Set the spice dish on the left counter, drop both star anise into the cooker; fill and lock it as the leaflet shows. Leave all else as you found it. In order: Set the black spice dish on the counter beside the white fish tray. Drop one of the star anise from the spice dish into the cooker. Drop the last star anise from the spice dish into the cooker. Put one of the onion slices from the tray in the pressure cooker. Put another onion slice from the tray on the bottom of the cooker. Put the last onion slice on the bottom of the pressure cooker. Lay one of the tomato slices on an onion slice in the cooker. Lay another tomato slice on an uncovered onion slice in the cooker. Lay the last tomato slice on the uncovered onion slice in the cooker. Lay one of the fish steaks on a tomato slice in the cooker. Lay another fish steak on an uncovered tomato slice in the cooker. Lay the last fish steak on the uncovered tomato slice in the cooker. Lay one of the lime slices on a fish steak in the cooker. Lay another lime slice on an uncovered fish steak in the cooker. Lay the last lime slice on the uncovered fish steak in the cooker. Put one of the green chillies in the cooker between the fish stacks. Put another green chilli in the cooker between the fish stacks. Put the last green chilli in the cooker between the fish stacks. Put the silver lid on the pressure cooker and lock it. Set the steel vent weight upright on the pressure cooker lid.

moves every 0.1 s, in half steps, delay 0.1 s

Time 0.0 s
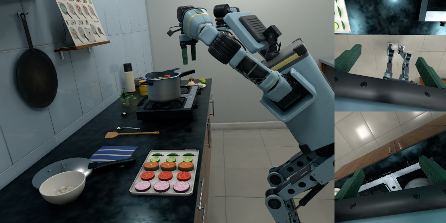C518 R577544638499600500460499408110e628527683 L522545567500600500540500592110e551527507

hold
R500496500 L500496500
R502484499e502486499 L502484499e506480499
R502470499e505470497 L502468499e510464497
R502458499501500502500e506458494 L503456498501500502500e509456500
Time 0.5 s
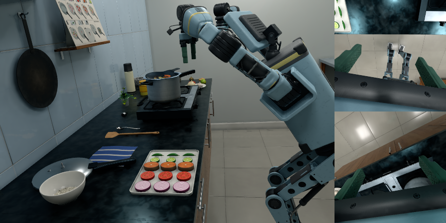C518 R577541638499600500460500408110e628526683 L523543567500600500540500592110e552526507

R502448499e504456491 L502450499e509456504
R502446499e504454491 L500446500e509454509
R502450499e507454492 L500448500e508454507
R502456499e506456494 L502454499501500502500e507456501
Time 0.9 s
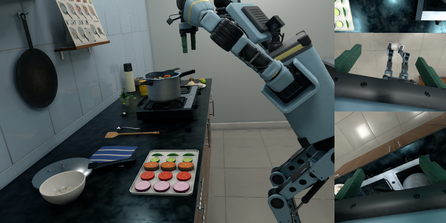C518 R578530638499600500460500408110e629516681 L523531567500600500540500592110e554516508

R502458499501500502500e505458497 L502458499e506458499
R500456500e507456496 L502456499e508456502
R500456500e506456494 L500458500e508456502
R501458502e506456494 L500458500e509458504
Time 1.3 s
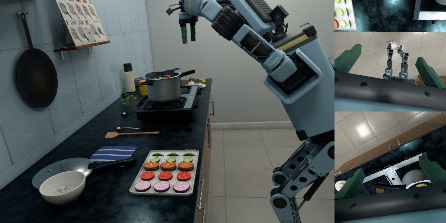C518 R578519637498600500460500408110e631503680 L524520566499600501540500592110e556503508

R500460500e508458493 L500460500e509458504
R500462500e505460493 L500462500e507460505
R498468501e504464495 L498468501e507464505
R497480502499500498500e505468497 L495480503499500498500e506468503
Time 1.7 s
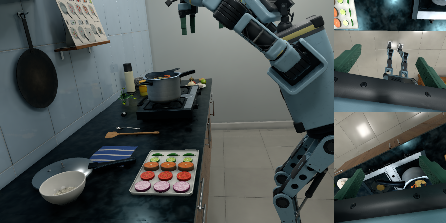C518 R578510637498600500460500408110e632494678 L524511566499600501540500592110e558494509

R493496504e502482499 L493498504e502482503
R492504502499500498500 L493506504499500498500
hold
hold
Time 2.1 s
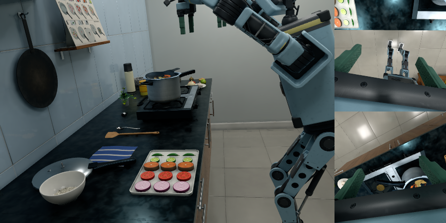C518 R577511638500600500460500408110e632493678 L522512567501600500540500592110e558493510

hold
hold
B503499501
B512496505
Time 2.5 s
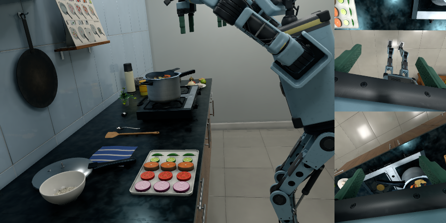C518 R577510638499600500460500408110e632492678 L522511567500600500540500592110e558492510

B523492509
B534488513
B544484517
B552482520
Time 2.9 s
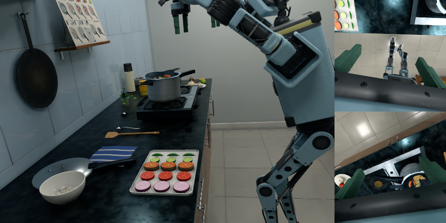C518 R564510645499600500463500407110e617492687 L512511572500600500536500593110e549492516

B556480522
B559480523
B560480524
B558480523
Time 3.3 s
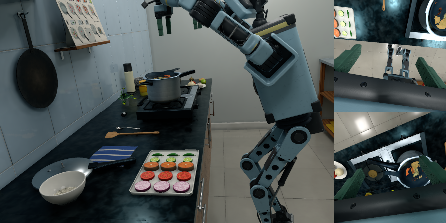C518 R538510657499600500470500405110e588492702 L491511580500600500529500596110e533492527

B553481521
B547484519
B538487516
L506498494 B529490512
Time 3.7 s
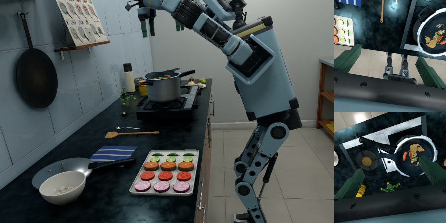C518 R515510665500600500476499403110e563492713 L473511586501600500524500597110e519492535

B518493507
hold
hold
hold
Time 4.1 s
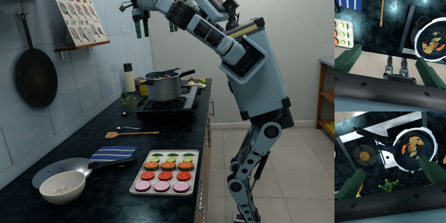C518 R511510667500600500477500403110e558492716 L470511587501600500522500597110e516492537

hold
hold
hold
hold
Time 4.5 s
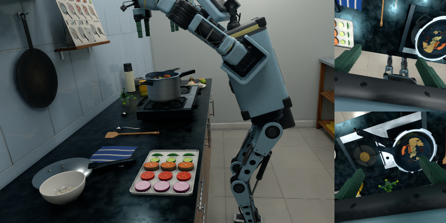C518 R511510666500600500477500403110e558492716 L470511587500600500522500597110e516492537

hold
hold
hold
R507510512497512495495e514498513
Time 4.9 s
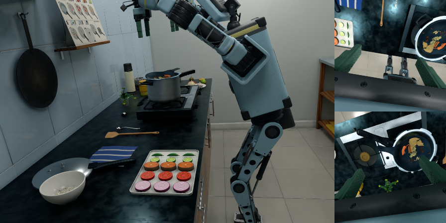C518 R511510666499600500477500403110e558492716 L470511586500600500522500597110e516492537

R516520525494526490489e525496525
R522524531493532488500e527504533
R524526530493532488494
R522528531492534486500
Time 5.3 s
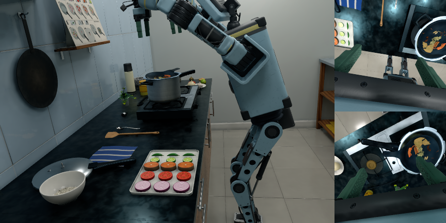C518 R516515672508600494456498410093e563493722 L470511587500600500522500597110e516492537

R521526530490534487494
R521526530490534487500
R522526531493534488493
R522526531493534488500
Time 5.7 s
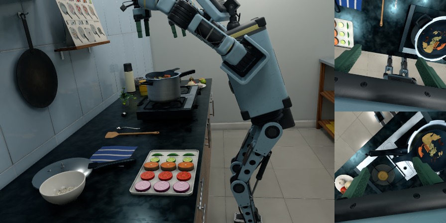C518 R520521679514598485434498425080e568498731 L470511587500600500522500597110e516492537

R521526530490532487494e534520536
R518526529488532491500
R518524529487534493494
R518526529487534493500
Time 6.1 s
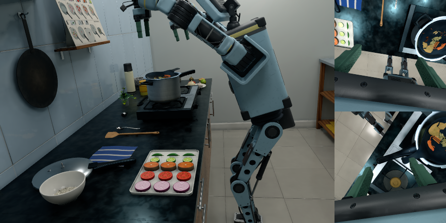C518 R524526686516595473417498445068e576504739 L470511586500600500522500597110e516492537

R518526529485534494494
R518526529485534494500
R518526529487534493494
R518526529487534493500e551532529
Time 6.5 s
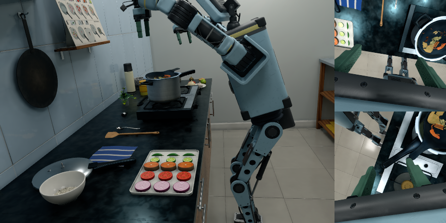C518 R528532692512590459405498468056e586512748 L470511587500600500522500597110e516492537

R517524530485534494500e551532526
R517524530485532497500
R517526530486532499500
R515526531485534502500
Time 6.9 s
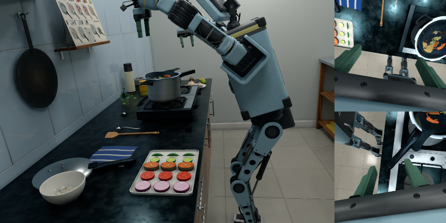C518 R532538699502585447400499494056e598520754 L470511586500600500522500597110e516492537

R512524530485534502500
R513524532485534502500
R513524532486534503500
R513524532486534503500
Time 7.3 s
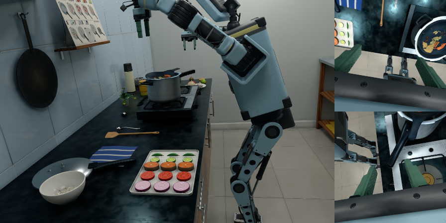C518 R534543706485578439402498521056e611532757 L470511586500600500522500597110e516492537

R515524531485532502500
R511522528488528502500
R509518525489524501500
R505510513494514501500
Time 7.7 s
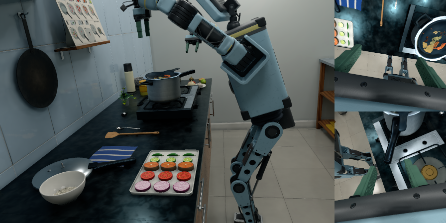C518 R537548712470571436409500542056e623542757 L470511587500600500522500597110e516492537

hold
hold
hold
hold
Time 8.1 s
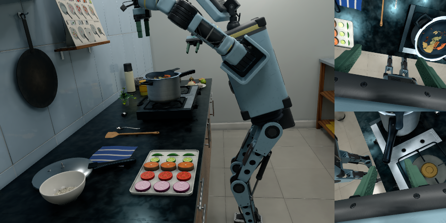C518 R537549712469570436410500543056e624543757 L470511586500600500522500597110e516492537

L500502504500498500500
L499508514501496502500
L496518530504492503500
L495526544505486502500
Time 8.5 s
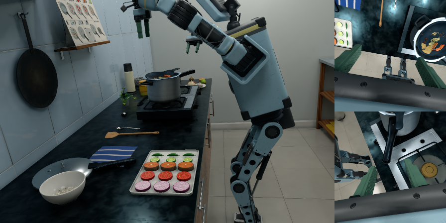C518 R537548712469570436410500543056e624543757 L470513590499600501519499598110e515493538

L495536557507482501500
L499544569510478501500
L503550580512474500500
L508556592513472499500
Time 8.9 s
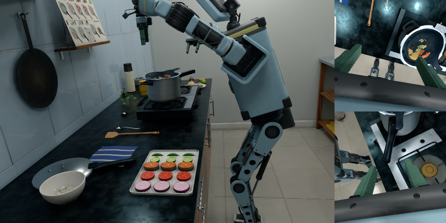C518 R537549712469570436410500543056e624543757 L469522605498600507502493600110e512496543

L514562600516470496500
L524566605518468492500
L532566608519466489500
L540566606520464487500
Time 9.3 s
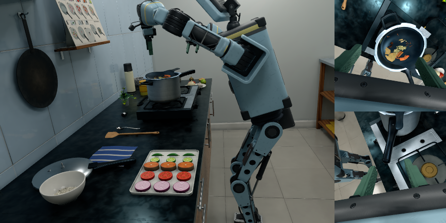C518 R537549712469571436410500543056e624543757 L474537628500598519477481596110e508501551

L550566603523464483500
L557562599521466479500
L560556592519466476500
L563550584518468474500
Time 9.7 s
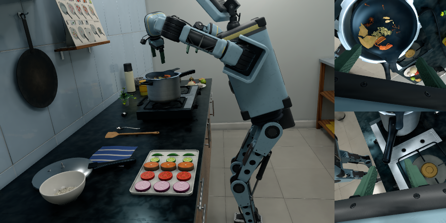C518 R537548712469570436410500543056e624543757 L486550650507594534449474582110e505507558

L563544572515472473500
L562536562513474474500
L554528552510478476500
L546522541509484479500
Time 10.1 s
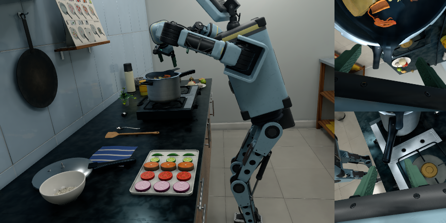C518 R537548712469570436410500543056e624543757 L498559664516588545429478567110e503512564

L535516531506488483500
L524510519503492489500
L512504509502496495500
hold
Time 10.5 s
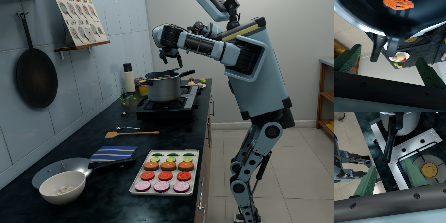C518 R537548712469570436410500543056e624543757 L504561669521585549423483562110e503514566

L500500500
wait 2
L501518513501498502462
L503534526501498502460
L506538527500500500460
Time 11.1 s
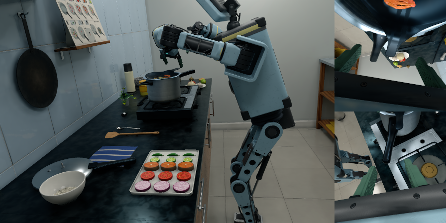C518 R537548712469570436410500543056e624543757 L504564671520585549423482561098e503516569

L504534523500500500460
L506532519500500500463
L506526515
L505516509
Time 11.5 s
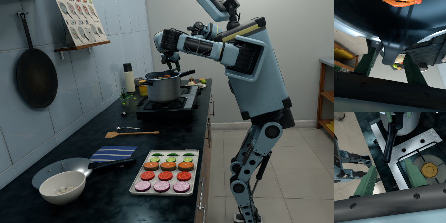C518 R537549712469570436410500543056e624543757 L505571676520585549423483561041e502520573

hold
hold
L500500500500498500460
hold
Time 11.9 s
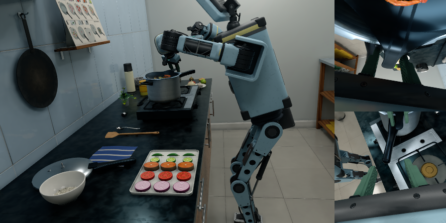C518 R537548712469570436410500543056e624543757 L506573677520585549423482561033e503520574

hold
hold
hold
hold
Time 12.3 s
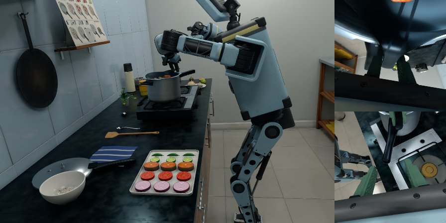C518 R537549712469570436410500543056e624543757 L506573677520585550422483561028e503520574

hold
hold
hold
L500490500
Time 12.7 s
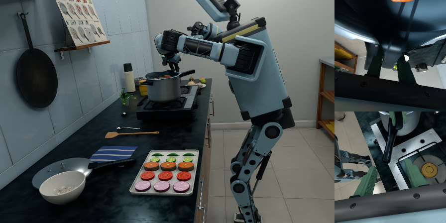C518 R537549712469570436410500543056e624543757 L506573677520585550422482561028e503520574

L500478500500502500500
L498468501495502496500
L498460501489500492500
L498454501487500489500
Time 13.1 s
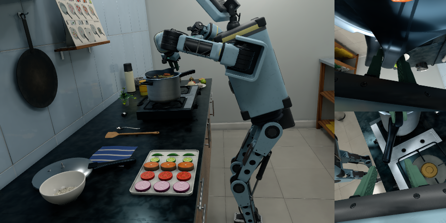C518 R537548712469570436410500543056e624543757 L506567677522585548422486561028e504518575

L500452496486500487500
L503462476487502489500
L506474453492502493500
L509488429496504497500
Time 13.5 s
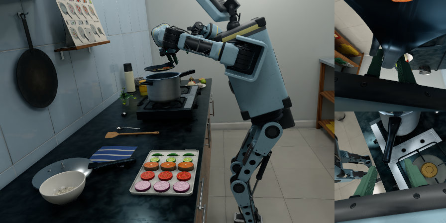C518 R537549713469570436410500543056e624543757 L506558673530586540422498563028e504516575

L512496411497506499500
L513498404
L515498403498504501500
L515500403498506501500e499494407
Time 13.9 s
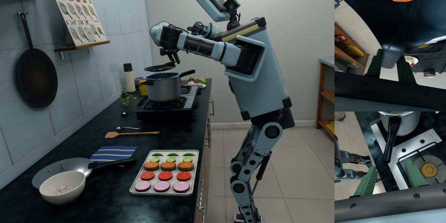C518 R537548712469570436410500543056e624543757 L508557657532586539423499564028e502515560

L514500401497506499500e505496406
L515500400497506499500e508504404
R500500500 L515500400498506501500e514506405
L514504401498506501500e518508410
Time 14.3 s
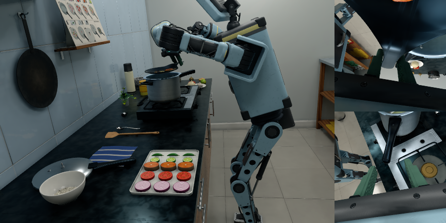C518 R537548712469570436410500543056e624543757 L513557632533587537426499567028e503515533

L515510403497506499500e522516408
L514524405497506499500e525522413
L511540414500506500500e525532422
L510558423e525540429
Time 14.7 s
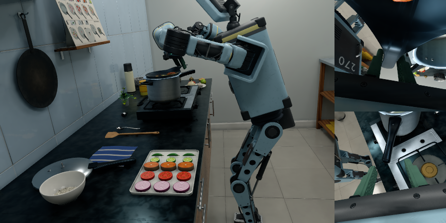C518 R537548713469570436410500543056e624543756 L516561611535586536429499570028e509520514

L509574433498504501500e523540442
L509578442498506501500
L508578445
L508582445498504501500
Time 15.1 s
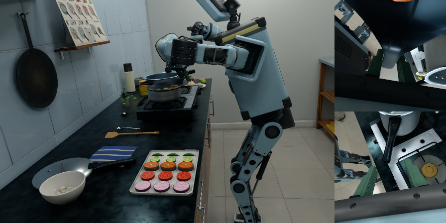C518 R537548713469570436410500543056e624543757 L518577597536586535432499573028e514531501

L507582443498504501500
L507582443497504502500e529534461
L508582445497504502500e529530466
L507580446498504501500e530530467
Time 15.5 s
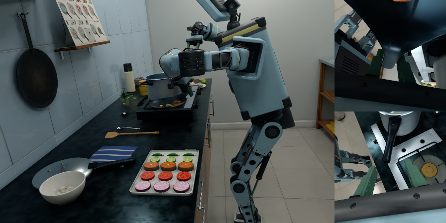C518 R537549712469570436410500543056e624543757 L520596585538586534434500575028e521539492

L507580446
L507574450498504501500
L507566455499504503500
L504554466
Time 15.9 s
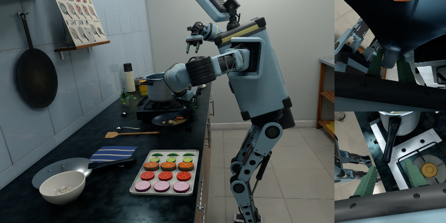C518 R537548712469570436410500543056e624543757 L522613574539586533436500577028e527546486

L503542477
L501536486
L500536488498502501500
L501536493
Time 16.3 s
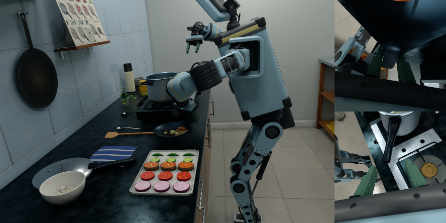C518 R537548713469570436410500543056e624543757 L523623569539586532437499577028e529549485

L500534496
L499520498e494500506
hold
hold
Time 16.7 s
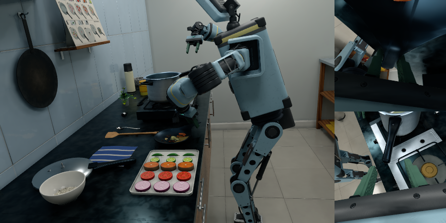C518 R537548712469570436410500543056e624543757 L523629568539586532437500578028e528550486

hold
hold
hold
L500502500
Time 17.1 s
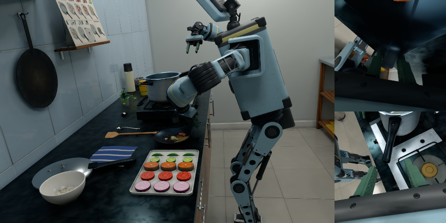C518 R537549713469570436410500543056e624543757 L523629568539586532437500578028e528550486

L500506500
L500508500
L500510500
L502510499
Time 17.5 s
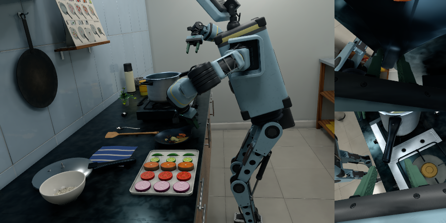C518 R537549713469570436410500543056e624543757 L523630568539586532437500578028e528550487

L502510499
L500510500
L500498500
hold
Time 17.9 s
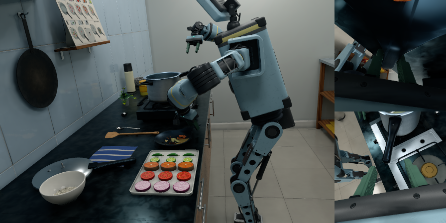C518 R537548713469570436410500543056e624543757 L523632568538587531437499578028e527551487

hold
hold
hold
hold
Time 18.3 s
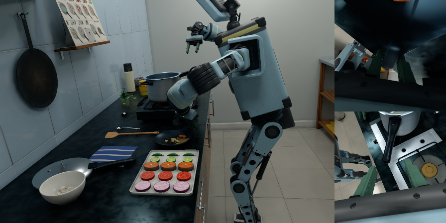C518 R537549713469570436410500543056e624543757 L523631568539586532437500578028e527551487

L500500500498500501514
hold
hold
hold
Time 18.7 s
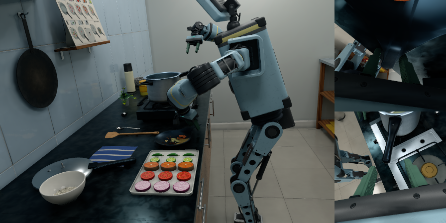C518 R537548713469570436410500543056e624543757 L523631568539587531437500578042e527551487

hold
hold
hold
L493488495499486503500
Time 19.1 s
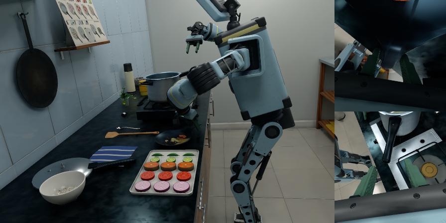C518 R537549713469570436410500543056e624543757 L523631568539587531437500578042e527551487

L485476490497472506500
L482472485495468507500
L478476480494466506500
L473480476494464506500
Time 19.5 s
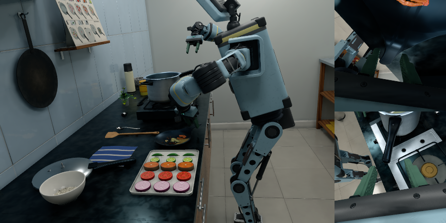C518 R537548712469570436410500543056e624543757 L520626566528589536423499564042e535549481

L471484473495464507500
L472490474492466507500
L476494477490466503500
L480498481491464500500
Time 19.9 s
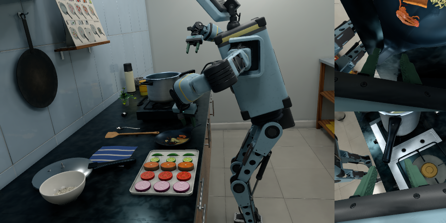C518 R537548712469570436410500543056e624543757 L514624560514592536409498541042e542548477

L485500485490464499500
L489500488490466499500
L489500488490466499500
L488500486487466498500
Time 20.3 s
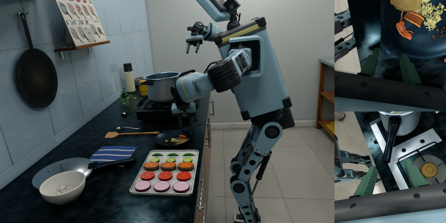C518 R537549713469570436410500543056e624543757 L511623557505595532401501515042e544548476

L487500484487466498500
L488502486490466499500
L490502485490464499500
L487502484490464499500
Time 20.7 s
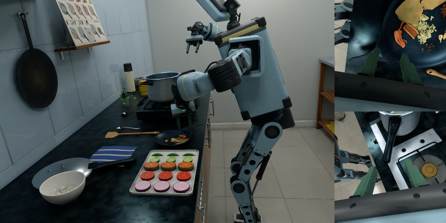C518 R537549713469570436410500543056e624543757 L508624553499597525401502487042e544548476

L486502483488466500500
L484502479487466498500
L482502476489466497500
L479504475490466499500e494492501
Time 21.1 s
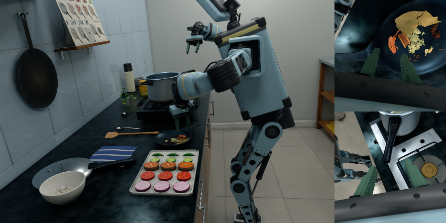C518 R537549713469570436410500543056e624543757 L505624549495599515408501461042e543548477

L479504475490464499500
L479502475488464500500
L482502476487466498500
L482502476490466499500
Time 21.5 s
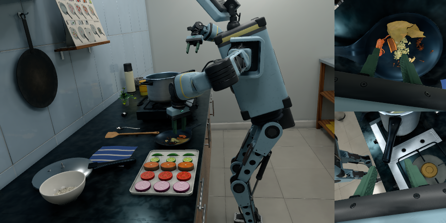C518 R537549713469570436410500543056e624543757 L500625543493600506422498438042e541547478

L482502476490466499500
L481502474487466498500
L481502474487466498500
L482504476490464499500
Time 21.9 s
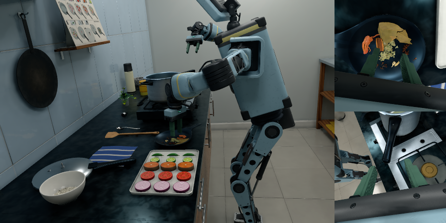C518 R537548713469570436410500543056e624543757 L496625538494600496441493420042e538547479

L482504476490466499500
L485502476490470499500
L488500482491474500500
L492500490495484498500
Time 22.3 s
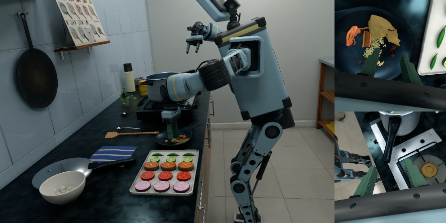C518 R537548713469570436410500543056e624543757 L493626533498599487463487408042e536547481

hold
hold
hold
L497502499500490504496
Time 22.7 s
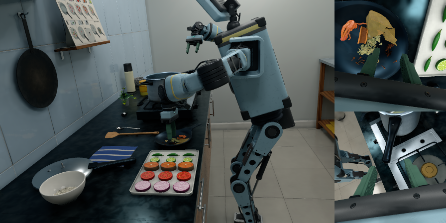C518 R537548713469570436410500543056e624543757 L492626532499599486467486407042e535547481

L496504500500478509492
L496506500501472511500
L493506499501470511495
L495506498501470511500e500496500
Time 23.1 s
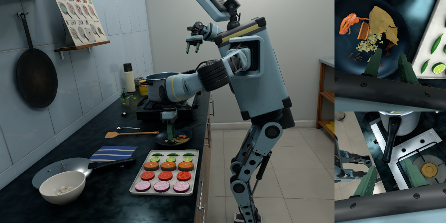C518 R537549713469570436410500543056e624543757 L491626532495599486484485402029e536548481

L495506498501470511496
L494506501501470511500
L496510500500472509500
L496512500501478506500
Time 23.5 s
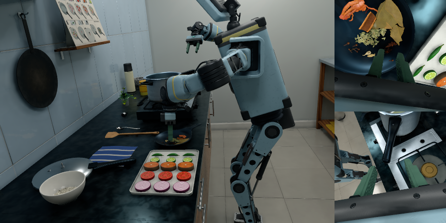C518 R537548713469570436410500543056e624543757 L490628532490598485508486401025e535547481

L497514499500484504500
L498520501499492503500
L500524500501498502497
L500516500
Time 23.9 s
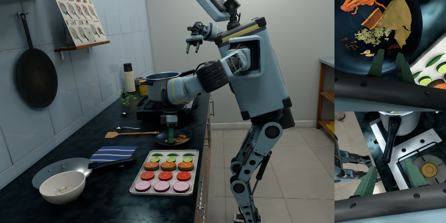C518 R537549713469570436410500543056e624543757 L489632532489598484518486403025e534549482

hold
hold
hold
hold
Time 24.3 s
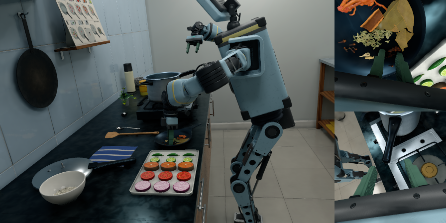C518 R537548713469570436410500543056e624543757 L489633532489598484518486403022e534549482

hold
hold
L500506500
L500510500
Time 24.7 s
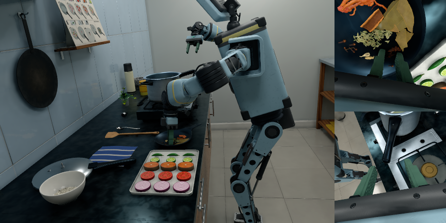C518 R537549713469570436410500543056e624543757 L489633532489598484518486403022e534549482

L500500500
hold
hold
hold
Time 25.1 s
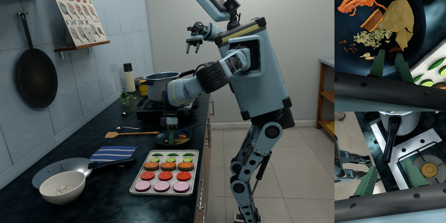C518 R537549713469570436410500543056e624543757 L489633532489598484518486403022e534549482

hold
hold
hold
hold
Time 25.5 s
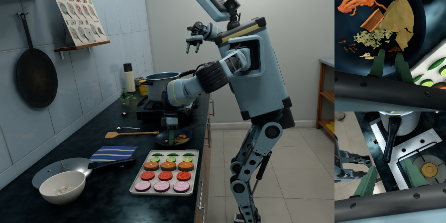C518 R537548713469570436410500543056e624543757 L489633532489598484518486403022e534549482

hold
L500500500500500500484
hold
hold
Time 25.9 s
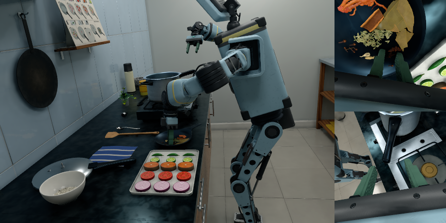C518 R537548713469570436410500543056e624543757 L489633532489598484518486403013e534549482

hold
hold
hold
L500498500
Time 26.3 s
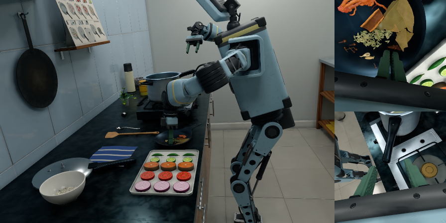C518 R537548713469570436410500543056e624543757 L489633532489598484518486403005e534549482

L500496500
hold
hold
hold
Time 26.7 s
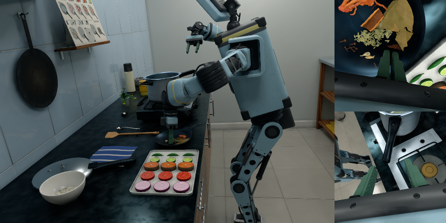C518 R537548713469570436410500543056e624543757 L489632532489598484518487403005e534549482

hold
L499472503
L500444512
L498432533500504500500
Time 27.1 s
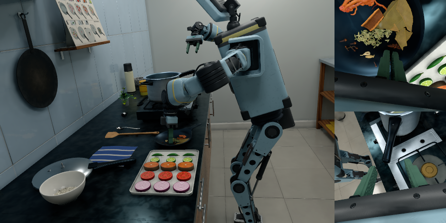C518 R537548712469570436410500543056e624543757 L489628532489598484518487403005e535547481

L498428554501506502500
L497426568501508502500
L496428575503508501500e455474534
L496428580503508501500e450468542
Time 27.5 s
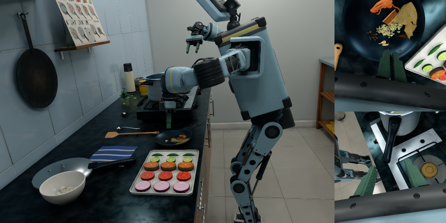C518 R537548713469570436410500543056e624543757 L488612545487598486513488402005e528543486

L496426580503510501500
L496428580503510501500
L496428580503508501500
L496426580503508501500
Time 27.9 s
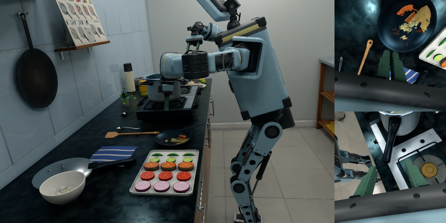C518 R537549713469570436410500543056e624543757 L487596562484598489507490401005e517536497

L496426580503510501500e461454561
L496426580503510501500
L496428580503508501500
L497430582503508501500
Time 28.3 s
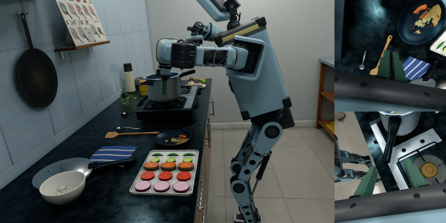C518 R537548713469570436410500543056e624543757 L486579580483598492500491400005e509527511

L497432582504510503500
L498442588504510503500
L499452597505508502500
L500470603504508500500e483472589
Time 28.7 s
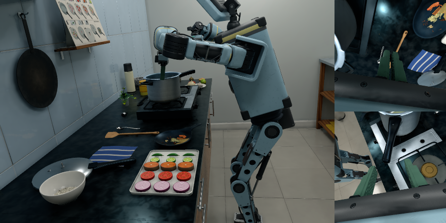C518 R537548712469571436410500543056e624543757 L486565599482598495493494400005e503520528

L499484606503510501500
L500494607504510503500
L500498607504508503500
L500504607504510503500
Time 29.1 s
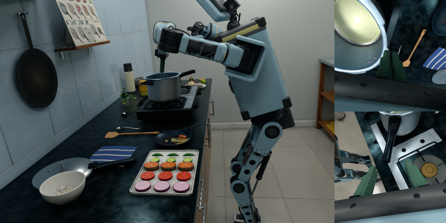C518 R537549713469571436410500543056e624543757 L485562622481598499486496401005e501517550

L499510606505512502500
L500536591505510502500
L500564571504508503500
L497588540504508503500
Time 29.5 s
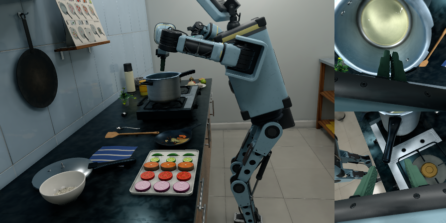C518 R537548713469570436410500543056e624543757 L485565642481598502479498402005e501519565

L499602514503506501500
L500610500503504501500
L499606498
L501594497e494542501
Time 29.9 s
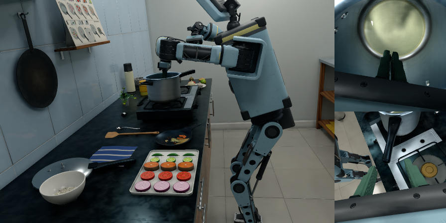C518 R537548712469571436410500543056e624543757 L485590648480598505475499403005e498533569

L502578499
L500556500
L499536498500500500511
L499516498
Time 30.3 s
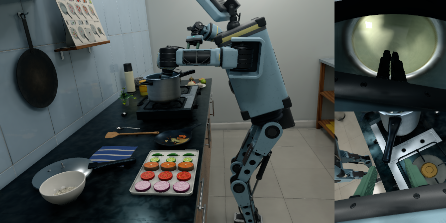C518 R537548713469570436410500543056e624543757 L485605648480598505475499403006e498539569

hold
hold
hold
hold
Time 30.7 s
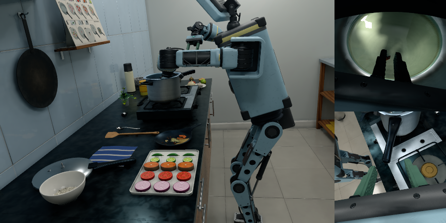C518 R537548713469570436410500543056e624543757 L485606647480598505475499403016e498540569

hold
hold
hold
hold
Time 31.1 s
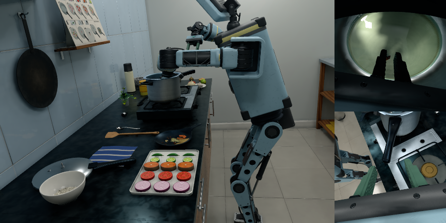C518 R537549713469570436410500543056e624543757 L485606647480598505475499403016e498540569

L500468500
L500434500
L500410500
L500402500
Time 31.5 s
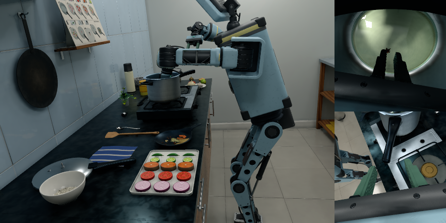C518 R537548713469570436410500543056e624543757 L485597647479598505475500403016e498533568

L498396501499500498500
L501396497498502497500
L502400483497502495500
L501410461495504496500
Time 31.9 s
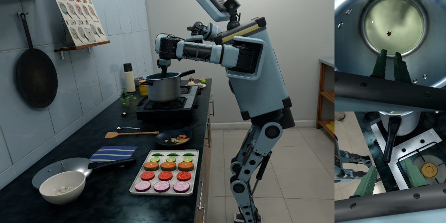C518 R537549713469570436410500543056e624543757 L485574647481598504474499404016e500522567

L501442431494506494500
L502472405493506492500
L503490393493504492500e497494408
L504498392494504494500e502498401
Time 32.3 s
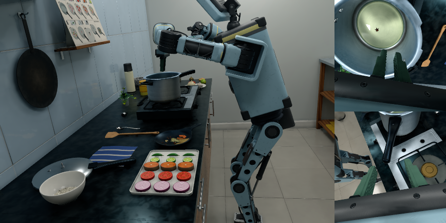C518 R537549713469570436410500543056e624543757 L486563630486599501470497405016e500518551

L504504392494504494500e506506403
L503508393493504492503e509512406
L504516395494506494500
L505530399494506494510
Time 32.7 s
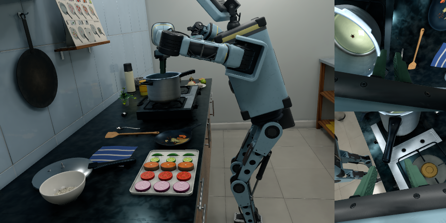C518 R537549713469570436410500543056e624543757 L487564606490599498467495406019e502521530

L506542403494504494500
L504556409493504492507
L505564415494504494500
L505568419494504494506
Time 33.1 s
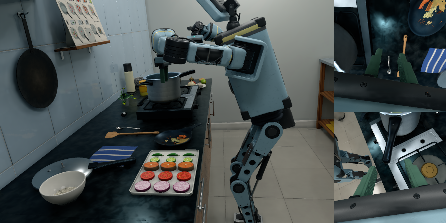C518 R537548713469570436410500543056e624543757 L488574585495600494463493407033e508529512

L505570419494506494500
L507570418493506495503e536530441
L507570418493504495500e540526444
L505568419494504494500
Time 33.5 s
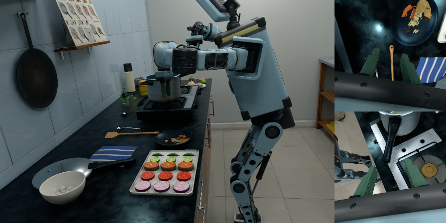C518 R537548712469570436410500543056e624543757 L490589567499599490459490409042e516537498

L505570419494506494500
L505568419494506497500
L507568418494504497500
L506568421495504496500
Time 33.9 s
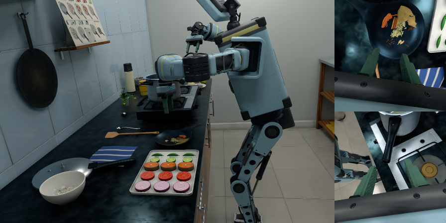C518 R537549713469570436410500543056e624543757 L492605549502599486455488412042e526543488

L505566422494504494500
L506564428493506495500
L502556451
L502546474
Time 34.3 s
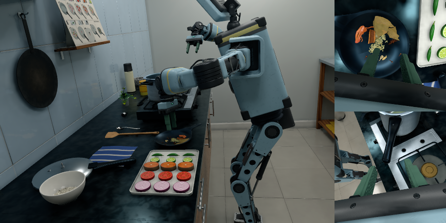C518 R537548712469570436410500543056e624543756 L493618534505598482452487414042e532547483

L501526490
L501508497
hold
hold
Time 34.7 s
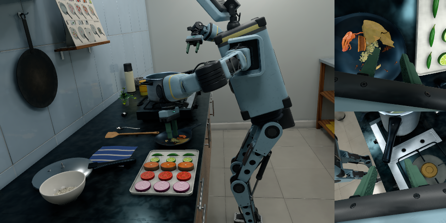C518 R537548713469570436410500543056e624543757 L493624531505598481451486414042e534548482

L499504503500510500494
L500510504500522500486
L500514504500528500500
L500516504500530500497e497496502
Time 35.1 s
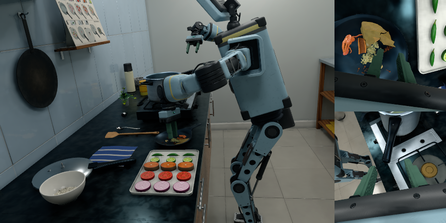C518 R537549713469570436410500543056e624543757 L493626532503598481442486420028e533549482

L502518503500522500500
L501518502500514500500
L500524500
L500524500
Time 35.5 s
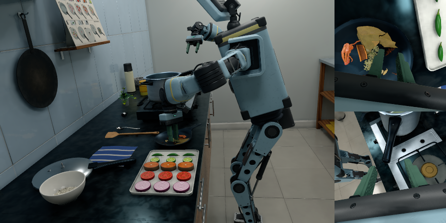C518 R537549713469570436410500543056e624543756 L494631532501598480431486429025e532549483

L500514500
L500504500
hold
hold
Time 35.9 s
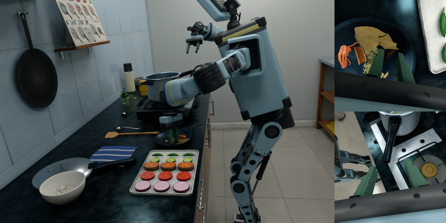C518 R537548713469570436410500543056e624543756 L493632532501598480431486429025e532550483

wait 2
L500504500
L500508500
L500510500
L500500500
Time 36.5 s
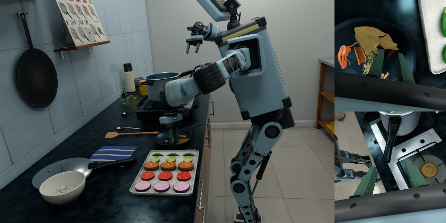C518 R537548713469570436410500543056e624543756 L493633532501598480431486429024e532550484

hold
hold
hold
hold
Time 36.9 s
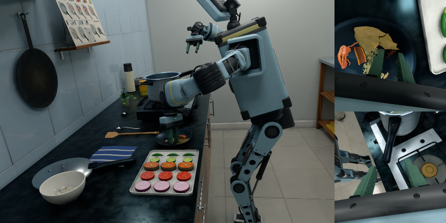C518 R537549713469570436410500543056e624543756 L493633532501598480431486429025e532550483

hold
hold
hold
hold
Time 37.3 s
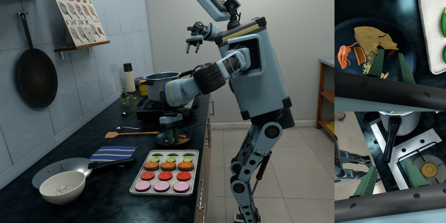C518 R537548713469570436410500543056e624543756 L493633532501598480431486429025e532550483

hold
L500500500500500500481
hold
hold
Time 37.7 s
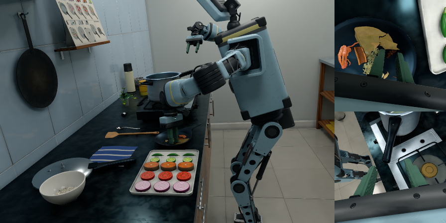C518 R537548713469570436410500543056e624543756 L493633532501598480431486429015e532550483

hold
L500502500
hold
L500500500
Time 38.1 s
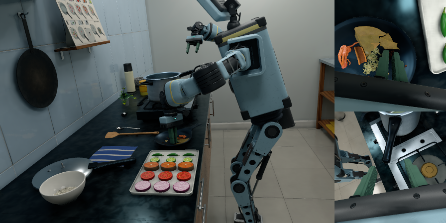C518 R537548713469570436410500543056e624543756 L493633532501598480431486429008e532550484

L500498500
hold
hold
hold
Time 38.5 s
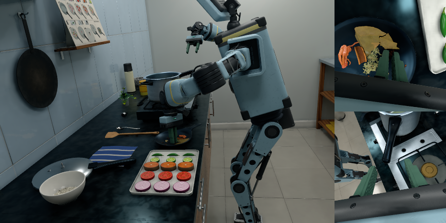C518 R537548713469570436410500543056e624543756 L493632532501598480431486429008e532550483

hold
L499472503
L499444510501502502500
L499432530503504501500
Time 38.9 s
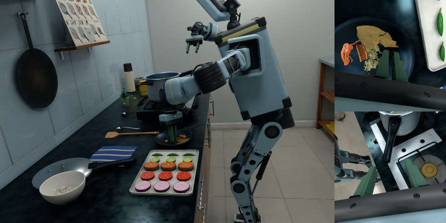C518 R537548712469570436410500543056e624543756 L493626533500598481431486429008e533549483

L499430551505506502500
L496428566505508502500
L493428575505510502500
L494428579508510502500e458472535
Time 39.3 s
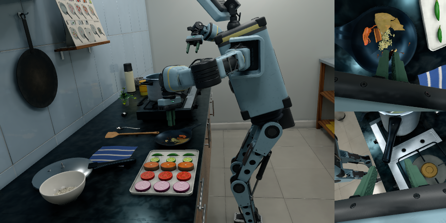C518 R537548713469570436410500543056e624543756 L492610547497599485427488433008e527545487

L495428578508508502500
L494428576508508502500
L493428577507510501500
L494428579507510501500
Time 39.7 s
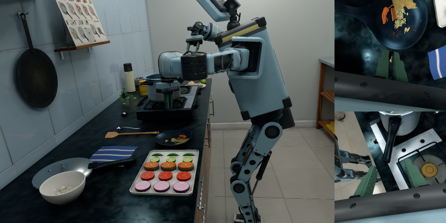C518 R537548712469570436410500543056e624543757 L491594564495599491422490438008e517538496

L495428578508510502500
L495428578508510502500
L495428578507508501500e469458559
L495430578507508501500
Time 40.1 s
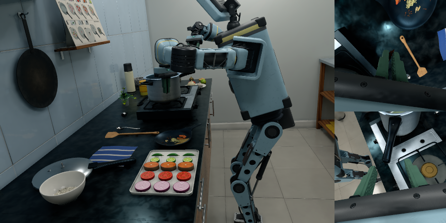C518 R537548712469570436410500543056e624543756 L490578581493600497418492443008e509531508

L495430581508510502500
L495440585508510502500
L494448592508510502500
L494466600507510501500
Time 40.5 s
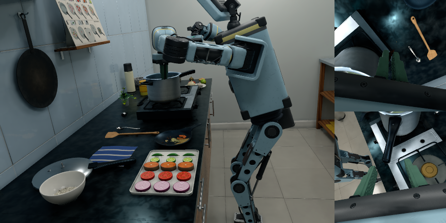C518 R537549712469571436410500543056e624542756 L488564600491600503414494449008e504524524

L494478604509510500500e480484584
L495490606510508501500e486484586
L495498606508508502500
L493502607508510502500
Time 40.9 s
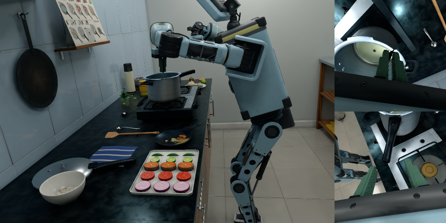C518 R537548713469571436410500543056e624543756 L487561623492599509411497455008e500521543

L494510604510512501500
L494536588510512501500
L495566569510510501500
L496590539508506502500
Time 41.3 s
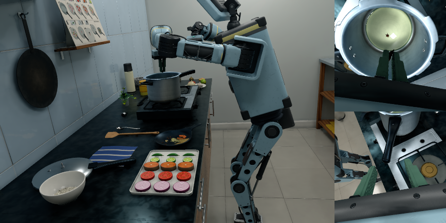C518 R537549713469570436410500543056e624543756 L485569643493598516407499463008e498526559

L498602513507506501500
L498606501
L499604498
L499592498
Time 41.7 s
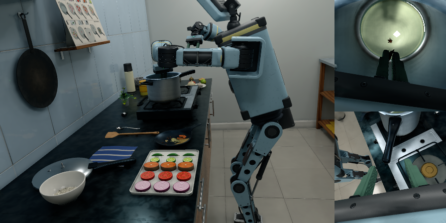C518 R537548712469570436410500543056e624543756 L485592645493598519406500465008e496538558

L502576499
L502554499
L500534500500500500508
L500516500
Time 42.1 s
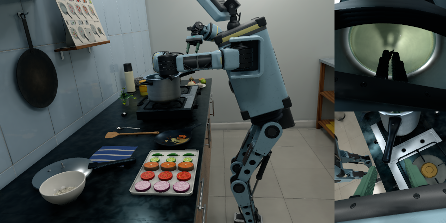C518 R537548713469570436410500543056e624543756 L485604645493598520406500465009e496545558

hold
hold
L499500498
hold
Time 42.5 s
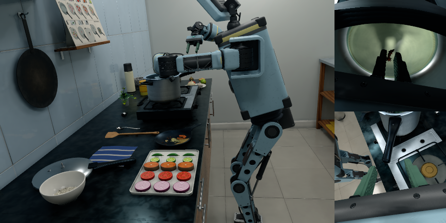C518 R537548713469570436410500543056e624543756 L485605645493598520406500465016e496545558

hold
hold
hold
hold
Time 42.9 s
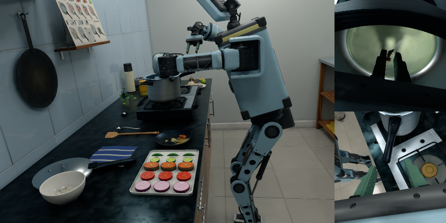C518 R537549713469570436410500543056e624543756 L485605645493598520406500465016e496546558

hold
hold
hold
hold
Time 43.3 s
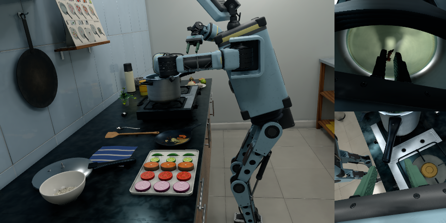C518 R537549713469570436410500543056e624543756 L485605645493598520406500465016e496545558

hold
hold
hold
hold
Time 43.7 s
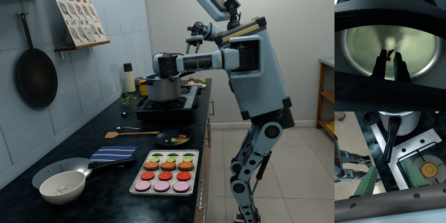C518 R537548713469570436410500543056e624543756 L485605645493598520406500465016e496545558

hold
hold
hold
hold
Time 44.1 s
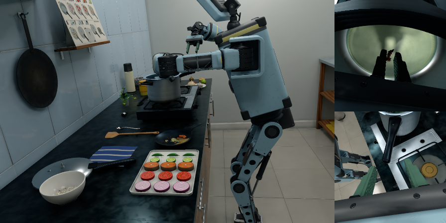C518 R537548713469570436410500543056e624543756 L485605645493598520406500465016e496545558

hold
hold
hold
hold
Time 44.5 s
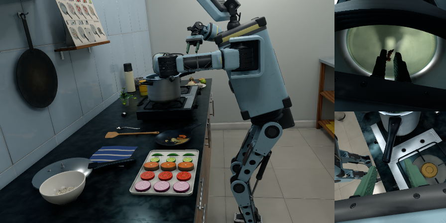C518 R537548713469570436410500543056e624543756 L485605645493598520406500465016e496545558

hold
hold
hold
hold
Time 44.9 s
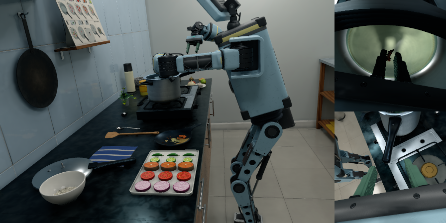C518 R537548713469570436410500543056e624543756 L485605645493598520406500465016e496545558

hold
L500466500
L500430500e500456500
L498406501
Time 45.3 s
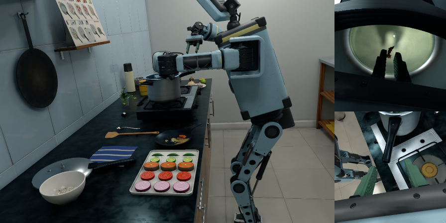C518 R537548713469570436410500543056e624543756 L485597645493598520406500465016e496541558

L500398500
L500392500
L502392495497500499500
L500404470495498498500
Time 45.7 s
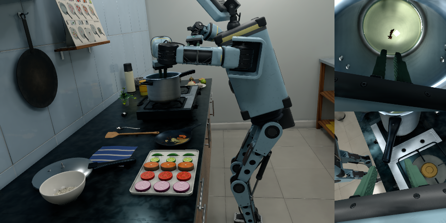C518 R537548713469570436410500543056e624543757 L485574644493598519406500465016e498529558

L497422442495498498500
L494454414495500498500
L492482395495500498500
L492498388494498497500
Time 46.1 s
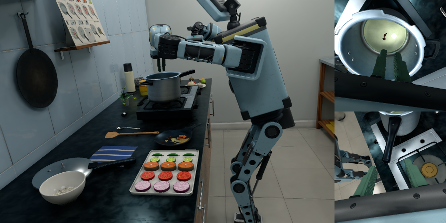C518 R537549713469570436410500543056e624543756 L484563627493599515407499464016e499524544

L495500388e515504403
L494506391496500497500e521508402
L494512391495498498506e525512409
L494520391494498497500e530516410
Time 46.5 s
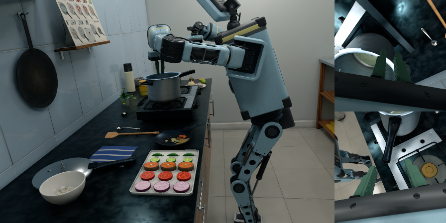C518 R537548713469570436410500543056e624543756 L483564602495599512407499463020e503526523

L495526393494500497510
L495532393494498497500
L496538397495498498508
L496540397495500498500
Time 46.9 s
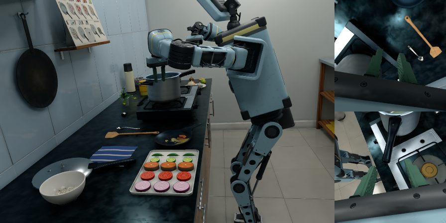C518 R537549713469570436410500543056e624543756 L483571579496600508407500462038e512532504

L497540396495500498507
L497540396495498498500
L496540397494498497507
L496540397494498497500
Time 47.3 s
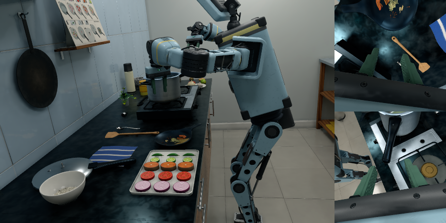C518 R537548712469570436410500543056e624543756 L482580556498600504408500461052e524538490

L496540397495498498507
L496540397495500498500
L496540395495500498505
L496540395495498498500
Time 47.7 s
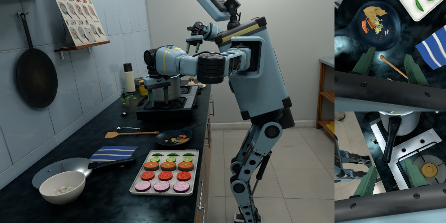C518 R537548713469570436410500543056e624543756 L482589533500600501408500461064e537542480

L496540397495498498500
L496540397495498498500
L497540396495498498500
L497538396495500498500
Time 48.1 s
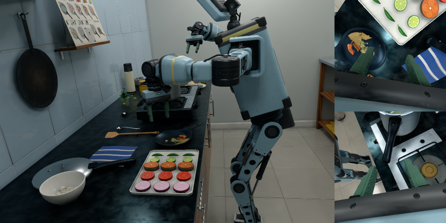C518 R537548713469570436410500543056e624543756 L481598510502600497409500459064e548544475

L496538397495500498500
L496540397495498498500
L496542397493498499500
L497540396
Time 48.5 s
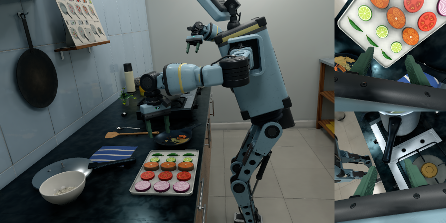C518 R537548713469570436410500543056e624543756 L481606487503600493409500459064e553545473

L497538396495498498500
L496540395495498498500
L496540397495500498500
L495538400493500499500
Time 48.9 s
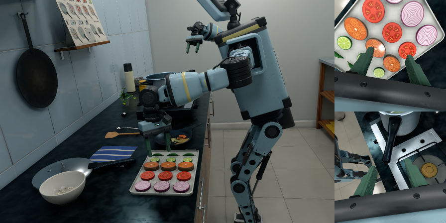C518 R537548713469570436410500543056e624543756 L481615464505599490409500458064e553546473

L495538409493498499500
L498540435
L497540463
L498524485
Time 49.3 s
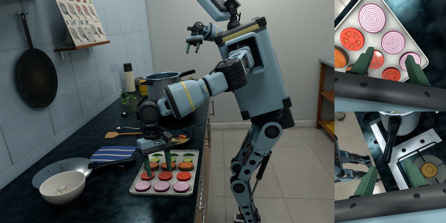C518 R537548712469570436410500543056e624543756 L480624449506599488410500457064e548548474

L499508498
hold
hold
hold
hold
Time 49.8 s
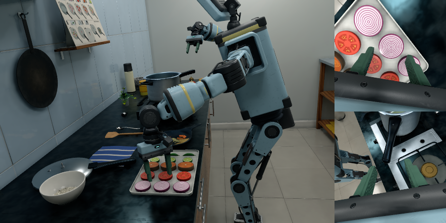C518 R537548713469570436410500543056e624543756 L480625448505599487410499457064e548548475

hold
L498502501
hold
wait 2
L504514491
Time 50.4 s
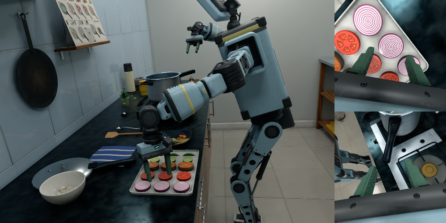C518 R537549713469570436410500543056e624543756 L480625448505599487410499457064e548548475

L508530482
L507534487
L502528495
L500518500
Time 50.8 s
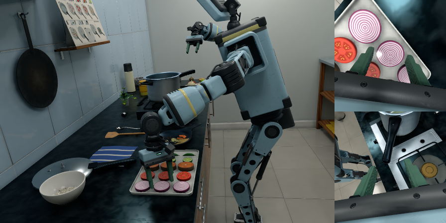C518 R537548712469570436410500543056e624543756 L481632446505599488410500457064e546550475

hold
hold
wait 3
L500498500
L499498498
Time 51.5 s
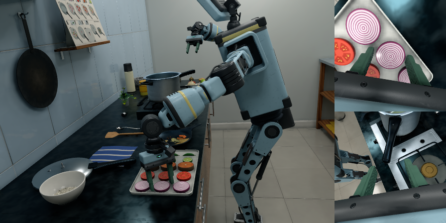C518 R537549713469570436410500543056e624543756 L481632446505599487410499457064e546550476

hold
hold
hold
L500502500
L500506500
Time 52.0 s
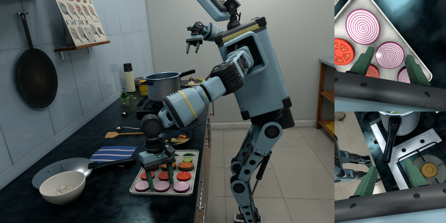C518 R537548713469570436410500543056e624543756 L481632446505599488410499457064e546550476

L500508500
L501510502
L501510502
L500500500
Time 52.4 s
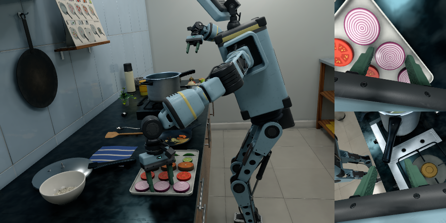C518 R537548713469570436410500543056e624542756 L481633446505599487410499457063e545551476

hold
hold
hold
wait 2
L502500499499500498500
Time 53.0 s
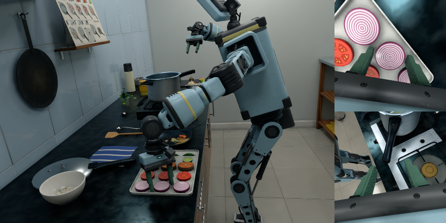C518 R537548713469570436410500543056e624543756 L481633446505599488410500457064e545551476

L503498501499500498489
hold
hold
hold
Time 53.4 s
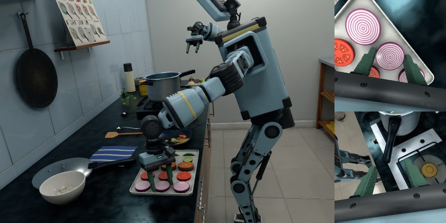C518 R537548713469570436410500543056e624543756 L481633446506599487410500457055e546551476

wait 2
L500470504
L499442514
L501440538500496500500
L503452563502492499500
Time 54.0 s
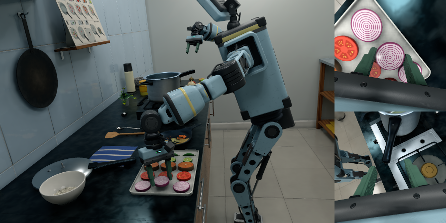C518 R537548712469570436410500543056e624543756 L481625448506599487410500457054e549548474

L503456583502488499500
L502458595500486500500
L503460601500486500500
L504460603502486499500
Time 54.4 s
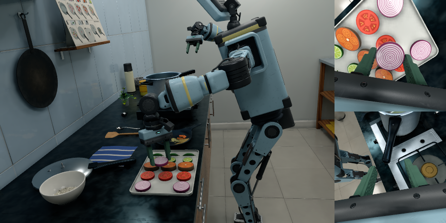C518 R537549713469570436410500543056e624543756 L482615467507599487414499449054e553546473

L503460604502486499500
L502460602502488499500
L502458602501488497500
L504458603501486497500
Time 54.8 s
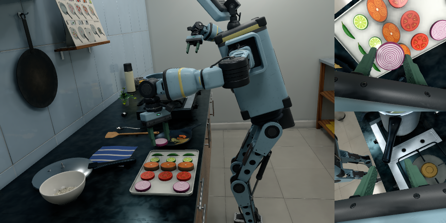C518 R537549713469570436410500543056e624543756 L482606489508599488420499441054e550545474

L504460603502486499500
L503460601502486499500
L503458601502486499500e452496524
L503460601500488500500e448492529
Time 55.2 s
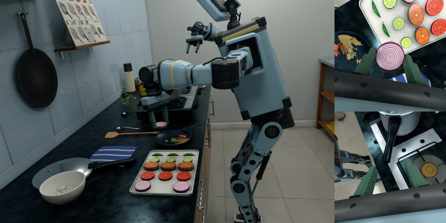C518 R537548713469570436410500543056e624542756 L483597512510599489426500432054e541546478

L503458601500488500500
L505460600501486497500
L503458601502486499500
L503460601502486499500
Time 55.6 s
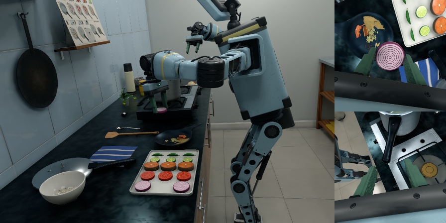C518 R537549713469570436410500543056e624542756 L483589531511599490433500426054e532545483

L503460601500486500500
L503460601500488500500e440474561
L503458601502488499500e447450561
L503458601502486499500e454440565
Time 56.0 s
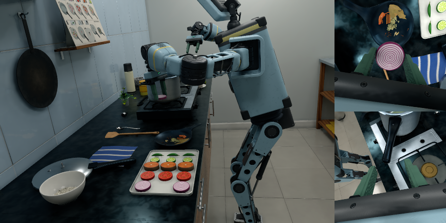C518 R537549713469571436410500543056e624543757 L484579556511599492441500419054e515539499

L504458598500486500500e457442572
L504458598500486500500e460452577
L503460601500486500500e464462579
L506462602500486500500e470458583
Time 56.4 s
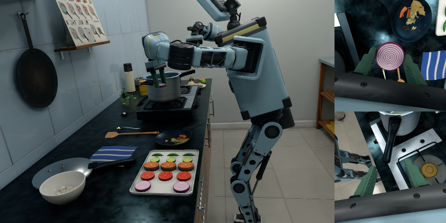C518 R537548713469571436410500543056e624542756 L484570579512599493451500413054e506528516

L509468603500486500500e477456586
L512472603500486500500e483462585
L519480604502488499500
L523490604503490501500
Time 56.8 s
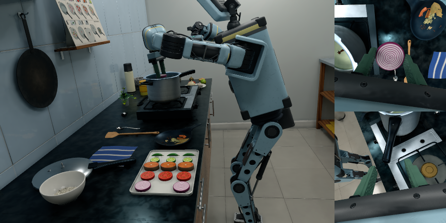C518 R537548713469570436410500543056e624542756 L486563601513599494460499408054e501520535

L527496606501490502500
L529498605500488500500
L530502604500486500500
L529508601500484500500
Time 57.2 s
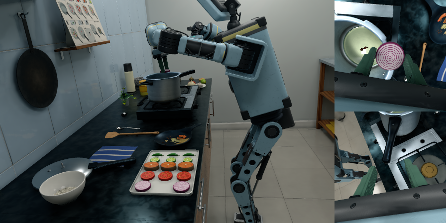C518 R537549713469571436410500543056e624542756 L492562625514599495468500405054e500518556

L526534588500484500500
L521562571503486501500
L511588540503488501500
L504602511500492500500
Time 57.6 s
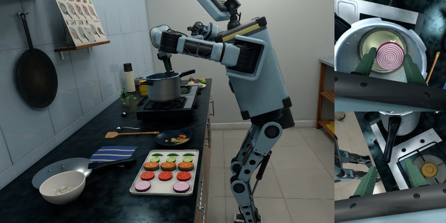C518 R537549713469570436410500543056e624542756 L497571643514599497479500402054e501524569

L502608499500496500500
L500606500
L500594500
L500578500
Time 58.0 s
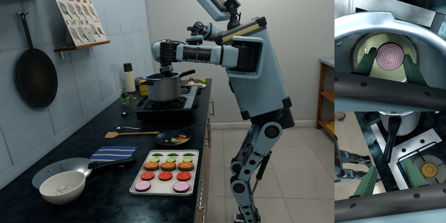C518 R537548712469570436410500543056e624542756 L497595644514599497482500402054e499535570

L500556500
L502536499
L500516500
hold
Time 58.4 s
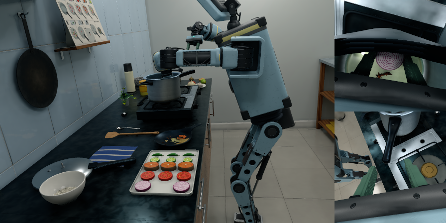C518 R537548713469570436410500543056e624542756 L497606644514599497482500402054e498540570

L500500500
hold
hold
L500504500
L500508500
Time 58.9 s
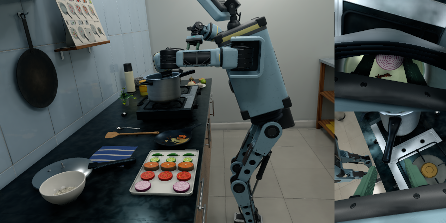C518 R537548713469570436410500543056e624542756 L497606644514599497482500402054e498540570

L500508500
L500508500
L500500500
hold
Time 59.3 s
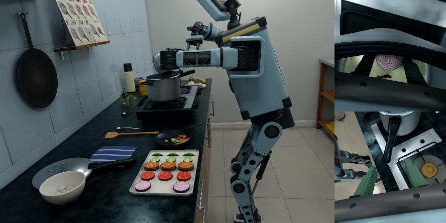C518 R537548712469570436410500543056e624542756 L497607644514599497482500402054e498541570

hold
hold
hold
hold
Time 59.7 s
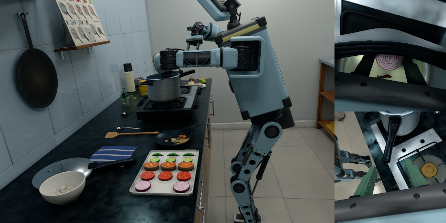C518 R537549713469570436410500543056e624542756 L497607644514599497482500402054e498541570

L500500500500500500511
hold
hold
hold
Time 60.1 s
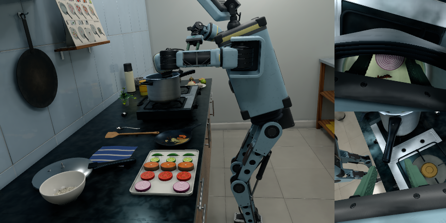C518 R537548713469570436410500543056e624542756 L497607644514599497482500402065e498541570

hold
hold
L500468500
L500434500
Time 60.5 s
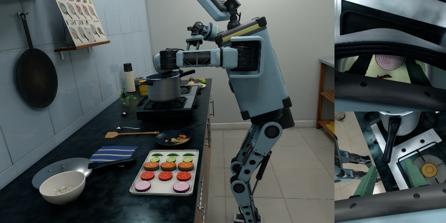C518 R537549713469570436410500543056e624542756 L497605644514599497482500402065e498539570

L498408501
L500400500
L499394498500502500500
L498394497500504500500
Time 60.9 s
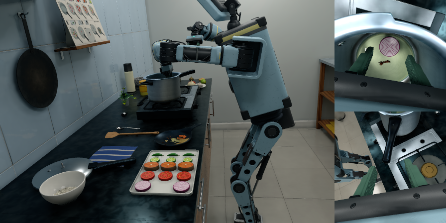C518 R537548713469570436410500543056e624542756 L497583643514599497482500402065e499528569

L493400483500506500500
L486412462500510500500
L475440434500512500500
L465472412500514500500
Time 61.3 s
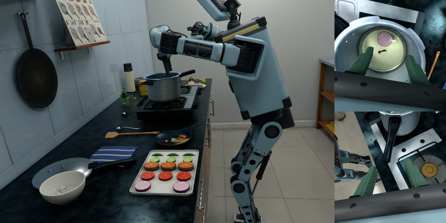C518 R537548713469570436410500543056e624542756 L494564635513599497475500403065e500520562

L461492401499514498500
L463498400499512498500
L463500400500510500500
L463502400498510501500e508504415
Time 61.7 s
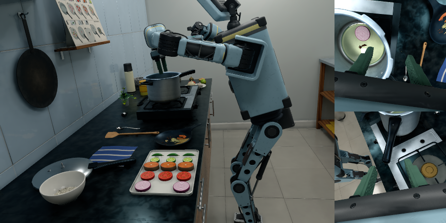C518 R537549713469570436410500543056e624542756 L486563613513599496466501406065e500521543

L467510399498510501500
L471516399500510500500
L476524399500510500500
L480530399500512500500
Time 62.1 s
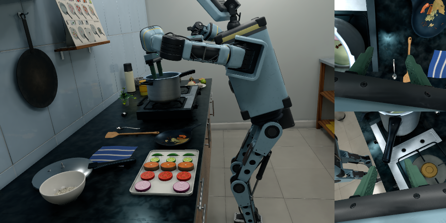C518 R537548713469570436410500543056e624543756 L480566590512599495459500409065e503525524

L486536400499514498500
L489538401498514501500
L489540401498512501500e536520429
L487540402500510500500
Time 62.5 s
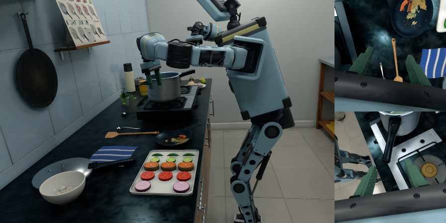C518 R537548713469570436410500543056e624542756 L477575568512599493450500414065e510531507

L487538402500510500500
L488540399500512500500
L488538399498512501500
L488538399498512501500
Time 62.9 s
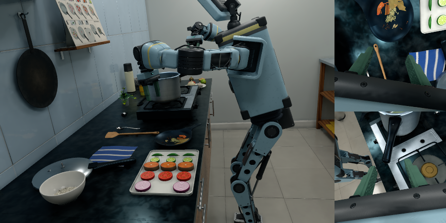C518 R537549713469570436410500543056e624542756 L475584546511599492442500418065e520536494

L487538402500512500500
L487540402500510500500
L488540399498510501500
L488538399498512501500
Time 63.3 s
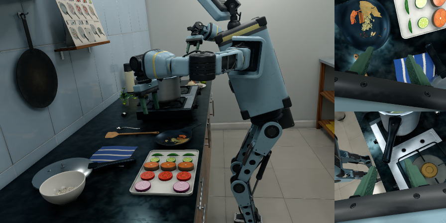C518 R537548713469570436410500543056e624542756 L472592524511599491436500423065e529541485

L487538402500512500500
L489540401500512500500
L489540401499512503500e524504482
L488538399499512503500e522502486
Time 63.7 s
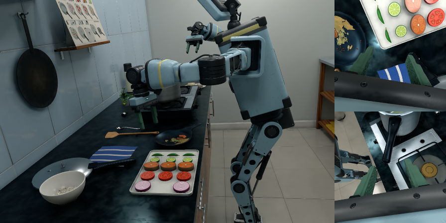C518 R537549713469570436410500543056e624542756 L470601502510599490429500430065e536543480

L487536402500512500500
L487536402500510500500
L489542401498510501500
L488540399498512501500
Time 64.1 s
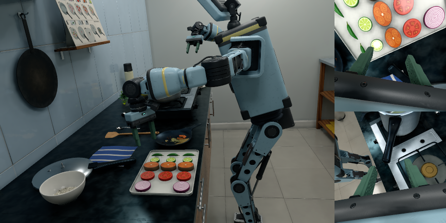C518 R537549713469570436410500543056e624542756 L467610480509599490423501436065e538545479

L488538399498512501500
L487538402498512501500
L488538408498512501500
L490536416498512501500
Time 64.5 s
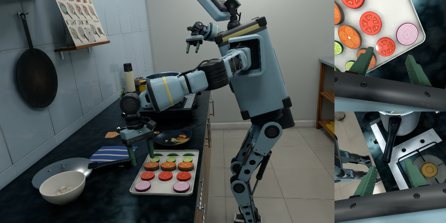C518 R537548713469570436410500543056e624542756 L465618458508599489418501443065e534548482

L492538440
L493538467
L495526487
hold
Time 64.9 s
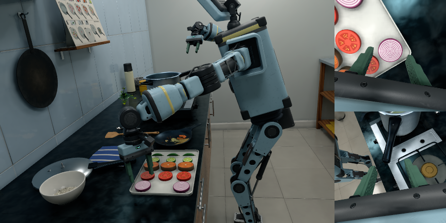C518 R537549713469570436410500543056e624542756 L464625449508599489416500446065e528552486

hold
hold
L501516502500502500500
L501530502
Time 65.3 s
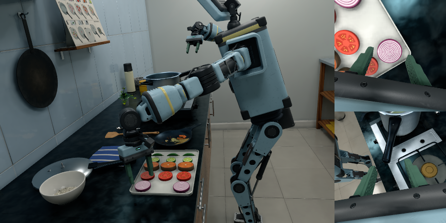C518 R537548713469570436410500543056e624542756 L464627449507599488416500446065e528553487

L501534502500500500500
L498528501
L500518500
L500508500
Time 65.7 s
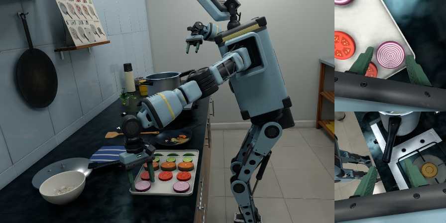C518 R537549713469570436410500543056e624542756 L464633449507599488416500446065e526556489

hold
hold
L500500500500500500487
hold
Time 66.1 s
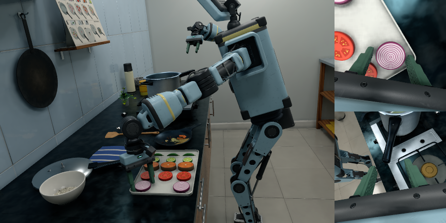C518 R537548713469570436410500543056e624542756 L464633449507599488416500446058e526556489

hold
hold
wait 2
L500470504
L502442515
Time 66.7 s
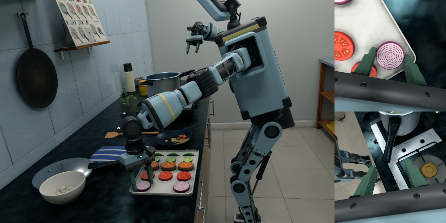C518 R537549713469570436410500543056e624542756 L464633449508599488416500446054e527555488

L504440537500506500500e536454466
L507452558500512500500
L510458579502516499500
L510458593502518499500
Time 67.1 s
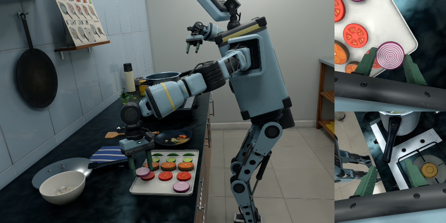C518 R537549713469570436410500543056e624543756 L465620459506599488413499452054e536547481

L510458600500518500500
L511458602500518500500
L512458603502520499500
L511458602502520499500
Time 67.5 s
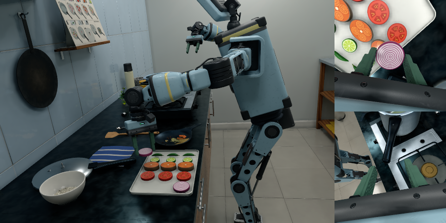C518 R537548713469570436410500543056e624543756 L467611481504599486406499465054e540545478

L510460600502518499500
L511458602502518499500
L511458602501518497500
L511458602501518497500e470484519
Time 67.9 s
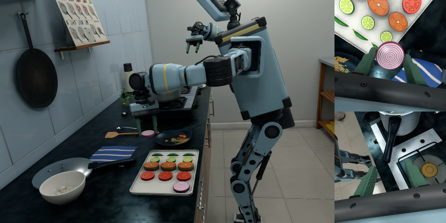C518 R537548712469570436410500543056e624543756 L470601503502599486402499479054e537543480

L511458602502518499500e465480524
L511458602502518499500
L512460601500518500500
L512458601500520500500
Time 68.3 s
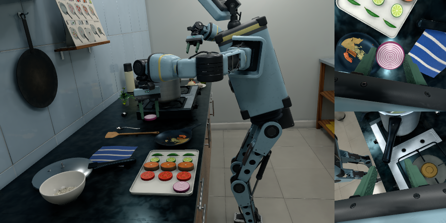C518 R537549713469570436410500543056e624542756 L472592525501599486400500493054e529540485

L511458602502520499500
L510458600502518499500e451474548
L511458599500518500500
L512458601500518500500
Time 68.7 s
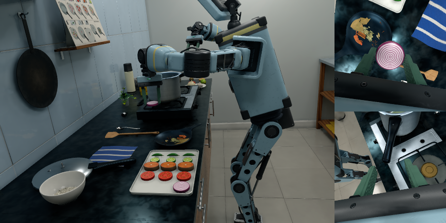C518 R537549713469571436410500543056e624542756 L474583548499599486400500507054e519535496

L511458602500518500500
L512460601501518497500
L511458599502518499500e460470572
L510458600500520500500e465466577
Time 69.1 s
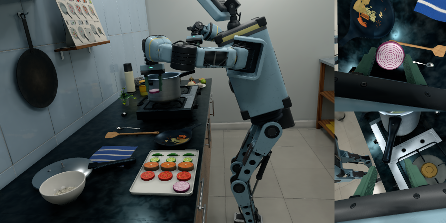C518 R537549713469571436410500543056e624542756 L476574570497599486402500521054e508529511

L511460602500522500500e472454582
L511462602500524500500e479450585
L507468604500520500500e481466589
L504476605500516500500e482480595
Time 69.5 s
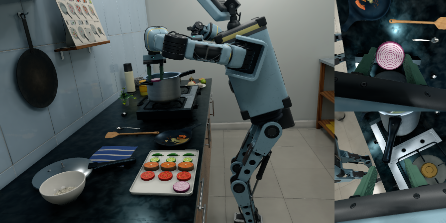C518 R537549713469571436410500543056e624543756 L478565593495599486407500537054e503520530

L500484607503516501500e486484599
L498496608503516501500e491492599
L495500610501516502500
L495508606500518500500
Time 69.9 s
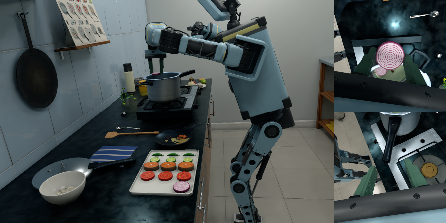C518 R537549713469571436410500543056e624542756 L478562617493599488412500548054e500518553

L495532594500522500500
L494560576501522502500
L497588543501518502500
L496604514501512502500
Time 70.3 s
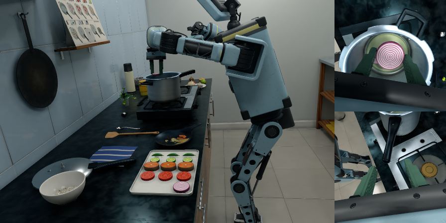C518 R537549713469570436410500543056e624542756 L477571636492599488421501561054e500524568

L497610499
L499608498
L502596499
L502580499
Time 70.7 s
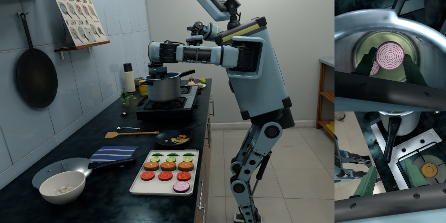C518 R537548712469570436410500543056e624542756 L476595636491599489423500564054e498536568

L500556500
L500538500502502499500
L500520500
L500508500500500500511
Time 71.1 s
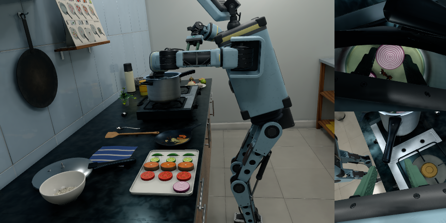C518 R537548713469570436410500543056e624542756 L476606636491599490424500564054e498542568

L500500500
hold
hold
L500500500
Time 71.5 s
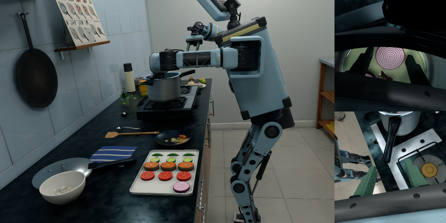C518 R537549713469570436410500543056e624542756 L476607636491599489423500564065e498542568

hold
hold
L500468500
L500434500
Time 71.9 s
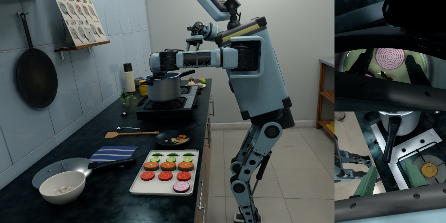C518 R537549713469570436410500543056e624542756 L476606636491599489423500564065e498540568

L500410500
L500402500e506442499
L500396500
L501396497
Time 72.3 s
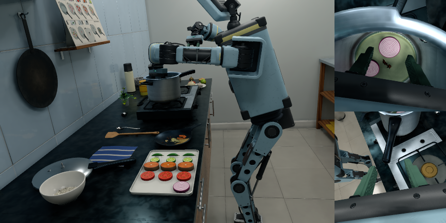C518 R537549713469570436410500543056e624543756 L476586636491599490423500564065e499528568

L505400484
L510412465
L517440436
L521468410
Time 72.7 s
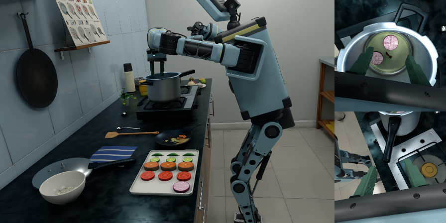C518 R537549713469570436410500543056e624543756 L478565631491599490424500565065e500519560

L524490400
L525498397499502498500
L525506397
L522510396e518506396
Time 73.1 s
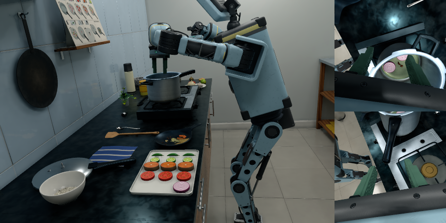C518 R537549712469570436410500543056e624543756 L484563609491599490424500565065e501519537

L518518396e525508397
L514526398e529520399
L510532398
L506534400500502500500
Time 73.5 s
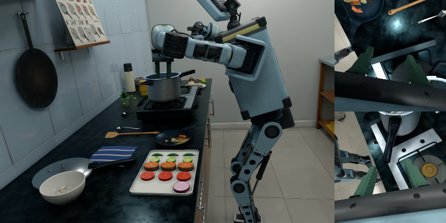C518 R537548713469570436410500543056e624542756 L488567586491599490424500565065e508523515

L506538400
L505536401
L505536401
L505538401
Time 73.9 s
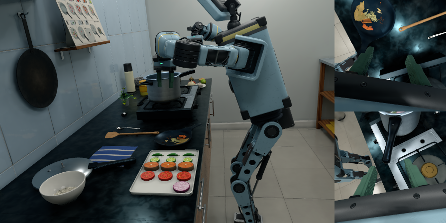C518 R537549713469570436410500543056e624542756 L489575564490599490425499566065e519532495

L505536401
L507536402
L506536400
L505536401498502501500
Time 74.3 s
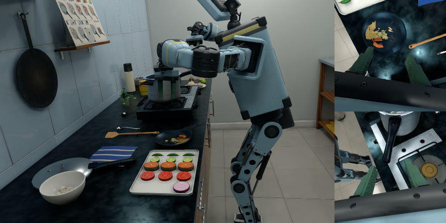C518 R537548713469570436410500543056e624542756 L491584542491599490425500566065e536539481

L505536401
L505538401
L505536401
L506536400
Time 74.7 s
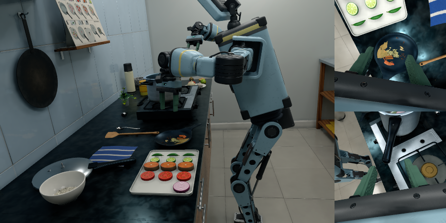C518 R537548713469570436410500543056e624542756 L493592521491599490425500567065e555543472

L505536401e569516480
Re497504502 L505536401e561520487
L506536403500502500500e556516490
L505534401e549508493
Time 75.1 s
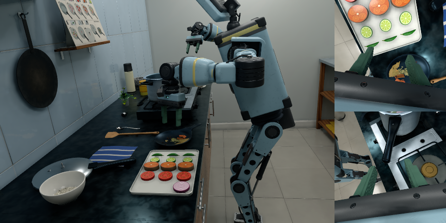C518 R537549713469570436410500543056e624543757 L494599501491599490425500567065e566546469

L506538400e541506496
L506538400498500501500e533506498
L505536401e529504498
L506536400e518502499
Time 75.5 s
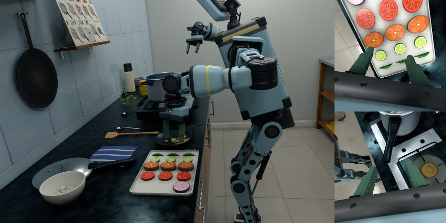C518 R537549713469570436410500543056e624542756 L495607480491599490426500567065e575548468

L505536401498500501500e509502500
L507538402e500502500
L505534401e496502500
L506536408e487500501
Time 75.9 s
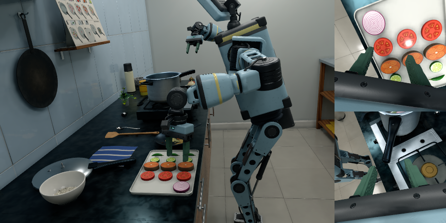C518 R537549713469570436410500543056e624542756 L497617455491599490426500567065e577548468

L503536435498502501500e487502501
L501536465
L499522487
L501508497
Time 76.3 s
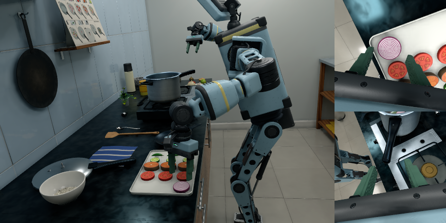C518 R537548712469570436410500543056e624542756 L498625442490599490427500568065e574549469

hold
hold
L499518503
L500534504
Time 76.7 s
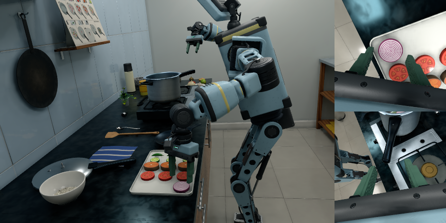C518 R537548713469570436410500543056e624542756 L498625443490599490427500568065e574549469

L499536503
L498530501
L498518501
L500508500
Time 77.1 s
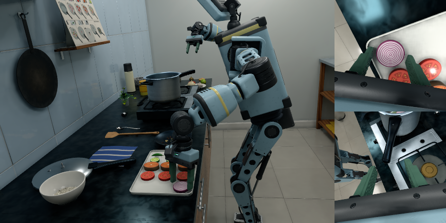C518 R537548713469570436410500543056e624542756 L498632443490599490427500568065e571548469

L500508500500500500488
hold
hold
hold
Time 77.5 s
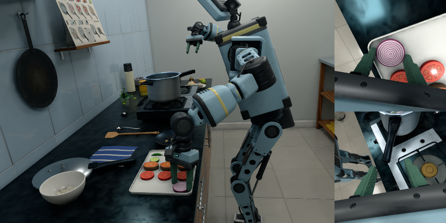C518 R537549713469570436410500543056e624542756 L498632443491599489427501568055e571548469

hold
hold
L500478504503500501497
L502448512503500501508
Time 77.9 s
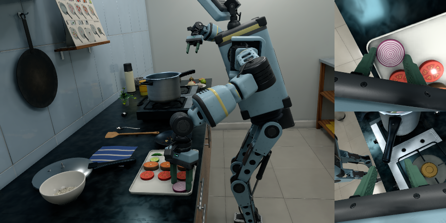C518 R537549713469570436410500543056e624542756 L498632443491599489427501568054e572548469

L499444530500506500500
L497458545500512500500e520504498
L497480531500510500500
hold
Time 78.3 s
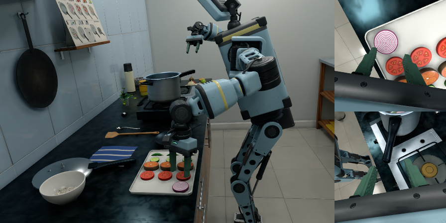C518 R537548713469570436410500543056e624542756 L498622450489599490431500572052e576548468

L500502500
hold
L500500500500500500511
L501510486500498500500
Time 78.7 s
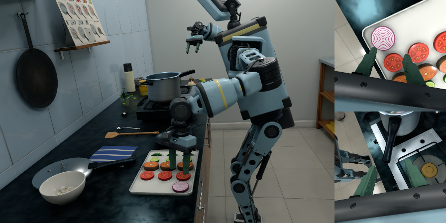C518 R537548712469570436410500543056e624542756 L498622450490599490431500573052e576548468

L500524468500496500504
L501534465
L500536470500498500500
L500534484
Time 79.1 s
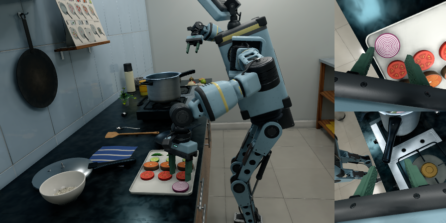C518 R537548713469570436410500543056e624542756 L498626445490599490430500571062e574548469

L500530496
L500520500
hold
hold
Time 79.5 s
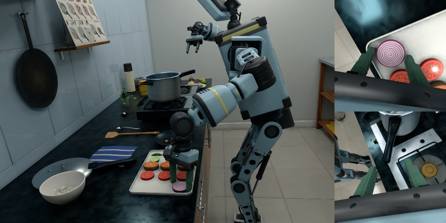C518 R537548713469570436410500543056e624542756 L498632443490599490430500571062e571548469

hold
L500506500
L500510500
L500500500500500500500
hold
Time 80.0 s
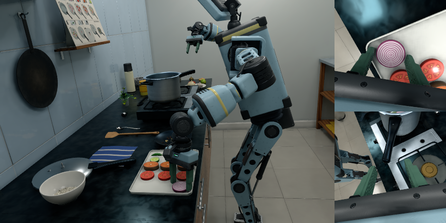C518 R537549713469570436410500543056e624542756 L498632443491599489430501571062e570548469

hold
hold
hold
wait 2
L500502500501508502500
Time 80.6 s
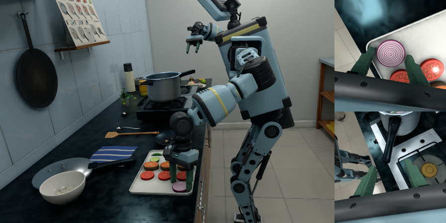C518 R537548713469570436410500543056e624542756 L498632443491599490430501571062e571548469

L498500501501518502500
L500500500500496500500
hold
hold
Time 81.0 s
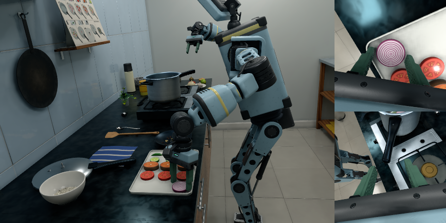C518 R537548712469570436410500543056e624542756 L498632443490599490430501571062e571548469

hold
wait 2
L499500498500502500500
L499500498500512500500
L498500501500520500500
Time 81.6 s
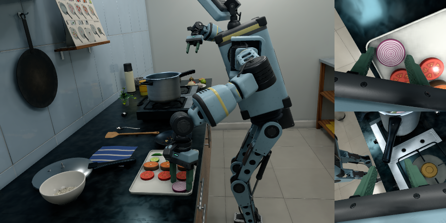C518 R537548713469570436410500543056e624542756 L498632443490599490431501573062e571548469

L498500501500520500500
L498502501500514500500
L500506500500508500500
L500508500
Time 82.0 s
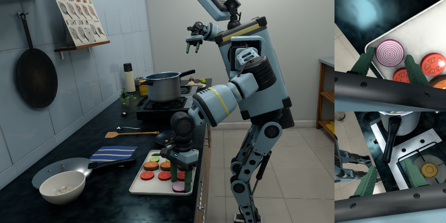C518 R537548713469570436410500543056e624542756 L497632443489599491441500581062e571548469

L500510500
L500510500
L500508500
L500500500
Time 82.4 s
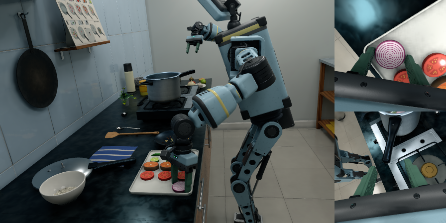C518 R537548713469570436410500543056e624542756 L497634443489599492442500581062e570548469

hold
hold
hold
hold
hold
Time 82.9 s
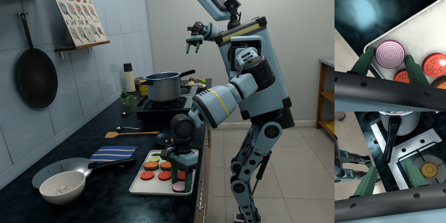C518 R537548713469570436410500543056e624542756 L497634443489599492442500581062e570548469

hold
L500500500502498499491
hold
hold
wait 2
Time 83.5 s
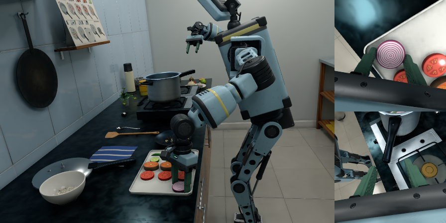C518 R537548713469570436410500543056e624542756 L497634443489599492441500581054e570548469

hold
L498470505
L498442513500502500500
L499444530500508500500
L499458551500514500500
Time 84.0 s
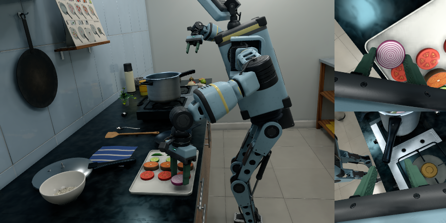C518 R537548713469570436410500543056e624542756 L497625447489599492443500582054e574547468

L495462574500518500500
L494460592500520500500e518502499
L495460599502522499500e509504500
L494460600502524499500e500498500
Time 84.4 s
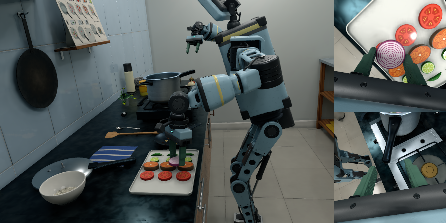C518 R537548713469570436410500543056e624542756 L496616465488599494456500590054e578547468

L494460600502524499500e491498500
L495462601502522499500e487500501
L495460601501522502500e482498501
L495460601500524500500e471496502
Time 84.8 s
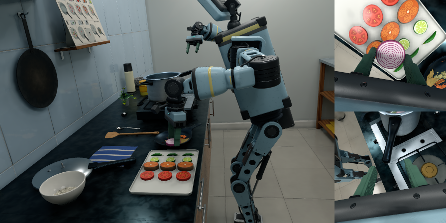C518 R537548713469570436410500543056e624542756 L494607488486599496473500596054e575546468

L494460600502524499500e461496503
L494462600502524499500e451498507
L494458600502524499500
L496462600502522499500
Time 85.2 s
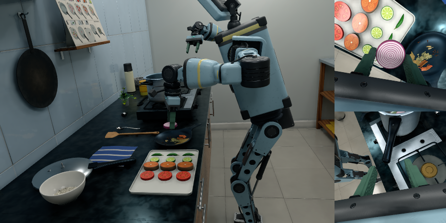C518 R537548712469570436410500543056e624542756 L493599507486599498489500599054e568546469

L495460601500522500500
L495458601500524500500
L494460600502524499500
L495460599502522499500
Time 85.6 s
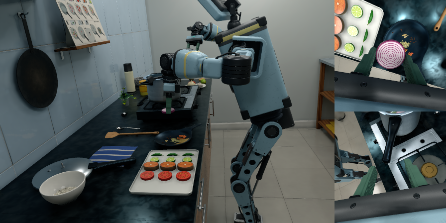C518 R537549713469570436410500543056e624542756 L491589532486599501509500600054e549542474

L496460600500522500500
L496460600500524500500
L495460601500524500500e422468550
L495460601502522499500
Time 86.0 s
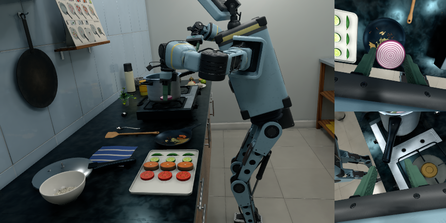C518 R537549713469571436410500543056e624542756 L490580554486599503526500597054e531537484

L495460599502522499500
L495460599500524500500
L495460599501524502500
L496460600500524500500e444464581
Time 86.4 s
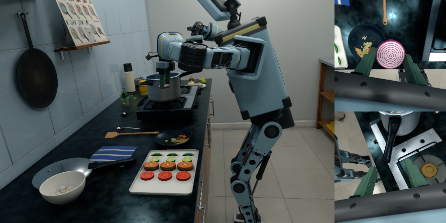C518 R537548712469571436410500543056e624542756 L489571576487599506543500590054e516530500

L495462601500524500500e451464584
L495464601500526500500e456472589
L495472601503524501500e463476589
L491480603503522501500
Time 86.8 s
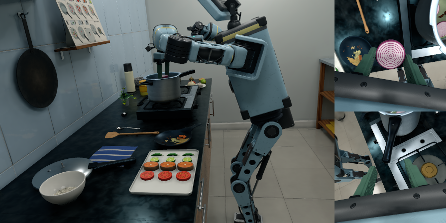C518 R537549713469571436410500543056e624542756 L487563598489599508559500581054e505523520

L490488606501520502500
L490494606500520500500
L490498606500520500500
L490500606501520502500
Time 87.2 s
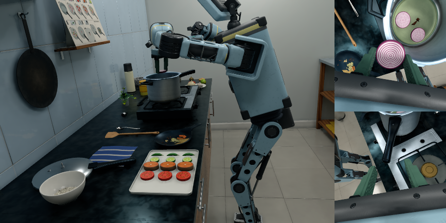C518 R537549713469571436410500543056e624542756 L485561622491599509571500571054e500521542

L490502606501522502500e498496599
L489502604501522502500e505496600
L490502597503526501500
L490510585503528501500
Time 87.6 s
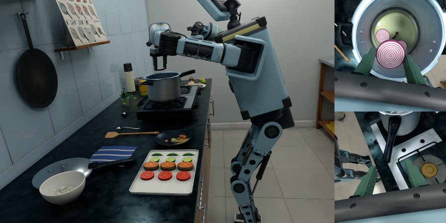C518 R537548713469570436410500543056e624542756 L482562645493599511582500557054e500521565

L490538572501524502500
L492566559501520502500
L496590534501516502500
L497604511501512502500
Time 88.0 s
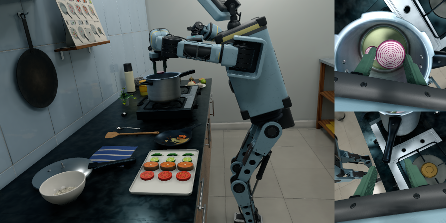C518 R537549713469570436410500543056e624542756 L481574658494599512591500543054e501529577

L497608499
L499604498
L499592498500502500500
L500578500
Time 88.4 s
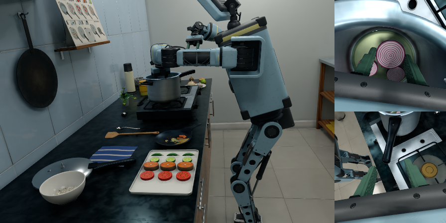C518 R537548712469570436410500543056e624542756 L481597658495599513592500540054e500541576

L500556500
L502534499
L500518500
L500508500500500500511
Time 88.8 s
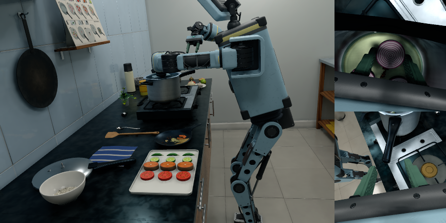C518 R537548713469570436410500543056e624542756 L481606658494599513592500539054e500546576

L500502500
hold
hold
hold
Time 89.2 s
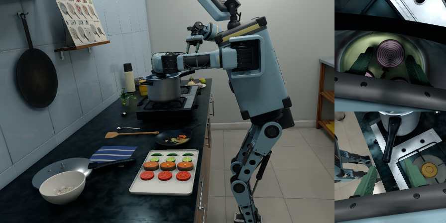C518 R537548713469570436410500543056e624542756 L481606658494599513592500539065e500546576

hold
L500468500
L500432500
L500408500
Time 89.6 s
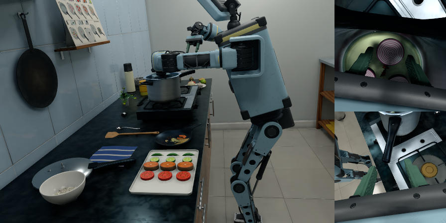C518 R537549713469570436410500543056e624542756 L480601658494599513592500539065e500545576

L500400500500498500500
L500392500500494500500
L501394497500490500500
L500402479500486500500e506440485
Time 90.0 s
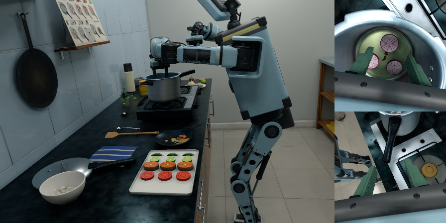C518 R537549713469570436410500543056e624542756 L481576657494599513590500543065e501530576

L501416456500482500500
L502444437499476498500
L502474426499474498500
L501494410500474500500
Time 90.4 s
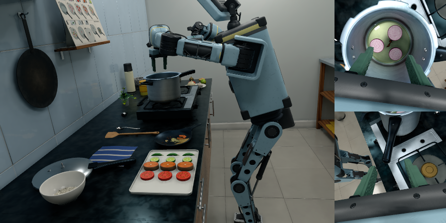C518 R537548713469570436410500543056e624542756 L481563645492599511582500558065e500522564

L503498398500476500500
L504498392499478498500
L504500392499478498500
L504502392499478498500
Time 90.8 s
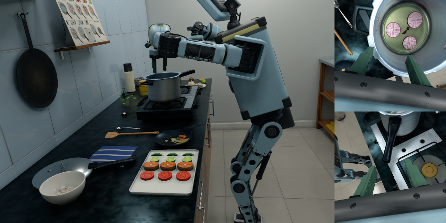C518 R537548712469570436410500543056e624542756 L482563622489599510570500572065e500522542

L503504391499478498500e520502400
L502510392499478498500e527502400
L503516393500478500500e531514403
L501526394499476498500e534522408
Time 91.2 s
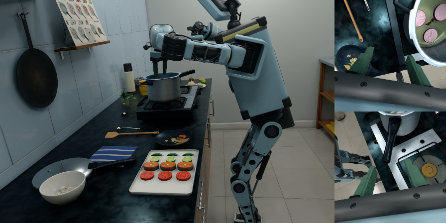C518 R537549713469570436410500543056e624542756 L484565598488599508557500582065e505524519

L498532398499474498497
L498538398500474500500
L499542400498474501500
L499542400497474499500
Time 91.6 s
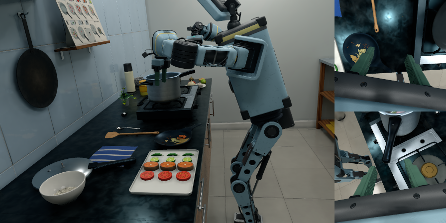C518 R537548713469570436410500543056e624542756 L484573575486599506539500592062e515531500

L499542400499476498500
L497542401500476500500
L497542401500476500497
L499542400500476500500
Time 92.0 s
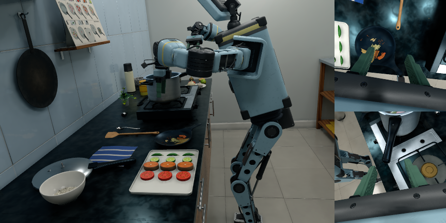C518 R537548713469570436410500543056e624542756 L484581556486599504523500597062e525536489

L499542400498476501500
L499542400498476501500
L499542400500476500500
L498542398500476500500
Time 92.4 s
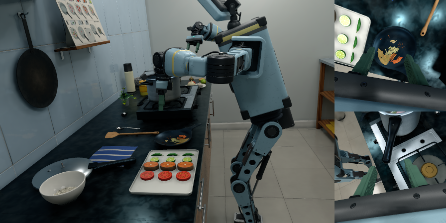C518 R537548713469570436410500543056e624542756 L484592531486599501503500600059e545542476

L497542399500476500500
L499542400498474501500
L499542400498474501500
L499542400500476500500
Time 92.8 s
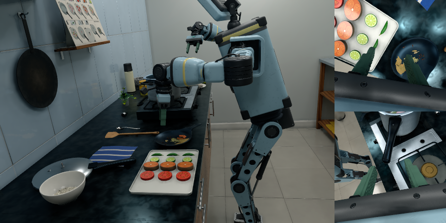C518 R537548713469570436410500543056e624542756 L484601508486599498483500599059e558544471

Re502500499 L499542400500476500500e536510491
L499542400500476500500
L497542401498476501500
L502542401497476499500
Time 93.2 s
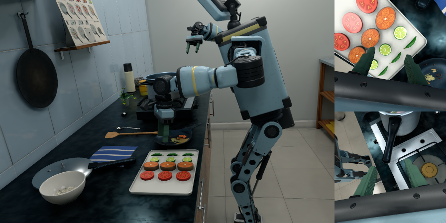C518 R537548712469570436410500543056e624542756 L484611486487599496465500594059e564545470

L500540402500476500500
L500538409500474500500
L500536422498476501500
L499538445498486501500
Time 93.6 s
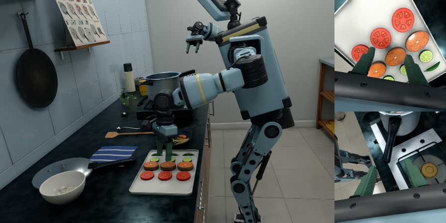C518 R537548712469570436410500543056e624542756 L484619466488599493449500586059e565545470

L500536468
L499522487
L501508497
hold
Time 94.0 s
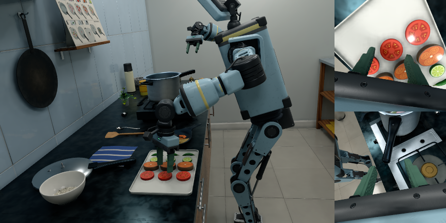C518 R537548713469570436410500543056e624542756 L484625462488599493447500585059e563545470

L500500500
L498502501
L497518502
L495534503
L497536502
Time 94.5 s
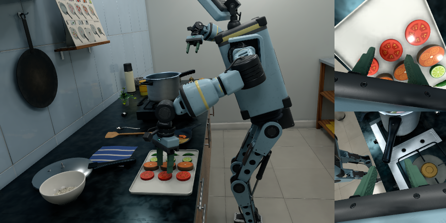C518 R537548713469570436410500543056e624542756 L484627462488599493447500585059e561546470

L498530501
L500520500
L500510500
hold
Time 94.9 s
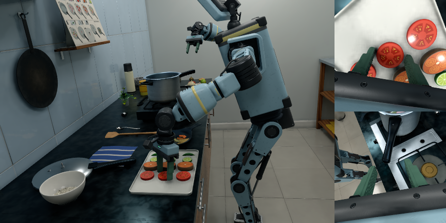C518 R537548713469570436410500543056e624542756 L484633463488599493447500585059e559546471

hold
L500500500500500500490
hold
hold
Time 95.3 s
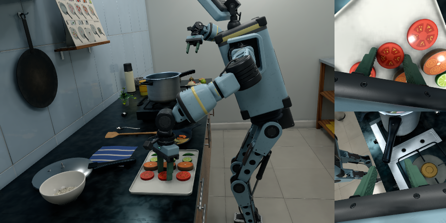C518 R537548713469570436410500543056e624542756 L483633463488599493447500585051e559546471

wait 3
L500500500500500500497
L500500500500500500496
L500500500500500500510
hold
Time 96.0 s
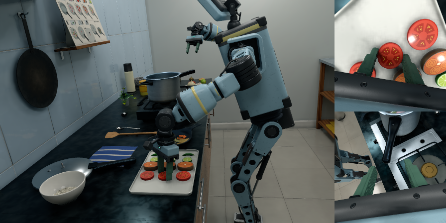C518 R537548713469570436410500543056e624542756 L483633463488599493447500585049e559546471

L500500500500500500493
hold
hold
hold
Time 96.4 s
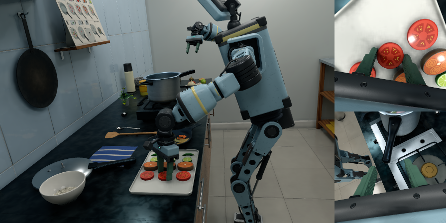C518 R537549713469570436410500543056e624542756 L483633463488599493447500585050e559546471

hold
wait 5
L500472504
L500468504
L501486502
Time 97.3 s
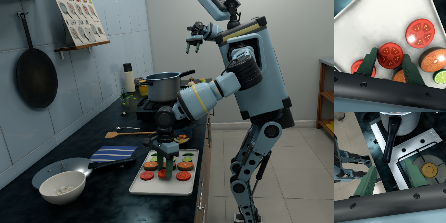C518 R537548713469570436410500543056e624542756 L483629463488599493447500585049e561546470

hold
hold
L501490502
L500478504
L499464528500498500500
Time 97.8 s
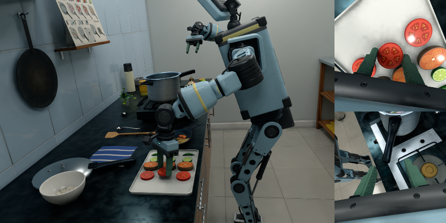C518 R537549712469570436410500543056e624542756 L484628463488599493447500585049e562545470

L499454560500496500500
L500450582500496500500
L501452593502496499500
L502456598501496497500
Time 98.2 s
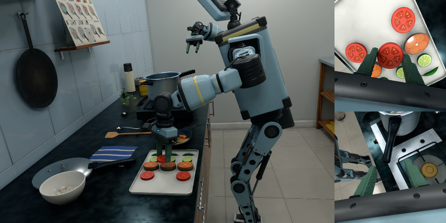C518 R537548712469570436410500543056e624542756 L483619475488599492445500584049e563545470

L500456598499494498500
L500456598502494499500
L500456598502496499500
L502456598500496500500
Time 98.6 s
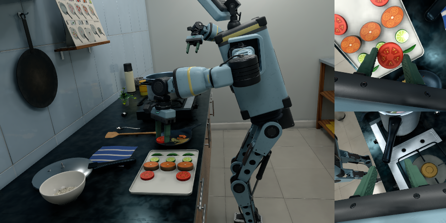C518 R537549713469570436410500543056e624542756 L483608499489599492441500581049e557544471

L502454598500496500500
L500454598502496499500
L501456600502496499500
L503456599502496499500e433486532
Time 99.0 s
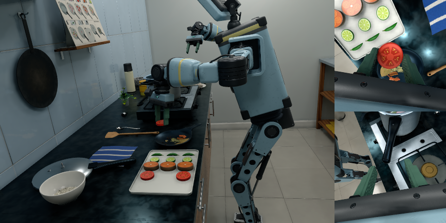C518 R537548712469570436410500543056e624542756 L483598520489599491439500579049e545544476

L502456598500494500500
L501454596500494500500
L502456598501496497500
L500454598502496499500
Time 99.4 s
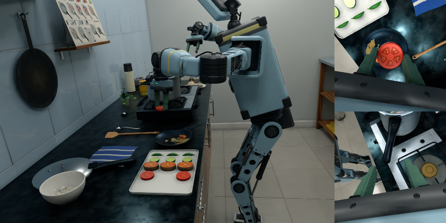C518 R537549713469570436410500543056e624542756 L483588542489599491436500576049e529540485

L502456598500496500500e429472567
L502456598500496500500e434468571
L502454598502496499500e441466574
L502454598502496499500e444470581
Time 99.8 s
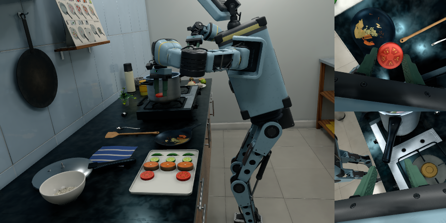C518 R537549713469571436410500543056e624542756 L483578564490599490433500574049e515534500

L502456598500494500500e449470585
L500458598500494500500e457462588
L500460598500494500500e468448591
L498464599e474456592
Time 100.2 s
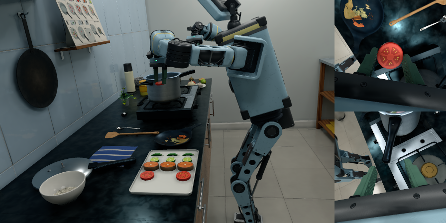C518 R537549713469571436410500543056e624542756 L483568585490599490430500571049e505525520

L495472601500496500500e476470598
L489482604500496500500e481478602
L486490606501496502500
L483496605503496501500
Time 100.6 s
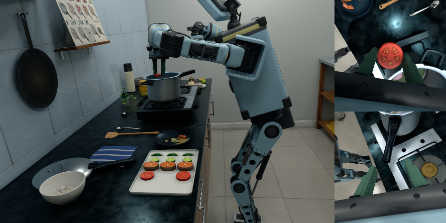C518 R537549712469571436410500543056e624542756 L481562608491599489428501569049e500519543

L482502604503496501500
L484520598501496502500
L484546587500494500500
L489576559
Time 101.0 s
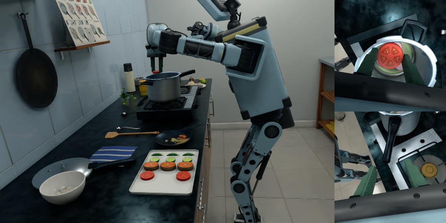C518 R537548713469571436410500543056e624542756 L477565631491599489425501566049e500522565

L495598524501496502500
L497606504
L499606498
L500598500
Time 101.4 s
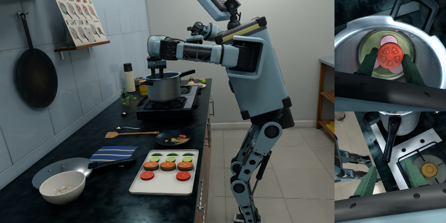C518 R537548712469571436410500543056e624542756 L476586636491599489423500564049e498533568

L500586500
L500562500
L502540499
L500522500
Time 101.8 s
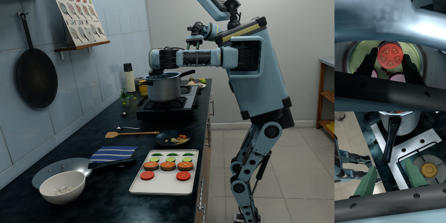C518 R537549713469570436410500543056e624542756 L476602636491599489423500564049e498541568

L500512500500500500511
L500504500
hold
hold
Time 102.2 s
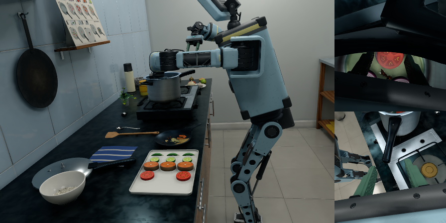C518 R537548713469570436410500543056e624542756 L476605636491599489423500564060e498542568

hold
hold
L500468500
L500434500
L500410500
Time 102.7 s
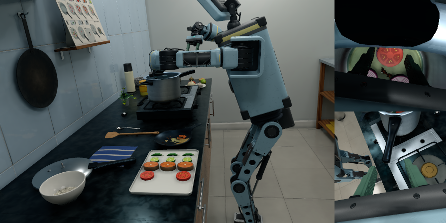C518 R537548713469570436410500543056e624542756 L476598636491599489423500564060e498538568

L500402500
L497394499500496500500e510440501
L500396496500490500500e512440500
L503404476500484500500
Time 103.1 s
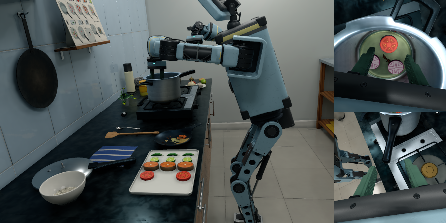C518 R537548713469570436410500543056e624542756 L476575636491599489421500561060e500525568

L502420451499480498500
L503450423499476498500
L507480405500474500500
L506496396500476500500e500492402
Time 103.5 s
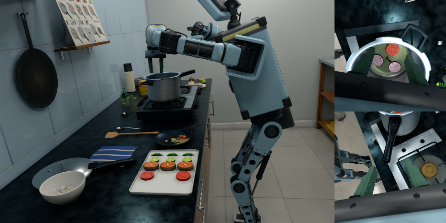C518 R537549713469570436410500543056e624542756 L477563620493599488412500547060e500520553

L505500394499480498500e512480397
L503508393499484498500e517486399
L501518394499484498500e517504403
L496524397500478500500
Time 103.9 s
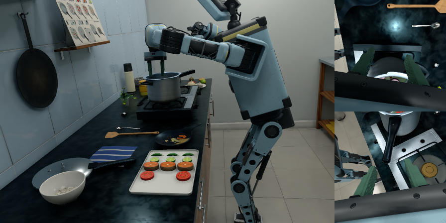C518 R537548713469570436410500543056e624542756 L478565597495599488406500534060e503518531

L494534398497472499500
L491536402497474499500
L490540405500476500500
L490544405500478500500
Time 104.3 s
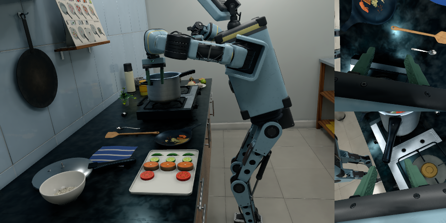C518 R537549713469570436410500543056e624542756 L477573575498599487401500515060e509524512

L490544403500478500500
L490542403500478500500e538524437
L490542403499478498500e542522440
L490540405500478500500e544522443
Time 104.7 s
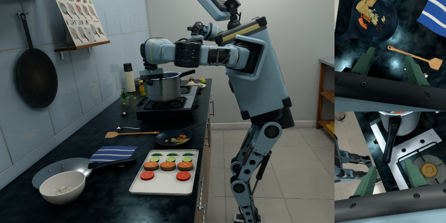C518 R537548713469570436410500543056e624542756 L475583553501599487400501498060e518530497

L490542403498478501500
L490542403498478501500
L488542404500478500500
L490544403500478500500
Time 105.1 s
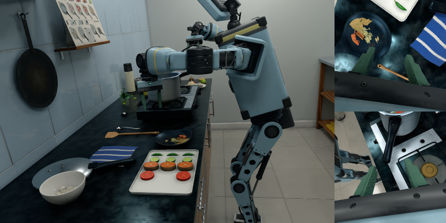C518 R537548713469570436410500543056e624542756 L473592532503599487402500481060e527536487

L490544405498478501500
L490542405498478501500
L490542403500478500500
L490542403500478500500
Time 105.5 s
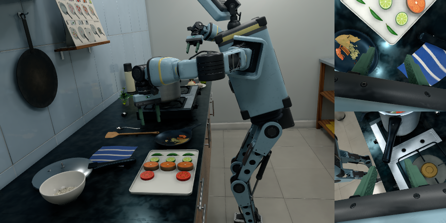C518 R537548713469570436410500543056e624542756 L471602510506599488407501464060e535541481

L490542403498478501500
L490542403498478501500
L489542406498480501500
L489542406498480501500e502502499
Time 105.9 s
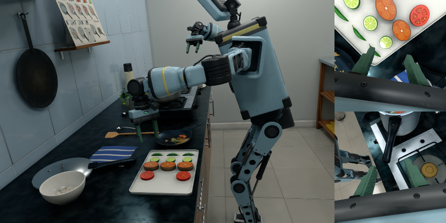C518 R537548713469570436410500543056e624542756 L470610492507599488413501451060e538543479

L489542406500478500500
L490536412501478502500
L492536424498480501500
L494538448498486501500
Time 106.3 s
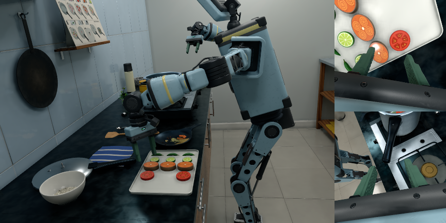C518 R537548712469570436410500543056e624542756 L467620470509599490423501436060e536545481

L497538470
L499524487
L499508498
hold
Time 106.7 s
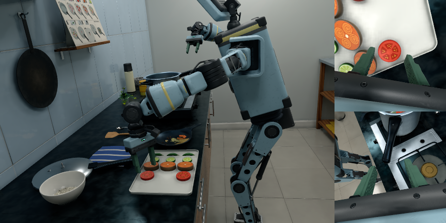C518 R537548713469570436410500543056e624542756 L467625466509599490425500434060e534547482

L500500500
L500504500
L500518500
L501532502
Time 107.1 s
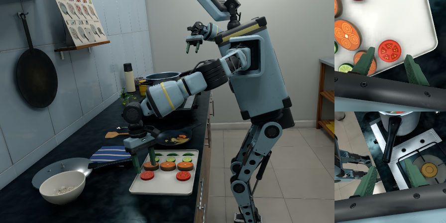C518 R537548713469570436410500543056e624542756 L467627466509599490425500434060e534547482

L501534502
L500530500
L500518500
L500508500
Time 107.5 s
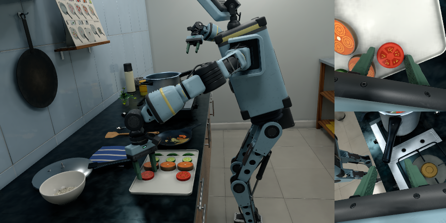C518 R537549713469570436410500543056e624542756 L467633466510599490425500434060e532550483

hold
hold
L500500500500500500489
hold
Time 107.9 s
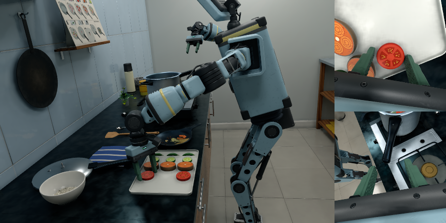C518 R537548713469570436410500543056e624542756 L467633466509599490425500434055e532550484

hold
hold
hold
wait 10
L500472504
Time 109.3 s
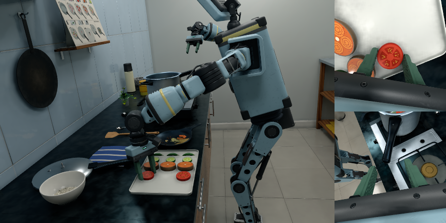C518 R537549713469570436410500543056e624542756 L467633466509599490425500434049e532550484

L501444513
L504438537500496500500
L509446561500494500500
L509450582500492500500
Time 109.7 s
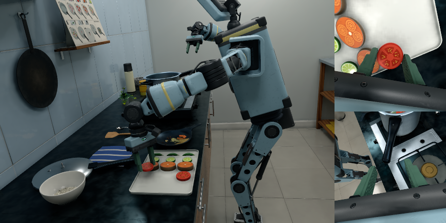C518 R537548712469570436410500543056e624542756 L468623472509599490426500433049e537546480

L509454591500490500500
L510456595502490499500e498482501
L511456594501490497500
L510454597502490499500
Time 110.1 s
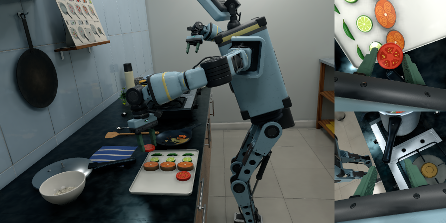C518 R537548712469570436410500543056e624542756 L470612492510599490431500428049e537542480

L510456597502490499500
L511456594500490500500
L511456594500490500500
L510456597502490499500
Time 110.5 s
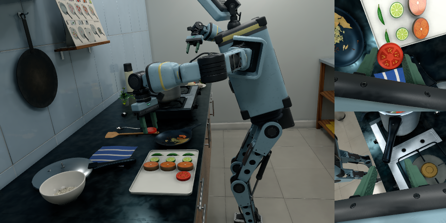C518 R537549712469570436410500543056e624542756 L472602513510599491437499422049e533540483

L510456597501490497500e462478530
L511456594501490497500e463474532
L511454594502490499500e462476535
L511456594502490499500e459476541
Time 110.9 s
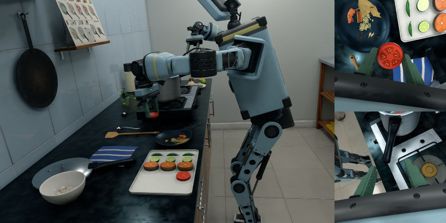C518 R537548713469570436410500543056e624542756 L474592534511599492443500418049e525535489

L512456596500490500500
L510454597500490500500
L510456595502490499500
L511454594502490499500
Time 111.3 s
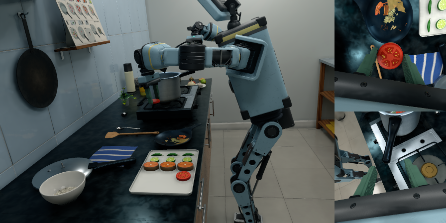C518 R537548713469570436410500543056e624542756 L476582555512599493450500414049e515530500

L511454594500490500500
L510456595500490500500e468464566
L511456594500490500500
L512456596500490500500
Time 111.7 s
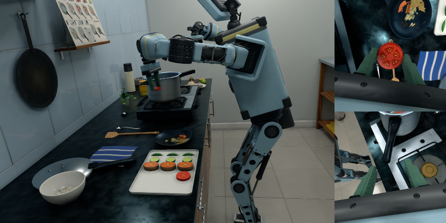C518 R537548712469570436410500543056e624542756 L478572576512599494457500410049e508522515

L515460597502490499500
L517466596502490499500
L520472598500490500500
L529482601500490500500e488478582
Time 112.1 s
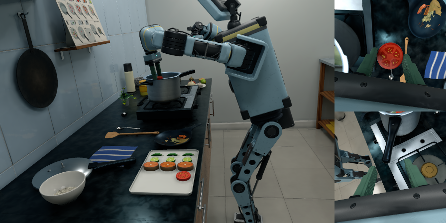C518 R537549712469571436410500543056e624542756 L481564598513599495464500407049e503517533

L533490601500492500500e495478581
L535496600500492500500
L537498599501492502500
L538504598503490501500
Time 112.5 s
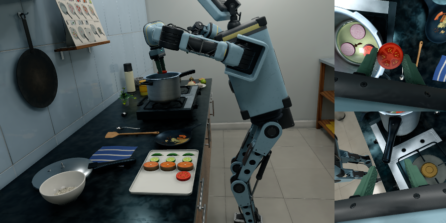C518 R537548713469570436410500543056e624542756 L488562620513599495470499405049e502514552

L536508597502488499500
L531530585500488500500
L527558570500490500500
L515584540502492499500
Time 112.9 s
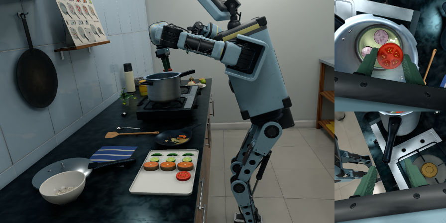C518 R537548713469570436410500543056e624542756 L495565638514599496477500403049e503515565

L506598515503494501500
L500604500501496502500
L499602498
L500592500
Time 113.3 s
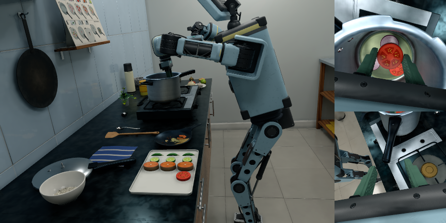C518 R537548712469570436410500543056e624542756 L497588644514599497483500402049e500528570

L501574502e496532505
L500552500
L500532500
L499518498
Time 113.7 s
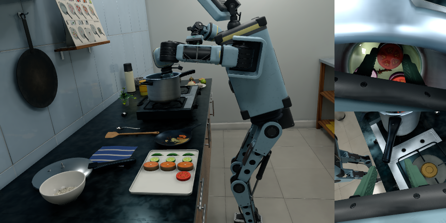C518 R537548713469570436410500543056e624542756 L497603644513599497482500402049e499533571

L500508500500500500511
L500502500
hold
hold
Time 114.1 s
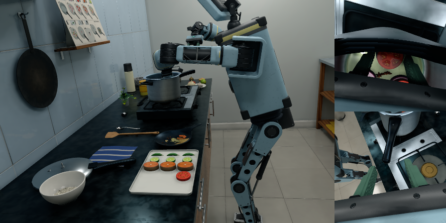C518 R537548713469570436410500543056e624542756 L497605644513599497482500402060e499534571

hold
hold
L500468500
L500434500
L500410500
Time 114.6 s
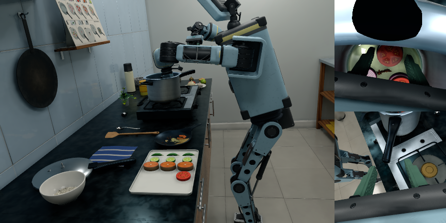C518 R537548713469570436410500543056e624542756 L497598644513599498482500402060e499530570

L500400500
L500396500500508500500
L500396496500516500500
L495404475499522498500
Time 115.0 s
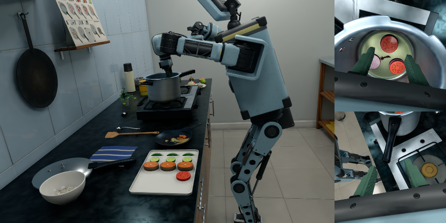C518 R537549713469570436410500543056e624542756 L497575643513599497476500403060e502519569

L491420455499528498500
L489452442500532500500
L488480438500534500500
L487494423500534500500
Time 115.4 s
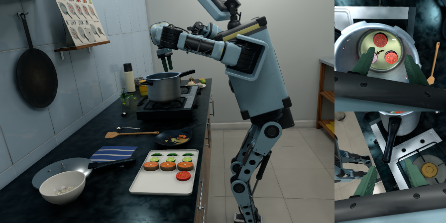C518 R537549712469570436410500543056e624542756 L495563631512599494454500411060e502515560

L483498407500532500500e496500415
L481502396500530500500e501500408
L484502392499530498500
L487508395497528499500
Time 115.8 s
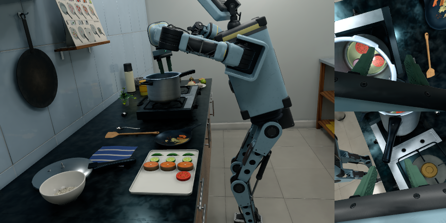C518 R537549712469570436410500543056e624542756 L491563609511599491434500425060e502516540

L489512398498528501500
L494518407500530500500
L498524414500532500500
L502530417500534500500
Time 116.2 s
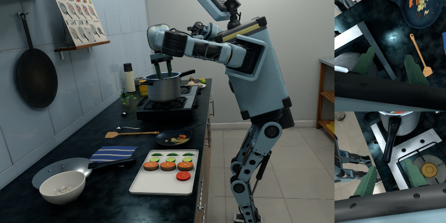C518 R537548712469570436410500543056e624542756 L490567588508599489419500442060e506521521

L504534413499534498500
L506536408497534499500e538524420
L506540403498534501500
L507540402500536500500
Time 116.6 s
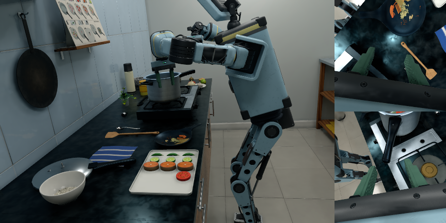C518 R537548713469570436410500543056e624542756 L492575568504599487406500465060e514527503

L507542402500536500500
L507540402500534500500
L507540402500534500500
L505540401500536500500
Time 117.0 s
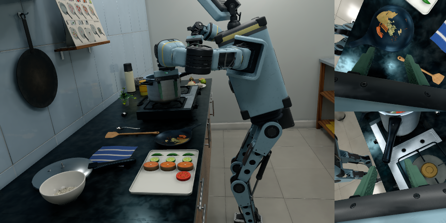C518 R537548713469570436410500543056e624542756 L494584546501599487400500491060e529536486

L505542401498536501500
L506540403498536501500
L507540402500536500500
L507540402500536500500
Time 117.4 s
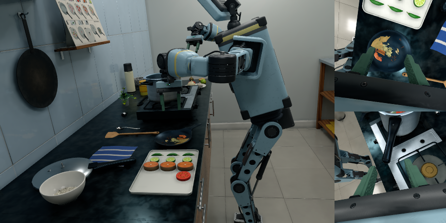C518 R537548713469570436410500543056e624542756 L495594525497599487402500519060e548542475

L507540402498536501500
L506540403498536501500
L506542403500534500500e574516482
L507542402500534500500e570518486
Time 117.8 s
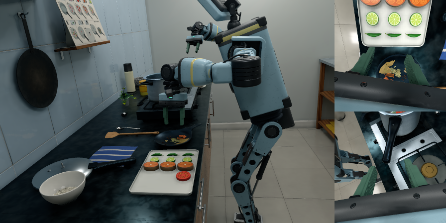C518 R537549713469570436410500543056e624542756 L497603503494599488410500544060e566546469

L507540402498536501500e564514492
L506538403498536501500e556506494
L507542402498536501500e546504497
L506538403498536501500e536504498
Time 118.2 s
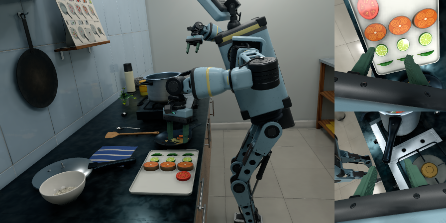C518 R537548713469570436410500543056e624542756 L499612481491599490426500567060e578548468

L507540405500536500500e525504500
L506536416500534500500e516504500
L508532432498530501500
L504532454498518501500
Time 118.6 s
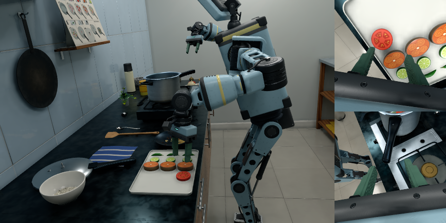C518 R537549712469570436410500543056e624542756 L501619465489599493443500582060e581549468

L502536471
L499524487
hold
hold
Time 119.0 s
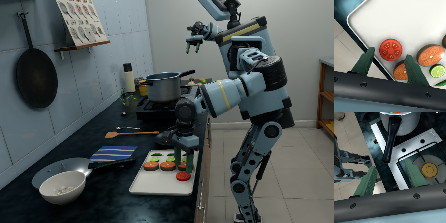C518 R537548713469570436410500543056e624542756 L501625459488599493447500585060e581548468

hold
hold
L498518501
L497536502
L497538502
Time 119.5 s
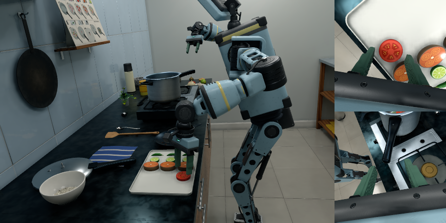C518 R537549713469570436410500543056e624542756 L501629459488599493447500585060e579548468

L498530501
L500518500e496506500
L500508500
hold
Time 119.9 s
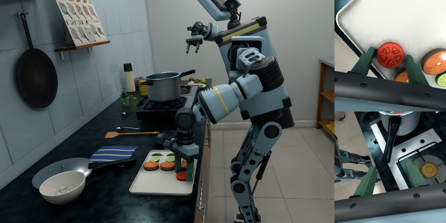C518 R537548713469570436410500543056e624542756 L500633459488599493447500585060e577549468

hold
L500500500500502500489
hold
hold
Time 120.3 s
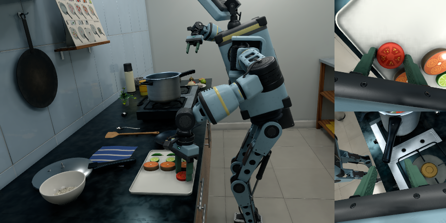C518 R537549713469570436410500543056e624542756 L501634459488599493448500585052e577549468

hold
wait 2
L500500500500500500497
L500500500500500500496
L500500500500500500510
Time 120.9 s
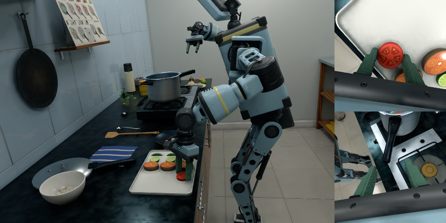C518 R537548713469570436410500543056e624542756 L501634459488599493448500585048e577549468

hold
hold
L498500501500500500490
hold
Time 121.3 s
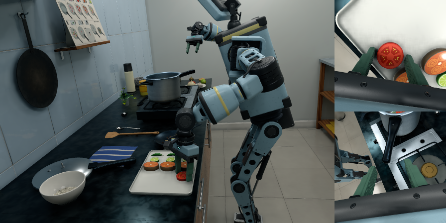C518 R537548713469570436410500543056e624542756 L501634459488599493448500585057e577549468

L500500500
hold
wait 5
L500470504
L499442514
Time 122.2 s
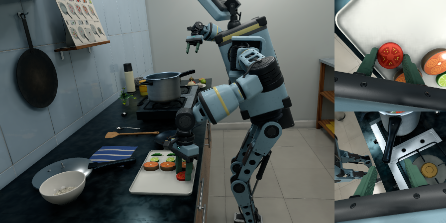C518 R537549713469570436410500543056e624542756 L501633460488599493448500585049e578549468

L498442533500506500500
L496452555500514500500e512502500
L492456576500520500500e503506501
L491456592500522500500
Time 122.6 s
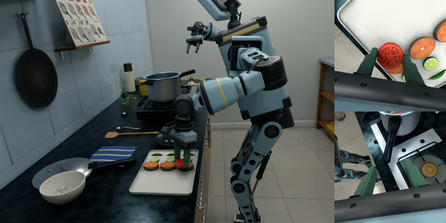C518 R537549713469570436410500543056e624542756 L500621469487599493454500589049e581549468

L492456601502524499500
L491456603502524499500
L490456602502524499500
L492456601502524499500
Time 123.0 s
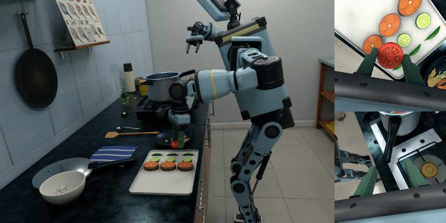C518 R537548713469570436410500543056e624542756 L497611491486599496471500596049e576547468

L493456602500524500500
L493456602500524500500
L492456601502524499500
L492456601502524499500
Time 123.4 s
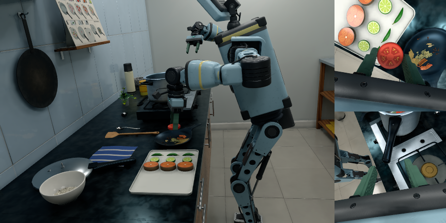C518 R537549713469570436410500543056e624542756 L496601513486599498489500599049e564545470

L492456601500524500500
L492454601500524500500
L492454601502524499500e414474534
L493456602502524499500e412466544
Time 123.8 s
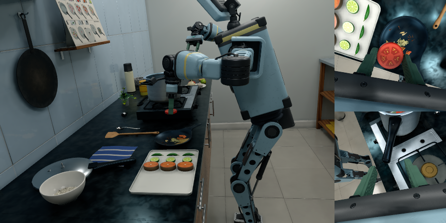C518 R537549712469570436410500543056e624542756 L494591535486599501507500600049e546541475

L492454601500524500500e415464549
L492458601500524500500e418466555
L492454601502524499500
L494456600502524499500
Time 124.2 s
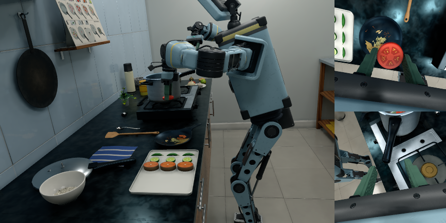C518 R537548713469570436410500543056e624542756 L491581557486599503525500597049e527533488

L493454602500524500500
L493456602500524500500
L492456601500526500500e445462583
L492458601501526502500e454462585
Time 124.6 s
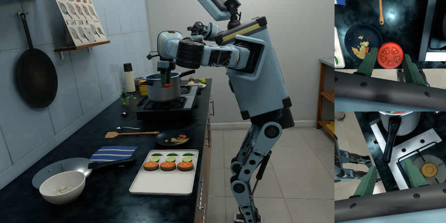C518 R537549713469571436410500543056e624542756 L489571580488599505543500590049e513526506

L491462603503526501500e458468590
L492470605502524499500e463474594
L490480606500522500500
L490488609501522502500
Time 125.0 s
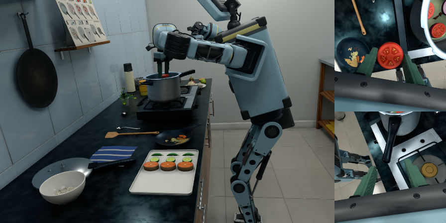C518 R537548712469571436410500543056e624542756 L487563603489599508560500580049e504519527

L488496610501522502500
L487498608501522502500
L487500608503522501500
L487502608503522501500e500498603
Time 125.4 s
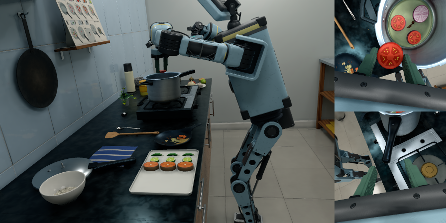C518 R537549713469571436410500543056e624542756 L484562627491599510572500569049e500520550

L487502604501524502500
L487504596501526502500
L489526584501524502500
L490548572501522502500
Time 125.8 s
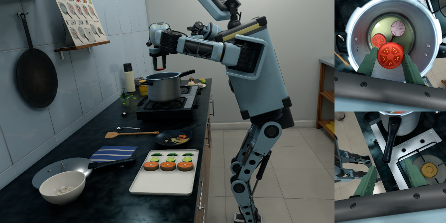C518 R537549713469570436410500543056e624542756 L481563649493599512584500554049e502521571

L493576545501522502500
L496600521501518502500
L497610504501510502500
L499608498
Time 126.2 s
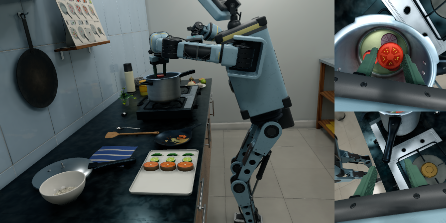C518 R537549713469570436410500543056e624542756 L480581658494599512591500541049e501533577

L499596498
L500580500
L499556498
L499536498
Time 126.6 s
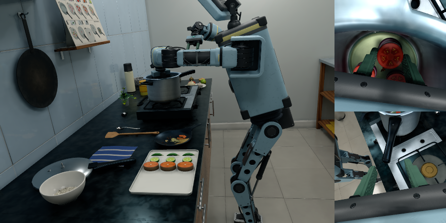C518 R537548713469570436410500543056e624542756 L480601658494599513591500541049e500542577

L499520498
L500508500500500500511
L501502502
hold
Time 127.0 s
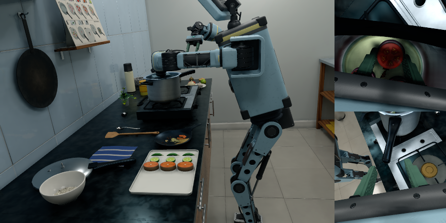C518 R537548713469570436410500543056e624542756 L480605658494599513591500541059e500543577

hold
hold
hold
L500468500
L500432500
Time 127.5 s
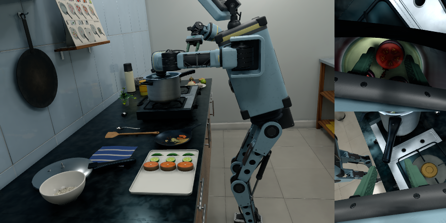C518 R537549713469570436410500543056e624542756 L480602658494599513591500541060e500542577

L499408498
L499400498
L499396498499494498500e509440504
L500396496499486498500
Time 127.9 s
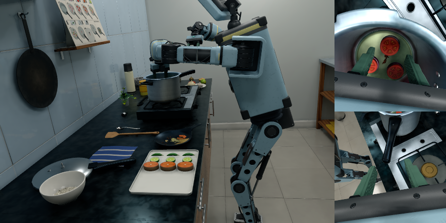C518 R537548712469570436410500543056e624542756 L480581658494599513590500543060e501530576

L501404477500482500500
L502422453500478500500
L503452439500474500500
L503480432500470500500
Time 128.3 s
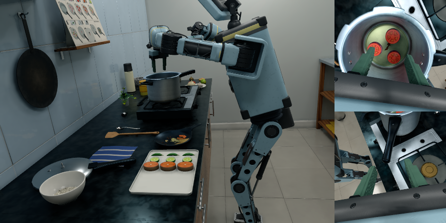C518 R537548713469570436410500543056e624542756 L481564649492599512582500557060e501521569

L504494416500470500500
L505498401500472500500
L505500394500474500500e500490397
L506500391499474498500
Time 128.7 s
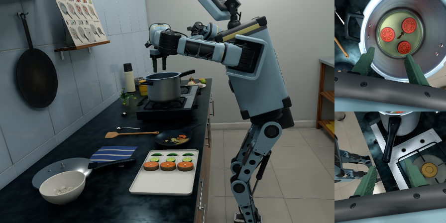C518 R537549713469570436410500543056e624542756 L482563628488599510568501574060e500519548

L506500391499474498500
L505504394499474498500
L504510392500474500500
L504516392500474500500
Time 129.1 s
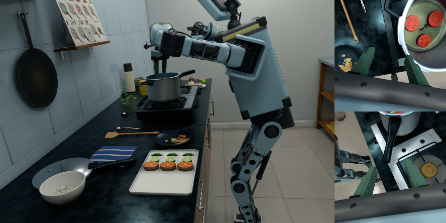C518 R537549713469570436410500543056e624542756 L484564605486599508551500586060e504520526

L504526395499472498500e534516408
L501536399499470498500e538520412
L500540402500470500500e541528418
L500544402500472500503e546530422
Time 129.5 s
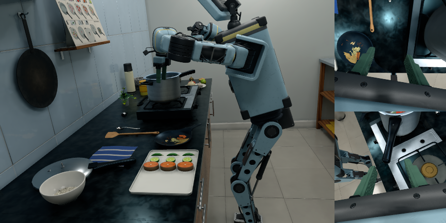C518 R537548713469570436410500543056e624542756 L484571582485599505531500595060e513525506

L500546402500472500500
L499546404498472501500
L499546404498472501500
L501546403499472498500
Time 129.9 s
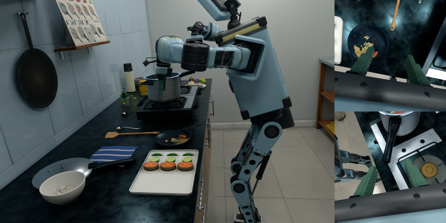C518 R537548712469570436410500543056e624542756 L485580563484599502512500599063e521531493

L501546403500472500500
L500546402498472501500
L500546402498472501500
L501546403500472500500
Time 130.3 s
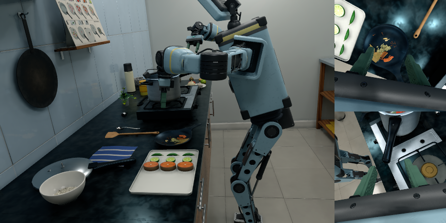C518 R537548713469570436410500543056e624542756 L485592539484599498488500599063e540540478

L501546403500472500500
L500546402498470501500
L500546402498470501500
L501546403500472500500
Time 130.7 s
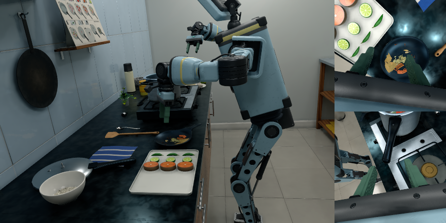C518 R537548713469570436410500543056e624542756 L486602517485599494466500594063e554544472

L501546403498472501500
L500546402498472501500e542510488
Re497504502 L500546402498472501500e536512491
L502544405500472500500e527508492
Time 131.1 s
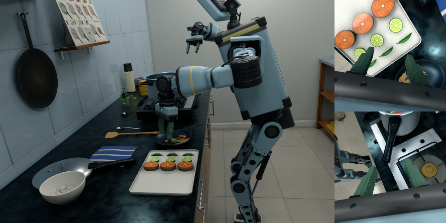C518 R537549713469571436410500543056e624543757 L486613495486599491447501585063e563546470

L500538413499472503500e519500494
L502540426498474501500e510500497
L501540449498484501500e502502499
L501538470e497502499
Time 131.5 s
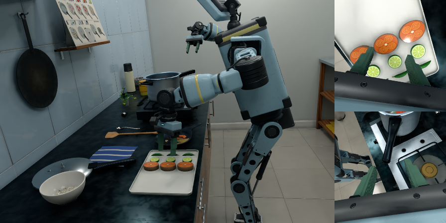C518 R537549712469570436410500543056e624542756 L487621479487599488433500574063e566546469

L499524487e498500501
L501506497500500500500e499500498
Le500500500
hold
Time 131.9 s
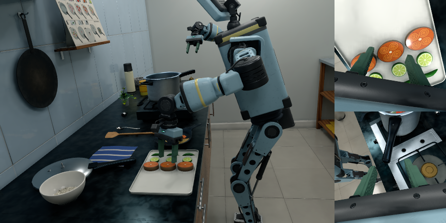C518 R537548713469570436410500543056e624542756 L487624478487598488432500574063e565547470

L498504501
L497518499
L498532497
L499534498
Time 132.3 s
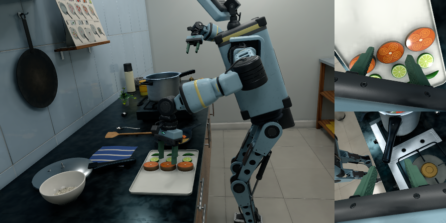C518 R537549713469570436410500543056e624542756 L487628477487598488432500574063e564547470

L500530500
L500518500
L500508500
hold
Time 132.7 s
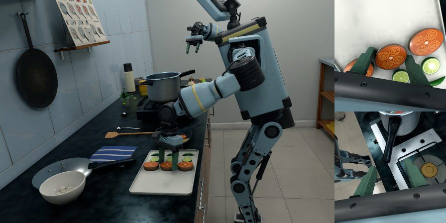C518 R537548713469570436410500543056e624542756 L486632477487598488432500574063e562547470

hold
L501500502500500500489
hold
L500500500
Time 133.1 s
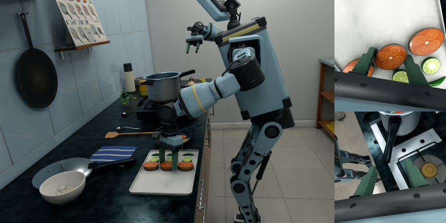C518 R537548713469570436410500543056e624542756 L487632478487598488432500574056e562547470

hold
hold
hold
L500472504
L501444513
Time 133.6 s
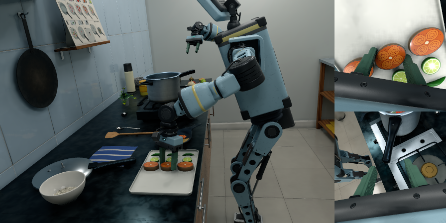C518 R537549712469570436410500543056e624542756 L486630478487598488432500574054e563547470

L500436537500502500500
L498442563500506500500
L497448582499508498500
L499452592499508498500
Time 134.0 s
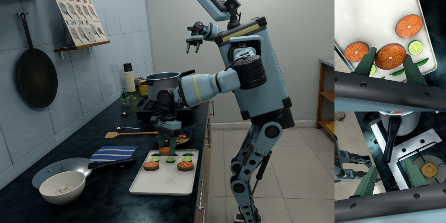C518 R537548712469570436410500543056e624542756 L486617490487598488435501576054e563546470

L498452595499508498500
L500452594499508498500
L500452594499508498500
L500452594501508497500
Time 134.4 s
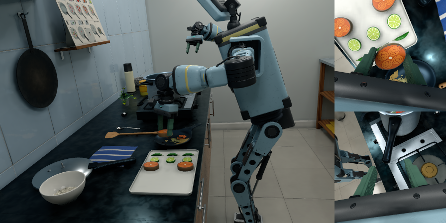C518 R537549712469570436410500543056e624542756 L486606511487598488440502580054e554545472

L500452594501508497500e439484522
L500452594499508498500e437476526
L498452595500508500500
L500456594499510498500
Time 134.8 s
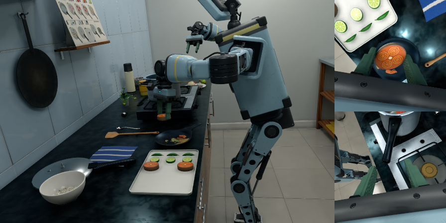C518 R537549713469571436410500543056e624542756 L485596532487598488445503583054e540541478

L500452594499508498500
L500452594499508498500
L500452594499508498500e433462560
L500452594500508500500
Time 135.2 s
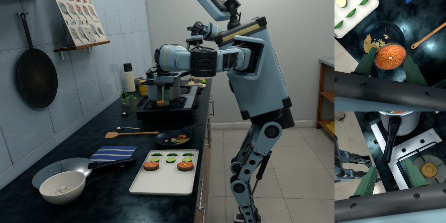C518 R537548712469570436410500543056e624542756 L485585553487598488451504587054e524534490

L500450594500508500500
L500452594499508498500
L500452594499508498500
L500454594499508498500e458460581
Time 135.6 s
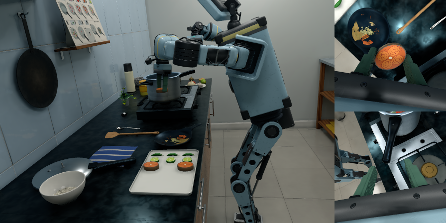C518 R537549712469571436410500543056e624542756 L485574573487598488456506590054e512526507

L498454595500510500500
L498456595500510500500
L496462596500510500500
L492472601500508500500
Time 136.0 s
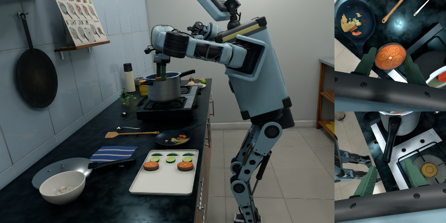C518 R537548712469571436410500543056e624542756 L484565595487598488463506593054e504519526

L487482604500506500500
L484490603499506498500e488486603
L481496602500508500500e495490601
L481502602498508501500e500498603
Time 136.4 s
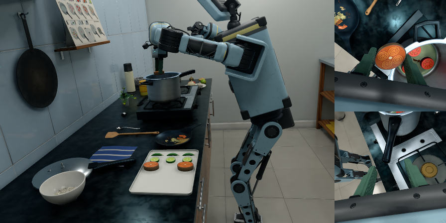C518 R537548713469570436410500543056e624542756 L480562617487598488468507594054e501516549

L483520597498510501500
L484540587500510500500
L486570558500510500500
L492594527501508502500
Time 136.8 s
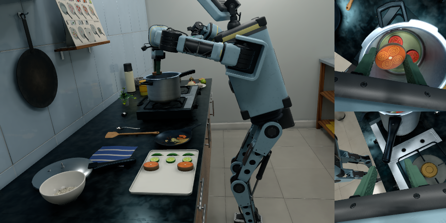C518 R537549713469570436410500543056e624542756 L477570636487598487474509596054e501521568

L497604506501504502500
L497602499
L499592498
L500576500500502500500
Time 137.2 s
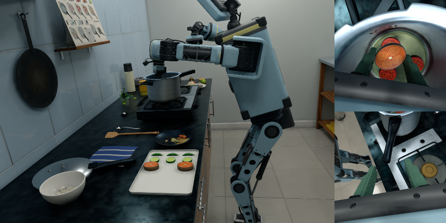C518 R537548712469570436410500543056e624542756 L476592637486598487476509597054e499532569

L500552500
L502534499
L502518499
L500508500500500500511
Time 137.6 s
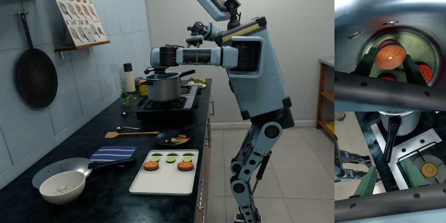C518 R537548713469570436410500543056e624542756 L476601637486598488477509597054e498537569

hold
hold
hold
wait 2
L500468500
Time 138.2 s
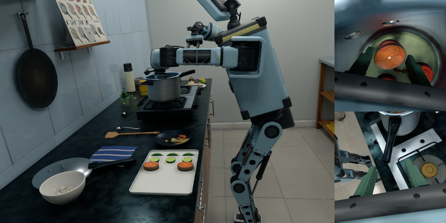C518 R537549713469570436410500543056e624542756 L476601637486598488477509597065e498537569

L499434498
L497410499
L500402500500500500500
L502396499500498500500e513440499
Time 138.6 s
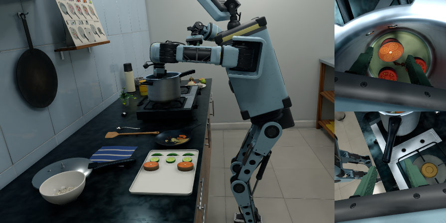C518 R537548712469570436410500543056e624542756 L476586637486598488477509597065e499528568

L503398489
L511414462501498502500
L519438432503496501500
L527466412502496499500
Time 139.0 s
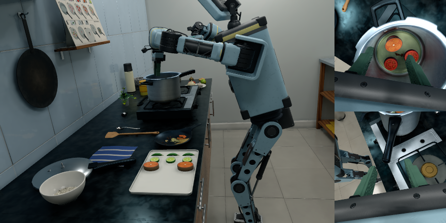C518 R537549713469570436410500543056e624542756 L478566631485598488475508597065e501517560

L530490401502496499500
L531500398500496500500
L530504397500496500500
L528512398
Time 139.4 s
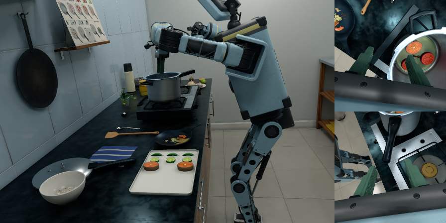C518 R537549713469570436410500543056e624542756 L485563610485598489472506596065e502517537

L523522398499498498500e522514396
L519532398501496497500e529520399
L515538400502496499497e534528401
L512540402500496500500
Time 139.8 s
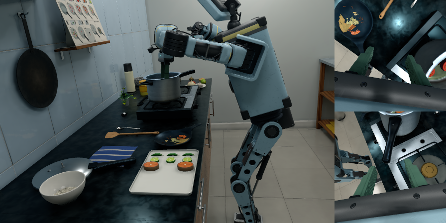C518 R537548713469570436410500543056e624542756 L490568587486598490470505595065e508522514

L512544402500496500500
L511544405
L511546405500496500500
L511546405500496500500
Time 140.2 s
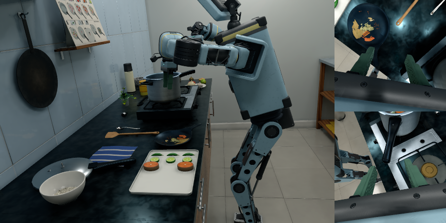C518 R537548713469570436410500543056e624542756 L493578566485598490468505595062e520531495

L509544406501496502497
L508544404
L510544403500498500500
L511544405502496499500
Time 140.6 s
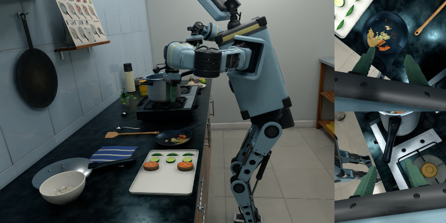C518 R537548713469570436410500543056e624542756 L495588545485598491466504594059e539540479

L509544406
L509542406501496502500
L510544403
L510544403501496502500e588520476
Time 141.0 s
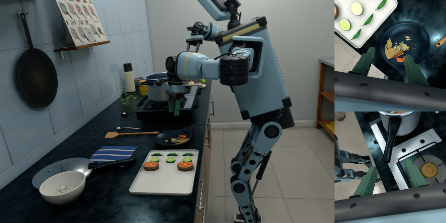C518 R537548713469570436410500543056e624542756 L498598524485599492463502593059e560544471

L510544403e581518485
L508542404501498502500e575518490
L509542406501496502500e568512494
L511546405e558510497
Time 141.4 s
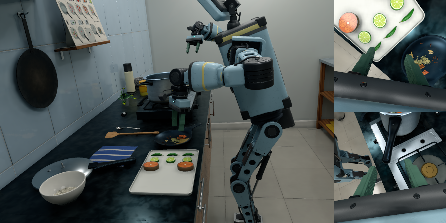C518 R537548713469570436410500543056e624543756 L500608502485599493461501592059e577548468

L511544405498496501500
L509544406
L510544410501496502500
L508542436e514506501
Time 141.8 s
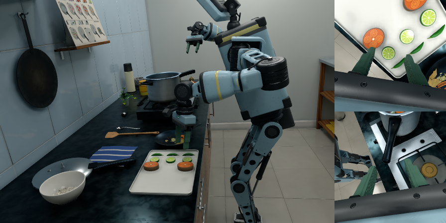C518 R537548713469570436410500543056e624543756 L503618481485599493459500591059e585548469

L506540465e503508501
L501524486
hold
hold
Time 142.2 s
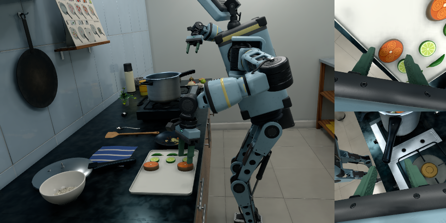C518 R537549712469570436410500543056e624542756 L504625474484598493458500591059e586549469

hold
L498518501
L497536502
L498538501
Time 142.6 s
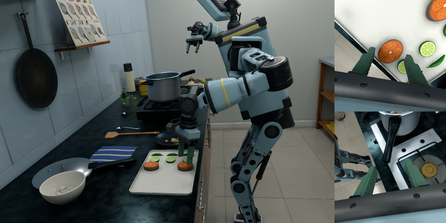C518 R537548713469570436410500543056e624542756 L503627474484598493458500591059e584549468

L500530500
L500518500
L498508501
hold
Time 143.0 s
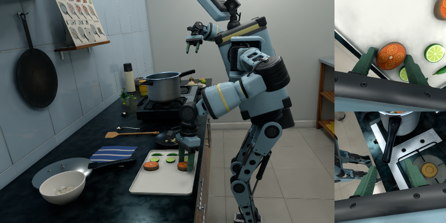C518 R537548713469570436410500543056e624542756 L503633474484598493458500591059e582549468

hold
L502500499500500500489
hold
hold
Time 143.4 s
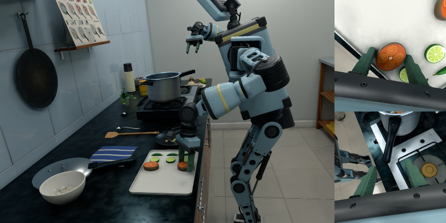C518 R537548713469570436410500543056e624542756 L503633474484598493458500591059e582549468

hold
hold
hold
hold
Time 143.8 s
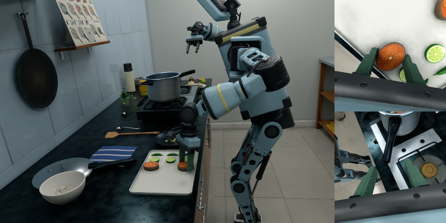C518 R537549713469570436410500543056e624542756 L503633474484598493458500591050e582549468

hold
L498470505e512506500
L498444513e514504501
L498442529499492498500e509500500
L497454548499486498500
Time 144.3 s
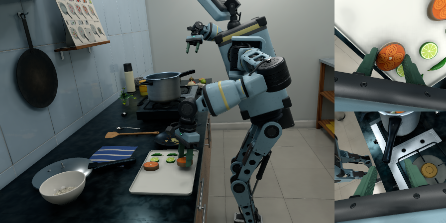C518 R537549712469570436410500543056e624542756 L503625476484598493457500590050e584549468

L490454569499480498500
L492456585500476496500
L490454593501474497500
L491454594499474498500e442496503
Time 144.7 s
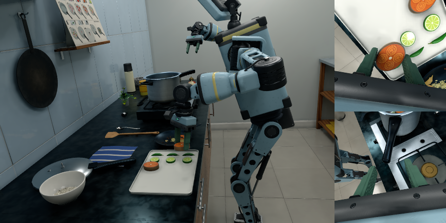C518 R537549713469570436410500543056e624542756 L501615492487599490443501582050e576548468

L491452594499474498500e430496507
L491452594501474497500
L491452594501474497500
L492454596498474497500
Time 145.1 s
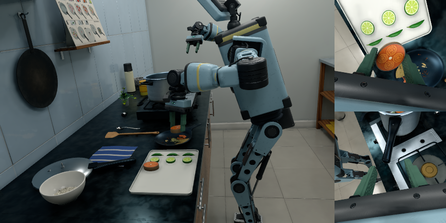C518 R537548712469570436410500543056e624542756 L499604513491599487428502569050e559545471

L492454596498474497500
L493454595501474497500
L492452593501474497500e410464548
L491452594501474497500
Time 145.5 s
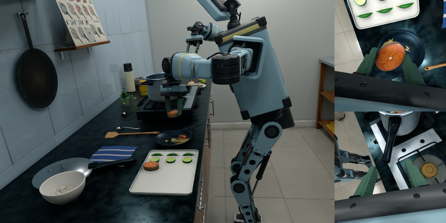C518 R537549713469570436410500543056e624542756 L497594534495599484416505554050e538539480

L491452594501474497500
L492456596501474497500
L492452596501474497500e429458574
L492452596501474497500
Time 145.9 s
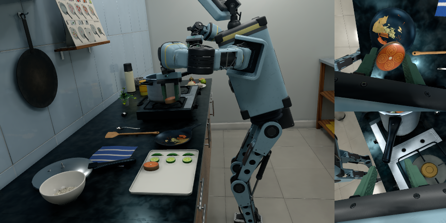C518 R537549713469571436410500543056e624542756 L495585552500599484408506538050e524533491

L491452594501474497500
L492452596501474497500
L493454595502474499500
L493454595502474499500e466464587
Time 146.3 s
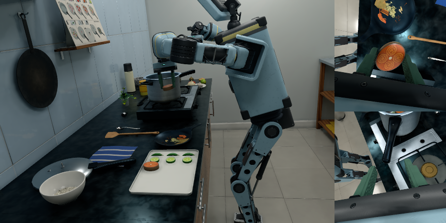C518 R537548713469571436410500543056e624542756 L493572576505599484402508517050e508523513

L494458597501472497500e473462591
L496464600501470497500
L502474602501474497500
L507482604502478499500
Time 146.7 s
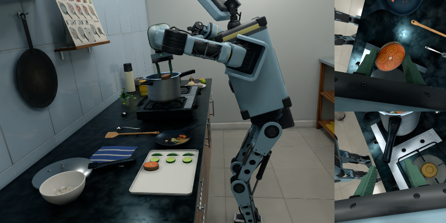C518 R537548713469570436410500543056e624542756 L491564595510599486400509497050e504517529

L511490606502478499500
L514498607502478499500
L514502604502476499500e502492595
L515504601502476499500e508494589
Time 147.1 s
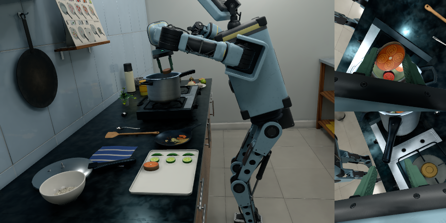C518 R537549713469571436410500543056e624542756 L494562622514598489403511478050e502515556

L514514591502474499500e509502582
L510534577502472499500
L507564553502474499500
L503590530502480499500
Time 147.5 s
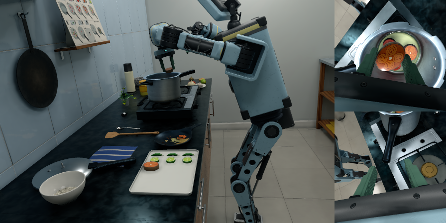C518 R537549713469570436410500543056e624542756 L496567641517598493410512459050e503518570

L501604511503486501500
L501604502503492501500
L499592498
L500576500
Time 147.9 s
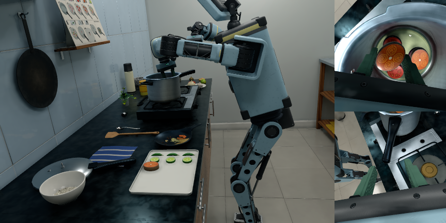C518 R537548712469570436410500543056e624542756 L496590643518598495414513451050e500529571

L500554500
L500534500
L499518498
L502508499500500500511
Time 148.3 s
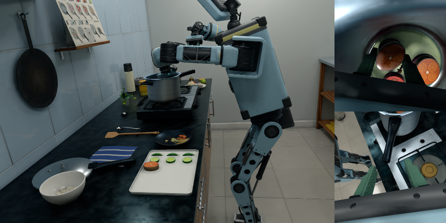C518 R537548713469570436410500543056e624542756 L496600643518598496414513451050e499534571

hold
L500500500
hold
hold
hold
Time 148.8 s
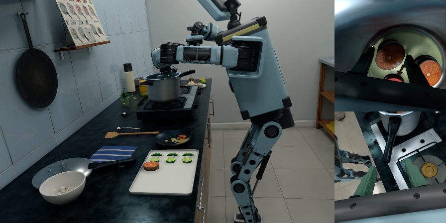C518 R537549713469570436410500543056e624542756 L496601643518598496414513451061e499534571

L500466500
L500432500
L500408500
L500398500e512444500
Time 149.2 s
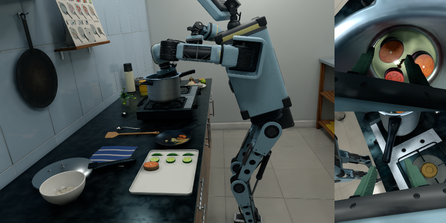C518 R537548713469570436410500543056e624542756 L496588643517598496414513451061e500528570

L497392495498492501500
L495396487498484501500
L487420464497478499500
L477446437497474499500
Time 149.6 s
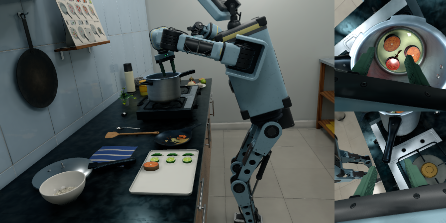C518 R537549713469570436410500543056e624542756 L495567639517598497420512442061e502516567

L468472417498474501500
L464488406498474501500
L463498401497476499500
L464502399496478500500e506496412
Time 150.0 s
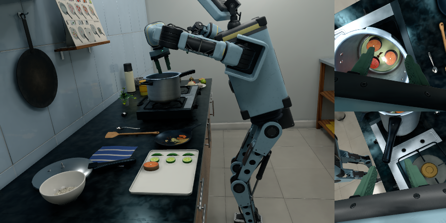C518 R537549712469570436410500543056e624542756 L488563619517598499433511427061e502514547

L466506398497480502500
L468510397498480501500
L472520396497478499500
L478528398497474499500
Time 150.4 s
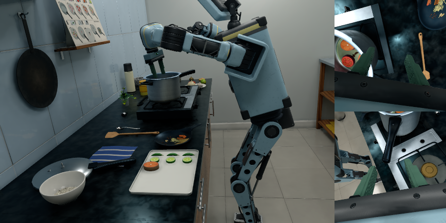C518 R537548713469570436410500543056e624542756 L481565596517599500445509417061e505516527

L484538401496474500500
L488544404496474500500e528522423
L488546404497476499500e531522428
L490546403498476501500
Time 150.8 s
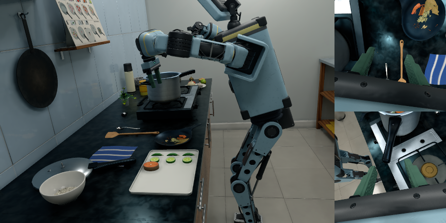C518 R537548713469570436410500543056e624542756 L479575575517599501463508407061e511522510

L489548401498476501500
L490548403497476499500
L488546404496476500500
L490548403496476500500
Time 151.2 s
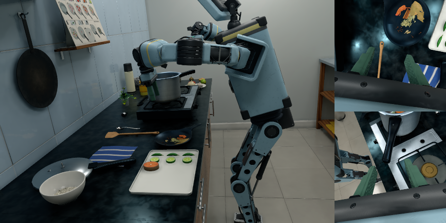C518 R537549712469570436410500543056e624542756 L476585553516599503481506402061e520529496

L490548403497478499500
L490548403497478499500e539520460
L490548403497476499500
L488546404497476499500
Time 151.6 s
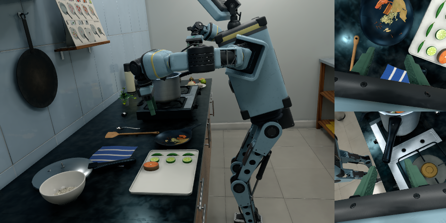C518 R537549713469570436410500543056e624542756 L474596532517599504499505400061e528535486

L490548403497476499500
L490546403496476500500
L490546403496476500500
L490548403497476499500
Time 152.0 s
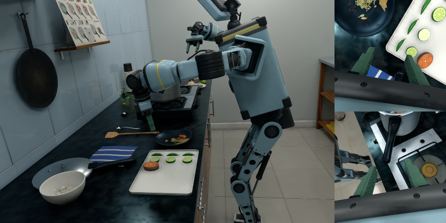C518 R537548713469570436410500543056e624542756 L472606510517598505518502402061e534540482

L488548404498476501500
L489546406497476499500
L490542412497476499500e495506503
L492540424496478500500
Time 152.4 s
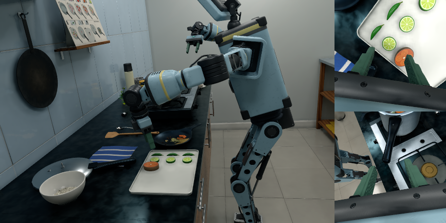C518 R537548712469570436410500543056e624542756 L470617489517598507536501407061e535542481

L493540447498486501500
L496542468
L498526485498500501500
hold
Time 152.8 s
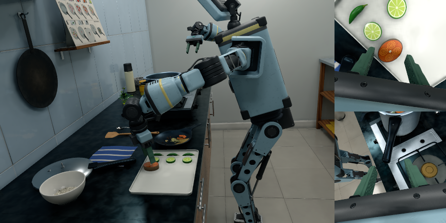C518 R537549712469570436410500543056e624542756 L470625481516598508542500409061e533545483

hold
hold
L502516503
L505532504
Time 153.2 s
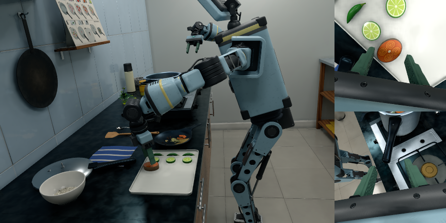C518 R537548713469570436410500543056e624542756 L470626481516599507541500409061e533545483

L505534504
L501528502
L500518500
L500508500
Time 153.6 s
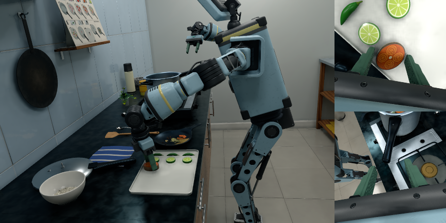C518 R537549713469570436410500543056e624542756 L470632482516598507541500409061e532547484

L500502500
hold
L500500500500500500487
hold
hold
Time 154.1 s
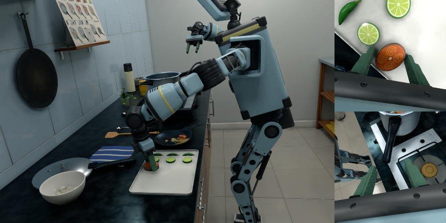C518 R537548713469570436410500543056e624542756 L470632482516598507541500409052e531547484

hold
hold
hold
L500470504
L501442513
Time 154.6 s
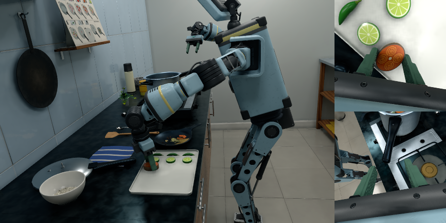C518 R537549713469570436410500543056e624542756 L470632482516598507541500409050e532546483

L504436537501496502500
L506442565503492501500
L508446585502490499500
L509448594500490500500e505482497
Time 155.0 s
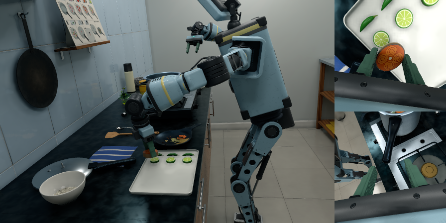C518 R537548712469570436410500543056e624542756 L471618492515599508545501411050e537543480

L510450595501492502500e500482500
L510450595503492501500e493486504
L510452595504490500500e489484509
L510450595503490501500
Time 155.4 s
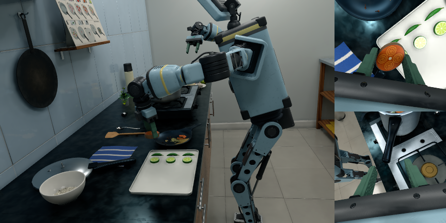C518 R537549713469570436410500543056e624542756 L473607513513599510551502414050e536539481

L510450595503492501500
L510454597503492501500
L508450596503490501500
L510450595503490501500
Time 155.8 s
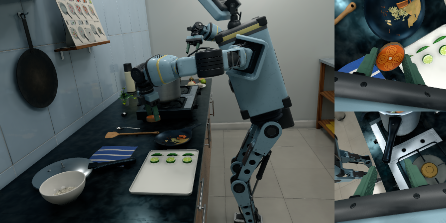C518 R537549713469570436410500543056e624542756 L475596535511599512557504418050e530535485

L510450595503492501500e466468533
L508450596501492502500
L510450595501490502500
L510450595503490501500
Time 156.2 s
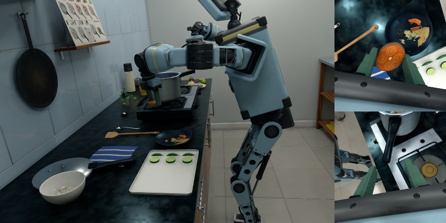C518 R537549713469570436410500543056e624542756 L476585556508599513563505422050e522528493

L509450594503492501500
L509450594501492502500e465462556
L510450595501490502500e466460562
L508452596503490501500e470460565
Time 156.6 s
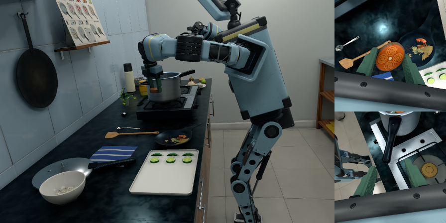C518 R537549712469571436410500543056e624542756 L478574577506599514568506427050e514520506

L509454598503490501500
L509458598502490503500
L508468601502492503500
L505478605501492502500
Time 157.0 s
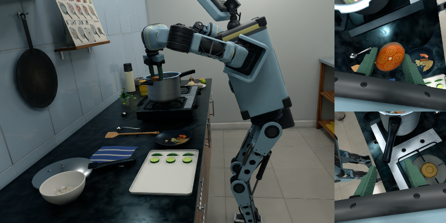C518 R537548712469570436410500543056e624542756 L480564598503599516573508432050e508513522

L504488605501492502500
L503494608501492502500e485484593
L505500607501492502500e491484599
L505500607502492503500
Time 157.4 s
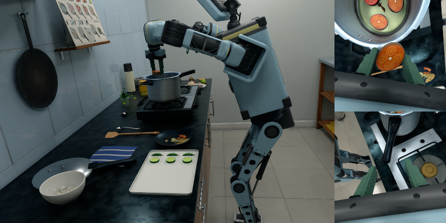C518 R537548712469570436410500543056e624542756 L480562622501599516577509437050e504509544

L502502606502490503500
L502504606501490502500
L502514602502490503500
L501532593502488503500
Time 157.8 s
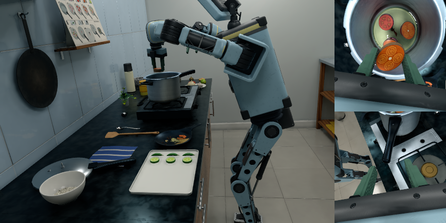C518 R537549713469571436410500543056e624542756 L481563646499599516581510443050e505510566

L501564564502490503500
L500590532502492503500
L499604510
L498604501
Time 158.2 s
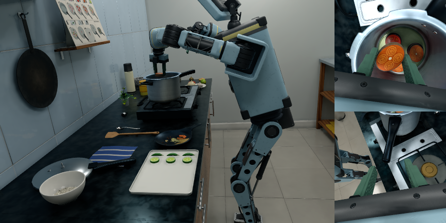C518 R537549713469570436410500543056e624542756 L481578658495598517585513449050e504518576

L500592500
L502576499
L502554499
L499536498500498500500
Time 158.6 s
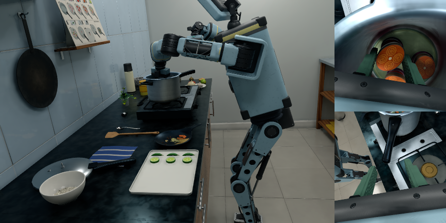C518 R537548713469570436410500543056e624542756 L481597658495598517585513449050e502527576

L500518500
L500508500500500500511
hold
hold
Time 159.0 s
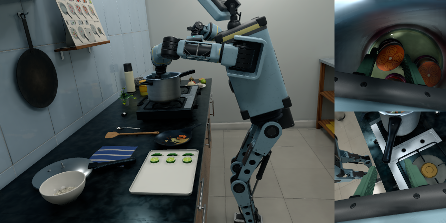C518 R537548713469570436410500543056e624542756 L481601658495598517585513450050e502528577

hold
hold
hold
hold
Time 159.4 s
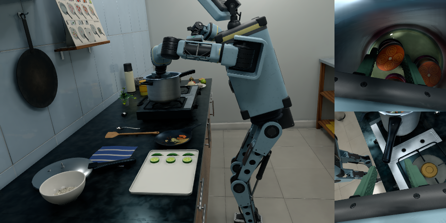C518 R537549713469570436410500543056e624542756 L481601658495598517585513450059e502528577

hold
hold
hold
L500466500
L500432500
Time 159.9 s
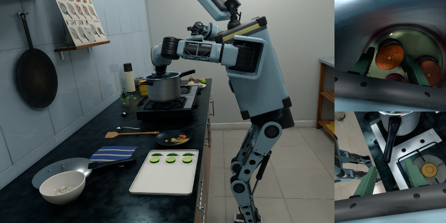C518 R537549713469570436410500543056e624542756 L481598658495598517585513450061e502527576

L500406500
L499398498
L500390496500506500500
L503396485499514498500
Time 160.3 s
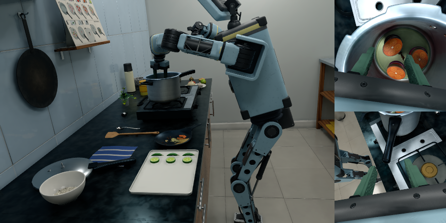C518 R537548713469570436410500543056e624542756 L481576657495598517584513448061e504516574

L508420457499520498500e505458456
L512446427499522498500
L516472404498520497500
L517492395496520497500
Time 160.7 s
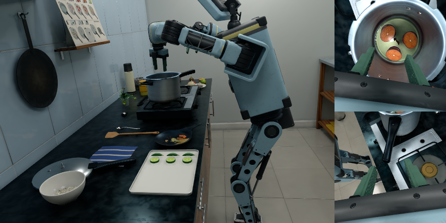C518 R537549713469570436410500543056e624542756 L484563643499599517576512436061e504509560

L517502390496520497500
L517502390498518497500
L517502390499518498500
L518502389499518498500
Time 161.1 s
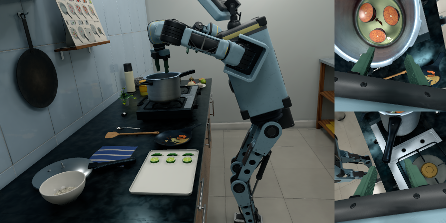C518 R537549713469570436410500543056e624542756 L488563619502599516565510425061e505510536

L518508389496518497500
L516518393496518497497e527516405
L514530394496518497500
L515538395496520497500
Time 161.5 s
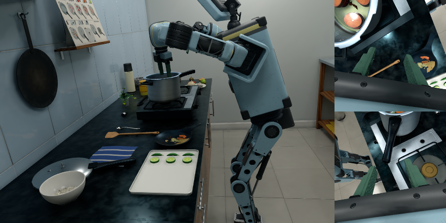C518 R537549713469570436410500543056e624542756 L492567595506599514555508417058e511514514

L514544398497520499500
L513550399497520499496
L512552402497520499500
L513552404497518499500
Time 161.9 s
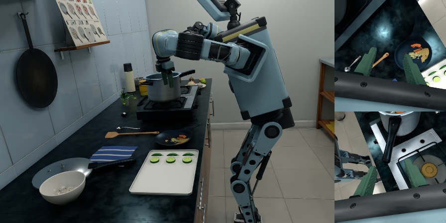C518 R537548713469570436410500543056e624542756 L495577573508599511541507409054e520525496

L513552404497518499500e557540434
L514552401497520499496e564540437
L512550402497518499500e564538446
L512552402496518497500e566540450
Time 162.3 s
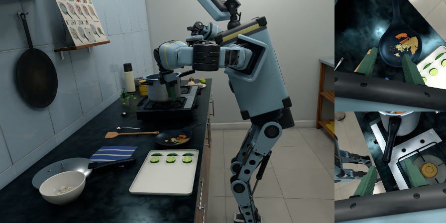C518 R537548712469570436410500543056e624542756 L498589551510599508528505404050e534534482

L512550402497520499500
L512552402496520500500
L512550402497518502500
L512550402498518501500
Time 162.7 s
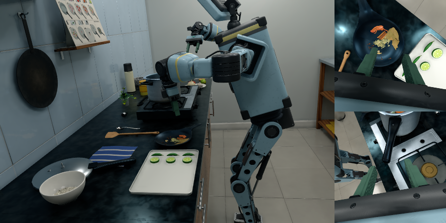C518 R537548713469570436410500543056e624542756 L501600530512599505513504401050e550543474

L511550400496520500500
L511552400496520500500
L512552402497518499500
L513550404497518502500e553518493
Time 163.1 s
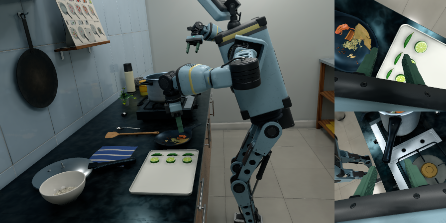C518 R537548713469570436410500543056e624542756 L504611508513599502499502400050e564548470

L511546409497520502500e545520495
L509544417498520501500
L506544442498512501500
L504542466
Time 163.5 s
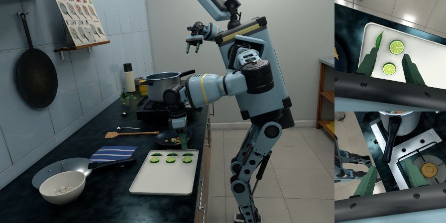C518 R537548712469570436410500543056e624542756 L506622490512599499486501401050e571550469

L501526486
hold
hold
hold
L501518502
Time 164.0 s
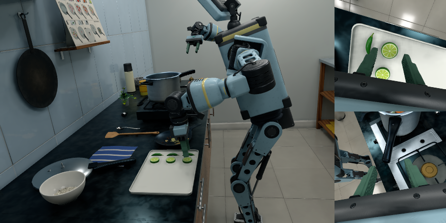C518 R537548713469570436410500543056e624542756 L507625489512599499486500401050e571550469

L503534501
L503538501
L500530500
L500520500
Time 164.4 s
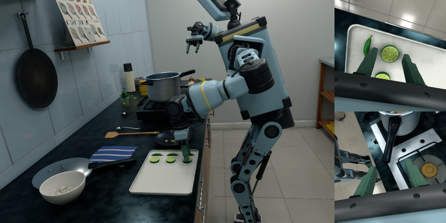C518 R537549713469570436410500543056e624542756 L507632489512599499486500401050e569549469

L500508500
hold
hold
L500500500500500500485
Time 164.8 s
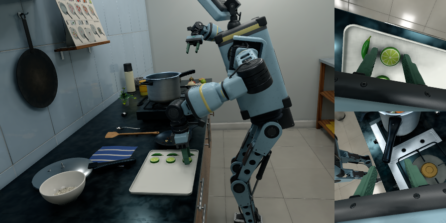C518 R537548713469570436410500543056e624542756 L507633489512599499486500401050e568549469

hold
hold
hold
hold
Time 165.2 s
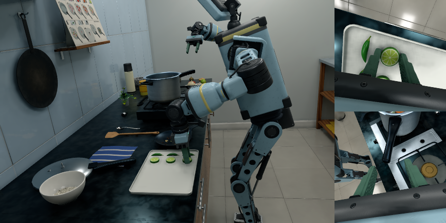C518 R537548713469570436410500543056e624542756 L507633489512599499486500401036e568549469

hold
L498470505
L499442514
L496436539
L493440566
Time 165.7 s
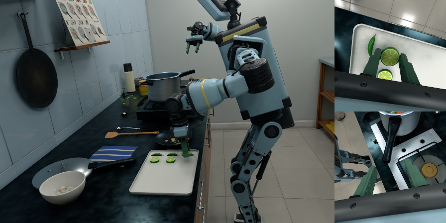C518 R537548712469570436410500543056e624542756 L507624493512599499486500401036e570549469

L487444583499502498500
L487446592
L489446595
L489446595
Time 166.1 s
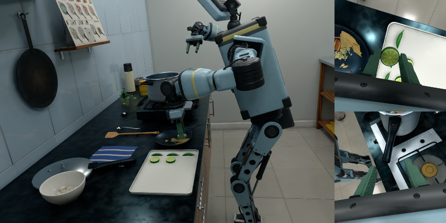C518 R537549713469570436410500543056e624542756 L504611512512599498485499401036e560546471

L488448594502500499500
L488448594
L488448594
L488448594e425464537
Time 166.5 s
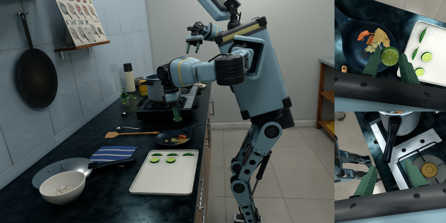C518 R537549712469570436410500543056e624542756 L501599533512599498485500401036e544542476

L488446594
L488446594
L489448595502502499500
L488448594
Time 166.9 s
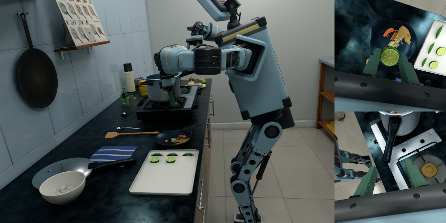C518 R537548713469570436410500543056e624542756 L498588554512599498484500401036e527533487

L488446594
L488446594500500500500e443454575
L488448594e450454578
L488448594e457458579
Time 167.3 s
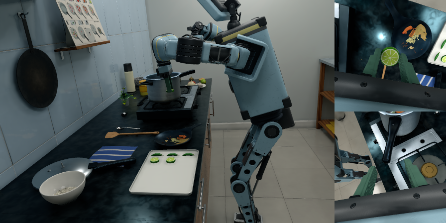C518 R537548712469570436410500543056e624542756 L495575575512599498484500401036e514523504

L491450594e462462583
L492452596
L494460597500502500500
L497466602
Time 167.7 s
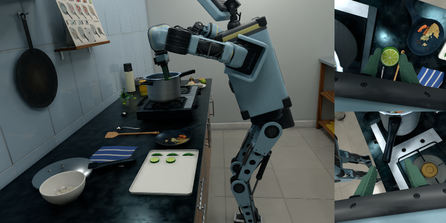C518 R537549712469571436410500543056e624542756 L493566593512599498484500401036e508517518

L504480605
L509490607
L511496606e494484600
L514500607
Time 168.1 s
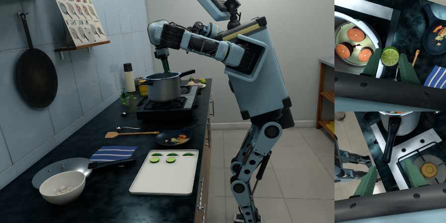C518 R537549713469571436410500543056e624542756 L494562619512599497483499401036e503512546

L515506606
L514522600
L509552578503502501500
L505582550
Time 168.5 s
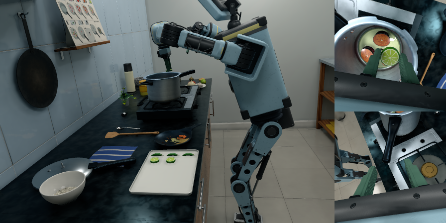C518 R537549713469570436410500543056e624542756 L497567641512599497483500402036e503514567

L501600522
L500602504
L502596499
L502580499
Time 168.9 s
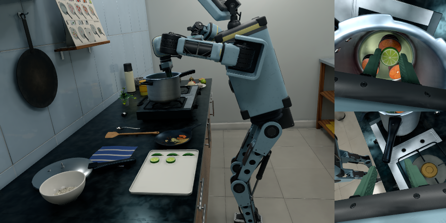C518 R537548712469570436410500543056e624542756 L497589644512599498483500402036e500525570

L500556500
L500536500
L500518500
L500508500500500500511
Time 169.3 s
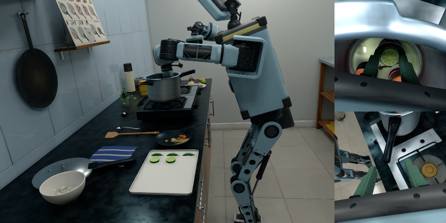C518 R537548713469570436410500543056e624542756 L497598644512599498482500402036e500530570

hold
hold
hold
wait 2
L499470498
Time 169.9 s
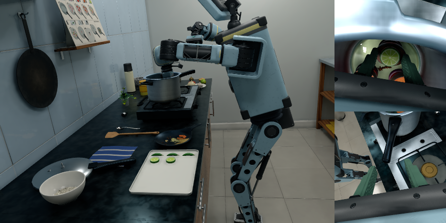C518 R537549713469570436410500543056e624542756 L497598644512599498482500402047e500530570

L499436498
L500412500500502500500
L500402500500506500500
L499396494500514500500e514446497
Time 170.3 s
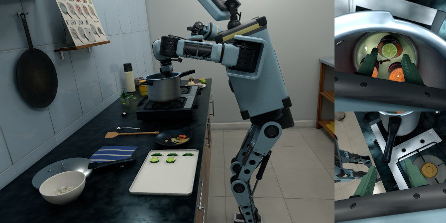C518 R537548712469570436410500543056e624542756 L497586644512599498482500402047e500524569

L497402481500524500500e513450490
L492426461500530500500
L487452443500530500500
L482478430499532498500
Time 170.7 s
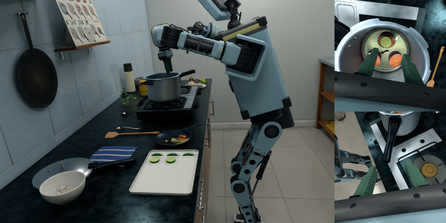C518 R537549713469570436410500543056e624542756 L496565637511599496463500407047e503514563

L480492422499532498500
L478500411498532501500
L478500402498532501500
L479502397500532500500
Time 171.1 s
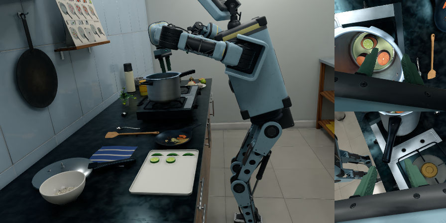C518 R537549713469570436410500543056e624542756 L491563619509599493442500419047e502515546

L478508395500530500500
L483514400500530500500e513514413
L489522406499530498500e518514417
L493532410497532499500
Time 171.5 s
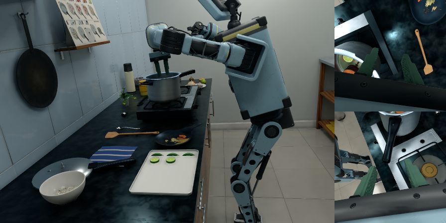C518 R537549712469570436410500543056e624542756 L488565596508599491424500435047e504519526

L497540412498536501500
L499544411500536500500
L500548409500534500500
L501550408500534500500
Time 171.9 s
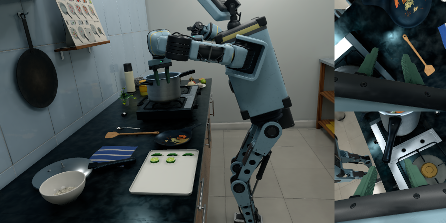C518 R537548713469570436410500543056e624542756 L487573579505599489411500454047e509524513

L501552408500534500503
L501550408500534500500
L501550408498536501500e556530432
L502550409498536501500e561524436
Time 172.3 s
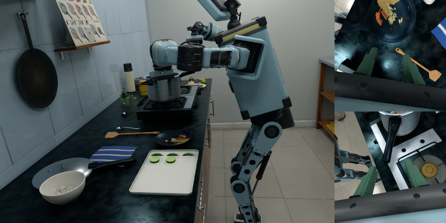C518 R537549713469570436410500543056e624542756 L488586556502599489402500482050e522534492

L502550409500534500500
L501550408500534500500
L500552406500534500500
L501550408500534500500
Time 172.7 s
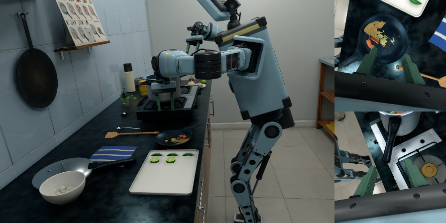C518 R537548713469570436410500543056e624542756 L489597536499599488400500509050e537541480

L502550409498536501500
L501550410498536501500
L501550408500534500500
L501550408500534500500
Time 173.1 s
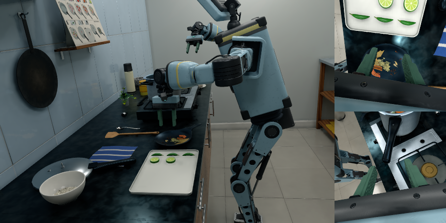C518 R537548713469570436410500543056e624542756 L489609516496599489406500535050e552545473

L501548410498536501500
L502544421498534501500
L502538437500530500500
L501538456500518500500
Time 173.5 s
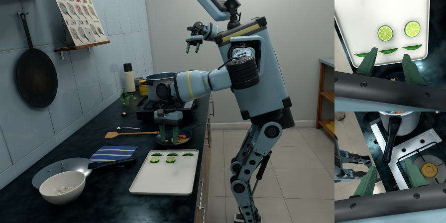C518 R537548712469570436410500543056e624542756 L490619497493599490419500558050e561546470

L499538473
L500526488
hold
hold
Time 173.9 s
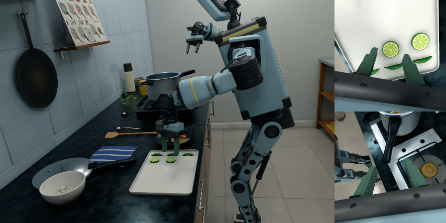C518 R537549712469570436410500543056e624542756 L490625492493599491422500562050e561546470

hold
L497516499
L494534497
L495536498
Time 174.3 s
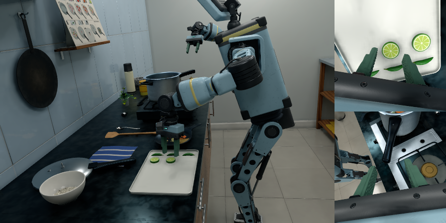C518 R537549713469570436410500543056e624542756 L489629492493599490422500562050e559546471

L499530498
L500518500
L500508500
hold
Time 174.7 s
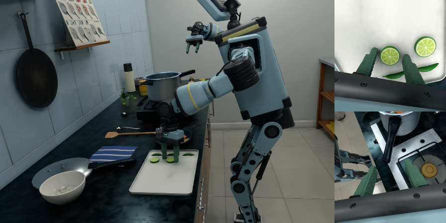C518 R537548713469570436410500543056e624542756 L489633492493599490422500562050e558547471

hold
L500500500500500500484
hold
hold
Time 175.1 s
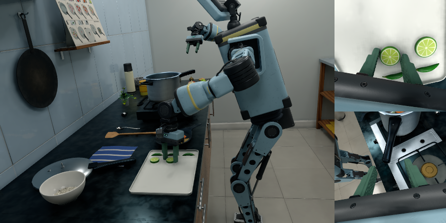C518 R537548713469570436410500543056e624542756 L489633492493599490422500562038e558547471

hold
hold
hold
L500470504
L501442513
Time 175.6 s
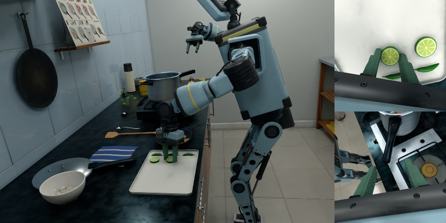C518 R537549712469570436410500543056e624542756 L489631492493599490422500562036e558546471

L499434539
L498438567
L496440584
L496444591
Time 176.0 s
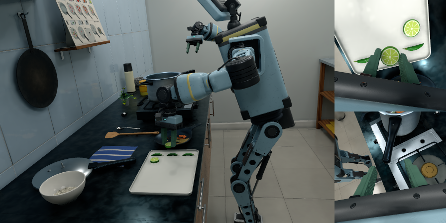C518 R537548713469570436410500543056e624542756 L489617505492599490422500562036e557545471

L498446595
L498446595e444488519
L498444595502502499500e440480524
L498444595
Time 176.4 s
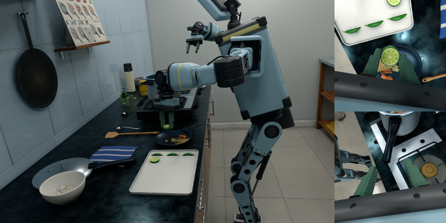C518 R537548712469570436410500543056e624542756 L488604526492599491422500563036e545543476

L498446595
L498444595
L498446595
L498446595e432464558
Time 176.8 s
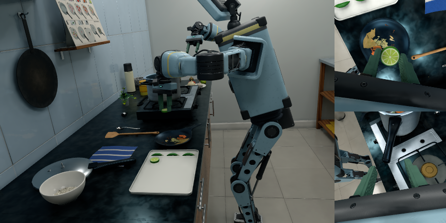C518 R537548712469570436410500543056e624542756 L487592547492599491422500563036e529538485

L498444595e435460564
L497444593500502500500e439462568
L499446592e443462575
L498444595
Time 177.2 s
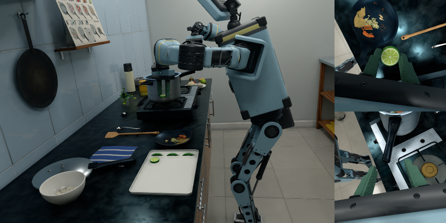C518 R537548713469570436410500543056e624542756 L486580568492599490423500563036e515529501

L498446595
L498446595
L496450596
L494454600e471466596
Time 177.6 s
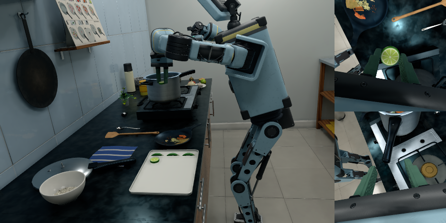C518 R537548712469571436410500543056e624542756 L485568589492599490423500563036e506521520

L490466602e477468599
L485476605e481478602
L481490606500502500500e486490602
L480498607e491496608
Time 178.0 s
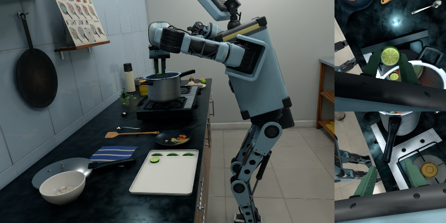C518 R537549713469571436410500543056e624542756 L482562612493599490423501564036e501516543

L477506607
L478516601
L482550579
L485582552
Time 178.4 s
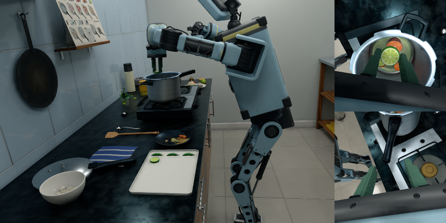C518 R537549713469570436410500543056e624542756 L478567633493599490423501564036e501519565

L490602524
L497606506
L501596497501502502500
L501580497
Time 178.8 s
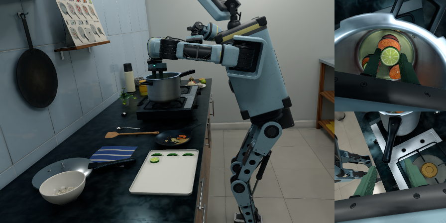C518 R537549712469570436410500543056e624542756 L477589636492599490423501564036e499530568

L500558500
L500538500
L500520500
L500508500502500499511
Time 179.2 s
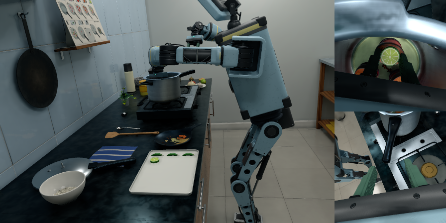C518 R537548713469570436410500543056e624542756 L476598636492599490424500564036e498535568

L500502500
hold
hold
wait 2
L500468500
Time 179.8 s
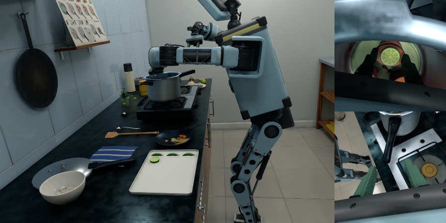C518 R537549713469570436410500543056e624542756 L477599636492599491424500564047e498536567

L500434500
L500410500e507446501
L499400498500502500500
L500394491498506501500
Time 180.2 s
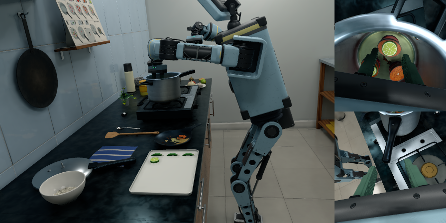C518 R537549713469570436410500543056e624542756 L477580636492599491424500565047e500526567

L502400478498510501500
L505426447500512500500
L506456416500514500500
L505480399499514498500
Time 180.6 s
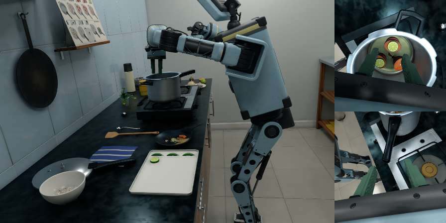C518 R537549713469570436410500543056e624542756 L478564625491599492430499572047e501517556

L507494393499514498500
L507506393500512500500
L505514394500510500500e515510395
L502524396499510498500e521514402
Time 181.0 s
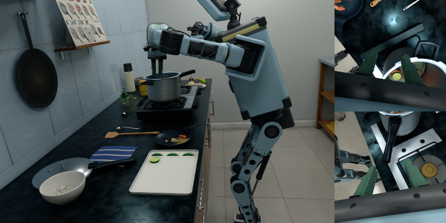C518 R537548713469570436410500543056e624542756 L479564602490599493437499578047e503519532

L499534400499512498500
L496544402499514498500
L493548405500514500500
L492552408500514500500
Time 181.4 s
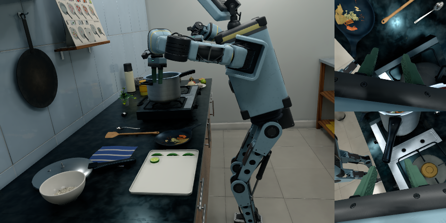C518 R537549713469570436410500543056e624542756 L479573580489599494446499584047e509526511

L491554406499512498500
L491552406500512500500
L491552409498512501503e550528433
L492552408498512501500e553526439
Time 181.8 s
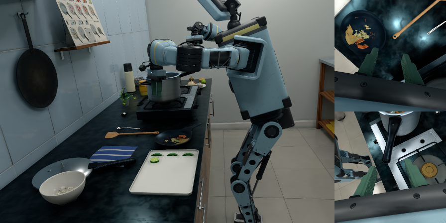C518 R537548712469570436410500543056e624542756 L477585560489599495454500589050e519534495

L491552406500512500500e554526445
L491554406500514500500
L491552409500514500500
L492552408498512501500
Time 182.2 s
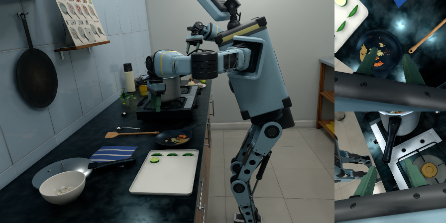C518 R537548712469570436410500543056e624542756 L476597539489599496464500593050e532540483

L491552406498512501500
L491552406500512500500
L492552408500512500500
L492552408500512500500
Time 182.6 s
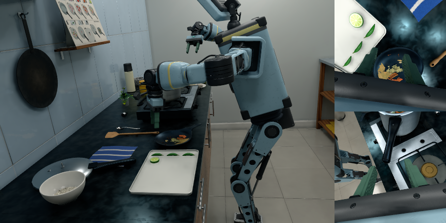C518 R537548713469570436410500543056e624542756 L474608518489599497472500596050e543544477

L492552408498512501500
L493550413498514501500
L493546422501512502500
L494546444501508502500
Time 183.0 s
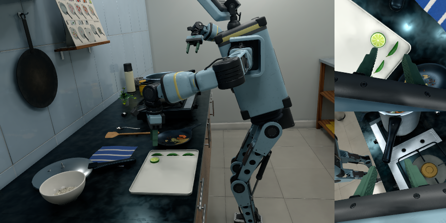C518 R537548713469570436410500543056e624542756 L473619499488599498482500598050e549546474

L498542467
L498524488498500501500
L499508498
hold
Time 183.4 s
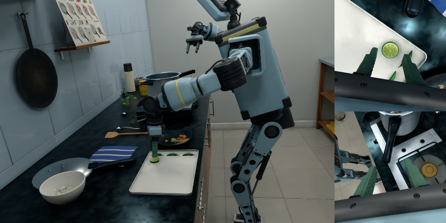C518 R537549713469570436410500543056e624542756 L472625495488599498483500599050e548547474

hold
L500516500
L497532499
L497536499
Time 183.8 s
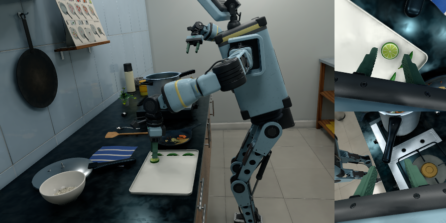C518 R537549713469570436410500543056e624542756 L472629495488599498483500599050e547547475

L500530500
L500518500
L500508500
L500502500
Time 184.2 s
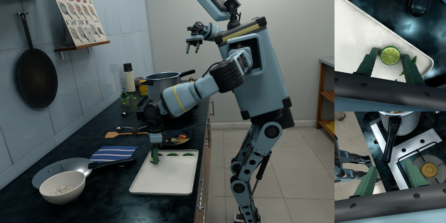C518 R537548713469570436410500543056e624542756 L472633495488599498483500599050e546548475

hold
L500500500500500500485
hold
hold
hold
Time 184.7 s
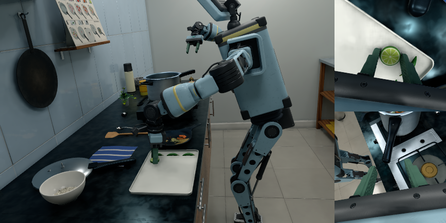C518 R537548713469570436410500543056e624542756 L472633495488599498483500599038e546548476

hold
hold
L500470504
L502440512
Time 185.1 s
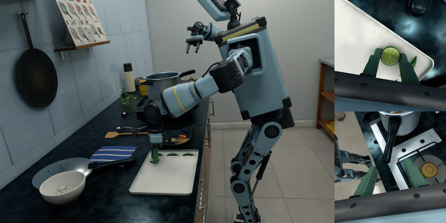C518 R537549712469570436410500543056e624542756 L472631495488599498483500599037e547548475

L503436530500506500500
L503446551500514500500
L506450572499518498500
L507446587499520498500e479484507
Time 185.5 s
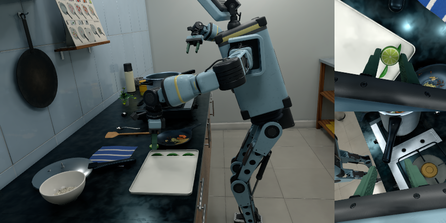C518 R537548712469570436410500543056e624542756 L473618506487599499492500600037e547546475

L508444592500522500500e473484513
L506442593502522499500
L510448593501520497500
L507444595500520500500
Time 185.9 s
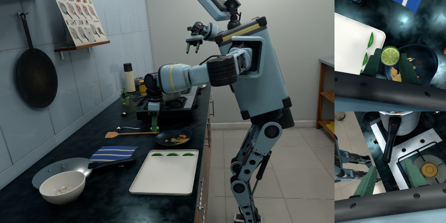C518 R537549713469570436410500543056e624542756 L475605527488599501508500600037e540543478

L507444595500522500500
L509444594502522499500
L509444594502522499500
L509446594500522500500e448470543
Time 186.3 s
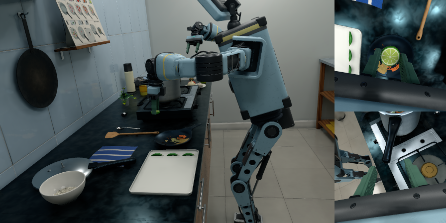C518 R537549713469570436410500543056e624542756 L476593547488599503525500597037e529539485

L509446594500522500500e446468551
L509444594502520499500e449464553
L509444594502520499500e449466560
L509444594500522500500
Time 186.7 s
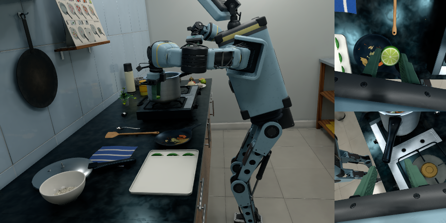C518 R537549713469570436410500543056e624542756 L478581568489599505540500592037e518531497

L509444594500522500500
L508444592500522500500
L507448595500522500500
L508454596500522500500e468464582
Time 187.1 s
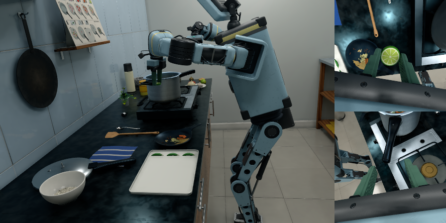C518 R537548712469570436410500543056e624542756 L479569589490599506555500584037e508525513

L506462602500522500500e471468587
L505472605502520499500e474476592
L505488607502520499500
L503492608501520502500
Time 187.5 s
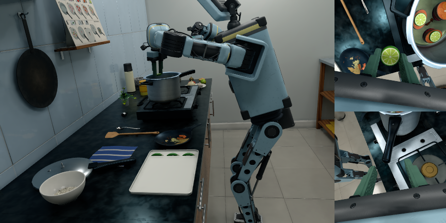C518 R537548713469570436410500543056e624542756 L480562612491599508568500574037e502519534

L502500606501520502500
L501500609501520502500
L501500609500520500500
L502502606500520500500e510498604
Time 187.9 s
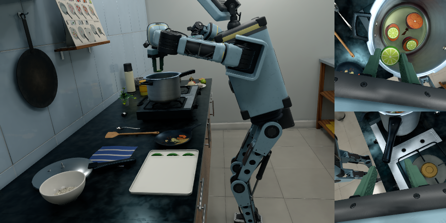C518 R537549712469571436410500543056e624542756 L480562636493599509578500562037e500519557

L502508598503522501500
L502518586503526501500
L500550566501524502500
L498580547501518502500
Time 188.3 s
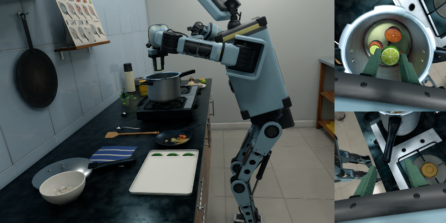C518 R537549713469570436410500543056e624542756 L480567655495599510588500547037e503523576

L499600523501512502500
L501604506501508502500
L502594499
L499578498502502499500
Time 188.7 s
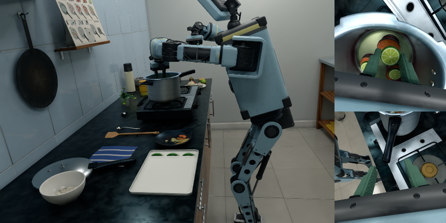C518 R537549712469570436410500543056e624542756 L480589658495599511591500541037e501534578

L499556498
L500536500
L500518500
L500508500500500500511
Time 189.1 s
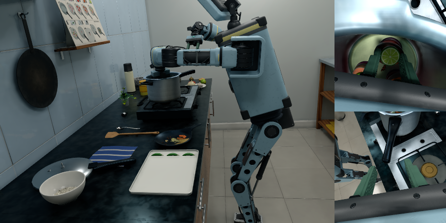C518 R537548713469570436410500543056e624542756 L480598658495599511591500541037e500539577

hold
hold
hold
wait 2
L500468500
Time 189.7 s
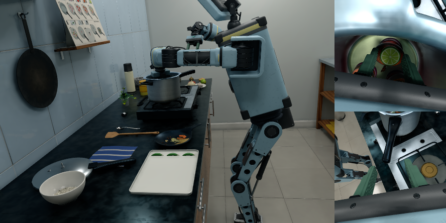C518 R537549713469570436410500543056e624542756 L480598658495599511591500541048e500539577

L500434500
L500412500498496501500
L499408498498492501500
L501412497500480500500e510446501
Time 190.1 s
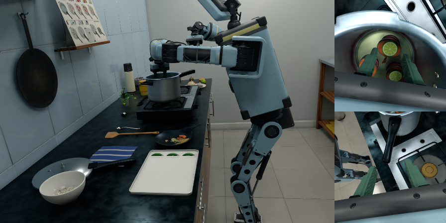C518 R537548713469570436410500543056e624542756 L480581658495599511590500543048e502530578

L501422493500468500500
L502432478501464502500
L506444465501462502500
L505464460500462500500
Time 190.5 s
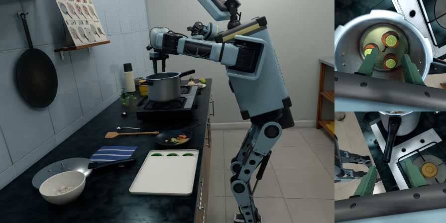C518 R537549713469570436410500543056e624542756 L481566653491599510576501565048e503520574

L506482462500462500500
L505494468500462500500
L505496468500464500500
L508498457500464500500
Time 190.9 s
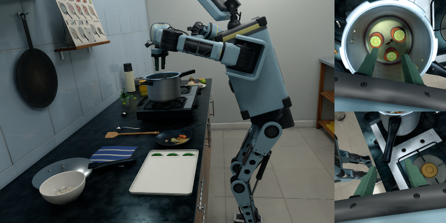C518 R537549713469570436410500543056e624542756 L482563646488599507554501584048e502517567

L509500442500462500500
L510500435500462500500
L511500434500462500500e501482444
L512500436500462500500
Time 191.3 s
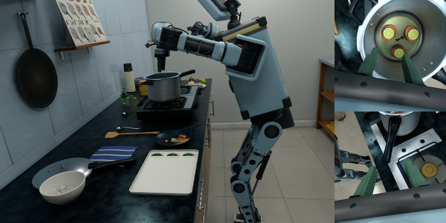C518 R537548712469570436410500543056e624542756 L484563634486599504530501595048e501516558

L512498436500464500500
L512500436498464501500
L512500436498462501500
L511500437500462500500
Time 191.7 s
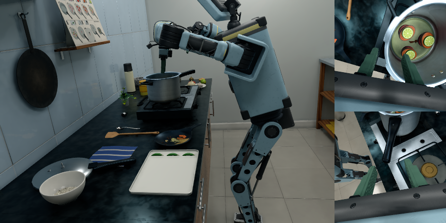C518 R537548713469570436410500543056e624542756 L488563618484599499498501600048e503512543

L511500437500462500500
L512504436500462500500
L512508439500462500500
L510512440500464500500e515496453
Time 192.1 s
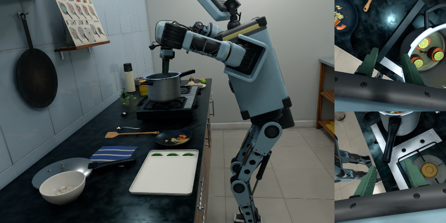C518 R537548713469570436410500543056e624542756 L490564604484599495469500595048e505512531

L510514440498464501496
L511516441498462501500
L510520444498462501495
L510524444498462501500
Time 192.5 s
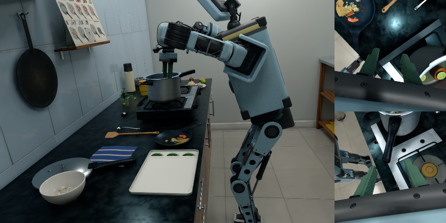C518 R537548713469570436410500543056e624542756 L493568591485598490444500583040e509513521

L511526446499462498500
L509528447499462498500
L509530447498464501495
L510530449498464501500
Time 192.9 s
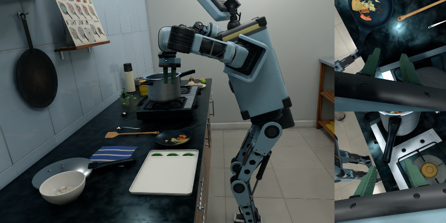C518 R537548713469570436410500543056e624542756 L495574579489598486422500563035e512517511

L510530449498462501497e518514463
L509530447498462501500e522512461
L509530447498462501497
L512530448499464498500
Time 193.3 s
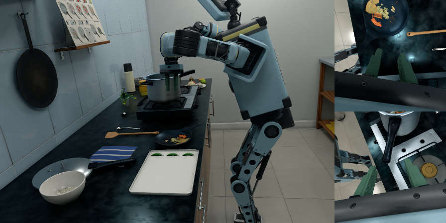C518 R537549713469570436410500543056e624542756 L498581568493598482407500538029e516520503

L510528449499464498497
L510530449498462501500
L510530449498462501497
L510528449498462501500
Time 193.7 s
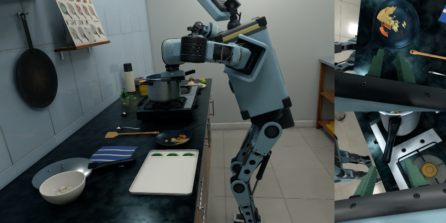C518 R537548713469570436410500543056e624542756 L500587556498598480400500510023e522526494

L512530448498462501500
L510530449498464501500
L510530449499464498500
L510530449499462498500
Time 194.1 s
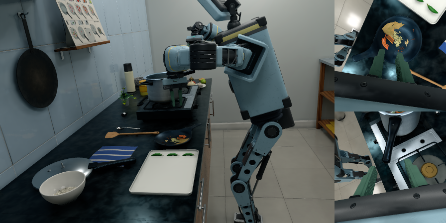C518 R537548713469570436410500543056e624542756 L503594545504598480402500481023e530533486

L510530449497462499500
L510530449497462499500
L510530449499462498500
L510530449500462500500
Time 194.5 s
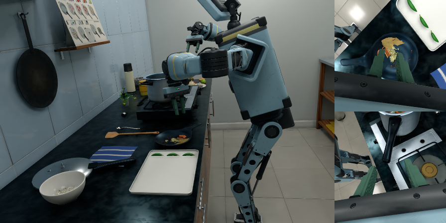C518 R537549713469570436410500543056e624542756 L505600535510598481410501456023e537537480

L511530450498464501500
L511528450497464499500
L510528451499462498500
L511530450499462498500
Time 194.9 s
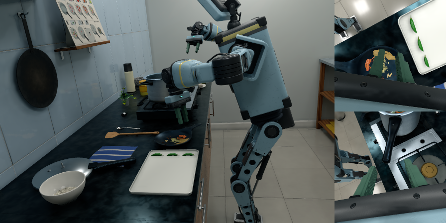C518 R537549713469570436410500543056e624542756 L508607522516597485429501430023e549543474

L510530449498464501500
L510530449498464501500
L510530451499462498500
L510530451499462498500
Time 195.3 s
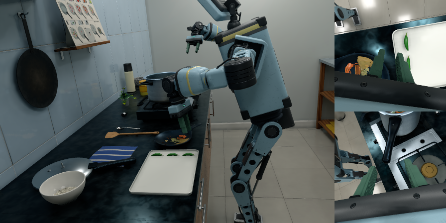C518 R537548713469570436410500543056e624542756 L510614511521597489452501412023e558547471

L508528452498464501500e538518495
L508524461498464501500
L507520471500466500500
L505530476499480498500
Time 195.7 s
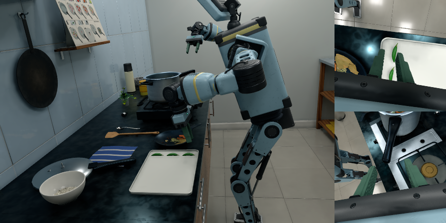C518 R537548712469570436410500543056e624542756 L512620503523597495478500402023e565550470

L502538478
L501526486
hold
hold
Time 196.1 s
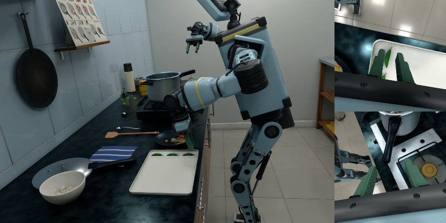C518 R537548712469570436410500543056e624542756 L513625500524597495480500402023e565550470

hold
L496516505500494500500
L492532507500488500500
L495536503
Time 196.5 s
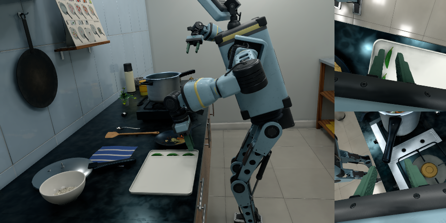C518 R537549713469570436410500543056e624542756 L512628500524597496485500401023e563549470

L498530501
L500518500
L500508500
hold
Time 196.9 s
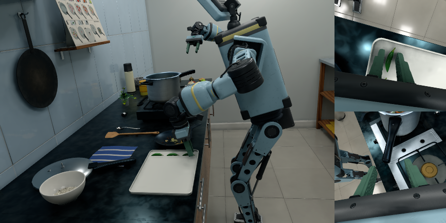C518 R537548713469570436410500543056e624542756 L512633500524597496486500401023e561549471

hold
L500500500501500502485
hold
L500500500500500500500
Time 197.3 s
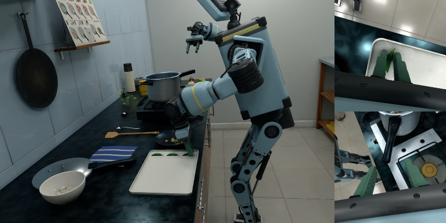C518 R537548713469570436410500543056e624542756 L512633500524597497486500401009e561549470

hold
hold
hold
L498470505
L498442513
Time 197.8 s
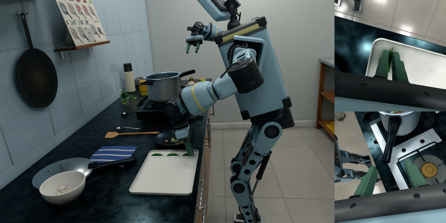C518 R537549713469570436410500543056e624542756 L512632500524597497486500401009e562549470

L496438530500506500500
L491444551499512498500
L487444571499518498500
L485444584499520498500
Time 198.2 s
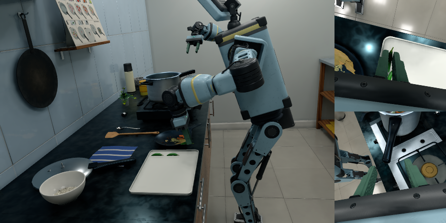C518 R537548712469570436410500543056e624542756 L510619509524597495479500402009e558547471

L485444588501520497500
L486442590501520497500
L486442590499520498500
L486444590500520500500
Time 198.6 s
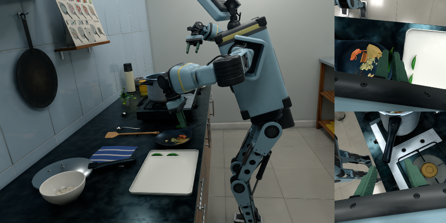C518 R537548712469570436410500543056e624542756 L507606528523597490464500407009e541541478

L484444591502520499500
L486444590501520497500
L485444588501520497500e429454565
L483442589500520500500e432454572
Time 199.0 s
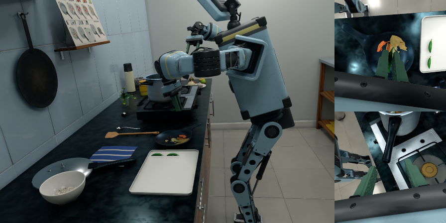C518 R537549712469571436410500543056e624542756 L503594548522597487450500414009e525533490

L484442591500520500500e437460576
L486446590499520498500e443460579
L485444588499520498500
L485444588502520499500
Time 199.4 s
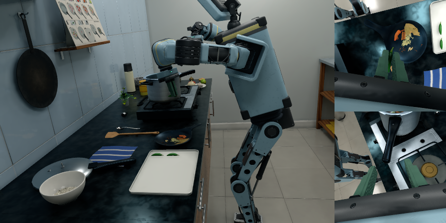C518 R537549713469571436410500543056e624542756 L499581568520596482437499422009e512523508

L485444588502520499500
L483444589500520500500
L485450593500522500500
L487458596499524498500e486458602
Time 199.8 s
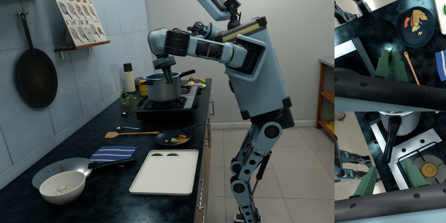C518 R537548712469571436410500543056e624542756 L496568588518596480426500433009e504517528

L489468600499520498500e496452608
L489478604500516500500e497472609
L489492604499518503500e497494609
L491508603498520501500e501508605
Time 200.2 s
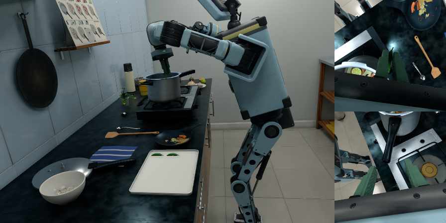C518 R537549713469570436410500543056e624542756 L493562610516596476416500445009e503510552

L493536591500522500500
L496564571500522500500
L496590539500518500500
L497604511501514502500
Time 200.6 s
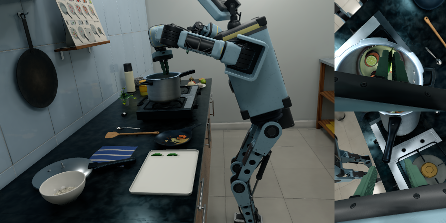C518 R537549713469570436410500543056e624542756 L492571628512595473408500460009e502518569

L497610499
L499608498
L500594500
L503578501
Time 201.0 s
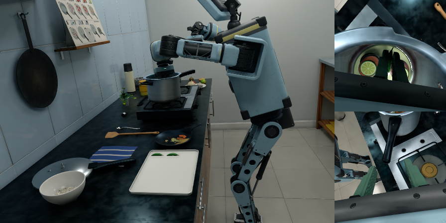C518 R537548712469570436410500543056e624542756 L491595629510596472407500464009e500530570

L500556500e498524505
L500536500
L500518500
L502510499500500500505
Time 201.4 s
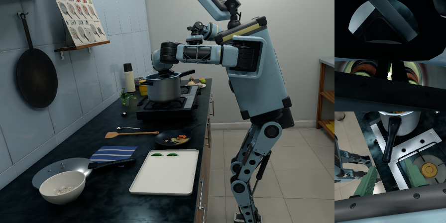C518 R537548713469570436410500543056e624542756 L491606629510596473407500464009e499534571

L499504498
hold
hold
hold
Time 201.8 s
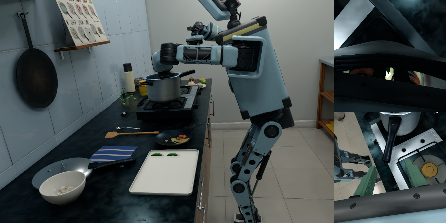C518 R537549713469570436410500543056e624542756 L491607629510596473407499464014e499534571

hold
hold
hold
L500468500
L500436500
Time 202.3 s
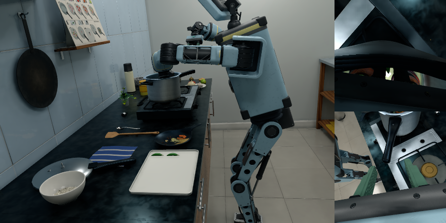C518 R537549713469570436410500543056e624542756 L491606629510596472407500464014e499533571

L500412500
L500404500
L501396502500498500500
L501396497499494498500
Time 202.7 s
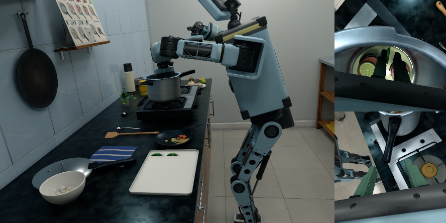C518 R537548712469570436410500543056e624542756 L491586629510596473407499463014e501522569

L498400485499488498500
L495412466500484500500e511450462
L495440437500480500500
L492468411500476500500
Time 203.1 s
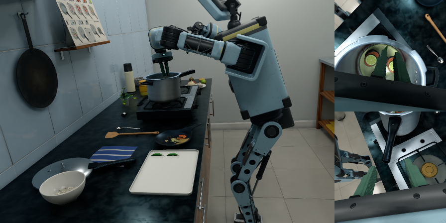C518 R537549713469570436410500543056e624542756 L491565623513596474411500455014e503512561

L490490400502480499500
L491504397502484499500
L494516398500484500500
L497526401500482500503e513510404
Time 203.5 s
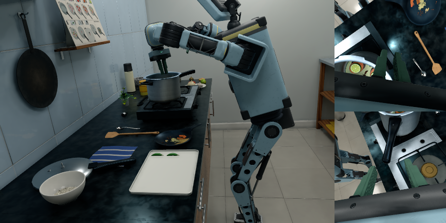C518 R537548712469570436410500543056e624542756 L489564601516596478419500442014e503513538

L500538406500480500500
L502546409500478500500
L505550410500478500500
L505554410500480500503
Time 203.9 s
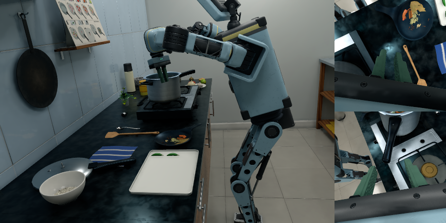C518 R537548713469570436410500543056e624542756 L490573581519596481429500430017e508518517

L505554410500480500500
L504554413500480500500e540528423
L504554413498480501500e543530428
L504554413499482503500e544536435
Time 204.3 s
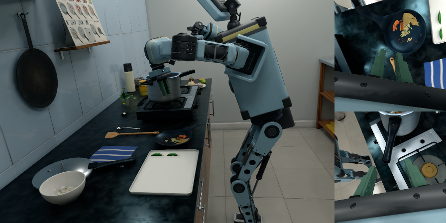C518 R537548712469570436410500543056e624542756 L491585561521596485441500419020e516526500

L506556412501482502500e552536432
L506552412500482500503
L504552413500480500500
L503554411501480502500
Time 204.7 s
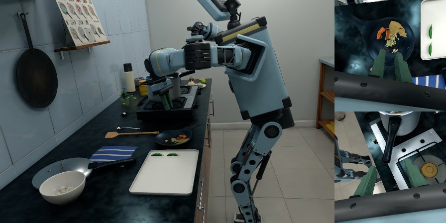C518 R537548712469570436410500543056e624542756 L493597541523597488453500412023e528534487

L503554411499482503500
L506554412498482501500
L504554413498480501500
L504554413501480502500
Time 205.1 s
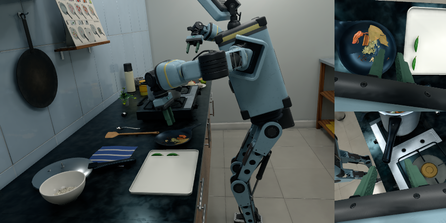C518 R537548713469570436410500543056e624542756 L494609522524597492467500406023e540541478

L503550418501480502500
L504546429498482501500
L502544451498490501500
L502540474
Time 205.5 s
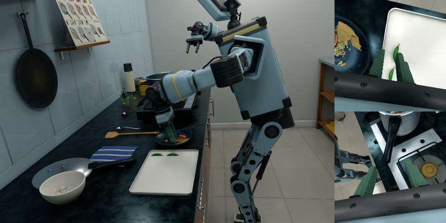C518 R537548712469570436410500543056e624542756 L495620505524597495481500402023e547545475

L500526488
hold
hold
hold
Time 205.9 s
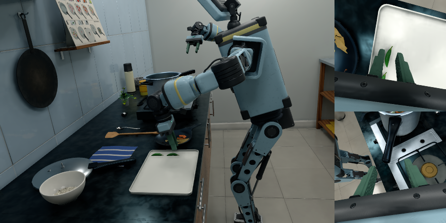C518 R537548713469570436410500543056e624542756 L495625503524597495481500402023e547545475

hold
L498516501500498500500
L498534501
L498536501500498500500
L500530500
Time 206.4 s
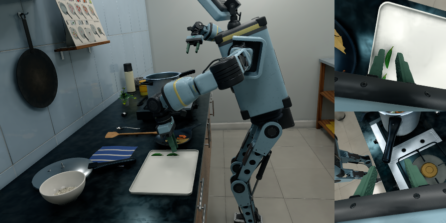C518 R537549713469570436410500543056e624542756 L495629503524597495482500402023e545546476

L502518499
L500508500
hold
hold
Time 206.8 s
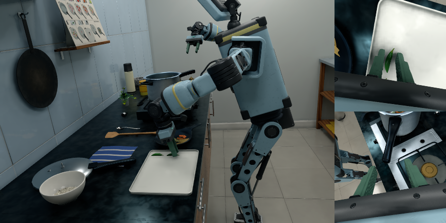C518 R537548713469570436410500543056e624542756 L495633503524597496482500402023e544546476

L500500500500500500486
hold
hold
hold
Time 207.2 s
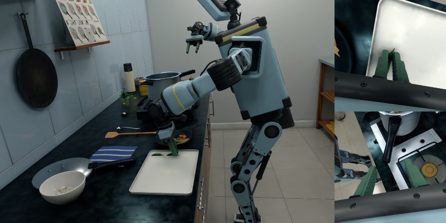C518 R537548713469570436410500543056e624542756 L495633503524597496482500402010e544546476

L500500500500500500497
hold
hold
L500470504
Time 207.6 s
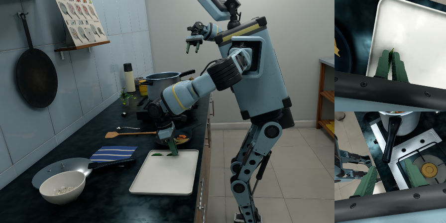C518 R537549713469570436410500543056e624542756 L495633503524597496482500402009e544546476

L500442512
L498436533500494500500
L498442554500488500500
L495442574500486500500
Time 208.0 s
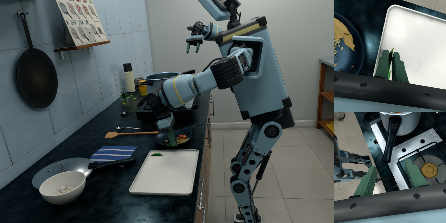C518 R537548712469570436410500543056e624542756 L495620510523597497486500401009e545544476

L496442587501484497500
L496442591501482497500
L497442593501482497500e452474529
L495440594502482499500e453468531
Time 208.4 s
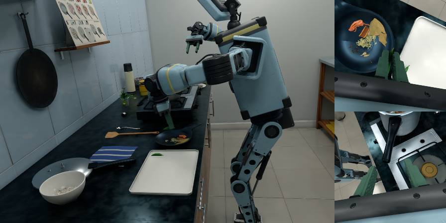C518 R537548712469570436410500543056e624542756 L494607530525597500499500400009e537540480

L494440592500482500500
L496442591499482498500
L496440591501482497500
L496442591502482499500
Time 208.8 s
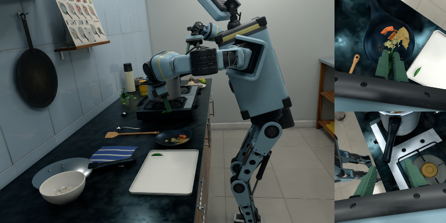C518 R537549713469570436410500543056e624542756 L492594550525597503513499401009e526534489

L496442591502482499500
L494440592502482499500e456462557
L494440592502482499500e459456562
L496442591502484499500
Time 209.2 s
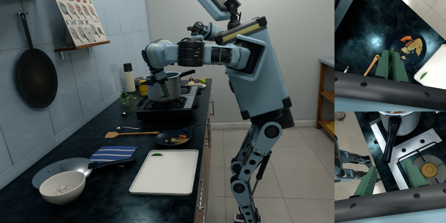C518 R537548712469570436410500543056e624542756 L491580570525597507527500404009e516526501

L496442591500484500500
L496442591500482500500
L497446593502482499500
L500454598502482499500
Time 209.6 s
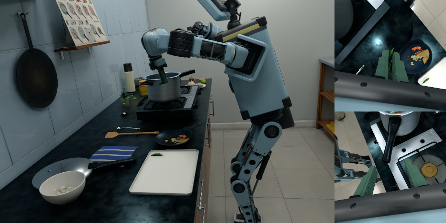C518 R537549713469570436410500543056e624542756 L490568591524597510539500408009e509518516

L502464602500482500500e480466580
L505476605500482500500e483470585
L512486608502482499500e487478583
L515496609502484499500
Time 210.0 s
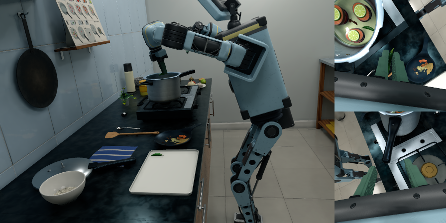C518 R537548713469570436410500543056e624542756 L491562614523596513552500414009e504512535

L514502607502484499500
L515500609502484499500
L515500609501482502500
L514502607501480502500
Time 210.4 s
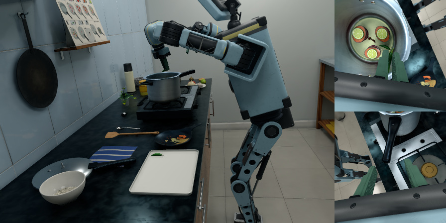C518 R537549712469571436410500543056e624542756 L494562638521596516562499422009e503510556

L513510602502478499500
L512534587502480499500
L507564567503482501500
L503588537503486501500
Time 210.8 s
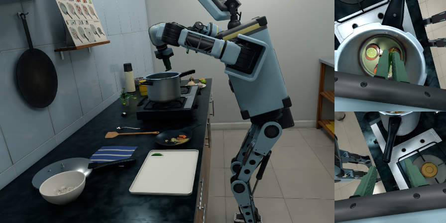C518 R537549713469570436410500543056e624542756 L496569658519596520573500432009e505514573

L499602514500490500500
L498608501500494500500
L499608498
L501594497
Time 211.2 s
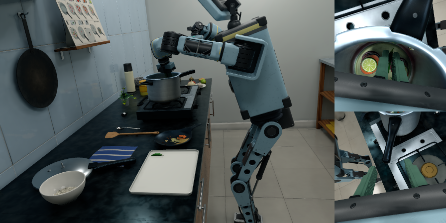C518 R537549712469570436410500543056e624542756 L496589660518596521577500436009e503522575

L502578499
L500556500
L499536498
L500518500
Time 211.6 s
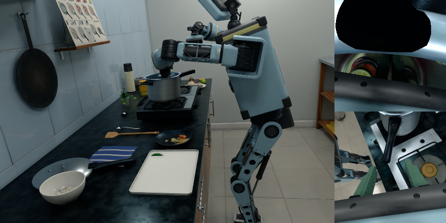C518 R537548713469570436410500543056e624542756 L496605660518596521577500436009e501532576

L500508500500500500505
hold
hold
hold
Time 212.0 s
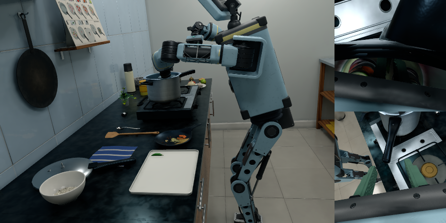C518 R537549713469570436410500543056e624542756 L496607660518596521577500436014e501532576

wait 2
L500468500e503474496
L500434500
L500410500
L500400500
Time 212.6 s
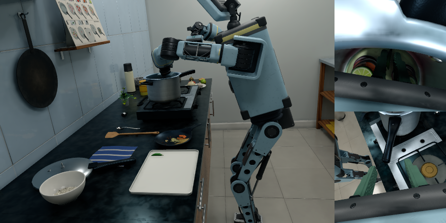C518 R537548713469570436410500543056e624542756 L496597660518596521577500436014e502525575

L500396500500504500500
L499396498500508500500
L495402482500510500500
L491412464500512500500
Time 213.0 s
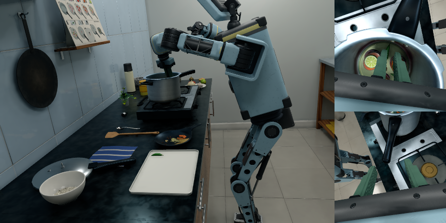C518 R537549713469570436410500543056e624542756 L496574659518596520574500433014e504514573

L486440437498518501500
L483470416498522501500
L478490402500522500500
L477498396500520500500
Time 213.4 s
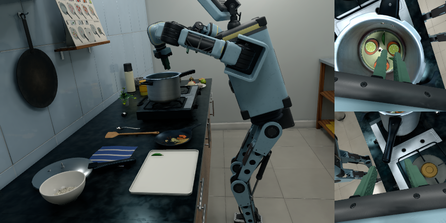C518 R537549713469570436410500543056e624542756 L493563644520596517564501423014e503511558

L477500396499518498500
L477500396497516499500
L477502396498516501500
L476504395498516501500e509508422
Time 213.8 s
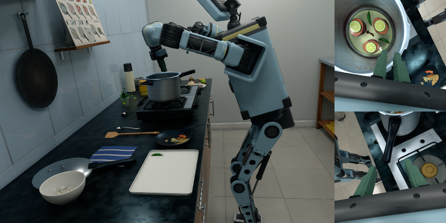C518 R537548713469570436410500543056e624542756 L488563620522596514553500415014e503513539

L478510395498518501500e514512422
L482518398500518500503e516516425
L486530400499518498500
L487542402498518501504
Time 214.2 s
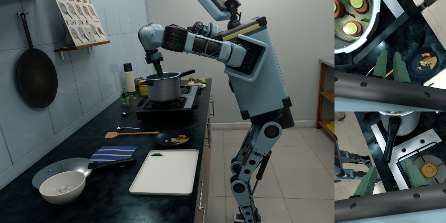C518 R537548712469570436410500543056e624542756 L484566597524596511541501409017e507517521

L491550406498518501500
L493554410498518501500
L493556410498518501500
L493556410500518500504
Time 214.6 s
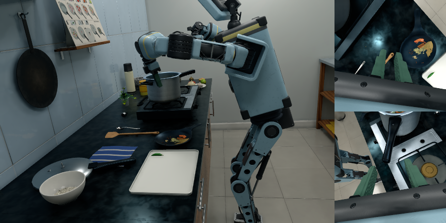C518 R537549713469570436410500543056e624542756 L482575579524597508530500404018e510523510

L495556409500518500500
L494556407498518501500e532524450
L493556410498518501500
L493556410498516501500
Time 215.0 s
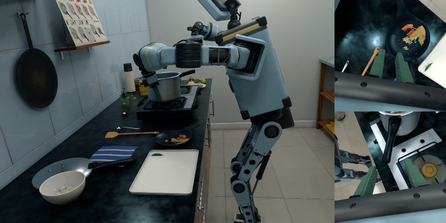C518 R537549712469570436410500543056e624542756 L481590556525597504514500401022e519532496

L493556410500516500500
L492558408500518500500
L492556408499518503500
L493556410499518503500
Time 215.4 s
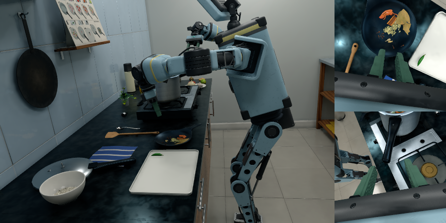C518 R537548712469570436410500543056e624542756 L480602536525597501501500400022e526538488

L493556410498518501500e527514478
L494556412498518501500e523512483
L493552417499518503500e519512485
L495552425500518500500
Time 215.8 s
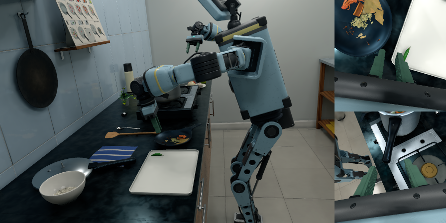C518 R537548713469570436410500543056e624542756 L479615516524597497487500401022e531541484

L497544449
L498540471
L499526487498500501500
hold
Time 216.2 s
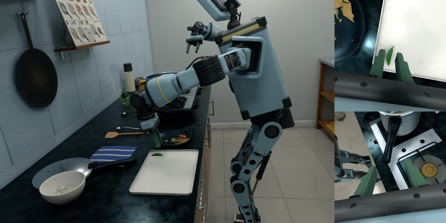C518 R537548712469570436410500543056e624542756 L478624507524597496481500402022e532544483

hold
hold
L498518501501498502500
L498534501
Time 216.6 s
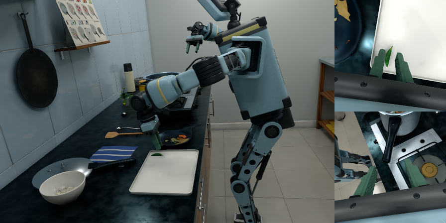C518 R537548713469570436410500543056e624542756 L478626507523597496482500402022e532544483

L500536500500498500500
L501530502
L501520502
L500508500
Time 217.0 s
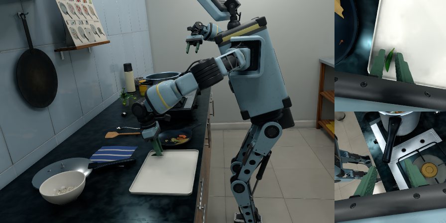C518 R537549713469570436410500543056e624542756 L478633507524597496482500402022e530546485

L500502500
L500500500500500500487
hold
hold
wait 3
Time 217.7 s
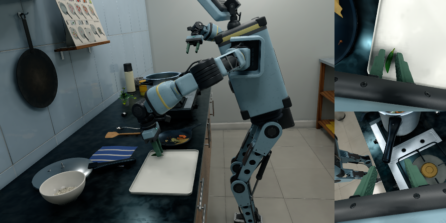C518 R537548713469570436410500543056e624542756 L478633507524597496482500402018e530546485

hold
L500502500
hold
hold
L500472504
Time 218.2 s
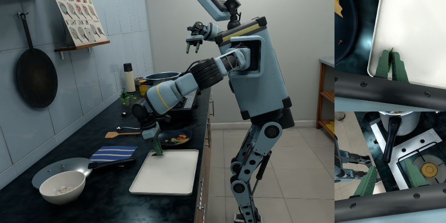C518 R537549713469570436410500543056e624542756 L478633507524597496482500402009e530546485

L500446509
L501442518500508500500
L502454529500516500500
L501464538500526500500
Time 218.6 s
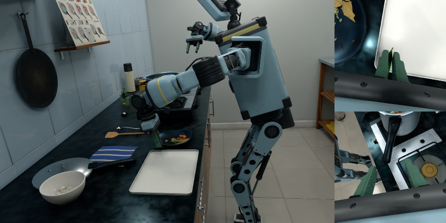C518 R537548713469570436410500543056e624542756 L478621511523597494476500403009e532544483

L502468545499534498500
L503464551499536498500e483482514
L503462555500536500500e483482514
L504460557500536500500e478480519
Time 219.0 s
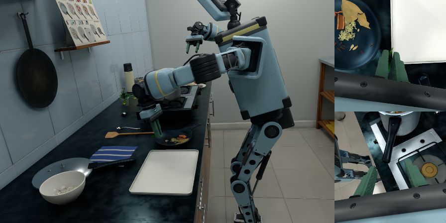C518 R537548713469570436410500543056e624542756 L479613521520597488452499413009e528540486

L504462557501536497500
L503458558502536499500
L503462555499536498500
L502460556500536500500
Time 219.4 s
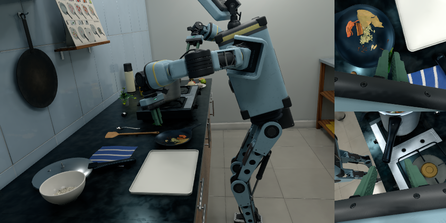C518 R537549712469570436410500543056e624542756 L479605534517597482429500429009e523536491

L503460558500536500500
L503460558500536500500
L503460558499536498500
L501460559500536500500
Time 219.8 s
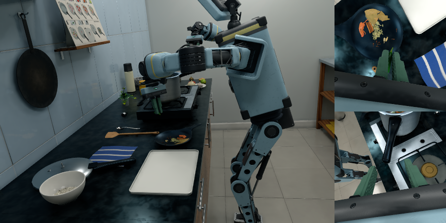C518 R537549713469570436410500543056e624542756 L480597545512597479414499449009e519534495

L503462558502536499500e476472536
L503462558502536499500
L501460559500536500500
L503458558500536500500
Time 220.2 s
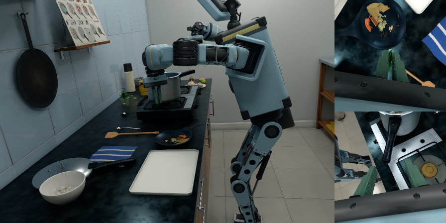C518 R537548712469570436410500543056e624542756 L480587560505597476402500478009e512527505

L503460558500536500500
L501462559500536500500
L501460559500536500500
L503460558500536500500
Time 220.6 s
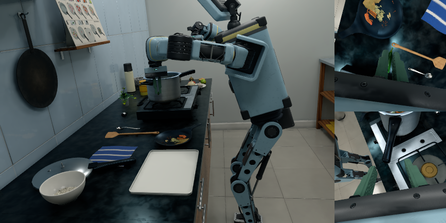C518 R537549713469570436410500543056e624542756 L480578573498597475400500506009e508522515

L503462558500536500500
L501462559500536500500e490472547
L501462559500536500500
L499464560500536500500
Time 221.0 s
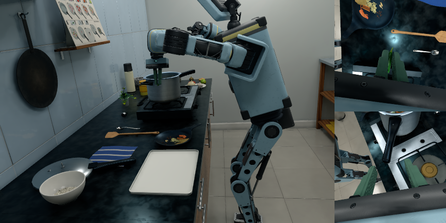C518 R537549713469570436410500543056e624542756 L480569586491597476406500533009e505517525

L499470560500536500500
L496474562500536500500
L491478567500536500500
L487484571501536502500
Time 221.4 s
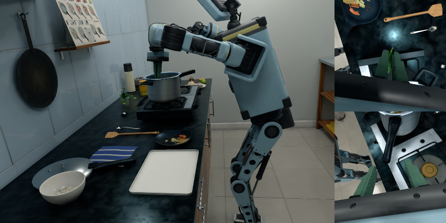C518 R537548712469570436410500543056e624542756 L479563600486597479419500558009e503514537

L486490574501536502500
L483496576500536500500
L481498577500536500500e497498565
L481500577501538502500
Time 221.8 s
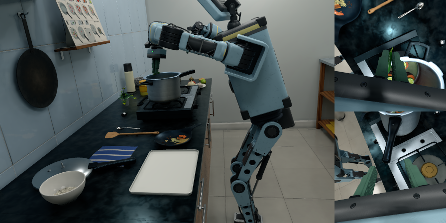C518 R537549713469571436410500543056e624542756 L475562616481597484438501578009e502514551

L481500577501538502500
L481500577501536502500
L482500574501536502500
L484502562501536502500
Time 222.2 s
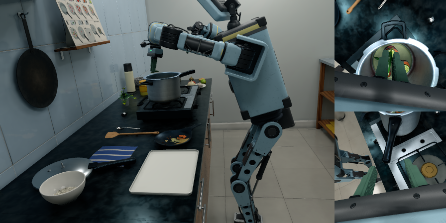C518 R537548713469570436410500543056e624542756 L471562633476597490462500593009e502515565

L488504548501536502500
L489512543500536500500
L489524545500536500500
L491548542501536502500
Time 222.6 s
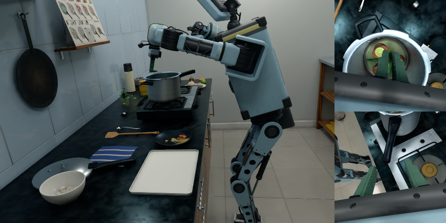C518 R537548712469570436410500543056e624542756 L468565644475597497489500599009e503519572

L493570533501534502500
L496582518500530500500
L498584505500524500500
L499592498
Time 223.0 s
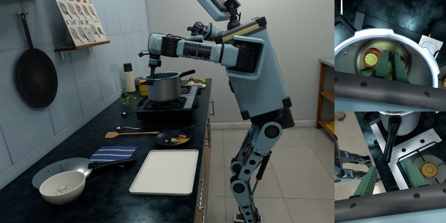C518 R537549713469570436410500543056e624542756 L467582649474597503512501599009e500528573

L502600499503504501500
L503594501
L500576500500500500500
L500554500
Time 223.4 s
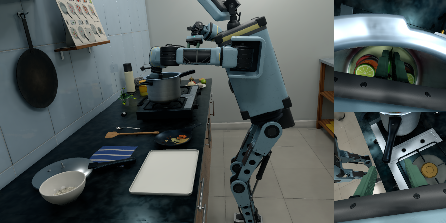C518 R537549713469570436410500543056e624542756 L467602648474597504514500599009e499539573

L500534500
L500518500
L500508500500500500505
hold
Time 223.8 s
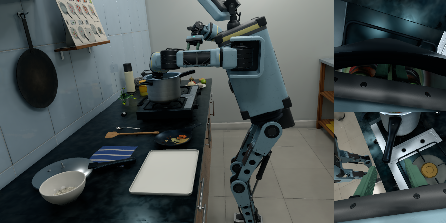C518 R537548712469570436410500543056e624542756 L467606648474597504514500599010e499541573

hold
L500500500
hold
hold
R481502495498512501500 L500466500
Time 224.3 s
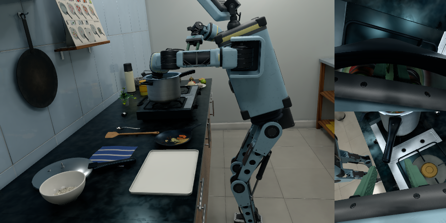C518 R537548713469570436410500543056e624542756 L467607648474597504514500599014e499541573

R461504487497526504500 L500430500
R452504483497532504500 L500406500e505444497
R450506484497534504500 L500398500
R448506485497536504500 L498394501500508500500
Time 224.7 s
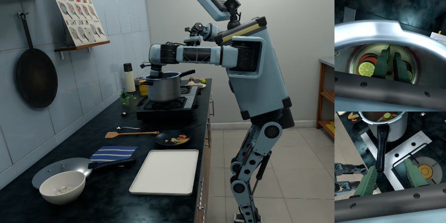C518 R527549709454568443421499562056e623541757 L467587648474596504514500599014e500530572

R448506485497536504500 L500404500500518500500
R448504485497536504500 L500412500501526502500
R449506487497536504503 L503422496500534504500
R451506486497536504500 L514432483500536504500
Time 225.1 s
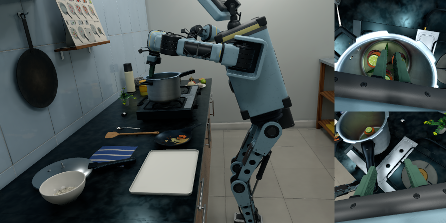C518 R516551706439566456441499581058e618538757 L467568648474596509533500594014e501522569

R451504486497536504500 L523442471501536502500
R451504486498536505500 L524456466503538501500
R451504486498536505500e456472499 L524468466503538501500
R449504487498536505500e448466497 L530476463501538502500
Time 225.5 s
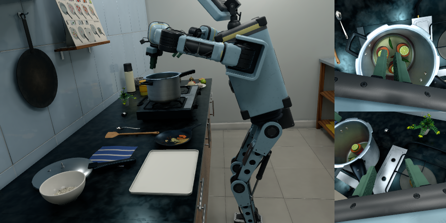C518 R505552703427563474465499594059e609534757 L473557641476595518559499581014e501518558

R450504489498534505500e442466494 L534476458502538503500
R453508490500534504500e437468489 L536478453503536501500
R455504489501536506500e432464485 L538472449503536501500
R454502487500536504500 L539472446503538501500
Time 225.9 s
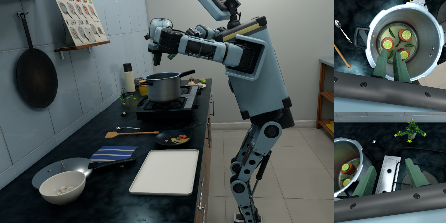C518 R494553700421560493491499600059e596526755 L481552631480595526579500561014e501518543

R452502488498536505500 L540474448501538502500
R453506490498536505500 L537478455501532502500
R456504490501536506500 L528480464503526501500
R460504490501532506500 L515490478500516500500
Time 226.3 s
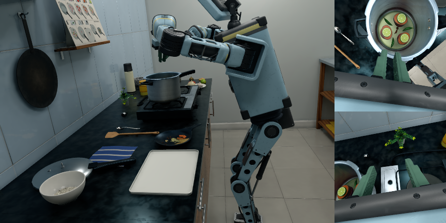C518 R484554697419557515518499598059e578520748 L489547621486594532592500539014e503519531

R469504490500524504500e446478468 L505498493
R484502495499514503500e470484478 Le502494499
R496498500
hold
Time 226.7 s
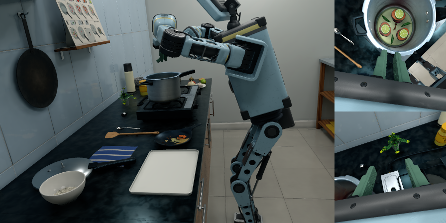C518 R480554696420555524530500596059e571517743 L489546620487594532593501537014e503518530

hold
hold
hold
B500501501
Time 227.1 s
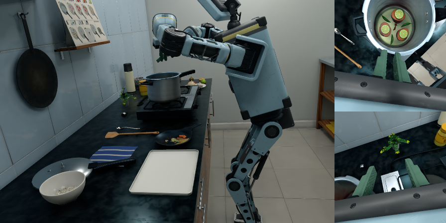C518 R480554696421556524529500596059e570517743 L489546620487594532593500537014e503518530

B500503503
B500507505
B500511508
B500514511
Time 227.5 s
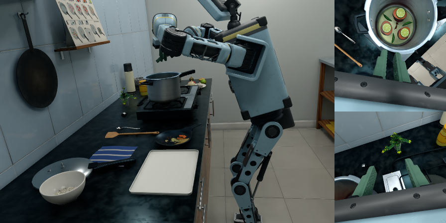C518 R478554691420556523528500596059e568517740 L489546616486594531592501539014e504518526

B501518514
B501521517
B500524519
B500526521
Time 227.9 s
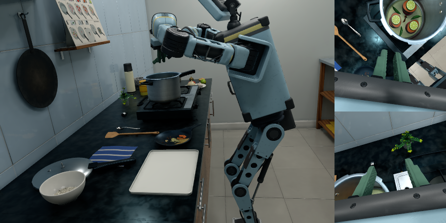C518 R472555676419556519523500597059e559517730 L486546602485594530590500543014e506518513

B500529523
B500531525
B500533527
B500535528
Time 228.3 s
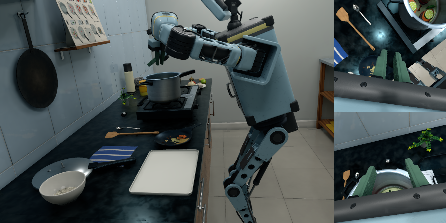C518 R464554652418556513515500599059e547517712 L484546579483594529587501550014e511518492

B500536529
B500537530
B500538531
B500538531
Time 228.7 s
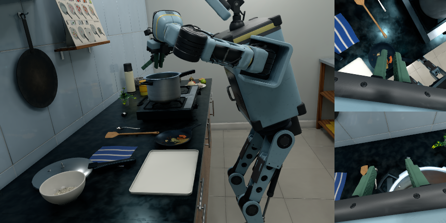C518 R457554623417556505506500600059e534517691 L484546552480594528582500558014e519518468

B500538530
B501537530
B501536529
B500536529
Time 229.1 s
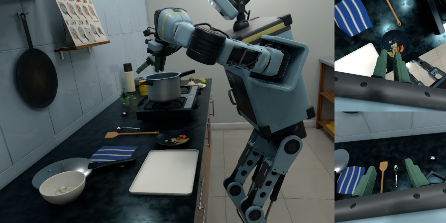C518 R453554593417556497497500600059e524517668 L486546525477594526576500565014e528518445

B500535528
L502500499 B500533526
B500530524
B500528523
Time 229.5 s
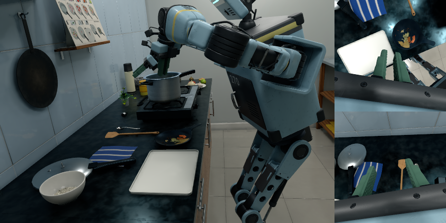C518 R452554566417556491489500599059e516517647 L491546501475594524570500571014e539518425

B500525521
B500522518
B501520515
B501517513
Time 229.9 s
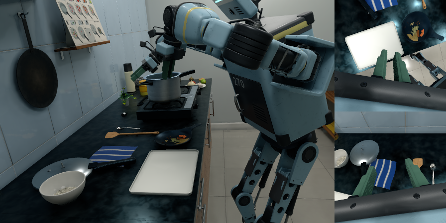C518 R452554550418556486484500599059e513517635 L494547487474594523567500575014e546518414

B500513511
B500509508
B500505504
hold
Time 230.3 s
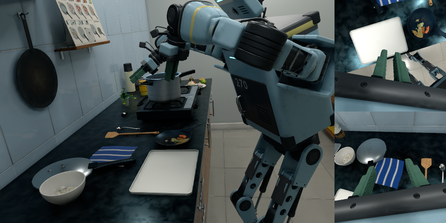C518 R453554540418556484481500598059e510517625 L497546478473594522564500577014e551518406

hold
R486520478
R474540453
R464554435
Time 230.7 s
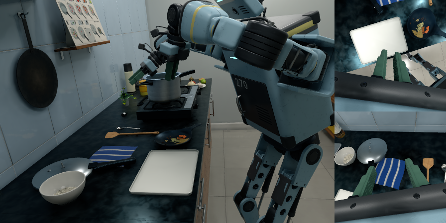C518 R451557537419556484481500598059e509518624 L497546479473594521564501577014e551518406

R458562429e458520420
R461570430
R464574435500502500500
R466580439
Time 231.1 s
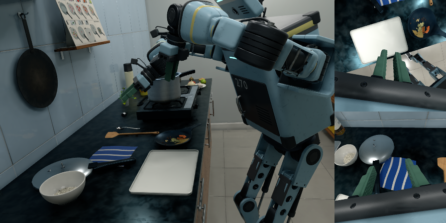C518 R441574520419556485482500598059e498525603 L497546479474594521564501577014e551518406

R468586442e476548431
R472590449e482550435
R474592453e487556436
R472590454e492560436
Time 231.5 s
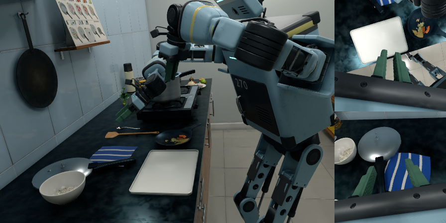C518 R435593508419556485482500598059e494536588 L497546479473594522564501577014e551518406

R472594454501500502500e495564434
R474594453e502566433
R475588455e507566434
R480570463e510554444
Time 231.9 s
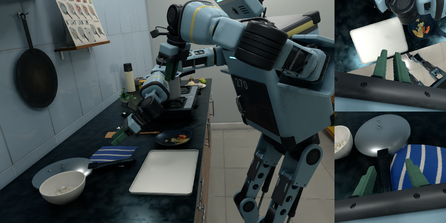C518 R429613498418556486483500598059e494551573 L497546478473594522564501577014e551518406

R485554474500500500500
R492528486
R498510497
hold
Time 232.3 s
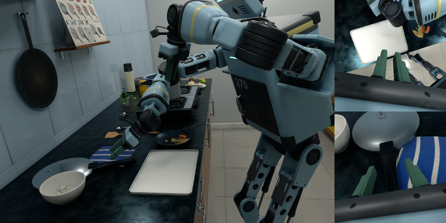C518 R427621494418556486483500599059e496556567 L497546478474594522564501577014e551518406

hold
R494516494500500500478
R489530488
R492534490
R497528495
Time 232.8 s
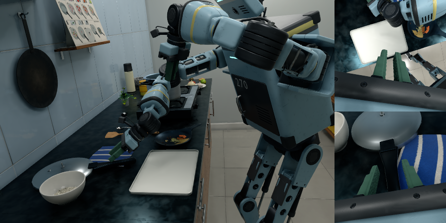C518 R426624493418556486483500599039e497559565 L497547479474594522564500577014e551518406

R500526500
R500522500
R500514500
R500506500
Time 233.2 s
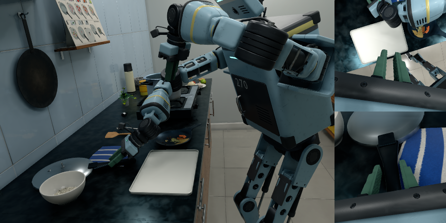C518 R425631492418556486483500599037e499564562 L497546479474594522564501577014e551518406

hold
R500500500500502500463
hold
hold
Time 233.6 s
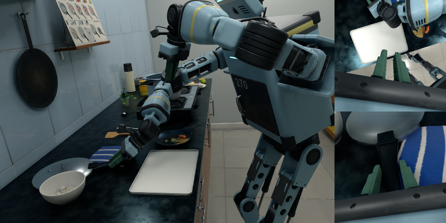C518 R425631492418556486484500599031e499564562 L497546479474594522564501577014e551518406

hold
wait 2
R494490510498500505500
R488478520498500508500
R486462524497500511500
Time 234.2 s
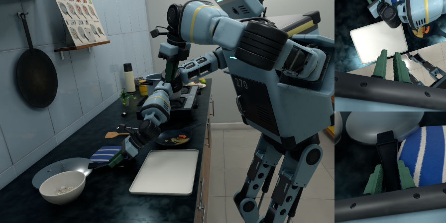C518 R425630494418556486483500599030e498563565 L497547478474594522564500577014e551518406

R487452518498500513500e489472522
R492448514
R491448509
R496468505
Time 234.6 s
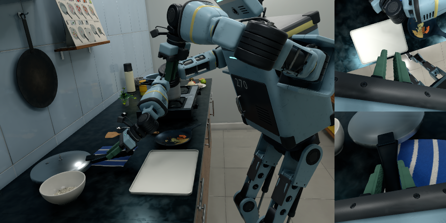C518 R423621498416553485483500599030e495556570 L497546479474594522564500577014e551518406

hold
R500496500
hold
R500494500498500508500
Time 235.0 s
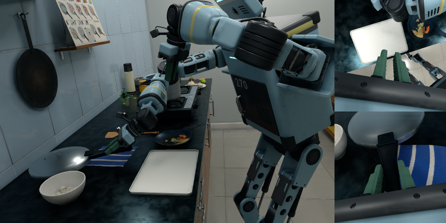C518 R422618498416553485483500599030e495556570 L496547478474594522564500577014e551518406

R500496500499500510500
R499482507
R497454515
R499434528
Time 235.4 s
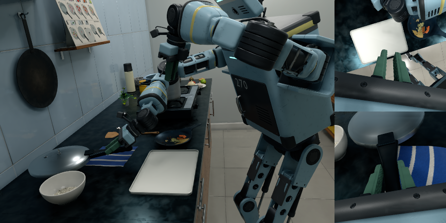C518 R422616499416552485483500598030e494553573 L496547478474594522564500577014e551518406

R510430534500496504500e491446551
R513442532502488499500
R513458523505478493500
R513474516509472491500
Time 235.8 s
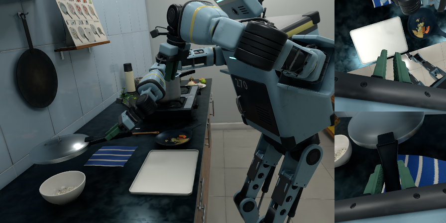C518 R424603506419555480476499597030e493542585 L497546479474594522564500577014e551518406

R515474515507472492500
R518470520507474492500
R521464525507474492500
R522460527505472493500
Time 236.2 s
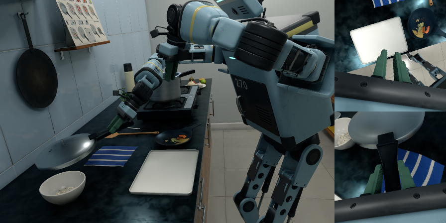C518 R428598509434567467453497588030e495531595 L496547478474594522564500577014e551518406

R524460530505472493500
R524458530505474493500
R522456531503474494500
R522454531499472498500
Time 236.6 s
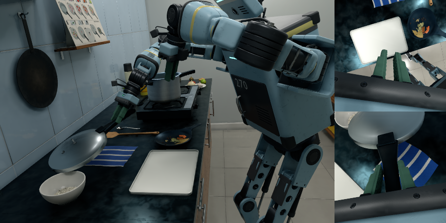C518 R433591515449575458435498576030e498524601 L496547479474594522564500577014e551518406

R523452533494470506500
R523448533491470509500
R523450533491470509500
R522454531490470508500
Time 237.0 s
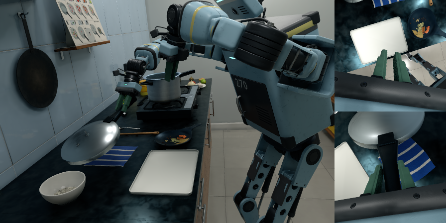C518 R440580523464575445416500555030e503524618 L497547479474594522564500577014e551518406

R523460529490470508500
R520462528489470509500
R521468530490470506500
R525470532487470505500
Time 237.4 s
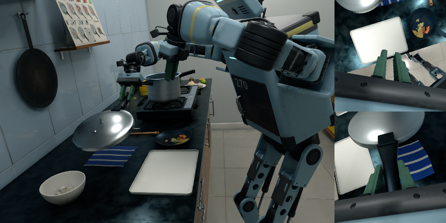C518 R445572530478571433405499530030e507530627 L497547478474594522564500577014e551518406

R526470534482472505500
R529472539478474505500
R531476544476476502500
R535480547475476500500
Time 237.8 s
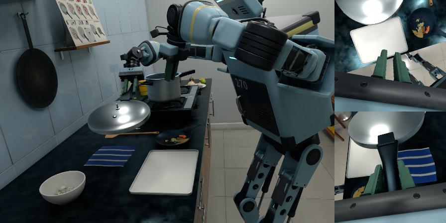C518 R452566538494563422400498507030e512537635 L497547478474594522564500577014e551518406

R535484547475476500500
R531490544476478502500
R525494537479480500500
R517496523486486499500
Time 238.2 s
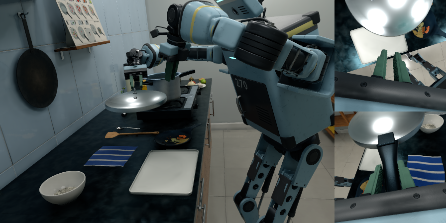C518 R458564548509550414401497487030e517542640 L497547479474594522564500577014e551518406

R509498509
hold
R502496499
hold
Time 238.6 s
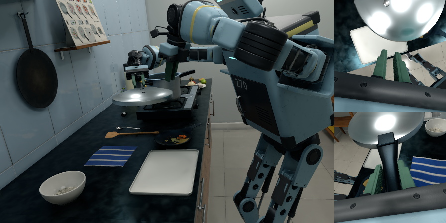C518 R460564550513548413401497484030e517543641 L497547478474594522564500577014e551518406

hold
R502496499493500499500 B499497498
R502496499 B499493494
B498489491
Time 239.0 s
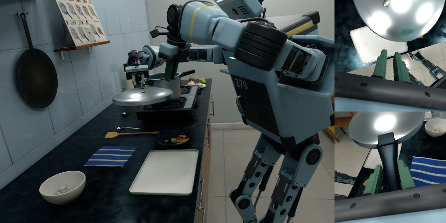C518 R460564551512548413401497484030e518543643 L496547479474594522565500576014e550518408

B497485488
R499496503492500498500 B496481485
R501496502491500496500 B496478482
R501496502491500496500 B495475480
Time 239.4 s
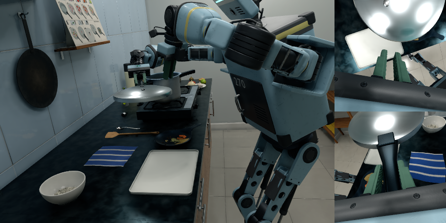C518 R461564564509547412401497488030e523543655 L494547491475594523568500574014e545518418

B494473478
B494470476
R503494501493500499500 B494468474
B493466473
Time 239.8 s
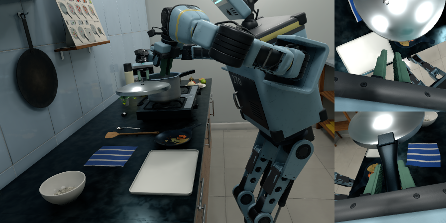C518 R463564587503546411400498495030e532543673 L492547512476594525573500569014e536518436

B493465472
B492464471
B492463469
R502494499493500499500 B492463469
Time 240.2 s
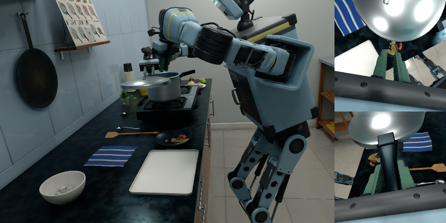C518 R469564615496546411400498504030e545543696 L490547538479594526578500562014e528518459

B492462470
R502496499 B492462470
B493463470
B493465471
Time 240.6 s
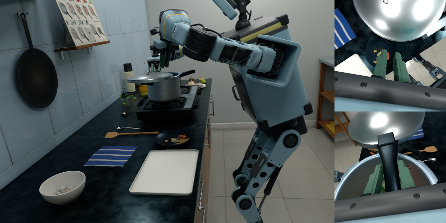C518 R478564645487545412401499514030e561543717 L492547566481594528584500554014e522518483

B493467473
B493468474
B494470476
B495473478
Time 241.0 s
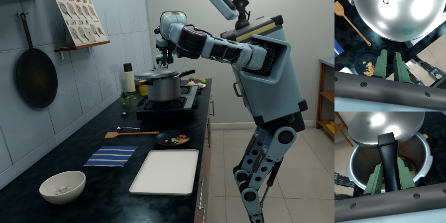C518 R488564670480545413402499522030e576543734 L495547589484594530588500547014e518518504

B495476480
B495478482
B496481485
B497485488
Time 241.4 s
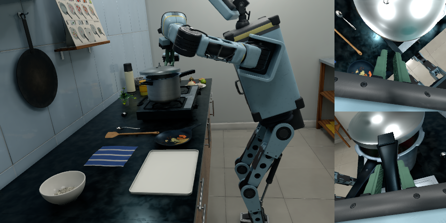C518 R496564687475545414404499528030e588543745 L499547606485594531591500542014e517518519

B498489491
B499493494
B500496497
hold
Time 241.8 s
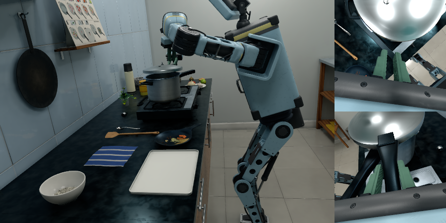C518 R500564694473545415405499530030e592543749 L500547613486594531592501539014e516518524

hold
hold
hold
hold
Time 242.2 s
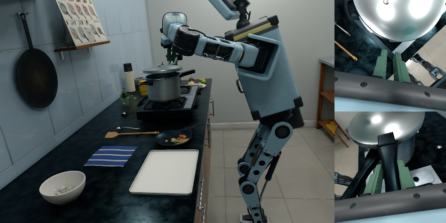C518 R500564694473545415405499530030e592543749 L500547613486594531592500539014e516518524

R500498500 L503500505
R491500496494496501500 L518506529505498502500
R484502493494494501500 L536510556512496505500
R488510495494496501500 L547514577516496507500
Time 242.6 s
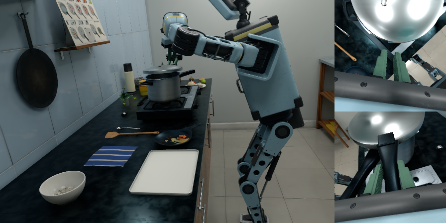C518 R499564693475545414404499528030e589544748 L503547618485593534591500540014e515518527

R496518500492500502500 L555516591516496507500
R503518501 L560516595517494506500e493490566
R503512501 L559516593518494508500e497488568
R501508497 L558516591518496508500e499492572
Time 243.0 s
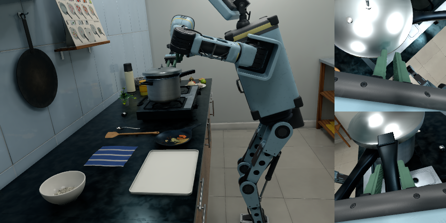C518 R497568693475544414404499527030e588546748 L514551638478587544590500544014e514517541

R500504496 L559518593518496508500
R499498494 L557518594518494508500
R499498494496500500500 L553526592519494510500
R499494494498500501500 L544542583520494512500
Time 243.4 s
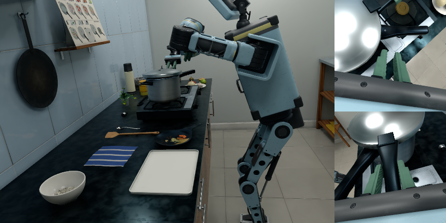C518 R497570692475545414404500527030e588546748 L526555659470579554588500548014e515516561

R500492491498498501500 L530562570520494512500
R499492494500498500500 L505582550519494510500
R501492497500500500500 L486590533519494510500
R502494499500500500500 L477576524
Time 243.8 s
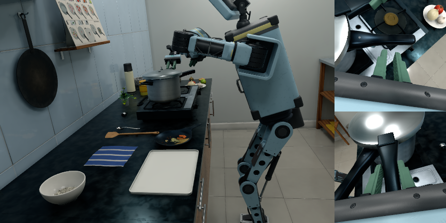C518 R497570691476549416404499527030e587544748 L530570673462568563585500552014e515527572

R500496500500498500500 L477552520504500503500
R501498502 L483524511
R504502503496500500500 L495508503
hold
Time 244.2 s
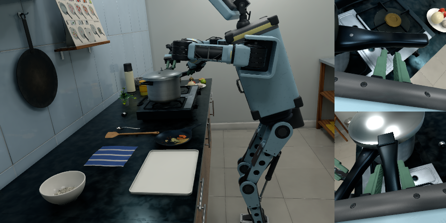C518 R497569691476551417404499527030e587544747 L526580677460565565585500553014e514532574

hold
hold
hold
R521500493498512501500
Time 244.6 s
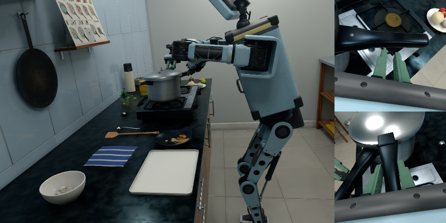C518 R497569692476550417404500528030e587544748 L527580676460565565585500552014e514532574

R541500484498526501500
R552502478497534499500
R554502474497532499500
R553502468497530499500
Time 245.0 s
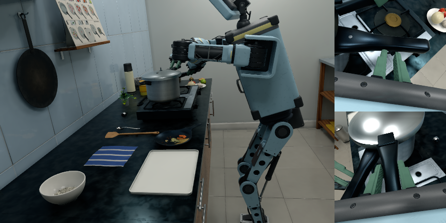C518 R506569688458551425413500549030e605543753 L527580676460565565585500553014e514532574

R550502466497530499500
R543500467497524499500
R535500472496518497500
R526500476496514497500
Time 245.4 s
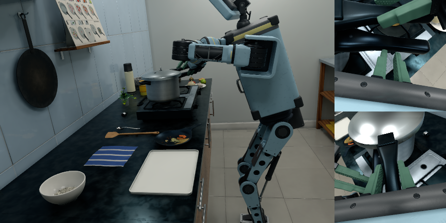C518 R515569682441550437427499568030e616542754 L527580676460565565585500552014e514532574

R524500477496512497500
R522500478496510497500
R521500479496510497500
R515498485
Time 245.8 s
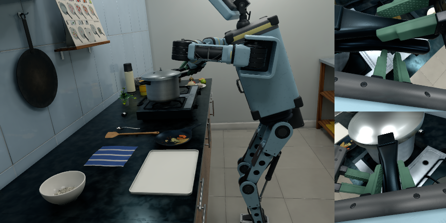C518 R518569678434550444435500576030e618542754 L527580676460565565585500552014e514532574

R510498492
hold
hold
hold
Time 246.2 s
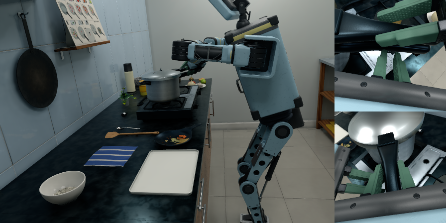C518 R519569677434551445436500577030e618542754 L527580676460565565585500552014e514532574

hold
R506502494503500496520
hold
hold
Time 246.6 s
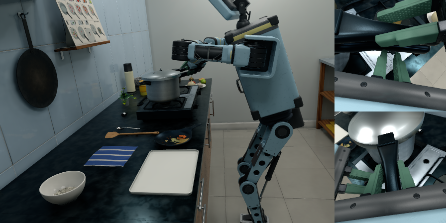C518 R519570677434552446436499577039e617542754 L527580676460565565585500553014e514532574

hold
R499492503 L501498497
R503466510 L509490483
R508446523500502500500 L517478472
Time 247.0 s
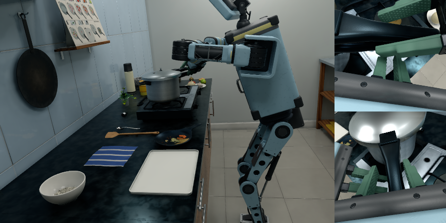C518 R520568677434552446436500577050e618542754 L527579676460565565585500553014e514531573

R515450544503506498500 L515466469
R520466564508514493497 L508462473500504500500
R524482580511522491500 L499460478497514499500
R526494588515524490500 L493456483495520498500
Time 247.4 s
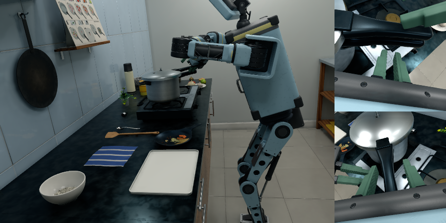C518 R524559689432556453442498582047e628542753 L530572669462565566587500550014e513526566

R528498596514524488500 L492456486496520497500
R532498603512526489500e551516492 L490456490496520497500
R535498604512526489500e545518491 L488458491496516497500
R535500604511524487500e536516491 L489462492499512498500
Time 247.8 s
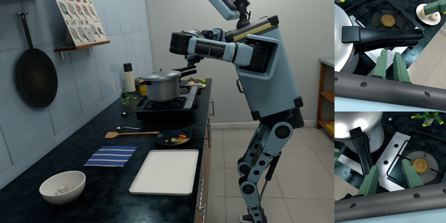C518 R530558710430566472459494591047e639545751 L528562666473568569593500536014e513521558

R532498603511524487500e530510492 L495478496
R534500602511524487500e523510492
R535498604510524485500e518508495
R535500604510524485500e511506496
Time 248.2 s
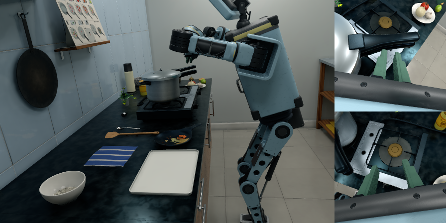C518 R538558733433574490475490596047e645547749 L527559665476568570594500533014e513519556

R536498601510526485500
R535498595508524486500
R527498577507518487500
R518500554504514491500
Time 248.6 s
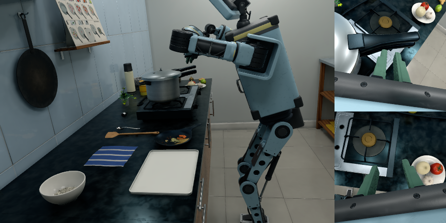C518 R545557755441580506491486599047e647547749 L527559665476568570594500533014e513519556

R507500526
hold
hold
hold
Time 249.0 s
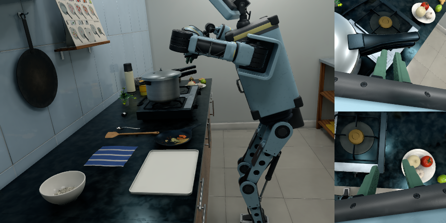C518 R547557760444582510495485599047e647547749 L527559665476568570594500533014e513519556

hold
hold
R499500498
hold
hold
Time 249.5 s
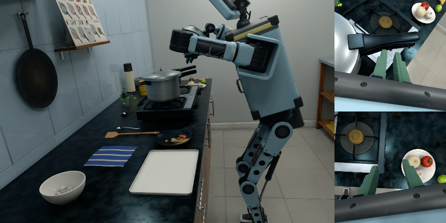C518 R546557760443582510495485599047e647547749 L527559665476568570594500533014e513519556

hold
B499499503
B497496510
B495492519
B493488528
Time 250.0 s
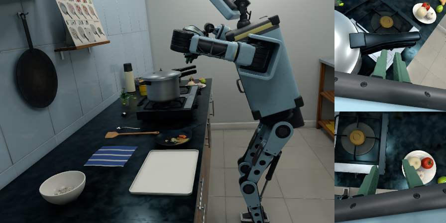C518 R543557759443582508492485598047e644547751 L527559664474568569593500536014e516519554

B491484537
B489481545
B487478552
B486475559
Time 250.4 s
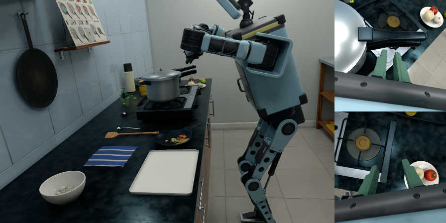C518 R530557755443582500479485597047e630547761 L526559659465568565588500548014e530519549

B485473565
L499500503 B484470570
B483468573
B482467577
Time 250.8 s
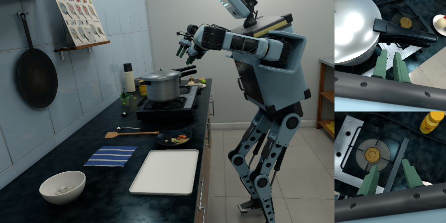C518 R509557745444582488459485590047e606547773 L526559651452568556576500565014e554519544

B481467579
B481466580
B482466580
B482466579
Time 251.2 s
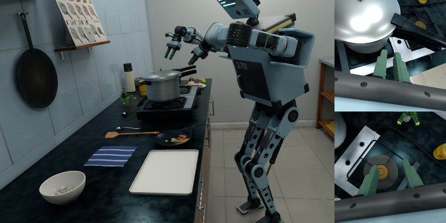C518 R490557729448582475438485577047e577547779 L529558641440568542557500582014e582519544

B482467576
R500500500501500502500 B483468573
B484470569
R499500498 B485473565
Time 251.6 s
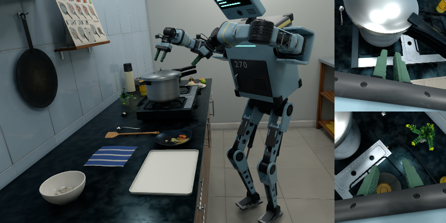C518 R475557711455582464423484561047e549547779 L533558634432568528537500593014e606519551

B486475559
B487478552
B489482544
B491485536
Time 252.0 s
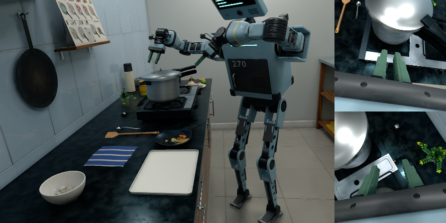C518 R467557695461582457414484548047e529547775 L537559629428568516522500598014e623519559

B493488528
B495492519
B497496510
hold
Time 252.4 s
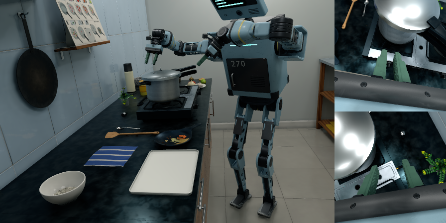C518 R464557689464582455411484542047e522547772 L538559627427568512516500599014e628519563

hold
hold
hold
hold
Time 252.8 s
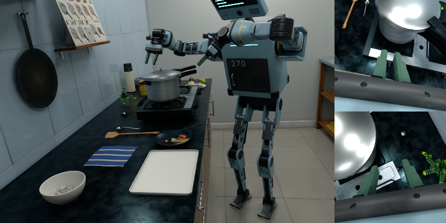C518 R465557689464582455411484542047e521547772 L538559627427568512516500599014e629519563

hold
hold
R482518487 L488502495
R459538475500500500497 L476504490500502500500
R443554463 L470506487
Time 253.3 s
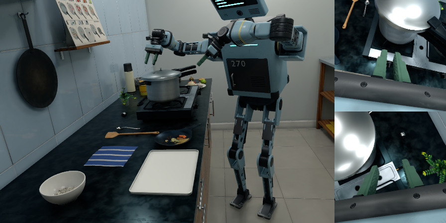C518 R462560687464582455411484542047e519546771 L537559627427568512516500599014e628520564

R436560458 L470506487499502498500
R434560459500498500500 L473504488499502498500
R434560459 L474504490
R434562459 L472504490500502500500
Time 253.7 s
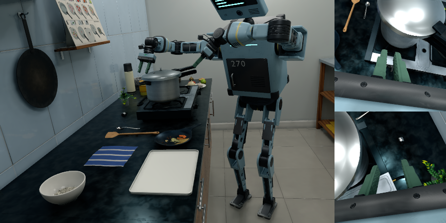C518 R450571679465582455410485541044e514544764 L531560624428569513517500599014e626521564

R433564457 L471504489
R431562458 L473504488499502498500
R434562459501498502500 L474506490
R436564458 L474504490500502500500
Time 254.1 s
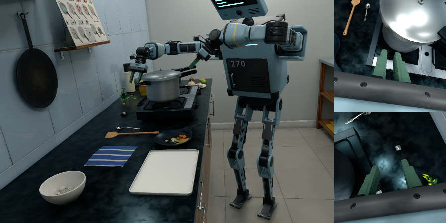C518 R433586668465582455410485541044e503543749 L524561621429569513519500598014e623523566

R436568460e468504426 L475504489500502500500
R444574465 L484502493
R451578470
R462590477500498500500
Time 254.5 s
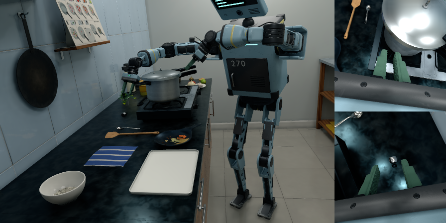C518 R420602660466582455410484540044e497546732 L520562619430570514520500598014e621524567

R470588483
R480574488
R489552492
R494528497
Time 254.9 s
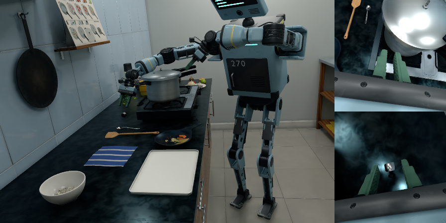C518 R414619656466582454409485539044e496554721 L520562619430570514520500598014e621524567

hold
hold
hold
R503518501500498500496
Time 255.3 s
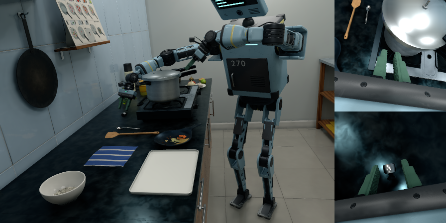C518 R414622656466582454409484539044e496555720 L520562620429569514520500598014e621524567

R504536500500494500500
R504542500
R500536500
R500522500
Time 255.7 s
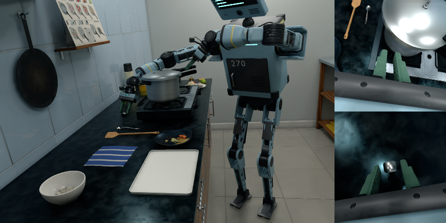C518 R415630656467582453408485537040e496559718 L520562620429569514520500598014e621524567

hold
hold
R500498500500500500460
hold
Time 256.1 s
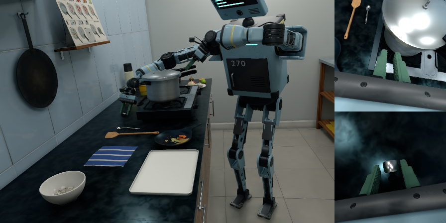C518 R415631656467582453408484537038e496560718 L520562620429569514520500598014e621524567

R500500500
hold
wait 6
R503470501
R505436502
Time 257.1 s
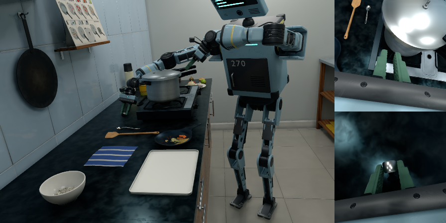C518 R415630656467582453408485537028e496558719 L520562620429569514520500598014e621524567

R509416500498504497500
R514422497496508493500
R511440496490514487500
R508460498487520480500e501478511
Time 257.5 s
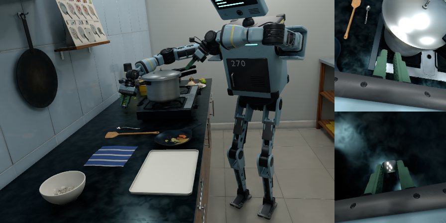C518 R417613656468582453410488541028e496550726 L520561620429569514520500598014e621524567

R508468498485524476500
R508468498485526476500
R510464497486526478500
R512460498486526478500
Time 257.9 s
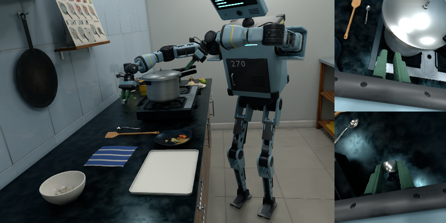C518 R419606655473582449419510558028e496547728 L520562620429569514520500598014e621524567

R514454497485526476500
R513450495485524476500
R513446495485524476500
R514446497485526476500
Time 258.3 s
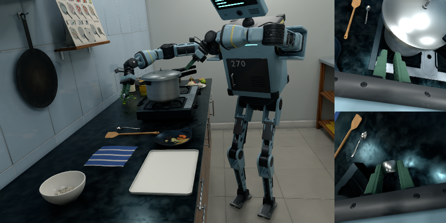C518 R422595654478580444435530570028e497544731 L520562620429569514520500598014e621524567

R514446497485526476500
R514448497485524476500
R514448497486524476500
R514448497490524474500
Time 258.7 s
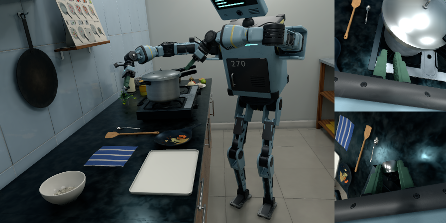C518 R425584654481577439456549576028e497541734 L520562620429569514520500598014e621524567

R516448496490522474500
R516446496490522474500
R515446498489524472500
R515448498489524472500
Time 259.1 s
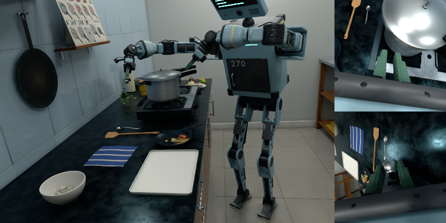C518 R429572653486576436482561577028e498538735 L520562620429569514520500598014e621524567

R514454497491522471500
R513458495491522471500e501482497
R513460495490522474500
R517464497490524474500
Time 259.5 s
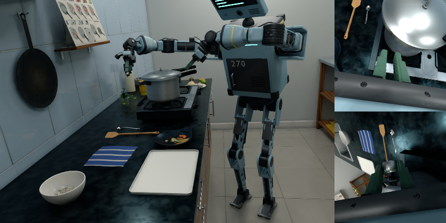C518 R432562653491573433509568573028e498535735 L520562619430569514520500598014e621525567

R520468498490524474500
R523470496489522472500
R529468495491520471500
R537468493492520470500
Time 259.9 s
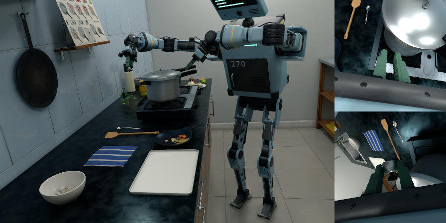C518 R437554652495570428536568563028e499534738 L520562620429569514520500598014e621525567

R546474493494520469500 L500500500
R552480494494520469500
R556486494494520469500
R558492493494520469500
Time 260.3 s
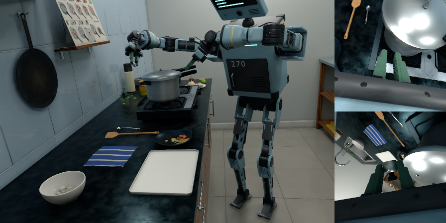C518 R447549651499567426561559553028e501535744 L520562620429569514520500598014e621525567

R558494493492520470500
R556496494492520470500
R556498494495518466500
R555500492497518465500
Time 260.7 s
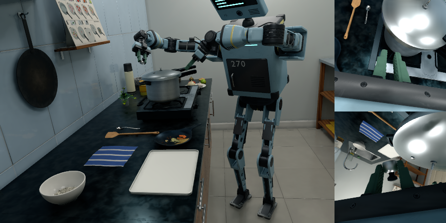C518 R460548650503563423580544540028e504538750 L520562620429569514520500598014e621525567

R549500493498518467500
R545500495496516468500
R543500495496516468500
R538500495498518467500
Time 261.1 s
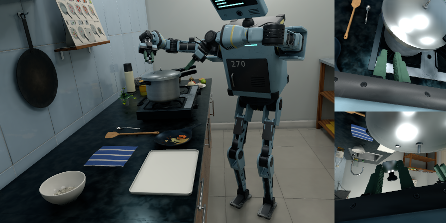C518 R471548648509560420593523527028e506540754 L520562620429569514520500598014e621525567

R537500496498518467500
R537504496497514470500
R539512497497508483500
R539516497
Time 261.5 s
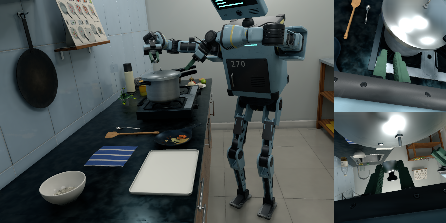C518 R479549647512556418599501515028e509541758 L520562620429569514520500598014e621525567

R526512497
R509504500499500498500
hold
R500500500500500500500
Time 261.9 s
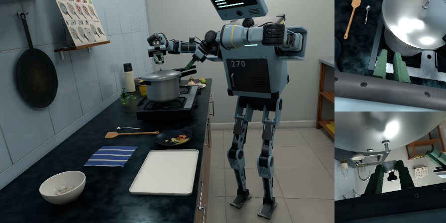C518 R483551647512556418599500515028e510542759 L520562620429569514520500598014e621525567

hold
hold
R498504501
R498508501
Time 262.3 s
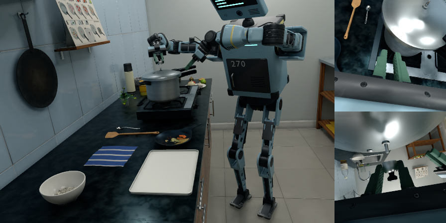C518 R484551647512556418599500515028e510542759 L520562620429569514520500598014e621525567

R499510503
R502510503
R501512502
R501512502
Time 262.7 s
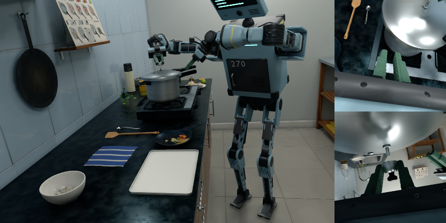C518 R483554647512556418599500515028e510543760 L520562620429569514520500598014e621525567

R501510502
R500510500
R500510500
R500510500
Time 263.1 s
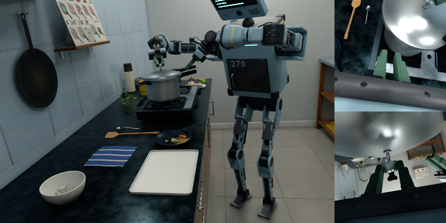C518 R483556648512556418599500515028e510543760 L520562620429569514520500598014e621525567

R500510500
R500512500
R500512500
R500510500
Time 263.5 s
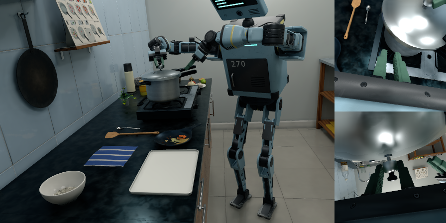C518 R483558648512556418599500515028e511543760 L520562620429569514520500598014e621525567

R500510500
R500510500
R501512502
R500516500
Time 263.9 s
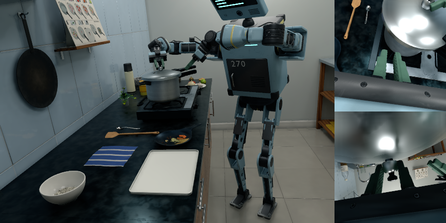C518 R483560648512555417599501515028e511544761 L520561620429569514520500598014e621524567

R500500500
hold
hold
hold
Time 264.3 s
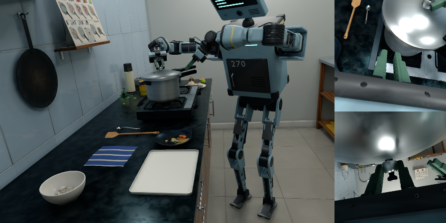C518 R483560648512556418599500515028e511543761 L520562620430569514520500598014e621525567

hold
hold
R500500500502500499519
hold
hold
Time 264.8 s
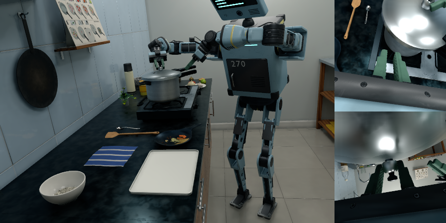C518 R483560648512556418599500515038e511543761 L520562620429569514520500598014e621525567

hold
R499492510 L512494498500500500514
R497480531 L535482492
R498470549500500500504 L557470487500500500531
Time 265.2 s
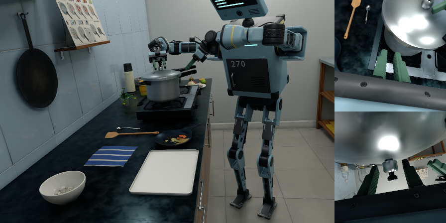C518 R483559649512556418599500515047e512544762 L522561619429569514520500598025e624523565

R498468558 L574462484
R502468570500500500511 L570464486500500500518
R505466584 L555474488
R507464595500500500519 L533484493
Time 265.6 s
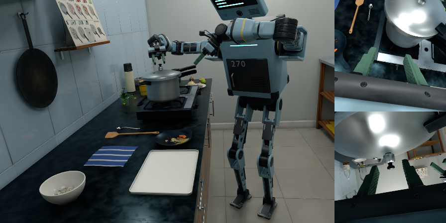C518 R483552664512556418599500515051e519546770 L537553616429569514520500598060e635519559

R507462599e544524537 L512492498
R506466588500500500503e531522524
R505472571e522516515
R504482544
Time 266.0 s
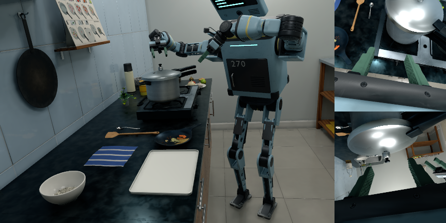C518 R484544684512556418599500514069e527551777 L540552616429569514520500598060e637519558

R503492517
hold
hold
hold
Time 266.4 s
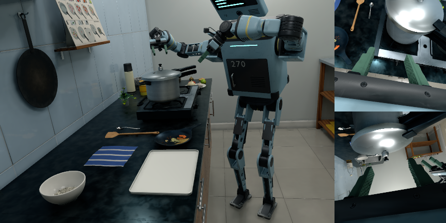C518 R485542688512556418599500514069e528551777 L540552616429569514520500598060e637519558

hold
hold
hold
hold
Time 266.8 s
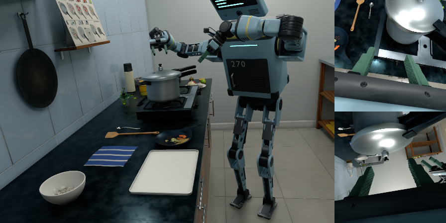C518 R485542688512556418599500514069e528551777 L540552616429569514520500598060e637519559

hold
hold
hold
hold
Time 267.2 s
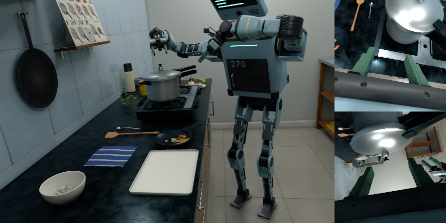C518 R485542688512556418599500514069e528551777 L540552616429569514520500598060e637519559

done
